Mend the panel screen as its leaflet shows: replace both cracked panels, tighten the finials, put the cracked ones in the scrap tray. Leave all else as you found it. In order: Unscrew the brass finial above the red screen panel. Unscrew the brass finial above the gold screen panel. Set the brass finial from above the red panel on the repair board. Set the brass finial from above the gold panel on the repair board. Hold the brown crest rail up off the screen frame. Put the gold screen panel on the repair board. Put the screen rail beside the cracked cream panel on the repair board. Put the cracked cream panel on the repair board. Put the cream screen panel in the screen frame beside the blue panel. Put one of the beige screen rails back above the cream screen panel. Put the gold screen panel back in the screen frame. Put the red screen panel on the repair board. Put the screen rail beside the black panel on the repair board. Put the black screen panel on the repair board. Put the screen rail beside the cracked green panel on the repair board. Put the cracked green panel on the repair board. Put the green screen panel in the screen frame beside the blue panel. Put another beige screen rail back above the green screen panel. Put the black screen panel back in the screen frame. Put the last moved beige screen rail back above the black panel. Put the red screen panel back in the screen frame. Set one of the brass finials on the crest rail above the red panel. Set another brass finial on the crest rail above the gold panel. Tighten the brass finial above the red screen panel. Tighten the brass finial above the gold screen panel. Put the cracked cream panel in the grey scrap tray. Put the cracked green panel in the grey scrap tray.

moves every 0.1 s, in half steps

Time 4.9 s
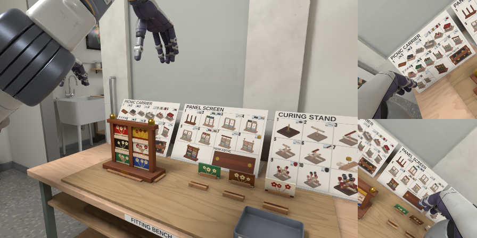C512 R485490401500600500551500586096t515488623i521606624m504606625r487607622l472604602e451496324 L393510482500600500449500414096t515512623i521394624m504394625r487393622l472396602e306480494

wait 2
Li501500500r500511501l500502501
Li502500500m501500500r500542494l502524507
Li502500500m502500500r502564467l506554496
Lr503552448l507562468
Lr502524453l504539454
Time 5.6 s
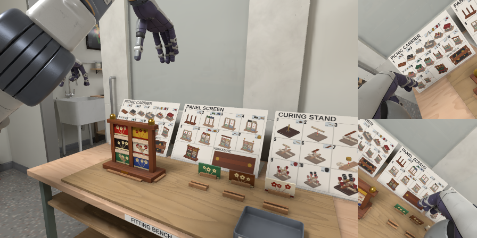C512 R485490401500600500551500586096t515488623i521606624m504606625r487607622l472604602e451496324 L393510482500600500449500414096t515512623i523394624m506394625r489457592l477449598e306480494

Li501500500l502512463
Ll500499483
Lr500500498
Lr500500498
Ri501500500r500489501l500498501 Lr500500499l501500499
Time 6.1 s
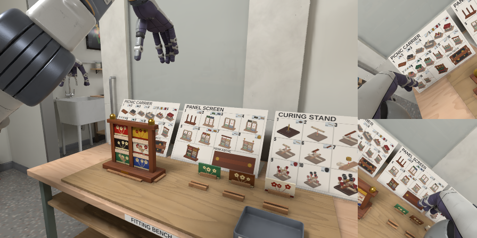C512 R485490401500600500551500586096t515488623i521606624m504606625r487606622l472604602e451496324 L393510482500600500449500414096t515512623i524395624m506394625r490460566l478461560e306480494

Ri502500500m501500500r500458494l502476507
Rm502500500r502436467l506446496
Rm502500500r503448447l507438468
Ri501500500r502475456l504462454
Rl502488462
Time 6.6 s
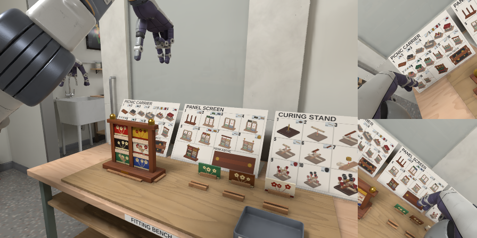C512 R485490401500600500551500586096t515488623i523605624m506606625r490539572l478538570e451496324 L393510482500600500449500414096t515512623i524395624m506394625r490460566l479461560e306480494

Rl500500483
Rr500501495l501500495
R500496500l500500498 L500496500
R500484500e500484500 L500484500e500484500
R500468500e500468500 L500466500e500466500
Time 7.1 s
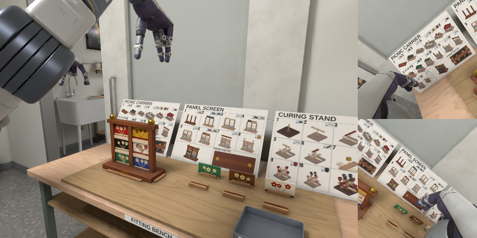C512 R486488401500600500551500586096t515488623i524605624m506606625r490540567l478539560e451496324 L393508482500600500449500414096t515512623i524395624m506394625r490460566l479461560e306479494

R500450500e500450500 L500450500e500452500
R498440499e496440502 L498440499e501446498
R500440500e496440502 L500440500e501448498
R500446500e499448502 L500448500e501450498
R500454500e500454500 L500454500e500452500
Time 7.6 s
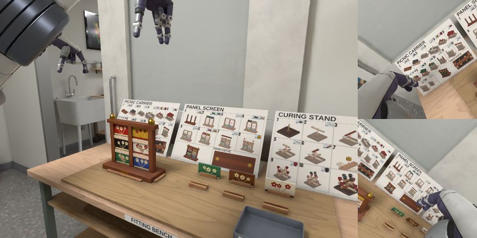C512 R485475401500600500551500586096t515488623i524605624m506606625r490540566l478539560e451483324 L393495482500600500449500414096t515512623i524395624m506394625r490460566l479461560e306468493

R500454500e500454500 L500456500e500452500
R500456500e500454500 L500454500e500454500
R500454500e500454500 L500456500e500454500
R500456500e501456498 L500456500e500454500
R500464500e504464498 L500464500e500456504
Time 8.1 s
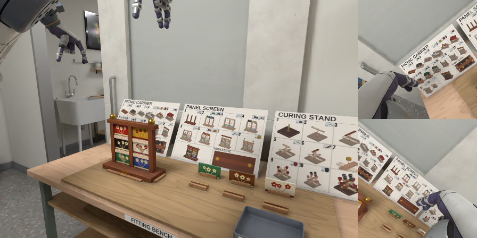C512 R485464401500600500551500586096t515488623i524605624m506606625r490540566l478539560e451472324 L393485481500600500449500414096t515512623i524395624m506394625r490460566l479461560e306457493

R500480500e505480498 L500478500e500472504
hold
hold
hold
hold
hold
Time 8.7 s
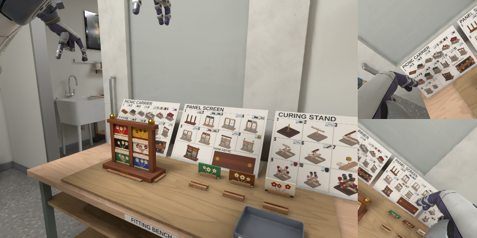C512 R485463401500600500551500586096t515488623i524605624m506606625r490540566l478539560e452470324 L393483482500600500449500414096t515512623i524395624m506394625r490460566l479461560e306453494

hold
hold
R503504499502502501500
R505510498502504504500
R507516495503506506500e503514495
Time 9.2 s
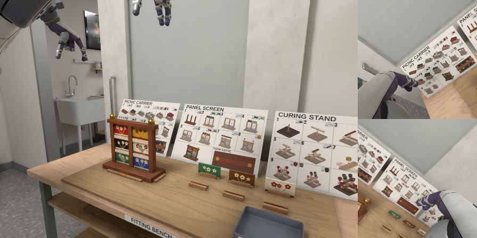C512 R486464401499600501553500585096t515488623i524605624m506606625r490540566l478539560e452471324 L393483482500600500449500414096t515512623i524395624m506394625r490460566l479461560e306453494

R508522493503506506500e500514491
R509528496505508507500e501520489
R510532499506510510500e502528488
R512538500507510511500e504532489
R510544503508510514500e506538490
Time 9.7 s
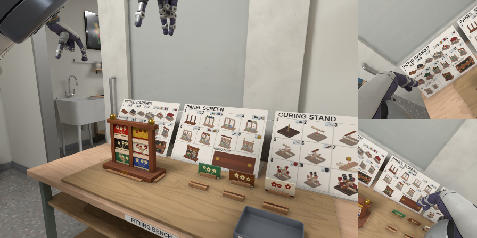C512 R488471400491599506559500581096t515488623i524605624m506606625r490540566l478539560e452476321 L393483482500600500449500414096t515512623i524395624m506394625r490460566l479461560e306453494

R508548509510510515500e508542493
R506552515509510517500e511544497
R502556522510510519500e513550501
R497558530510508519500e515548506
R492558542510508519500e518552513
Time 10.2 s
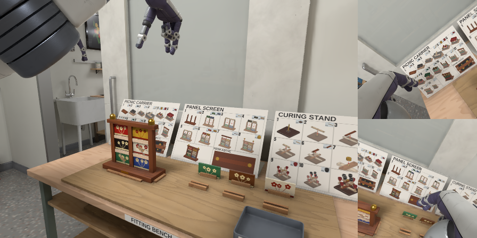C512 R488483405478596515564503577096t515488623i524605624m506606625r490540566l478539560e455487321 L393483481500600500449500414096t515512623i524395624m506394625r490460566l479461560e306453494

R485558551509506521500e520548518
R475558564509504521500e523546524
R468554574507500520500
R456550581508498518500e526546543
R447544589506496517500e524534546 Le500500500
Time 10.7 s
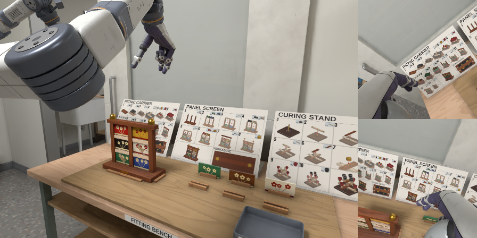C512 R480496422463590521564509576096t515488623i524605624m506606625r490540566l478539560e461499328 L393483482500600500449500414096t515512623i524395624m506394625r490460566l479461560e306453494

R435538594505494516500e525520549
R422528601504492514500e529518562
R408526606502490513500e529510571
R405520598500490509500e523498568 Le500498500
R397516593499488506500e521488572 Le501500498
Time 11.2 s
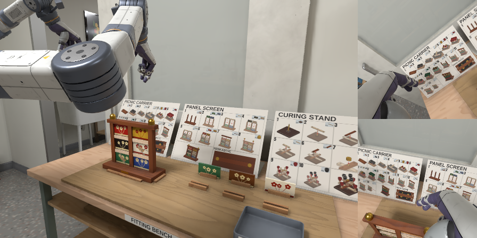C512 R460502444453586519558514580096t515488623i524605624m506606625r490540566l478539560e466502342 L393483482500600500449500414096t515512623i524395624m506394625r490460566l479461560e306452494

R390510585499488502500e519476573 Le499502497
R389508575497488498500e512466571
R387510565494490494500e510456572
R392512556492490493500e505448567
R396514545492492491500e499438562
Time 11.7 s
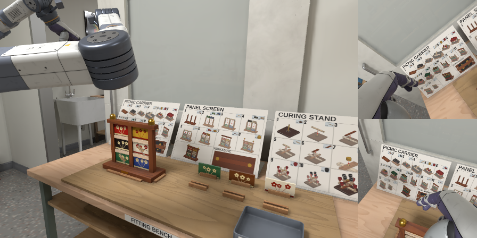C512 R435505460454588511551516585096t515488623i524605624m506606625r490540566l478539560e469494360 L393483482500600500449500414096t515512623i524395624m506394625r490460566l479461560e305453494

R405516534491494488500e494430554
R415520523491498483500e489424549
R428524514491500483500e482418540
R441526506492502482500e477418533
R454526499492504482500e472418525
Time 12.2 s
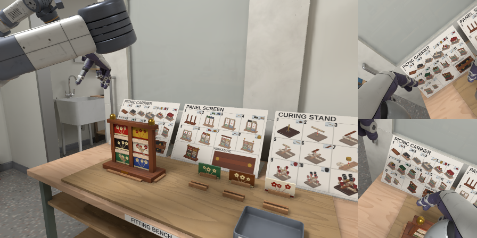C512 R418509464464593505552515584096t515488623i524605624m506606625r490540566l478539560e466476371 L393483482500600500449500414096t515512623i524395624m506394625r490460566l479461560e306453494

R466526495491506479500e469420522
R480526491491508479500e464418514
R492524486493510480500e462422506
R503522483495512481500e462428499
R509518480495512481500e461434496
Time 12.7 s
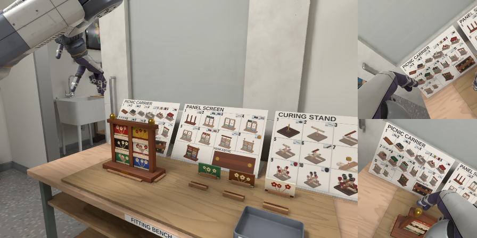C512 R415516462480598501559511580096t515488623i524605624m506606625r490540566l478539560e458458373 L393483482500600500449500414096t515512623i524395624m506394625r490460566l479461560e306453494

R515514478496514482500e460438493
R521512480496514482500e461444492
R523508481497514485500e462450490
R524506482498512487500e465456489
R523504481500512488500e467462488
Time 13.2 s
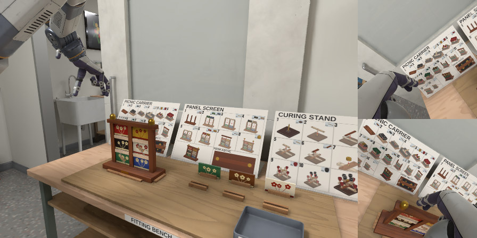C512 R420518457493600500569505572096t515488623i524605624m506606625r490540566l478539560e449445371 L393483482500600500449500414096t515512623i524395624m506394625r490460566l479461560e305453494

R522502482499512490500e472468489
R518500485500510491500e475474491
R515500490499508493500e481480494
R511500493e487486495
R507500495
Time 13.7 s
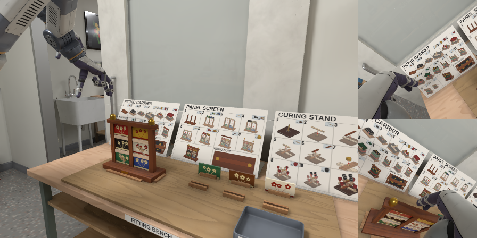C512 R424519454500600500574500567096t515488623i524605624m506606625r490540566l478539560e444439369 L393483482500600500449500414096t515512623i524395624m506394625r490460566l479461560e305453494

hold
hold
hold
hold
R497502505500508500500t500505501i500493501m500494500 L497506505500510500500t500495501i500507501m500506500
R497504510500514500500t500512501i500485501m500488500e497498526 L492514509500522500500t500488501i500515501m500512500
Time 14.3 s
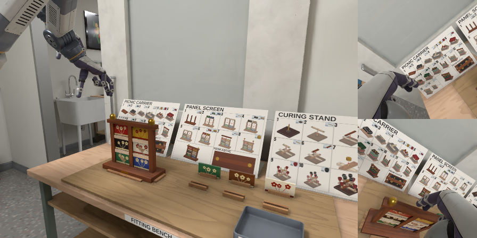C512 R424519454500600500576500565096t515491624i524601625m506603625r490540566l478539560e444439369 L393483482500600500446500416096t515509624i524399625m506397625r490460566l479461560e305453494

R494506515501518498500t500512501i500486501m500488500e497500537 L487524518500538500500t500488501i500514501m500512500
R492508518500520500500t500513500i500489500m500488500e500504541 L483528522500550500500t500487500i500511500m500512500
R493508521500524500500t500512500i500489500m500488500e496504551 L483532525500556500500t500488500i500511500m500512500
R493508524500528500500t500513500i500489500m500488500e499510559 L482534524500560500500t500487500i500511500m500512500
R492510526500532500500t500513500i500489500m500488500e500514564 L482534524498560499500t500487500i500511500m500512500
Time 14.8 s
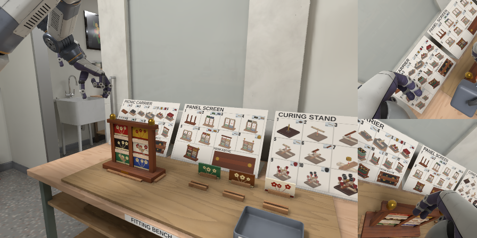C512 R423520458500600500587500550056t515511624i524581626m506583625r490540566l478539560e443440380 L389490487500600500416500445056t515489624i524419626m506417625r490460566l479461560e295464502

R490512526500534500500t500511500i500490500m500488500e497516567 L482534524498560499500t500489500i500510500m500512500
R490512526500534500500t500508500i500495500m500495500e487510564 L482534524500558500500t500491500i500505500m500505500
R490510526500534500500t500502500i500496500m500495500 L482536524500558500500t500498500i500504500m500505500
R492510526500534500500t500502500 L482534524500558500500t500498500
R492510526500534500500t500503499i500496499m500497499 L482534524500560500500t500494499i499506499m500505499r500500499l500500499
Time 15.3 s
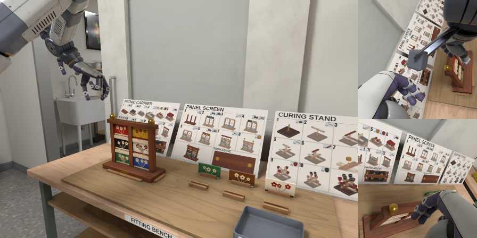C512 R420523464500600500597500524038t515520624i524572626m506573625r490540566l478539560e440441394 L385498492500600500401500489038t515480624i524428626m506427625r490460566l479461560e286478507

R491512527500534500500t501514497i499492498m500493498r500500497l501501498 L483534525500560500500t500498500i500501500m500501500r500499500
R491512527500534500500t500503500i500498500m500498500r500500499l501500500 L483534525500560500500i500499500
R491510527500534500500t500498501i500503501m500501501 L483534525500560500500
R491510525500532500500r500500501 L482534524500560500500
R491510525500532500500 L482536524500560500500e509536505
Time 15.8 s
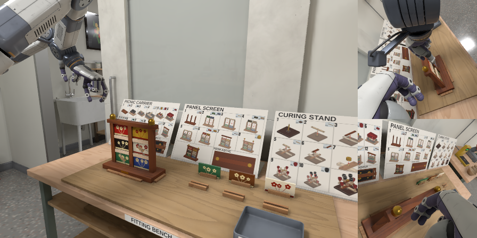C512 R418525471500600500600500497034t515522624i523572626m506572625r490540566l479539559e433443406 L381506498500600500407500537036t515478624i524428626m506428625r490459566l479461559e285490509

R491512525500534500500 L482534524500560500500e514530503
R491510527500534500500t500499500e480520548 L483534525500560500500e520526502
R491512527500534500500e490534547 L483534525500560500500r500501500e527526501
R491510527500534500500e490534545 L483534525500560500500e530522501
R491512527500534500500 L484534523500560500500
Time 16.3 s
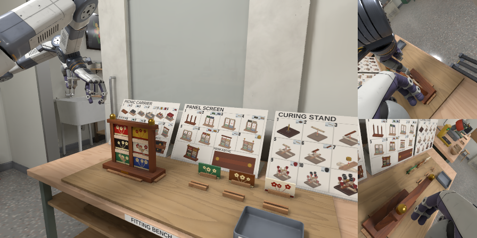C512 R416528477500600500595500469036t515521624i523572626m506572625r490540566l479539560e429448417 L376514504500600500435500576036t515478624i524428626m506428625r490460566l479461559e290497510

R491510527500534500500 L482534524500560500500l500500501
R490510526500534500500 L483534522500558500500
R491510525500534500500 L482536524502558501500
R492512526500534500500e485514522 L484534523502560501500e534496496
R492512526500532500500e476524535 L483534525502560501500e530478496
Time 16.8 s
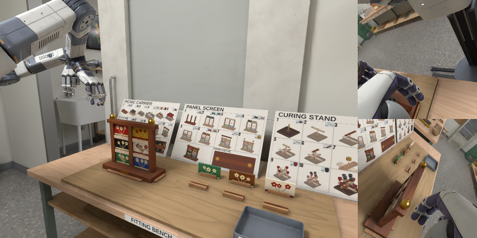C512 R414531483500600500583500444036t515521624i523572626m506572625r490540566l479539560e424453426 L372522509500600500478500597036t515478624i524428626m506428625r490460566l478461560e298500510

R491510527500532500500e474526534 L482532524500560500500e528468495
R490510526500532500500 L482534524500558500500e526466494
R491508525501532498500 L482534524500558500500e529468493
R493510521501528498500 L484534523500558500500e528458491
R495508518500522500500 L485532522500556500500e527450488
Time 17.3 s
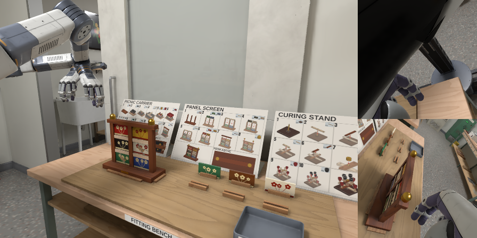C512 R412533489501600500567499426036t515521624i523572626m506572625r490540566l479539560e419459434 L368531515500600499525501597036t515478624i524428626m506428625r490460566l478461560e304492508

R497506514502518501500 L487524518500546500500e523450488
R497504510500514500500e500522512 L489518515500534500500e517464491
R497502505500510500500 L493510508
R498502503 L498504503500508500500
hold
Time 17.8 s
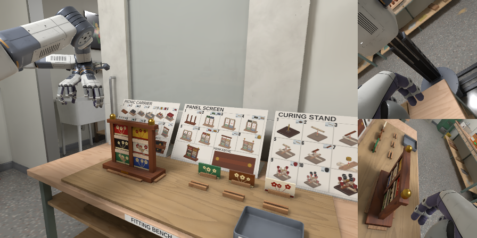C512 R412534490500600500560500420036t515521624i523572626m506572625r490540566l479539560e418463436 L366534517500600499543501590036t515478624i524428626m506428625r490460566l478461560e308485506

hold
R500500500
B500497500
B500489500
B500478500
L505498496502500501500 B500465500
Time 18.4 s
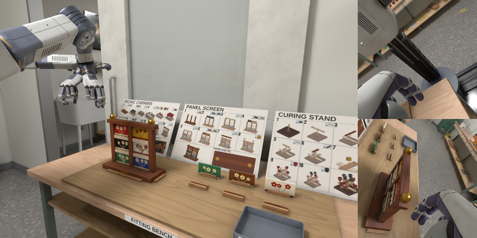C512 R416533488501600500560499420036t515521624i523572626m506572625r490540566l479539560e422463434 L370534515500600499543501590036t515478624i524428626m506428625r490460566l478461560e312485504

L507498495 B500454500
B500445500
B500437501
B500433501
B500431501
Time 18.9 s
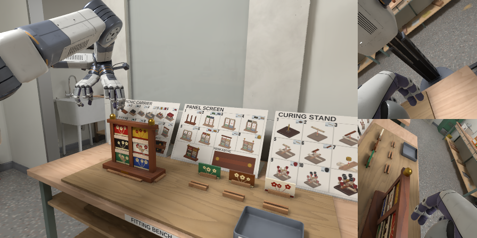C512 R442534472500600500560500420036t515521624i523572626m506572625r490540566l479539560e446463420 L397534499500600500543500590036t515478624i524428626m506428625r490460566l478461560e336485490

B500431500
B500433500
B500439500
B500445500
B500454501
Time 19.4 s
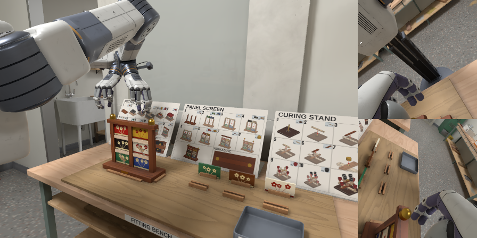C512 R471534455500600500560500420036t515521624i523572626m506572625r490540566l479539560e475463403 L425534482499600500543500590036t515478624i524428626m506428625r490460566l478461560e365485472

B500464501
B500476500
B500488500
hold
hold
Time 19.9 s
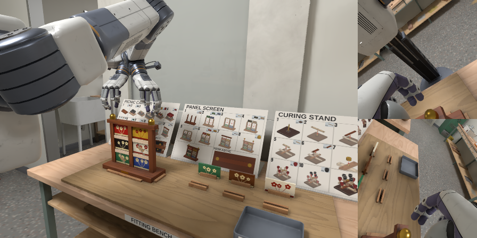C512 R478534451500600500560500420036t515521624i523572626m506572625r490540566l479539560e484463397 L432534478499600500543500590036t515478624i524428626m506428625r490460566l478461560e374485467

hold
hold
hold
hold
hold
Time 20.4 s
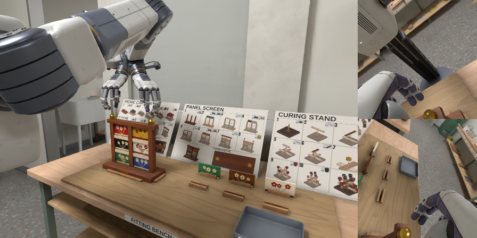C512 R478534451500600500560500420036t515521624i523572626m506572625r490540566l479539560e484463397 L432534478500600500543500590036t515478624i524428626m506428625r490460566l478461560e374485467

hold
R499512497 L501512498
R502526492 L503526495
R504538493 L505538496
R503540495 L504538498
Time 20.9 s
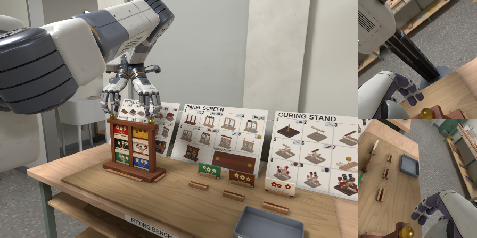C512 R478538450500600500560500420036t515521624i523572626m506572625r490540566l479539560e485465397 L433538477500600500543500590036t515478624i524428626m506428625r490460566l478461560e374487467

R501538498 L500536500
R500532500 L498532499
R500520500 L498520499
hold
hold
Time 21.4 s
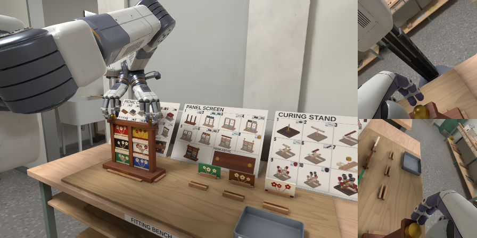C512 R478544450500600500560500420036t515521624i523572626m506572625r490540566l479539560e486468398 L432544477500600500543500590036t515478624i524428626m506428625r490460566l478461560e374491468

L500500500
hold
Rt500512500i500487500m500488500 Lt500488500i500512500m500512500
L502500501499500497500
Rt500506500i500494500m500494500 Lt500492500i500509500m500508500
Rt501507498i499496498m500497498l500500499 Lt500494498i499502499m500501498r500499499l501500499
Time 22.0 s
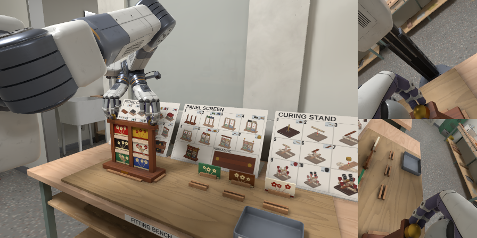C512 R478544450500600500560500420021t515528625i524564626m506564626r490540566l479539559e486468398 L433544477501600500543500590020t515471625i524437626m506436626r490460566l478461560e373491468

Rt502518493i498492496m500493495r500500497l500500498 Lt501484494i499506497m500506496r500500497l501500497
Rt503528489i498486495m500488494l501500497 Lt502477491i498509496m500510495
Rt502525490r500500497 Lt501483494i499507497m500508497r500500497l501500497
Rt503525490i498486495m500488495r500500497l501501497 L501498498t501483494i499509497m500510496r500500497l501500497
R500498500500490500500r500500497 L501498498500490500500r500500497
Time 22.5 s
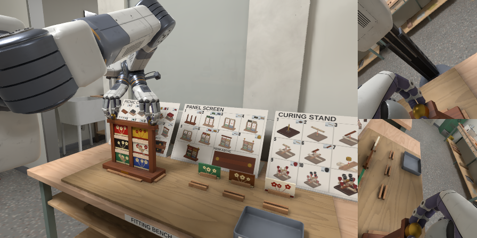C512 R478544450500600500561500420016t515532624i524563625m506563624r490540562l479540556e486468398 L433544477501600500543500590017t516468624i524437625m506436625r490460562l479461556e374491468

R500498500500472500500r500500497l500500498 L501498498500472500500r500500497l500500498e486492504
R500498500502448501500r500500497l500500498 L501498498500450500500r500500497l500500498
R500498500502430501500e511464476 L500498500500430500500
R501498498502418501500t502525490r500501498l500501498 L500498500500416500500i498508498r500499498l500499498
R498498499500408500500e542484466 L500498500500408500500
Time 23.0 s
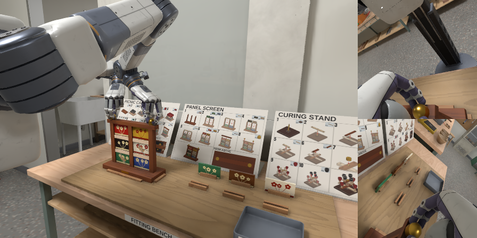C512 R478544450500600500591500458016t516532624i524563625m506563624r490540558l479540553e488463395 L433544477500600500495500600017t516469624i524437625m507436625r490460558l479460553e365490469

R498498499500404500500e568508461 L501498498500404500500
R500498500499402502500r500501499l500501499e580520456 L501498498500404500500r500499499l500499499
R500498500502404501500e576518451 L501498498498402499500
R500498500502402501500 L500498500499402497500t501482494m499509497r500499499l500499499e407480489
R498498499502404501500r499501499l500501499 L500498500501402498500r499499499l500499499
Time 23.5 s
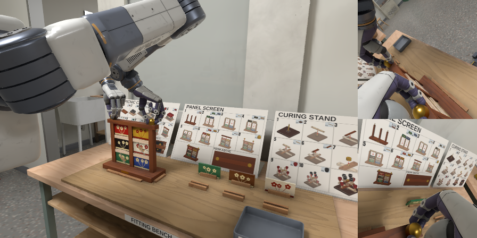C512 R478544450500600500594500535016t515532624i524563625m506564625r490541557l478541552e504465385 L433544477500600500426500568017t515469624i524438625m506436625r490459557l478459551e344489469

R500498500502406501500 L502498501500406500500
R500498500502410501500 L502498501498408499500e440464480
R500498500502416501500r500502499 L502498501498414499500r500498499
R498498499500420500500e545512441 L500500500501420498500
R498500499500424500500 L500500500500424500500
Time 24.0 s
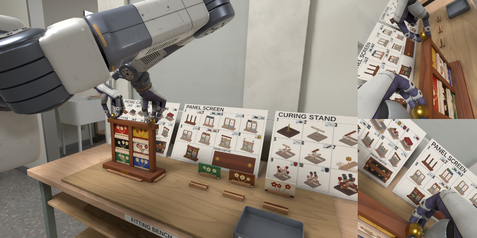C512 R478544450500600500549500587016t515532624i524563625m506564625r490543556l478542551e517467370 L433544477501600500400501504017t515469624i524438625m506436625r490457556l478458551e331480464

R497500501500426500500 L500500500500426500500e495450484
R499500502499428502500 L500500500498426499500e500470491
R499500502499426502500 L501500503500424500500
R499498502502424501500 L501500503500422500500t503482494
R499498502502424501500 L501500503500424500500
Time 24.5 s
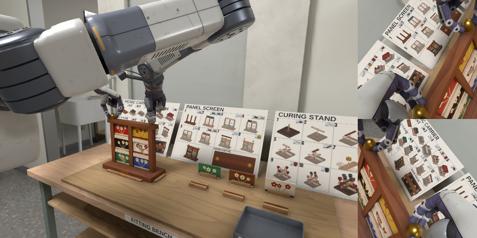C512 R478544450499600500491500600016t515532624i524563625m506564624r490543556l478542551e525471360 L433544477500600500415500447017t515469624i524438625m506436625r490457556l478458551e332471462

R499500502502424501500 L501500503500424500500
R498500503500426500500 L501500503498424499500t503479493i498509497m500510496
R498500503500426500500 L499500502498424499500t502482494i499507497m500509496
R499500502500422500500e509556512 L499500502500424500500t502480493i499508497m500510496
R497500501500418500500 L499500502500420500500t502482495i499507498m499509497e576478499
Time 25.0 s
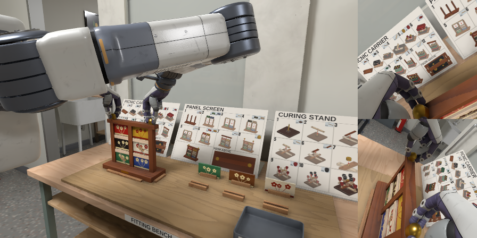C512 R478544450498600500436499577016t515532624i524563625m506563624r490543556l478542551e528483359 L433544477501600500461500408017t515469624i524438625m506436625r490457556l478458551e342468463

R497500501501412498500 L501500503499414502500t502482494
R497500501500406500500 L499500502499408502500t502480494i498508498m499510496
R497502501500402500500 L499500502499404502500t502478492i498510497m500511495e593490495
R497502501500400500500 L499500502500402500500t503475490i498511496m500512494
R497500501500402500500e452516581 L499500502500402500500t503474490i498511496m500513495
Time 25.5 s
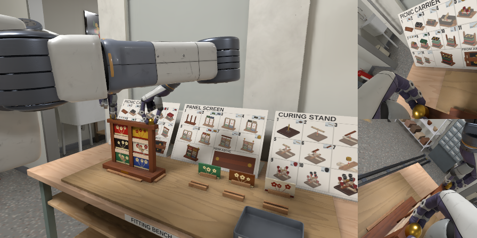C512 R478544450498600500401498513016t516531624i524563625m506563624r490543556l478542551e524494371 L433544477501600500534500406016t515469624i524438625m506437625r490457556l478458551e363465462

R498500499499400497500 L497500501498400499500t503477492i499509497m500511496e577508491
R496500500499400497500 L497500501498402499500t503475490i498510496m500512495e571502485
R497500498499400497500e431494581 L499500502500402500500t503474489i498511496
R497500498498404499500 L499500502500408500500t502477491i498509497m499511495
R498498499499412497500 L497498501500414500500t502482494i499507498m499509496
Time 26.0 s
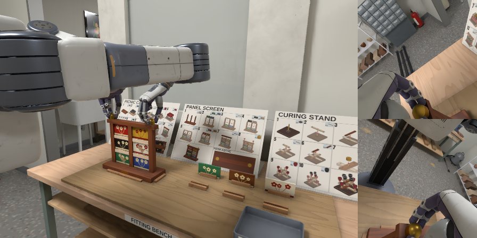C512 R478544450498600500421498439016t516531624i524563625m506563624r490543556l478542551e511494388 L433544477501600500591500458017t515469624i524438625m506437625r490457556l478458551e379467460

R497498501499424497500e446494547 L497498501498426499500t502479493i499508498m499510496
R498498499499436497500 L498498499498440499500t503476491i499510497m500511495
R498498499499454497500 L498500499498458499500t503475490m500512495
L498500499500478500500i498510496
hold
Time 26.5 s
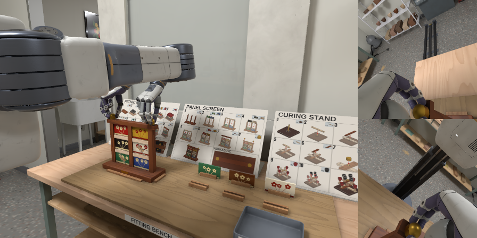C512 R478544450498600500449499414016t517532624i524563625m506563624r490543556l478542551e502494396 L433544477500600500600500494016t515469624i524439625m506436625r490457556l478458551e383472460

R499498497
Lt502482494i498507498m499509496
hold
Rt500519493i498490497m499492497 Lt502487496i499505498m500507497
Rt500507498i499497499m500497499 Lt501495499i500502499m500503499
Rt500499500i500501500m500501500 Lt500501500i500499500m501499500
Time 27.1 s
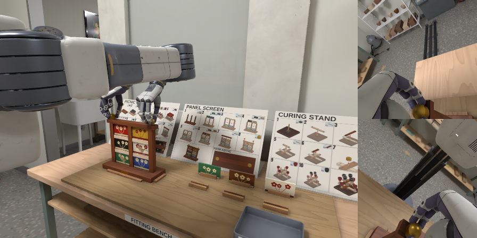C512 R478544450499600499449499414018t516530624i524563625m506563625r490543556l478542551e502494396 L433544477500600500600500494018t515470624i524437625m506436625r490457556l478458551e383472460

Rt500497500i500503500m501503500 Lt500503500i500497500m500497500
Rt500496500i500505500m500505500 Lt500504500i500495500m500495500
Rt499492500i500509500m500509500r500498504l500498503 Lt500508500i500491500m500491500r500502504l500502504
Rt499492500i500507500m500507500r500499503l501497505 Li500493500m500494500r500501503l500501503
Rt499495500i500504500r500498507l500499503 Lr500502507l501502506
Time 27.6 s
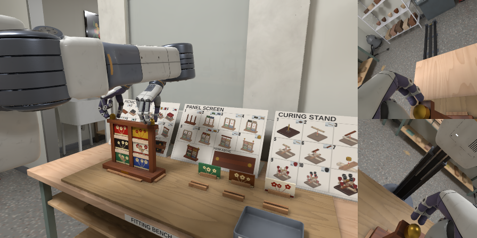C512 R478543450499600499449499414036t515521624i524572625m506572625r490542559l478540554e502494396 L433544477501600500600499494035t515478624i524428625m506427625r490458559l478460554e383472460

R500500500500502500500r500499504l501499505 L502498501500504500500r500501504
R500496500500518500500t500501500 L502494501500520500500r500500504l500500503
R500490500500540500500r500500502l501499504e522494482 L500488500500540500500r500500502l500500502e489478496
R503488499500564500500r500500502e539492467 L499488497500562500500r500500502e478468494
R501488498500578500500r500500502e553494452 L499488497500578500500l501501502
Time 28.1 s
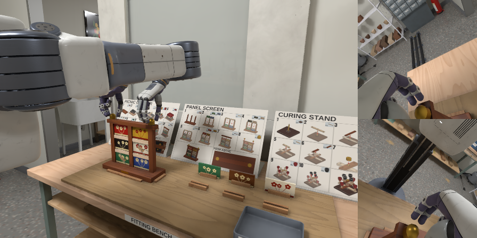C512 R478542450500600499427499432036t515522624i524573625m506573625r490541564l479539559e505493393 L433542477501600500594499466037t515479624i524428625m506427625r490459564l478461558e381468460

R501494498500594500500r500500502l500500501e565498438 L501494498500594500500r500500501
R500498500500606500500 L500496500501606498500r500501501
R500500500499614502500e575492409 L500500500501614498500
R500498500499616502500 L498498499503616499500r500501501
R498498499500616500500 L498498499502614501500e408488508
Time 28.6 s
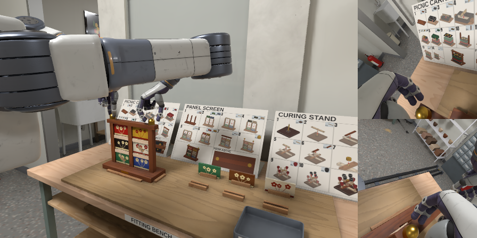C512 R478541450499600499401500511036t515522624i524573625m506573625r490541566l479539560e521491376 L433541477501600500534500406037t515479624i524428625m506427625r490460566l479461559e366463461

R500498500500616500500 L498500499502614501500
R500500500502614501500e532448419 L499500502500616500500e390510507
R500500500502608501500 L499502502500616500500
R497498501502598501500 L499500502500614500500e392528501
R497498501500590500500e478402478 L497500501501612498500
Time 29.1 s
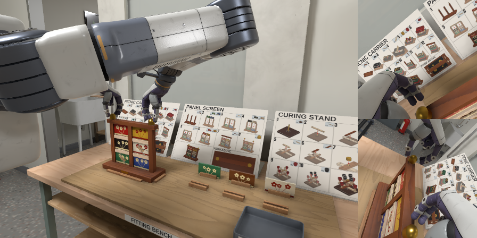C512 R478541450499600500444500583036t515522624i524573625m506573625r490541566l479539560e527479359 L433541477500600500445500417037t515479624i524428625m506427625r490460566l479461559e342466462

R498498499500582500500 L499498502499602497500
R500500500500574500500 L499500502498592499500
R498500499499574502500e475456511 L501500503498584499500
R502500501499580502500e492496518 L502500504501578498500e472552509
R502500501500588500500 L502500504501576498500e481576517
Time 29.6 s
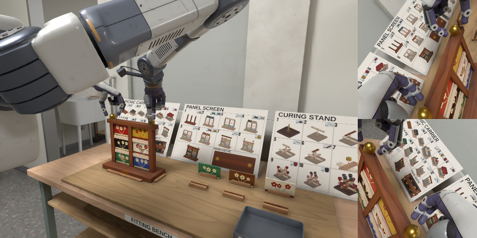C512 R478541450499600500504501600036t515522624i524573625m506573625r490541566l479539560e521464360 L433541477501600500404501473037t515479624i524428625m506427625r490460566l479461559e330474462

R502500504500598500500 L501502503500580500500
R498500503500608500500 L496500502500586500500
R498498503500616500500 L497500501501594498500
R499498502498620499500e426480587 L500500500501602498500
R502500501498618499500 L503500499500608500500
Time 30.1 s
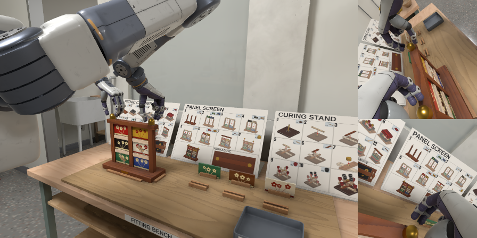C512 R478541450499600501580500561036t515522624i524573625m506573625r490541566l479539560e511461374 L433541477500600500410500544037t515479624i524428625m506427625r490460566l479461559e333489467

R500502500498618499500e415486581 L503500499500614500500e590524519
R500502500498618499500e416496574 L503500499500618500500
R498500499497618501500 L500500500501618498500
R498500499497616501500 L500500500503614499500e609502502
R498500499497612501500 L500502500502610501500e609488495
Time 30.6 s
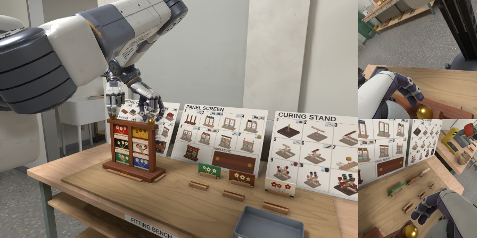C512 R478541450500600501598501480036t515522624i524573625m506573625r490541566l479539560e494461390 L433541477502600499473501596037t515479624i524428625m506427625r490460566l479461559e356493470

R500504500498600499500 L502504501503600502500
R500508500500586500500e475532532 L500508500503590502500
R500512500500568500500 L500510500503570502500
R498512499500552500500 L500512500502554501500e546490492
R500508500500530500500 L499508502502530501500
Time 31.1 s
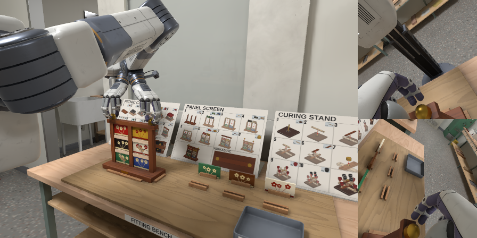C512 R478543450500600500562500422036t515522624i524573625m506573625r490541566l479539560e488469398 L433543477501600499541500591037t515479624i524428625m506427625r490460566l479461559e372492468

R500504500500512500500 L499502502502514501500
hold
hold
hold
Rt500511500i500489500m500489500 Lt500489500i500510500m500511500
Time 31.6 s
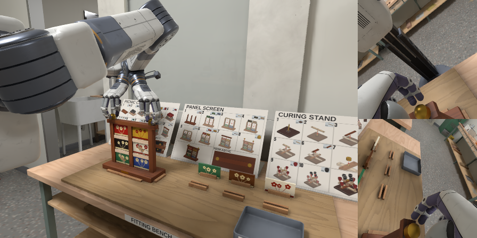C512 R478543450500600500561500420036t515522624i524572625m506573625r490541566l479539560e488470398 L433543477501600500544500590036t515479624i524428625m506427625r490460566l479461559e374491468

L500500500499500502500
Rt500507500i500492500m500493500 Lt500492500i500507500m500507500
Rt500503499i499500499m500501499l500500499 Lt500497499i499500500m500500499
Rt501510497i499497499m500499499r500500498l500500498 Lt501490497i499502499m500502498r500500497l500499498
Rt501517495i499494498m499495498r500500497l501500497 Lt501483495i499506498m500506497l501500497
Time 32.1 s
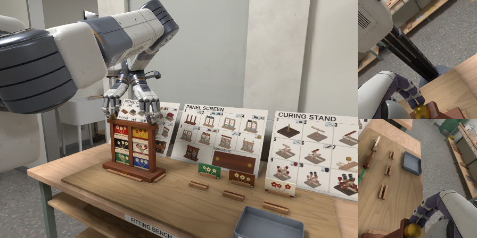C512 R478543450500600500561500420020t515530624i524564625m507565624r490541565l478539558e488470398 L433543477500600500544500590020t515470624i523435625m506435624r490460564l479461558e374491468

Ri499493498m499494498 Li499507498r500500497l501500497
R501498498500498500500t502517495i499491497m499492497r500500497l501501497 L499500497500496500500t501484495i499508498m500508498r500500497l501499497
R501498498500482500500r500500497 L499500497500480500500i499509498r500500497l501500498
R501498498500460500500m500493498l500500498 L498500499500460500500r500500497l500500498
R501498498500438500500t502514496i499493499m500495499r500500497l500500498 L498500499500438500500t502483495i499507498r500500497l500500498
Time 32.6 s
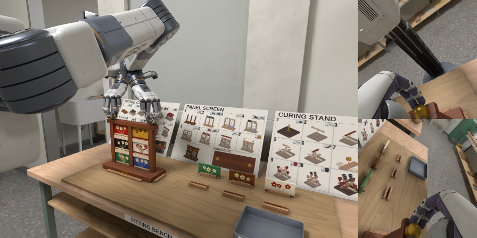C512 R477544450500600500572500431018t515530624i524563625m506563624r490541560l479540555e489469398 L433543477500600500529500596019t514470624i524437625m507436625r490460560l479461554e372491468

R501498498500422500500t501511497i499494499m501497499l500500498e516468477 L498500499500424500500e437498510
R501498498500412500500r500501497l500501498 L501500498500412500500m499508497r500499498l500499498
R501498498500406500500t500512497l500501498 L501500498500406500500
R502500501500404500500r500501498e551490458 L501500498500402500500e404496503
R502500501500402500500t500513496m500495498l500501499e571510453 L500500500501402498500t503483495r499499499l500499499
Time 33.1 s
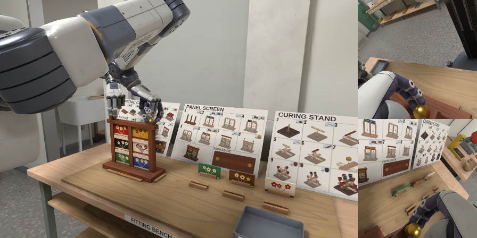C512 R477543450500600500600500497019t515530624i524563625m507564625r490542557l478541552e495463390 L432543477499600500458500591019t514470624i524437625m506436625r490459558l479460552e355491470

R502500501502404501500r499501499l500501499e577520449 L500500500500402500500
R502498501502404501500 L502500501500404500500
R502498501502406501500t501514496r500501499 L502500501500404500500r500499499l500499499
R500498500500406500500i499493498r500501499 L502500501501406498500e428470480
R500500500500412500500m499494498e553506436 L501500498501412498500
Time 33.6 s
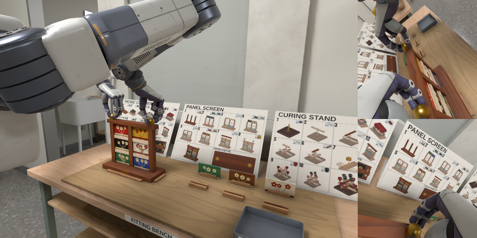C512 R478543450500600500574501567018t515530624i524563625m507564625r490543556l478542551e512466377 L432543477499600500407499536018t514470624i524436625m506436625r490458556l478458551e335487467

R500500500500418500500 L501500498499418497500
R500500500502422501500 L502500501499422497500e477446480
R500500500502426501500 L502500501498424499500
R502500501502426501500e534516452 L502500501500426500500e502448485
R499500502500426500500 L502500501500424500500e507466492
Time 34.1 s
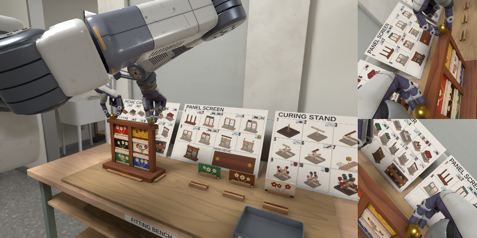C512 R478543450499600500527500596018t515530624i524563625m506563625r490543556l478542551e522469364 L432543477500600500402500481018t514470624i524436625m506437625r490458556l478458551e330475463

R499500502500426500500 L502500501500424500500
R499500502500424500500 L502500501500422500500
R500498500502424501500t502512497i499495498m500496498 L502500501500424500500t504483495i498507498r500499499
R499500502502424501500 L501500503502424501500
R499500502502426501500 L501500503500424500500e554478503
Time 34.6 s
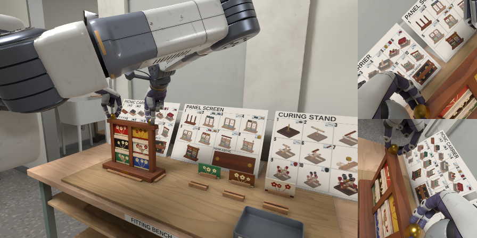C512 R478543450499600500462500593018t515530624i523563625m506563624r490543556l478542551e527475358 L432543477500600500434500425018t515470624i523436625m506437625r490457556l478458551e335470462

R499500502500424500500 L501500503500424500500
R499500502500420500500t501514496i499494498m500495498 L501500503499418502500
R499500502500416500500t501516495i499493498 L501500503501414503500e587480501
R497500501500410500500t501517495i499492498m500494498 L501500503501408503500
R498500499500404500500e478542559 L501500503501404503500e597486495
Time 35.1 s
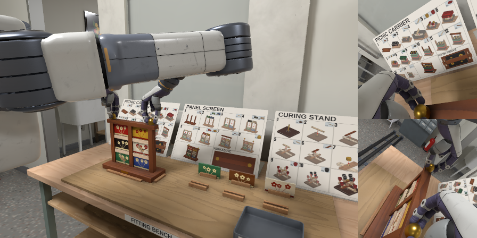C512 R478543450499600500413500550018t515530624i523564625m506563624r490543556l478542551e528489363 L433543477501600500495500400018t515470624i523436625m506437625r490457556l478458551e352465463

R497500501500400500500 L499500502499402502500
R497500501500400500500m500493497 L499500502499402502500e590500491
R497500501500402500500 L499500502499400502500
R498500499500400500500e441504579 L499500502499400502500e581506486
R498500499500400500500 L499500502499400502500
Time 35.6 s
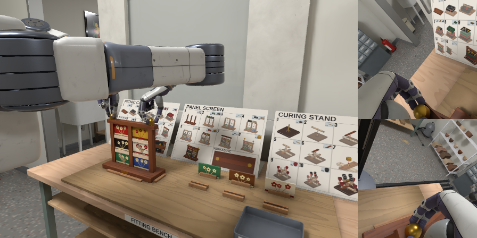C512 R478543450498600500404498473018t515531624i523564625m506563624r490543556l478542551e518495380 L433543477501600500567500426018t515470624i523436625m506437625r490457556l478458551e371465461

R498500499499402497500e433486574 L499500502499402502500e561514489
R498500499499408497500 L497500501499406502500
R498500499499416497500 L497500501499414502500
R498500499499430497500t500517494e452492540 L497500501497430501500
R498500499499446497500 L500500500497444501500
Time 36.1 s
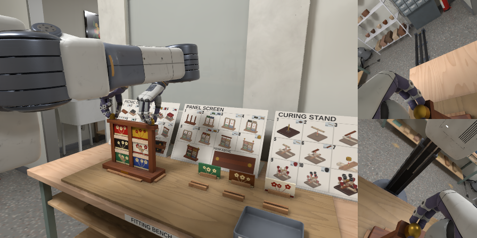C512 R478543450498600500437499422018t515530624i523563625m506563624r490543556l478542551e505494394 L433543477500600501598500479018t514470624i523437625m506437625r490457556l478458551e382469460

R500498500499468497500 L498500499497468501500
hold
hold
Rt499513496i499493498m500495498
Rt499510497i499494498m500496498
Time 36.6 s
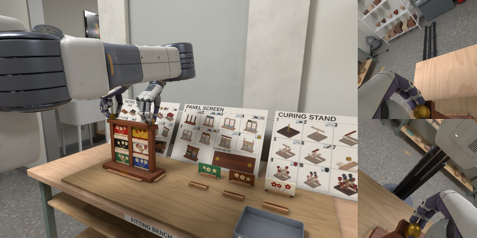C512 R478543450499600499449499414018t515530624i523564625m506563624r490543556l478542551e502493396 L433543477500600501600500493018t514470624i523437625m506437625r490457556l478458551e383471460

hold
Rt499508498i500496499m500497499 Lt503487496i500505498m500505498
Rt500503500i500499500m500499500 Lt501496499i500502499m500502499
Rt500499500i500501500m500501500 Lt500501500i500499500m500499500
Rt500497500i500503500m500503500 Lt500503500i499497500m500497500
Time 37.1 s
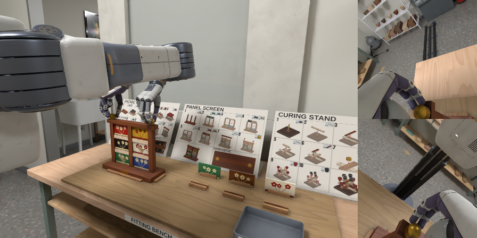C512 R478543450499600499449499414021t515529624i524565625m506564625r490543556l478542551e502493396 L433543477500600501600500493021t514472624i523436625m506436625r490457556l478458551e383471460

Rt500495500i500505500m500505500 L500500500t500504500i500495500m500495500
Rt500492500i500508500m500508500r500498504l500498504 Lt501507500i500492501m500492500r500502504l500502504
Rt501494500i500506500m500506500r500499504l500499503 Li501494501r500501503l500501503
Ri500503500r500498507l501498506 Lt501504500r500502507l501502506
R500500500500502500500 L500500500500502500500r500501504l500500503
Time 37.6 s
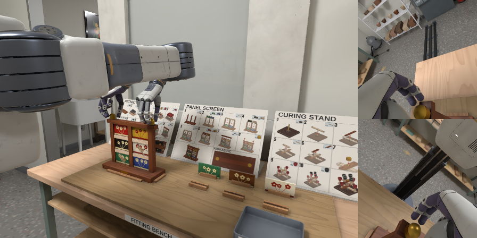C512 R478543450499600499449499414036t515521624i524572625m506572625r490541561l478540556e502493396 L433543477500600500600500493036t515479624i524428625m506427625r490459561l478460555e383471460

R500496500500518500500r500500504l500500503 L500494500500518500500l500500503
R500490500500540500500r500500502l500500502 L500490500500538500500r500500502l500500502
R500488500500564500500r500500502l500500502e539496467 L501486498500562500500r500500502e480468495
R501490498500580500500e552494453 L501488498500580500500t500499500r500500502e470464497
R501494498500594500500r500500502e565494438 L499494497500596500500r500500502l501500501e454466499
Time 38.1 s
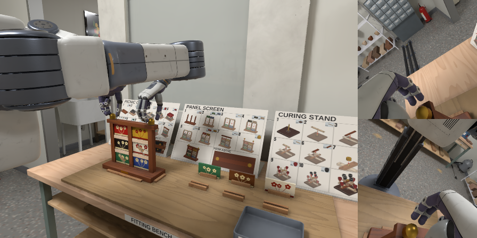C512 R478541450500600499418500443036t515521624i524572625m506572625r490541565l478539559e508493391 L433541477500600500588500453036t515479624i524428625m506427625r490460564l478460558e379466459

R501498498500606500500 L498498499500606500500r500500502
R500498500500614500500 L500500500500612500500e425476506
R500498500500616500500e569484403 L500498500500614500500l500501501
R500498500502616501500 L500500500500616500500
R498500499502616501500e547462409 L498500499500616500500e394502509
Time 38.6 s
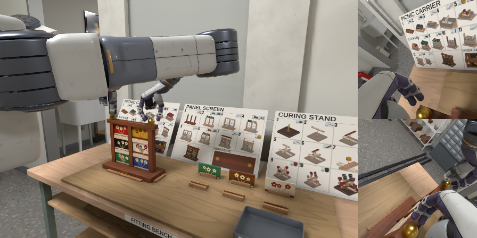C512 R478541450500600499405500530036t515521624i524572625m506572625r490541566l478539559e524490371 L433541477500600500516500401036t515478624i524428625m506427625r490460566l479461559e362462461

R498500499502612501500 L498500499500616500500
R498500499500608500500 L497500501500616500500e387522505
R498498499502596501500 L497500501498612499500
R497498501502588501500 L499500502498606499500e406532500
R500500500502580501500 L499500502499600497500
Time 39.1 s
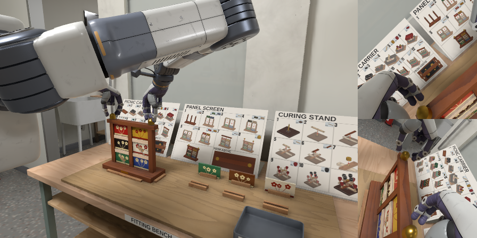C512 R478541450500600500455500590036t515521624i524572625m506572625r490541566l478539559e527476358 L433541477499600500432499427036t515478624i524428625m506427625r490460566l479461560e338467462

R500500500499576502500 L500500504499592497500
R500500500499576502500e480464511 L500500504498586499500
R499500502500584500500e487492523 L501500503500582500500e473554510
R501500503500592500500 L502502501500580500500e481576517
R502500504500602500500 L501502503500582500500
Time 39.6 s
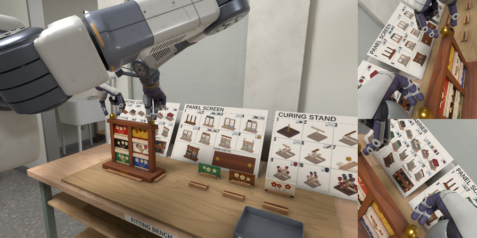C512 R478541450499600500520500598036t515521624i524572625m506572625r490541566l478539559e522467361 L433541477499600500401499486036t515478624i524428625m506427625r490460566l479461560e329478463

R501500503500610500500 L498502503498586499500
R499500502498616499500e433470582 L499500502499594497500
R499500502498618499500 L500502500500602500500
R499498502498618499500e419484585 L501500498500610500500
R500500500498618499500 L501500498500614500500
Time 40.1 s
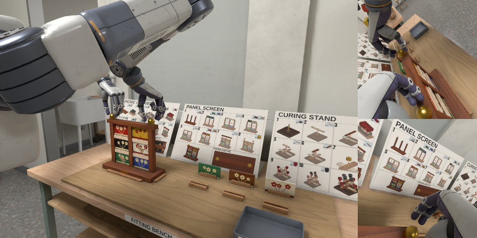C512 R478541450500600501590500543036t515521624i524572625m506572625r490541566l478539559e508462379 L432541477499600500421500561036t515478624i524428625m506427625r490460566l479461560e337490468

R500500500498618499500e429510572 L503500499500616500500e602518514
R498502499497616501500 L502500501500616500500
R498502499497616501500e440520558 L502500501500616500500e614496502
R498502499499610502500 L500502500500612500500e609488495
R500504500500600500500 L500506500502600501500
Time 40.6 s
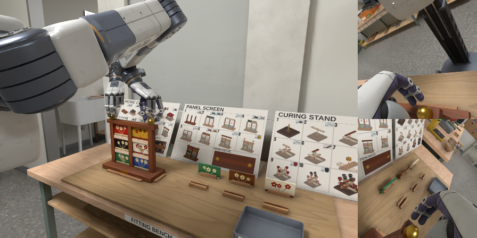C512 R478541450500600500592501462036t515521624i524572625m506572625r490541566l478539559e493466393 L433541477501600499491501600036t515478624i524428625m506427625r490460566l479461560e361492470

R500508500498586499500e473532531 L500510500502586501500
R501512498498568499500e482528524 L500510500502568501500
R500512500500550500500e488522516 L500510500502552501500e541490493
R500508500500528500500 L499508502502530501500e522490494
Le509492496
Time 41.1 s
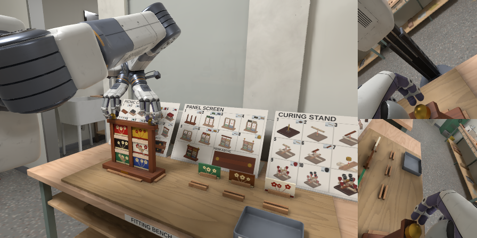C512 R478543450500600500561500420036t515521624i524572625m506572625r490541566l478539559e490472398 L433543477500600499543500590036t515478624i524428625m506427625r490460566l479461560e373491468

hold
hold
Rt500507500i500493500m501494500 L500498500t500493500i500508500m500506500
R500498500502500501500t500512500i500488500m501489500 L500498500502500501500t500489500i500511500m500511500
Rt500506500i500494500m500495500 Lt500492500i500505500m501508500
Rt500505499i499498499m500498499r500500499 Lt500495499i499503499m500502499r500500499
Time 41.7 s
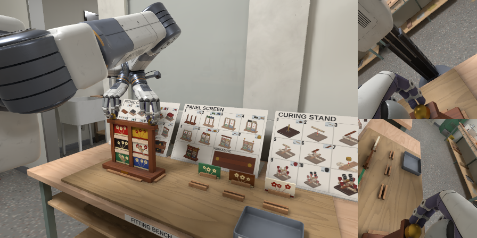C512 R478543450500600500560500420021t515528625i524564626m507565625r490541566l478539559e490472398 L433543477500600500543500590021t515471625i524436626m506435625r490460566l479461560e374491468

Rt501511497i499497498m499496498r500500497l501500498 Lt501490497i499505498m500502498r500500497l501500498
Rt501518494i499493497m500493497 Lt502483494i499509497m500506497
Ri499492498r500500497l501501497 Lr500500497l501500497
R500498500500496500500t501516495m500492497r500500497 L499498497500496500500t502484495i499509498m500508498r500500497l501500497
R501498498500480500500m499492498l501500498 L499498497500480500500r500500497
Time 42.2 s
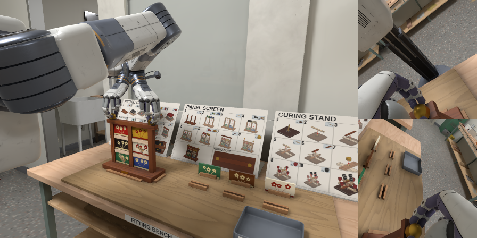C512 R478543450500600500561500421018t515531624i523563625m507565624r490541562l479540556e490472398 L433543477500600500543500590018t515469624i524437625m507435624r490460562l479461556e374491468

R501498498500460500500r500500497l500500498 L498498499500460500500r500500497l500500498
R501498498500438500500l500500498 L500498500500438500500r500500497l500500498e452500507
R500498500501424498500 L500498500500424500500
R500498500503414499500m500494498r500501497l500501498 L501498498501412498500r500499497l500499498
R501498498502406501500e529464461 L501498498501406498500e408498508
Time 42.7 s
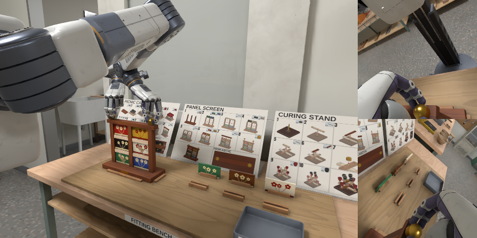C512 R478543450500600500591500459018t516530624i523562625m505564624r490541559l479540554e493467394 L433543477499600500495499600018t515469624i524437625m507435625r491460558l479461553e363492470

R501498498500404500500 L501498498501404498500
R501498498500402500500t500516495r500501498l500501498e554492453 L501498498500402500500r499499499l500499499e405486497
R501498498500404500500 L500500500498402499500
R503498499502404501500 L502500501501402498500e413480487
R503498499502404501500t499514496i500494499m501495498r499501499 L500500500501404498500r500498499l500499499
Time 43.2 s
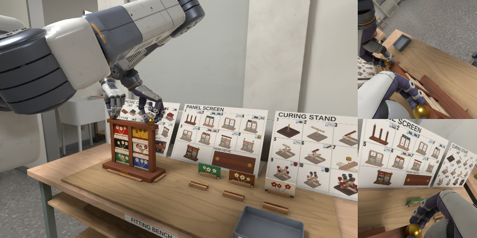C512 R478543450499600500594501535018t516530624i523563625m505564625r490542556l478542551e505464383 L432543477499600500426499567018t515469624i524437625m507436625r490459557l478459552e341489469

R501500498500406500500t499516495i499494498m500494497 L501498498501406498500e433466480
R501500498500412500500 L501500498498412499500
R502500501500418500500 L502498501498418499500
R502498501502424501500e546514443 L502500501500422500500e479446481
R502498501502426501500 L502500501501424498500
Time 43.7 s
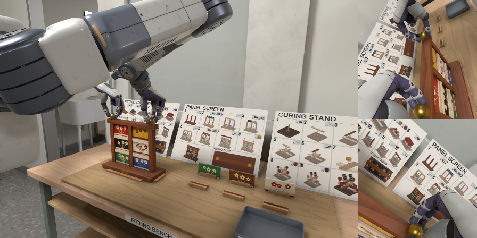C512 R477543450500600500549500587017t516531624i523563625m505564624r490543556l478542551e518467369 L432543477500600500400500504018t515469624i524437625m507436625r490457556l478458551e330480464

R503498499502428501500 L501500498500426500500e502446485
R502500501502426501500 L500500500500426500500e505466491
R502500501500424500500 L502500501500424500500
R502498501500424500500 L502500501500422500500
R502498501500426500500t498514495 L501500503500422500500
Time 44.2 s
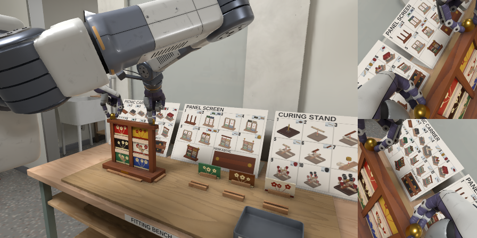C512 R477543450500600500490500600017t516531624i523563625m505564624r490543556l478542551e525471360 L432543477500600500415500447018t515469624i524437625m507436625r490457556l478458551e332471462

R501498503502426501500 L501500503500424500500
R501500503502426501500 L501500503500424500500e554478503
R501500503500424500500 L499500502500424500500
R500500500500420500500 L499500502500422500500
R499498502500416500500e498558531 L499500502500416500500e581478500
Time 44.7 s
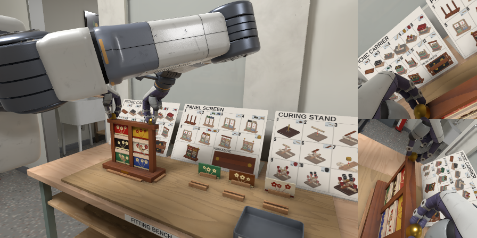C512 R478543450500600500436500577017t515531623i523563624m505564624r490543556l478542551e528484359 L433543477500600500461500408018t515469624i524437625m507436625r490457556l478458551e344467463

R499500502500410500500 L499500502500410500500
R499500502500406500500 L499500502500406500500
R497500501500402500500e467534571 L499500502500404500500e589494493
R497500501501400498500 L499500502500402500500
R496500502501400498500 L497500501500402500500e582504489
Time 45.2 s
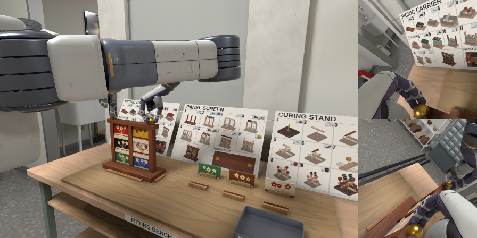C512 R478543450499600501401499513017t515531623i523562624m505564624r490543556l478542551e523493372 L433543477500600500535500406018t515470624i524437625m507436625r490457556l478458551e364464462

R497500501499400497500 L497500501500402500500e576504488
R496500502499400497500e434496580 L499500502500402500500
R496500502499402497500e430488580 L499500502500404500500
R495500502499408497500 L499500502500410500500
R495500502499416497500 L499500502500418500500
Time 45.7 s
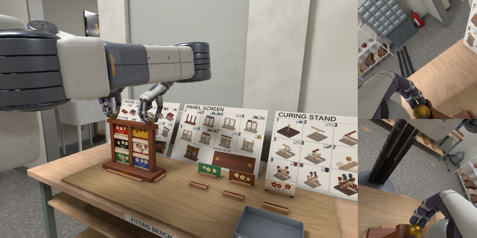C512 R478543450498600501416499445017t515531623i523562624m505564624r490543556l478542551e510494389 L433543477500600500587500452018t515469624i524437625m507436625r490457556l478458551e379468460

R497500501499430497500e451492541 L499500502500432500500
R497500501499444497500 L499500502500448500500
R497500501500466496500 L497500501500470500500e508504498
L497500501501486498500t504484495
R497498501
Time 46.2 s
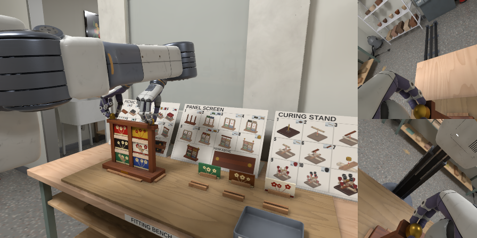C512 R478543450498600501449500414017t515531623i523563624m506564624r490543556l478542551e503493395 L433543477499600500600501494018t515469624i524437625m506436625r490457556l478458551e383471460

hold
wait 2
Rt499511497i500495499m500495498 Lt502488497i499506498m499505498
Rt499504499i500498499m500498499 Lt501496499i499502499m500502499
Rt500499500i500501500m500501500 Lt500501500i500499500m500499500
Rt500497500i499503500m500503500 Lt500503500i500497500m501497500
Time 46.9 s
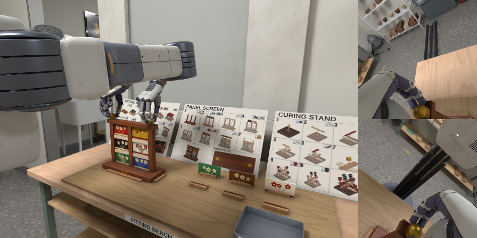C512 R478543450499600501449500414020t516529624i523564625m506565624r490543556l478542551e503493395 L433543477500600501600500495021t515472624i524436625m506435625r490457556l478458551e383471460

Rt500495500i499505500m500505500 Lt500504500i500495500m500495500
Rt499493500i500507500m500507500r500499504l500498504 Lt500507500i500491500m500492500r500502504l500502504
Ri501507501m500505501l500499503 L500500500i500493500m500495500r500501504l500501503
Ri501504501r500498507l501498506 Lr500502507l501502506
R500500500498502499500t500498501m501501501r500500504l501500503 L503498499500504500500r500500504l501500503
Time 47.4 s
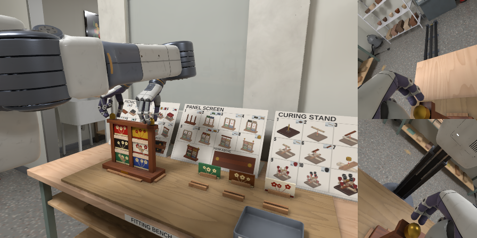C512 R478543450500600501449500414035t515522624i524572626m506572625r490541561l478540556e502493395 L433543477500600501600500495036t515479624i524428625m507428625r490459561l478460556e383471460

R500496500498518499500r500500504l500500503 L501494498500520500500r500500504l500500503
R500490500500540500500r500500502l500500502 L500488500500540500500r500500502l500500502
R501488498500562500500r500500502e540496465 L498488499500562500500r500500502
R501490498500580500500r500500502e553494452 L500488500499578502500
R501494498500594500500l501500501e564496435 L501494498499594502500r500501501l501500501
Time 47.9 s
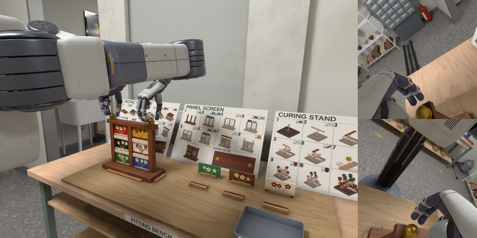C512 R478541450500600500418500443036t515521625i524572626m507573625r490541565l478540558e508492391 L433541477500600500589500454036t515479624i524428625m507428625r490459565l478460558e379467460

R502496501502606501500r500499501 L500498500500606500500r500501501
R500498500502612501500e574494411 L498500499500614500500e428474505
R500498500501616503500l500499501 L498500499500616500500r500500501l500501501
R498498499501618503500e559472405 L498498499500616500500e407488507
R501500498502616501500 L498500499500616500500
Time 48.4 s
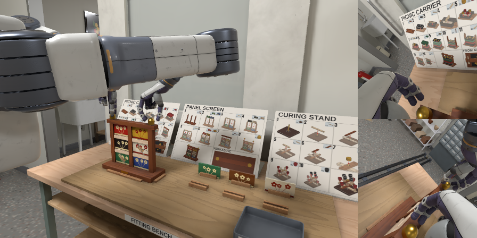C512 R478541450500600500405500530036t515521625i524572626m507573625r490540566l478539560e524490371 L433541477500600500517500401036t515479624i524428625m507428625r490460566l479461560e362462461

R500500500502612501500 L500498500500616500500e390510507
R500500500502608501500 L499500502500616500500
R497498501501598503500e496418459 L499500502500612500500e396528501
R497498501499590502500e475396479 L497502501498610499500
R497498501500582500500 L499500502498602499500
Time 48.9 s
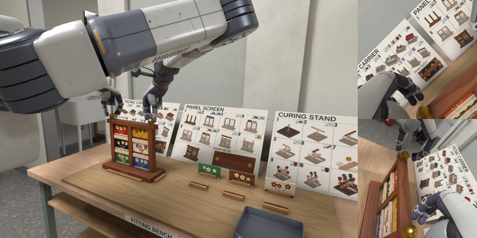C512 R478541450500600500456500590036t515521625i524572626m507573625r490540566l478539560e526474358 L433541477499600500432500427036t515479624i524428625m507428625r490460566l479461560e338467462

R500500500500576500500e460414505 L499500502498592499500
R499502497500576500500e476460510 L500500504498584499500
R503502499499582502500e492500518 L501500503500580500500e473546508
R502500501500590500500 L503500502501580498500
R502498505500602500500 L502500501500582500500
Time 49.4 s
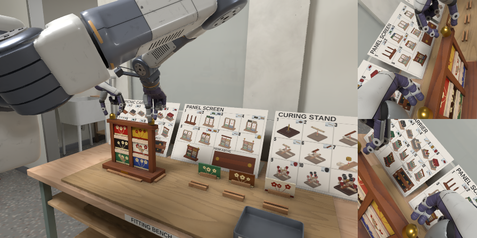C512 R478541450500600500519500598036t515521625i524572626m507573625r490540566l478539560e520464361 L433540477500600501401500486036t515479624i524428625m507428625r490460566l479461560e329476463

R498498503500610500500 L499502502500588500500
R498498503500616500500e434476580 L496502502500596500500
R499500502500618500500 L499502502498602499500
R502500501500620500500e420486584 L502500501498610499500
R500502500498618499500e416490579 L503500499500614500500
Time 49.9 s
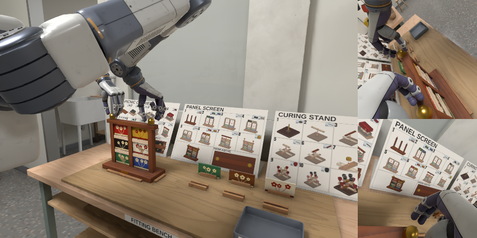C512 R478541450499600501586500551036t515521625i524572626m507573625r490540566l478539560e506460378 L432541477499600500415499553036t515479624i524428625m507428625r490460566l479461560e337489468

R500500500497618501500e418498571 L503500499500616500500
R498500499497616501500 L501500498500618500500
R498500499499614502500 L500500500500616500500e612500501
R500502500498610499500 L500502500502610501500
R500506500500598500500 L502504501502598501500e593486490
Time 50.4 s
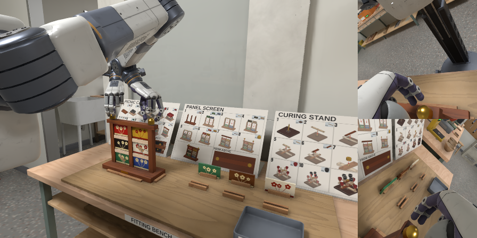C512 R478541450500600500589500454036t515521625i524572626m507573625r490540566l478539560e492463393 L433541477501600500500500600036t515479624i524428625m507428625r490460566l479461560e361491470

R500510500500584500500 L501510498501586503500
R498512499500568500500e485528522 L500510500502570504500
R500510500499552502500 L500510500502552501500
R500506500499530502500 L499508502502530501500
R500504500
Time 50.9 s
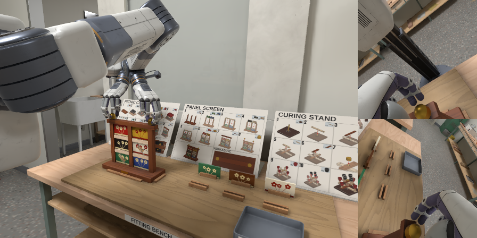C512 R478543450499600500560500420036t515521625i524572626m507573625r490540566l478539560e489470398 L433543477500600500544500590036t515479624i524428625m507428625r490460566l479461560e373491468

hold
hold
Rt500502500i500498500m500499500 Li499501500
R500498500t500512500i500489500m500488500 L500498500t500489500i499512500m500511500
R502498501501500498500t500506499i500497499m500497499l501500499
Rt500504500i500495500m500496500l501500500 Lt500497500i500502500m500501500
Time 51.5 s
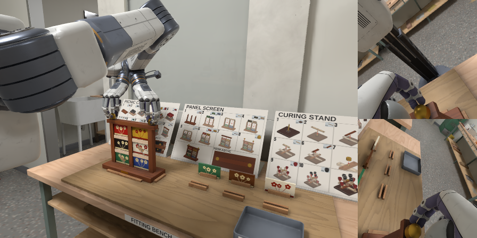C512 R478543450500600500560500420023t515528625i524566625m507566625r490540566l479539559e488470398 L433543477500600500544500590021t515472624i524436626m507436625r490460566l479461560e374491468

Rt500502499i500498499m500499499 Lt500496499i500501499m499500499r500500499l500499499
Rt501509498i499493499m500494499r500500499l500500499 Lt501489497i499504498m499504498r500500497l501500497
Rt502516496i499491498m499491498r500500497l500500497 Lt502481494i499509497m499509497
Rt502519494i499491497m499491497l501500497 Lt502483495r500500497l501500497
R498498499500496500500i499492498r500500497 L499498497500496500500i499509498r500500497l501500497
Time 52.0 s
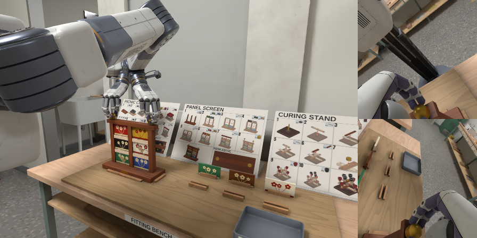C512 R478543450500600500560500420018t515530624i524562625m506564625r490540563l479539557e488470398 L433543477500600500544500590019t515470624i524436625m506436624r490460563l479461556e374491468

R498498499500480500500i499492498m500492497r500500497l501501497 L499498497500480500500r500500497
R499498497500460500500 L498498499501460498500r500500497l500500498
R499498497500438500500m500491497r500500497 L500498500501438498500r500500497l500500498e456500509
R501498498500424500500r500501497l500500498 L500498500500424500500
R501498498500412500500e519464470 L501498498500412500500r500499497l500499498
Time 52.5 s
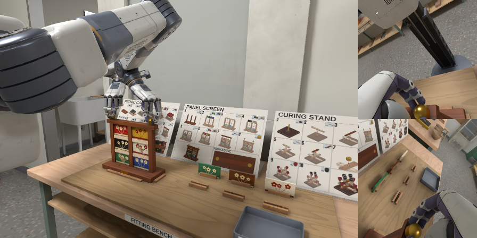C512 R478543450500600500588500452017t516530624i524562625m506563625r490540559l479540553e490466395 L432543477499600501503499600018t515470624i524437625m506436624r491460559l479461553e366491469

R501498498500406500500 L501500498498406499500
R501498498500402500500t499518495m500492497r500501498l500501498e549486459 L500498500499402497500e404494503
R501500498500404500500e570512454 L501500498499402497500r499499499l500499499
R503500499500402500500e581522447 L501498498500402500500
R503498499500404500500r500501499l500501499 L503500499500402500500
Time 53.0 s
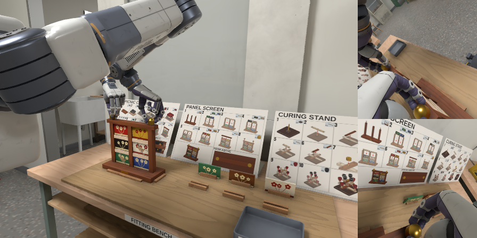C512 R477543450500600500596500528017t516530624i524562625m506563625r490541557l478541551e502464386 L432543477500600500432499573018t515470624i524437625m506436624r490458556l478459551e345490469

R503498499500404500500 L502500501500404500500r500498499l500499499
R503500499500408500500e560504435 L502500501501406498500e430470481
R503500499502412501500 L500500500501412498500
R503500499502418501500 L501500498501416498500
R503500499502422501500t498517494i498492497r499501499e547514442 L502500501498422499500e475448479
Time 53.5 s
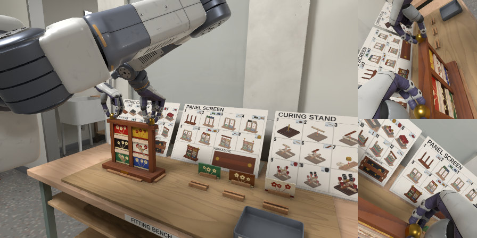C512 R477543450500600500554500584017t516531624i524562625m506563625r490542556l478541551e516467372 L432543477500600501401500510018t515470624i524437625m506436624r490457556l478458550e330483465

R503500499500426500500 L502500501498424499500
R503500502500428500500 L502500501500426500500
R503500502499428502500 L500500500500426500500e509460489
R503500502499426502500 L502500501500424500500e514478496
R503500502499424502500 L502500501500422500500
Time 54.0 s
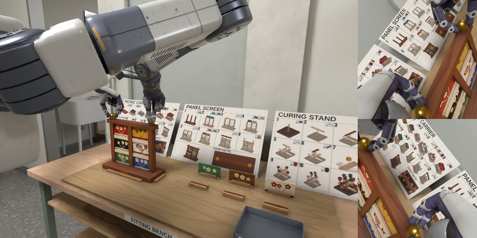C512 R477543450501600500497500600017t515531624i524562625m506564625r490543556l478542551e524471361 L432543477500600500412500453018t515470624i524437625m506436624r490457556l478458550e330472462

R503500502499424502500 L501500503501422498500
R503500502501426503500 L501500503501422498500
R503500502501428503500 L501500503500424500500
R502500504499426502500 L501500503500424500500e564476504
R501500503499422502500 L502500501500422500500
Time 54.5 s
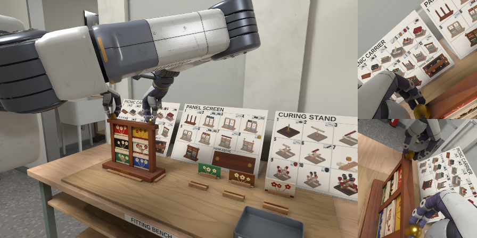C512 R478543450501600500441500580017t515531624i524562625m506564625r490543556l478542551e528481358 L433543477500600500455500411018t515470624i524437625m506436624r490457556l478458550e340469463

R501500503499416502500 L499500502500416500500
R499500502499410502500e488552546 L499500502500410500500e587482496
R499500502499404502500 L499500502500404500500
R499500502500402500500 L499500502500402500500
R497500501498402499500e458524578 L499500502500402500500e586500494
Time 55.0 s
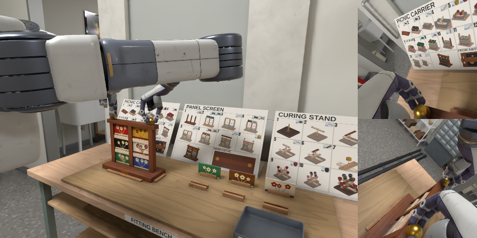C512 R478543450500600501402500520017t514531624i524562625m506564625r490543556l478542551e525493369 L433543477500600501527500404018t515470624i524437625m506436624r490457556l478458550e360465463

R496500502498402499500 L499500502500404500500e583498487
R496500502498402499500 L499500502500402500500e577500486
R497500501498402499500e435498583 L497500501498402499500
R498500503498402499500e431490573 L499500502498402499500
R498500503498408499500 L499502502498410499500e547518494
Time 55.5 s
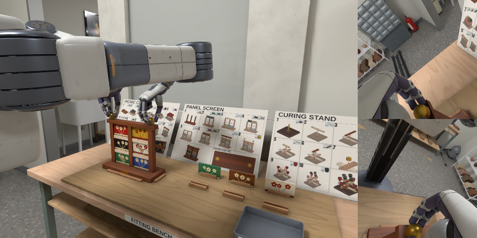C512 R478543450500600500417500445017t514531624i524562625m506564625r490543556l478542551e512494387 L433543477500600500587500452018t515470624i524437625m506436624r490457556l478458550e376467461

R496500502498418499500 L499502502500418500500e542512491
R497500501499432497500 L499500502500432500500
R497500501499446497500 L499500502500448500500
R496500502499468497500 L497500501500470500500
hold
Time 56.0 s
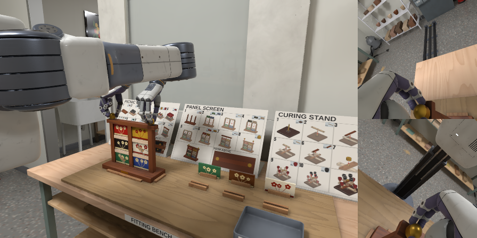C512 R478543450500600500449500414017t514531624i524562625m506564625r490543556l478542551e502493395 L433543477500600501600500494018t515470624i524437625m506436624r490457556l478458550e383470460

R497500501500498500500m500490496 L500500500500498500500
hold
L499500502
R497496501 L497496501
R497490501 L497488501
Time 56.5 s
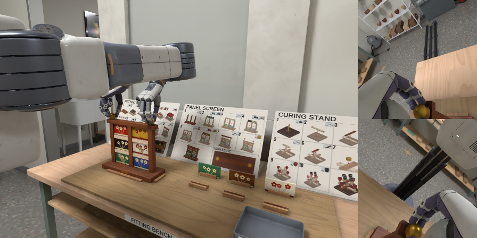C512 R478543450499600500449500414017t514531624i524562625m506564625r490543556l478542551e502493396 L433542477500600500600500494018t515470624i524437625m506436624r490457556l478458550e383470460

R497486501 L499486502
hold
hold
hold
L501500498
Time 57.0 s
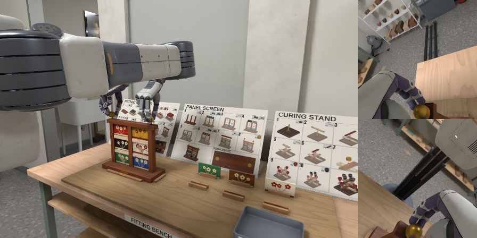C512 R477541450500600500449500414017t514531624i524562625m506564625r490543556l478542551e502492396 L432541477500600500600500494018t515470624i524437625m506436624r490457556l478458550e382469460

hold
Rt502516495m500490495
Lt501484495i498509497m501506498
hold
hold
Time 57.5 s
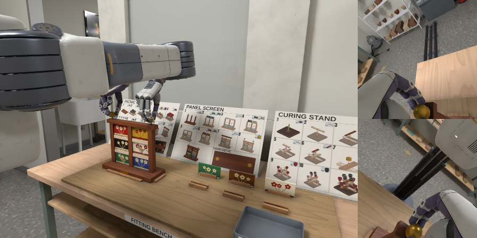C512 R478541450500600500449500414017t514531624i524562625m507564625r490543556l478542551e502492396 L433541477500600501600500494018t514470624i523437625m507436624r490457556l478458550e383469460

R500482500e497484501 L501480498
R502464497500502500500e499468497 L498464496500504500500
R505460482501516498500e522466478 L492460486500518500500e486462488
R509472464500534500500e552478453 L483474474500534500500e479448481
R516490443500552500500e579492425 L478488462500554500500e469446482
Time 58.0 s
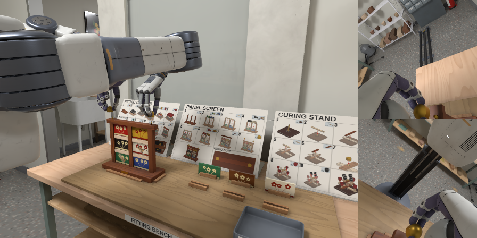C512 R479535446500600500438500421017t514531624i524562625m507564625r490543556l478542551e506487392 L431535474500600501598500480018t514470624i523437625m507436624r490457556l478458550e380463458

R523498430500564500500e592496403 L475498456500566500500e458456490
R526504423500572500500e596500384 L469506453499572502500e449468496
R524506422501574503500e587500375 L468506452499572502500e448474498
R522506421501574503500 L467506453500572500500e445478499
R522506421499574502500 L468506452500572500500e444480498
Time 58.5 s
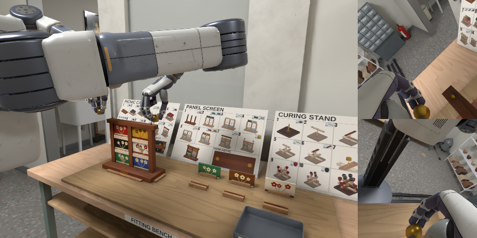C512 R484536428500600500405500468017t514531624i524562625m507564625r490543556l478542551e526487366 L424536463500600500571500429018t514470624i523437625m507436624r490457556l478458550e369455456

R522506421500574500500 L468508452500572500500t503484495e439496507
R522510425500572500500 L469510453499572502500e440504509
R522522429500572500500 L471524458499572502500
R518540439499572502500 L475544463500570500500
R513572452499568502500 L481576473500566500500
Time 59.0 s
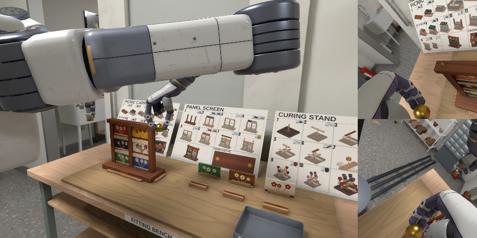C512 R489542412500600500404500526017t514531624i524562625m507564625r490543556l478542551e535489334 L417542453500600501520500402018t515470624i523437625m507436624r490457556l478458550e356456458

R511602469502564501500 L488602481500562500500
R505620487500556500500e502534453 L495620493499556502500
R502626497500550500500e501528473 L498624499498550499500e484614544
R500626500500546500500e500528491 L500626500498546499500e470648545
R500626500502544501500e500532500 L497628501499544497500e452662537
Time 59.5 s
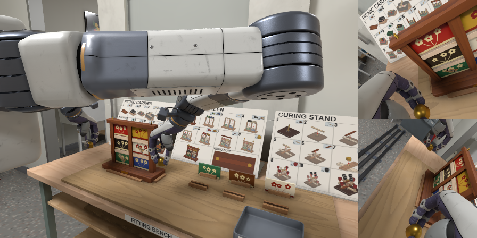C512 R490570409500600500424500565017t514531624i524562625m507564625r490543556l478542551e536497322 L416570451499600499477499403018t515470624i523437625m507436624r490457556l478458550e352478467

R499622502500544500500e500530509 L499624502501542498500e447654521
R500620500501542498500t502517495 L499618502501542498500
R502602501501536498500 L501600503501534498500e448612494
R500580500503528499500 L500578504501526498500e455586490
R500556500 L500556504501514498500
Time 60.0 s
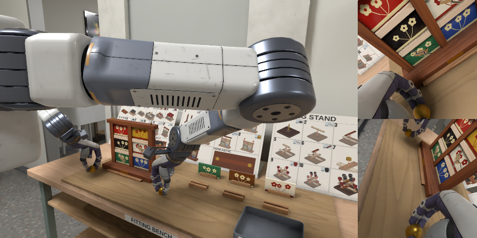C512 R490594409500600500445500584017t515531624i524562625m507564625r490543556l478542551e536504326 L416594451500600500450500413018t515470624i523437625m507436624r490457556l478458550e341506469

R498540499500506500500 L500540504
R502522501 L502522501
L502510501500500500500
hold
hold
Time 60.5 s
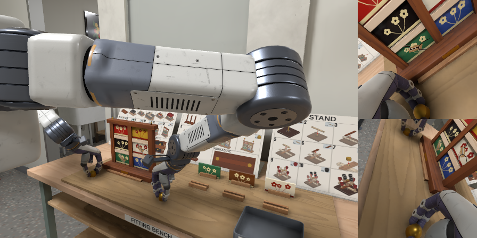C512 R490598409500600500446500584017t515531624i524562625m507564625r490543556l478542551e536507328 L416598452500600500449500414018t515470624i523437625m507436624r490457556l478458550e340511469

hold
hold
hold
L499500502
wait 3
Rt502513496i498494498m500493497 Lt501488497i499507498m499505499
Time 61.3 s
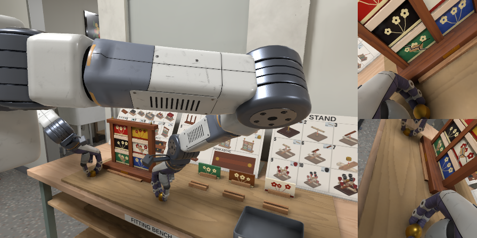C512 R490598409500600500446500584017t515531624i524562625m507564625r490543556l478542551e536507328 L416598452500600500449500414018t515470624i523437625m507436624r490457556l478458550e340511468

Rt500504499i499498499m500497499 Lt500496499i500502499m500502499
Rt500499500i500501500m500501500 Lt500501500i500499500m500499500
Rt500497500i500503500m500503500 Lt500503500i500497500m501496500
Rt500495500i500505500m500505500 Lt500505500i500495500m500495500
Rt500492500i500509500m500509500r500498504l500499504 Lt500512500i500487500m500487500r500502504l500501503
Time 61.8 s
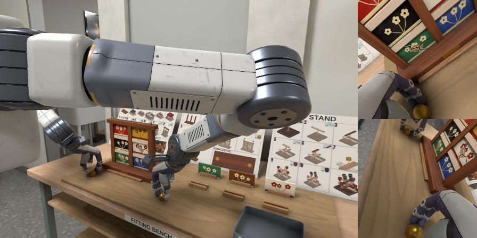C512 R490598409500600500446500584024t515527624i524565625m507567625r490543556l478542551e536507328 L416598452500600500449500414025t515473624i523434625m507433624r490457556l478458550e340511468

Rm500506500r500499503l500499503 Lt500510500i500490500m500491500
Rt500496500r500498507l501498506 Lr500502507l501502506
Rt500499500r500499504l501499503 Lt500502500m500499501r500500504l500501503
Lr500500502
R500498500r500500502l500500502 L500496500r500500502l500500502
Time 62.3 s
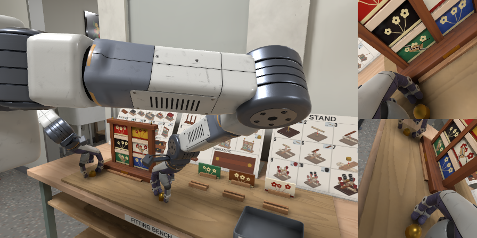C512 R490598409500600500446500584037t515521624i524572625m507573625r490540562l478539556e536507328 L416598452500600500449500414044t515483624i523424625m507424625r490459562l478460556e340511468

R500480500r500500502 L500480500
R500458500500502500500e503476483 L500458500r500500502
R500430500500506500500r500500502l501500502e501470473 L504430500r500500502l501500502
R503414499500512500500r500500502e501466466 L510410499
R504412500500524500500 L522396498
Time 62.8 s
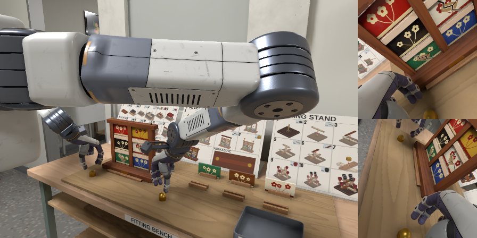C512 R490587409500600500449500586037t515521624i524572625m507573625r490540565l479539559e536502323 L417587452501600500449500414044t515483624i523424625m507424626r490459565l479461559e338504469

R507422499500534500500 L534390496r500501501e517434503
R508434502500542500500 L547388494e533428503
R510440503500544500500 L551386495e539424499
R508442502500544500500 L551388495e540428495
R509442500500544500500 L550386496e537430491
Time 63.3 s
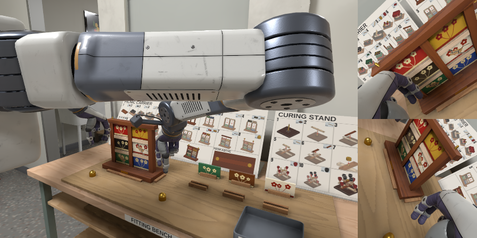C512 R492572409500600500475500597037t515521624i524572625m507573625r490541566l479539559e535499316 L425563451500600500449500414044t515483624i523424625m507424626r490460566l479460559e344488469

R507442499500544500500 L554388498e538434489
R508442502500542500500 L560394504e538440489
R508444502500542500500 L573414521e547454490
R510444503500542500500 L585440541e552470493
R508444502500542500500 L589470557
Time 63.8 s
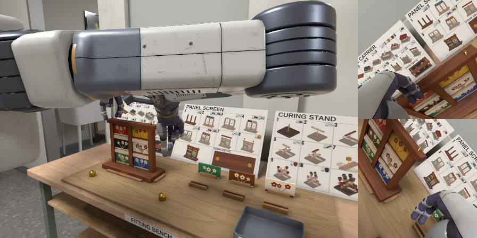C512 R494557410500600500513500599037t515521624i524572625m507573625r490541566l479539559e535496316 L442538454500600500449500414044t515483624i523424625m507424626r490460566l479460559e354475467

R508442502500542500500 L586496563
R506442501500542500500 L564526550
R508444502500542500500 L537548532
R506452501500536500500 L513558514
R503464502498528499500 L504552505e511522504
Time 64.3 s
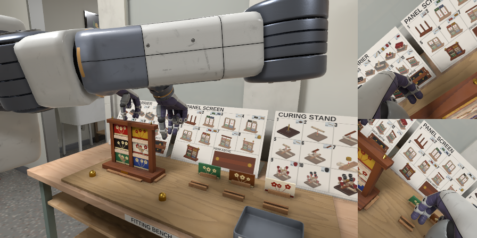C512 R496544410500600501545499589037t515521624i524572625m507573625r490541566l479539559e535491321 L455543464500600500449500414044t515483624i523424625m507424626r490460566l479460559e364480467

R502478501 L500534500
L500514500
hold
R500502500500500500500
hold
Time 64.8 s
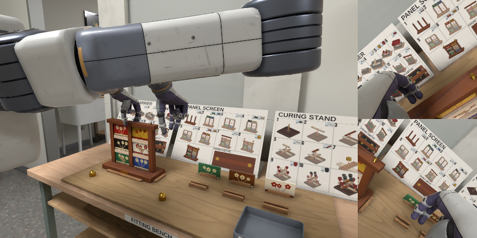C512 R496541410501600500551500586037t515521624i524572625m507573625r490541566l479539559e535489323 L455548464500600500449500414044t515483624i523424625m507424626r490460566l479460559e364481468

hold
R500500500 L499502497502502501500t500488500i500511500m500512500
L498502495
Lt500489500i500512500m500511499
Lt500497500i500505500m500502499
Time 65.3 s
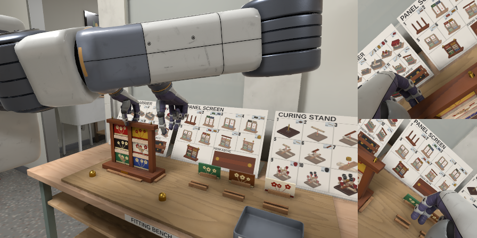C512 R496541410501600500551500586037t515521624i524572625m507573625r490541566l479539559e535489323 L455548463500600501448501414025t515474625i524434626m507433626r490460566l479460559e364481468

Li500501500m499503499
Lt501491498i499503499m499506498r500499498l500500499
Lt502485496i499507498m499509497r500500497l500500497
Lt502484495
L500486500t502483495i499509497m500511496r500500497
L500472500r500500497l501499498
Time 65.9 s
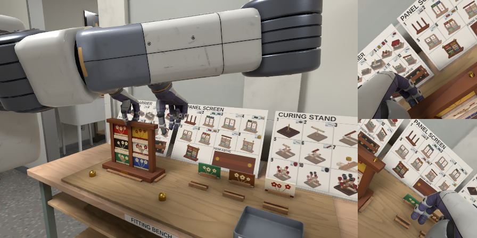C512 R496541410501600500551500586037t515521624i524572625m507573625r490541566l479539559e535489323 L455547463500600501448500414023t515472624i524434625m506435625r490460563l479460556e364481468

L500458500r500500497l501499498
L497452501t501483495m499510497r500500497l501499498
L494444503500504500500r500500497l500500498
L483444509500510500500
L465460521500522500500r500499497l500500498e436486498
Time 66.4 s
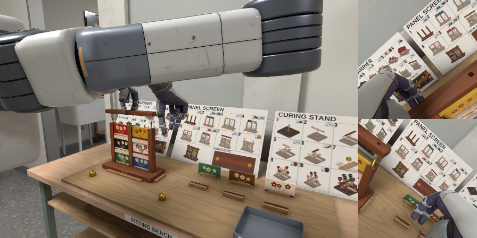C512 R496541410500600500551500586037t515521624i524572625m507573625r490541566l479539559e535489323 L453535464500600501445501416023t515473624i523435625m506435626r491460559l479460553e361476467

L444480535500532500500e408502501
L431494541500538500500e390516500
L427498544500540500500r499499499l500499499e387524496
L427500544500542500500e396526489
L430500543500542500500
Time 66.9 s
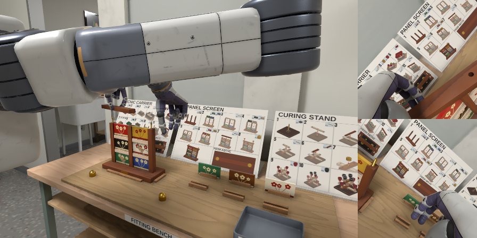C512 R496541410501600500551500586037t515521624i524572625m507573625r490541566l479539559e535489323 L437534474500600501422501437023t515473624i523435625m506435626r490458556l478458551e337479466

L431500541500542500500r500498499
L434500539500540500500
L437502538499542502500
L444504535499542502500
L449506533499542502500
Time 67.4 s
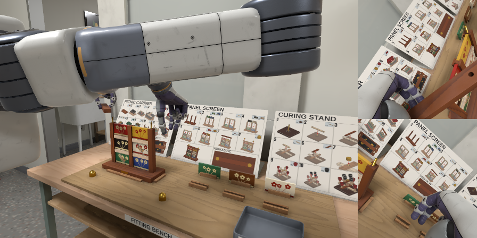C512 R496541410501600500551500586037t515521624i524572625m507573625r490541566l479539559e535489323 L423534483500600500406500466023t515473624i523435625m506435626r490457556l478458551e320486462

L453506531500542500500
L455508527500542500500
L456508525500542500500
L456510525500542500500e485514494
L457508526500542500500e492512498
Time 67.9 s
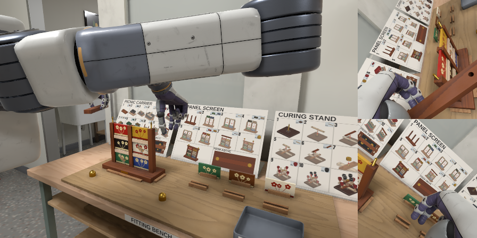C512 R496541410501600500551500586037t515521624i524572625m507573625r490541566l479539559e535489323 L412536489500600500400500499023t515473624i523435625m506435626r490457556l478458551e313491459

L457508526502542501500e497506498
Re501500498 L457508526502542501500
L457508526502542501500
L460506526500540500500
L465508521500534500500
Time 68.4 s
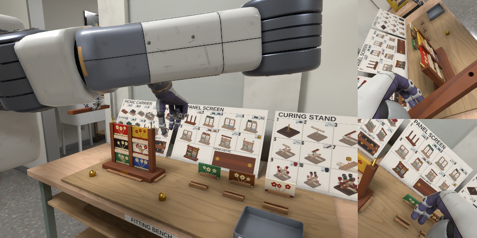C512 R496541410501600500551500586037t515521624i524572625m507573625r490541566l479539559e535489323 L402538495500600500405500532023t515473624i523435625m506435626r490457556l478458551e314493460

L472504516500526500500
L483502509500516500500
hold
hold
Lt500483495m500510496
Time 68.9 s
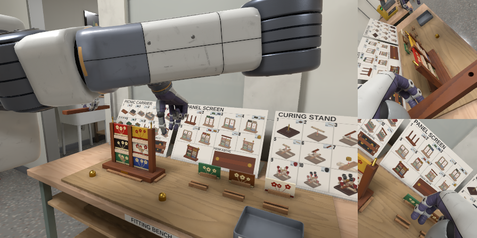C512 R496541410501600500551500586037t515521624i524572625m507573625r490541566l479539559e535489323 L399539497500600500409500541023t515473624i523435625m506435626r490457556l478458551e315494460

hold
R497496510t500505500i500496500m500496500
R494492527
R487486552502500501500t500505500m500496500
R478482579503502499500t500501500i499500500m499500500
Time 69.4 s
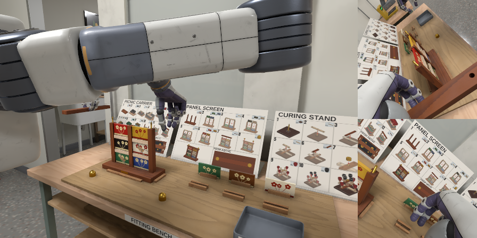C512 R495540416500600501551499586028t515526624i524569625m507569625r490541566l479539559e535488328 L399539497500600501409500541023t514473624i523435625m506435626r490457556l478458551e315494460

R464480597t501507499i499498500m500497500r500500499l500500499e483466615
R450482605503500499500t500502499i499500500m500499500r500499500l500499500
R437486602503500499500t501509498i500496499m500496499r500500498l500500498
R427494597t500501500i501500500m500499500r500500501l500500501
R423498592t500507499i500497500m500497499r500501499l500501499e449484623
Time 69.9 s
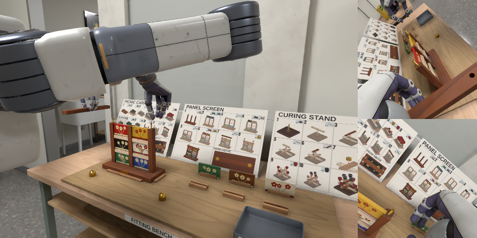C512 R481537440501600502552498586019t516532623i524567625m506566624r490540565l478539559e529482356 L399539497500600501409500541023t514473624i523435625m506435626r490457556l478458551e315494460

R421500591t499494501i500500501m500501501r500500501l501500501e441486616
R425510584r500500501e443494601
R434528573
R453552551t500497501 L500500500
R478574527
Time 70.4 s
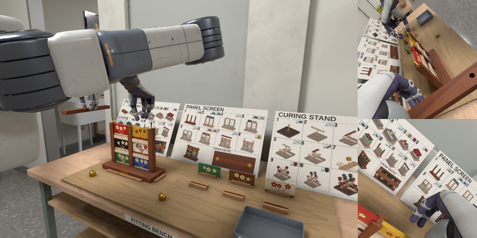C512 R466543457501600502552498586025t515527624i524566625m506567625r490540566l479539559e517483379 L399539497500600500409500541023t514473624i523435625m506435626r490457556l478458551e315494460

R494578506
R501566498e501530507
R501542498
R500520500
hold
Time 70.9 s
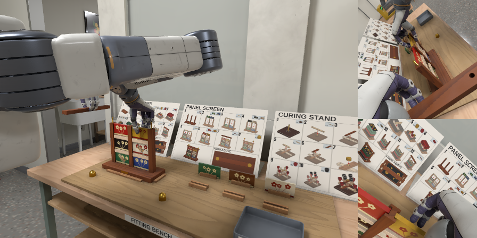C512 R466554457501600502552498586025t515527625i524566625m506567625r490540566l479539559e516489382 L399539497500600500409500541023t514473624i523435625m506435626r490457556l478458551e315494460

R500500500
hold
Rt500506500i500495500m500495500
hold
R501498498501500498500t500506500i500495500m500495500
Rt500505500i500495500m500495500
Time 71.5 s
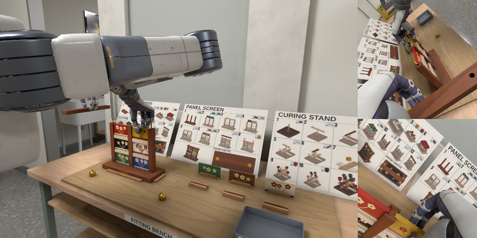C512 R466554457502600503552497586014t515533625i524561625m506562625r490540566l479539559e516489382 L399539497500600500409500541023t514473624i523435625m506435626r490457556l478458551e315494460

Rt500505500i500495500m500495500
Rt500505500i500494500m500495500
Rt500505500i500494500m500495500
Rt500501500m500495500
R500498500t501511496i499494498m500495498
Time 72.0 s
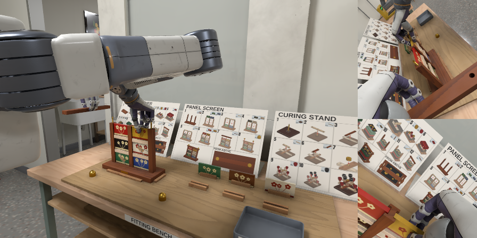C512 R466554457502600503552497586005t515535625i524555626m506556626r490540566l479539559e516489382 L399539497500600500409500541023t514473624i523435625m506435626r490457556l478458551e315494460

R500486500t504533484i496485493m499487492r500500497l500500498
R498468499t508548468i494476487m498478485
R498442499t509551463i494473484m498476483r500500497l501500497
R498426499i494472484m497475483r500500497
R500410500t509549464r500500497l501501497e497452489
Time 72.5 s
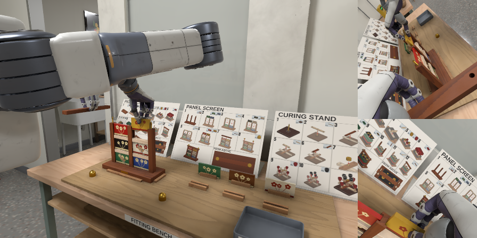C512 R466543457502600503552497586001t515539624i524555626m506555625r490540562l479539556e516485381 L399539497500600500409500541023t514473624i523435625m506435626r490457556l478458551e315494460

R502406497r500500497e497448485
R518408489r500500497l500500498e507452472
R540424479r500501497l500500498e521466455
R569452463e540486433
R592480451e554504413
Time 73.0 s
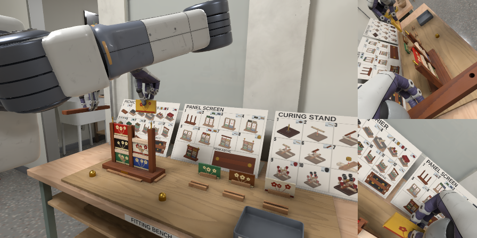C512 R474526452502600503552497586001t515539624i524555626m507555625r490541558l479540553e519476372 L399539497500600500409500541023t514473624i523435625m506435626r490457556l478458551e315494460

R606498443r500501498l500501498e558518402
R609504442e552518396
R603516444498500499500
R597534447499500497500t509549465m497474483r499501499l500501499
R586560454498500496500
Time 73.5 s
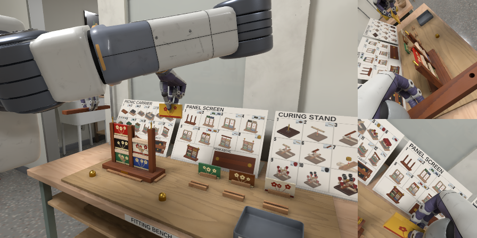C512 R499530439503600503552496586001t515539624i524555626m507555625r490542556l478541551e531481349 L399539497500600500409500541023t514473624i523435625m506435626r490457556l478458551e315494460

R576580463498500495500
R562596471498500495500
R552604474498500495500e511542465
R545608477497500494500e510538471
R545608477497500494500e508540474
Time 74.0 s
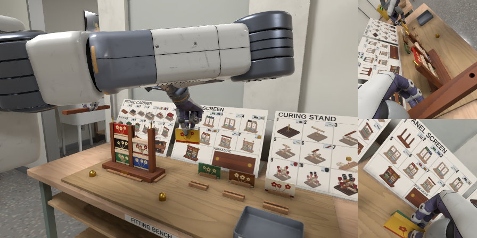C512 R512553432507600501551496586001t515539624i524555626m506555625r490542556l478542551e535492338 L399539497500600500409500541023t514473624i523435625m506435626r490457556l478458551e315494460

R544608479498500495500e506546478
R543610481498500495500e504544484
R534608485e500542496 Le500500500
R524604490500500496500e499540506
R512586495
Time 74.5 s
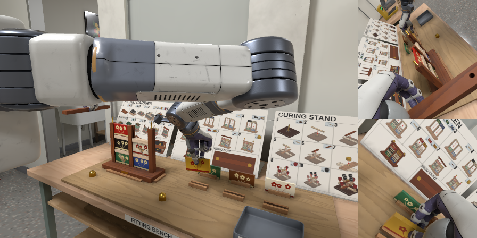C512 R521578429510599500551495586001t515539624i524555626m506555625r490542556l478542551e536502335 L399539497500600500409500541023t514473624i523435625m506435626r490457556l478458551e315494460

R505562498 Lt502483495i499508498
R502532501
hold
hold
hold
hold
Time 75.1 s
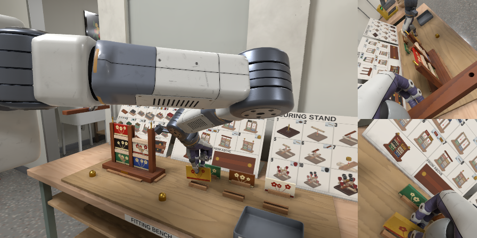C512 R521584429511599500551494586001t515539624i524555626m506555625r490542556l478542551e536506337 L399539497500600500409500541023t515473624i523435625m506435626r490457556l478458551e315494460

R502506501504502500500
R502514501507502499500
R502518501507502499500
R501514503
R501512503
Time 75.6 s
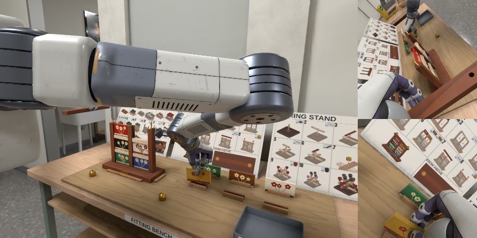C512 R521587429511599504552491585001t515539624i524555626m506555625r490542556l478542551e535508336 L399539497500600500409500541023t515473624i523435625m506435626r490457556l478458551e315494460

R501512503502500501500
R503514499502500504500
R504512498503500506500
R502508497504500505500
R501504498
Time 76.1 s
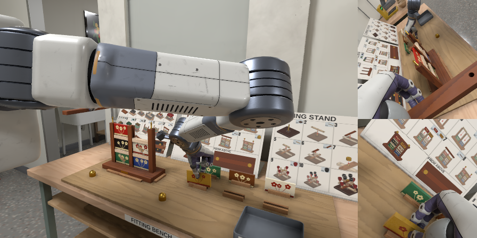C512 R522589429508599506552491585001t515539624i524555626m506555625r490542556l478542551e535509335 L399539497500600500409500541023t515473624i523435625m506435626r490457556l478458551e315494460

hold
hold
R500504500501500503500
R501510498503500506500
R504512498504500509500
R505512496505500507500
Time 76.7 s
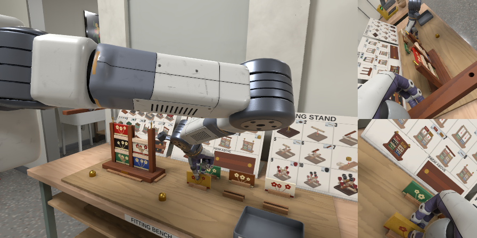C512 R522591429505600508552491585001t515539624i524555626m506555625r490542556l478542551e535510334 L399539497500600500409500541023t515473624i523435625m506435626r490457556l478458551e315494460

R503506499t509548466i493471483m497474482r500501500
R500504500501500503500
hold
R500500500
hold
Rt504528487i497484493m498486492
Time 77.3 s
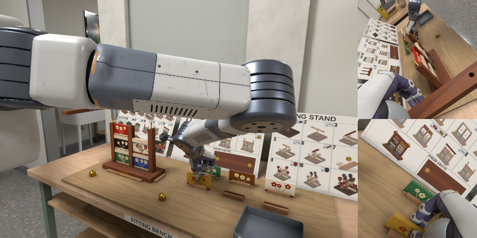C512 R522592429503600509553491585001t515539624i523555626m507555625r490543556l478542551e535511333 L399539497500600500409500541023t515473624i523435625m506435626r490457556l478458551e315494460

Rt499500500i500499500m500499500 Lt500482495
Rt500498500i500502500m501502500
Rt500497500i499504500m502504500
Rt500491499i500510499m501510499r500499502l500499501
Rt500484500i500517499m500516500r500500504l501498505
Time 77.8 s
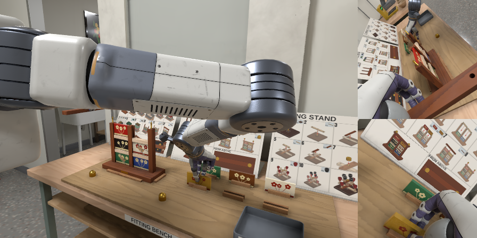C512 R522592429503600509553491585011t515534624i524559626m506560625r490543556l478541551e535511333 L399539497500600500409500541023t514473624i523435625m506435626r490457556l478458551e315494460

Rt500487500i500512500m500512500r500499505l500499504
Rt500494500m500506500r500497505l501498504
Rr500498504l500499504
Ri500499500m500499500r500498503l501499504
R500490500r500500502l500501503
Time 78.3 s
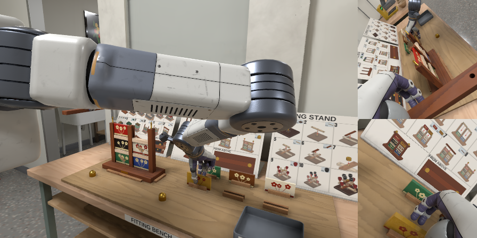C512 R522592429503600509553491585034t515523624i524571626m507571625r490540563l478539558e535511333 L399539497500600500409500541023t514473624i523435625m506435626r490457556l478458551e315494460

R500472500r500500502l501500502
R499444502e503468495
R495420504
R483404509497500501500r500500501
R469398515
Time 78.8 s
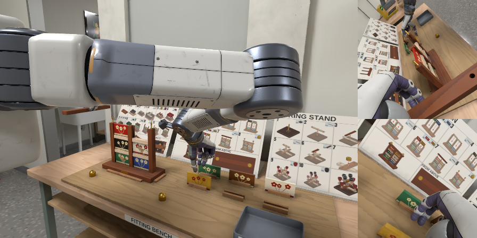C512 R521579430503600508553491585033t515523624i524571625m507571625r490540566l479539560e536504331 L399539497500600500409500541023t514473624i523435625m506435626r490457556l478458551e315494460

R458394522495500502500
R448392526494498503500e495452536
R448392528492498502500e494446543
R446394527492498502500e490442545
R442400529492500502500
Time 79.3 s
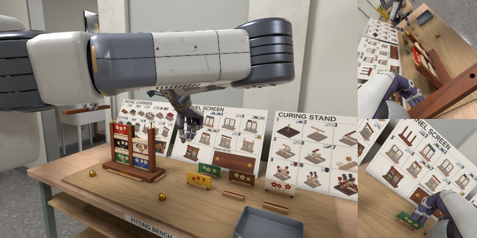C512 R510554435501600504552496585033t515523624i524571625m507571625r490540566l479539560e535493339 L399539497500600500409500541023t514473624i523435625m506435626r490457556l478458551e315494460

R434406531
R423422539495500502500
R412442546
R400466554e463466598
R394484557499498502500e453470602
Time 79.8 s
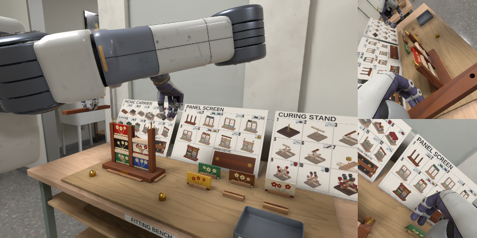C512 R491537444500600500552500585033t515523624i524571625m507571625r490540566l479539560e529483357 L399539497500600501409500541023t514473624i523435625m506435626r490457556l478458551e315495460

R392494556
R393500554
R401512552
R418534543 Lt502482495m500510496
R444560530
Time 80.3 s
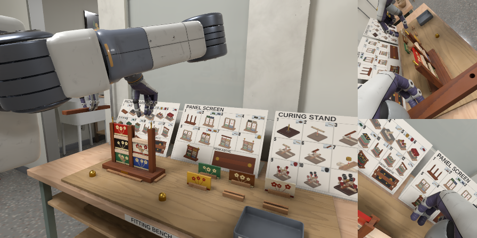C512 R468539457500600499552501586033t515523624i524571625m507571625r490540566l479539560e517482379 L399539497500600500409500541023t514473624i523435625m506435626r490457556l478458551e315494460

R473582512e480536535
R494594503e495542518
R501596498e498546512
R501584498
R501566498
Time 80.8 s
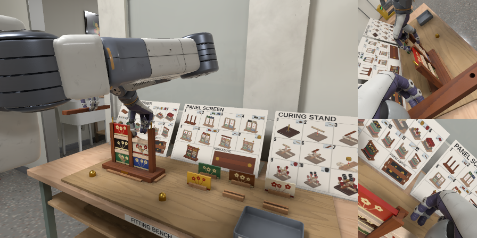C512 R464559458499600499552501586033t515523624i524571625m507571625r490540566l479539560e514492384 L399539497500600500409500541023t515473624i524435625m507435626r490457556l478458551e315494460

R500542500
R500520500
R500506500
hold
hold
R499500497501500498500t500511500i500489500m500489500
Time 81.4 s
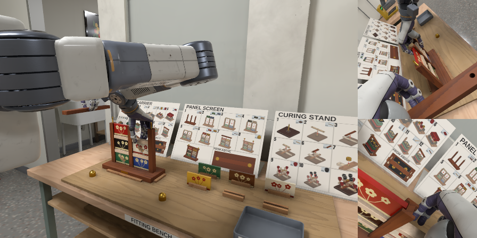C512 R464564458499600500552501586033t515523624i524571625m507571625r490540566l479539560e514495385 L399539497500600500409500541023t515473624i524435625m507435626r490457556l478458551e315494460

R500500496
R500500496t500510500i500494500m500495500
Rt500503500i500496500m500497500
Rt500503499i499496499m500497499r500500499l500500499
Rt501508497i498492497m499493497r500500497l500500498
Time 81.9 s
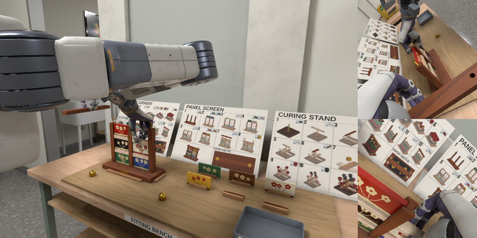C512 R464564458500600500552500586015t515531624i524561626m507561625r490540566l479539559e514495385 L399539497500600500409500541023t515473624i524435625m507435626r490457556l478458551e315494460

Rt502515494i498491496m499492496l501500497
R498498499i499492497r500500497
R499484497t501516495i499492498m500492497r500500497l501501497
R499464497
R500436500r500500497l500500498e498460496
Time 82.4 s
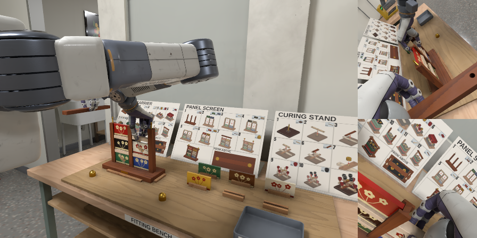C512 R464561458500600500551500586013t515533623i524561626m507561625r490540561l479540555e514494384 L399539497500600500409500541023t515473624i524435625m507435626r490457556l478458551e315494460

R498418499t501514496i499491497r500500497l500500498
R498402499
R498398496t501515495r500501498l500501498
R495400484498502499500e500446484
R490412465e503448479
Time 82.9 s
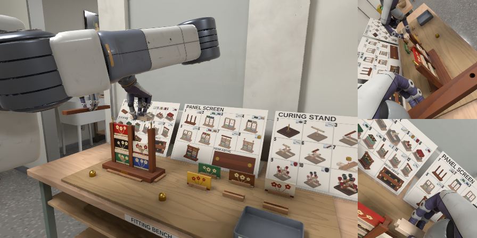C512 R464538456500600500552500585013t515532624i524560625m507560625r490541558l479540553e514482382 L399539497500600500409500541023t515473624i524435625m507435626r490457556l478458551e315494460

R479444431r500501499l500501499e509458473
R472484404e518478469
R477532395500500500500e523504472
R489568409r499501499l500501499e523528481
R505602434500500500500e523550488
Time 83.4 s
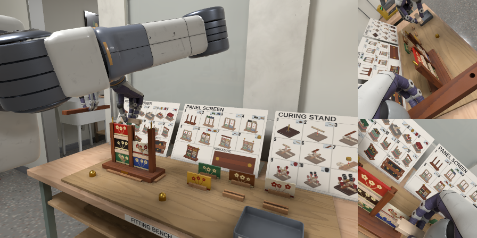C512 R459541436501600501552499585013t515532624i524560625m507560625r490542557l478542551e518479376 L399539497500600500409500541023t515473624i524435625m507435626r490457556l478458551e315494460

R515616458e520560493
R519624470
R522622473
R523624472501500498500e514576492
R520624472e511572493
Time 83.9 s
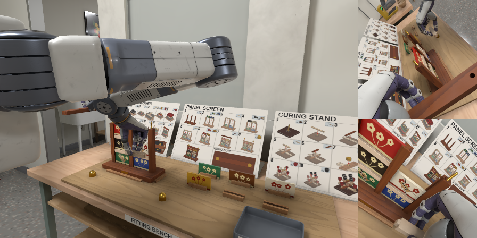C512 R464570429501600501552499585013t515532624i524560625m507560625r490542556l478542551e523495374 L399539497500600500409500541023t515473624i524435625m507435626r490457556l478458551e315494460

R517622478e503574495
R512616484e499572497
R507594492e496562500
R502568497e495546502
R500536500e496522502
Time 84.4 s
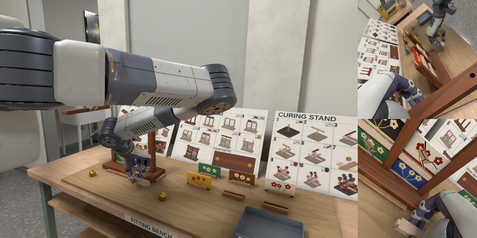C512 R466592426501600501552499585013t515532624i524560625m507560625r490542556l478542551e522510373 L399539497500600500409500541023t515473624i524435625m507435626r490457556l478458551e315494460

hold
hold
hold
hold
R501510503499502502500
R501522503498504503500
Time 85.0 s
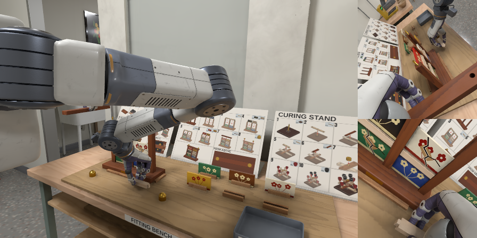C512 R466594426501600501553499585013t515532624i524560625m507560625r490542556l478542551e522511374 L399539497500600500409500541023t515473624i524435625m507435626r490457556l478458551e315494460

R501530503496504502500
R501526503
R499516502
R500508500t502516495r500501499
hold
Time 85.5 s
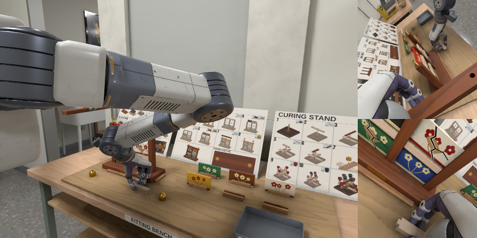C512 R466598426500600499554501584013t515532624i524560625m507560625r490543556l478542551e521514374 L399539497500600500409500541023t515473624i524435625m507435626r490457556l478458551e315494460

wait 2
Rt501508498i499496499m499496499
Rt499500500i500499500m500499500
Rt500498500i500502500m500502500
Rt500496500i500504500m500504500
Ri500504500m500504500
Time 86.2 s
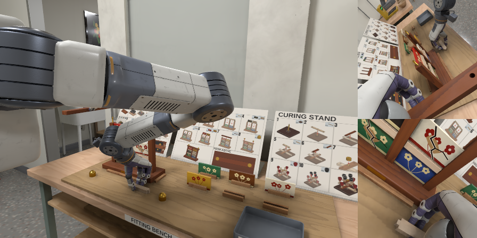C512 R466598426500600499554501584018t515529624i524562625m507562625r490543556l478542551e521514374 L399539497500600500409500541023t515473624i524435625m507435626r490457556l478458551e315494460

Ri500504500m500504500r500500501
Ri500503500r500499502l500500503
Rr500498506l501498505
R500490500r500499504l501497505
R500470500i499501500r500499506l501498504e504478500
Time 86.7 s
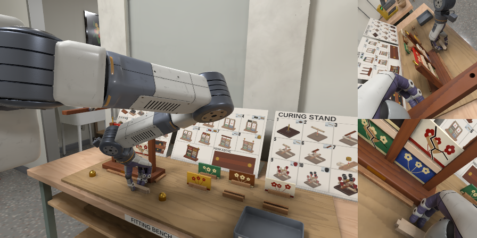C512 R466598426500600499554501584024t515527624i524566626m507566625r490541560l478541555e521514374 L399539497500600500409500541023t515473624i524435625m507435626r490457556l478458551e315494460

R499444502r500499505e507462499
R498420503l500500502e511446497
R493402508r500500502l500500502e508440498
R488392514502498501500r500500501e502434504
R482386520e496430507 Le500502500
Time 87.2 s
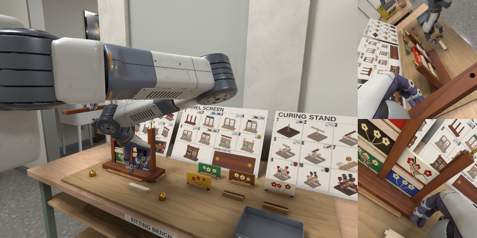C512 R465579428500600500554500584024t515527624i523567626m507566625r490540566l478539559e523503374 L399539497500600500409500541023t515473624i524435625m507435626r490457556l478458551e315494460

R480386523503498499500e492428509
R476384526
R476384526501498498500
R479386529501498498500
R482386536503496499500e481432505 Lt503482495
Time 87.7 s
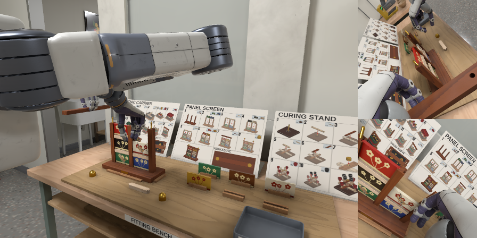C512 R460552434501600502552498585024t515527624i523567626m507566625r490540566l478539559e520487376 L399539497500600500409500541023t515473624i524435625m507435626r490457556l478458551e315494460

R489402551503498499500
R502424577503498499500
R516460597
R527490607
R525528590e481520530
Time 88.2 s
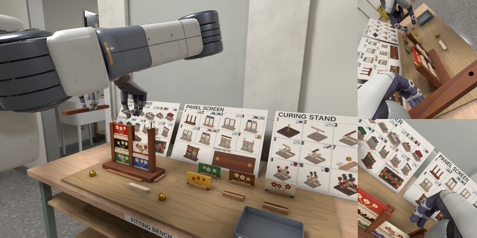C512 R461537452501600503551497586024t515527624i523567626m507566625r490540566l478539559e515480380 L399539497500600501409500541023t516473624i524435625m507435626r490457556l478458551e315494460

R515564555
R506592522
R501602503
R501602498e500554512 Lt500482494
R501598498e495550513
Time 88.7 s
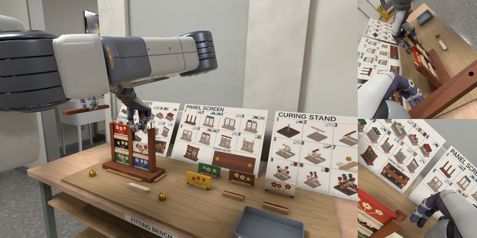C512 R463556459501600503551497586024t515527624i523567626m507566625r490540566l478539559e514490385 L399539497500600501409500541023t516473624i524435625m507435626r490457556l478458551e315494460

R500586500e493542512
R500570500
R500542500
R501520498
hold
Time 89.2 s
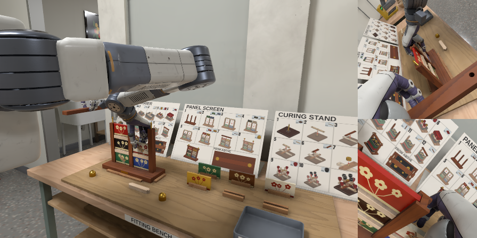C512 R463570459501600503551497586024t515527624i523567626m507566625r490540566l478539559e513498386 L399539497500600500409500541023t515473624i524435625m507435626r490457556l478458551e315495460

hold
R500500500
Rt500504500i500495500m500495500
hold
R497500501498500499500i500494500m500495500
Rt500503500i500494500m500495500
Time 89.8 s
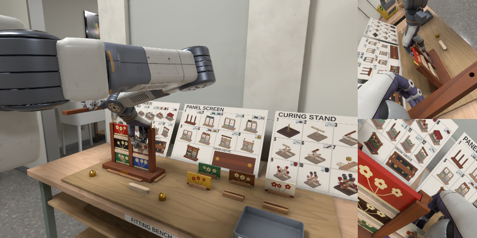C512 R463570459501600503551497586016t515531624i523562626m507562625r490540566l478539559e513498387 L399539497500600500409500541023t515473624i524435625m507435626r490457556l478458551e315495460

Rt500503500i500494500m500495500
Ri500494500m500495500
Rt500503501i500494500m500495500
Rt500503501i500494500m500495500
R501498498t500504500i500499499m500499499
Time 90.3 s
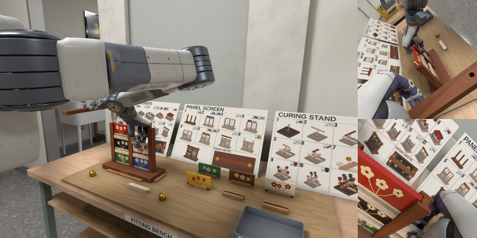C512 R463570459502600502551497586006t515534625i524555627m507555626r490540566l478539559e512498387 L399539497500600500409500541023t515473624i524435625m507435626r490457556l478458551e315495460

R499484497t500503499i500496499m499498499
R499464497t502523491i497487494m499489494r500500499l501500499
R498436499t505540478i494476489m498479488r500500497l501500497
R498418499t509550465i491470483m497473482e502452492
R498404499r500500497e501442489
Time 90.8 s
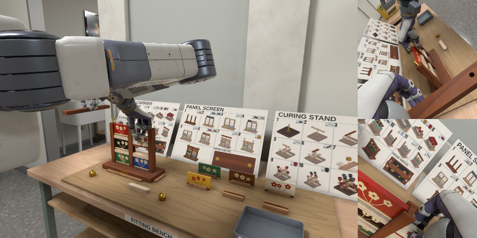C512 R463560459502600502551497586001t515537624i524554626m506554625r490540563l479539557e513493386 L399539497500600500409500541023t515473624i524435625m507435626r490457556l478458551e315494460

R498398499t509549465i491470483r500500497l501501498
R498392499l501501498
R498392499r500500497l500501498
R505394496e499444481
R517400491r500501497l500500498
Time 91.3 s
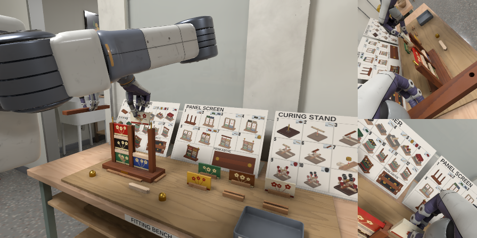C512 R463536459502600502551497586001t515538624i525553626m507554625r490540560l479540554e513480382 L399539497500600500409500541023t515473624i524435625m507435626r490457556l478458551e315495460

R546428476
R579460458r500501498l500501498
R606486443e567506402
R615498439i491470482r500501499e565512394
R613502438e558516390
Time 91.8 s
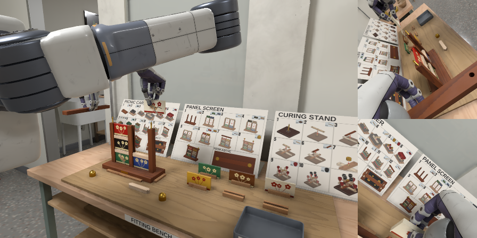C512 R481526449502600502551497586001t515538624i525553626m507554625r490541557l478541552e524477365 L399539497500600500409500541023t515473624i524435625m507435626r490457556l478458551e315494460

R609506438e549520390
R608514439r499501499l500500499
R607526441499502497500
R606540443
R601548443498500496500
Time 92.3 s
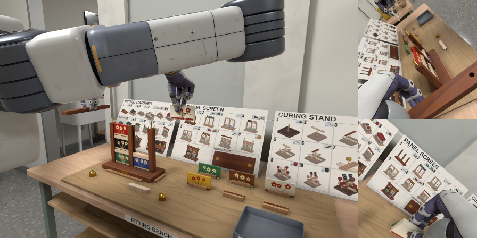C512 R506530435503600502552497585001t515538624i524553626m507554625r490542556l478541551e534484340 L399539497500600500409500541023t515473624i524435625m507435626r490457556l478458551e315495460

R597556442498500496500e514538407
R596560444e507534410
R596562444500500496500e502536416
R598562445e498536418
R598562445498500495500e495532424
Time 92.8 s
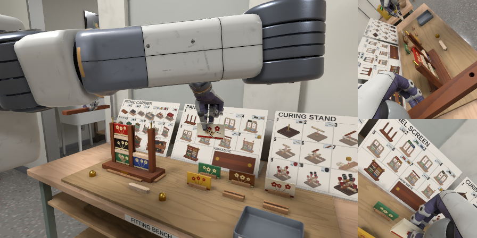C512 R529544422505600501551496586001t515538624i524553626m507554625r490542556l478541551e535493319 L399539497500600500409500541023t515473624i524435625m507435626r490457556l478458551e315494460

R596562444e492528433
R596562444e490524441
R595562446499500497500e488518447
R595562446500500496500
R595560446498500495500 Lt500482495m499509497
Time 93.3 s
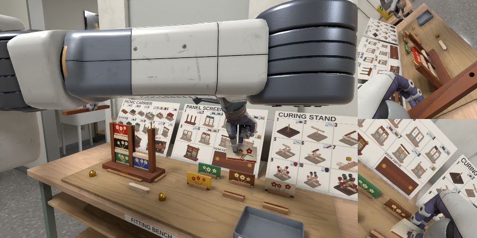C512 R552559409508600500551496586001t515538624i524553626m507554625r490542556l478541551e533498306 L399539497500600500409500541023t515473624i524435625m507435626r490457556l478458551e315495460

R596562444
R592566447499500497500
R577578457499500497500
R560586467
R535580483499500497500
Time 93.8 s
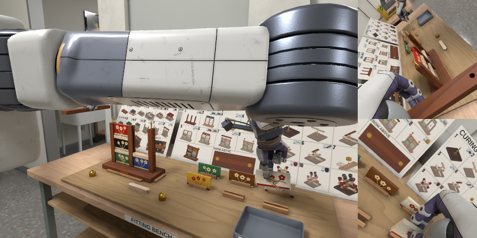C512 R571576398510600499551496586001t515538624i524553626m507554625r490542556l478541551e532502302 L399539497500600501409500541023t514473624i523435625m506435626r490457556l478458551e315494460

R516562495
R502536501
hold
hold
R500498500
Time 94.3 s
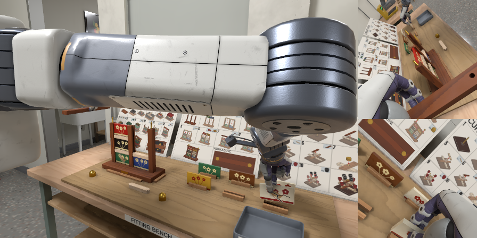C512 R573584397511599499551495586001t515538624i524553626m507554625r490542556l478541551e533503305 L399539497500600500409500541023t514473624i523435625m506435626r490457556l478458551e315494460

Ri491469481m497474483r500501500
hold
R500500500
R501508503504502500500
R502514505507502499500
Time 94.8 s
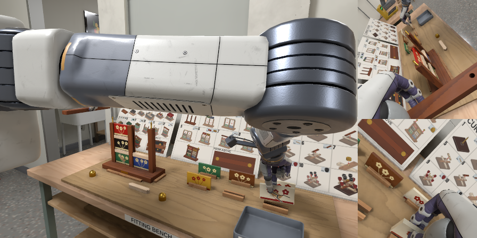C512 R573585397511599501552494585001t515538624i524553626m507554625r490543556l478541551e533504305 L399539497500600500409500541023t514473624i523435625m506435626r490457556l478458551e315494460

R502518505507502499500
R502514505
R501514503
R501512503e505494512
R503514499502500504500e503496511
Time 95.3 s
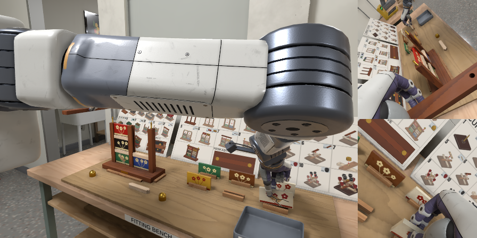C512 R574589398511599503552492585001t515538624i524553626m507554625r490543556l478541551e533504306 L399539497500600500409500541023t514473624i523435625m506435626r490457556l478458551e315495460

R505512498504500505500
R502510497503500506500
R501504498
hold
hold
hold
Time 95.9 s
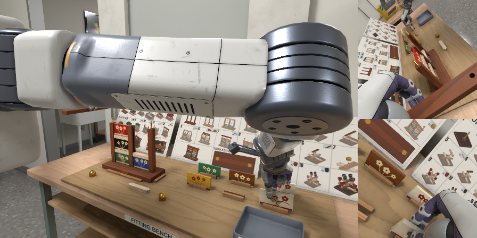C512 R574590398508600505552492585001t515538624i524553626m507554625r490543556l478541551e534504307 L399539497500600500409500541023t514473624i523435625m506435626r490457556l478458551e315495460

R501508498502500504500
R504514498505502507500
R506514497
R504506500
R500500500502500501500
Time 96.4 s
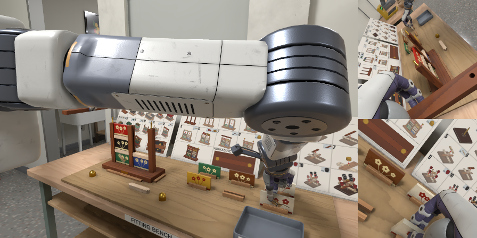C512 R575592398504600507553492584001t515538624i524553626m507554625r490543556l478541551e534504308 L399539497500600500409500541023t514473624i523435625m506435626r490457556l478458551e315495460

hold
R500502500
hold
Rt504528487i495483492m499486492
Rt501500500i500499500m500499500
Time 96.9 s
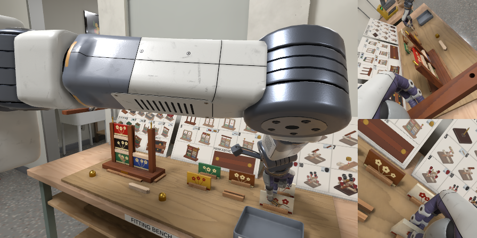C512 R575592398504600508553491584001t515537624i525553626m508554625r490543556l478541551e534504308 L399539497500600500409500541023t514473624i523435625m506435626r490457556l478458551e315495460

Rt500498500i499502500m499502500 Lt502482495m500510496
Rt499497499i498505500m498504500
Rt499492499i500511499m499510499r500499502l500499501
Rt499489500i499517499m500514499r500500504l501497503
Rt500493500i499511499m499510500r500499504l501498505
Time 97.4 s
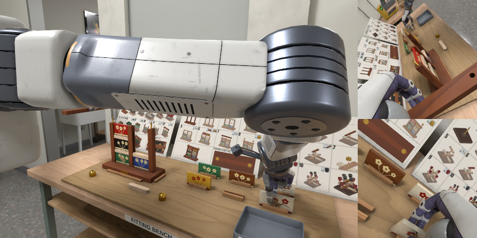C512 R575592398504600508553491584020t515528624i525564625m507563625r490542558l478540552e534505308 L399539497500600500409500541023t515473624i524435625m507435626r490457556l478458551e315495460

Rt500498501i499504500m499504501r500497504
Ri499498500r500498504
Rm500499500r500499505l500501503
R500488500t500501500i500499500
R500468500l500500502
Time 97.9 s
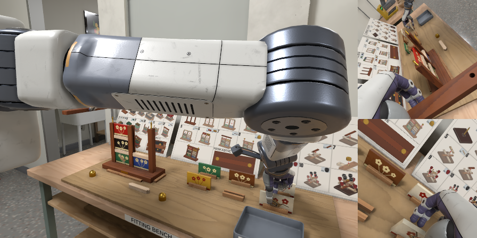C512 R575592398504600507553492584026t515526625i523567625m506567625r490540565l478540558e534504308 L399539497500600500409500541023t515473624i524435625m507435626r490457556l478458551e315495460

R505442507r500500501l500500501
R511424518l501500501
R526422540497498501500l501500501
R543438570494498503500
R556466592493498505500
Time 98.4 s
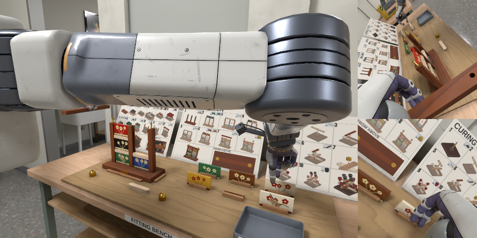C512 R579577404503600506553493585025t515527624i524567625m506567625r490540566l479540559e534502310 L399539497500600501409500541023t515473624i524435625m507435626r490457556l478458551e315495460

R558498597494498503500
R545524574496498502500e507512605
R525540542e502518570
R511536513
R503526499
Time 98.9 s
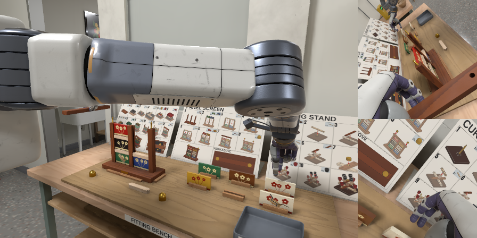C512 R587581419501600503552497586025t515527624i524567625m506567625r490540566l479539559e536504330 L399539497500600500409500541023t515473624i524435625m507435626r490457556l478458551e315494460

hold
hold
hold
R500510500498500499500
R500522500
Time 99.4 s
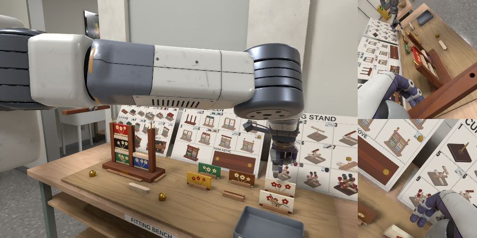C512 R588582419501600503552497585025t515527624i524567625m506567625r490540566l479539559e536505331 L399539497500600500409500541023t515473624i524435625m507435626r490457556l478458551e315494460

R499538502
R499542502
R497542501
R500532500
R501518498
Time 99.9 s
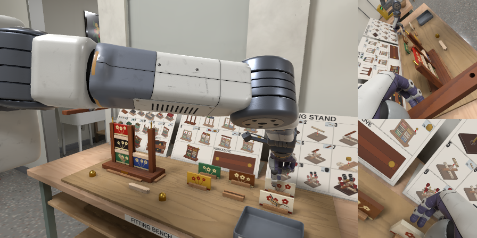C512 R587591419501600502552497585025t515527624i524567625m506567625r490540566l479539559e536509334 L399539497500600500409500541023t515473624i524435625m507435626r490457556l478458551e315494460

hold
hold
Rt500505500i500495500m500495500
hold
Rt500505500i500495500m500495500
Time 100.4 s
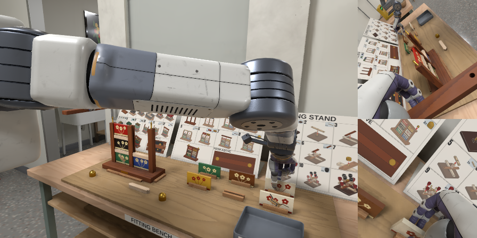C512 R587592419502600503552497586017t515531624i524563625m506563625r490540566l479539559e535510334 L399539497500600500409500541023t515473624i524435625m507435626r490457556l478458551e315494460

Rt500504500i500495500m500495500
Rt500504500i500495500m500495500
Rt500504500i500495500m500495500
Rt500504500i500495500m500495500
Rt500505500i500495500m500495500
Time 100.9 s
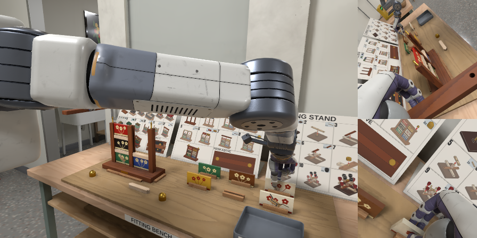C512 R587592419502600503552497585006t515535625i524556626m506556626r490540566l479539559e535510334 L399539497500600500409500541023t515473624i524435625m507435626r490457556l478458551e315494460

Rt500500499i500494500m500499500
Rt502521492i497490496m499491495r500500499l500500499
R500502500t505540478i495482490m498482489r500500497l500500497
Rt509552463i493475484m498475483
Rt509549465r500500497
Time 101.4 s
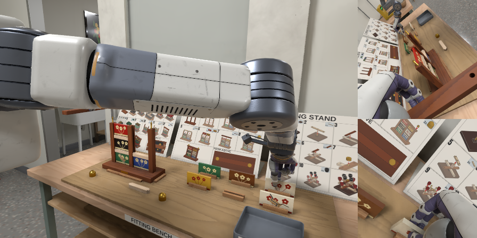C512 R588592419502600502552497585001t515539624i524554625m507555625r490540563l479540556e535510334 L399539497500600500409500541023t515473624i524435625m507435626r490457556l478458551e315494460

Rt509549465i494473485m497475483r500500497l501501498
R500496500i493473485l501501498
R500482500t509548466m498474483r500500497l501501498 Lt503482495
R500462500r500500497l500500498
R500434500
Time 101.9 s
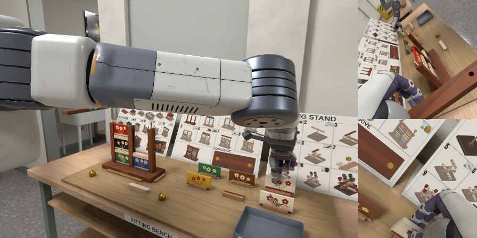C512 R588588419502600502552497586001t515539623i524555625m506555625r490540559l479541553e536509333 L399539497500600500409500541023t516473624i524435625m507435626r490457556l478458551e315494460

R497412501r500501497l500500498e504454477
R485396506
R468396512498500499500
R439410523r500501499l500501499
R416428531498500496500 Lt501482495
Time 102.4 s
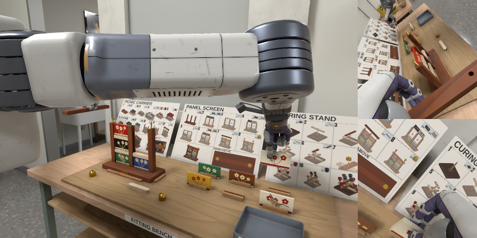C512 R580566422502600502552497585001t515539623i524555625m506555625r490541557l478541551e536498327 L399539497500600500409500541023t516473624i524435625m507435626r490457556l478458551e315495460

R400444538
R397448540498500496500r499501499e498470503
R398448541e498468512
R397448540498498496500
R398448539
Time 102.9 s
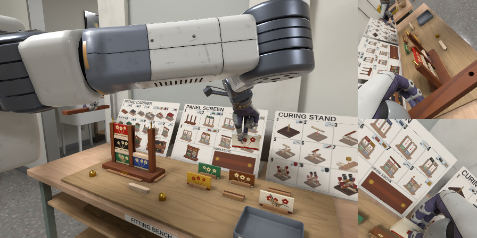C512 R556553431506600501551496586001t515539623i524555625m506555625r490542556l478542551e536491328 L399539497500600500409500541023t516473624i524435625m507435626r490457556l478458551e315495460

R397448540498500496500
R399448540499500497500
R398446541498500496500e492466546
R397448540498500496500e488460553 Lt500482495
R397446540498500496500e485458558
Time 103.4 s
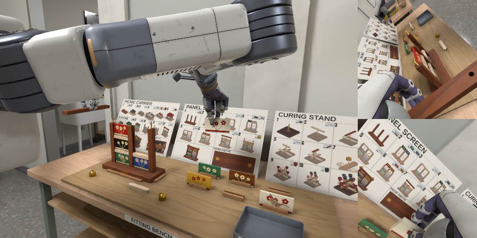C512 R533541440509600499551496586001t515539623i524555625m506555625r490542556l478542551e534485337 L399539497500600500409500541023t515473624i524435625m507435626r490457556l478458551e315494460

R396448538e482462561
R398450539499500497500e478460563
R395454539
R391460537498500496500
R388468535
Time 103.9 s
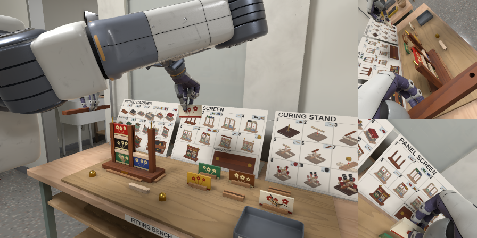C512 R508530449511599498551495586001t515539623i524555625m506555625r490542556l478542551e529476352 L399539497500600500409500541023t515473624i524435625m507435626r490457556l478458551e315494460

R386478532e459468576
R384488531e455472576
R383496528500498500500e449474577
R383500528t509547467i493472484m498474482r500501500e447480578
R381500527
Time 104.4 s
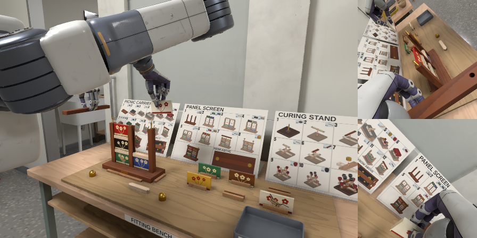C512 R481528456512599498551496586001t515539623i524555625m506555625r490543556l478542551e518469370 L399539497500600500409500541023t515473624i524435625m507435626r490457556l478458551e315494460

R384500526
R392506524
R418522518
R448540510e463510541
R482550504
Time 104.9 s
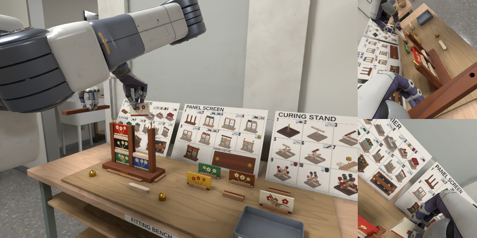C512 R461533460512599498551496586001t515539623i524555625m506555625r490543556l478542551e506469386 L399539497500600500409500541023t515473624i524435625m507435626r490457556l478458551e315494460

R498546499
R504530498
hold
hold
hold
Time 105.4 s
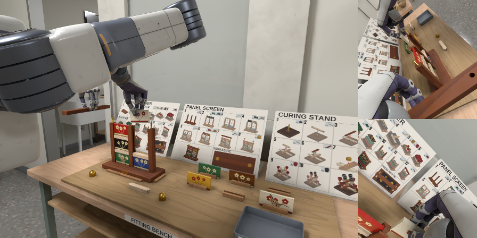C512 R461538460512599498551496586001t515539623i524555625m506555625r490543556l478542551e506472387 L399539497500600500409500541023t515473624i524435625m507435626r490457556l478458551e315494460

R503504495504500498500
R506510490507500495500
R506514490507500495500
R504514493
R502514497
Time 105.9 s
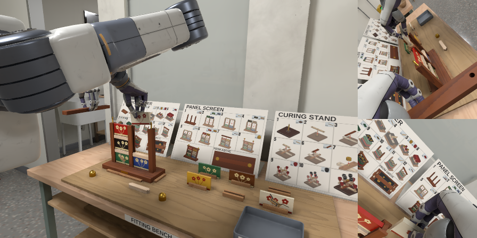C512 R462540459514599502551491586001t515539623i524555625m506555625r490543556l478542551e507473386 L399539497500600500409500541023t515473624i524435625m507435626r490457556l478458551e315494460

R501514498
R499512502
R496508502
R494504503
R494500503
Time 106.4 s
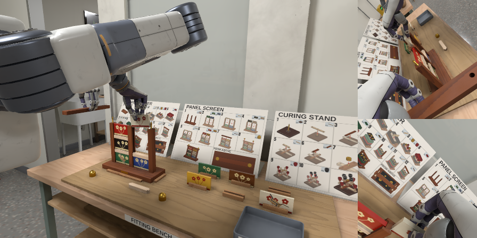C512 R462542459514599502551491586001t515539623i524555625m506555625r490543556l478542551e506474387 L399539497500600500409500541023t515473624i524435625m507435626r490457556l478458551e315494460

R497500501504500505500
R501502498507500511500
R505506496508500514500
R506506497508500514500
R504508498506500510500
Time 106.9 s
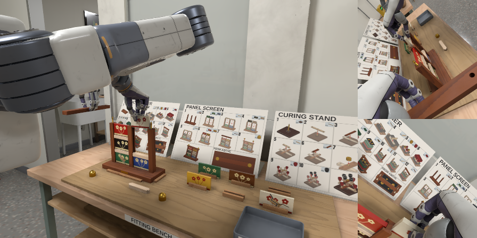C512 R462543459506600507551491585001t515539623i524555625m506555625r490543556l478542551e510476384 L400539497500600500409500541023t515473624i524435625m507435626r490457556l478458551e315494460

R504512498e509504492
R503516499
R503518499
hold
hold
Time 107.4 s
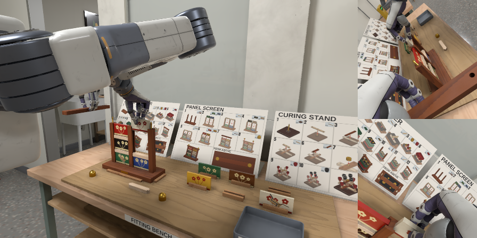C512 R463546459505600508552491585001t515539623i524555625m506555625r490543556l478542551e511478384 L399539497500600500409500541023t515473624i524435625m507435626r490457556l478458551e315495460

hold
R500516500
R500534500497500501500t509547468i493471483
R500548500496500502500
R502552501496502502500
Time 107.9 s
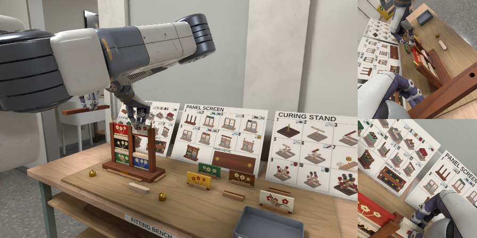C512 R463552459504600506552493585001t515539623i524555625m506555625r490543556l478542551e511481385 L399539497500600500409500541023t515473624i524435625m507435626r490457556l478458551e315495460

R500562500e498530512
R500572500e493534517
R498572499
R500562500
R500546500
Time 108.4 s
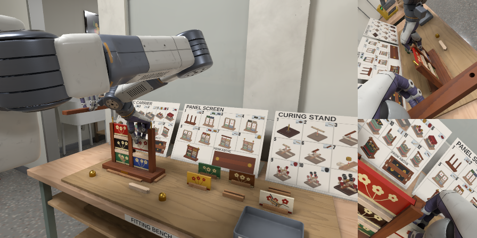C512 R463567459504600506552493585001t515539623i524554625m506555625r490543556l478542551e510489388 L399539497500600500409500541023t515473624i524435625m507435626r490457556l478458551e315494460

R500532500
R500518500
hold
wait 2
Rt506538479i495478488m498479487
Rt502514495i498492497m500492496
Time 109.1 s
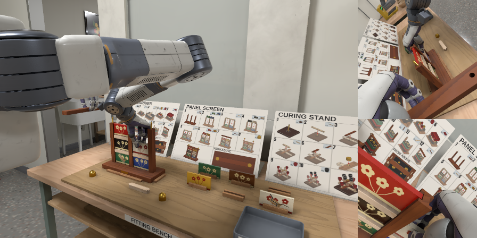C512 R463570459504600506552493585001t515539623i524554625m506555625r490543556l478542551e510492389 L399539497500600500409500541023t515473624i524435625m507435626r490457556l478458551e315494460

Rt500499500i500501500m500501500
Rt500497500i500503500m499503500
Rt500496500i500505500m500505500
Rt500485500i501516500m499516500r500498503l501498502
Rt500485500i500514500m500514500r500497504l501498505
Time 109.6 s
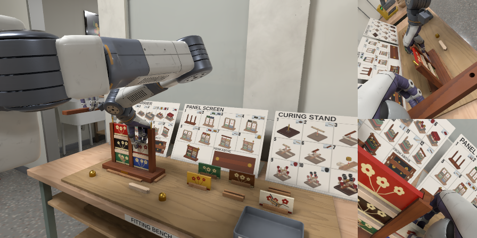C512 R463571459504600506552493585015t515532624i524561626m506562625r490542557l478541551e510492389 L399539497500600500409500541023t515473624i524435625m507435626r490457556l478458551e315494460

Rt500490500i500510500m500509500r500498506l500499504
Rt500497500i500502500l500499503
Rt500501500l500500502
R500496500r500500502
R500478500r500500502l501500502
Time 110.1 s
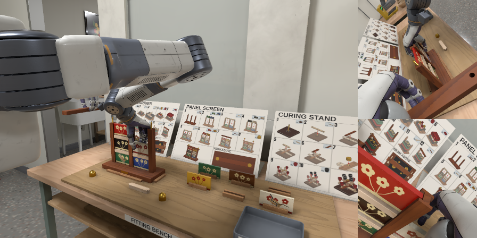C512 R463571459504600506552493585033t515523624i524571626m506571625r490540563l478540557e510492389 L399539497500600500409500541023t515473624i524435625m507435626r490457556l478458551e315494460

R500456500r500500502
R500428500r500500502l500500502e501454489
R501410498r500500502l500500502e502444485
R500396500e502436480
R499396497e500440479
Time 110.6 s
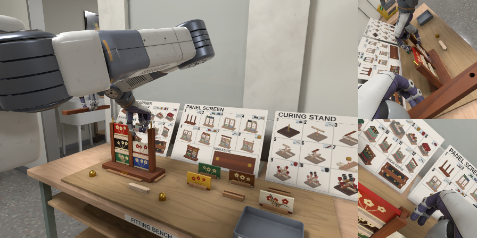C512 R463554459504600506553493585033t515523624i524571626m506571625r490540566l478539560e511482386 L399539497500600500409500541023t515473624i524435625m507435626r490457556l478458551e315495460

R497398494e501442478
R494404483e503448474
R485432450e508458470
R478466414e514470467
R477510395497498501500e519490470
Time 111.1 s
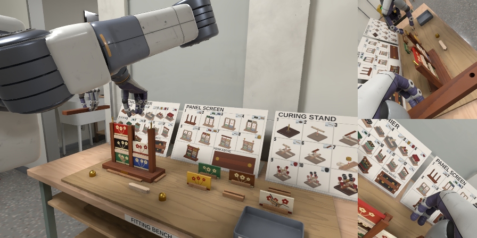C512 R460536450504600506552493585033t515523624i524571626m506571625r490540566l478539560e512471379 L399539497500600500409500541023t515473624i524435625m507435626r490457556l478458551e315495460

R485542397e522508478
R500578419496500502500e523534488
R514602443495500502500e523552497
R522618462494500503500e523566499
R525622468e521572500
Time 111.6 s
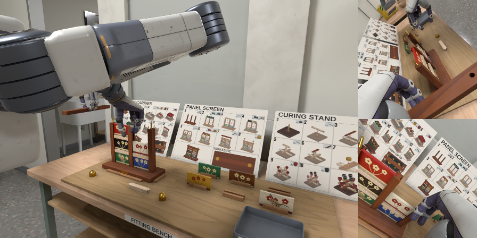C512 R460553433503600503552496585033t515523624i524571626m506571625r490540566l478539560e518479376 L399539497500600500409500541023t515473624i524435625m507435626r490457556l478458551e315495460

R525620468496500502500e520574497
R524620470496500502500e519578495
R521616475496500502500e514576496
R517612482e506572501
R510590490e499558506
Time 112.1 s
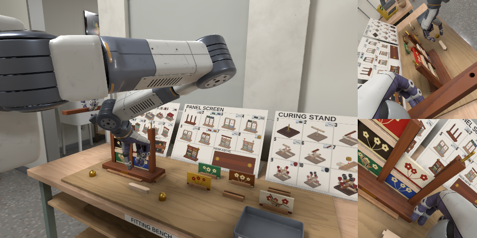C512 R466581426501600500552499585033t515523624i524571626m506571625r490540566l478539560e522496375 L399539497500600500409500541023t515473624i524435625m507435626r490457556l478458551e315494460

R503568495
R501536498500500500500
R500514500
hold
hold
hold
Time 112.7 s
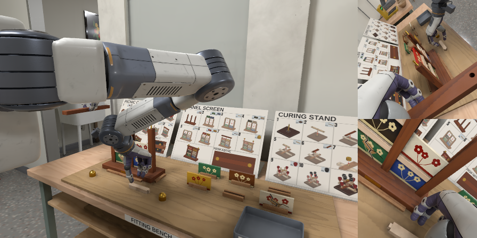C512 R466590426500600500552500586033t515523624i524571626m506571625r490540566l478539560e521502376 L399539497500600500409500541023t515473624i524435625m507435626r490457556l478458551e315495460

R500518500
R499536502499500502500
R500548500
R500544500e493522508
R500530500e494516506
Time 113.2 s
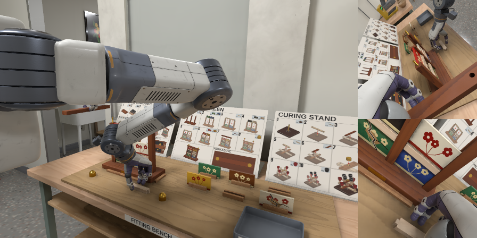C512 R466598426500600500552500586033t515523624i524571626m506571625r490540566l478539560e520507377 L399539497500600500409500541023t515473624i524435625m507435626r490457556l478458551e315495460

hold
R500502500
hold
hold
Rt500511500i500489500m500488500
hold
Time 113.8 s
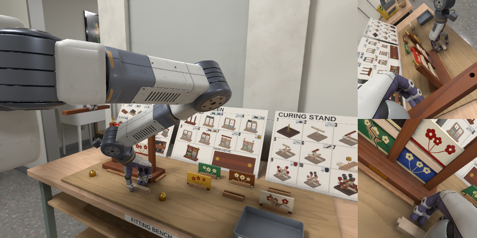C512 R466599426500600500552500586029t515525624i524569626m506569625r490540566l478539560e520508377 L399539497500600500409500541023t515473624i524435625m507435626r490457556l478458551e315494460

Ri499493500m500495500
Rt500503500i499496499m500497499
Rt501503499i499496499m500497499r500500499l501500499
Rt501509497i499493498m499493498r500500497l501500497
Rt502516495i499491497m499492497
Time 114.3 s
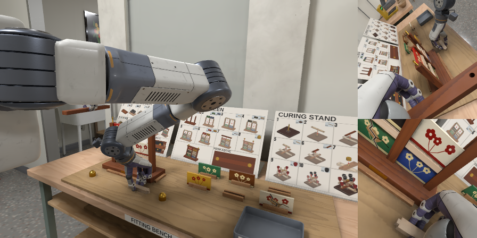C512 R466599426500600500552500586015t515531624i524560626m506561625r490540565l479539559e520508377 L399539497500600500409500541023t515473624i524435625m507435626r490457556l478458551e315494460

Rt502516495r500500497
Rt502516495i499491497m500492497r500500497l501500497
hold
R500490500r500500497
R500474500t501516495r500500497l500500498
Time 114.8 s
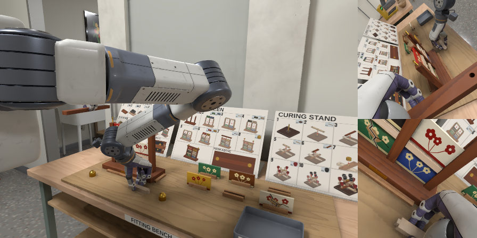C512 R466598426500600500552500586013t515532624i524560625m506560625r490540561l479539555e520508377 L399539497500600500409500541023t515473624i524435625m507435626r490457556l478458551e315494460

R499448502
R499422502e508444493
R495400509499498497500r500501498l500501498e505426496
R489388515498498496500e494418503
R481384521497500494500e488422509
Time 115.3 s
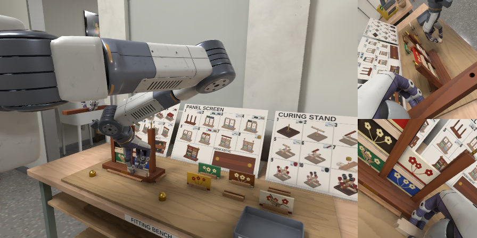C512 R465580427501600499551500586013t515532624i524559625m507560625r490541557l479540552e521495376 L399539497500600500409500541023t515473624i524435625m507435626r490457556l478458551e315495460

R479382525497500494500e480418511
R476384526497500494500r500501499l500501499e478420510
R477384528497500494500e474420509
R477384528497500494500e471426507
R478384531498500492500r499502499l500501500e469428506
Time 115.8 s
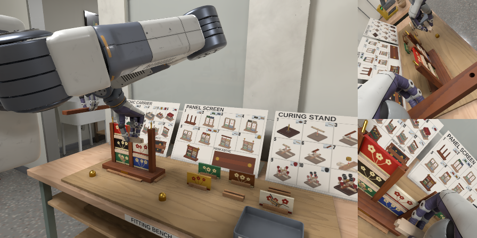C512 R460553433506600497551499586013t514532624i524559625m507560625r490541556l478541551e516477378 L399539497500600500409500541023t515473624i524435625m507435626r490457556l478458551e315494460

R486394545497500494500e469440506
R497412567498500495500e468456512
R510442588498500496500e473480519
R521470604e475500527
R525504594e481518530
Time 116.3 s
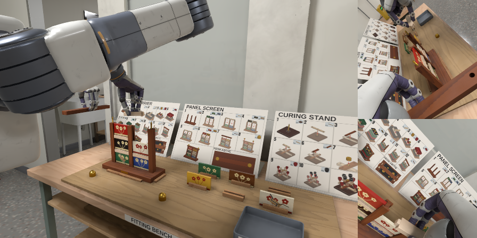C512 R460534449510599495551499586013t514532624i524559625m507560625r490543556l478542551e509468382 L399539497500600501409500541023t515473624i524435625m507435626r490457556l478458551e315494460

R521532569e490528526
R514550536e495530520
R509550512
R505538498
R502522497
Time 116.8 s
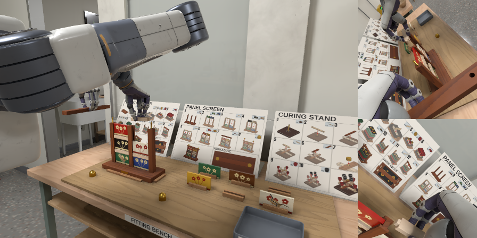C512 R464543459510599495551499586013t514532624i524559625m507560625r490543556l478542551e507474386 L399539497500600501409500541023t515473624i524435625m507435626r490457556l478458551e315494460

hold
hold
hold
R501504498499502497500t502517495i498492498
R503508499497504494500
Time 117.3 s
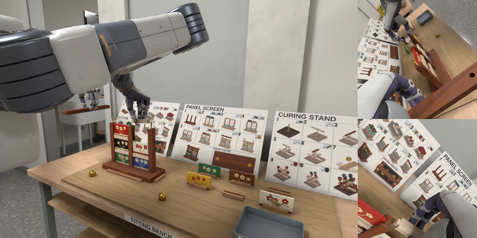C512 R464544458511599495552499585013t515532624i524560626m507560625r490543556l478542551e507475386 L399539497500600500409500541023t515473624i524435625m507435626r490457556l478458551e315494460

R503512499
R503514499498504496500
R503514499t502515495i499492497
R501514498t502514495
R497510501t502513496i499493498m499493497
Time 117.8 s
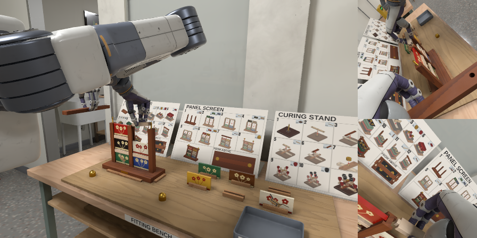C512 R464548458513599493554499584013t515532624i524560626m507560625r490543556l478542551e506476388 L399539497500600500409500541023t515473624i524435625m507435626r490457556l478458551e315494460

R495508502
R493504505t502516495i498492498m499492497
R493502505i498492497m500492496
R496500502503500506500
R498502499507500511500
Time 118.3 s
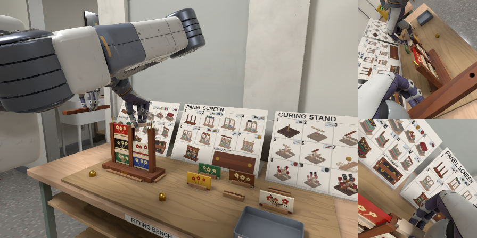C512 R464548459511599494554499584013t514532624i523559626m506560625r490543556l478542551e505477389 L399539497500600500409500541023t515473624i524435625m507435626r490457556l478458551e315494460

R501506498510500515500
R501508498508498514500
R501510498506498510500
R501510498
R500514500
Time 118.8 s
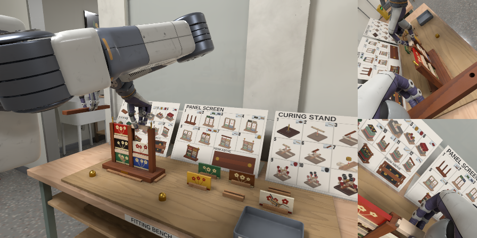C512 R464550458504600499553499585013t514532624i523559626m507560625r490543556l478542551e510480386 L399539497500600500409500541023t515473624i524435625m507435626r490457556l478458551e315494460

R500518500
hold
hold
hold
hold
R498514499499500502500e499502502
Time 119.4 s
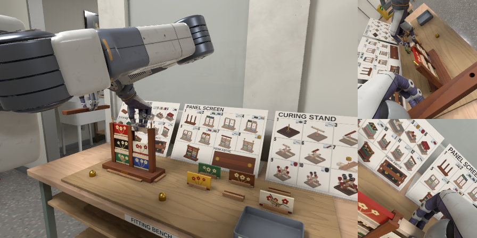C512 R464552458504600499553499585013t514532624i523559626m507560625r490543556l478542551e511481386 L399539497500600500409500541023t515473624i524435625m507435626r490457556l478458551e315494460

R498528499501498503500e502510501
R499540497502498505500e503520502
R501540498
R501540498502498504500
R498536499
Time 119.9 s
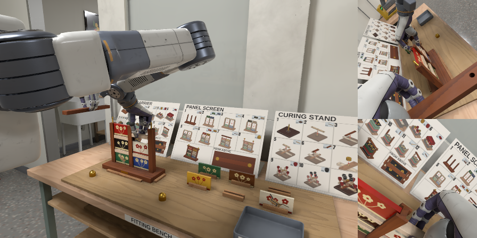C512 R464560458501600500552500585013t514532624i523560626m507560625r490543556l478542551e511485386 L399539497500600500409500541023t515473624i524435625m507435626r490457556l478458551e315494460

R498528499
R498522499
R498516499
hold
hold
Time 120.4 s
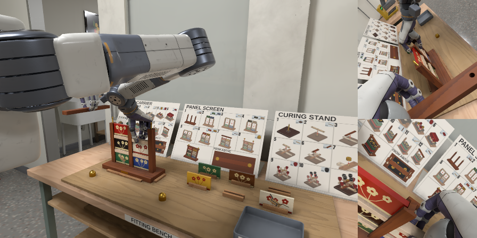C512 R464565458501600501552499585013t514532624i523560626m507560625r490543556l478542551e512488386 L399539497500600500409500541023t515473624i524435625m507435626r490457556l478458551e315494460

Rt502513496i500494498m499494498
Rt501504499i500498499m500498499
Rt500499500i500501500m500501500
Rt500497500i499503500m500503500 Lt500483496i500507499m499510496
Rt500495500i499505500m500504500
hold
Rt500498500i500504500m500503500r500499501l500499501
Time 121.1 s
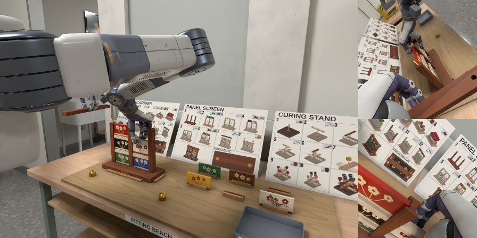C512 R464565458501600501552499585022t514527624i523565626m506564625r490543556l478542551e512488387 L399539497500600500409500541023t514473624i524435626m507435626r490457556l478458551e315494460

Rm500502500r500499502l500500503
R502496501r500498506l500499504
R502478501t501500500m500501500r500499504l501498506
R500456500r500499506l501498503
R500428500r500499505l501499502e503458486 Lt502482495i499507498
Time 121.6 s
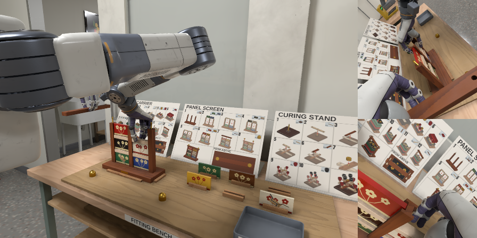C512 R464562458501600501552499585025t515527624i523567626m507567625r490541562l478540557e512487386 L399539497500600500409500541023t514473624i524435626m507435626r490457556l478458551e315494460

R500410500l500500502e501444482
R500400500r500500502e500440479
R504400498r500500501e502446476
R524414486l501500501e517456461
R552432474e535468442
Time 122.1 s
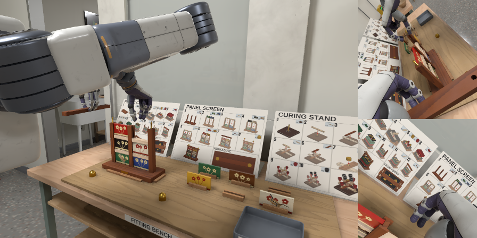C512 R465540457501600501552499586025t515527624i523567626m507567625r490540566l478540559e513474381 L399539497500600500409500541023t514473624i524435626m507435626r490457556l478458551e315495460

R582462457e554488420
R600484446l500499501e562504406
R609498442e563512398
R610504443e557518395
R609516445e549526397
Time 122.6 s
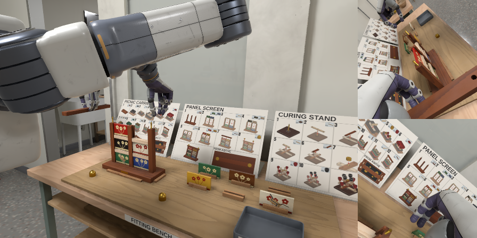C512 R487535446500600501552499585025t515527624i523567626m507567625r490540566l478539560e526475359 L399539497500600500409500541023t514473624i524435626m507435626r490457556l478458551e315494460

R604532446e542534402
R594556452e534542416
R585576459e529550429
R574592466501500498500e523554444
R565600470e517550454
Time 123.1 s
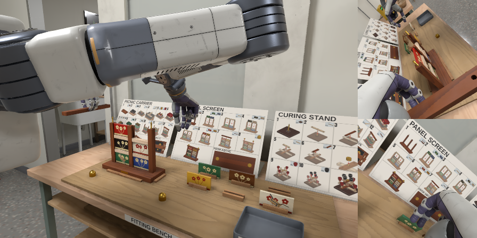C512 R509549435500600501552499586025t515527624i523567626m507567625r490540566l478539560e534485340 L399539497500600500409500541023t514473624i524435626m507435626r490457556l478458551e315494460

R560604472504500498500e512548459
R557606473e509548468
R550606477e506546481
R537602484
R521588491
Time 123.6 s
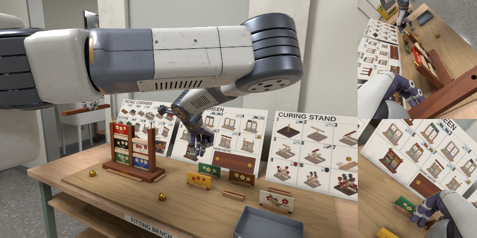C512 R521573429501600502552497586025t515527624i523567626m507567625r490540566l478539560e536495334 L399539497500600500409500541023t514473624i524435626m507435626r490457556l478458551e315494460

R509564496 Lt503482495i498507497
R500534500
hold
hold
hold
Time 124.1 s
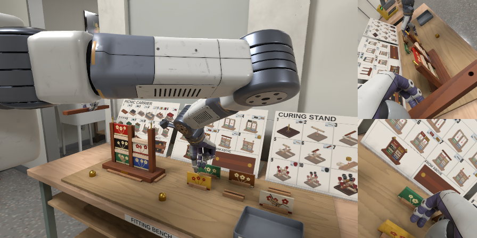C512 R522582429502600503552497585025t515527624i523567626m507567625r490540566l478539560e536500335 L399539497500600500409500541023t516473625i523435625m507436625r490457556l478458551e315494460

hold
R502512501
R502524501
R502536501
R499540502
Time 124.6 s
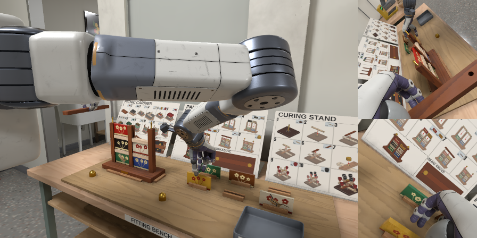C512 R522586429502600503552497586025t515527624i523567626m507567625r490540566l478539560e536502336 L399539497500600500409500541023t516473625i523435625m507436625r490457556l478458551e315494460

R500538500
R500532500e499512511 Lt500482495m499509497
R500518500e499504511
hold
R500500500
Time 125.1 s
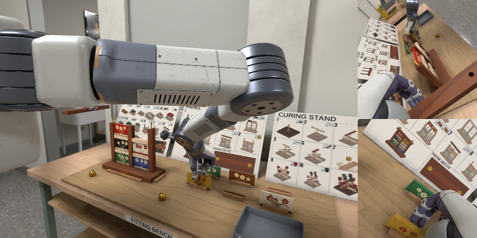C512 R522592429502600503552497586025t515527624i523567626m507567625r490540566l478539560e535504339 L399539497500600500409500541023t515473624i523435625m506435626r490457556l478458551e315495460

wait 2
Rt500504501i501494500m500495500
hold
Rt500504500i500494500m500495500
Rt500506500i500494500m500495500
Rt500506500i500494500m500495500
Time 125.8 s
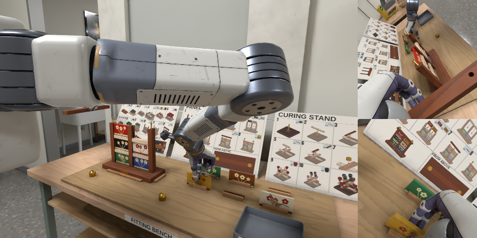C512 R522592429502600503552497585014t515532625i524560626m506561625r490540566l478539560e535504339 L399539497500600500409500541023t515473624i523435625m506435626r490457556l478458551e315495460

Ri500494500m500495500
Rt500505500i500493500m500495500
Rt500501500i500498500m500495500
Ri499499499m500494500
Rt502523491i497487495m499491495r500500499l501500499
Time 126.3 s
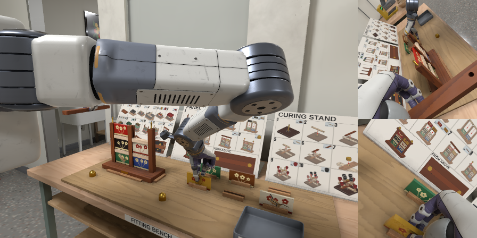C512 R522592429502600503552497585006t515534625i524555626m507554626r490540566l478539560e535504338 L399539497500600500409500541023t515473624i523435625m506435626r490457556l478458551e315495460

Rt505543477i494478490m498483489r500500497l501500497
Rt509554461i492472484m497476482
Rt509552462r500500497
Rt509552463i491472484m497475483r500500497l501501497
R500490500i491471484
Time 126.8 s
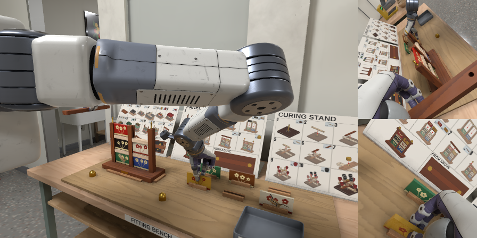C512 R522592429502600503552497585001t515538624i525553626m507554625r490540562l479539556e535504339 L399539497500600500409500541023t515473624i523435625m506435626r490457556l478458551e315495460

R500474500r500500497
R500446500i491470483r500501497l500500498
R500420500
R495398502m497475482r500501497l500500498e501454478
R490386506e499446486 Lt500482495m500509497
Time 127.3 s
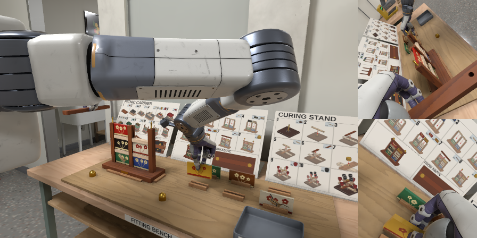C512 R522578429502600503552497585001t515538624i524553626m507554625r490541558l479540553e536498335 L399539497500600500409500541023t515473624i523435625m506435626r490457556l478458551e315495460

R476384510498500496500e498446496
R462386518497500494500i491471483r500501499l500501499e495446513
R449392522497500494500e491446527
R444392526497500494500
R444392526497500494500r499501499l500501499
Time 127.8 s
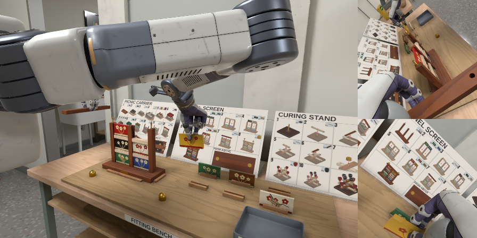C512 R513552433505600501552496585001t515538624i525553626m507554625r490542557l478541552e534486338 L399539497500600500409500541023t514473624i523435625m506435626r490457556l478458551e315495460

R444394526496498491500
R437400531498498492500
R425412536497500494500e467438566
R411432544498500496500e459442580
R401454549498500496500e450448591
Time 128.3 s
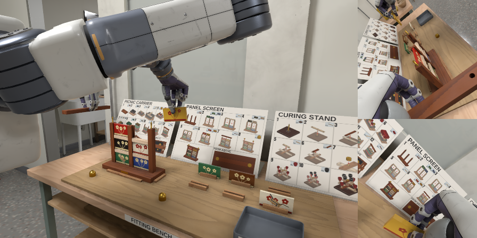C512 R498530440511599499551495586001t515538624i525553626m507554625r490542556l478542551e528473352 L399539497500600500409500541023t514473624i523435625m506435626r490457556l478458551e315495460

R395476555
R392492556
R392500556
R395502555e431486594
R411512548e438492577
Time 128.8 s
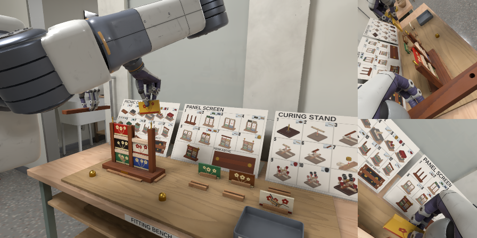C512 R473527453512599498551495586001t515538624i525553626m507554625r490542556l478542551e514467375 L399539497500600500409500541023t514473624i523435625m506435626r490457556l478458551e315494460

R436530532
R466548515
R491550504
R503540499
R504520498
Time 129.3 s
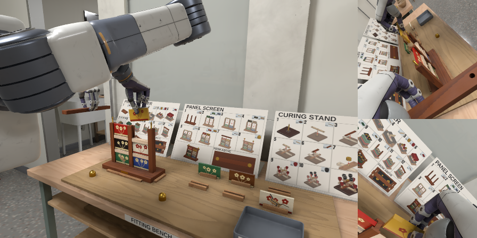C512 R464536458512599498551495586001t515538624i525553626m507554625r490542556l478542551e508470384 L399539497500600500409500541023t514473624i523435625m506435626r490457556l478458551e315494460

hold
hold
hold
R505506498505502503500
R509510496507504504500
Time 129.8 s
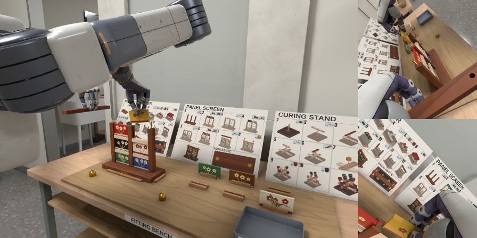C512 R465537458512599499551495586001t515538624i525553626m507554625r490542556l478542551e509471384 L399539497500600500409500541023t514473624i523435625m506435626r490457556l478458551e315494460

R509514496507504504500
R506514497
R503516499502502501500
R500514500
R497510501
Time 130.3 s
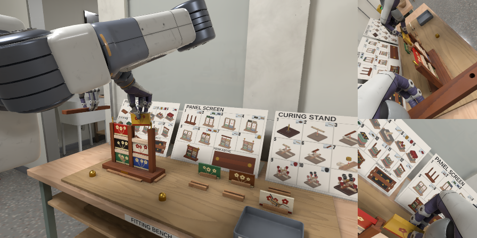C512 R466541457510599502553493584001t515538624i525553626m507554625r490542556l478542551e510474383 L399539497500600500409500541023t514473624i523435625m506435626r490457556l478458551e315494460

R496506502
R494504503 Lt502482494
R494502503502500501500
R497502501503500506500
R503504499506498510500e516504484
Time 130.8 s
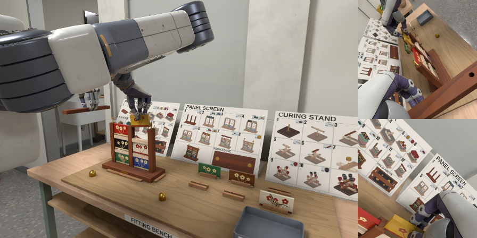C512 R465542458509600503554493584001t515538624i525553626m507554625r490542556l478542551e510475383 L399539497500600500409500541023t514473624i523435625m506435626r490457556l478458551e315494460

R506506497508500514500
R506508497508500514500
R505510496506500510500
R504512498
R501516498
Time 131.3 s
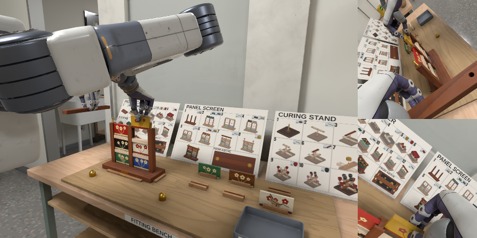C512 R466543457500600508554493584001t515538624i525553626m507554625r490542556l478542551e515477379 L399539497500600500409500541023t514473624i523435625m506435626r490457556l478458551e315495460

R503518499
R501514498
hold
R500500500
hold
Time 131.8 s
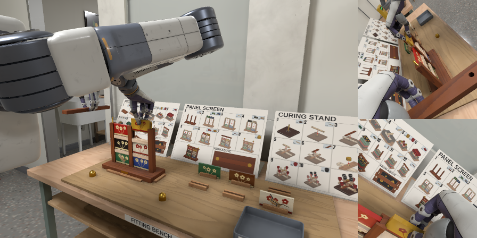C512 R466546457500600508554493584001t515538624i525553626m507554625r490542556l478542551e515479380 L399539497500600500409500541023t514473624i523435625m506435626r490457556l478458551e315495460

hold
R500500500
R500502500
R500514500498500499500
R500526500498500496500t510551463i491470482r500501500
R500534500496502495500
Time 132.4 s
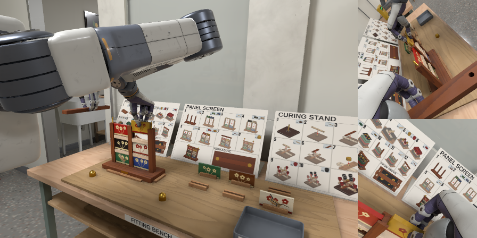C512 R466549457501600507554493584001t515538624i524553626m507554625r490543556l478542551e515480381 L399539497500600500409500541023t514473624i523435625m506435626r490457556l478458551e315495460

R500534500496502495500 Lt502483496m499510496
R502530501e490508513
R500524500
R501514498
hold
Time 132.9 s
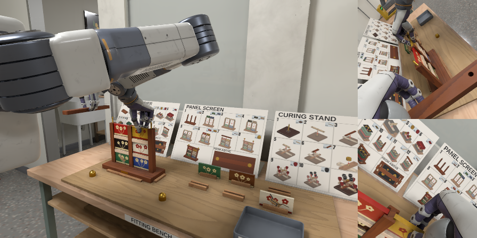C512 R466554457503600505554494584001t515538624i524553626m507554625r490543556l478542551e513482383 L399539497500600500409500541023t515473624i523435625m506435626r490457556l478458551e315495460

R500502500
Lt501482495i499507499
hold
Rt505530487i496484493m498486492
Rt501500500i500499500m500499500
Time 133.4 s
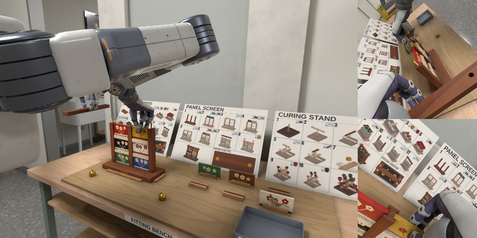C512 R466554457503600505554494584002t515537625i527553626m505554625r490543556l478542551e513482383 L399539497500600500409500541023t515473624i523435626m506435626r490457556l478458551e315495460

Rt500498500i499502500m501502500
Rt500497499i498505500m502504500
Rt500492499i499513499m501510499r500499502l500499501
Rt500489500i500517499m500513500r500500504l501497503
Rt500493500i499510499m500509500r500499504l501498505
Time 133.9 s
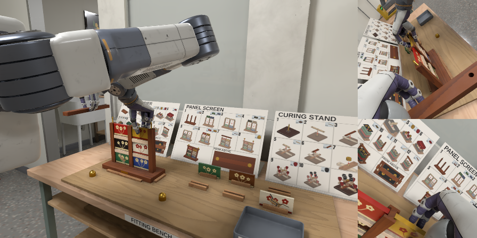C512 R466555457503600505554494584025t515527624i525568625m507566625r490542559l478539553e513482383 L399539497500600500409500541023t515473624i523435626m506435626r490457556l478458551e315495460

Rt500498500r500498507
Ri499498500
Rr500499504l500501503
R500490500r500500502 Lt500482494
R500470500l500500502
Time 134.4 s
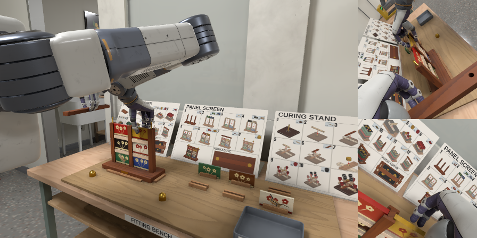C512 R466554457503600505554494584026t515526624i524567625m507567625r490540565l478540558e513482383 L399539497500600500409500541023t515473624i523435626m506435626r490457556l478458551e315495460

R500444500r500500501
R501422498l500500501
R487416506l501500501e487452495
R462430522498498499500
R431454541497496501500
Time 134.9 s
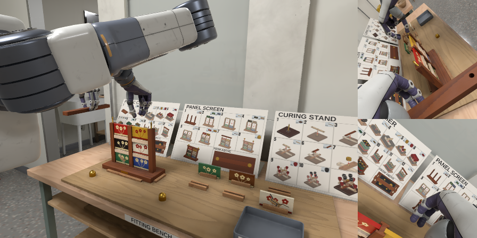C512 R463537459503600505554494584026t515526624i524567625m507567625r490540566l479540559e511473382 L400538497500600501409500541023t514473624i523435626m506435626r490457556l478458551e315494460

R411482555496496502500 Lt500483495i499508497m500510496
R406508557496496502500e424508569
R417534549e427518564
R442556534499498502500e447530548
R470576517e472542533
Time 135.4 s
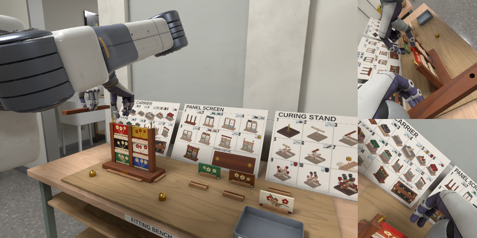C512 R444543470502600502552497585026t515526624i524567625m507567625r490540566l479540559e495476396 L399539497500600500409500541023t514473624i523435625m506435626r490457556l478458551e315494460

R493578505
R502566501
R502542501
R498522499
hold
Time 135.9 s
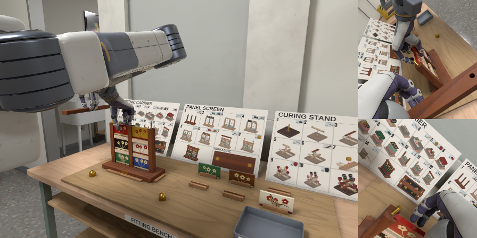C512 R444554470501600503552497586026t515526624i524567625m507567625r490540566l479540559e494483399 L399539497500600500409500541023t514473624i523435625m506435626r490457556l478458551e315494460

hold
hold
R503500499t500504500i500495500m500495500
R503500499498500499500
Ri500495500m500495500
Rt499503500i500495500m500495500
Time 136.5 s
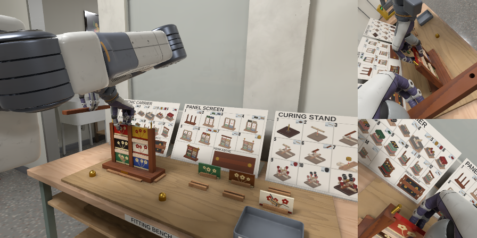C512 R444555470502600502552497586018t516530624i524562625m507563625r490540566l479540559e494483399 L399539497500600500409500541023t514473624i523435625m506435626r490457556l478458551e315494460

Rt499503500i500495500m500495500
Rt500503500i500495500m500495500
Rt500504500i500495500m500495500
R500498500t500504500i500495500m500495500
R500484500t500504500i500494500m500495500
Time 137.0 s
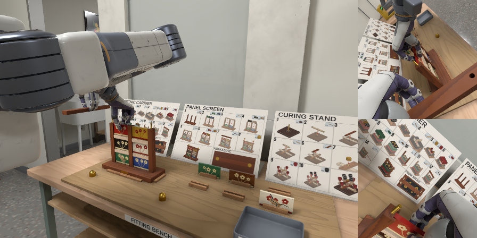C512 R444554470502600502552497586006t515534624i524556626m507556626r490540566l479540559e494483399 L399539497500600500409500541023t514473624i523435625m506435626r490457556l478458551e315494460

R498466499t501500500i500499499m500499499
R498440499t502520492i497489495m499490494r500500499l500500499e501464489
R498422499t505539479i495480490m498481488r500500497l500500497e498454487
R500406500t508549465i494473485m497475483e501448482
R504402498t508548467r500500497e502452480
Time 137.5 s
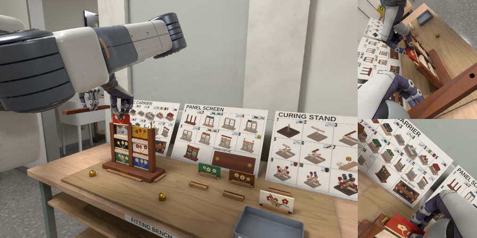C512 R444541470502600502552497586001t515538623i523554625m506554625r490540564l479540557e494475397 L399539497500600500409500541023t514473624i523435625m506435626r490457556l478458551e315495460

R523412488i494472484m498475483r500500497l501501498e519456470
R547428474l501501498
R575456457r500500497l501501498
R595482446m498474483r500500497l500500498
R606496438e584500417
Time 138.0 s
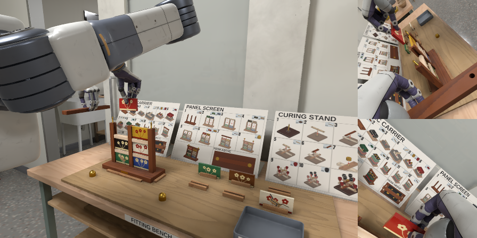C512 R456526463502600502552497586001t515538623i524554625m506554625r490540560l479541554e505469386 L399539497500600500409500541023t514473624i523435625m506435626r490457556l478458551e315494460

R608500439r500501497l500500498e581502410
R608498439e575504404 Lt502483495
R606500438e570514404
R605500440r500501499l500501499e563516400
R607502441e557522399
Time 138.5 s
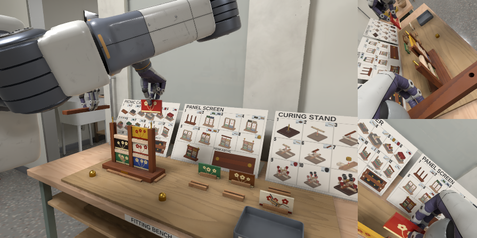C512 R481526449502600502552497586001t515538623i524554625m506554625r490541557l479541552e522471364 L399539497500600500409500541023t514473624i523435625m506435626r490457556l478458551e315494460

R607514441e551528398
R601528443499500497500r499501499e544534403
R591554448e533538418
R579574458498500495500e527546437
R564594468497500494500e522548453
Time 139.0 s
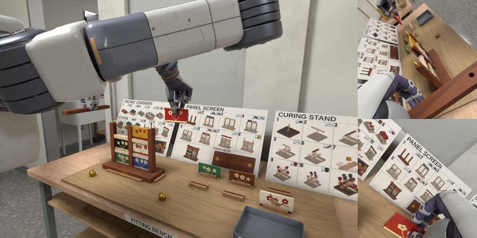C512 R504535437503600502552497586001t515538623i524554625m506554625r490542556l478542551e532479343 L399539497500600500409500541023t514473624i523435625m506435626r490457556l478458551e315495460

R553604475497500494500e516552472
R548610477497500494500e513550477
R548612477498500495500e510550478
R548612477499500493500e508548482
R544612479e505548491
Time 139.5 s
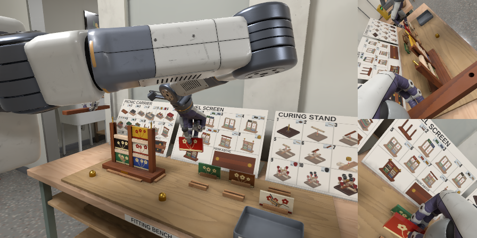C512 R516560431508600500551496586001t515538623i524554625m506554625r490542556l478542551e535491337 L399539497500600500409500541023t514473624i523435625m506435626r490457556l478458551e315495460

R534610485498500495500e504546500
R525608489e502544508
R514588496e501540514
R507562499e499528511
R502532501e499514511
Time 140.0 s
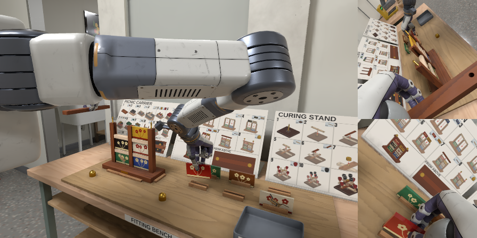C512 R521582429510599499551496586001t515538623i524554625m506554625r490542556l478542551e536500339 L399539497500600500409500541023t514473624i523435625m506435626r490457556l478458551e315494460

Re499504506
hold
hold
hold
R499508502507500499500
R498514503512498500500
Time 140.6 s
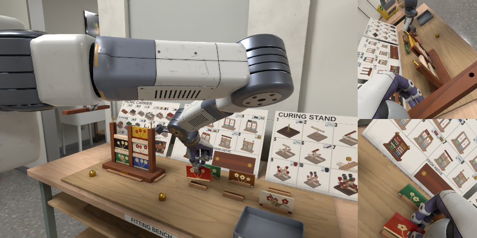C512 R521584429511599500551494586001t515538623i524554625m506554625r490542556l478542551e535501339 L399539497500600500409500541023t514473624i523435625m506435626r490457556l478458551e315495460

R497518501513498501500
R501514503
R501514503
R502512504502500501500
R502514501502500504500
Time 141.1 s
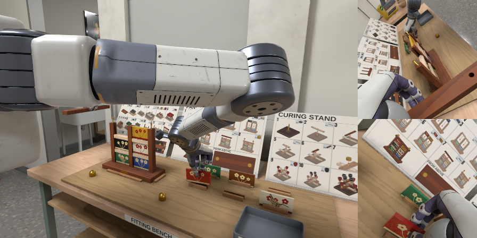C512 R521588430510599506550489586001t515538623i524554625m506554625r490542556l478542551e536504338 L399539497500600500409500541023t514473624i523435625m506435626r490457556l478458551e315495460

R504514498503500506500
hold
Rt507546468i493471483m498474482r500501500
R500500500502500501500
Lt500483495
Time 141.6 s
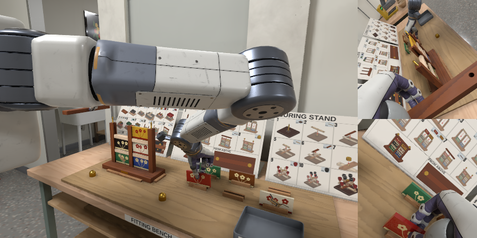C512 R522590429507599508551489586001t515538623i523554625m506554625r490543556l478542551e536506337 L399539497500600500409500541023t514473624i523435625m506435626r490457556l478458551e315495460

hold
hold
R501504498501500503500
R503510499503502506500
R505514498504502509500
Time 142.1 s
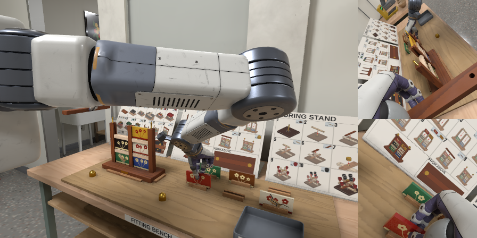C512 R522591429505599509551489585001t515538623i523554625m506554625r490543556l478542551e536506336 L399539497500600500409500541023t514473624i523435625m506435626r490457556l478458551e315495460

R505512498502502508500
R504506498502500505500
hold
hold
hold
R500502500t505537479i495478488m498479487
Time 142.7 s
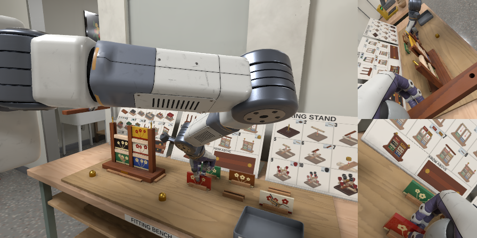C512 R522592429502599511552490585001t515538623i523554625m506554625r490543556l478542551e536507335 L399539497500600500409500541023t514473624i523435625m506435626r490457556l478458551e315495460

Rt501514495i498492497m500492496
Rt500499500i500501500m500501500
Rt500497500i500503500m500503500
Rt500496500i500505500m500505500
Rt500485500i500517499m500517499r500498503l501498502
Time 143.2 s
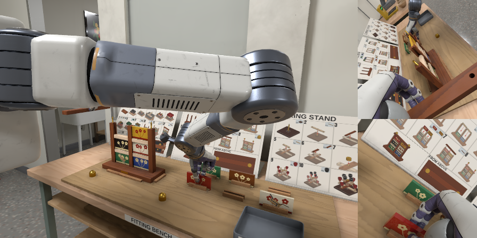C512 R522592429501599510552490585010t515534623i523558625m507558625r490543556l478542551e536507335 L399539497500600500409500541023t514473624i523435625m506435626r490457556l478458551e315495460

Rt500485501r500499503l501497503
Rt500491501i500511500m499510500r500498507l500498505
Ri500503500r500500504
Rt500501500r500500504
R500496500i500499500r500500502l501500502
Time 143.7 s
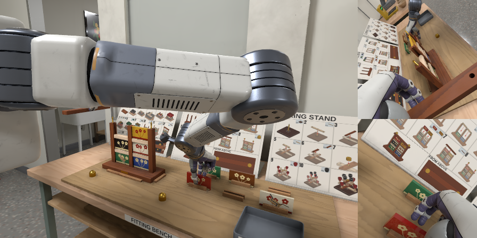C512 R522592429501599511552490585034t515522624i523571625m506571625r490541563l478539556e536507335 L399539497500600500409500541023t514473624i523435625m506435626r490457556l478458551e315495460

R500480500r500500502
R499458502r500500502l501500502
R495430504l500500502e502462488 Le502500501
R490410506499500502500r500499501
R475396511496500500500r500499501
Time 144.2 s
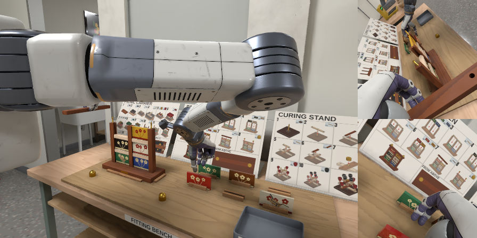C512 R521579430501599510552491585034t515522624i523571625m506571625r490541566l478539559e536501333 L399539497500600500409500541023t514473624i523435625m506435626r490457556l478458551e315495460

R461392517493500501500
R449390524493500501500e495444529
R446392527492500502500e492442539
R445392528492500502500e488442546
R443394527492500502500e484444548
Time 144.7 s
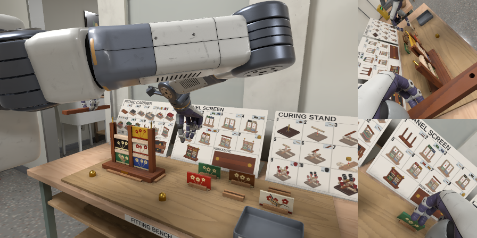C512 R509553435500600504552496585033t515522624i523571625m506571625r490540566l478539559e535489339 L399539497500600500409500541023t514473624i523435625m506435626r490457556l478458551e315494460

R436402532493500501500e480442555
R425414538493500501500e473442568
R412436546
R400458554
R394478557
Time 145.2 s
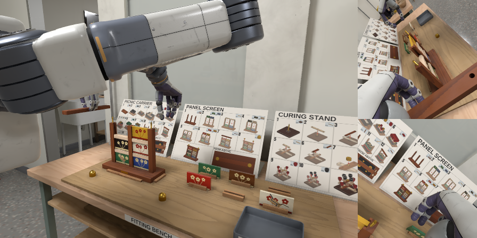C512 R490537445500600501552499585033t515522624i523571625m506571625r490540566l478539559e528477355 L399539497500600500409500541023t514473624i523435625m506435626r490457556l478458551e315495460

R393492559e444478606 Lt502483496
R392500561e436480604
R392500561500500500500e431486601
R389500561e424494597
R390500560e421496591
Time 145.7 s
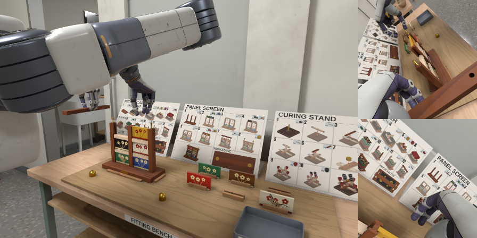C512 R464536459500600500552500585033t515522624i523571625m506571625r490540566l478539559e514473379 L399539497500600500409500541023t514473624i523435625m506435626r490457556l478458551e315495460

R390502560e415500585
R393504559e411504580
R406520552e420514568
R423540542
R454570524
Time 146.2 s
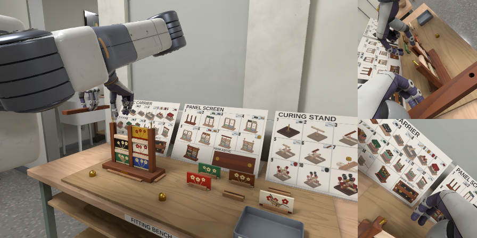C512 R442541471500600500552500585033t515522624i523571625m506571625r490540566l478539559e494475397 L399539497500600500409500541023t514473624i523435625m506435626r490457556l478458551e315495460

R482588511
R499598502e496550516 Lt501482495
R503594499e498546512
R499578497500498500500e497538510
R498558499
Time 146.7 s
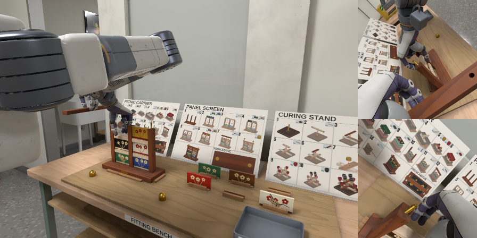C512 R441562472500600500552500586033t515522624i523571625m506571625r490540566l478539559e491487402 L399539497500600500409500541023t514473624i523435625m506435626r490457556l478458551e315494460

R500532500
hold
hold
hold
hold
R501500498t500511500i500489500m500488500
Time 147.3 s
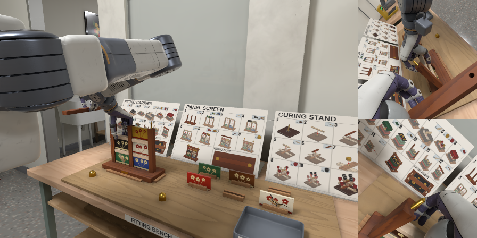C512 R441565472500600500552500586033t515522624i523571625m506571625r490540566l478539559e491489402 L399539497500600500409500541023t514473624i523435625m506435626r490457556l478458551e315495460

R500500496
R503500495t500503500i500497500m500498500
R502500497t501506499i500498499m500498499r500500499l501500499
Rt501511496i499496498m500496497r500500497l501500498
Rt502517495i499491498m500491497l501500497
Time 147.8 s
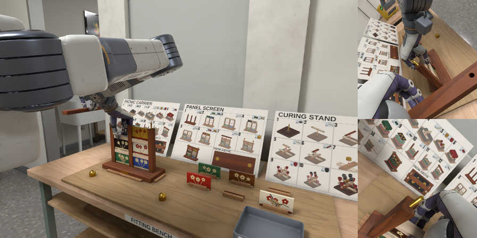C512 R442565471500600500552500586015t515533624i523562625m506563625r490540565l479539559e492489402 L399539497500600500409500541023t514473624i523435625m506435626r490457556l478458551e315495460

Ri499492498r500500497
R498498499r500500497l501500497
R498482499r500500497
R500464500r500500497l500500498
R500438500r500500497l500500498
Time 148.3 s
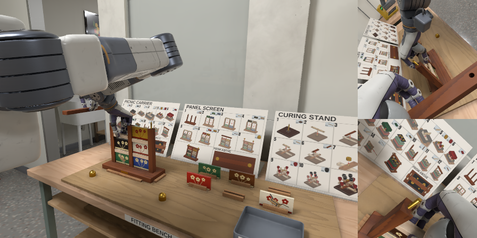C512 R442562471500600500552500586013t515533624i524562625m506562625r490540560l479539555e492488401 L399539497500600500409500541023t514473624i523435625m506435626r490457556l478458551e315495460

R500420500e505454487
R500404500r500501497l500501498e502442485
R501398498
R502400485
R501410466
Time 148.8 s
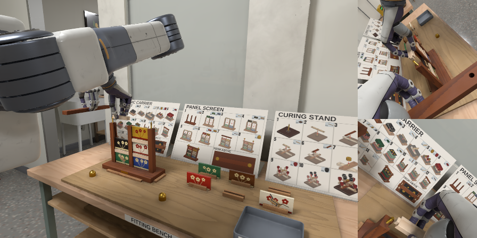C512 R442541471500600500552500586013t515533624i524562625m506562625r490541557l479540552e493476398 L399539497500600500409500541023t514473624i523435625m506435626r490457556l478458551e315495460

R501442429499500502500r500501499l500501499e530458464
R503476398e540466458
R511514382e548484456
R520540387500500500500r499502499l500501500e550502460
R534570407e551522467
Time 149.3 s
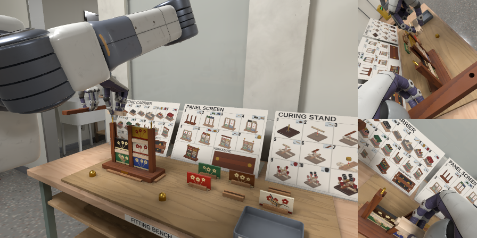C512 R443536449500600501552500586013t515533624i524562625m506562625r490542556l478541551e503470388 L399539497500600500409500541023t514473624i523435625m506435626r490457556l478458551e315495460

R545590429e551536471
R550604444500500500500
R553606452
R552608453
R552606456e537560475
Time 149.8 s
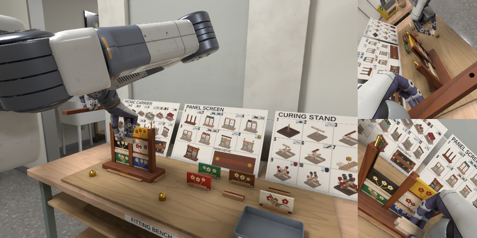C512 R455559435500600501552499586013t515533624i524562625m506562625r490543556l478542551e514482382 L399539497500600500409500541023t514473624i523435625m506435626r490457556l478458551e315495460

R551606455501500498500e535560474
R550608457e527564476
R539610464e522574482
R530610476e512574491
R517592487e502562501 Le500498500
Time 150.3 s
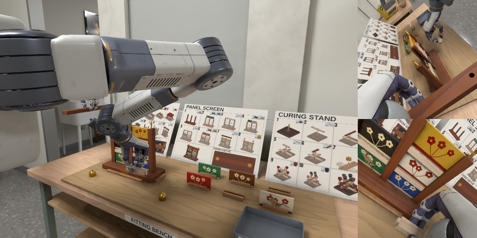C512 R464582427500600501552499586013t515533624i524562625m506562625r490543556l478542551e520497377 L399539497500600500409500541023t514473624i523435625m506435626r490457556l478458551e315494460

R508568493e494544506
R501534498e492526507 Lt500482494i499507498
hold
R500500500
hold
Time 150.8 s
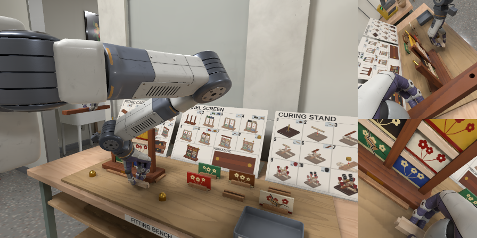C512 R466593426501600502552498586013t515533624i524562625m506562625r490543556l478542551e520503378 L399539497500600500409500541023t514473624i523435625m506435626r490457556l478458551e315495460

hold
R501512503
R501522503e504528493
R502530501e504542489
R502526501e505540487
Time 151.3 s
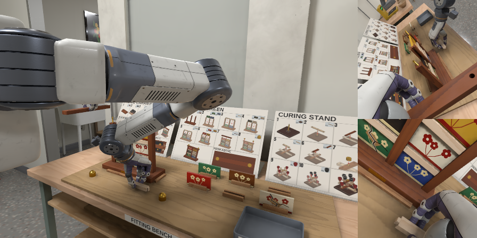C512 R466597426501600501552499586013t515533624i524562625m506562625r490543556l478542551e520507377 L399539497500600500409500541023t514473624i523435625m506435626r490457556l478458551e315494460

hold
R500506500502500501500
hold
hold
hold
Rt500507498i499496499m500497499
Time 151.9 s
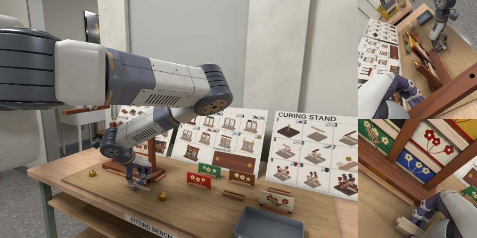C512 R466599426500600502552498586013t515533624i524562625m506562625r490543556l478542551e521510376 L399539497500600500409500541023t514473624i523435625m506435626r490457556l478458551e315494460

Rt499500500i500499500m500499500
Rt500498500i500502500m500502500
Rt500497500i500504500m500504500
hold
Ri500502500
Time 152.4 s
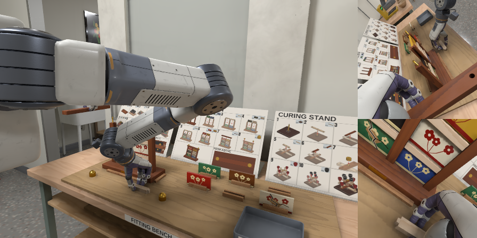C512 R466598426500600502552498586021t515530624i523565625m506566625r490543556l478542551e521510376 L399539497500600500409500541023t514473624i523435625m506435626r490457556l478458551e315494460

Rt500498500i500501500m500501500r500498504l501498503
Rt500498500m500501500r500499504l500499503
R500490500i500501500r500498507l501498505
R500472500t500498500r500500504l500499503
R499446502t500499501r500500504l500500502
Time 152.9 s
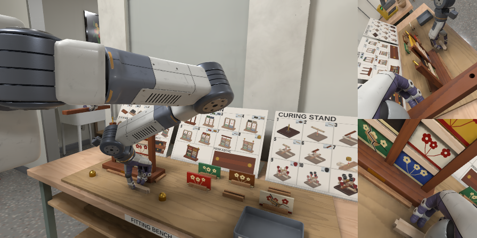C512 R466595426500600502552498586024t515528624i523566625m506567625r490541562l478540556e521509376 L399539497500600500409500541023t514473624i523435625m506435626r490457556l478458551e315494460

R494422506r500500502l500500502e505446498
R485406514r500500502e497436510
R469398526r500500502e485432522
R455398534l501500501e475436532 Lt502482496
R450396543r500499501l501500501
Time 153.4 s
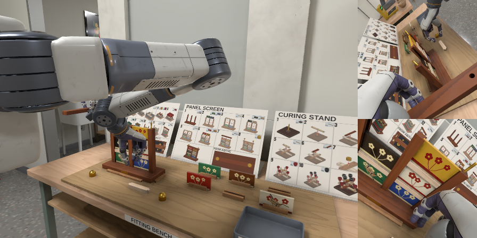C512 R461576430500600502552498585024t515527625i523567625m506567625r490541565l478540558e520496378 L399539497500600500409500541023t514473624i523435625m506435626r490457556l478458551e315495460

R448398544r500499501
R448400544501500498500l500500501
R448400544e458440534
R448400544e455436530
R451404550
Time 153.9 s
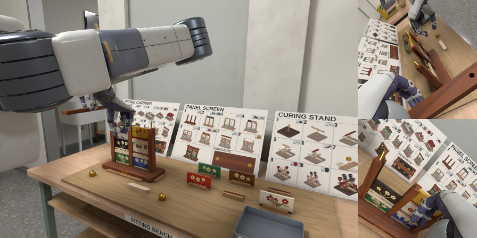C512 R448550441501600503552497586024t515527625i523567625m506567625r490540566l478540559e510482386 L399539497500600500409500541023t514473625i523435625m506435626r490457556l478458551e315494460

R453410563
R463430582
R473454600
R485480611
R493502613501500498500e450514540
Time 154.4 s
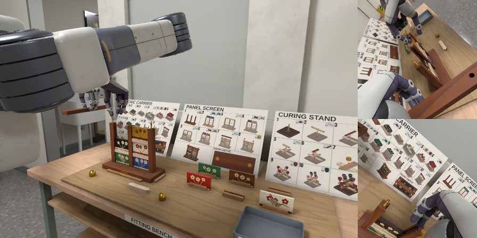C512 R441537463501600502552498586024t515527625i523567625m506567625r490540566l478540559e499477394 L399539497500600500409500541023t514473625i523435625m506435626r490457556l478458551e315494460

R498532593e456526537
R499564555e473538528
R502592522e489550519
R502602504e497554514
R503602499e498558512
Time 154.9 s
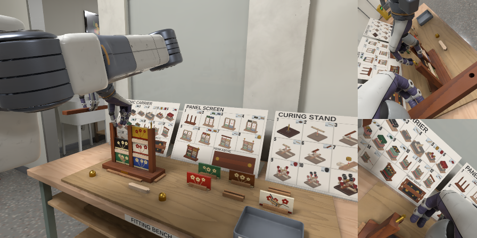C512 R441554473502600502552497585024t515527625i523567625m506567625r490540566l478540559e492485401 L399539497500600500409500541023t514473625i523435625m506435626r490457556l478458551e315494460

R500598500e497552510
R498586499
R500568500
R500542500 Lt501482494
R501520498
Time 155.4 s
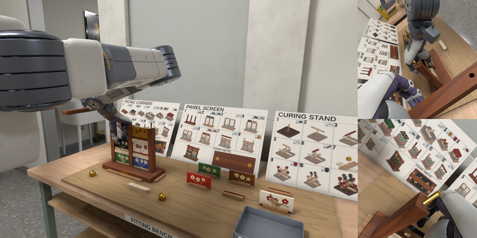C512 R441570473502600502552497586024t515527625i523567625m506567625r490540566l478540559e491496403 L399539497500600500409500541023t514473624i523435625m506435626r490457556l478458551e315494460

hold
hold
R500500500
Rt500506500i500496500m500495500
hold
R498500499t500506500i500496500m500495500
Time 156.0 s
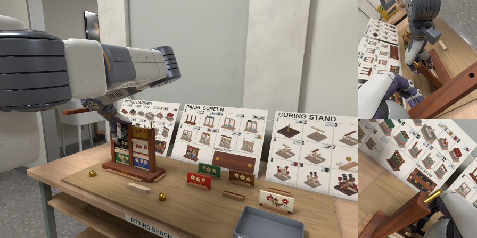C512 R441570472502600503552497586020t515530625i523565625m506564625r490540566l478540559e491496403 L399539497500600500409500541023t514473624i523435625m506435626r490457556l478458551e315494460

Rt500506500i500495500m500495500
Rt500505500m500495500
Rt500505500i500495500m500495500
Rt500501499i500495500m500495500
Ri500495500m500495500
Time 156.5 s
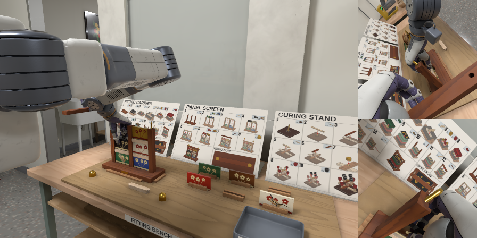C512 R440570472502600503552497586006t515536625i524557625m506557626r490540566l478540559e491496403 L399539497500600500409500541023t514473624i523435625m506435626r490457556l478458551e315494460

R500496500i500495500m500500499
R500482500t501513496i499496498m499496497
R500464500t504534485i497487494m499486492r500500497l501500498
R500438500t508548469i495478487m498477486e507460492
R500418500t509550464i494474485m497474483r500500497l501500497e505450491
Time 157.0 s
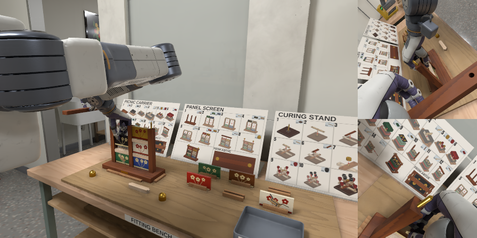C512 R440565472502600503552497585002t515539624i523555625m508555625r490540564l479540558e492493402 L399539497500600500409500541023t514473624i523435625m506435626r490457556l478458551e315494460

R500402500r500500497e507442488
R500396500t509549465r500500497l501500498e505444487
R502394501r500500497l500500498e503444486
R502394501i494474485r500500497l500500498e502446485
R505394498e504446481
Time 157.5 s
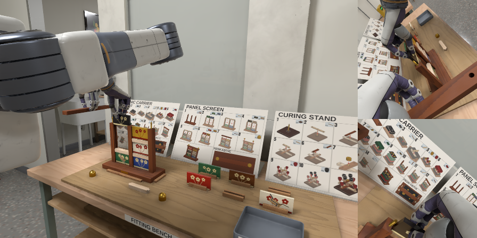C512 R440541472502600503552497586001t515539624i524555625m507555625r490540560l479540554e493480399 L399539497500600500409500541023t514473624i523435625m506435626r490457556l478458551e315494460

R514400492r500501497l500501498e511450476
R545428473e541464461
R578460455e569478443
R605486440r500501499l500501498e590494427
R612496437e593502417
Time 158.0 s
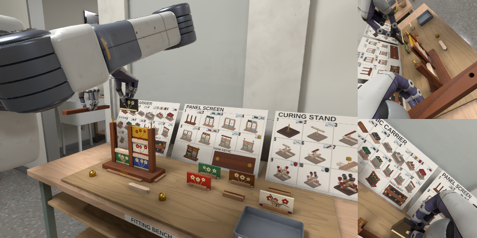C512 R453526465502600503552497586001t515539624i523555625m507555625r490541557l478541552e503472389 L399539497500600500409500541023t514473624i523435625m506435626r490457556l478458551e315494460

R613500435e590508411
R612500437r500501499e581508406
R609500438e575510400
R609500438e567514398
R610502436e563522393
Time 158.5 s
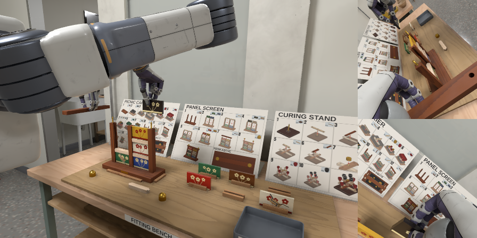C512 R479526451502600503552497586001t515539624i523555625m507555625r490542556l478541551e522475367 L399539497500600500409500541023t514473624i523435625m506435626r490457556l478458551e315494460

R609504438e554524393
R608516439498500499500e546530395
R604530442e538532397
R599550443498500496500e531540405
R594564448e522546416
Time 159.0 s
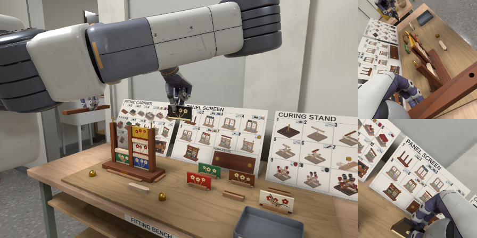C512 R504531436502600502552497586001t515539624i523555625m507555625r490542556l478541551e533482342 L399539497500600500409500541023t514473624i523435625m506435626r490457556l478458551e315494460

R588578451498500496500e518546420
R584582453498500495500e512542426
R580586456498500495500 Lt500482495i500506499
R580586456498502495500
R580586456498502495500
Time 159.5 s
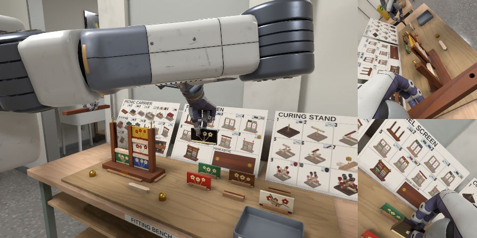C512 R523550425506600501552496586001t515539624i523555625m507555625r490542556l478541551e536492325 L399539497500600500409500541023t514473624i524435625m506435626r490457556l478458551e315494460

R581586454498500495500
R581586454498500495500
R577588457
R565594466500500496500e498522478
R548600477e499520497
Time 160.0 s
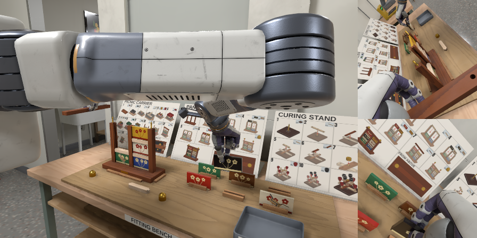C512 R542571415509600500552496585001t515539624i523555625m507555625r490542556l478541551e535500315 L399539497500600500409500541023t514473624i524435626m506435626r490457556l478458551e315494460

R527588488499500497500
R512566495
R502534501
hold
hold
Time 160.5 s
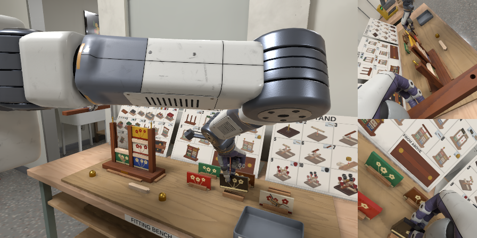C512 R545585414510599499552495586001t515539624i523555625m507555625r490542556l478541551e536503318 L399539497500600500409500541023t514473624i524435626m506435626r490457556l478458551e315494460

hold
R500500500 Lt501482495i499507498m500510496
R500506500
R501514503502498501500
R500518504504498500500
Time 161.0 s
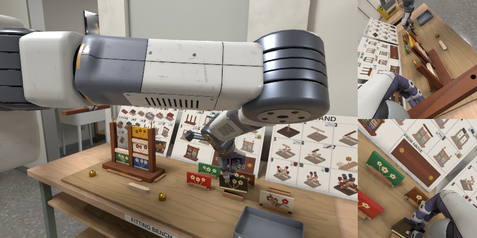C512 R545586414510600500551495586001t515539624i523555625m507555625r490542556l478541551e536503318 L399539497500600500409500541023t514473624i524435625m507435626r490457556l478458551e315494460

R502516504
R502512504
R502510504
R502512501501500503500
R503512499503500506500
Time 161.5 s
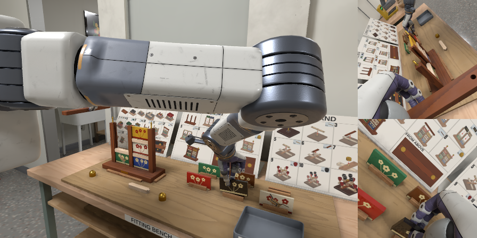C512 R546589415509600502551494586001t515539624i523555625m507555625r490542556l478541551e536505319 L399539497500600500409500541023t514473624i524435625m507435626r490457556l478458551e315494460

R502510497
hold
hold
hold
R503510499503500506500 Lt502482495
R505516498505500512500
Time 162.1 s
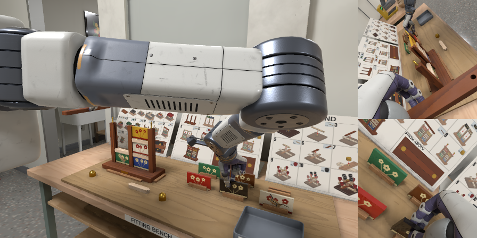C512 R546590415506600503551494586001t515539624i523555625m507555625r490542556l478541551e536505318 L399539497500600500409500541023t514473624i524435625m507435626r490457556l478458551e315494460

R506514497
hold
R501502498
Rt509548466i494473484r499501499
hold
Rt504528487i497486493m498486493
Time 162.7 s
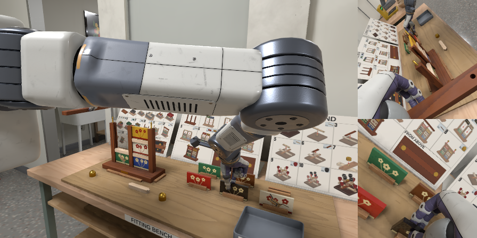C512 R546592415502600505551495586001t515539624i524555625m507555625r490543556l478542551e535506318 L399539497500600500409500541023t514473624i524435625m507435626r490457556l478458551e315494460

Rt500501500i499500500m500499500r501499500
Rt500498500i500502500m501502500
Rt500496500i500504500m502504500
Rt500490500i500510500m501510500r500499502l500499501
Rt501484500i500516500m500516500r500499503l501498505
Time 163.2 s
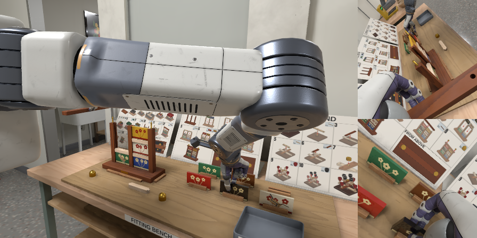C512 R547592414502600505551495586011t514534624i523560625m506560625r491542556l478541551e535506318 L399539497500600500409500541023t514473624i524435625m507435626r490457556l478458551e315494460

Rt501488500i500511500m500511500r499499507l500499504
Rl500499503
Rt500499500r500499504l500499504
Rr500499503l501499504
R500490500r500500502l501500504
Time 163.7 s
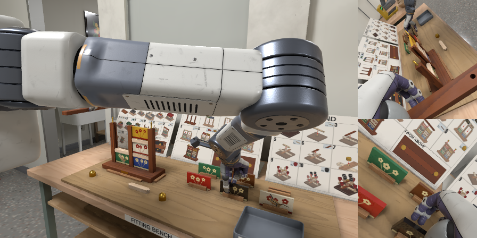C512 R547592414502600505551495586034t515522624i523571625m506571625r490540564l478539558e535506318 L399539497500600500409500541023t514473624i524435625m507435626r490457556l478458551e315494460

R500468500r500500502
R496442502
R487418506r500500501 Lt503482495i499508498
R468406516e502470492
R444406530499500502500e501470510
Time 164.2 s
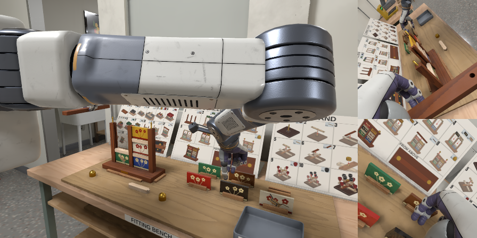C512 R544579416502600505551495586034t515522624i523571625m506571625r490540566l479539560e535502315 L399539497500600500409500541023t515473624i524435625m507435626r490457556l478458551e315494460

R426414541496500502500e504470530
R414418546e505472544
R413420547e503470555
R411418548497500501500
R413420547496500502500
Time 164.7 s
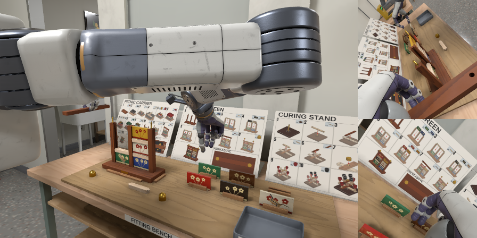C512 R525559426501600503552497586034t515522624i523571625m506571625r490540566l479539560e536495324 L399539497500600500409500541023t515473624i524435626m507435626r490457556l478458551e315494460

R413418547
R412422549e491458577
R408426549497498501500e485454583
R404436551e478452591
R400448554497500501500e473458597
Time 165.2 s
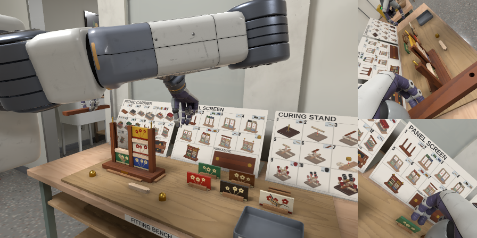C512 R504541437500600501551499586034t515522624i523571625m506571625r490540566l479539560e534485343 L399539497500600500409500541023t516473624i524435626m507435626r490457556l478458551e315494460

R396464558e466468605
R390480560499500502500e457474609
R389492561e450480609
R389498561e442484607 Lt501482495
R388498560e436490604
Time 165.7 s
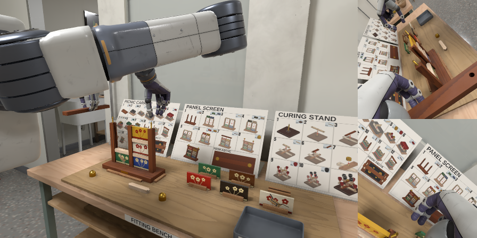C512 R479536451500600500551500586034t515522624i523571625m506571625r490540566l479539560e523479368 L399539497500600500409500541023t515473624i524435626m507435626r490457556l478458551e315494460

R388500560e426492603
R389498561e421492595
R389500561e414494591
R388502560e411500585
R390506560e407506578
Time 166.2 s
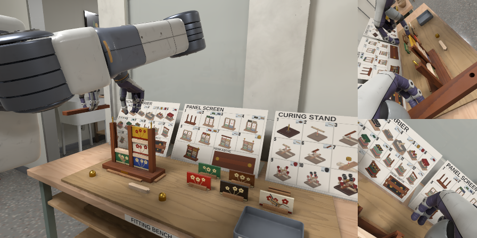C512 R453536465500600500551500586034t515522624i523571625m506571625r490540566l479539560e504477390 L399539497500600500409500541023t515473624i524435626m507435626r490457556l478458551e315494460

R411526548e421518563
R443558532e448532544
R476588514e475546527
R494602503e493552517
R500606500
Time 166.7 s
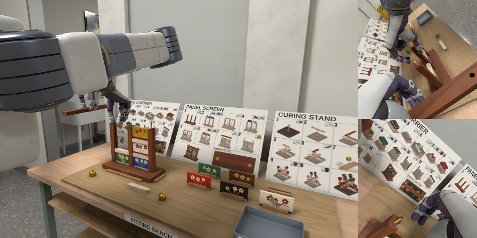C512 R440550472500600500551500586034t515522624i523571625m506571625r490540566l479539560e492485401 L399539497500600500409500541023t515473624i524435626m507435626r490457556l478458551e315494460

R500606500
R497604501
R498602499e490556510
R500590500e488548509
R501570498e490538506 Lt500482495m499509497
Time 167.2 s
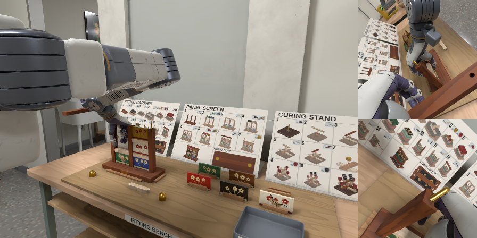C512 R440574472500600500551500586034t515522624i523571625m506571625r490540566l479539560e491498403 L399539497500600500409500541023t515473624i524435626m507435626r490457556l478458551e315494460

R500546500
hold
R500506500
hold
hold
R503500499t500511500i500489500m500488500
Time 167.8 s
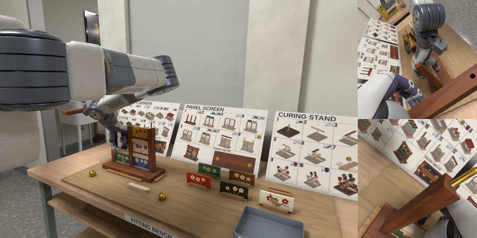C512 R440580472499600500551500586034t515522624i523571625m506571625r490540566l479539560e490502404 L399539497500600500409500541023t514473624i524435626m506435626r490457556l478458551e315494460

R504502500498502499500
R504502500t500505500i500495500m500495500
Rt500505499i500499499m500499499r500500499l500500499
Rt501510497i500497499m499497498r500500497l500500497
Rt502517495i499492498m499492497
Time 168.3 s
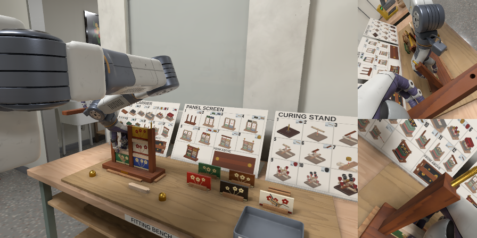C512 R440581472500600499552501585015t515532624i523563625m506563625r490540565l479539559e490502404 L399539497500600500409500541023t514473624i524435626m506435626r490457556l478458551e315494460

Rt501515495r500500497
R500496500i499492498m500492497r500500497l501501498
R500482500m500492497l501501498
R500464500r500500497l501501498
R500442500r500500497l500500498
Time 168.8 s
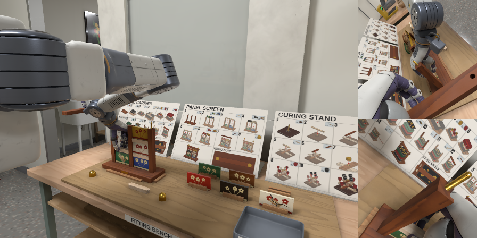C512 R440578472500600499552501585013t515533624i524562625m506562625r490540561l479540555e490501403 L399539497500600500409500541023t514473624i524435626m506435626r490457556l478458551e315494460

R500424500e507454495
R500408500r500501498l500500498e506442494
R500398500e508440491
R500396500e506444490
R500398500r499501499l500501498e504444489
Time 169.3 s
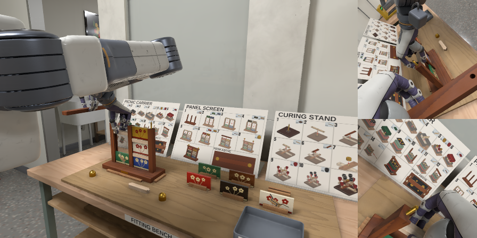C512 R440557472500600500552500585013t515533624i524561625m506562625r490541558l479540553e492489401 L399539497500600500409500541023t514473624i524435626m506435626r490457556l478458551e315494460

R500398500e503442486
R498400496
R492410477r500501499
R484428452
R475462419
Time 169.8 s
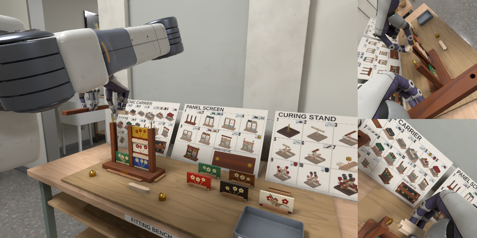C512 R439535468500600500552500585013t515533624i524561625m506562625r490542556l478541551e494477398 L399539497500600500409500541023t514473624i524435626m506435626r490457556l478458551e315494460

R468498402e514478483
R478544405
R491578423501500498500
R505606447
R513616466e514556508
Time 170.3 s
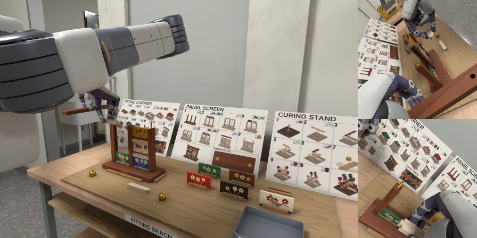C512 R435545449501600501552499585013t515533624i524561625m506562625r490542556l478541551e497479396 L399539497500600500409500541023t514473624i524435626m506435626r490457556l478458551e315494460

R518622473500500500500e508560509
R517620475e507564508 Lt502482495i498509497
R515620474e505568507
R516618477e504570505
R513616482501500498500e501574507
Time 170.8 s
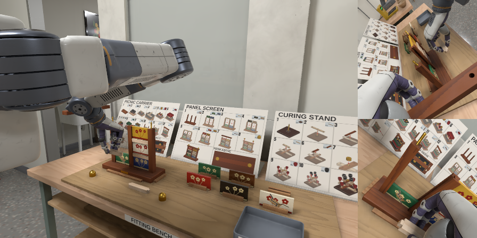C512 R439573443501600501552499585013t515533624i524561625m506562625r490542556l478541551e499494398 L399539497500600500409500541023t514473624i523435625m506435626r490457556l478458551e315494460

R510610487e504596498
R504590493e504592493
R502564497e507578488
R500534500e501540494
hold
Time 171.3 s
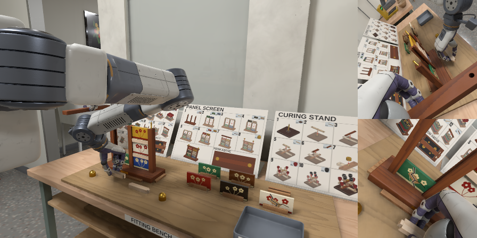C512 R440593441501600501552499586013t515533624i524561625m506562625r490542556l478541551e500512397 L399539497500600500409500541023t514473624i523435625m506435626r490457556l478458551e315494460

hold
R500500500i499492497r500501499
hold
R500506500502500501500
R498518499503500499500e500524496
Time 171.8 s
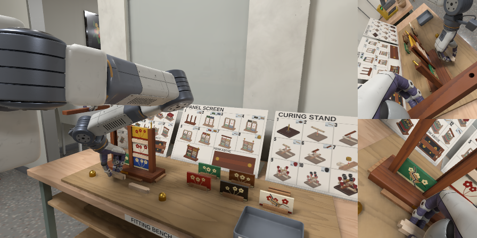C512 R440593442501600501552498585013t515533624i524561625m506561625r490543556l478541551e500512397 L399539497500600500409500541023t514473624i523435625m506435626r490457556l478458551e315494460

R498526499503500499500e500538491
R498528499e499542490
R500520500e500530491
R500512500
hold
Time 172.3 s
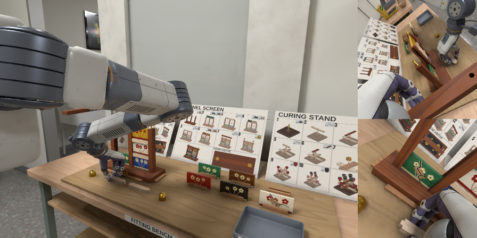C512 R440598442502600502552497585013t515533624i524561625m506561625r490543556l478541551e500520395 L399539497500600500409500541023t514473624i523435625m506435626r490457556l478458551e315494460

hold
hold
Rt501507498i499496499m500496499
Rt499500500i500499500m500499500
Rt500498500i500502500m500502500
Rt500497500i500504500m500504500
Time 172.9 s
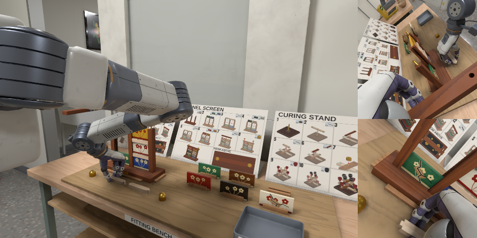C512 R440598442502600503552497585017t515531624i524562625m506563625r490543556l478541551e500520395 L399539497500600500409500541023t514473624i523435625m506435626r490457556l478458551e315494460

hold
Ri500502500
Rt500498500i500501500m500501500r500498504l500500503
Ri500501500m500501500r500499504l500499503
R500490500t500498501r500498507l501498506
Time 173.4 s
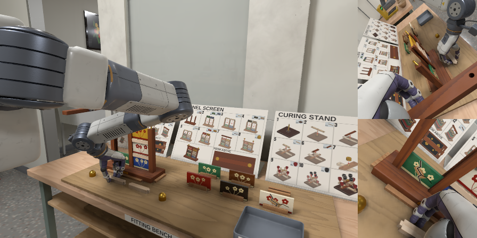C512 R440598442502600503552497585023t515528624i524566625m507566625r490542559l478541553e500520395 L399539497500600500409500541023t514473624i523435625m506435626r490457556l478458551e315494460

R500470500l500499504
R499442502i500501500r500500504l500500503
R498416503r500500502l500500502e511448504
R495396509r500500502e508436507
R489384515l500500502e505432507
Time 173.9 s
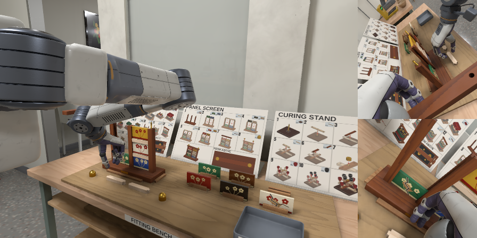C512 R439581443502600503552497585024t515527625i524567625m507567625r490541565l478540558e502511395 L399539497500600500409500541023t514473624i523435625m506435626r490457556l478458551e315494460

R486378520r500500502e501432507
R483376525l501500501e494432510
R482376527e491428508
R482378524e490432506
R487380532l500499500e485436506
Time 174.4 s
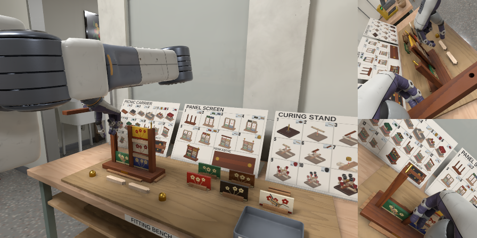C512 R436552448502600503552497585024t515527625i524567625m507567625r490541566l479540559e500495397 L399539497500600500409500541023t514473624i523435625m506435626r490457556l478458551e315494460

R493386544e484442505
R504410569e484454505
R518442593e485474506
R530484602502500501500e486496508
R529526590 Lt501483495i500508498m500510496
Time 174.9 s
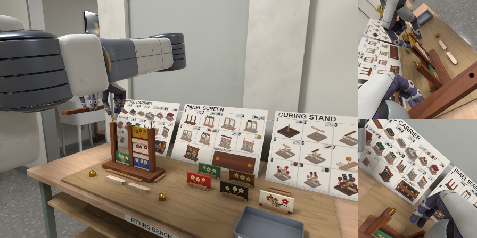C512 R438537466501600502552497585024t515527625i524567625m507567625r490541566l479539559e496486399 L399539497500600500409500541023t514473624i523435625m506435626r490457556l478458551e315494460

R522564563
R512590532
R504604509
R500610500e497556505
R498610499e495554504 Le498502499
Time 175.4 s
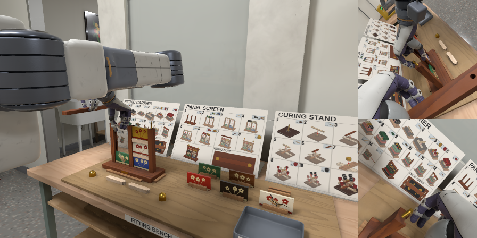C512 R441559472501600503552497585024t515527625i524567625m507567625r490541566l479539559e495498401 L399539497500600500409500541023t514473624i524435625m507435626r490457556l478458551e315494460

R500606500500500500500e490552506
R500604500
R500602500
R498590499
R498572499
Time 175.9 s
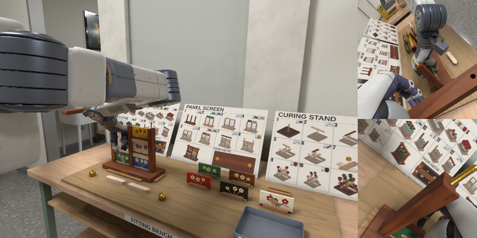C512 R440582472501600503552497585024t515527625i524567625m507567625r490541566l479539559e492511402 L399539497500600500409500541023t514473624i524435625m507435626r490457556l478458551e315495460

R500546500
R500522500
hold
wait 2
R499500497t500506500i500496501m500495500
hold
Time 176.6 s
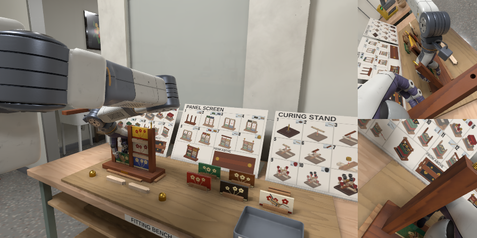C512 R440586472501600503552497586023t515528625i524566625m507566625r490541566l479539559e491515402 L399539497500600500409500541023t514473624i524435625m507435626r490457556l478458551e315495460

Rt500506500i500495500m500495500
Rt500506500i500493500m500495500
Rt500505500i500493500m500495500
Rt500506500i500494500m500494500 Lt502482495
Rt500506500i500493500m500494500
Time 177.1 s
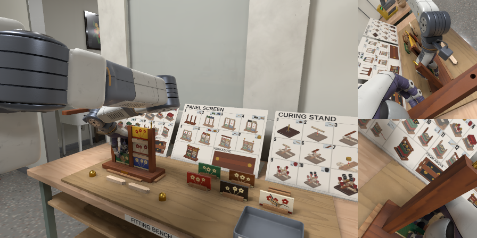C512 R440586472501600503552497586006t515536625i524557626m507558626r490541566l479539559e491515402 L399539497500600500409500541023t514473624i524435625m507435626r490457556l478458551e315495460

R500496500t500503499i500497499m500499499e496492502
R500484500t503523490i497488495m499490494r500500498l500501499e498482503
R500466500t506542475i495479489m498481488r500500497l501500497
R500440500t509552462i493472484m497475483
R500418500t509549463r500500497l501501497
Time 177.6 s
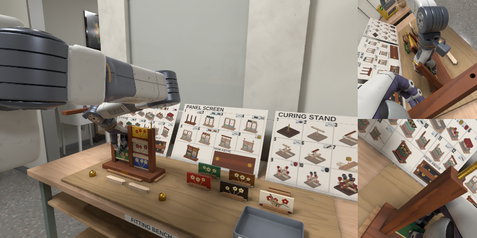C512 R440581472501600503552497586001t514540624i522556626m506556625r490541564l479539557e492511402 L399539497500600500409500541023t515473624i524435625m507435626r490457556l478458551e315494460

R502400501t510549463i495471483m498474483r500500497l501501497
R502394501t509549464e510440499
R500392500r500500497l500500498e507434499 Le502498501
R500392500e504434498
R500394500r500501497l500500498
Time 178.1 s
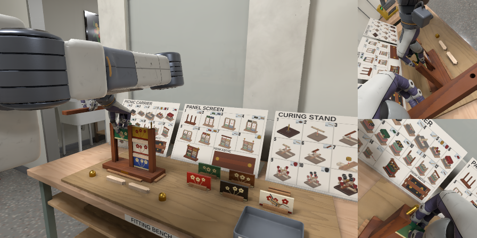C512 R440557472501600503552497585001t515540624i524555626m506556625r490540560l479540554e494497401 L399539497500600500409500541023t515473624i524435625m507435626r490457556l478458551e315494460

R500394500
R500394500
R503396499r499501498l500501499e499446493
R520404493e512446484
R544420483
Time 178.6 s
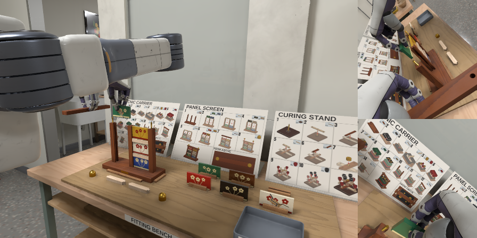C512 R441535472501600503552497585001t515540624i524555626m506556625r490542557l479541552e495485399 L399539497500600500409500541023t515473624i524435625m507435626r490457556l478458551e315494460

R578452473
R603480464r500501499l500501499
R620498458e585504427
R621500456e582504420
R620500458
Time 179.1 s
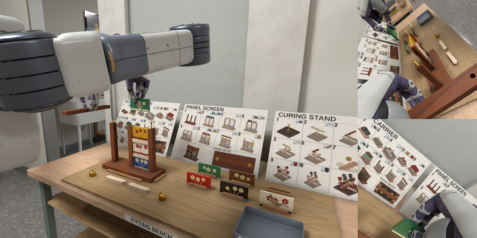C512 R461526465501600503552497585001t515540624i524555626m506556625r490543556l478542551e512483384 L399539497500600500409500541023t515473624i524435625m507435626r490457556l478458551e315495460

R619498457498500499500
R619500457
R621502456e557512408
R620504458e551512407 Lt503483495i498509497
R621508456e544514406
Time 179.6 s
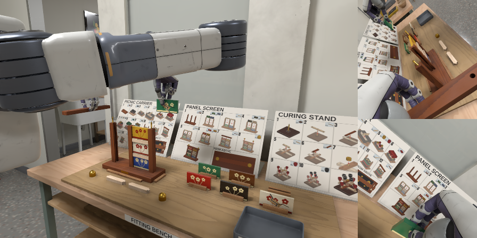C512 R492526454501600502552497586001t515540624i524555626m506556625r490543556l478542551e527486363 L399539497500600500409500541023t515473624i524435625m507435626r490457556l478458551e315495460

R617516456e538520409
R614528457499500497500
R610540459
R608550460499500497500
R606556459499500497500
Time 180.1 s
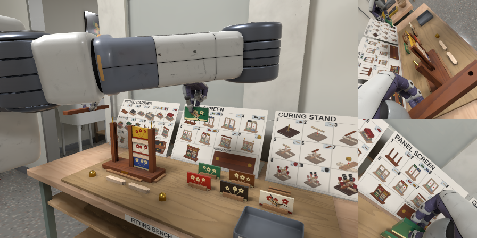C512 R519533444502600502552497586001t515540624i524555626m506556625r490543556l478542551e534493344 L399539497500600500409500541023t516473624i523435625m507436626r490457556l478458551e315495460

R606560459500500496500e512528431 Lt500483496i499508498m499509497
R604562458498500495500e508522438
R603562460e505518447
R603560460499500497500 Lt501482495
R603562460499500497500
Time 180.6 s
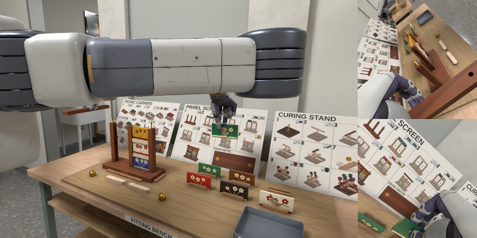C512 R543548435505600501551497586001t515540624i524555626m506556625r490543556l478542551e536498330 L399539497500600500409500541023t515473624i523435625m506436626r490457556l478458551e315495460

R603562460500500496500
R603560460498502495500
R603562460
R602560459499500497500
R602562459500500496500e499516493
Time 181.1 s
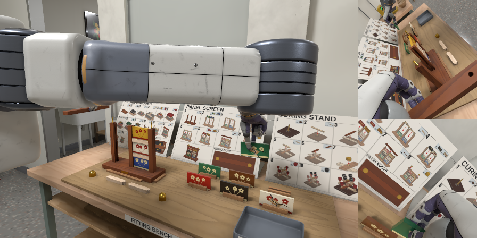C512 R568562425508600500552496586001t514540624i524555626m506556625r490543556l478542551e536504323 L399539497500600500409500541023t515473624i523435625m506436626r490457556l478458551e315495460

R601566460500500496500e501514503
R585578468
R564586476499500497500
R536580488 Lt500482495m500509496
R516564495
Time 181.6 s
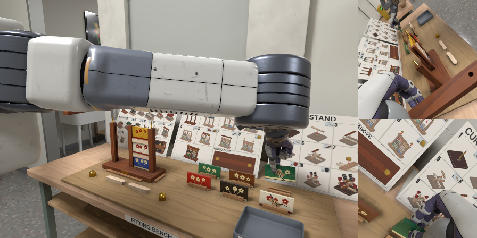C512 R586580418510600499551496586001t514540624i524555626m506556625r490543556l478542551e536509326 L399539497500600500409500541023t515473624i523435625m506435626r490457556l478458551e315495460

R504536500
hold
hold
hold
R498508503503502499500
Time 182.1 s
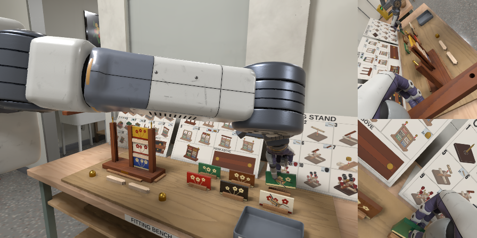C512 R586585418510599500551495586001t514540624i524555626m506556625r490543556l478542551e536511327 L399539497500600500409500541023t514473624i523435625m507435626r490457556l478458551e315495460

R497516505504502500500
R497520505504502500500
R500514504
R502510505
R502510504502500501500
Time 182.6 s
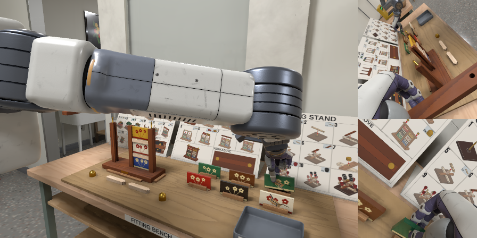C512 R586588420510599502553493585001t514540624i524555626m506556625r490543556l478542551e535513328 L399539497500600500409500541023t514473624i523435625m507435626r490457556l478458551e315495460

R503512499502500504500t509549465i493470483
R504514498503500506500
hold
hold
hold
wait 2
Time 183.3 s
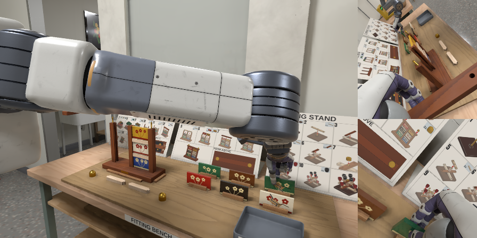C512 R586590420507600503553493585001t514540624i523555626m506556625r490543556l478542551e535514329 L399539497500600500409500541023t514473624i523435625m507435626r490457556l478458551e315495460

R502506497504500505500
R503512495507498511500
R503512495
hold
hold
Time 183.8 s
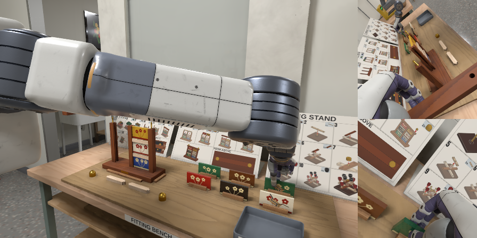C512 R587592419502600507552493585001t514540624i523555626m506556625r490543556l478542551e535516329 L399539497500600500409500541023t514473624i523435625m507435626r490457556l478458551e315495460

hold
Rt504528487i497484493m499486493
Rt501500500i500499500m500499500
Rt500498500i500502500m500502500
Rt500497500i500504500m500504500
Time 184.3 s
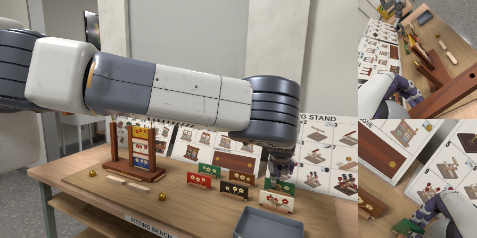C512 R587592419502600507552493585005t515537625i524557626m506557625r490543556l478542551e535516329 L399539497500600500409500541023t514473624i523435625m507435626r490457556l478458551e315495460

Rt500491499i499510499m500510499r500499502l500499501
Rt500488500i499512499m500512500r500497503l501498505
Rt500491500i500508499m500506500r500498506l500499504
Rt500496500i500502500r500499504l501498504
R500490500l500499504
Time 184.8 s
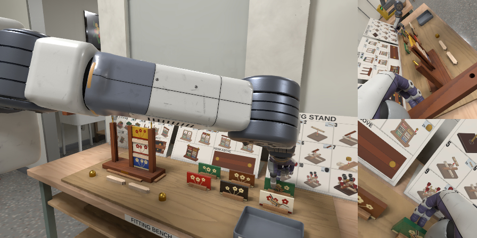C512 R586592419502600507552493585026t515526624i523568625m506567625r490540561l478540555e535516329 L399539497500600500409500541023t514473624i523435625m507435626r490457556l478458551e315495460

R500474500t500501500r500500502l501499504
R496450502r500500502e505472491
R486430508r500500502
R464428523r500500502l500500501
R436448540r500500502
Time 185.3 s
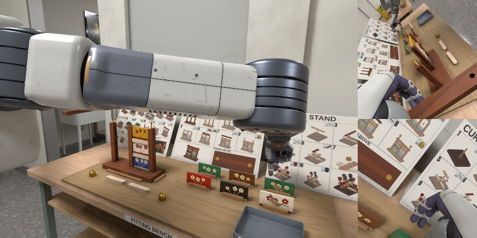C512 R583579422502600507552493585025t515527624i523567625m506567625r490540564l479539559e536510326 L399539497500600500409500541023t514473624i523435625m507435626r490457556l478458551e315495460

R412470554497500501500r500500502
R404482560
R400488563497500501500
R400488563497500501500e499494538
R400488563497498501500e498494545
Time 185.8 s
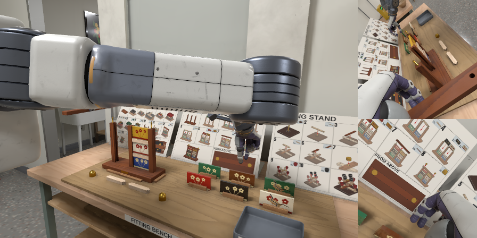C512 R560575435502600505552495585025t515527624i523567625m506567625r490540566l478539559e536508331 L399539497500600500409500541023t514473624i523435625m507435626r490457556l478458551e315495460

R401488561e496496551
R401490561497498501500e494498554
R400490563
R407502558497500501500
R417524549
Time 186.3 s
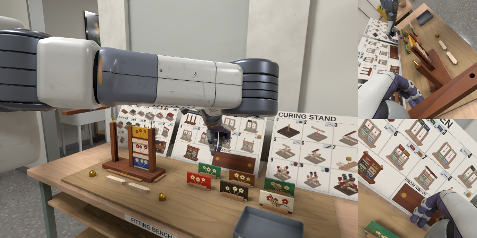C512 R537574449502600503552496586025t515527624i523567625m506567625r490540566l478539559e534508344 L399539497500600500409500541023t514473624i523435625m507435626r490457556l478458551e315495460

R439542534
R468548521
R489538507
R499522502
hold
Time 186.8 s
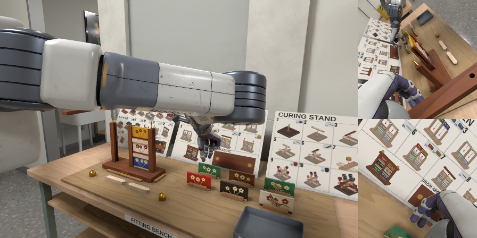C512 R531582453502600503552497585025t515527624i523567625m506567625r490540566l478539559e532513351 L399539497500600500409500541023t514473624i523435625m507435626r490457556l478458551e315495460

hold
hold
R501512498
R501524498499500502500
R501538498
R503542499e495512509
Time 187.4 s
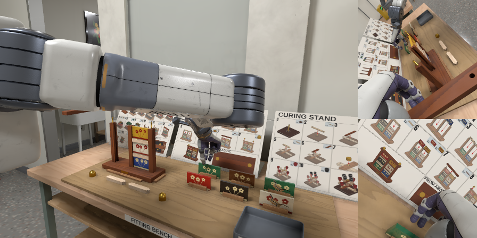C512 R531586453501600502552497585025t515527624i523567625m506567625r490540566l478539559e532515352 L399539497500600500409500541023t514473624i523435625m507435626r490457556l478458551e315495460

R500540500
R500532500
R498518499
hold
hold
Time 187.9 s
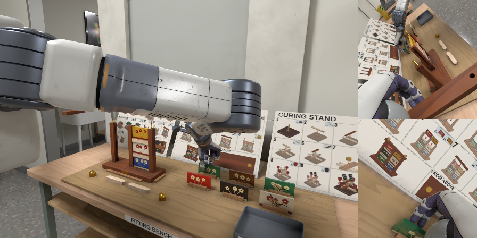C512 R532592453501600502552497586025t515527624i523567625m506567625r490540566l478539559e531517353 L399539497500600500409500541023t514473624i523435625m507435626r490457556l478458551e315495460

R500500500
hold
Rt500504500i500495500m501496500
hold
Rt500504500i500495500m500496500
Rt500504500i500495500m500495500
Rt500504500i500495500
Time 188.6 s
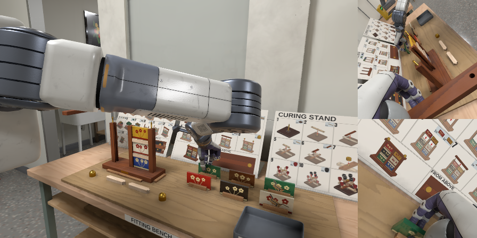C512 R531592453501600502552497586015t515532624i523561625m506562625r490540566l478539559e531517353 L399539497500600500409500541023t514473624i523435625m507435626r490457556l478458551e315495460

Rt500504500i500495500m500495500
Rt500504500i500495500m500495500
Rt500504500i500495500m500495500
Rt500499500i500494500m500495500
Rt501510497i499495498m499496498
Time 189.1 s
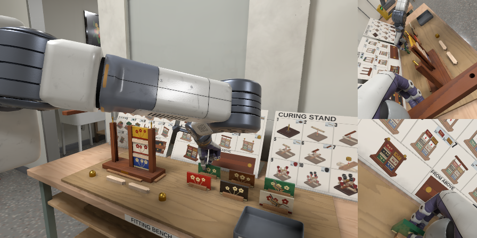C512 R531592453501600502552497586005t515535625i524555626m507555626r490540566l478539559e531517353 L399539497500600500409500541023t514473624i523435625m507435626r490457556l478458551e315495460

Rt504531486i497485493m499487493r500500498l501500498
Rt508548470i494478487m498480486r500500497
Rt509550465i493474485m498477484l501500497
Rt509550464i492473484m497475483r500500497
R500488500t509549465r500500497l501500497
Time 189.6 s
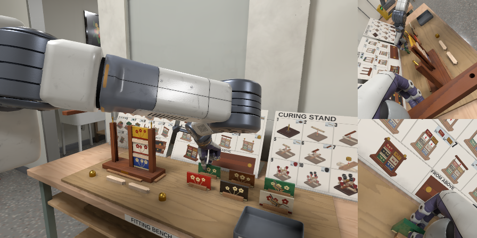C512 R532592453501600502552497585001t515538624i524554625m506554625r490540563l479539557e531517353 L399539497500600500409500541023t514473624i523435625m507435626r490457556l478458551e315495460

R500472500
R500442500i493472484r500500497l500500498
R500416500l500500498
R496394500e510450490
R487384499r500501498l500501498e510446487
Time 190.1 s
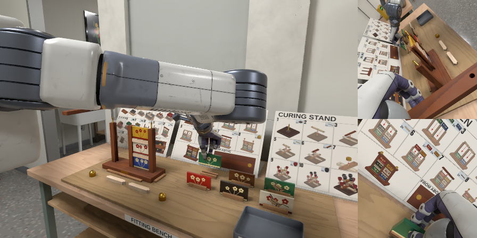C512 R532578453501600502552497585001t515538623i524554626m506554625r490540559l479539553e532511350 L399539497500600500409500541023t514473624i523435625m507435626r490457556l478458551e315495460

R471380498501500503500e508446491
R456382493503500506500e506454490
R446388490505500507500r500501499l500501499e505456487
R439388491505500507500
R438390492506500506500
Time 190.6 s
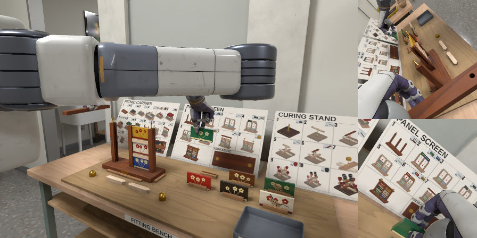C512 R521551451497600505552497585001t515538623i524554626m506554625r490541557l478541551e534500347 L399539497500600500409500541023t514473624i523435625m507435626r490457556l478458551e315494460

R435392493503498506500r499501499l500501499
R428400498503498506500
R414414506503500506500e487460534 Lt500482495i500507498m499508497
R398436518e481464554
R387462528502500501500e474470570
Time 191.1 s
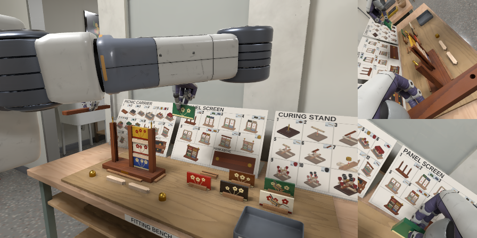C512 R503529452493599509552496585001t515538623i524554626m506554625r490542556l478542551e532491352 L399539497500600500409500541023t514473624i524435625m506435626r490457556l478458551e315494460

R381482536e467480582
R381494540e459484589
R381498540e450484591
R381500540e444484590
R379500539e438484589
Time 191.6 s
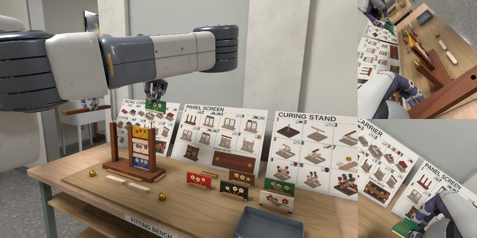C512 R475527461493599509552496585001t515538623i524554626m506554625r490542556l478542551e522487373 L399539497500600500409500541023t513473624i524435625m506435626r490457556l478458551e315495460

R379500539e429484589
R381500540
R383500540
R398510534
R424530524
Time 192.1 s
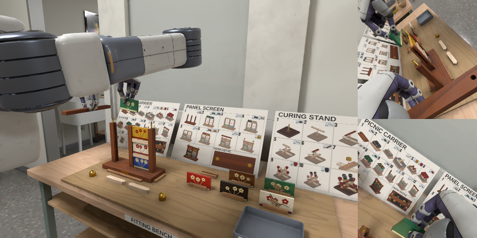C512 R448527470493599509552496585001t515538623i524554626m506554625r490542556l478542551e504485392 L399539497500600500409500541023t513473624i524435625m506435626r490457556l478458551e315495460

R455546514
R480550507t508548466i493471483r500501500e488522514
R494540503e497516505 Lt502482495m500509497
R499522502
hold
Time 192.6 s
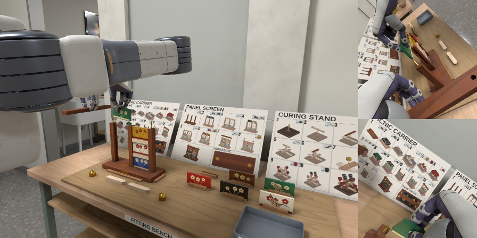C512 R442537472493599509552496585001t515538623i524554625m506554625r490543556l478542551e500489397 L399539497500600500409500541023t513473624i524435625m506435626r490457556l478458551e315495460

hold
hold
R498506499503500502500
R497514498505500503500
R494518499
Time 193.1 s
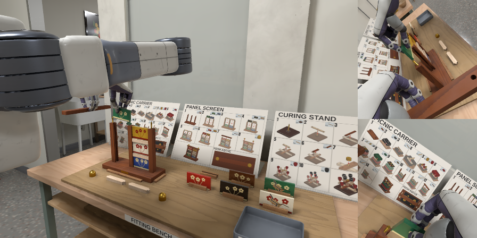C512 R441538472492599511552495585001t515538623i524554625m506554625r490543556l478542551e500490396 L399539497500600500409500541023t514473624i524435625m506435626r490457556l478458551e315495460

R496516500
R497514501502500501500 Lt503482495i499508498
R500514500
R503512499
R505508498
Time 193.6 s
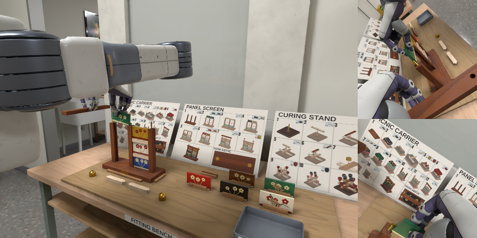C512 R441541472491599512552494585001t515538623i524554625m506554625r490543556l478542551e501492397 L399539497500600500409500541023t514473624i524435625m506435626r490457556l478458551e315495460

R506504497
R505502496498500499500
R501502498496500495500
R497506501493500489500
R496510502492502486500
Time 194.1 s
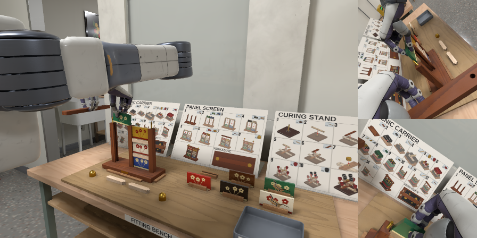C512 R441542472494599510552494585001t515538623i524554625m506554625r490543556l478542551e500492397 L399539497500600500409500541023t515473624i524435625m506435626r490457556l478458551e315495460

R494512503492500486500
R496512502494500490500
R496512502
R499514502
R499516502
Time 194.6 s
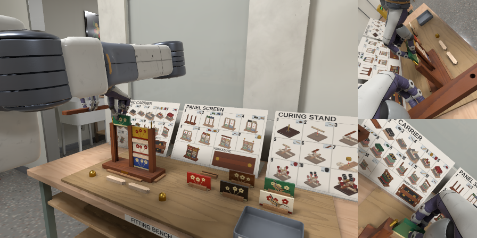C512 R440545472501600506552494586001t515538623i524554625m506554625r490543556l478542551e496492400 L399539497500600500409500541023t515473624i524435625m506435626r490457556l478458551e315495460

R499512502
R498506499
Re501492498
hold
R500500500
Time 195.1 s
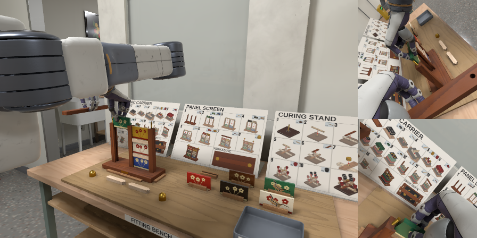C512 R440547472501600506552494586001t515538623i524554625m506554625r490543556l478542551e496492400 L399539497500600500409500541023t515473624i524435625m506435626r490457556l478458551e315495460

hold
R500508500
R500524500498500499500i493470482
R500540500
R499548502497500498500
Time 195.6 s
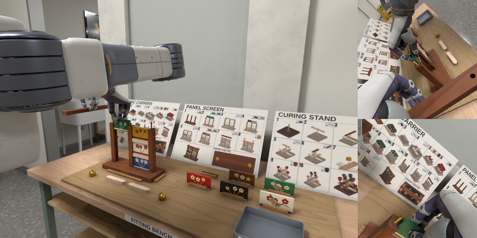C512 R440550472501600506552495586001t515538623i523554625m506554625r490543556l478542551e495494400 L399539497500600500409500541023t515473624i524435625m506435626r490457556l478458551e315495460

R499556502
R500568500
R498578499e493536505
R500584500
R500586500
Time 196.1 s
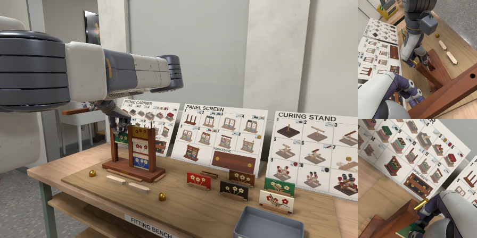C512 R440566472502600504551495586001t515538623i523554625m506554625r490543556l478542551e493502402 L399539497500600500409500541023t515473624i524435625m506435626r490457556l478458551e315495460

R500588500
R500580500
R500570500e487538502
R498554499e490526501
R498538499
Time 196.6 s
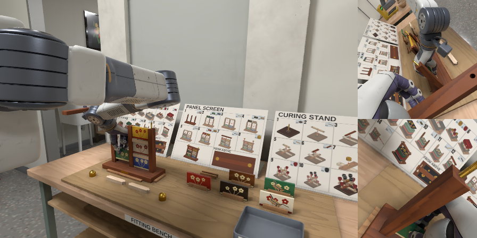C512 R440584472502600504552495586001t514538623i523554625m506554625r490543556l478542551e491512402 L399539497500600500409500541023t515473624i524435625m506435626r490457556l478458551e315494460

R501524498
R500512500t509548467
hold
hold
hold
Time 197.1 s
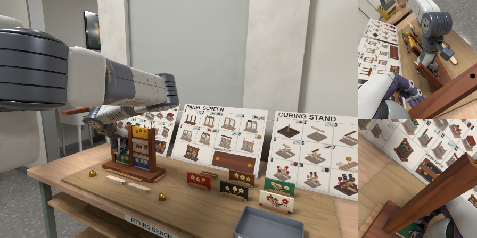C512 R440587472502600505552495586001t515538623i523554625m506554625r490543556l478542551e491514402 L399539497500600501409500541023t515473624i524435625m506435626r490457556l478458551e315495460

Rt506538478i495476487m498481488
Rt502514495i498492497m500493497
Rt500499500i500501500m500501500
Rt500497500i500503500m500503500
Rt500496500i500505500m500505500
Rt500485500i501517499m500516500r500499502l500499504
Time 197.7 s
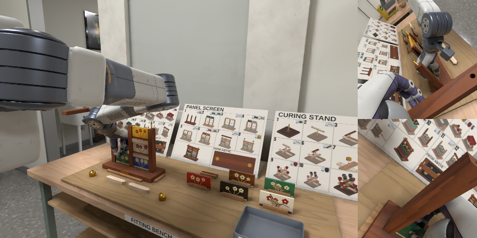C512 R440587472502600504551495586008t515535624i523557626m507558625r490543556l478542551e491514402 L399539497500600500409500541023t515473624i524435625m506435626r490457556l478458551e315495460

Ri500515499m499515500r500498506l500499503
Rt500490500i500510500m499510500r500499504l501498506
Rt500498500m500502500r500499503l501499502
Rr500498504l500500502
R500496500l500500502
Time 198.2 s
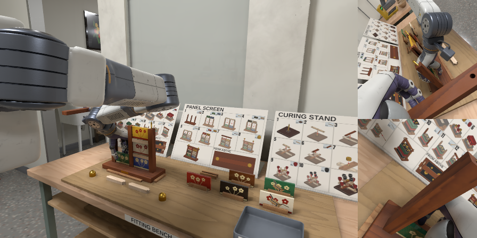C512 R440587472502600504551495586034t515522624i523571626m506571625r490540562l478540556e491514402 L399539497500600500409500541023t515473624i524435625m506435626r490457556l478458551e315495460

R500480500 Lt503482495
R500458500r500500502
R502432501r500501501l500500502e512456500
R503412499r500501501
R500402500r500501501l501500501
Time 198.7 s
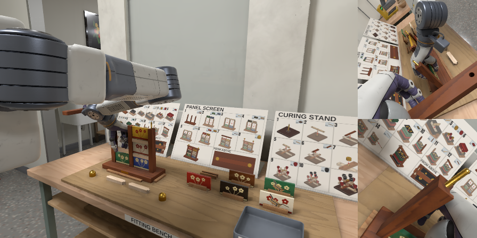C512 R440576472502600505552495586033t515523624i523571626m507571625r490540565l478540559e493508402 L399539497500600500409500541023t515473624i524435626m506435626r490457556l478458551e315495460

R498398499
R500400500l501499501e508444498 Le502500501
R502398501e507442495
R502400501e502442497
R499400497e504446493
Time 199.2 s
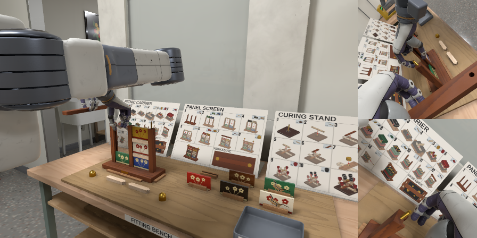C512 R440553472502600505552495586033t515523624i523571626m507571625r490540566l479539560e495495401 L399539497500600500409500541023t515473624i524435626m506435626r490457556l478458551e315495460

R497402489e502446492
R491412474e507450488
R480440443
R471476413
R470520398
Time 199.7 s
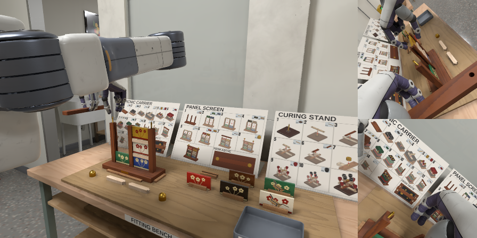C512 R437536463502600505551495586033t515523624i523571626m507571625r490540566l479539560e496485398 L399539497500600500409500541023t515473624i524435626m506435626r490457556l478458551e315495460

R481552404
R497584429497500501500e520536493
R509604452495500502500e516548495
R515616469494500503500e520558493
R515620474e517566494
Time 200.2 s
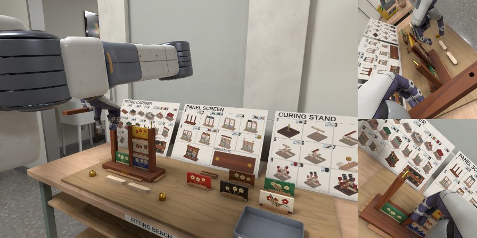C512 R436554447501600503551497586033t515523624i523571626m507571625r490540566l479539560e501494397 L399539497500600500409500541023t515473624i524435626m506435626r490457556l478458551e315495460

R518620473496500502500e514568492 Le500498500
R517616475496500502500e509562492 Lt501482494i498509497
R514614480
R510606487497500501500
R507588492
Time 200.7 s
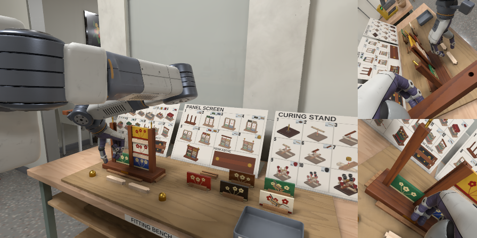C512 R439581442499600500551500586033t515523624i523571626m507571625r490540566l479539560e503509395 L399539497500600500409500541023t515473624i523435625m506435626r490457556l478458551e315495460

R504564498
R501534498
hold
hold
hold
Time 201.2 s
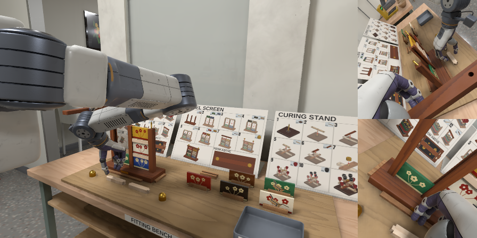C512 R440590442500600500551500586033t515523624i523571626m507571625r490540566l479539560e502515394 L399539497500600500409500541023t515473624i523435625m506435626r490457556l478458551e315494460

R500518500500498500500e497504501
R500536500500496500500e495510502
R500548500500496500500e493520501 Lt500483495
R500544500
R499528502
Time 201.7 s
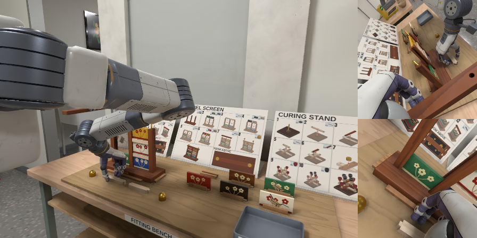C512 R440598442500600500550500587033t515523624i523571626m507571625r490540566l479539560e501518394 L399539497500600500409500541023t514473624i523435625m506435626r490457556l478458551e315494460

hold
R500502500
hold
hold
Rt500511500i500488500m500489500
hold
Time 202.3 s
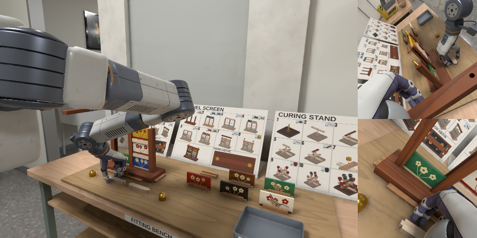C512 R440599442500600500550500587024t515527624i524566626m507566625r490540566l479539560e501519394 L399539497500600500409500541023t514473624i523435625m506435626r490457556l478458551e315494460

Rt500505500i500497499m500496500
Rt501505499i500497499m500498499r500500499l500500499
Rt501510497i499495498m499496498r500500497l500500497
Rt502516495i499490498m499492497l501500497
Rr500500497
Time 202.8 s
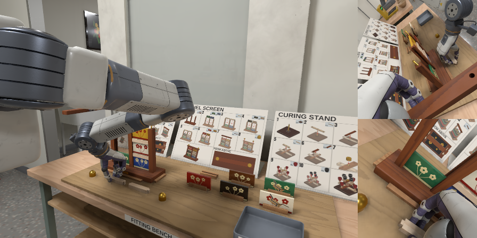C512 R440599442500600500550500587013t515533624i523561625m506562625r490540564l479539557e501519394 L399539497500600500409500541023t514473624i523435625m506435626r490457556l478458551e315494460

Rm500493497r500500497l501501497
R500490500i499492497m500493497
R500474500r500500497
R499448502r500500497l500500498
R499424502e510452503
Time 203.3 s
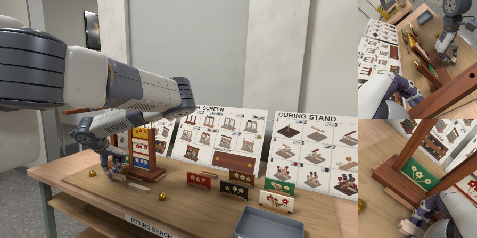C512 R440593442499600500550500587013t515533624i524561625m506561625r490540560l479540554e502517394 L399539497500600500409500541023t514473624i523435625m506435626r490457556l478458551e315494460

R495402504499500497500t502515495r500501497l500500498e508438507
R491390511498500495500e498432512
R487384518497500494500e489434515
R485382522497500494500r499501499l500501499e484430516
R484382523497502494500e480430514
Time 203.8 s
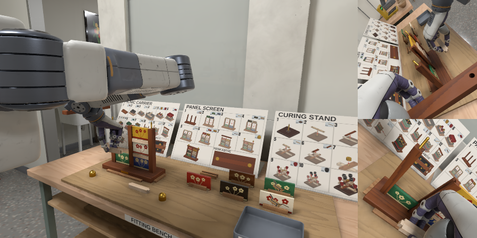C512 R438567445504600499550499587013t515533624i524561625m506561625r490541557l479540552e501502397 L399539497500600500409500541023t514473624i523435625m506435626r490457556l478458551e315494460

R483382525498502492500e479428513
R483384525498502492500r500501499l500501499e475432511
R484384528497502494500e472430509
R491394541497502494500
R501412563
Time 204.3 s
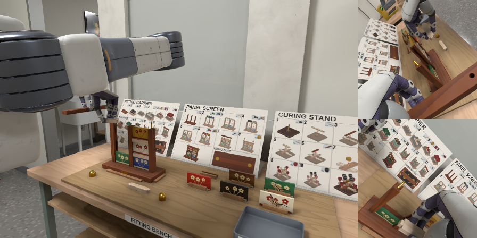C512 R435540452509600496551498586013t515533624i524561625m506561625r490542556l478542551e495486399 L399539497500600500409500541023t514473624i523435625m506435626r490457556l478458551e315494460

R516440585498500495500
R529470599
R531502591
R524532567502500501500
R514550536e496524507
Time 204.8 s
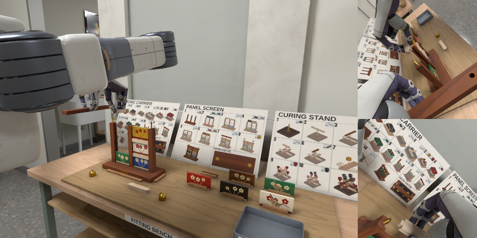C512 R440538471510599495551499586013t515533624i524561625m506561625r490542556l478542551e490485402 L399539497500600500409500541023t514473624i523435625m506435626r490457556l478458551e315494460

R506552515
R500538504
R498522499
hold
hold
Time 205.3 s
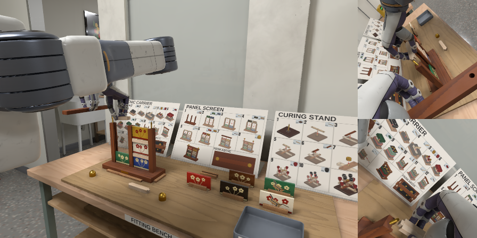C512 R440544472510599496551498586013t515533624i524561625m506561625r490542556l478542551e490488403 L399539497500600500409500541023t514473624i523435625m506435626r490457556l478458551e315494460

hold
R500504500501500498500
R499510502
R500516500
R500514500
R501514498
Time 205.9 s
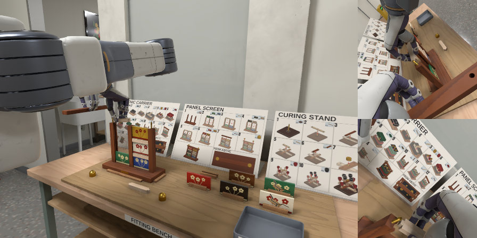C512 R440547472511599496551497586013t515533624i524561625m506561625r490542556l478542551e490490403 L399539497500600500409500541023t514473624i523435625m506435626r490457556l478458551e315494460

R500512500
R497512501
R496508502
R494504503 Lt502483496i500508498
R494500503
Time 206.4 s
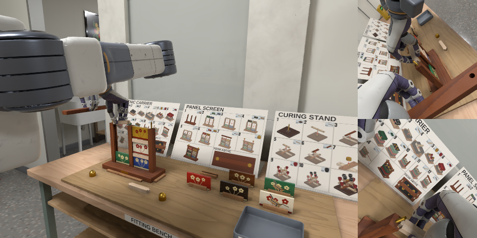C512 R440549473511599496551497586013t515533624i524561625m506561625r490542556l478542551e489491403 L399539497500600500409500541023t514473624i523435625m506435626r490457556l478458551e315494460

R496500502502500504500
R497502501507500508500
R500506500508500514500
R501506498508500514500
R501508498506500510500
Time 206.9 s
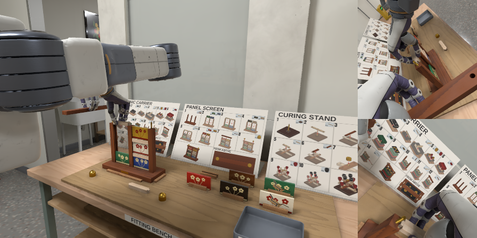C512 R440550473504600501552497586013t514533623i524561625m506561625r490542556l478542551e492493402 L399539497500600501409500541023t514473624i524435625m506435626r490457556l478458551e315494460

R501510498
R500516500
R500518500
R500514500
hold
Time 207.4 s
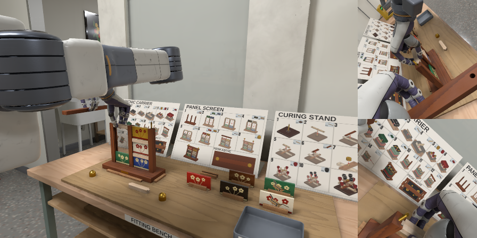C512 R440553472502600502552497586013t515533624i524561625m506561625r490542556l478542551e494495401 L399539497500600500409500541023t514473624i524435625m506435626r490457556l478458551e315494460

hold
hold
R500514500499500502500e500500500
R500530500
R502542501496500502500
R500548500496500502500
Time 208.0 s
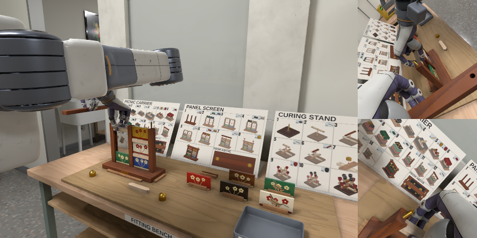C512 R440557472502600501552498586013t515533624i524561625m506561625r490542556l478542551e494497402 L399539497500600500409500541023t514473624i524435625m506435626r490457556l478458551e315494460

R502554501
R500564500 Lt502482495i498508498
R502570501
R500574500e496540500
R500566500e492530502
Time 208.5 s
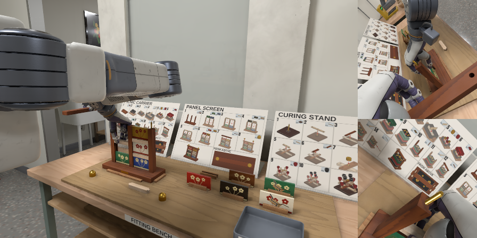C512 R440572472501600500552500586013t515533624i524561625m506561625r490542556l478542551e493506402 L399539497500600500409500541023t515473624i523435625m506435626r490457556l478458551e315494460

R500552500
R500538500
R500526500
R500516500
hold
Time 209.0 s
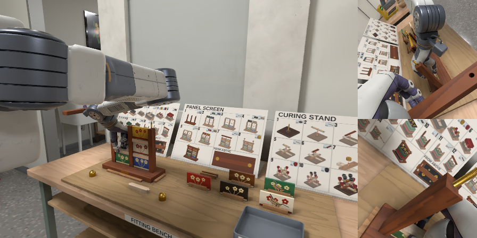C512 R440581472501600500552500586013t515533624i524561625m506561625r490542556l478542551e491510402 L399539497500600500409500541023t515473624i523435625m506435626r490457556l478458551e315494460

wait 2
Rt501511497i499493498m500495499r500501500
Rt500504499i500498499m500498499
Rt500499500i500501500m500501500r500499500
Rt500497500i500503500m500503500r500499500
Rt500497500i500503500m500503500
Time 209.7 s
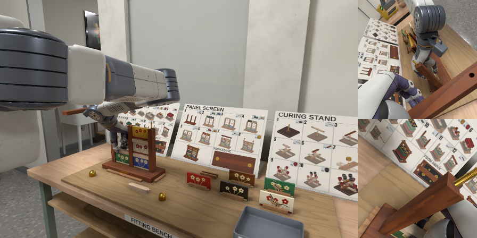C512 R440581472501600500552500586018t515530624i524563625m507563625r490542556l478542551e491510402 L399539497500600500409500541023t515473624i523435625m506435626r490457556l478458551e315494460

hold
Ri500502500m500502500r500499502l500499501
Rt500498500i500502500m500502500r500497503l501497503
R500496500r500499506l501498505
R500480500
R500458500r500500504l500500502
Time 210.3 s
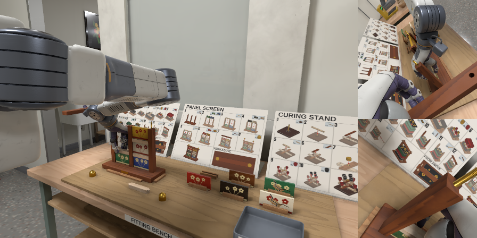C512 R440580472501600500552500586023t514528624i524566625m507566625r490540561l479539555e491510402 L399539497500600500409500541023t515473624i523435625m506435626r490457556l478458551e315494460

R500430500t501499501r500500502l500500502
R500412500i500501501r500500502e511450497
R500400500r500500502e510440499
R500398500r500500502l500500502e506436497
R498400499r500500502
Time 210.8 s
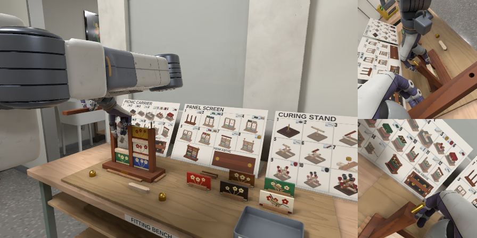C512 R440561472501600500552500586025t515527625i524567626m507566625r490540565l478539558e494499402 L399539497500600500409500541023t515473624i523435625m506435626r490457556l478458551e315494460

R500396500
R503396499l501500501
R510402494e510446487
R537426480
R567454462
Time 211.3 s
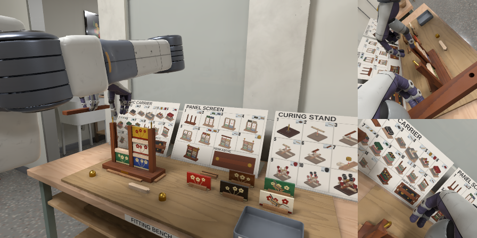C512 R442538471501600500552499586025t515527625i524567626m507566625r490540566l479539559e496487399 L399539497500600500409500541023t515473624i523435625m506435626r490457556l478458551e315494460

R597482447
R607494441e589498424
R608500439e587498416
R607500441e580500412
R605500440e578506404
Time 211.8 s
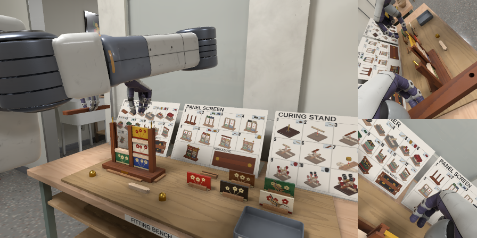C512 R466535458501600500552499586025t515527625i524567626m507566625r490540566l479539559e516486381 L399539497500600500409500541023t515473624i523435625m506435626r490457556l478458551e315494460

R607500441e571510400
R608500439e564512396
R608500439e556512394
R607506441e548512391
R604516442
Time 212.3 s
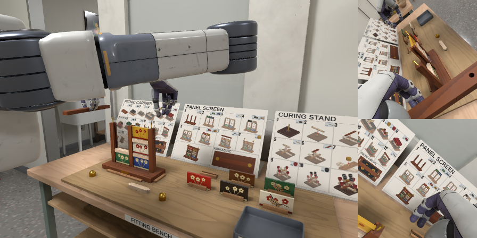C512 R491536444501600500552500586025t515527625i524567626m507566625r490540566l479539559e530489357 L399539497500600500409500541023t515473624i523435625m506435626r490457556l478458551e315494460

R603528444500500500500
R601540444 Lt501482495
R596554449
R592564451501500498500e512528410
R589570452
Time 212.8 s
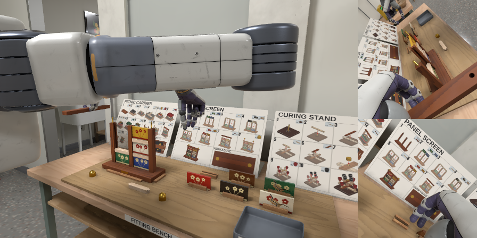C512 R514546432501600500551499586025t515527625i524567626m507566625r490540566l479539559e536496334 L399539497500600500409500541023t514473624i523435625m506435626r490457556l478458551e315494460

R588570451
R588570451
R589570452503500499500
R589572452
R586574454
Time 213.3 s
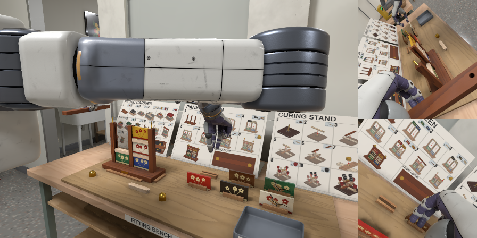C512 R535562420501600502551498586025t515527625i524567626m507566625r490540566l479539559e536502317 L399539497500600500409500541023t514473624i523435625m506435626r490457556l478458551e315494460

R573582461
R556586470501500498500
R533578482e499512497
R517558491
R505532498
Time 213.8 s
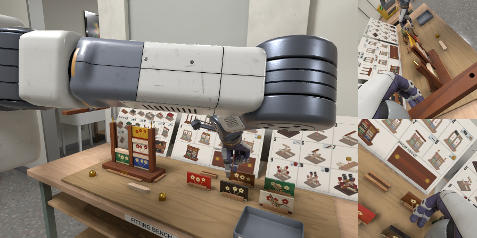C512 R547580414502600502551497586025t515527625i524567626m507566625r490540566l479539559e535505313 L399539497500600500409500541023t514473624i523435625m506435626r490457556l478458551e315494460

hold
hold
hold
R497512501
R496524502502502501500
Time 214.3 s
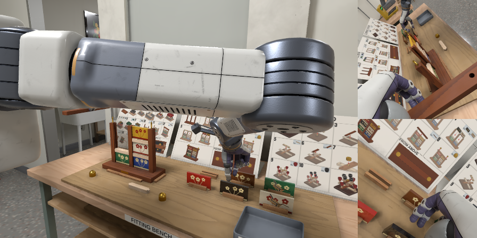C512 R547583414502600502551497586025t515527625i524567626m507566625r490540566l479539559e535506314 L399539497500600500409500541023t514473624i523435625m506435626r490457556l478458551e315494460

R496538502
R498542503
R499540502
R500532500
R500518500
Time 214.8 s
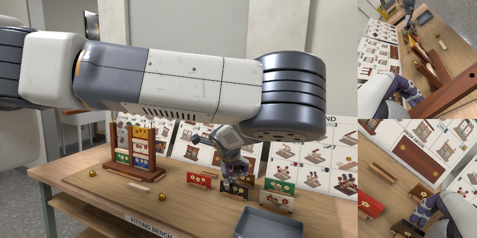C512 R547591415501600503552497585025t515527625i524567626m507566625r490540566l479539559e535509316 L399539497500600500409500541023t514473624i523435625m506435626r490457556l478458551e315494460

hold
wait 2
Rt500506500i500493500m500496501
hold
Rt500506499i500493499m500496500
Rt500506500i500493500m500494500
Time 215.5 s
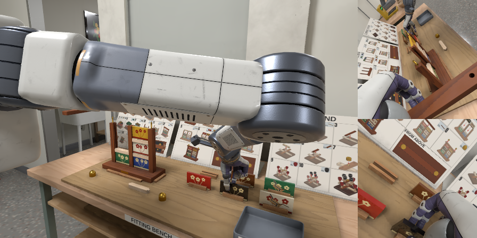C512 R546592415501600503552497585014t515532625i524560626m507563626r490540566l479539559e535510317 L399539497500600500409500541023t514473624i523435625m506435626r490457556l478458551e315494460

Ri500494500m500494500
Rt500504500i500494500m500495500
Rt500505500i499493500m500494500
Rt500501499i499498499m500494499 Lt500483495i500508498
Rm500497500
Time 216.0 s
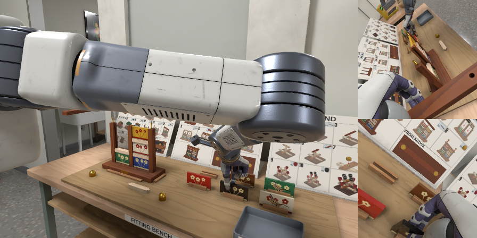C512 R546592415501600503552497585005t515535625i524554627m507555626r490540566l479539559e535510316 L399539497500600500409500541023t514473624i523435625m506435626r490457556l478458551e315494460

Rt502524491i497488495m499491495r500500499l500500499
Rt506543477i495478490m498483489r500500497l500500498
Rt509553462i492471484m497475482l501500497
Rt509551463r500500497
Ri492471483r500500497l501501497
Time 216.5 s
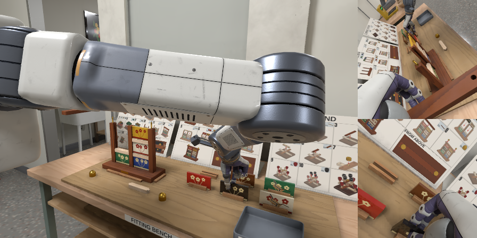C512 R546592415501600503552497585001t515538624i524554626m506554625r490540563l479539557e535510317 L399539497500600500409500541023t514473624i524435625m507435626r490457556l478458551e315494460

R500492500t509550464r500500497
R498474499r500500497l500500498
R501446498r500500497l500500498
R500418500 Lt502482495m499510496
R494398503
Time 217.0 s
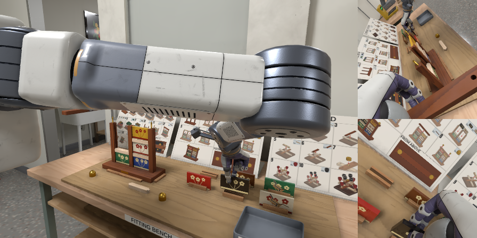C512 R547584414501600503552497585001t515538624i525553626m506554625r491540559l479540553e535507314 L399539497500600500409500541023t514473624i524435625m506435626r490457556l478458551e315494460

R483388509r499501498l500501498e500466484
R464394519501500503500e502468501
R443404532502500504500
R424416540504500505500r500501499l500501499
R417420545504500505500
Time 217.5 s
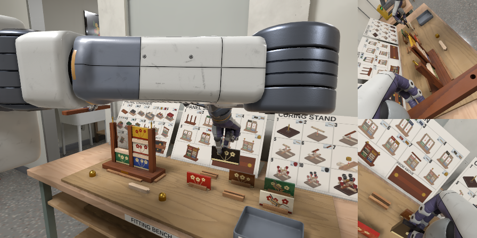C512 R537560420500600505552496585001t515538624i525553626m506554625r490541557l479541551e535501314 L399539497500600500409500541023t514473624i524435626m506435626r490457556l478458551e315494460

R417422545504500505500
R417422545504500505500r500502499
R418422543503500506500e502474561
R417422545e501466567
R417424545502498504500e497462570
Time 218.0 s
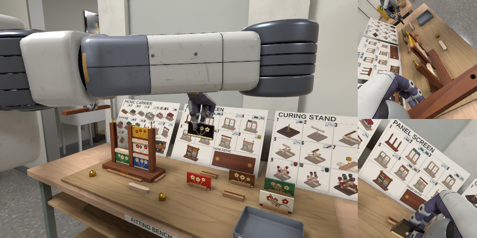C512 R518542430496600508553496585001t515538624i525553626m506554625r490543556l478542551e536496327 L399539497500600500409500541023t514473624i524435626m506435626r490457556l478458551e315494460

R413428547504498505500
R411436548
R406448552502500504500 Lt503483495i498508497m500510496
R399462556e478470600
R396478558501500503500e468470606
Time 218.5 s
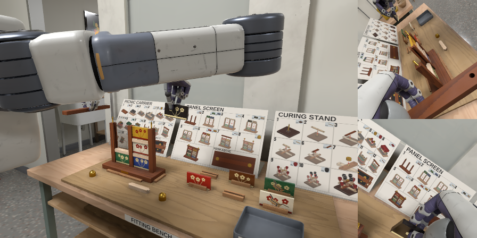C512 R496528442493599510552495585001t515538624i525553626m506554625r490543556l478542551e533488347 L399539497500600501409500541023t515473624i523435625m506435626r490457556l478458551e315494460

R392490561e462474607
R392498561e455482608
R395500560e447484606
R395500560e439486603
R393498559e431488601
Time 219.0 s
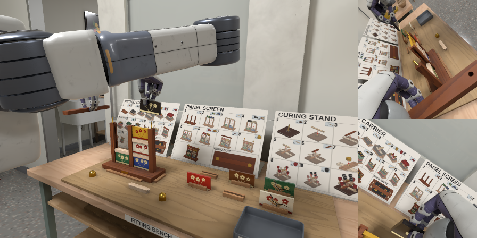C512 R471526456493599510552496585001t515538624i525553626m506554625r490543556l478542551e522483372 L399539497500600500409500541023t515473624i523435625m506435626r490457556l478458551e315494460

R393498559e424490597
R393500559e422492589
R398502559e416494583
R412512549e428502567
R439532534e448514547 Lt500482495m500509497
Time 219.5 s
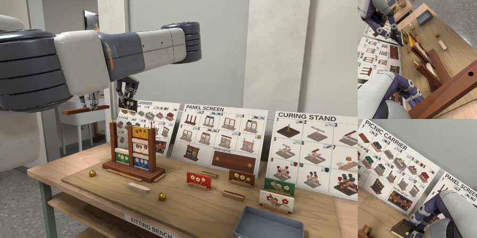C512 R447527469493599510552496585001t515538624i525553626m506554625r490543556l478542551e504482392 L399539497500600500409500541023t515473624i523435625m506435626r490457556l478458551e315494460

R464546519
R483550509
R494536503
hold
R500506500
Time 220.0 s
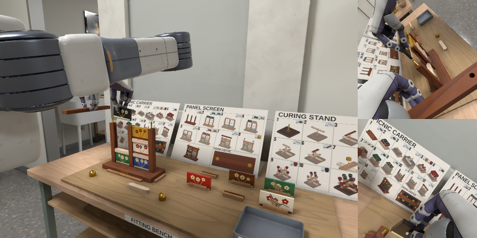C512 R442536472493599510552495585001t515538624i525553626m506554625r490543556l478542551e500486396 L399539497500600500409500541023t514473624i523435625m507435626r490457556l478458551e315494460

hold
R500500500
R500500500
R498506499502502501500
R495514497502504504500
R494518499502504504500
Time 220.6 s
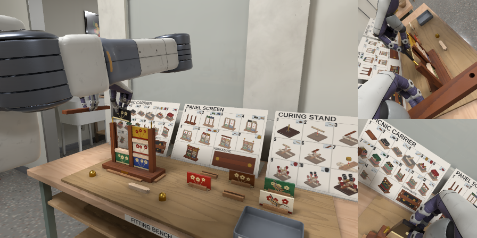C512 R441538472492599511554495584001t515538624i525553626m506554625r490543556l478542551e500487396 L399539497500600500409500541023t514473624i523435625m507435626r490457556l478458551e315494460

R496518500t508550465i491470483m497474482
R497516501502500501500
R500514500
R503510499
R505506498
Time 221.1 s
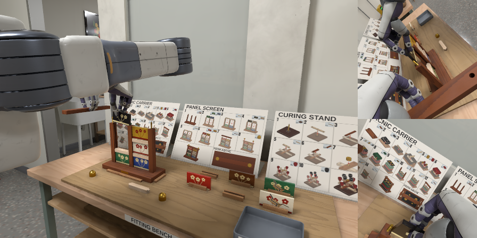C512 R441541472491599512554495584001t515538624i524553626m507554625r490543556l478542551e500490397 L399539497500600500409500541023t514473624i523435625m507435626r490457556l478458551e315494460

R506504497
R506502497
R501504498497500494500
R497508501493500489500
R496512502490500485500
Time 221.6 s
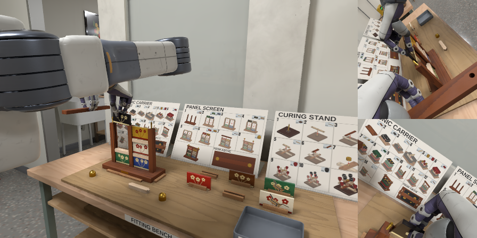C512 R441542472495599510554495584001t515538624i524553626m507554625r490543556l478542551e499489397 L399539497500600500409500541023t514473624i523435625m507435626r490457556l478458551e315494460

R496512502492500486500e472488516
R496512502494502490500
R499512502
R500516500 Lt502482495i500508498m499510496
R500518500
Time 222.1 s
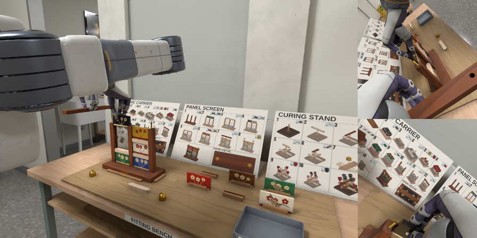C512 R441545472500600506554495584001t515538624i524553626m507554625r490543556l478542551e495489400 L399539497500600500409500541023t514473624i524435625m507435626r490457556l478458551e315494460

R500514500
hold
hold
hold
R500516500499498497500
R500534500
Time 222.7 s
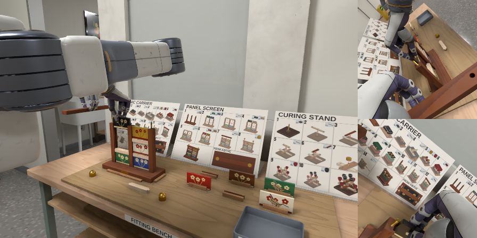C512 R440547472501600506553494584001t515538624i524553626m507554625r490543556l478542551e495490400 L399539497500600500409500541023t515473624i524435625m507435626r490457556l478458551e315494460

R500550500498500496500
R501554503498502496500
R501562503e488526509
R502572501e492532507
R503572499e495534504
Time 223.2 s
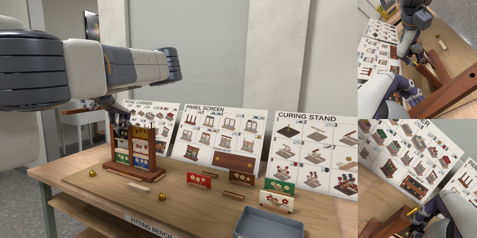C512 R440562473503600505554494584001t515538624i524553626m507554625r490543556l478542551e493496402 L399539497500600501409500541023t515473624i524435625m507435626r490457556l478458551e315494460

R501566498
R502548501
R502534501
R500518500
hold
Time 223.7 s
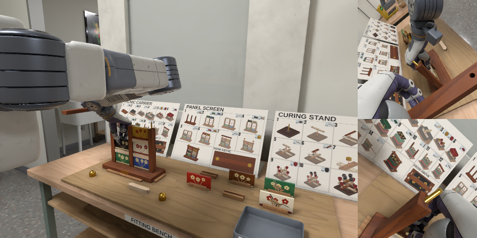C512 R441570473503600505554494584001t515538624i524553626m507554625r490543556l478542551e492502402 L399539497500600501409500541023t515473624i524435625m507435626r490457556l478458551e315494460

R500504500
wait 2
Rt504529487i496484493m498486492
Rt500501500i500499500m500499500
Rt500498500i499502500m501502500
Rt500497500i498504500m503504500
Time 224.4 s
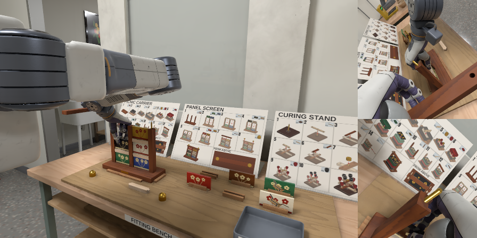C512 R441570473503600505554494584005t515535625i525554627m506555626r490543556l478542551e492503402 L399539497500600501409500541023t515473624i524435625m507435626r490457556l478458551e315494460

Rt500492499i499511499m501510499r500499502l500499501
Rt500484499i501520499m500517499r500497503l500498505
Rt500488500i499515499m500513500r500498506l500499504
Rt500494500i499507499m500507500r500499504l501498504
Ri499500500l501499504 Lt503482495i498508498
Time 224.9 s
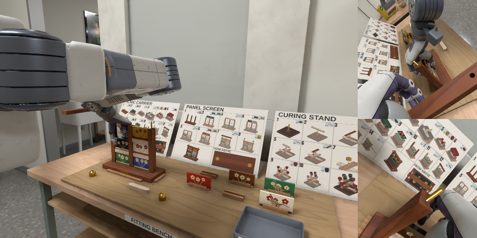C512 R441571473503600505554494584035t515521624i524572625m507571625r490540561l478540555e492503402 L399539497500600500409500541023t515473624i524435625m507435626r490457556l478458551e315494460

Rt500501500r500501504l501499504
R500488500m500499500l500501503
R500468500r500500502l500500502
R500442500t500501500r500500502l500500501
R500418500r500499501e505448496
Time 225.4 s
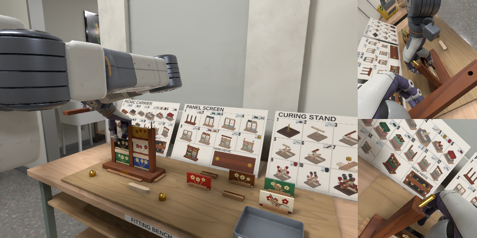C512 R441566473503600505554494584034t515522624i524571625m507571625r490541565l479539560e493500402 L399539497500600500409500541023t516473624i523435625m507435626r490457556l478458551e315494460

R498402499
R500396500
R500396496
R501398489 Lt500482495
R500416463e515448481
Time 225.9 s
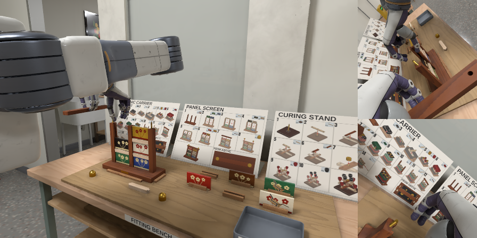C512 R441542472503600505554494584033t515523624i524571625m507570625r490540566l479539560e494488400 L399539497500600500409500541023t516473624i523435625m507435626r490457556l478458551e315495460

R500448427
R505484395
R512510381
R524536389e554508462
R537562406497498501500e552522461
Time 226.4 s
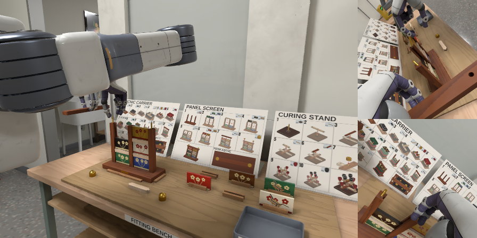C512 R442538450503600506554494584033t515523624i524571625m507570625r490540566l479539560e504483393 L399539497500600500409500541023t515473624i523435625m507435626r490457556l478458551e315494460

R547584425495498502500
R554596441
R556602449495498502500
R557602452496498502500e548554451
R557602452496498502500e546552448
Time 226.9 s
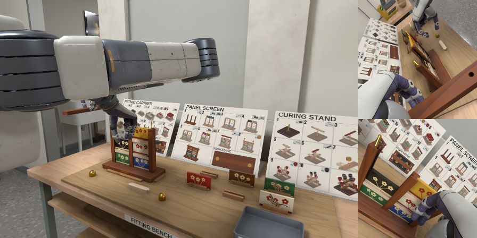C512 R455559436502600503552497585033t515523624i524571625m507570625r490540566l479539560e516494382 L399539497500600500409500541023t515473624i523435625m507435626r490457556l478458551e315494460

R557602452e545550445
R551602458497500501500e536556449 Le502502501
R542606466497500501500e525560459
R529594477497498501500e513552473
R514578487e505542487
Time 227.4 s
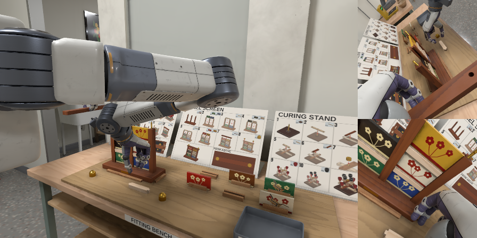C512 R466583427500600500552500586033t515523624i524571625m507570625r490540566l479539560e524507372 L399539497500600500409500541023t515473624i523435625m507435626r490457556l478458551e315495460

R505550496e499526497
hold
hold
R500500500
hold
R500502500
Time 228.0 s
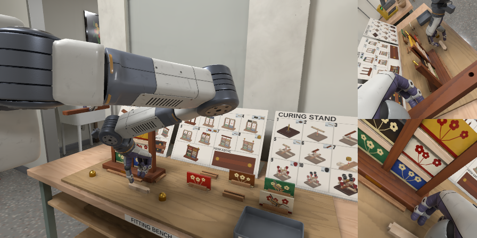C512 R466590426500600500551500586033t515523624i524571625m507570625r490540566l479539560e523511371 L399539497500600500409500541023t515473624i523435625m507435626r490457556l478458551e315495460

R500518500
R500534500499500502500
R500546500
R500542500 Lt500482495
R500530500
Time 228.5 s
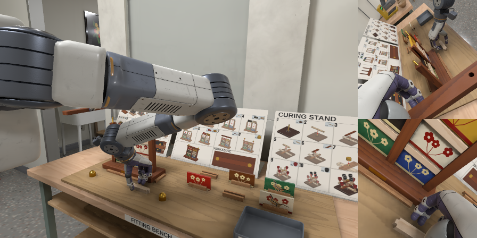C512 R466598426500600500551500586033t515523624i524571625m507570625r490540566l479539560e523515371 L399539497500600500409500541023t515473624i523435625m507435626r490457556l478458551e315495460

hold
hold
hold
Rt500505500i500494500m500495500
Rt500511500i500488500m500489500
Rt500503500i500496500m500498500
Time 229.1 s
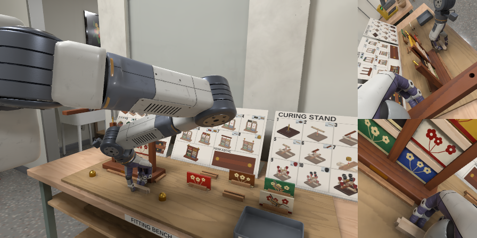C512 R466599426500600500551500586019t515529624i524564626m507564625r490540566l479539560e522517371 L399539497500600500409500541023t514473624i523435625m507435626r490457556l478458551e315495460

Rt501505499i499498499m499498499l500500499
Rt500503500i500497500m500496500l501500500
Rt500503500m500496500
Rt500502501m500496501
Rt500503499i499499499m500499499
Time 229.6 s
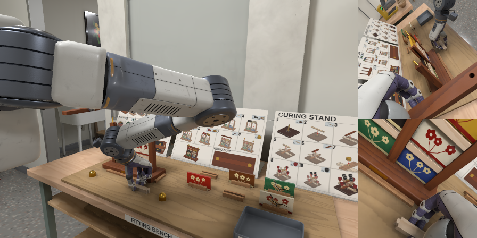C512 R466598426500600500551500586016t515531625i524561626m506562626r490540566l479539559e522516371 L399539497500600500409500541023t514473624i523435625m507435626r490457556l478458551e315495460

Rt501510497i499497498m499497498r500500498l500500498
Rt502516494i499493497m499494496r500500497l500500497
hold
Rt501515495i499491497m500493497r500500497l501500497
R500496500r500500497
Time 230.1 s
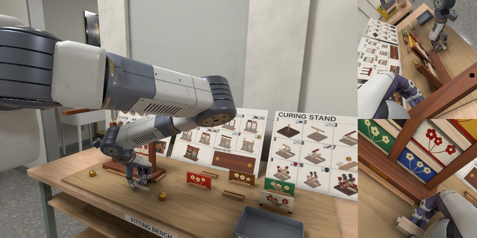C512 R466599426500600500551500586013t516533623i524561625m506562624r490540562l479539556e522517371 L399539497500600500409500541023t514473624i523435625m507435626r490457556l478458551e315495460

R500482500l501501498e501486503
R499462502i498492498r500500497l500500498e505470503
R496436502e508456502
R493414505r500501497l500500498e505448503
R482398515499500497500e497438517
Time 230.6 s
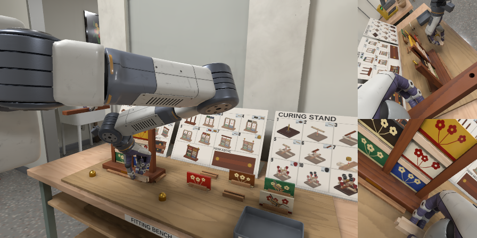C512 R465586427500600500551500586013t515533624i523561625m506562624r491540558l479539553e523510372 L399539497500600500409500541023t514473624i523435625m507435626r490457556l478458551e315495460

R471394527498500496500
R458394538497500494500r499501499l500501499
R453398542497500494500
R450398543497500494500e452438556
R451398541498500495500r500501499l500501499e451436550
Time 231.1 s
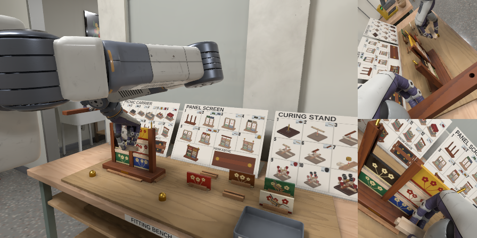C512 R456561435504600498552500586013t515533624i523561625m506562624r490541557l479540552e517496382 L399539497500600500409500541023t514473624i523435625m507435626r490457556l478458551e315495460

R451396541498500495500e446434547
R450400543497500494500
R453402551497500494500
R457410560498500495500
R466430580500500496500
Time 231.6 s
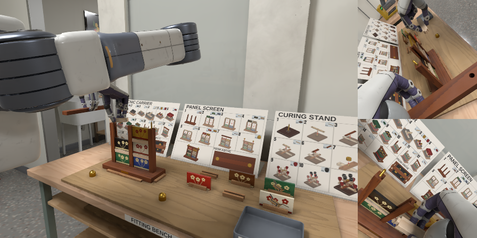C512 R445539447509600496552499586013t515533624i523561625m506562624r490542556l478541551e504482392 L399539497500600500409500541023t514473624i523435625m507435626r490457556l478458551e315495460

R474452598499500497500
R486478609e445492536
R496496608
R501520583
R502542554
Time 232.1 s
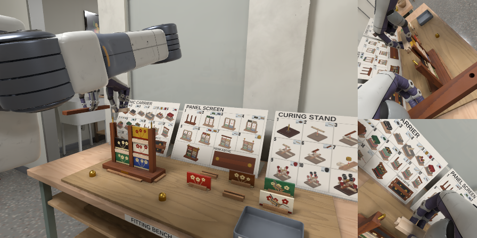C512 R442536469510599495552499586013t515533624i523561625m506562624r490542556l478541551e492481400 L399539497500600500409500541023t514473624i523435625m507435626r490457556l478458551e315495460

R501552526
R501548510
R499530502
hold
hold
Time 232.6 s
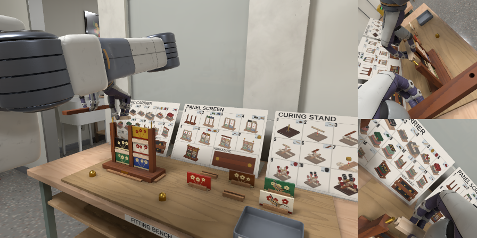C512 R442544472510599496551499586013t515533624i523561625m506562624r490542556l478541551e491486402 L399539497500600500409500541023t514473624i523435625m507435626r490457556l478458551e315495460

R501500498
hold
R501504498502500501500
R499510497502498504500
R500514496504496505500
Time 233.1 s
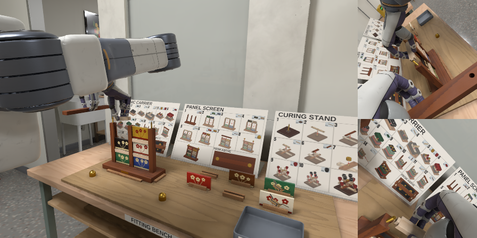C512 R442545471509600497551498586013t515533624i523561625m506562624r490542556l478541551e492487402 L399539497500600500409500541023t514473624i523435625m507435626r490457556l478458551e315495460

R502516497
R502516497
R501514498
R499512502
R496508502
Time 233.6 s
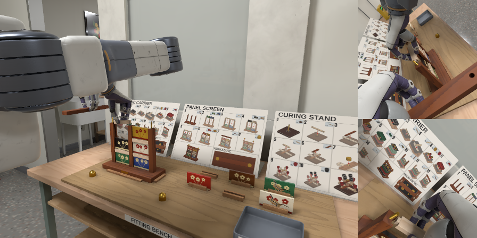C512 R442548471508600498550498587013t515533624i523561625m506562624r490542556l478541551e493489401 L399539497500600500409500541023t514473624i523435625m507435626r490457556l478458551e315495460

R494506503
R494502503
R494502503502500504500e501494498
R497502501505500507500e510500494
R501504498508500514500
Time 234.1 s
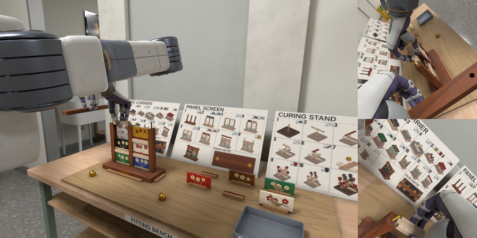C512 R441549472505600500550498586013t515533623i523561625m506562624r490542556l478541551e493489401 L399539497500600500409500541023t514473624i523435625m507435626r490457556l478458551e315495460

R501506498508500514500
R503508499506500513500
R501510498
R503514499
R503518499
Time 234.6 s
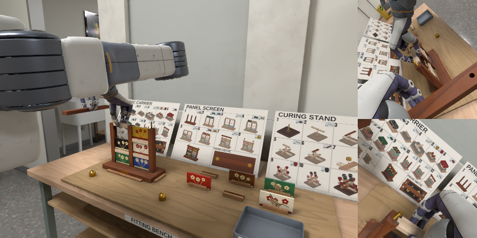C512 R442552471498600503550498586013t515533624i523561625m506562624r490542556l478541551e497492399 L399539497500600500409500541023t514473624i523435625m507435626r490457556l478458551e315495460

R503516499
hold
hold
hold
R500512500
R500526500498500499500
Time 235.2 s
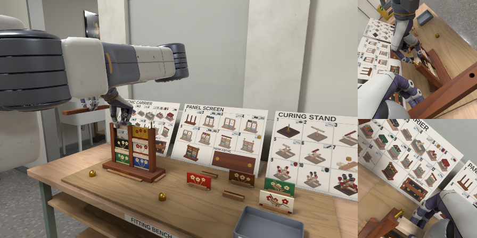C512 R442554471498600503550498586013t515533624i523561625m506561624r490542556l478541551e497494399 L399539497500600500409500541023t514473624i523435625m507435626r490457556l478458551e315495460

R500538500495502497500
R502542501e489512507
R501540498496502495500e489512507
R503534499
R503528499
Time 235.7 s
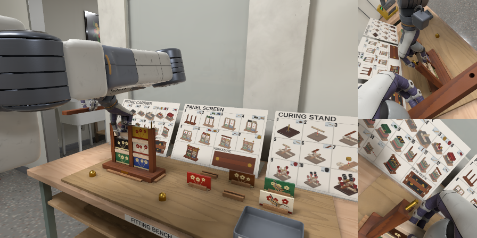C512 R442562471501600500551499586013t515533624i523561625m506561624r490542556l478541551e495497401 L399539497500600500409500541023t514473624i523435625m507435626r490457556l478458551e315495460

R503524499i499491497m500494499r500501500l500501500
R503516499 Li500507498
hold
hold
hold
Rt500511497i499494498m499495498
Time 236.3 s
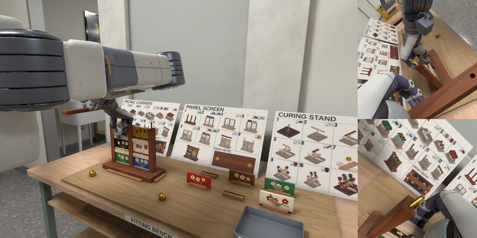C512 R442565471501600501551499586013t515533624i523561625m507561625r490543556l478542551e495499401 L399539497500600501409500541023t514473624i524435625m507435626r490457556l478458551e315495460

Rt500504499i500498499m500498499
Rt500499500i500501500m500501500
Rt500497500i500503500m500504500
R501504498499500502500t500497500i500504500m500504500
hold
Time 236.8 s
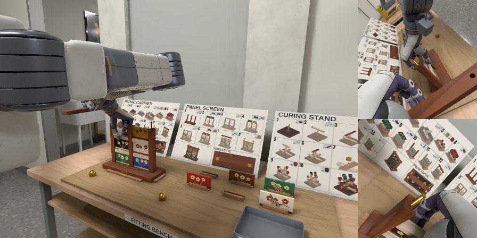C512 R442566471501600500551500586020t515530624i524564625m507565625r490543556l478542551e495499401 L399539497500600500409500541023t514473624i524435625m507435626r490457556l478458551e315495460

hold
hold
R500496500
R500478500
R500456500
R501426498e506456494
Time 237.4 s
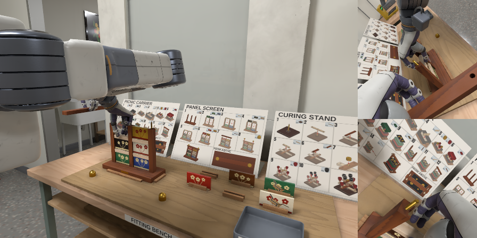C512 R442561471500600500551500586022t515529624i524566625m507566625r490543556l478542551e495498401 L399539497500600500409500541023t514473624i524435625m507435626r490457556l478458551e315495460

R501408498m500501500r500500501l500499501e504444493
R500396500t500499500i500501500r500499502l501498503
R504398498t500498500r500498506l501497504
R525414484r500499504l500499504
R553434471l500499503
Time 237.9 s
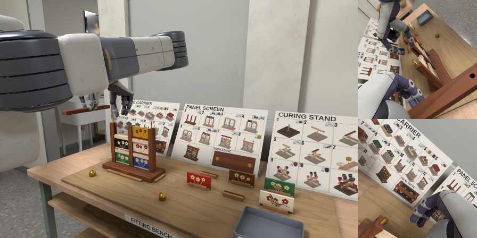C512 R445539470501600500551500586024t515527624i524567625m507567625r490541561l478540555e497486398 L399539497500600500409500541023t514473624i524435625m507435626r490457556l478458551e315495460

R583464455r500500502e570478441
R602484445l500500502e584488426
R611498439r500500502e587498416
R611500439r500500502l501500502e585504408
R611500439l501500502e579508402
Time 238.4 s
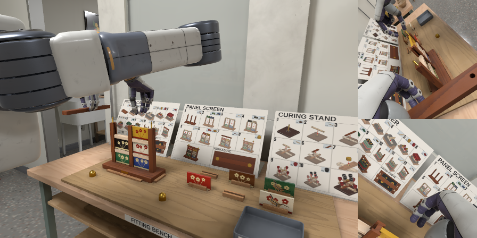C512 R468535457500600500551499586024t515527624i524567625m507567625r490541564l479539558e516483381 L399539497500600500409500541023t514473624i524435625m507435626r490457556l478458551e315495460

R611500439r500500502e572512398
R611500439l500500501e566512392
R611502439r500499501e554510393
R608512439
R606526443r500499501
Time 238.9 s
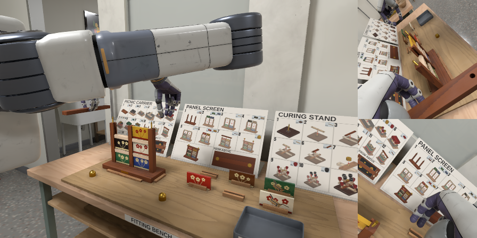C512 R494536443500600500551500586024t515527624i524567625m507567625r490540566l479539559e530486356 L399539497500600500409500541023t514473624i524435625m507435626r490457556l478458551e315495460

R599552448 Lt502482495
R588574454501500498500
R576592463e516542431
R569600468504502498500e510540441
R561606473e506540453 Le500496500
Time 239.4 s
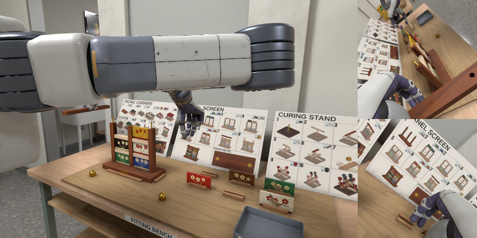C512 R513555433501600502552498586024t515527624i524567625m507567625r490540566l479539559e536496337 L399539497500600500409500541023t515473624i524435625m507435626r490457556l478458551e315495460

R557608473e505544459 Le500496500
R550608477501500498500e501542473
R539606481e500538484
R522588490
R509564496
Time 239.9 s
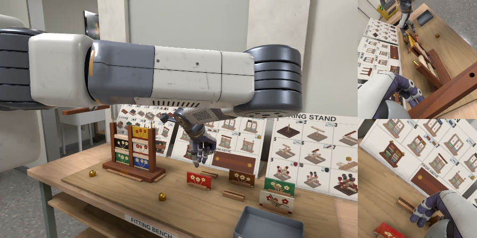C512 R522579429502600502552497586024t515527624i524567625m507567625r490540566l479539559e536505331 L399539497500600500409500541023t515473624i524435625m507435626r490457556l478458551e315494460

R503536499
R500514500
R500502500
hold
hold
R499510502
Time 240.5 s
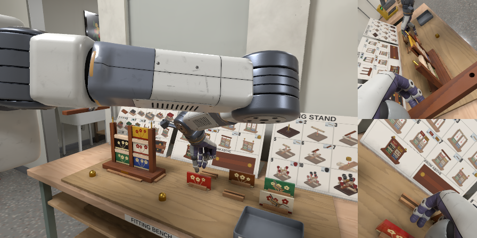C512 R523582429502600502552497586024t515527624i524567625m507567625r490540566l479539559e536507332 L399539497500600500409500541023t515473624i524435625m507435626r490457556l478458551e315494460

R496524502502500501500
R496538502
R498542503
R499538502
R500530500
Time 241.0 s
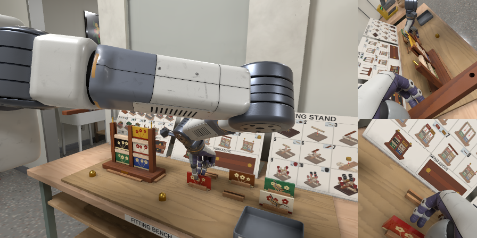C512 R522590429501600503552497585024t515527624i524567625m507567625r490540566l479539559e535511334 L399539497500600500409500541023t515473624i524435625m507435626r490457556l478458551e315494460

R498518499
hold
R500502500
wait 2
Rt500503500i500496500m500495500
hold
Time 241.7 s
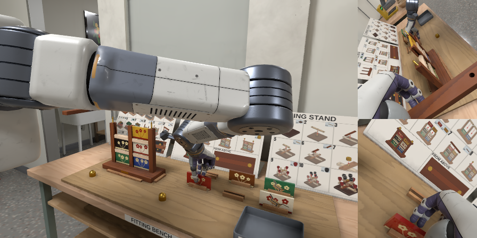C512 R522592429502600503552497585023t515528624i524566625m507566625r490540566l479539559e535512334 L399539497500600500409500541023t515473624i524435625m507435626r490457556l478458551e315494460

Ri500496500m500495500
Rt500503500i500496500m500495500
Ri500496500m500495500
Rt500503500i500496500m500495500
Rt500503501i500496500m500495500
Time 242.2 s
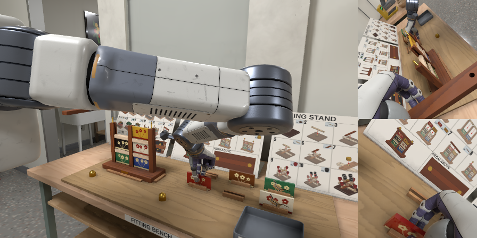C512 R522592429502600503552497585011t515532624i524559625m507557625r490540566l479539559e535512334 L399539497500600500409500541023t515473624i524435625m507435626r490457556l478458551e315494460

Ri500496500m500495500
Rt500504500i500495500m500495500
Rt500501500i500495500m500499500
Ri500495500
Rt501512496i499496498m499493496r500500499
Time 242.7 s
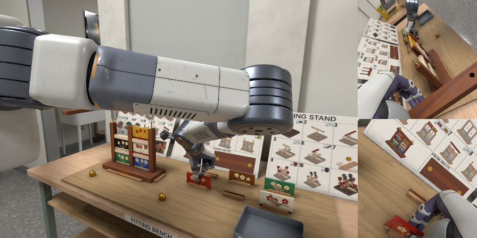C512 R522592429502600503552497585006t515533625i524554626m507554626r490540566l479539559e535512334 L399539497500600500409500541023t515473624i524435625m507435626r490457556l478458551e315494460

Rt504534485i496487493m498483491r500500497l500500498
Rt507549469i494478487m497476484
Rt509551464i494475485m497473482r500500497l501500497
Rt509550465r500500497
R500490500i494474485l501501498
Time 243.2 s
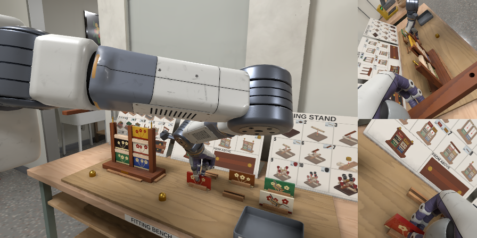C512 R522592429502600503552497586001t515537624i523553625m506553625r491540562l479539557e535512334 L399539497500600500409500541023t515473624i524435625m507435626r490457556l478458551e315494460

R500472500m497472481r500500497l500500498
R500446500l500500498e504470493
R498420499t508549466r500500497l500500498
R497400501
R491388504m497473481r499501498l500501498
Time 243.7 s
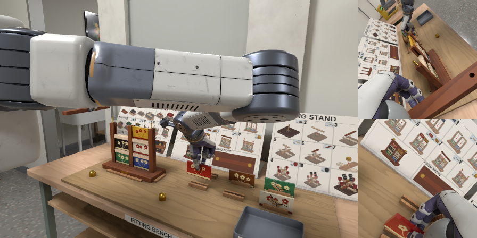C512 R522578429502600503552496585001t515537624i523553625m506553626r491540559l479540554e536506332 L399539497500600500409500541023t515473624i524435625m507435626r490457556l478458551e315495460

R479384509501498503500
R466388515503498506500e500456504 Le500502500
R454390520505500507500r500501499l500501499
R448392523506500506500
R447394525504500505500
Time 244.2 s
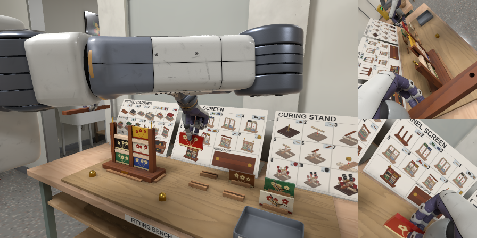C512 R514552433498600506552496586001t515537624i523553625m506553626r490541557l478541552e536497332 L399539497500600500409500541023t515473624i524435625m507435626r490457556l478458551e315495460

R447394525505500507500r500501499l500501499
R440400528505500507500e491454541
R430410534
R416430542502500504500
R404452551
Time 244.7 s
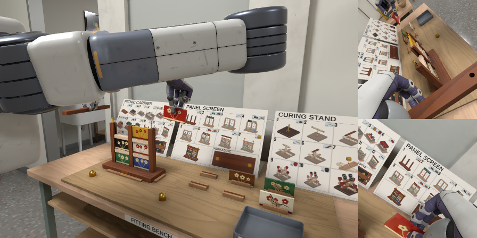C512 R501532439494599509552495585001t515537624i523553625m506553626r490542556l478542551e534487344 L399539497500600501409500541023t515473624i524435625m507435626r490457556l478458551e315495460

R397476556
R395490560e460476606
R393498559502500501500e452476606
R393500559
R394500557 Li498508498m500509497
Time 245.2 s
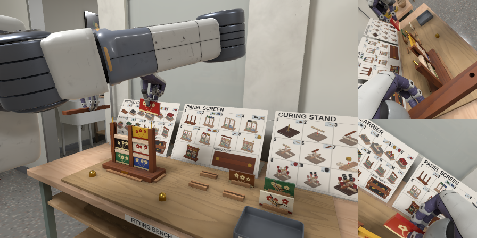C512 R474527454493599510552495585001t515537624i523553625m506553626r490542556l478542551e524481368 L399539497500600500409500541023t515473624i524435625m507435626r490457556l478458551e315495460

R393498559
R396500558e425488591
R397502556e419488585
R411512548
R437532533
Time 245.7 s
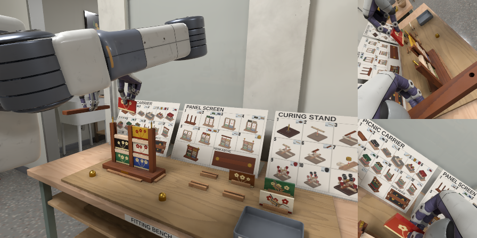C512 R450527467493599510552495585001t515537624i523553625m506553626r490542556l478542551e506479389 L399539497500600500409500541023t515473624i523435625m507435626r490457556l478458551e315495460

R467546518
R485550510
R494538503
hold
R498506499
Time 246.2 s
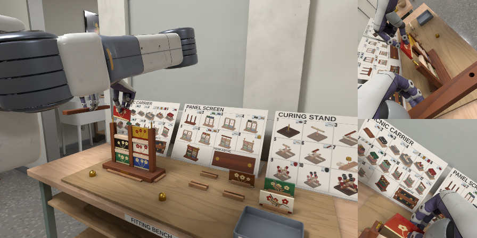C512 R445537470493599510552495585001t515537624i523553625m506553626r490542556l478542551e503485394 L399539497500600500409500541023t515473624i523435625m507435626r490457556l478458551e315495460

R500500500
hold
hold
hold
R499506502498498499500
R496512502497496498500
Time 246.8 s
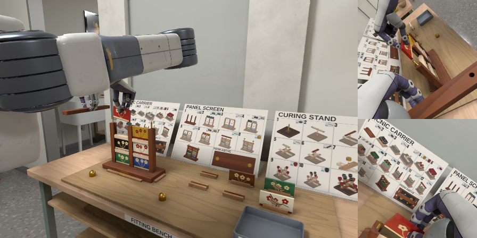C512 R445537470493599510551495586001t515537624i523553625m506553626r490542556l478542551e503485394 L399539497500600500409500541023t515473624i523435625m507435626r490457556l478458551e315495460

R495518504497496498500t507548467r500501500
R496516502
R499514502
R500512500
R503510499
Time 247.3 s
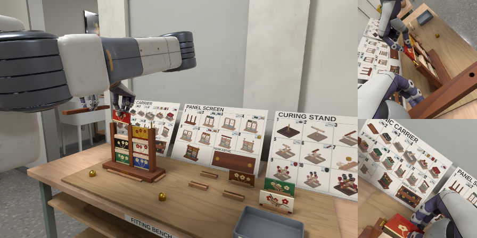C512 R444541470494599508550496586001t515537624i523553625m506553626r490543556l478542551e502487395 L399539497500600500409500541023t515473624i523435625m507435626r490457556l478458551e315495460

R504508498e505496496
R506504497
R506502497
R503502499497500494500
R497504501493500489500
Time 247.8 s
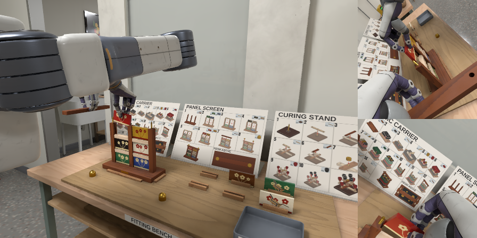C512 R445542470496600508550496587001t515537624i523553625m506553626r490543556l478542551e502486394 L399539497500600500409500541023t515473624i523435625m507435626r490457556l478458551e315495460

R495508502490500485500
R495508504492500486500
R496510502494500490500
R496512502
R497516501
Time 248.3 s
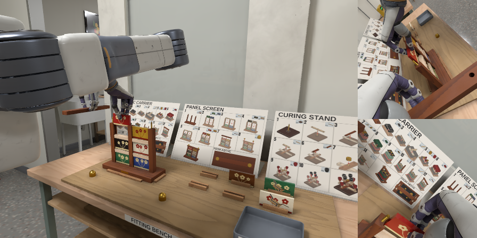C512 R444544471503600503550496587001t515537624i523553625m506553626r490543556l478542551e497485398 L399539497500600500409500541023t515473624i523435625m507435626r490457556l478458551e315495460

R500518500
R500512500
hold
hold
hold
R500514500
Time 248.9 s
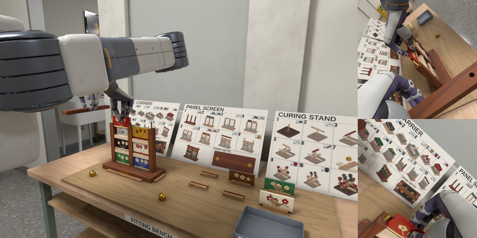C512 R444546471503600503550496587001t515537624i523553625m506553626r490543556l478542551e497487398 L399539497500600500409500541023t515473624i523435625m507435626r490457556l478458551e315495460

R500528500502500501500
R500536500
R501534498
R500528500
R501524498e499508502
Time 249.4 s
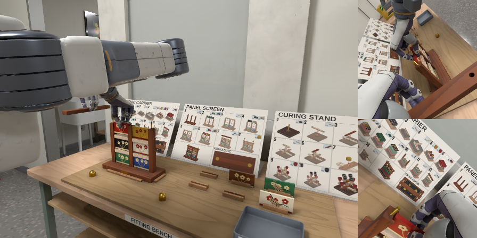C512 R444553471503600503550496587001t515537624i523553625m506553626r490543556l478542551e497491399 L399539497500600500409500541023t515473624i523435625m507435626r490457556l478458551e315495460

R500514500
hold
hold
R500502500499500502500t504538479i495480489m498478486
Rt501514495i498493497m499492496
Rt500499500i500501500m500501500
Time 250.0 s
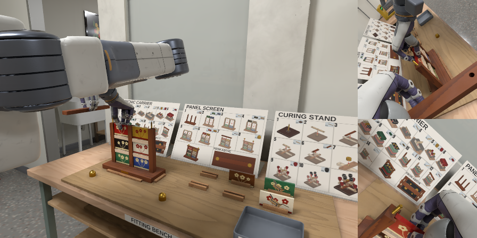C512 R444554471502600503550496587002t515537624i524554625m506553626r490543556l478542551e497491399 L399539497500600500409500541023t515473624i523435625m507435626r490457556l478458551e315495460

Rt500497500i500503500m500503500
Rt500496500i500505500m500505500
Rt500485500i500517500m500519499r500500503l501498502
Rt500485500i500517500r500499504l501497504
Rt500490500i500512500m500512500r500498507l500498504
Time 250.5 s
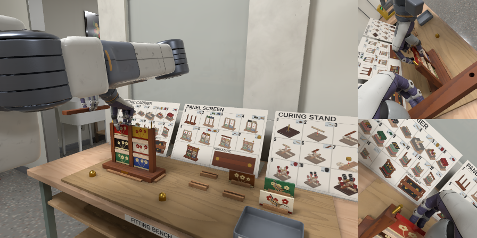C512 R444555471502600503550496587030t515524624i524568625m506569625r490542558l479540553e497491399 L399539497500600500409500541023t515473624i523435625m507435626r490457556l478458551e315495460

Rm500503500
Rt500501500r499500503l500500502
R500496500r500500502
R500478500r500500502l500500502
R500456500 Lt500482494i500507498m499510496
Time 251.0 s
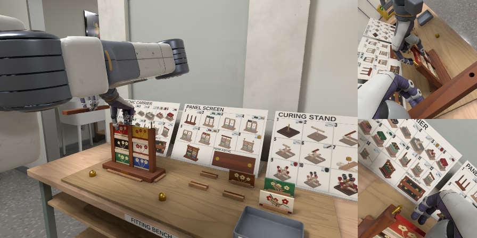C512 R444554471502600503550496587036t515521624i524572625m506573625r490541564l478540556e497491399 L399539497500600500409500541023t515473624i523435625m507435626r490457556l478458551e315495460

R501430498r500500502l500500502
R505414496r500499501e505450487 L501498498500498500500
R523418479 L510498494500490500500
R548438456l501500501 L520496489500482500500
R572466433499502502500 L532492479500470500500
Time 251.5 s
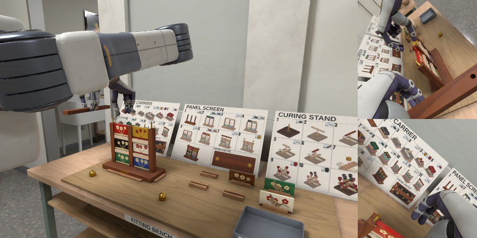C512 R448537467502600503550496587036t515521624i524572625m506573625r490540566l478540558e502482394 L401539496500600500407500536023t514473624i524435625m507435626r490457556l478458551e314495460

R586484422e584490421 L540488474499464502500
R592494414496502502500e582494413 L544488472502458501500t502482495m499510496
R590498413e579498405 L544488475502458501500
R589498415e573504399 L544490472500458500500
R589498415497500501500e569506390 L545490473498458499500
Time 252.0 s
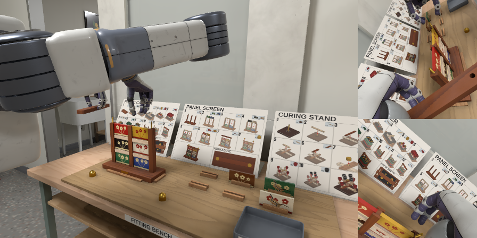C512 R468535448501600502551498586036t515521624i524572625m506573625r490540566l479540559e521481373 L410536490499600501400499505023t514473624i524435625m507435626r490457556l478458551e313492459

R590498413e561508385 L545490473498458499500
R587502411497500501500 L545488473500458500500
R581508406497500501500 L546488471500458500500e524466507
R571518402 L547492469501458498500e527470509
R561526401497502501500 L550492469501458498500e535468511
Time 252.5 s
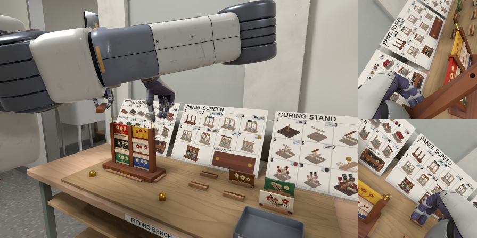C512 R488536427500600501551499586036t515521624i524572625m506573625r490540566l479540559e533485344 L421534484499600500404499471023t514473624i524435625m507435626r490457556l478458551e318486461

R549530406 L555494467501456498500
R537528422 L562498464502456501500
R525522443 L566500461502456501500
R514512471 L569502459502458501500
R504506489 L575502457502458501500
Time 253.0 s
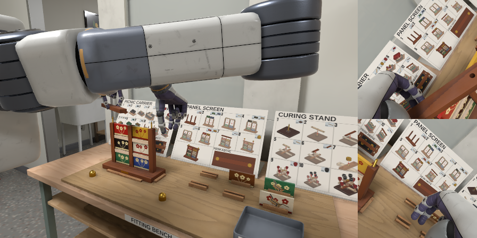C512 R496541410500600500552500586036t515521624i524572625m506573625r490540566l479540559e536491323 L435533475499600501419500441023t514473624i524435625m507435626r490457556l478458551e333479465

R500502500 L575504457502458501500e614466510
L575506457503458502500
L569510459503460502500
L564514460502464501500
L544526475500474500500
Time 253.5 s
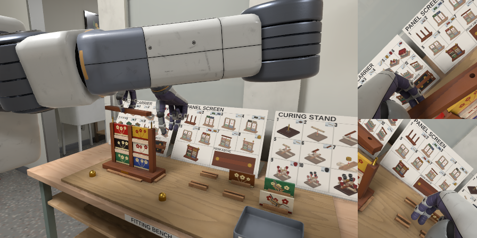C512 R496542410500600500552500586036t515521624i524572625m506573625r490540566l479540559e536491323 L452535465497600503442501418023t514473624i524435625m507435626r490457556l478458551e359473466

L524534486
L506528497
L498514499500500500500
Lt503482495
hold
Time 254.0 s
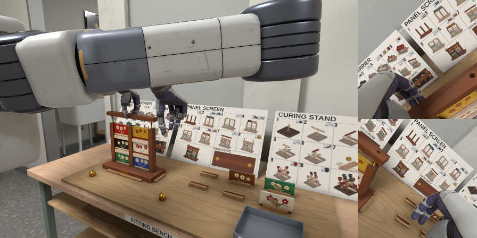C512 R496542410500600500552500586036t515521624i524572625m506573625r490540566l479540559e536491323 L455540464497600503447501415023t515473624i524435625m507435626r490457556l478458551e365476466

hold
L503500499502496497500
L503504499503494495500
L503508499
L500512500
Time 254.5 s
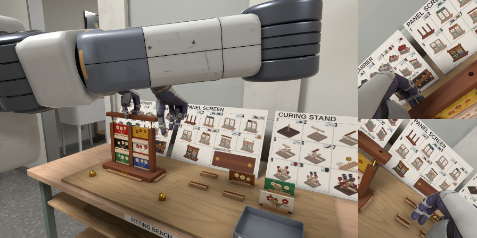C512 R496542410500600500552500586036t515521624i524572625m506573625r490540566l479540559e536491323 L456541464499600504450503414023t516473624i524435625m507435626r490457556l478458551e365476466

L500514500e504500500
L500514500
R500500500
hold
L500510500
Lt501483495i499508498
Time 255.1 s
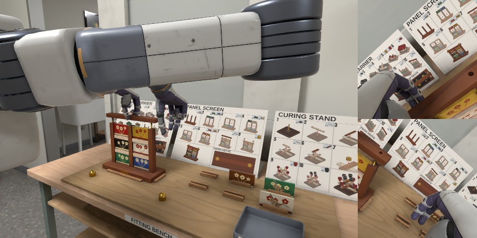C512 R496541410500600500552500586036t515521624i524572625m506573625r490540566l479540559e536491323 L456542464499600505450504414023t515473624i524435625m507435626r490457556l478458551e366476466

hold
L500506500
L500500500499502502500
L500494500499504502500
L499488502
L497484501500504500500
L498488499
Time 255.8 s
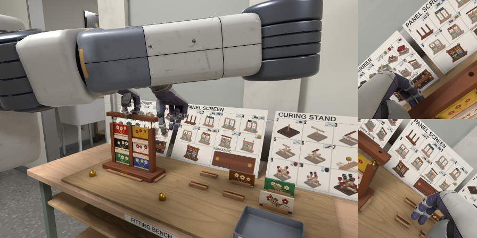C512 R496542410500600500552500586036t515521624i524572625m506573625r490540566l479540559e536491323 L455540464499600504448503415023t516473624i524435625m507435626r490457556l478458551e365475466

hold
hold
hold
L501506503498500499500
L499510502
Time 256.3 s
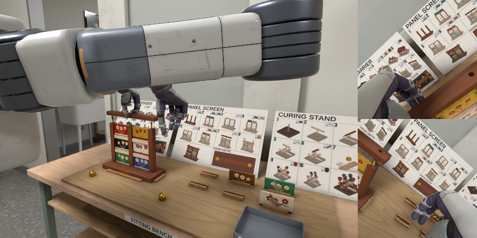C512 R496542410500600500552500586036t515521624i524572625m506573625r490540566l479540559e536491323 L456540464499600504447503415023t516473624i524435625m507435626r490457556l478458551e365475466

L499514502498500499500
L499514502
L500514500
L500512500
hold
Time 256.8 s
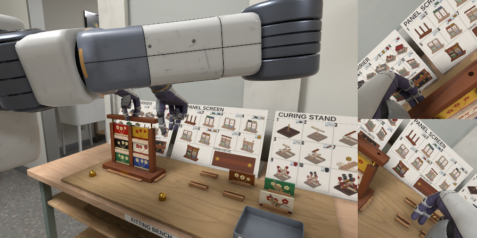C512 R496542410500600500552500586036t515521624i524572625m506573625r490540566l479540559e536491323 L455543464499600503447502415023t515473624i524435625m507435626r490457556l478458551e365477467

Lt500483495
L500500500
hold
hold
L500508500
L500518500
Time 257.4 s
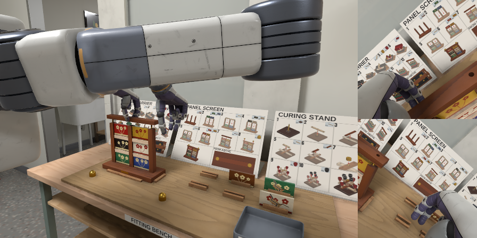C512 R496541410500600500552500586036t515521624i524572625m506573625r490540566l479540559e536491323 L455544464499600503447502415023t515473624i524435625m507435626r490457556l478458551e365478467

L500526500
L500526500
hold
L500508500
hold
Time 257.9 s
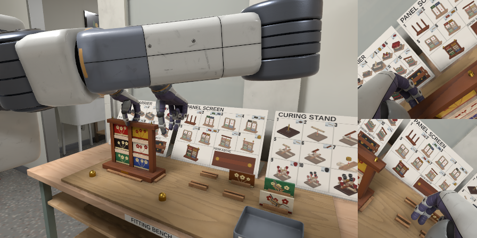C512 R496541410500600500552500586036t515521624i524572625m506573625r490540566l479540559e536491323 L455548464499600503447502415023t515473624i524435625m507435626r490457556l478458551e365480467

hold
L500502500t500491498i499504499m500505498
Lt501500500i500500501m500501500
Lt500502500i500498500m500498500
Lt500504500i500496500m500496500
Lt500510500i500489499m500488499r500501502l500501501
Lr500504503l500501504
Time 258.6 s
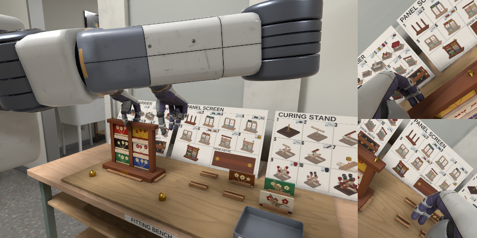C512 R496542410500600500552500586036t515521624i524572625m506573625r490540566l479540559e536491323 L455549464499600503447502415038t515480624i524427625m507427625r490458557l478459552e365480467

Lt500505500i500494500m500493500r500501505l500501503
Lr500501503l501501505
R500506500500494500500 L500490500r500499505l500500503e499490497
R498516499500486500500 L500472500r500501505l500500503e497476494
R497528498500476500500 L496452495r500501505l500500502
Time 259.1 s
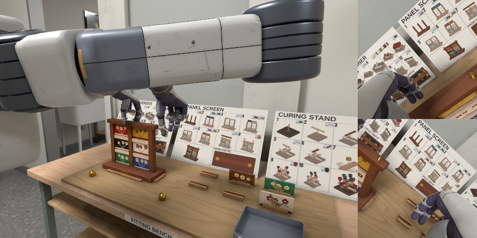C512 R496543410500600499547500588036t515521624i524572625m506573625r490540566l479540559e536491322 L455546464499600503447502415045t515483624i524424626m507423626r490460564l478460557e365478467

R495536497500468500500 L486438488r500500502
R494542499500462500500 L466440474r500500501
R494546499502458501500 L446458458l500501501
R491548500502458501500 L428488448
R494548499502458501500 L419516447e449496501
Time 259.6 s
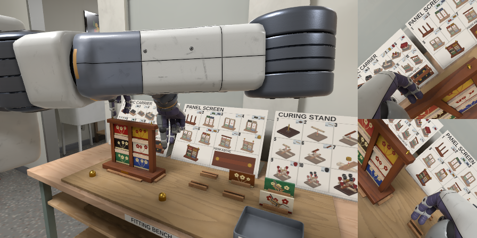C512 R494554410500600500517500599036t515521624i524572625m506573625r490540566l479540559e535497316 L445536456500600503447503415045t515483624i524424626m507423626r490460566l478461559e357473466

R493546501500460500500 L421542457l501500501
R494548499500460500500 L425564469497498501500
R493548501500460500500 L435582484
R494548499500460500500e499504497 L443594495
R494546499500460500500 L448600503497500501500e465556510
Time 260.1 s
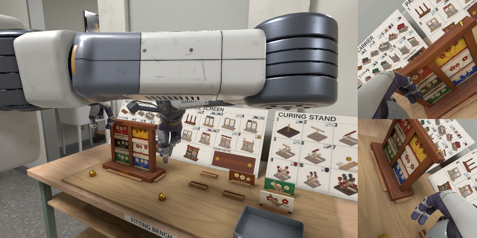C512 R493565409500600500484500599036t515521624i524572625m506573625r490540566l479540559e535499314 L429553450500600502448502415045t515483624i524424626m507423626r490460566l479461560e347480468

R494546499500460500500 L451602505496500500500e464560507
R493548501502458501500 L453600506497498498500e465560505
R493552501502458501500 L456602505
R494562499500462500500 L460600505
R494576499500468500500 L470600504
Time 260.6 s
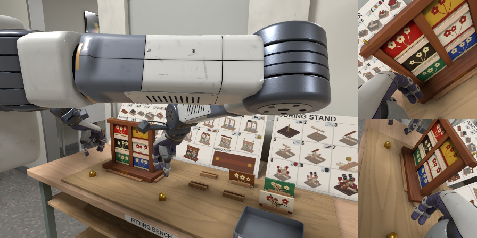C512 R491577409500600500454500589036t515521624i524572625m506573625r490540566l479540559e536501318 L419577451500600500449501414045t515483624i524424626m507423626r490460566l479461560e339495469

R497580498500476500500 L482586504
R498568499 L490570501e506540501
R501544498e501510519 L497542501498500499500e507518499
Re501502507
R500506500 L500504500
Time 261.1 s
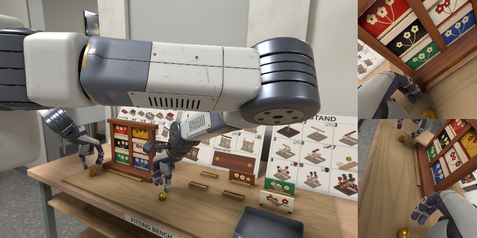C512 R491589409500600500447500585036t515521624i524572625m506573625r490540566l479540559e536505323 L417589452501600500449500414045t515483624i524424626m507423626r490460566l479461560e339503469

hold
hold
R500518500 L500516500501500503500t500496500i500504500m499505500
R499536502498498499500 L497534501t500495500i499503500m499503499l500500499e504532498
R498548499 L496548500t500496500i500503500m500504500l500500499e496548495
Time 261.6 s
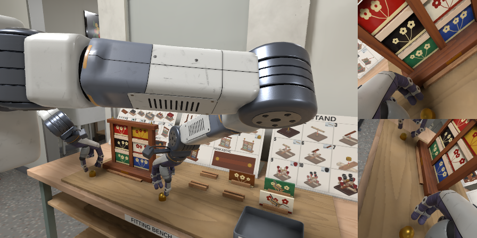C512 R491593409500600500446500584036t515521624i524572625m506573625r490540566l479540559e536506324 L416593452499600500449500414038t515480624i524427626m506427625r490460566l479461559e340506469

R499544502 L497546501t500495499i500503499m500503499e494546494
R500530500 L499530502t500501500i500501500m501500500l500500501
L500512500t500501500m500499500l500500501
Lm500499500
hold
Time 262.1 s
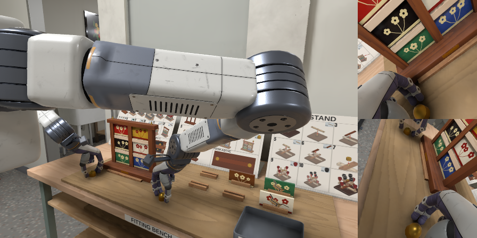C512 R490598409500600499446501584036t515521624i524572625m506573625r490540566l479540559e536508327 L416598452499600500449500414037t515479624i524428626m506427625r490460566l479461560e339512468

hold
Rt500511500i500489500m500488500 Lt500489500i500511500m500511500
hold
Rt500502500i500497500m500498500 Lt500495500i500502499m500505500
Rt500504499i500499499m500499499r500500499 Lt500496499i500502499m500501499l500500499
Rt501512496i499497498m500497497r500500497l500500498 Lt501489497i499505498m500503498r500500497l500500497
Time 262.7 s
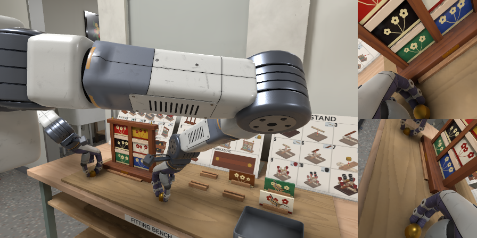C512 R490598409500600499446501584023t515528624i524565625m506566625r490540566l479540559e536508327 L416598452499600500449500414022t515472624i524435625m506435625r490460566l479461560e339512468

Rt502520494i499491497m500491496 Lt501486496i499508498m500506497l501500497
Rt502517495i499491498r500500497l501500497 Lt501490497i499506499m500505498r500500497
Rt501515496r500500497 Lt501490497i499507498m499506498r500500497l501499497
R500490500r500500497l501501498 L500490500t501489497
R500476500r500500497l500500498 L500476500500498500500r500500497
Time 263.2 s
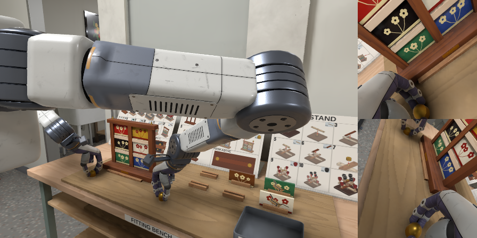C512 R490598409500600499446501584018t515531624i524564625m507564624r490540561l479540555e536508327 L416597452499600500449500414019t515470624i524436625m506436624r490460561l479460555e339511468

R500456500500490500500r500500497l500500498 L500456500500490500500t501488497r500500497l500500498
R498444499500476500500 L500444500500476500500l500500498
R500428500500460500500t502515495r500501498l500501498 L500428500500460500500t501486496i499507498r500499497l500500498e525476505
R500412500500448500500 L502414501500448500500t502484495i499508498m500506498l500499498e535472508
R501398503500438500500 L503402499500442500500i499509498e546464508
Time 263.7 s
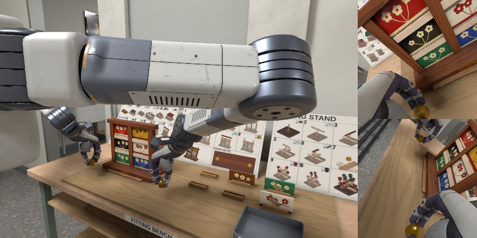C512 R490584409501600500429501571018t515531624i524564625m507564624r490540558l479541553e536503325 L416583452500600500469500405018t515470624i524437625m506436624r491459557l479460552e342506469

R500392500500434500500r499501499l500501498 L501398498502438501500t502483495m500507498r499499499
R499386502499430502500 L501392498502434501500t502484495l500499499
R499388502499430502500 L500392500499434502500
R499388502499430502500m499492498r500501499e498466547 L502392501499432502500i498510497r500498499e563380494
R499390502498432499500e495460553 L502394501499434502500e563342483
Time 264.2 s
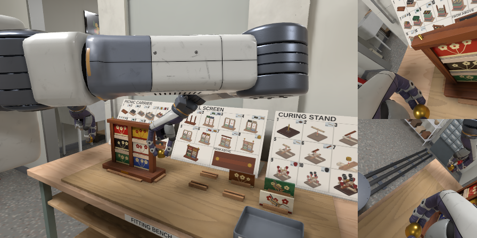C512 R490558409500600500403500523018t515532624i524564625m507564624r490541557l478542551e536497330 L416559452500600499520499402018t515469624i524437625m506436625r490458556l478458551e353496470

R499394506498432499500e493458565 L505394507502432501500e554334469
R496404516498432499500e488464578 L508404509500432500500e541368461
R487422539498432499500e480468601 L515420522500432500500e540382454
R478444568498432499500e467474626 L521436535500432500500e545394449
R472466590498432499500e451482647 L532456548499432502500e552414449
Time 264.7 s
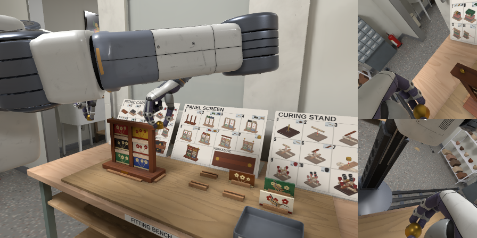C512 R488537415501600500405501469017t515532624i524564625m506564625r490542556l478542551e533489350 L419539455500600500568500426018t515469624i523437625m506436625r490457556l478458551e364463461

R468480606500434500500e435488656 L540470559500432500500e558444459
R466488612500436500500e418492653 L545480567500434500500e562474471
R466490612500436500500e403496647 L545486567500436500500e565494479
R466492605500440500500e396498632 L543490566500440500500e562510487
R469492591501448498500e396494611 L540492559503444499500
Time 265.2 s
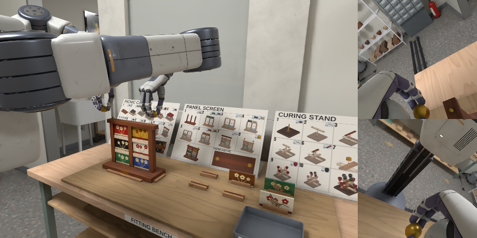C512 R481534440499600499434499425017t515532624i524564625m506564625r490542556l478542551e513487384 L429534470499600499596501471018t515469624i523437625m506436625r490457556l478458551e378457454

R478502568501460498500e412488579 L531500547503456499500
R487514543501474498500 L522512531501470498500
R497520521501488498500 L510518515500484500500
R500514509501496498500 L506512506
hold
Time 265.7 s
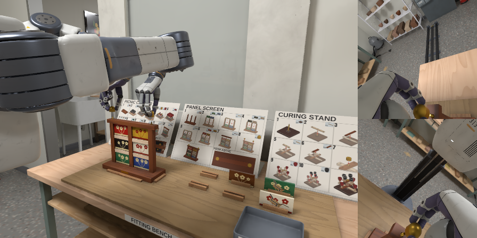C512 R478536451500600499450500414017t515532624i524564625m506564625r490542556l478542551e500487396 L433536477499600500600501494018t515469624i523437625m506436625r490457556l478458551e385462455

hold
hold
hold
hold
R504512498 L499512502501500498500
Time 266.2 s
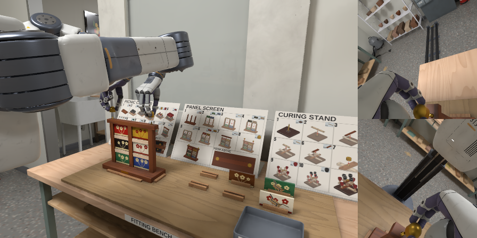C512 R478536451501600500450500413017t515532624i524564625m506564625r490542556l478542551e500487396 L433536477499600500600501494018t515469624i523437625m506436625r490457556l478458551e385462455

R505524496501502503500i498491497r500501499 L498524503
R504530498 L496530502
R503526499 L499526502
R500522500 L500522500
R500518500 L501518498
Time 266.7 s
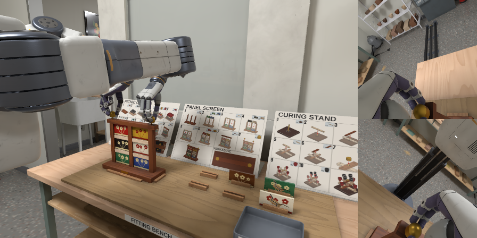C512 R478542450499600500449500414017t515531624i524564625m506563625r490543556l478542550e502490396 L433541477500600500600500494018t515469624i523437625m506436625r490457556l478458551e385465456

R500512500 L501510498
hold
hold
L500500500
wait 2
R500502500t500515495 Lt501484495i499511496
L500500500498500499500
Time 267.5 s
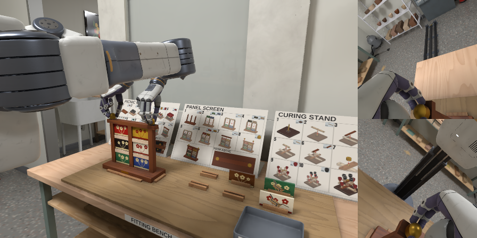C512 R478543450499600500449499414017t515531624i523564625m506563625r490543556l478542550e502491396 L433543477500600501600500494018t515469624i524437625m506436625r490457556l478458551e386466457

hold
hold
hold
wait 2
R500500500501510498500e506492494 L500500500500510500500
R500500500500528500500 L500500500500530500500
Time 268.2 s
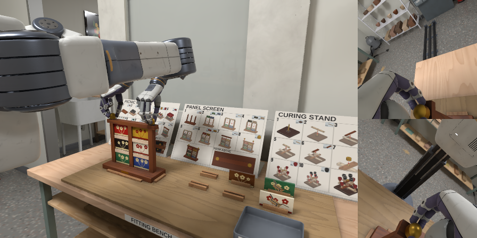C512 R478543450500600500446500416017t514531624i523564625m506563625r490543556l478542550e502491396 L433543477500600500600500491018t515470624i524437625m506436625r490457556l478458551e385466457

R501502498500550500500 L500500500501552498500
R501502498500570500500e547502462 L500500500501570498500
R500500500500584500500 L500500500500582500500e461486508
R500500500500592500500 L500500500502592501500
R500500500502596501500t503516495e566494427 L501500503502596501500
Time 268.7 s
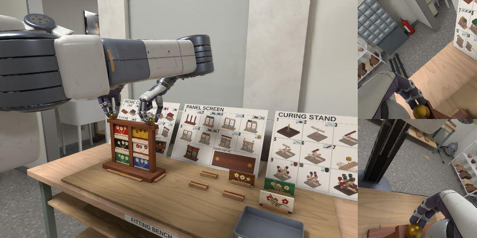C512 R478543450500600500408500462017t513531623i523563624m506563625r490543556l478542550e512491386 L433543477501600500576500435018t514470624i524438625m506437625r490457556l478458551e378462458

R500500500502598501500 L501498503500598500500
R500500500502598501500e556480421 L499500502500596500500
R499502502500598500500 L499500502500596500500t503484496i498510497
R501500503500596500500e537464427 L499500502500596500500
R501500503500596500500t504516495 L500500500500596500500
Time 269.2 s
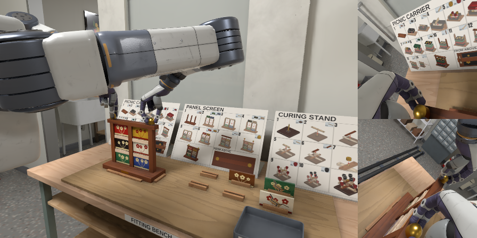C512 R478543450500600500408500538017t513531624i523563624m506563625r490543556l478542550e524486369 L433543477500600500507500400018t515470624i524437625m506437625r490457556l478458551e361460460

R501500503502592501500e515440442 L500500500500592500500
R500500500502590501500 L500500500501588498500e405534513
R500500500502584501500 L500500500501582498500
R499500502500578500500 L502500501501578498500
R501500503500572500500 L501500503502574501500
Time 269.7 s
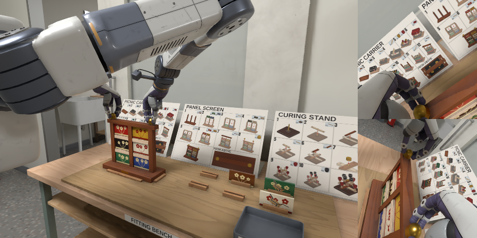C512 R478543450500600500453500588017t514531624i523563624m506563625r490543556l478542550e524469359 L433543477501600500442500418018t515470624i524438625m506437625r490457556l478458551e341466462

R501500503499568502500e425384519 L502500501500566500500
R502500501499564502500 L502500501501562498500
R502500501499562502500e418412527 L502500501501560498500
R500502500500560500500e457462519 L502500501501558498500
R502502501500562500500e498506512 L502500501502560501500
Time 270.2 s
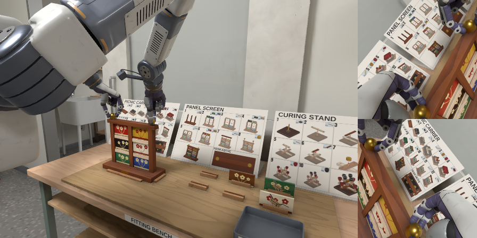C512 R478543450500600500501500600017t514531624i523563624m506563625r490543556l478542550e508448364 L433543477501600500410501455018t516470624i524438625m506437625r490457556l478458551e332471462

R502500501500566500500e519534515 L502500501502566501500t501483494m501505498
R503500502500572500500e526548524 L502500501502572501500
R501500503500574500500e521552532 L502500501500574500500
R502500501500576500500e504544541 L502500501500576500500
R502500501500578500500 L503500499500580500500
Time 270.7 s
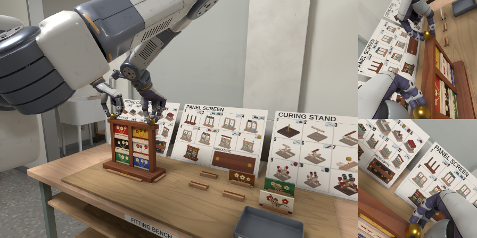C512 R478543450500600501550500587017t514531624i523563625m506563625r490543556l478542550e512457369 L433543477500600500400500505018t516470624i524438625m507437625r490457556l478458551e330480464

R502500501499584502500 L503500499500584500500
R502500501500588500500e444494562 L501500498500588500500
R503500499500594500500 L501500498500594500500
R503500499498596499500 L501500498502598501500e578522517
R503500499497598501500 L503500499503600499500
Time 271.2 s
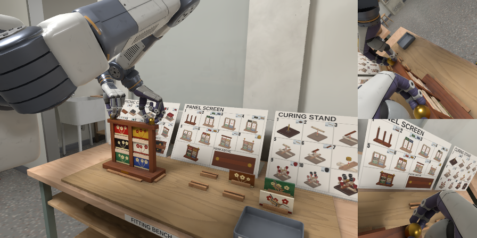C512 R478543450500600501597500525017t515531624i523563625m506562625r490543556l478542550e500458383 L433543477501600500433500575018t516470624i524438625m507437625r490457556l478458551e342490469

R503500499497596501500 L503498499502598501500
R503500499499598502500 L501500498502598501500e598508505
R503500499500598500500 L501500498502598501500
R501500498500594500500 L501498498502596501500e592486492
R501500498500588500500 L503498499502590504500
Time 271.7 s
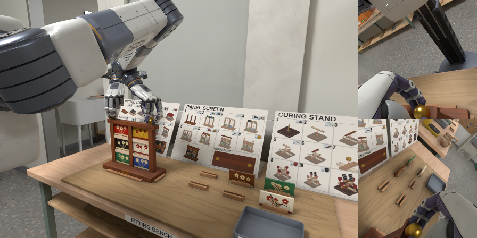C512 R478543450500600500586500450017t514531624i523563625m506563625r490543556l478542550e491465394 L433543477502600499505501600018t516470624i524437625m507437625r490457556l478458551e362491470

R503500499500576500500 L503498499503580502500
R503500499499562502500 L501498498503564502500e553494491
R501500498500544500500 L500498500502546501500
R503500499500524500500
hold
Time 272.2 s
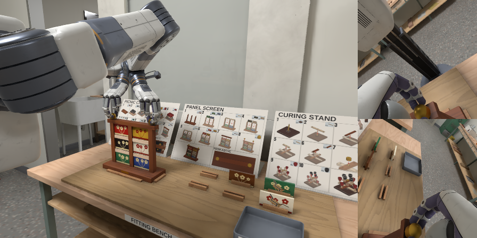C512 R478543450500600500561500420017t514531624i523563624m506563625r490543556l478542550e489470398 L433543477502600499543500590018t516470624i524437625m507437625r490457556l478458551e373490468

L500498500503502502500
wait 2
Rt503513497i499494499m500495498 L500500500t500487496i498509497m499504498
Rt501505499i500498499m500498499 Lt500495499i499503499m500502499
Rt500499500i500501500m500501500 Lt500501500i500499500m500499500
Rt500498500i500503500m500503500 Lt500503500i500497500m501497500
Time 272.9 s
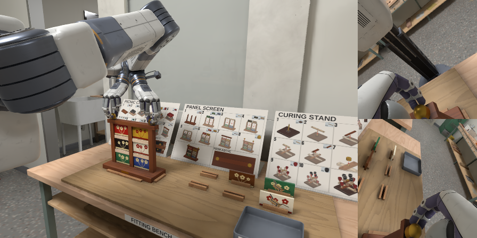C512 R478543450500600500561500420019t514529624i524564624m506563625r490543556l478542550e489471398 L433543477501600501543499590020t516471624i524436625m507436625r490457556l478458551e374490468

Rt500496500i500505500m500505500 Lt500505500i500495500m500495500
R500500500t501493500i500507500m500509500r500498503l500499501 Lt500508500i500492500m500491500r500501502l500501501
Rt502493500i500506501r500498506l500498505 Lt500506500m499494500r500502506l501502505
Rt501496500m500504500r500499504l500498504 L500500500t500503500i500496500r500502504l500502504
R499500502500498500500r500501505l501499506 L500500500500498500500r500503504l501502506
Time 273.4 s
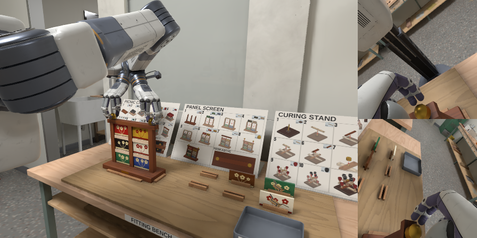C512 R478543450500600500561500421035t515521624i524571625m506572625r490541560l478540553e489471398 L433543477501600501543499590036t516479624i524428625m507428625r490459559l479460554e374490468

R500496500500482500500r500499505 L500494500500482500500r500502504l500501504
R500490500500462500500r500499505l501500504 L500490500500462500500l501500504
R500486500500440500500l500500502e507466479 L500488500498440499500l500500502e457494508
R498488499500424500500e513460473 L498490499498422499500r500500502e440492509
R498494499500408500500l500500501e522460464 L497492501498406499500r500499501e419492509
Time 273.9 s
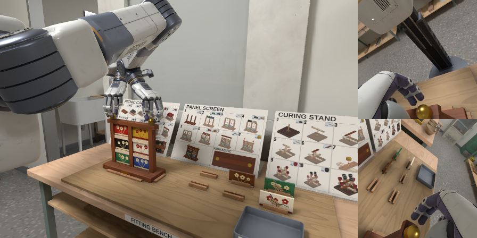C512 R478542450500600500584500445036t515521624i524572626m506572625r490540566l479539559e490466395 L433541477501600501511499599036t515479624i524428625m506428625r490461564l478461559e367489469

R498496499500394500500 L498496499500394500500r500499501e404492508
R500498500500388500500e562488448 L500500500500388500500r500499501
R500498500500386500500 L500500500498386499500
R501502498500386500500 L500498500499384497500e392482487
R500500500502384501500 L500500500499384497500
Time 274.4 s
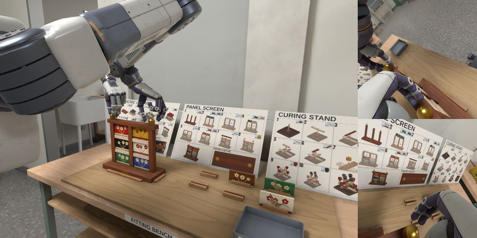C512 R478541450500600500595500531036t515521624i524572626m506572625r490540566l479539560e503462383 L433541477499600500430499571036t515479624i524428625m506428625r490460566l478461559e343487469

R499500497502384501500e575506421 L499498497501390498500
R501498498502384501500 L499500497501396498500
R503500499500386500500e567522418 L501498498501404498500e462436474
R504502500500390500500 L503500499499412497500
R502502501502398501500e546528439 L502498501498418499500
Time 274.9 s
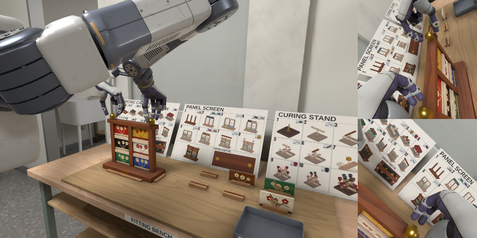C512 R478541450500600499532501595036t515521624i524572626m506572625r490540566l479539560e519465365 L433541477500600501400500497036t515479624i524428625m506428625r490460566l478461559e330475463

R502500501502408501500 L500500500498422499500e515432478
R502500501502418501500 L498500499500422500500e515464490
R503500502500426500500 L498502499500420500500e512508507
R502500504500430500500e529568489 L501500503500416500500e522518515
R501502503500426500500e531598499 L502500504498404499500
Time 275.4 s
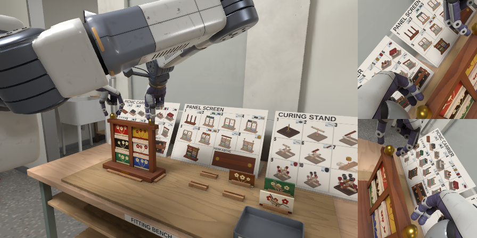C512 R478541450500600500467500594036t515521624i524572626m506572625r490540566l479539560e526474358 L432541477500600500422500438036t515479624i524428625m506428625r490460566l478461559e333469462

R502504501499418502500 L503500502500394500500
R505502498500408500500 L504498500500386500500
R503500499502400501500 L503498499500386500500e609470498
R498500499502392501500 L500500500500386500500
R496500502500386500500 L497502501500386500500
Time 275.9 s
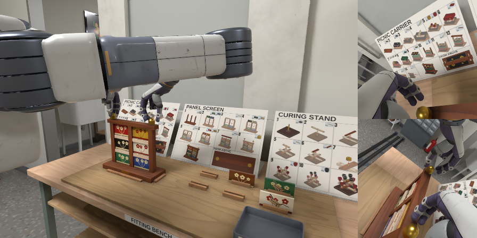C512 R478541450500600500412500547036t515521624i524572626m506572625r490540566l479539560e527492365 L433540477501600500498500400036t515479624i524428625m506428625r490460566l478461559e354463462

R499500502500384500500e449526590 L497502501499382502500e606498491
R499500502500382500500 L500502500499382502500e600500485
R500500500501384498500e432496592 L501500498499384502500e592502483
R500500500501386498500e424490590 L501500498497388501500
R499502502501396498500 L500502500498396499500
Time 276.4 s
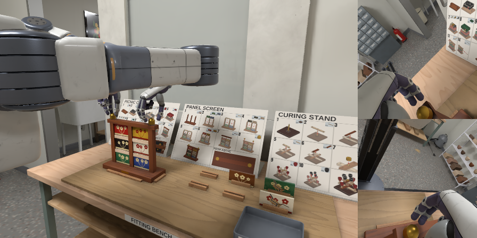C512 R478541450499600500409499458036t515521624i524572626m506572625r490540566l479539560e514495385 L433540477501600501579500439036t515479624i524428625m506428625r490460566l478461559e376464460

R499508502499408497500 L498508499498408499500
R499512502499426497500e449492545 L500512500500426500500e532526500
R500512500500440496500e460478530 L500512500500442500500e523518499
R503508499501462498500e475474516 L500508500500462500500
R501504498501480498500e487488511
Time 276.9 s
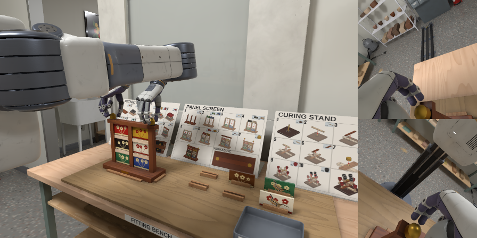C512 R478543450499600500447500415036t515521624i524572626m506572625r490540566l479539560e502493395 L433543477501600500600499492036t515479624i524428625m506428625r490460566l478461559e383470460

hold
L500500500
hold
Rt500508500i500491500m500493500 Lt500492500i500508500m500508500
R502498501t500512500i500489500m500489500 L502500501499500502500t500489500i500512500m500511500
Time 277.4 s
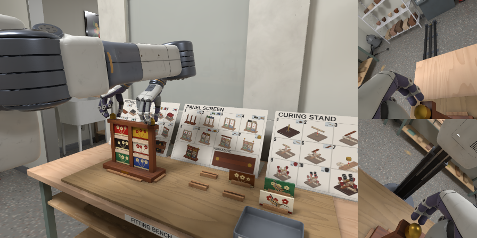C512 R478543450499600500450500414033t515522624i524570626m506571625r490540566l479539560e502492396 L433543477501600500600499494034t516477624i524429625m506429625r490460566l478461559e383470460

Rt500503500i500499499m500498500 Lt500499500i499500500m500501500
Rt501506499i500497499m500498499r500500499l500500499 L502502501t500494499i499502499m500502499r500500499l501500499
Rt501511497i499494498m500495498r500500497l500500497 Lt501488496i499504498m500504497r500500497l501500497
Rt502518494i499489497m500491497l501500497 Lt501480495i499510498m500510497
Rt501516495i499491498r500500497 Lt501483495r500500497
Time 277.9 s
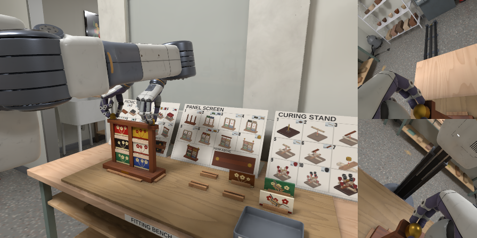C512 R478543450499600500449500414018t515531624i524563625m506565625r490540563l479539557e502492396 L433543477500600500600500494019t516469623i523436624m506435624r490460563l479461557e384470460

Rm500492497r500500497l501501498 Lr500500497l501500497
R500500500501506498500l501500498 L498498499500506500500
R500500500501524498500r500500497l500500498 L498500499500524500500r500500497
R500500500500544500500r500500497l500500498 L500500500500544500500r500500497l500500498
R500500500500566500500e541500464 L500500500500566500500
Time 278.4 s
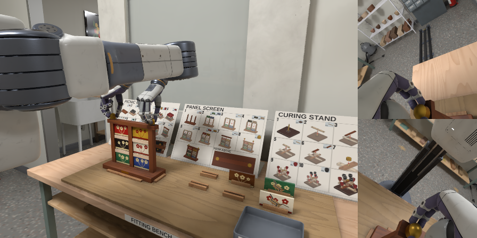C512 R478543450500600500439500421017t515531624i524562625m506564624r490540560l479540554e504493394 L433543477500600500598500481018t516470624i523437625m506436625r491460560l479461554e383469460

R500500500500580500500r500501498l500501498 L500498500500580500500
R500500500500590500500 L499498502500590500500r499499498l500499499
R500500500500596500500e564498431 L499498502500594500500e448472503
R500500500500598500500t502516495r499501498l500501498 L499500502500596500500
R500500500500598500500e559484421 L499500502500598500500r500499499l500499499
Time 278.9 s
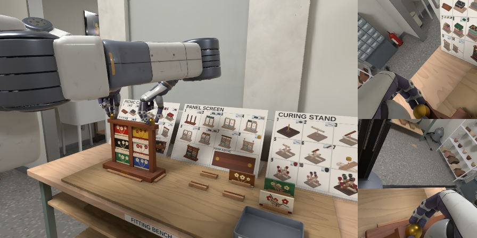C512 R478543450501600500402501480017t515531624i524562625m506564624r490541557l479541552e517492381 L433543477499600500562500422018t516469624i523437625m506436625r490459557l479460552e373464460

R500500500502598501500 L497500501500598500500
R501500503502598501500r500502499 L499498502499598497500e415492507
R499500502502598501500 L499500502498596499500r500498499l500499499
R499500502500594500500e522448437 L499500502500594500500
R499500502500590500500 L499500502500590500500
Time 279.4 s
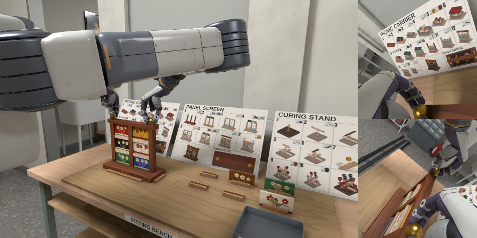C512 R478543450500600500416500555017t515531624i524562625m506564624r490543556l478542551e527486363 L433543477499600500489500401018t516469624i523437625m506436625r490457556l478458551e354463462

R501500503500586500500 L499500502499584497500e417518501
R501498503502580501500 L499500502499578497500
R502498501502576501500 L500500500500576500500
R500500500500572500500 L500500500500572500500
R500500500498572499500e473446510 L502498501500570500500
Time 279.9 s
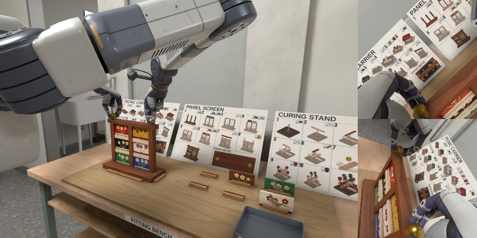C512 R478543450500600500466500594017t515531624i524562625m506564624r490543556l478542551e524468359 L433543477499600500431500427018t516469624i523437625m506436625r490457556l478458550e337468462

R502500501498574499500e487484515 L502498501498572499500e455536502
R502500501500576500500 L502500501500576500500
R503498502502578501500 L502500501500576500500t499484495
R502498501500576500500 L502500501501574498500
R502500501500576500500 L502498501501574498500
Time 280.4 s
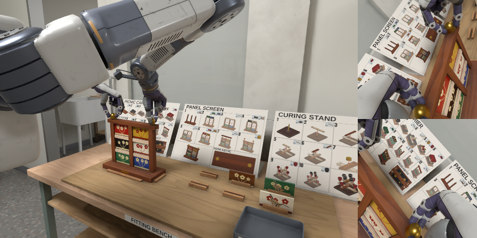C512 R478543450500600500525500597017t515531624i524562625m506564624r490543556l478542551e520465364 L433543477500600500403499477018t516469624i523437625m506436625r490457556l478458550e330476463

R502500501500574500500e458480550 L502498501500576500500
R502500501500576500500 L501500498500578500500
R503500499500580500500t503516495i498492497 L501500498500582500500
R501500498500588500500e444490562 L501500498500588500500e546538519
R501500498500594500500 L503500499500594500500
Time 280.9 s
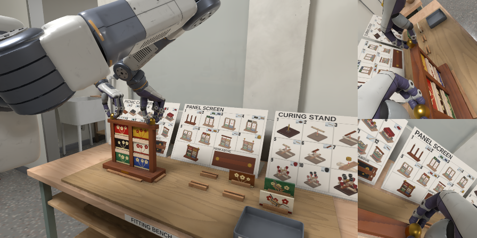C512 R478543450500600500577500564017t516531624i524562625m506564624r490543556l478542551e509462376 L433543477500600500408500539018t516469624i523437625m506436625r490457556l478458550e334488467

R503498499498596499500e436496565 L503498499500598500500
R502498501498596499500e434496559 L501500498500598500500
R502498501500596500500 L501500498500598500500
R501498498500598500500e447516548 L501500498502600501500e597504507
R501498498500598500500 L502498497501600503500
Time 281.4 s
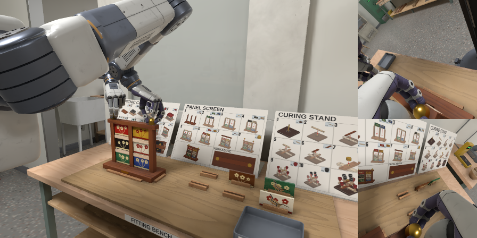C512 R478543450500600500600500490017t516531624i523562625m506564624r490543556l478542551e495462390 L433543477501600500463501593018t516469624i523437625m506436625r490457556l478458550e353493470

R503498499500596500500 L502498497501596503500e596486492
R503498499500590500500 L501498498501590503500
R503498499500582500500 L501498498502584501500
R501498498502566501500e487522518 L501498498502568501500
R500498500502550501500 L501498498502552501500
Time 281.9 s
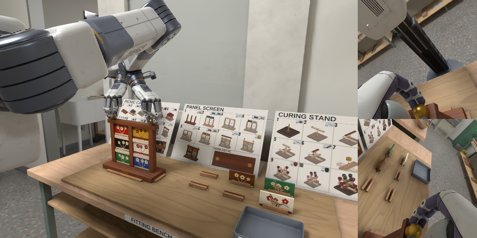C512 R478544450500600499570499429017t516531624i523562625m506564624r490543556l478542551e489470397 L433543477501600499531501595018t516469624i523437625m506436625r490457556l478458550e371492468

R500498500502528501500 L500498500503530502500
R500498500500512500500 L501498498503514502500t498485495
hold
hold
Rt501511497i499495499m500495499 Lt498489497i499505499m500505498
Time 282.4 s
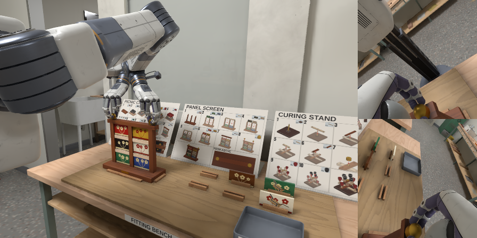C512 R478543450500600500561500420018t516531624i524563625m506564625r490543556l478542551e489471398 L433543477501600499543501590019t516469624i523436625m507436625r490457556l478458550e374492468

Rt500503499i500498499m500498499 Lt500497499i500501499m500502499
Rt500499500i500501500m500501500 Lt500501500i500499500m500499500
Rt500497500i500503500m500503500 Lt500503500i500497500m500497500
Rt500495500i500506500m500505500 L500498500t499505500i500495500m500494500
Rt500492500i500509500m500508500r500499502l500499501 Lt499508500i500492500m500493500r500501502l500501501
Ri500506500m500505500r500498506l500498505 Lt499506500i500494500r500502506l501502505
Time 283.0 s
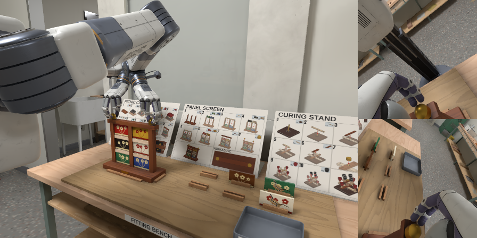C512 R478543450500600500561500420032t515524624i524571625m506571625r490542557l478541551e489471398 L433543477500600500543500590033t516477624i524429625m507429625r490458557l478459551e374491468

Rt500496500r500498505l500499504 Li500497500r500502505l500502504
R500500500500496500500r500498504l501499506 L499500502500496500500r500503505l501501506e500490500
R500494500500478500500r500498504 L500494500500478500500r500502503
R500488500500458500500l501499504 L498488499500458500500r500501503l501500504
R500486500500436500500r500500502l500500502 L498488499500436500500l500500502
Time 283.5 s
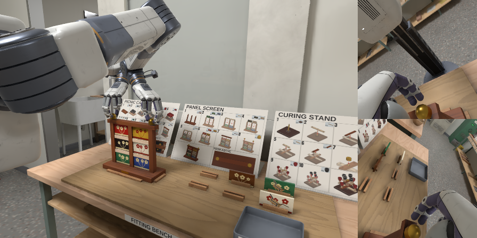C512 R478542450500600500573500432036t515521624i524572625m506572625r490539564l479539559e489469397 L433542477500600500527500596036t516479624i524428625m507427625r490461564l479461558e372490468

R500490500500420500500r500500502e517462470 L497490501500420500500r500500502e434498511
R500494500500404500500r500501501l500500501e525460464 L499494502500404500500r500499501l500500501e416496510
R501498498500394500500r500501501 L500498500500392500500r500499501
R498498499500388500500r500501501e565490447 L500498500500386500500r500499501e389492501
R498500499500386500500 L501498498501384498500
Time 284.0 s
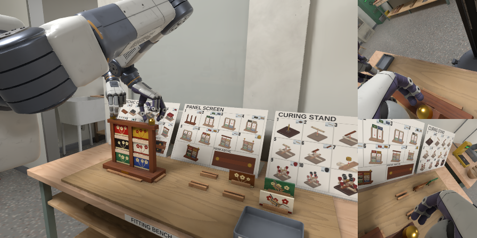C512 R478541450500600500600500506036t515521624i524572625m506572625r490540566l479539560e497462388 L433541477499600500449499586036t516479624i524428625m507427625r490460566l479461560e353490470

R500500500500384500500 L500498500501384498500e389478485
R501500498500384500500 L501500498501386498500
R501498498500384500500e574506418 L498500499501390498500e422458476
R501500498500384500500 L499500497501398498500
R503500499502386501500e567524418 L501498498499406497500e464438475
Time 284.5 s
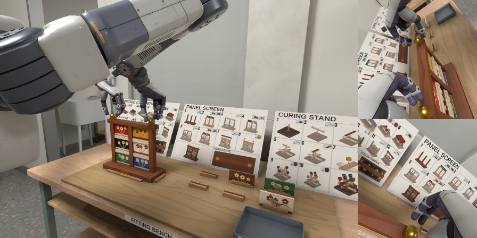C512 R478541450501600499554500584036t515521624i524572625m506572625r490540566l479539560e514463372 L433541477499600500401499516036t516479624i524428625m507427625r490460566l479461560e332482465

R503502499501390503500 L503498499499412497500
R502500501501398503500 L502500501498418499500
R502502501500408500500 L500500500500422500500e511450485
R502500504500418500500 L500500500500418500500e513484498
R501500503500424500500 L500500500500414500500e517516510
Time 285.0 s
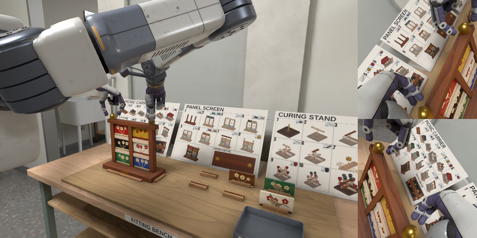C512 R478541450501600500480501598036t515521624i524572625m506572625r490540566l479539560e525470359 L433541477500600500413500451036t516479624i524428625m507427625r490460566l479461560e331470462

R501500503502428501500e528576491 L501500503500408500500
R502502501500420500500e528598500 L501500503500398500500
R505502498500412500500 L503498502502390501500
R505502498500404500500 L504500500502386501500
R500500500500398500500 L502500501500386500500
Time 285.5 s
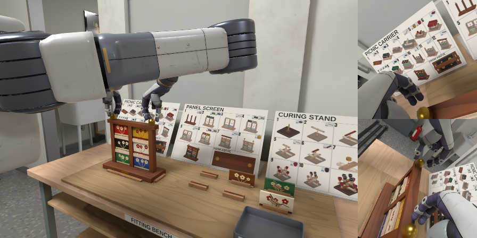C512 R479541450500600500423500563036t515521624i524572625m506572625r490540566l479539560e529488360 L433541477500600500478500402036t515479624i524428625m507427625r490460566l479461560e345468464

R497502501500390500500 L499502502500384500500e611486499
R496500502500386500500 L499500502499384502500
R499500502500382500500e445518593 L500500500499382502500e610488484
R500500500500382500500 L501502498499384502500
R500502500500384500500e427492592 L500500500499384502500e584508486
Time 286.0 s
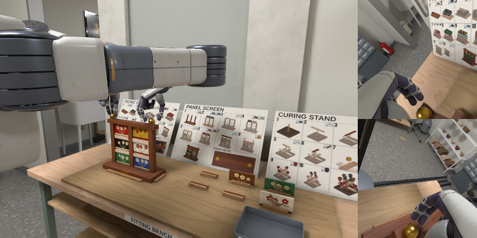C512 R478541450499600500403499477036t515521624i524572625m506572625r490540566l479539560e519496379 L433541477500600500565500424036t515479624i524428625m507427625r490460566l479461560e369466462

R500502500498390499500 L498502499499390502500e572510486
R499504502499402497500 L498504499499402502500e560504483
R500508500499414497500 L500508500500416500500
R500510500502432497500e456490537 L501510498500432500500
R502510501499448497500e464480523 L500512500500448500500
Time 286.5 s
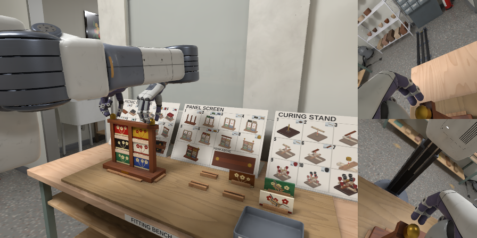C512 R478543450499600500441500419036t515521624i524572625m506572625r490540566l479539560e505495394 L433542477500600500599500485036t515479624i524428625m507427625r490460566l479461560e382469460

R502506501499470497500e478480515 L500508500500470500500
hold
hold
hold
R500502500 Lm500501500
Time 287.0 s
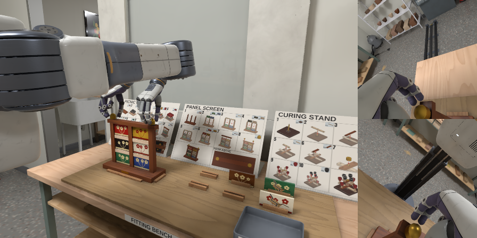C512 R478543450500600500449500414036t515521624i524572625m506572625r490540566l479539560e502492396 L433543477500600500600500494036t515479624i524428625m507427625r490460566l479461560e383471460

R498502499502500501500t500511500i500489500m500489500 L500502500t500489500i500511500m500512500
hold
R498502499t500508500i500493500m500493500 Lt500495500i500505500m500504500
Rt500504499m500500499l500500499 L501500498t500495499i500501499m499501499r500500499l500500499
Rt501510497i499496498m500498498r500500497l500500497 Lt501488496i499503498m499504497r500500497l500500497
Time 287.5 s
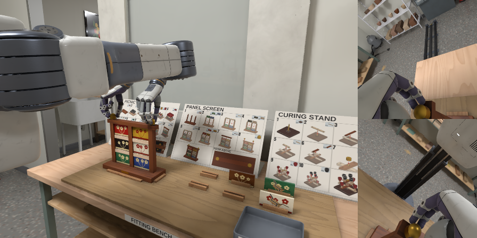C512 R478543450500600500449500414020t515529624i524564625m506564625r490540566l478539559e502492395 L433543477500600500600500494021t516471624i524435625m506435625r490460565l479461559e383471460

Rt502517494i499493497m500494497l501500497 Lt501485496i499506498m499507497
Rr500500497 Lt500490497i499505499m500505498r500500497l501500497
R501500498500504500500i499491498m500493498r500500497l501501497 L498498499500504500500m500505499r500500497l501499498
R501498498500520500500t501515496 L498498499500520500500i499505499l501499498
R501498498500540500500r500500497 L500498500500540500500r500500497l500500498
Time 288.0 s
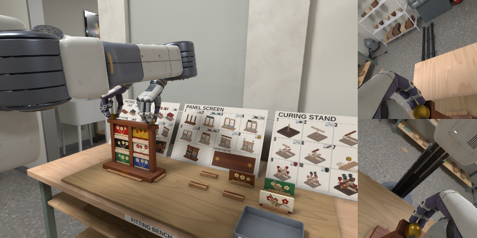C512 R478544450500600500443500418018t514530623i524563625m507563624r490540561l479540555e503493395 L433543477500600500599500487019t516470624i523436625m506437625r491460561l479460555e383471460

R501500498500562500500t501510498i499495499m499496499r500500497l500500498e539502467 L500498500500562500500t500489497l500500498e481476496
R500500500502576501500t503510497l500500498 L500498500500576500500r500500497l500500498
R500500500502588501500t503512497i498495498r500501497l500500498 L500498500500588500500
R500500500502594501500t504513496i498493498m500494498l500501498e564498433 L500500500500594500500r499499498l500499498e452472503
R500500500499598502500t503515495i498492497 L500500500501596498500
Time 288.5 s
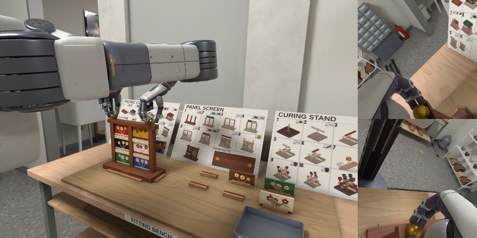C512 R478544450500600501405500470018t515530624i523564625m506563625r491541557l479541552e515493384 L433543477500600500570500429019t516470624i523436625m506437625r490459557l479459552e376466460

R500500500499596502500t503516495m500493497r499501499e558488422 L498498499501596498500
R498500499499598502500i499491497l500501499 L497500501500596500500r500499499l500499499
R500498500502598501500r499501499e545472420 L499498502500598500500e418492507
R500498500502598501500 L499500502500596500500
R499498502502596501500 L499498502500594500500t499487497i499505499m500505498r500498499
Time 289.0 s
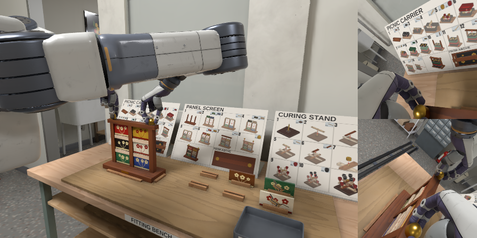C512 R478544450500600500408500539017t515531624i524563625m506563624r490542556l478542551e526489366 L433543477500600500507500400019t516470624i523437625m506437625r490458556l478458551e359463462

R497498501500590500500e512444450 L499500502500590500500t499486496i499506498m500506497e412512505
R499498502500586500500t502513496i499493498m500495498r500501500 L499498502500586500500t500484495i499507498m500507497
R499498502500580500500t502510498i499494499m500497499e488418477 L499498502499580497500t500484495
R499498502502576501500t502511497m500496499 L499498502499576497500
R497498501502574501500t502510497 L499498502498572499500
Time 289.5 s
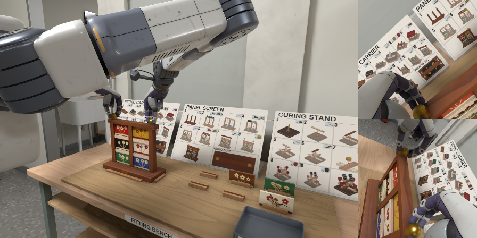C512 R478544450500600501459500591018t515530624i524563625m506563625r490543556l478542551e526473358 L433543477500600500437500422018t515470624i523437625m506437625r490457556l478458551e340467462

R498500499499572502500e474442506 L500498500500570500500
R500500500499574502500t503513496i498494498 L500498500500572500500e456532500
R499500502499576502500t504515496i498493498m500494498 L500498500500576500500t499486496i499506499m500506498
R499498502500578500500t504516495i498492497m500494497 L501498503500576500500t499484495i499507498m500507497
R501498503500578500500t503514496 L501498503501576498500t499486496i499506499m500506498
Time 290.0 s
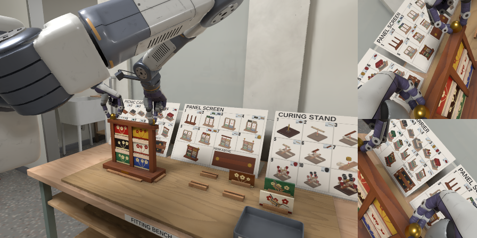C512 R478544450499600500517500599018t515530624i523563625m506563625r490543556l478542551e519463362 L433543477499600500405499470018t515470624i523437625m506437625r490457556l478458551e331474463

R501500503500576500500t503516495 L502498501501574498500t499488496i500505498m500505498
R499500502500576500500i499491497 L500500500500574500500t499486496m500506498
R498498499500576500500t503514496i499492498m499495498e453482554 L500500500500578500500t500484495i499506498m500507497
R500498500500580500500t503516495 L501500498500580500500
R500498500498586499500i499491497m500494497 L501498498500586500500t500486496i499505499m500506498
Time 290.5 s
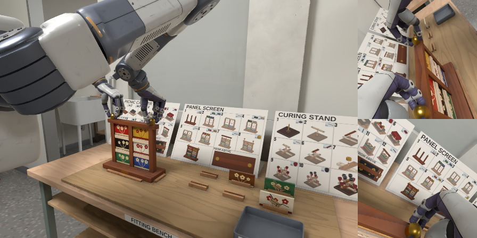C512 R478544450500600501571499570018t515531624i524564625m506563625r490543556l478542551e510459373 L433543477500600500405500530018t515470624i524437625m506437625r490457556l478458551e332485466

R500500500497592501500t502513496i499492497m500495498e440496565 L501498498500592500500t500484495i499506498m500507497e561532518
R500500500499594502500t503515496i499491497m500494498e446510563 L501498498500596500500
R502498501500596500500t503516495 L503498499500598500500
R500498500500598500500 L502498497502600501500
R500500500499598502500 L502498497501600503500e598506505
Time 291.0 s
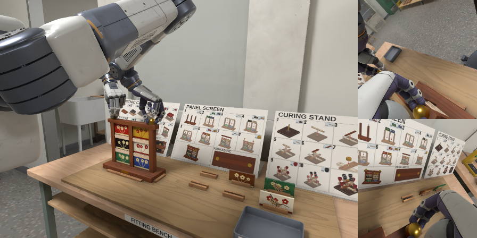C512 R478544450500600501600500501017t515531624i524563625m506563625r490543556l478542551e498461387 L433543477501600500453500588018t515470624i524437625m506437625r490457556l478458551e348492470

R500500500499598502500 L501500498501600503500
R501498498499598502500 L502498497501598503500e600490494
R501498498500592500500 L502498497502594501500
R501498498500584500500 L502498497502586501500e576486488
R502498501500570500500e484524521 L501498498502570501500
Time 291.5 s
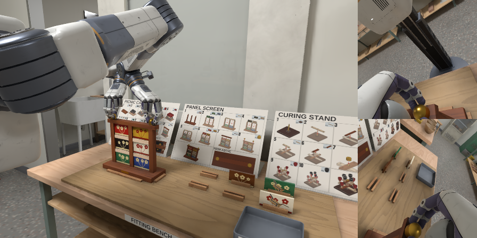C512 R478544450500600501575500434017t515531624i524563625m506563625r490543556l478542551e491469396 L433543477501600499524501597018t516470624i524437625m506437625r490457556l478458551e368492469

R502498501499556502500 L501498498502556504500
R502498501499534502500 L501498498502536504500
hold
R501498498t504514496i498492498 L501498498502504501500
Rt504515495i498491497
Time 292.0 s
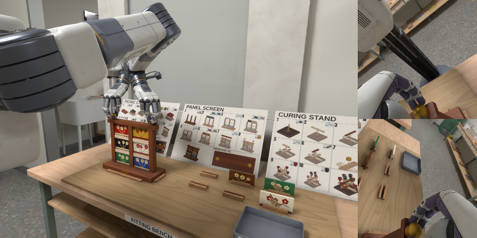C512 R478544450500600500560500420018t515531624i524564625m506563625r490543556l478542551e490472398 L433543477501600499543501590018t516470624i524437625m506437625r490457556l478458551e374491468

Rt504510497i498493498m500496498
Rt502506499i499496499m500498499 Lt499491498i499504499m500504499
Rt500501500i500499500m500499500 Lt500499500i500501500m500501500
Rt499498500i501502500m500502500 Lt500502500i500498500m500498500
Rt500497500i501504500m500504500 Lt500504500i500496500m500496500
Rt500493500i500508500m500508500r500499502l500499501 Lt499507500i500493500m500492500r500501502l500501501
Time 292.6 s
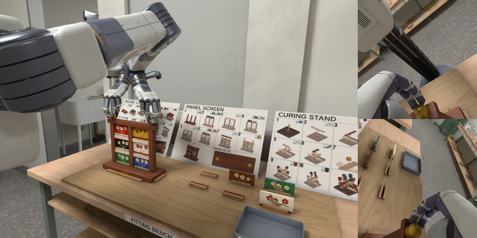C512 R478543450500600500560500420023t514528624i524566625m506565625r490543556l478542551e490472398 L433543477501600499543500590023t516473624i524434625m506435625r490457556l478458551e374491468

Rt501492500m500508500l500498504 L500500500t499507500i500492500m500493500r500502504l500502504
Rt500495500m500505500r500498506l501497504 Lt499504500i500495500r500503505l501503504
Rr500499504l501499505 Lr500501506l501501505
R498498499500492500500 L499498502500492500500
R500492500500472500500r500500502l500500502 L500492500500472500500r500500502l500500503
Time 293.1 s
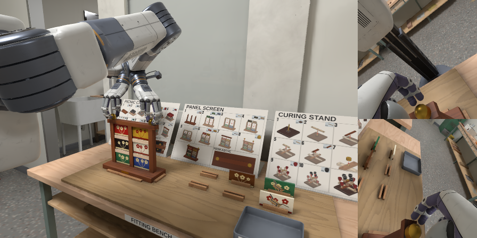C512 R478543450500600500561500421036t515521624i524572625m506573625r490541562l479539556e490471398 L433543477500600500543500591036t515479624i524427625m506428625r490459563l479460557e374490468

R500488500501450498500r500500502l500500502 L500488500500450500500r500500502
R500488500501430498500r500500502e510464478 L498488499500430500500r500500502l500500502e447496509
R498492499500416500500r500500502l501500502e517460470 L497492501500416500500e429494508
R498496499500402500500r500500502e527460460 L497496501500400500500r500500502e410492509
R498498499500390500500 L498498499500390500500l501500501
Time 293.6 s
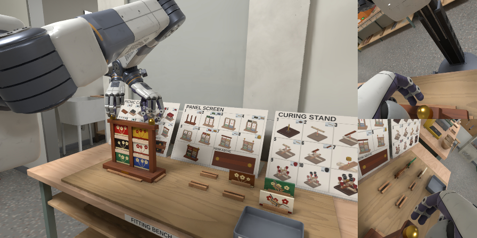C512 R478541450500600500594500466036t515521624i524573625m506573625r490541565l479539559e493464392 L433541477500600500487500599036t515479624i524427625m506428625r490459565l478460559e361490470

R500498500500386500500e567494443 L500498500500386500500e387490500
R500498500500386500500r500499501 L500498500501386498500
R501500498502384501500 L500500500501384498500e394474484
R501500498503384499500 L501500498501388498500
R501500498501384498500e574510418 L501498498501392498500
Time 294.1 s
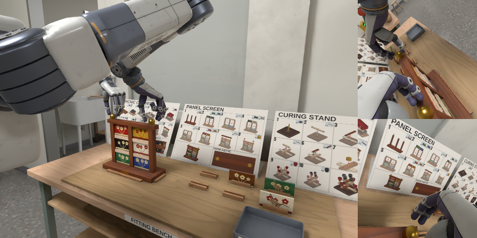C512 R478541450499600500583500556036t515521624i524573625m506573625r490540566l479539559e509463378 L433541477499600500413499550036t515479624i524427625m506428625r490459566l479461560e337485467

R500500500500384500500 L501498498499400497500
R502500501500386500500e562524418 L500498500499406497500e468436475
R503502499502392501500 L500500500498414499500
R504502500502402501500 L501500498500418500500
R502500501502410501500e532528460 L501500498500420500500e511458488
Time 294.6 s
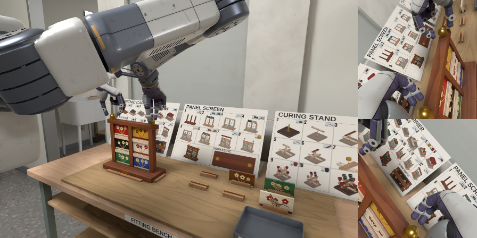C512 R478541450500600500509500600036t515521624i524573625m506573625r490540566l479539559e523469361 L433541477500600500402500478036t515479624i524427625m506428625r490459566l479461560e331472462

R502500504500420500500 L500500500500418500500e510498503
R501500503500426500500 L501500503500414500500e519524515
R501500503500426500500e525574496 L500500504500406500500
R502502501500420500500 L502500504500398500500
R505502498500412500500 L504500500502392501500
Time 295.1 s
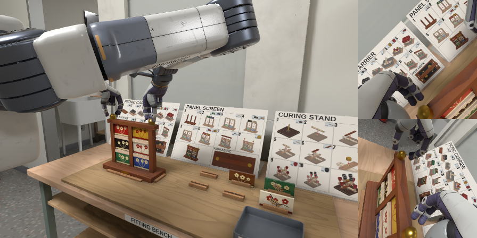C512 R478541450500600500449500586036t515521624i524573625m506573625r490540566l479539559e528481358 L433541477500600499440499420036t515479624i524427625m506428625r490459566l479461560e337471463

R504502498500404500500 L503500499502388501500e602472503
R500500500500396500500 L500500500502386501500
R496500502500390500500e470544573 L499500502500384500500e611482494
R498500503502386501500 L499500502500384500500e612488490
R499502502500384500500 L500500500499384502500e606490484
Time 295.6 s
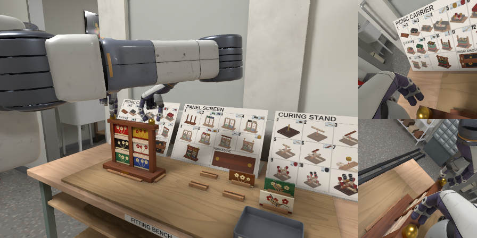C512 R478541450500600500402500520036t515521624i524573625m506573625r490540566l479539559e524493371 L433541477501600500527500404036t515479624i524427625m506428625r490459566l479461560e361466463

R500502500501382498500 L501500498499382502500
R498500499501384498500e427494592 L501500498499384502500e580516488
R498502499501390498500 L500502500499392502500e571510485
R499504502499402497500 L500506500500404500500e557504484
R500510500499418497500 L500508500500418500500
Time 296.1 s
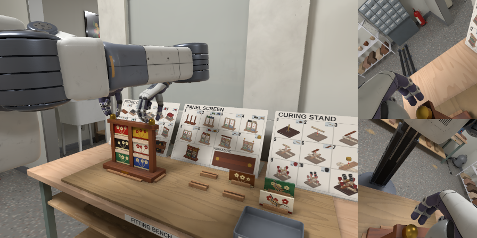C512 R478542450499600501423499436036t515521624i524573625m506573625r490540566l479539559e509494390 L433541477500600500592500460036t515479624i524427625m506428625r490459566l479461560e380468460

R503512499499434497500 L501510498500434500500
R503512499499452497500 L500512500500454500500
L500508500500476500500
R500502500501490498500
hold
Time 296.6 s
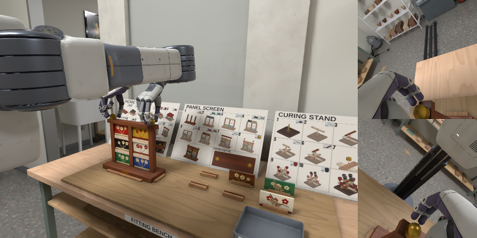C512 R478544450499600500449500414036t515521624i524573625m506573625r490540566l479539559e503495395 L433543477500600500600500494036t515479624i524427625m506428625r490459566l479461560e383471460

hold
Rt500503500i500496500m500497500e499490502 Lt500497500i500502500m500503500
R502500501t500511500i500488500m500489500 Lt500488500i500510500m500512500
Rt500511500i500488500m500489500 Li500510500
Rt500510500i500494500m500493500 L500500500t500491500i500511500m500505500
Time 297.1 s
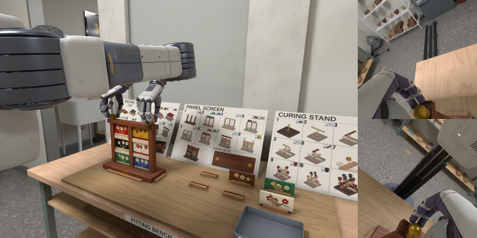C512 R478543450500600500449500414021t515529624i524564626m506565626r490540566l479539559e503493395 L433543477500600500600500493021t515471625i524435625m506436626r490459566l479461560e383471460

Rt500499500m500499500 Lt500502500i500504501m500500499
Rt501509497i499494498m500495498r500500499l500500499 Lt500494498i499501499m500504498
Rt503520493i498489496m500490495r500500497l500500497 Lt501483494i498505497m500510496r500500497l500500498
R500500500499504497500t503527489i497485494m500486493e499490497 L500500500500504500500t503473490i498510496m500514495
R500498500499520497500t503526490i497486495r500500497e507486492 L500498500500520500500t503472489i498512496m499515494l500500497
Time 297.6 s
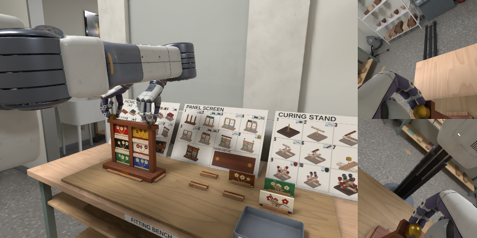C512 R478544450500600500449500414017t515531624i524562625m506564625r490540564l479539557e503493395 L433543477500600500600500493018t515469624i523437625m506437625r490459564l479460558e383471460

R500498500500540500500t503526490i497486495m499486494r500500497l501501498 L500498500500538500500i498512496r500500497
R500498500502562501500l501501498 L498498499500560500500l501500498e481474496
R500498500502576501500r500500497l501501498 L498498499500576500500r500500497l501499498
R500498500500588500500r500500497l500500498 L498498499500588500500t501473490r500500497l501499498
R500498500500594500500 L498498499500594500500
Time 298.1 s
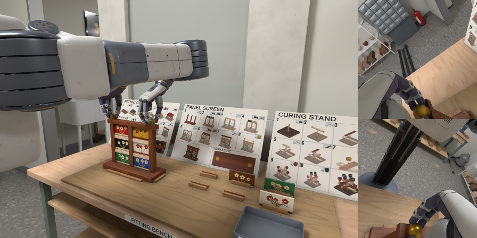C512 R478544450501600500415500448017t515531624i523562625m506564625r490540560l479540554e511493388 L433543477500600500585500447017t517469624i523437625m505438625r491459560l479460555e378467460

R500498500502598501500r500501497l500500498e564494424 L500498500501598498500t500473490r500500497l500500498e441474503
R500498500502598501500 L500498500501596498500
R500498500502598501500 L498498499500598500500t499473490i499512496r499499498l500500498
R500498500502598501500r500501499l500501499e544476422 L498498499500598500500e417492508
R500498500503598499500 L499498502500598500500
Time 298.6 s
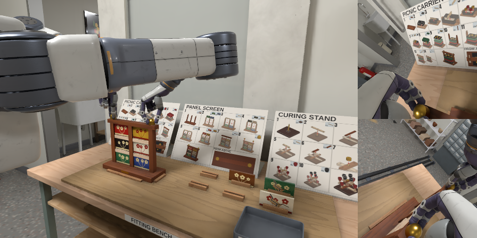C512 R478544450500600500403500524017t515531624i523562625m506563625r490541557l479540552e524491370 L433543477500600500522500402017t517469624i524438625m505438625r490459557l479459552e362463461

R500498500500596500500 L497498501501594498500r500499499l500499499
R500498500500590500500m500487495r499502499l500501499e513444448 L498498499501590498500e410514504
R500498500500586500500 L498498499501584498500
R500498500503580499500 L499498502500580500500t499474489r500499499
R500498500502578501500 L499498502500576500500e432520498
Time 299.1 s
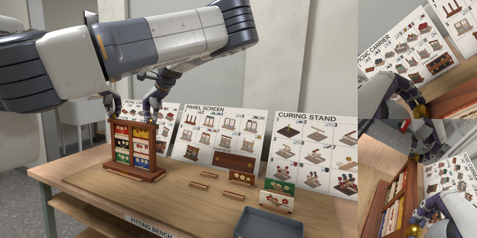C512 R478544450500600500443500582017t515531624i523562625m506564625r490543556l478542551e527477359 L433543477500600500452500412017t516469624i524437625m505437625r490458556l478458551e343466462

R500498500500574500500 L499498502500574500500
R500498500500574500500e474444509 L500498500499572497500
R500498500500576500500e483472513 L501498503499574497500e450542504
R502498501500578500500 L501498503498574499500
R502498501500578500500 L501498503498574499500
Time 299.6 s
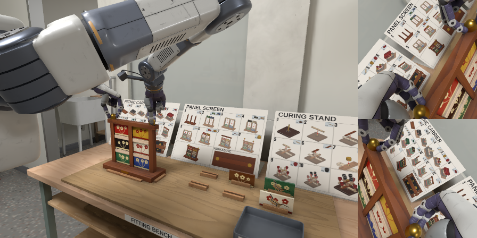C512 R478544450500600500500500600017t515531624i523562625m506564625r490543556l478542551e522466361 L433543477500600500411500455016t516469624i524438625m505437625r490458556l478458551e331473463

R502498501500576500500 L502498501500574500500
R503498499500574500500e466480543 L500498500501574498500
R501498498500574500500 L500498500501574498500
R501498498500576500500 L500498500500578500500t499474490
R500498500500580500500e450484556 L500498500500582500500
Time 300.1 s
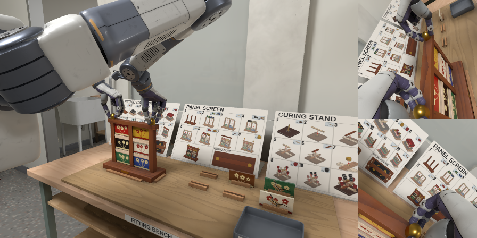C512 R478544450501600500556499583017t515531624i523562625m506563625r490543556l478542551e514463371 L433543477500600500401500513016t516469624i524438625m505437625r490458556l478458551e330483465

R503498499500586500500 L503498499500588500500
R501498498500592500500e439490562 L501498498500592500500e563532519
R501498498500596500500 L501498498500596500500
R501498498500598500500e434496559 L503498499500598500500e586516514
R501498498500598500500 L503498499500598500500
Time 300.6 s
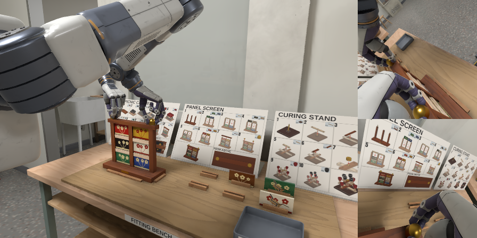C512 R478544450500600500597500523017t515531624i523562625m506563625r490543556l478542551e501461385 L433543477500600499435501576016t515469624i524438625m505437625r490458556l478458551e345491469

R501498498500598500500e446512547 L501498498500598500500e598504505
R501498498499596502500 L501500498502598501500
R501496498502596501500t503526490i498487496m499486494 L503498499502598501500e596490492
R501496498502590501500 L503498499502594501500
R501496498500582500500 L501498498502584501500e578486489
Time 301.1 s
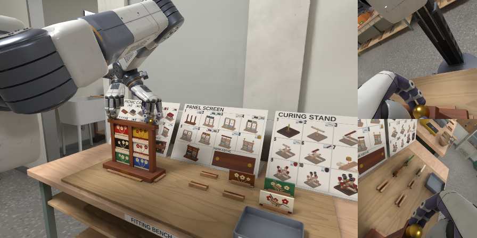C512 R478544450501600501586500448016t510531624i524560625m506564625r490543556l478542551e491467395 L433543477501600499507501600016t516469624i524438625m505438625r490458556l478458551e366492469

R501496498499568502500 L501498498502570501500t497474490m501514494
R500496500500554500500t510526490i498490496 L501498498503554502500
R499496497502532501500 L499498497502534501500
R499496497t513527490 Lt494475490i497514495m500513494
hold
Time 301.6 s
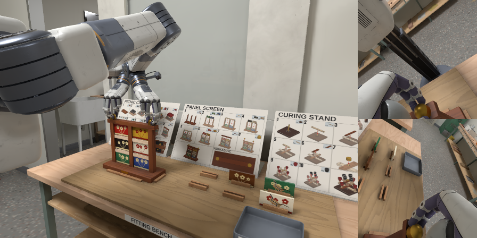C512 R478544450500600500561500420015t508531623i524558625m506564625r490543556l478542551e490471398 L433544477500600499543501590017t518469624i524436625m506439625r490458556l478458551e374491468

hold
Rt514527490
hold
Rt512521493i498493497m500489495 Lt495480493i499511496m500509496
Rt504507498i499498499m500496498 Lt498493498i500504499m500503499
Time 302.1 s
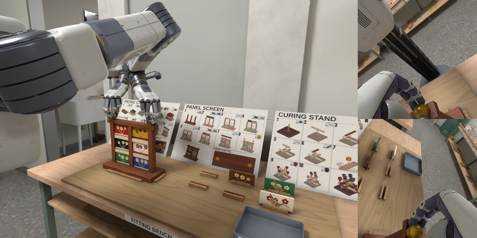C512 R478544450500600500561500421015t509531623i524559625m506564625r490543556l478542551e490471398 L433544477500600499543501590017t517469624i523436625m506439625r490458556l478458551e374491468

Rt499499500i500501500m500501500 Lt500501500i500499500m500499500
Rt499497500i500503500m500503500 Lt500503500i499497500m500497500
Rt500496500i500505500m500505500 Lt500504500i499495500m500495500
Rt504492500i500513500m500511500r500498504l500498504 Lt498508500i500490500m500489499r500500503l500501501
Rt507492500m500506500r500499504l500499503 L500500500t498508499i501494500r500501504l500502505
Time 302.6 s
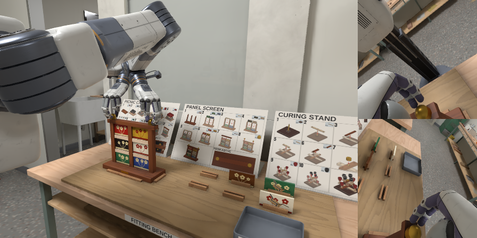C512 R478543450500600501561500420032t510523624i524568625m506572625r490542558l478541552e490471398 L433543477500600499544501590032t517476624i523428625m506430625r490458557l478459552e374491468

Rt506495500i500507500r500498507l501498506 Lt498505500i501498500m500495500r500502507l500501504
Rt503499500l501500503 Lt499501500r500501504l500501503
Rr500500504l500500503 Li500501500r500500504l500500502
R500498500t501501501i499500501r500500502l500500502e495494502 L500496500r500500502
R500480500r500500502e494484499 L500480500r500500502l501500502
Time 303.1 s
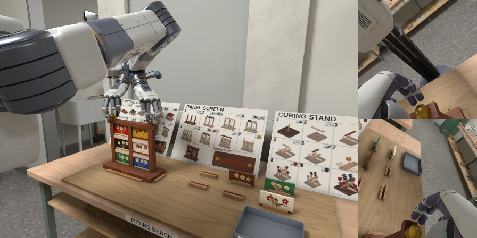C512 R478543450500600500561500420037t514521624i524573625m506573625r490541564l478540558e490471398 L433543477500600499544501590037t516479624i524428625m506427625r490459564l478460557e374491467

R500460500 L500460500r500500502
R506444497r500500502l501500501 L497442498502496501500r500500502l500500502
R518440489 L490436497502488501500l500500502e485466498
R546452476 L478446499500470500500r500501501e457470503
R575472462l500499501 L466466499500454500500e432478507
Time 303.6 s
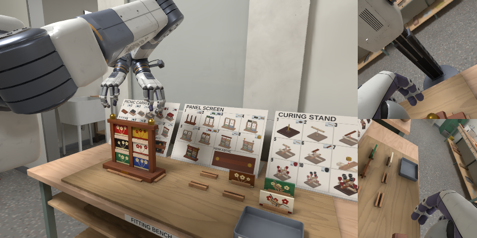C512 R484532447500600501561500420037t515521625i523572626m506573625r490541566l479540559e491465394 L431531477500600500533500594036t516479624i524428625m506428625r490460566l478460559e371485467

R598492452498496499500 L457482499498442499500
R607504448498490499500 L455486498500440500500
R609516445498476499500e569488431 L455490498498438499500
R608528444500462500500e568490424 L455490498500438500500
R601540443500446500500 L455490498500440500500
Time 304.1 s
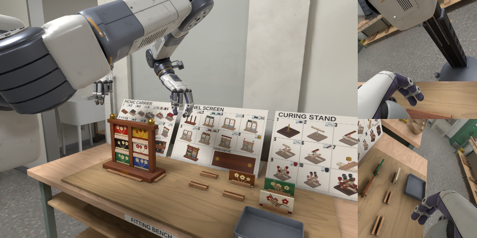C512 R508535435500600500574500432037t515521625i523572626m506573625r490541566l478539560e507461379 L420528476500600500484500599036t516479624i524428625m506428625r490460566l479460560e350483469

R599546443499436497500 L453488498500440500500e402494486
R599550443499430497500e575522400 L455488498498440499500e405494481
R598552445499428497500e585550387 L455490498498440499500
R596552444500428500500e589580371 L455490498498440499500
R596554444501430498500e579594361 L455488498500440500500
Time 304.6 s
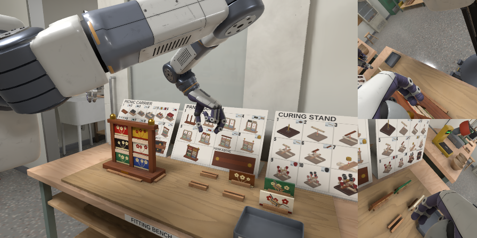C512 R531547422500600500599500483037t515521625i523572626m506573625r490541566l478539560e526469354 L410525476501600500440501580036t516479624i524428625m506428625r490460566l479460560e327482464

R599552443501430498500e560590354 L455490498500440500500
R599552443500428496500e540582353 L455490498500438500500
R599550443500428496500e523578350 L455490498500438500500
R597552442501428498500 L453488498500438500500
R600552442501428498500 L455490498499440502500
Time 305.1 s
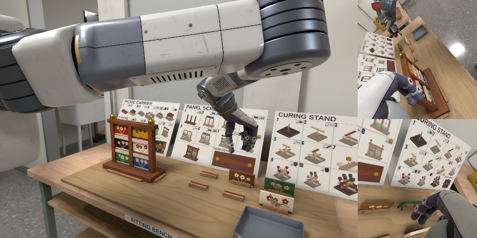C512 R554559409502600500592498540037t515521625i523572626m506573625r490541566l478539560e535489321 L399523475501600500409500541036t516479624i524428625m506428625r490460566l479460560e308484455

R601554444501428498500 L458490497500444500500
R597552447501430498500 L466492499500454500500
R593552449502434501500 L475494500500466500500
R580558456503444499500 L486496501499480502500
R565570466503456499500e499524493
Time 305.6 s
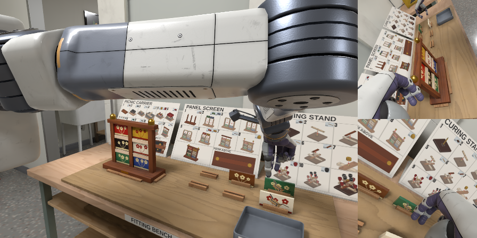C512 R574572397501600502560498580037t515521625i523572626m506573625r490541566l478539560e532497303 L393521475500600500401500512036t516479624i524428625m506428625r490460566l479460560e297488447

R542570478501472498500e505522507 L499500502500498500500
R524560490501486498500
R507536499
R500516500
hold
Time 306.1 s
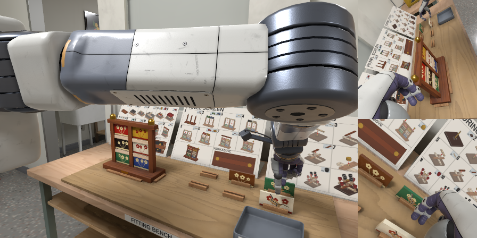C512 R578582395502600503552497585037t515521625i523572626m506573625r490541566l478539560e533500305 L393521475500600500401500512036t516479624i524428625m506428625r490460566l479460560e297488447

R500500500500500500500
hold
hold
R499512502500498500500t500506500i500494500m500495500
R496524502
R495538504499496502500m500495500
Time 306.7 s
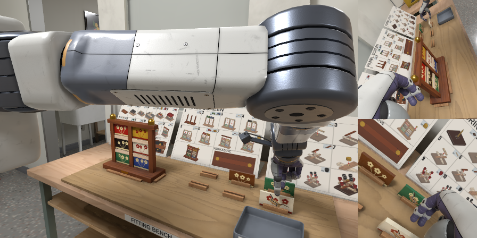C512 R578584395502600503551497586027t515526625i523567626m506569625r490541566l478539560e533501306 L393521475500600500401500512036t516479624i524428625m506428625r490460566l479460560e297488447

R496542507t500505499i500497499m500498500r500500499
R498540503t500501500i501500500r500499500
R499532502
R500520500t500498500i500501500
Rt500499500
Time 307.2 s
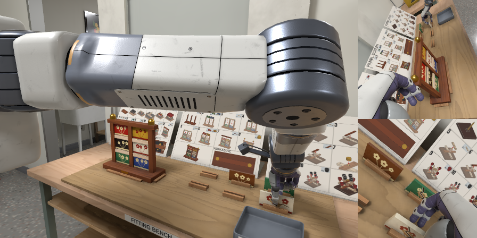C512 R578592396501600502551497586025t515527624i524567625m506567625r490540566l478539560e534502310 L393521475500600500401500512036t516479624i524428625m506428625r490460566l479460560e297488447

hold
hold
Rt500505500i500496500m500495500
hold
Rt500505500i500495500m500495500
Rt500505500i500495500m500495500
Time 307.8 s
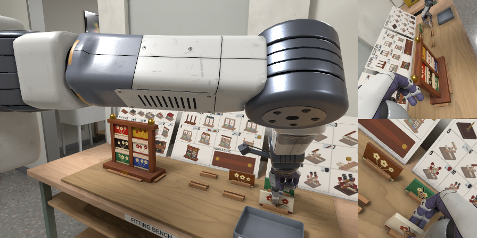C512 R578592396501600502551497586016t515531624i523563625m506563625r490540566l478539560e534503310 L393521475500600500401500512036t516479624i524428625m506428625r490460566l479460560e297488447

Rt500504500i500495500m500495500
Rt500505500i500495500m500495500
Rt500505500i500495500m500495500
Rt500505500i500495500m500495500
Rt500501500i500499500m500499500
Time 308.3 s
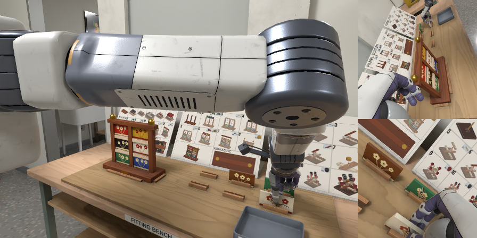C512 R578592396501600503551497586005t515536625i524556626m506556626r490540566l478539560e534503310 L393521475500600500401500512036t516479624i524428625m506428625r490460566l479460560e297488447

Rt502522491i498490496m500491495r500501498l501500499
Rt506541476i496481490m499482488r500500497l501500497
Rt509551463i494474485m498475483
Rt509548464i495473484m498475483r500500497l501500497
Rt509548465i497472484m498474483r500500497l501501497
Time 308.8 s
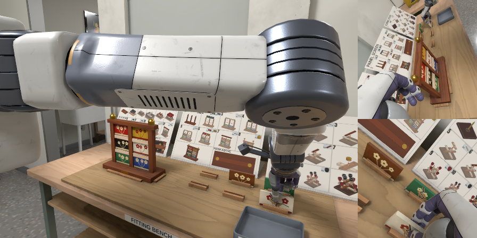C512 R578592396501600502550497586001t516540624i523556625m506556625r490540563l479539556e534503310 L393521475500600500401500512036t516479624i524428625m506428625r490460566l479460560e297488447

R500496500
R500482500r500500497l500500498
R500462500l500500498
R500436500
R499416497r500501497l500501498
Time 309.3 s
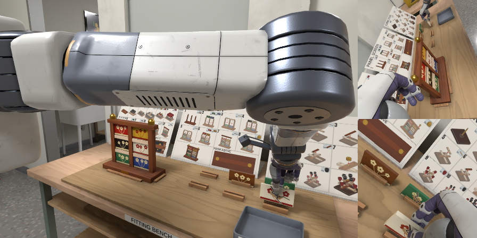C512 R578584396501600503551497586001t516540624i523556625m506556625r490540559l479540553e534501308 L393521475500600500401500512036t516479624i524428625m506428625r490460566l479460560e297488447

R494402490494500503500
R486408476486500508500
R477434464476500514500
R470466451469500519500r500501499l500501499e494486490
R466488446465500521500e499484502
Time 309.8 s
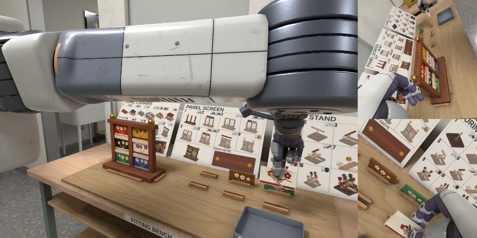C512 R573568388492599487550515585001t516540624i523556625m506556625r490541557l478541551e532499301 L393521475500600500401500512036t516479624i524428625m506428625r490460566l479460560e297488447

R465494444464500523500e501488503
R465496444464500523500r499502499
R466496442462500522500
R468496443463500520500
R467498445463500520500
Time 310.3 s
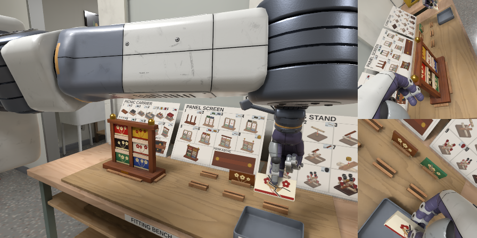C512 R564567373476588460545547576001t516540624i523556625m506556625r490543556l478542551e532497301 L393521475500600500401500512036t516479624i524428625m506428625r490460566l479460560e297488447

R465506444465500521500
R467518445465500521500t507547466m498474482
R475550456472500516500
R484576472482500511500
R492580486491500504500
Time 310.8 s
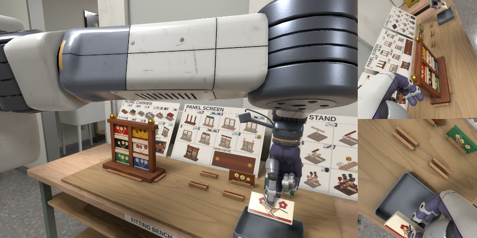C512 R558576363465573442537568563001t515540624i523556625m506556625r490543556l478542551e533498304 L393521475500600500401500512036t516479624i524428625m506428625r490460566l479460560e297488447

R498560496
R500532500
hold
hold
hold
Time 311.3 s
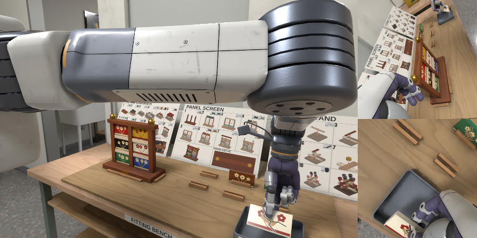C512 R558582362465573441537568563001t515540624i523556625m506556625r490543556l478542551e534499307 L393521475500600500401500512036t516479624i524428625m506428625r490460566l479460560e297488447

R500500500
R500506500504500500500
R499516497510500499500
R498530496512500500500
R498544496
R499548497504500500500
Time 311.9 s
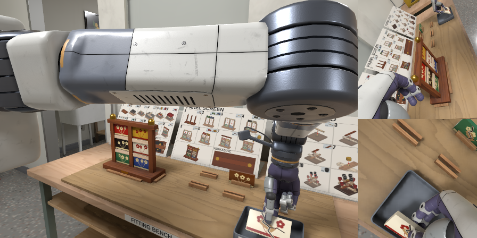C512 R557587362465576446537565567001t515540624i523556625m506556625r490543556l478542551e533500305 L393521475500600500401500512036t516479624i524428625m506428625r490460566l479460560e297488447

R500544500
R499528502
hold
hold
R501500498
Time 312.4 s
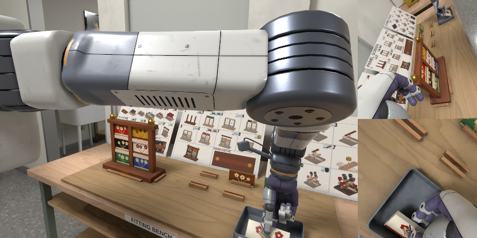C512 R557593362465577446537564567001t515540624i523556625m506556625r490543556l478542551e534501307 L393521475500600500401500512036t516479624i524428625m506428625r490460566l479460560e297488447

hold
Rt504538478i496478489m499479487
Rt501514494i499492497m500492496
Rt500499500i500501500m500501500
Rt500497500i500503500m500503500
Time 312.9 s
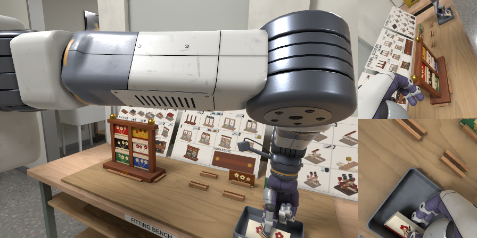C512 R557593362465577446538564567005t515537624i523557625m506557625r490543556l478542551e534502307 L393521475500600500401500512036t516479624i524428625m506428625r490460566l479460560e297488447

Rt500496500i500505500m499505500
Rt500489500i500512500m500511500r500498504l500499504
Ri500510500m500509500r500499504l500499503
Rt500493500i500505500m501505500r500498507l501498506
Rl500500503
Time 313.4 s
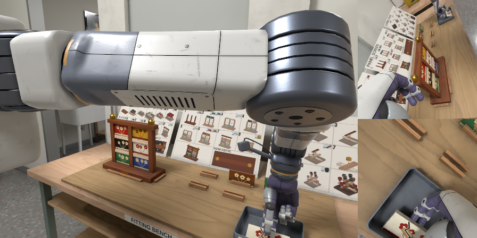C512 R557593362465577446538564567026t515527624i523568625m506567625r490541561l478540556e534501307 L393521475500600500401500512036t516479624i524428625m506428625r490460566l479460560e297488447

Rr500500504l500500503
R501498503r500500502l500500502
R506492510r500500502
R511482520
R511466520r500500502l501500501
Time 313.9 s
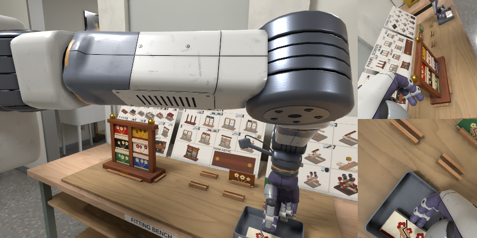C512 R559591364465577446538564567026t515526624i523567625m507567625r490541565l478540558e534501308 L393521475500600500401500512036t516479624i524428625m506428625r490460566l479460560e297488447

R508450514501498498500
R503436506507498495500
R502428504516498488500l500499501
R502430501525500484500
R502434504531500478500
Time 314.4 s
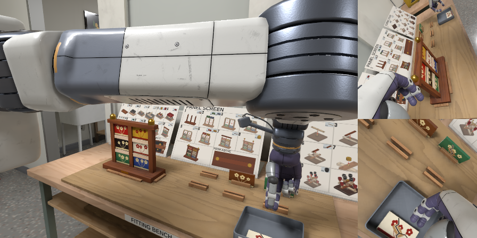C512 R560578366471583453541555573026t515526624i523567625m507567625r490541566l478539560e531500300 L393521475500600500401500512036t516479624i524428625m506428625r490460566l479460560e297488447

R508444514533500478500
R519450531536498477500
R536470557531500481500
R551488584527500485500
R560504601520502489500
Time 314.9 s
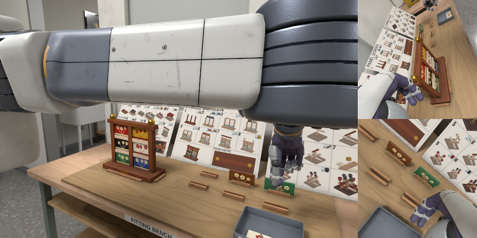C512 R568568379487597478548526584025t515526624i523567625m507567625r490541566l478539560e529500294 L392521475500600500401500512036t516479624i524428625m506428625r490460566l479460560e297488447

R564510605520502489500e528484585
R564510605520502489500
R564508603521502487500
R561508603521502487500
R562514602520502486500
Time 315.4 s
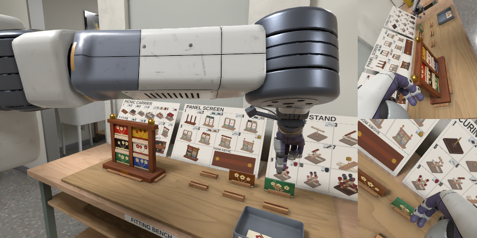C512 R583570404496600494550507586025t515526624i523567625m507567625r490541566l478539560e535498314 L393521475500600500401500512036t516479624i524428625m506428625r490460566l479460560e297488447

R557530594518502489500e510518593
R548548578515502490500e503524584
R531556550
R515554522505502496500
R504536505
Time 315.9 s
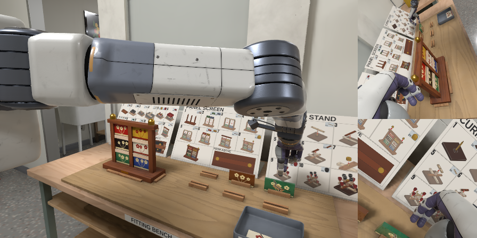C512 R591581418501600502552498586025t515526624i523567625m507567625r490541566l478539560e536504331 L393521475500600500401500512036t516479624i524428625m506428625r490460566l479460560e297488447

hold
hold
hold
R498512499
R497524498
R496538500500498500500
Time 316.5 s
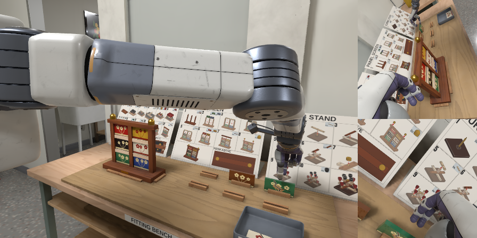C512 R591584417501600503552497585025t515526624i523567625m507567625r490541566l478539560e536506332 L393521475500600500401500512036t516479624i524428625m506428625r490460566l479460560e297488447

R496542500
R497542501
R498532499
R500518500
hold
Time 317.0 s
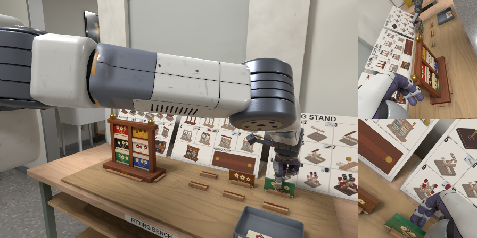C512 R590592417501600503551497586025t515526624i523567625m507567625r490541566l478539560e535510334 L393521475500600500401500512036t516479624i524428625m506428625r490460566l479460560e297488447

hold
hold
Rt500504500i500495500m500495500
hold
Ri500495500m500495500
Rt500503501i500495500m500495500
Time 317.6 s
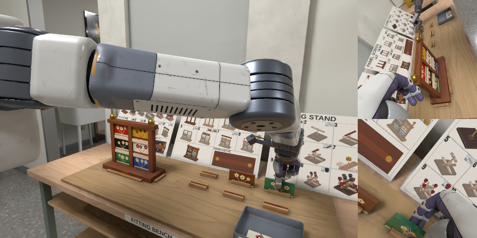C512 R590592417501600503551497586017t515530624i523562625m507562625r490541566l478539560e535510334 L393521475500600500401500512036t516479624i524428625m506428625r490460566l479460560e297488447

Ri500495500m500495500
Rt500503500i500495500m500495500
Rt500506500i500494500m500495500
Ri500494500m500495500
Rt499505500i500494500m500494500
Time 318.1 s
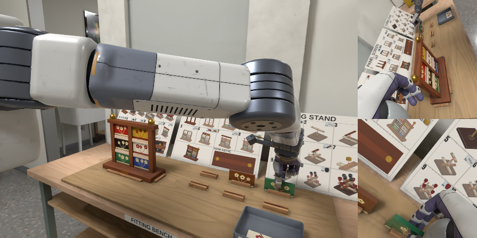C512 R590592417501600503551497586006t515534625i524555626m507555626r490541566l478539560e535510334 L393521475500600500401500512036t516479624i524428625m506428625r490460566l479460560e297488447

Rt501511496i499494497m499495497r500500499l501500499
Rt504532485i496485492m498486491r500500497l501501498
Rt507548469i494477486m498478484l501500497
Rt509550464i494474484m499475482r500500497l501500497
Ri495473484m501475483r500500497l501500497
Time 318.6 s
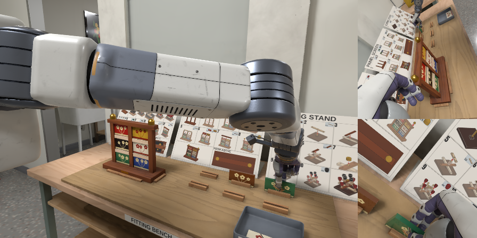C512 R590592417501600503551497586001t515538624i523554625m505554625r490540563l479539557e535510334 L393521475500600500401500512036t516479624i524428625m506428625r490460566l479460560e297488447

R500490500t509548465r500500497
R500474500t508548466r500500497l500500498
R500446500i493472484r500500497l500500498
R500420500e504458477
R494402490497500501500r500501497l500501498e504448465
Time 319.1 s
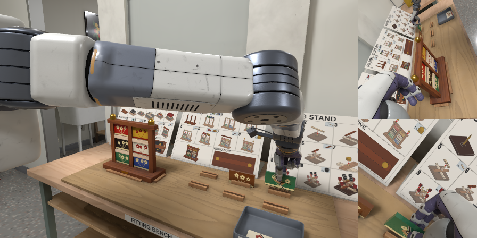C512 R590584417501600503551497586001t516538624i524554625m506554625r490540559l479539554e536506331 L393521475500600500401500512036t516479624i524428625m506428625r490460566l479460560e297488447

R483400474493500505500e503448454
R470418448486500508500e498456439
R454452423480500511500r500501499l500501499e496468431
R446478405475500516500e491478423
R440488399474500517500
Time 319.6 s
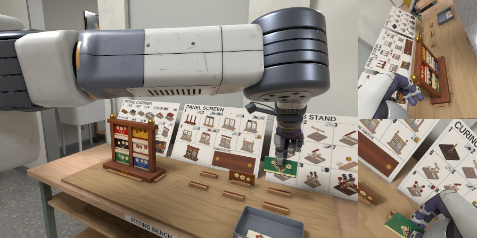C512 R582568404495599491551510585001t516538624i524554625m506554625r490542557l478541552e535497317 L393521475500600500401500512036t516479624i524428625m506428625r490460566l479460560e297488447

R440488399471500518500r500501499l500501499
R438490398471500518500
R440494399472500516500
R440500399472500516500
R448526413476500514500
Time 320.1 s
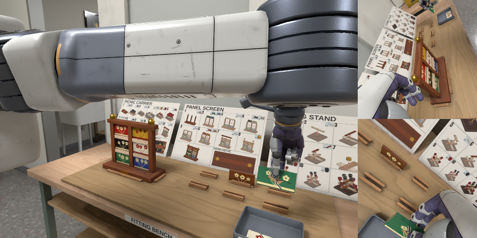C512 R568565380483594470549534580001t516538624i524554625m506554625r490542556l478542551e532497300 L393521475500600500401500512036t516479624i524428625m506428625r490460566l479460560e297488447

R464560438482500511500
R480580466489500507500
R492574486
R498550496
R500526500
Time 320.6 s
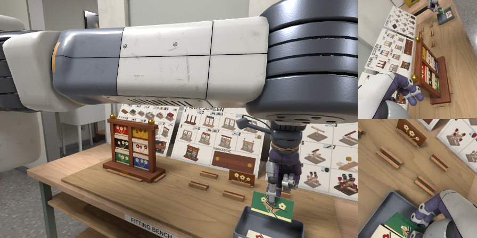C512 R563579371477590462547544577001t516538624i524554625m506554625r490542556l478542551e531500298 L393521475500600500401500512036t516479624i524428625m506428625r490460566l479460560e297488447

hold
R500500500
hold
R500502500
R502512501501498503500
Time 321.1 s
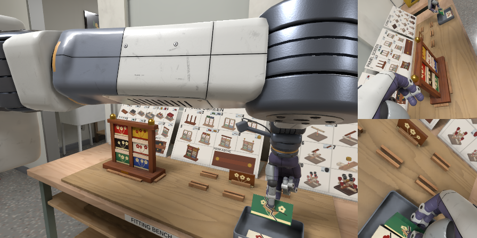C512 R563580371478590463547544577001t516538624i524554625m506554625r490542556l478542551e531500299 L393521475500600500401500512036t516479624i524428625m506428625r490460566l479460560e297488447

R502526501502496504500
R502542501502496504500
R500548500t507547467i492471483e506502517
R500544500e506500517
R500532500e506500513
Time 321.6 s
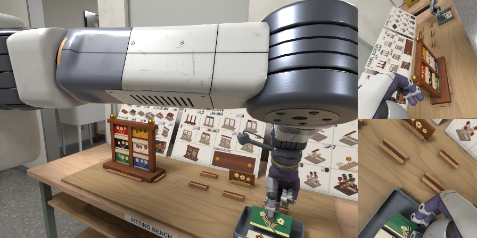C512 R563590371476590463544544578001t516538624i524554625m506554625r490542556l478542551e532500302 L393521475500600500401500512036t516479624i524428625m506428625r490460566l479460560e297488447

R500520500e503502506
Re501500503
hold
hold
hold
Rt503527487i496484493m499486492
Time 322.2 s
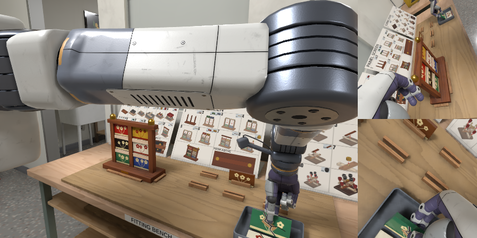C512 R563591371476590463544544578001t516538624i524554625m506554625r490542556l478542551e533501303 L393521475500600500401500512036t516479624i524428625m506428625r490460566l479460560e297488447

Rt500501500i500499500m500499500
Rt500498500i500502500m500502500
Rt500497500i499504500m500504500
Rt500492499i500510499m500510499r500499502l500499501
Rt499491499i500512499m500511499r500497503l501497503
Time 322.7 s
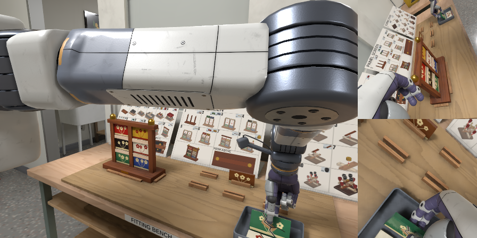C512 R563591371476590463544544578015t516531624i524561625m506561625r490542557l478541551e533501303 L393521475500600500401500512036t516479624i524428625m506428625r490460566l479460560e297488447

Rt499494500i499508500m500507500r500498506l500499504
Rt499498501i499502501r500499504l501499503
R502494504t500501501r500500503l501500506
R506484510i500499500m500499500r500500502
R510468515r500500502
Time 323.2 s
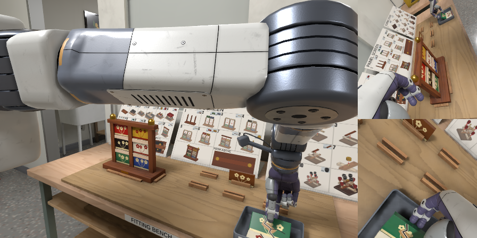C512 R563590372476590463544544578023t515528624i524565626m506566625r490540563l479539559e533500303 L393521475500600500401500512036t516479624i524428625m506428625r490460566l479460560e297488447

R509454517r500500502
R508440514504498498500r500500502
R506432510508498493500r500500502
R503424506516498488500
R497418505525500484500
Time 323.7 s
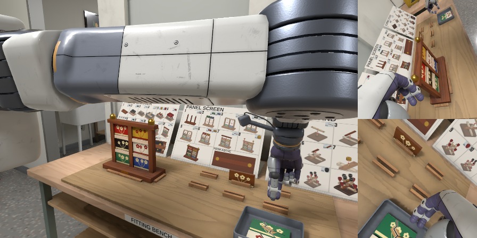C512 R565575375482593469545536582022t515528624i524566625m506565625r490540566l479540559e531499299 L393521475500600500401500512036t516479624i524428625m506428625r490460566l479460560e297488447

R478418506529500482500
R446424506528502484500
R416432506522502485500
R399440505518502489500
R394448504516500493500e465522448
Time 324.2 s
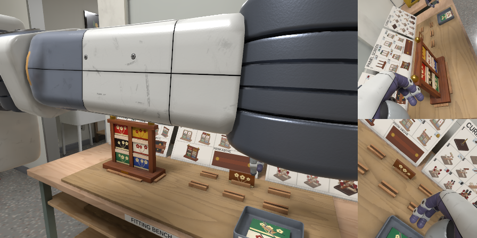C512 R550558377494599488549513586022t515528624i524566625m506565625r490540566l479540559e523502283 L393521475500600500401500512036t516479624i524428625m506428625r490460566l479460560e297488447

R391452505515502494500e471522458
R396452505513502494500e477522468
R399454505513502494500
R415460505510500494500
R435470502509500496500
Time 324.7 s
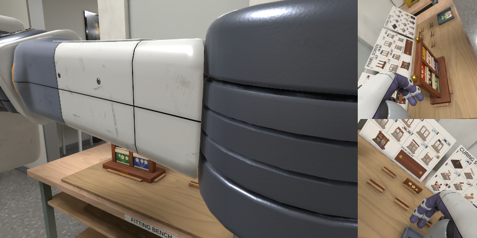C512 R527548379499600499551501586022t515528624i524566625m506565625r490540566l479540559e518507275 L393521475500600500401500512036t516479624i524428625m506428625r490460566l479460560e297488447

R460482502
hold
hold
R500500500
hold
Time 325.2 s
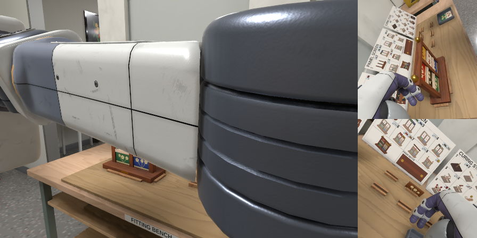C512 R524546379500600500551500586022t515528624i524566625m506565625r490540566l479540559e517507274 L393521475500600500401500512036t516479624i524428625m506428625r490460566l479460560e297488447

hold
hold
hold
hold
hold
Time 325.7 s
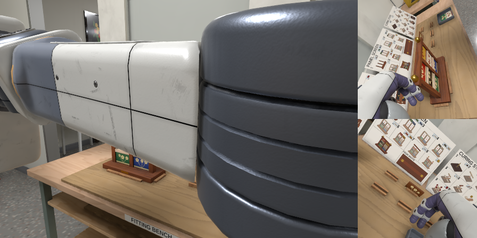C512 R524546379500600500551500586022t515528624i524566625m506565625r490540566l479540559e517507274 L393521475500600500401500512036t516479624i524428625m506428625r490460566l479460560e297488447

done
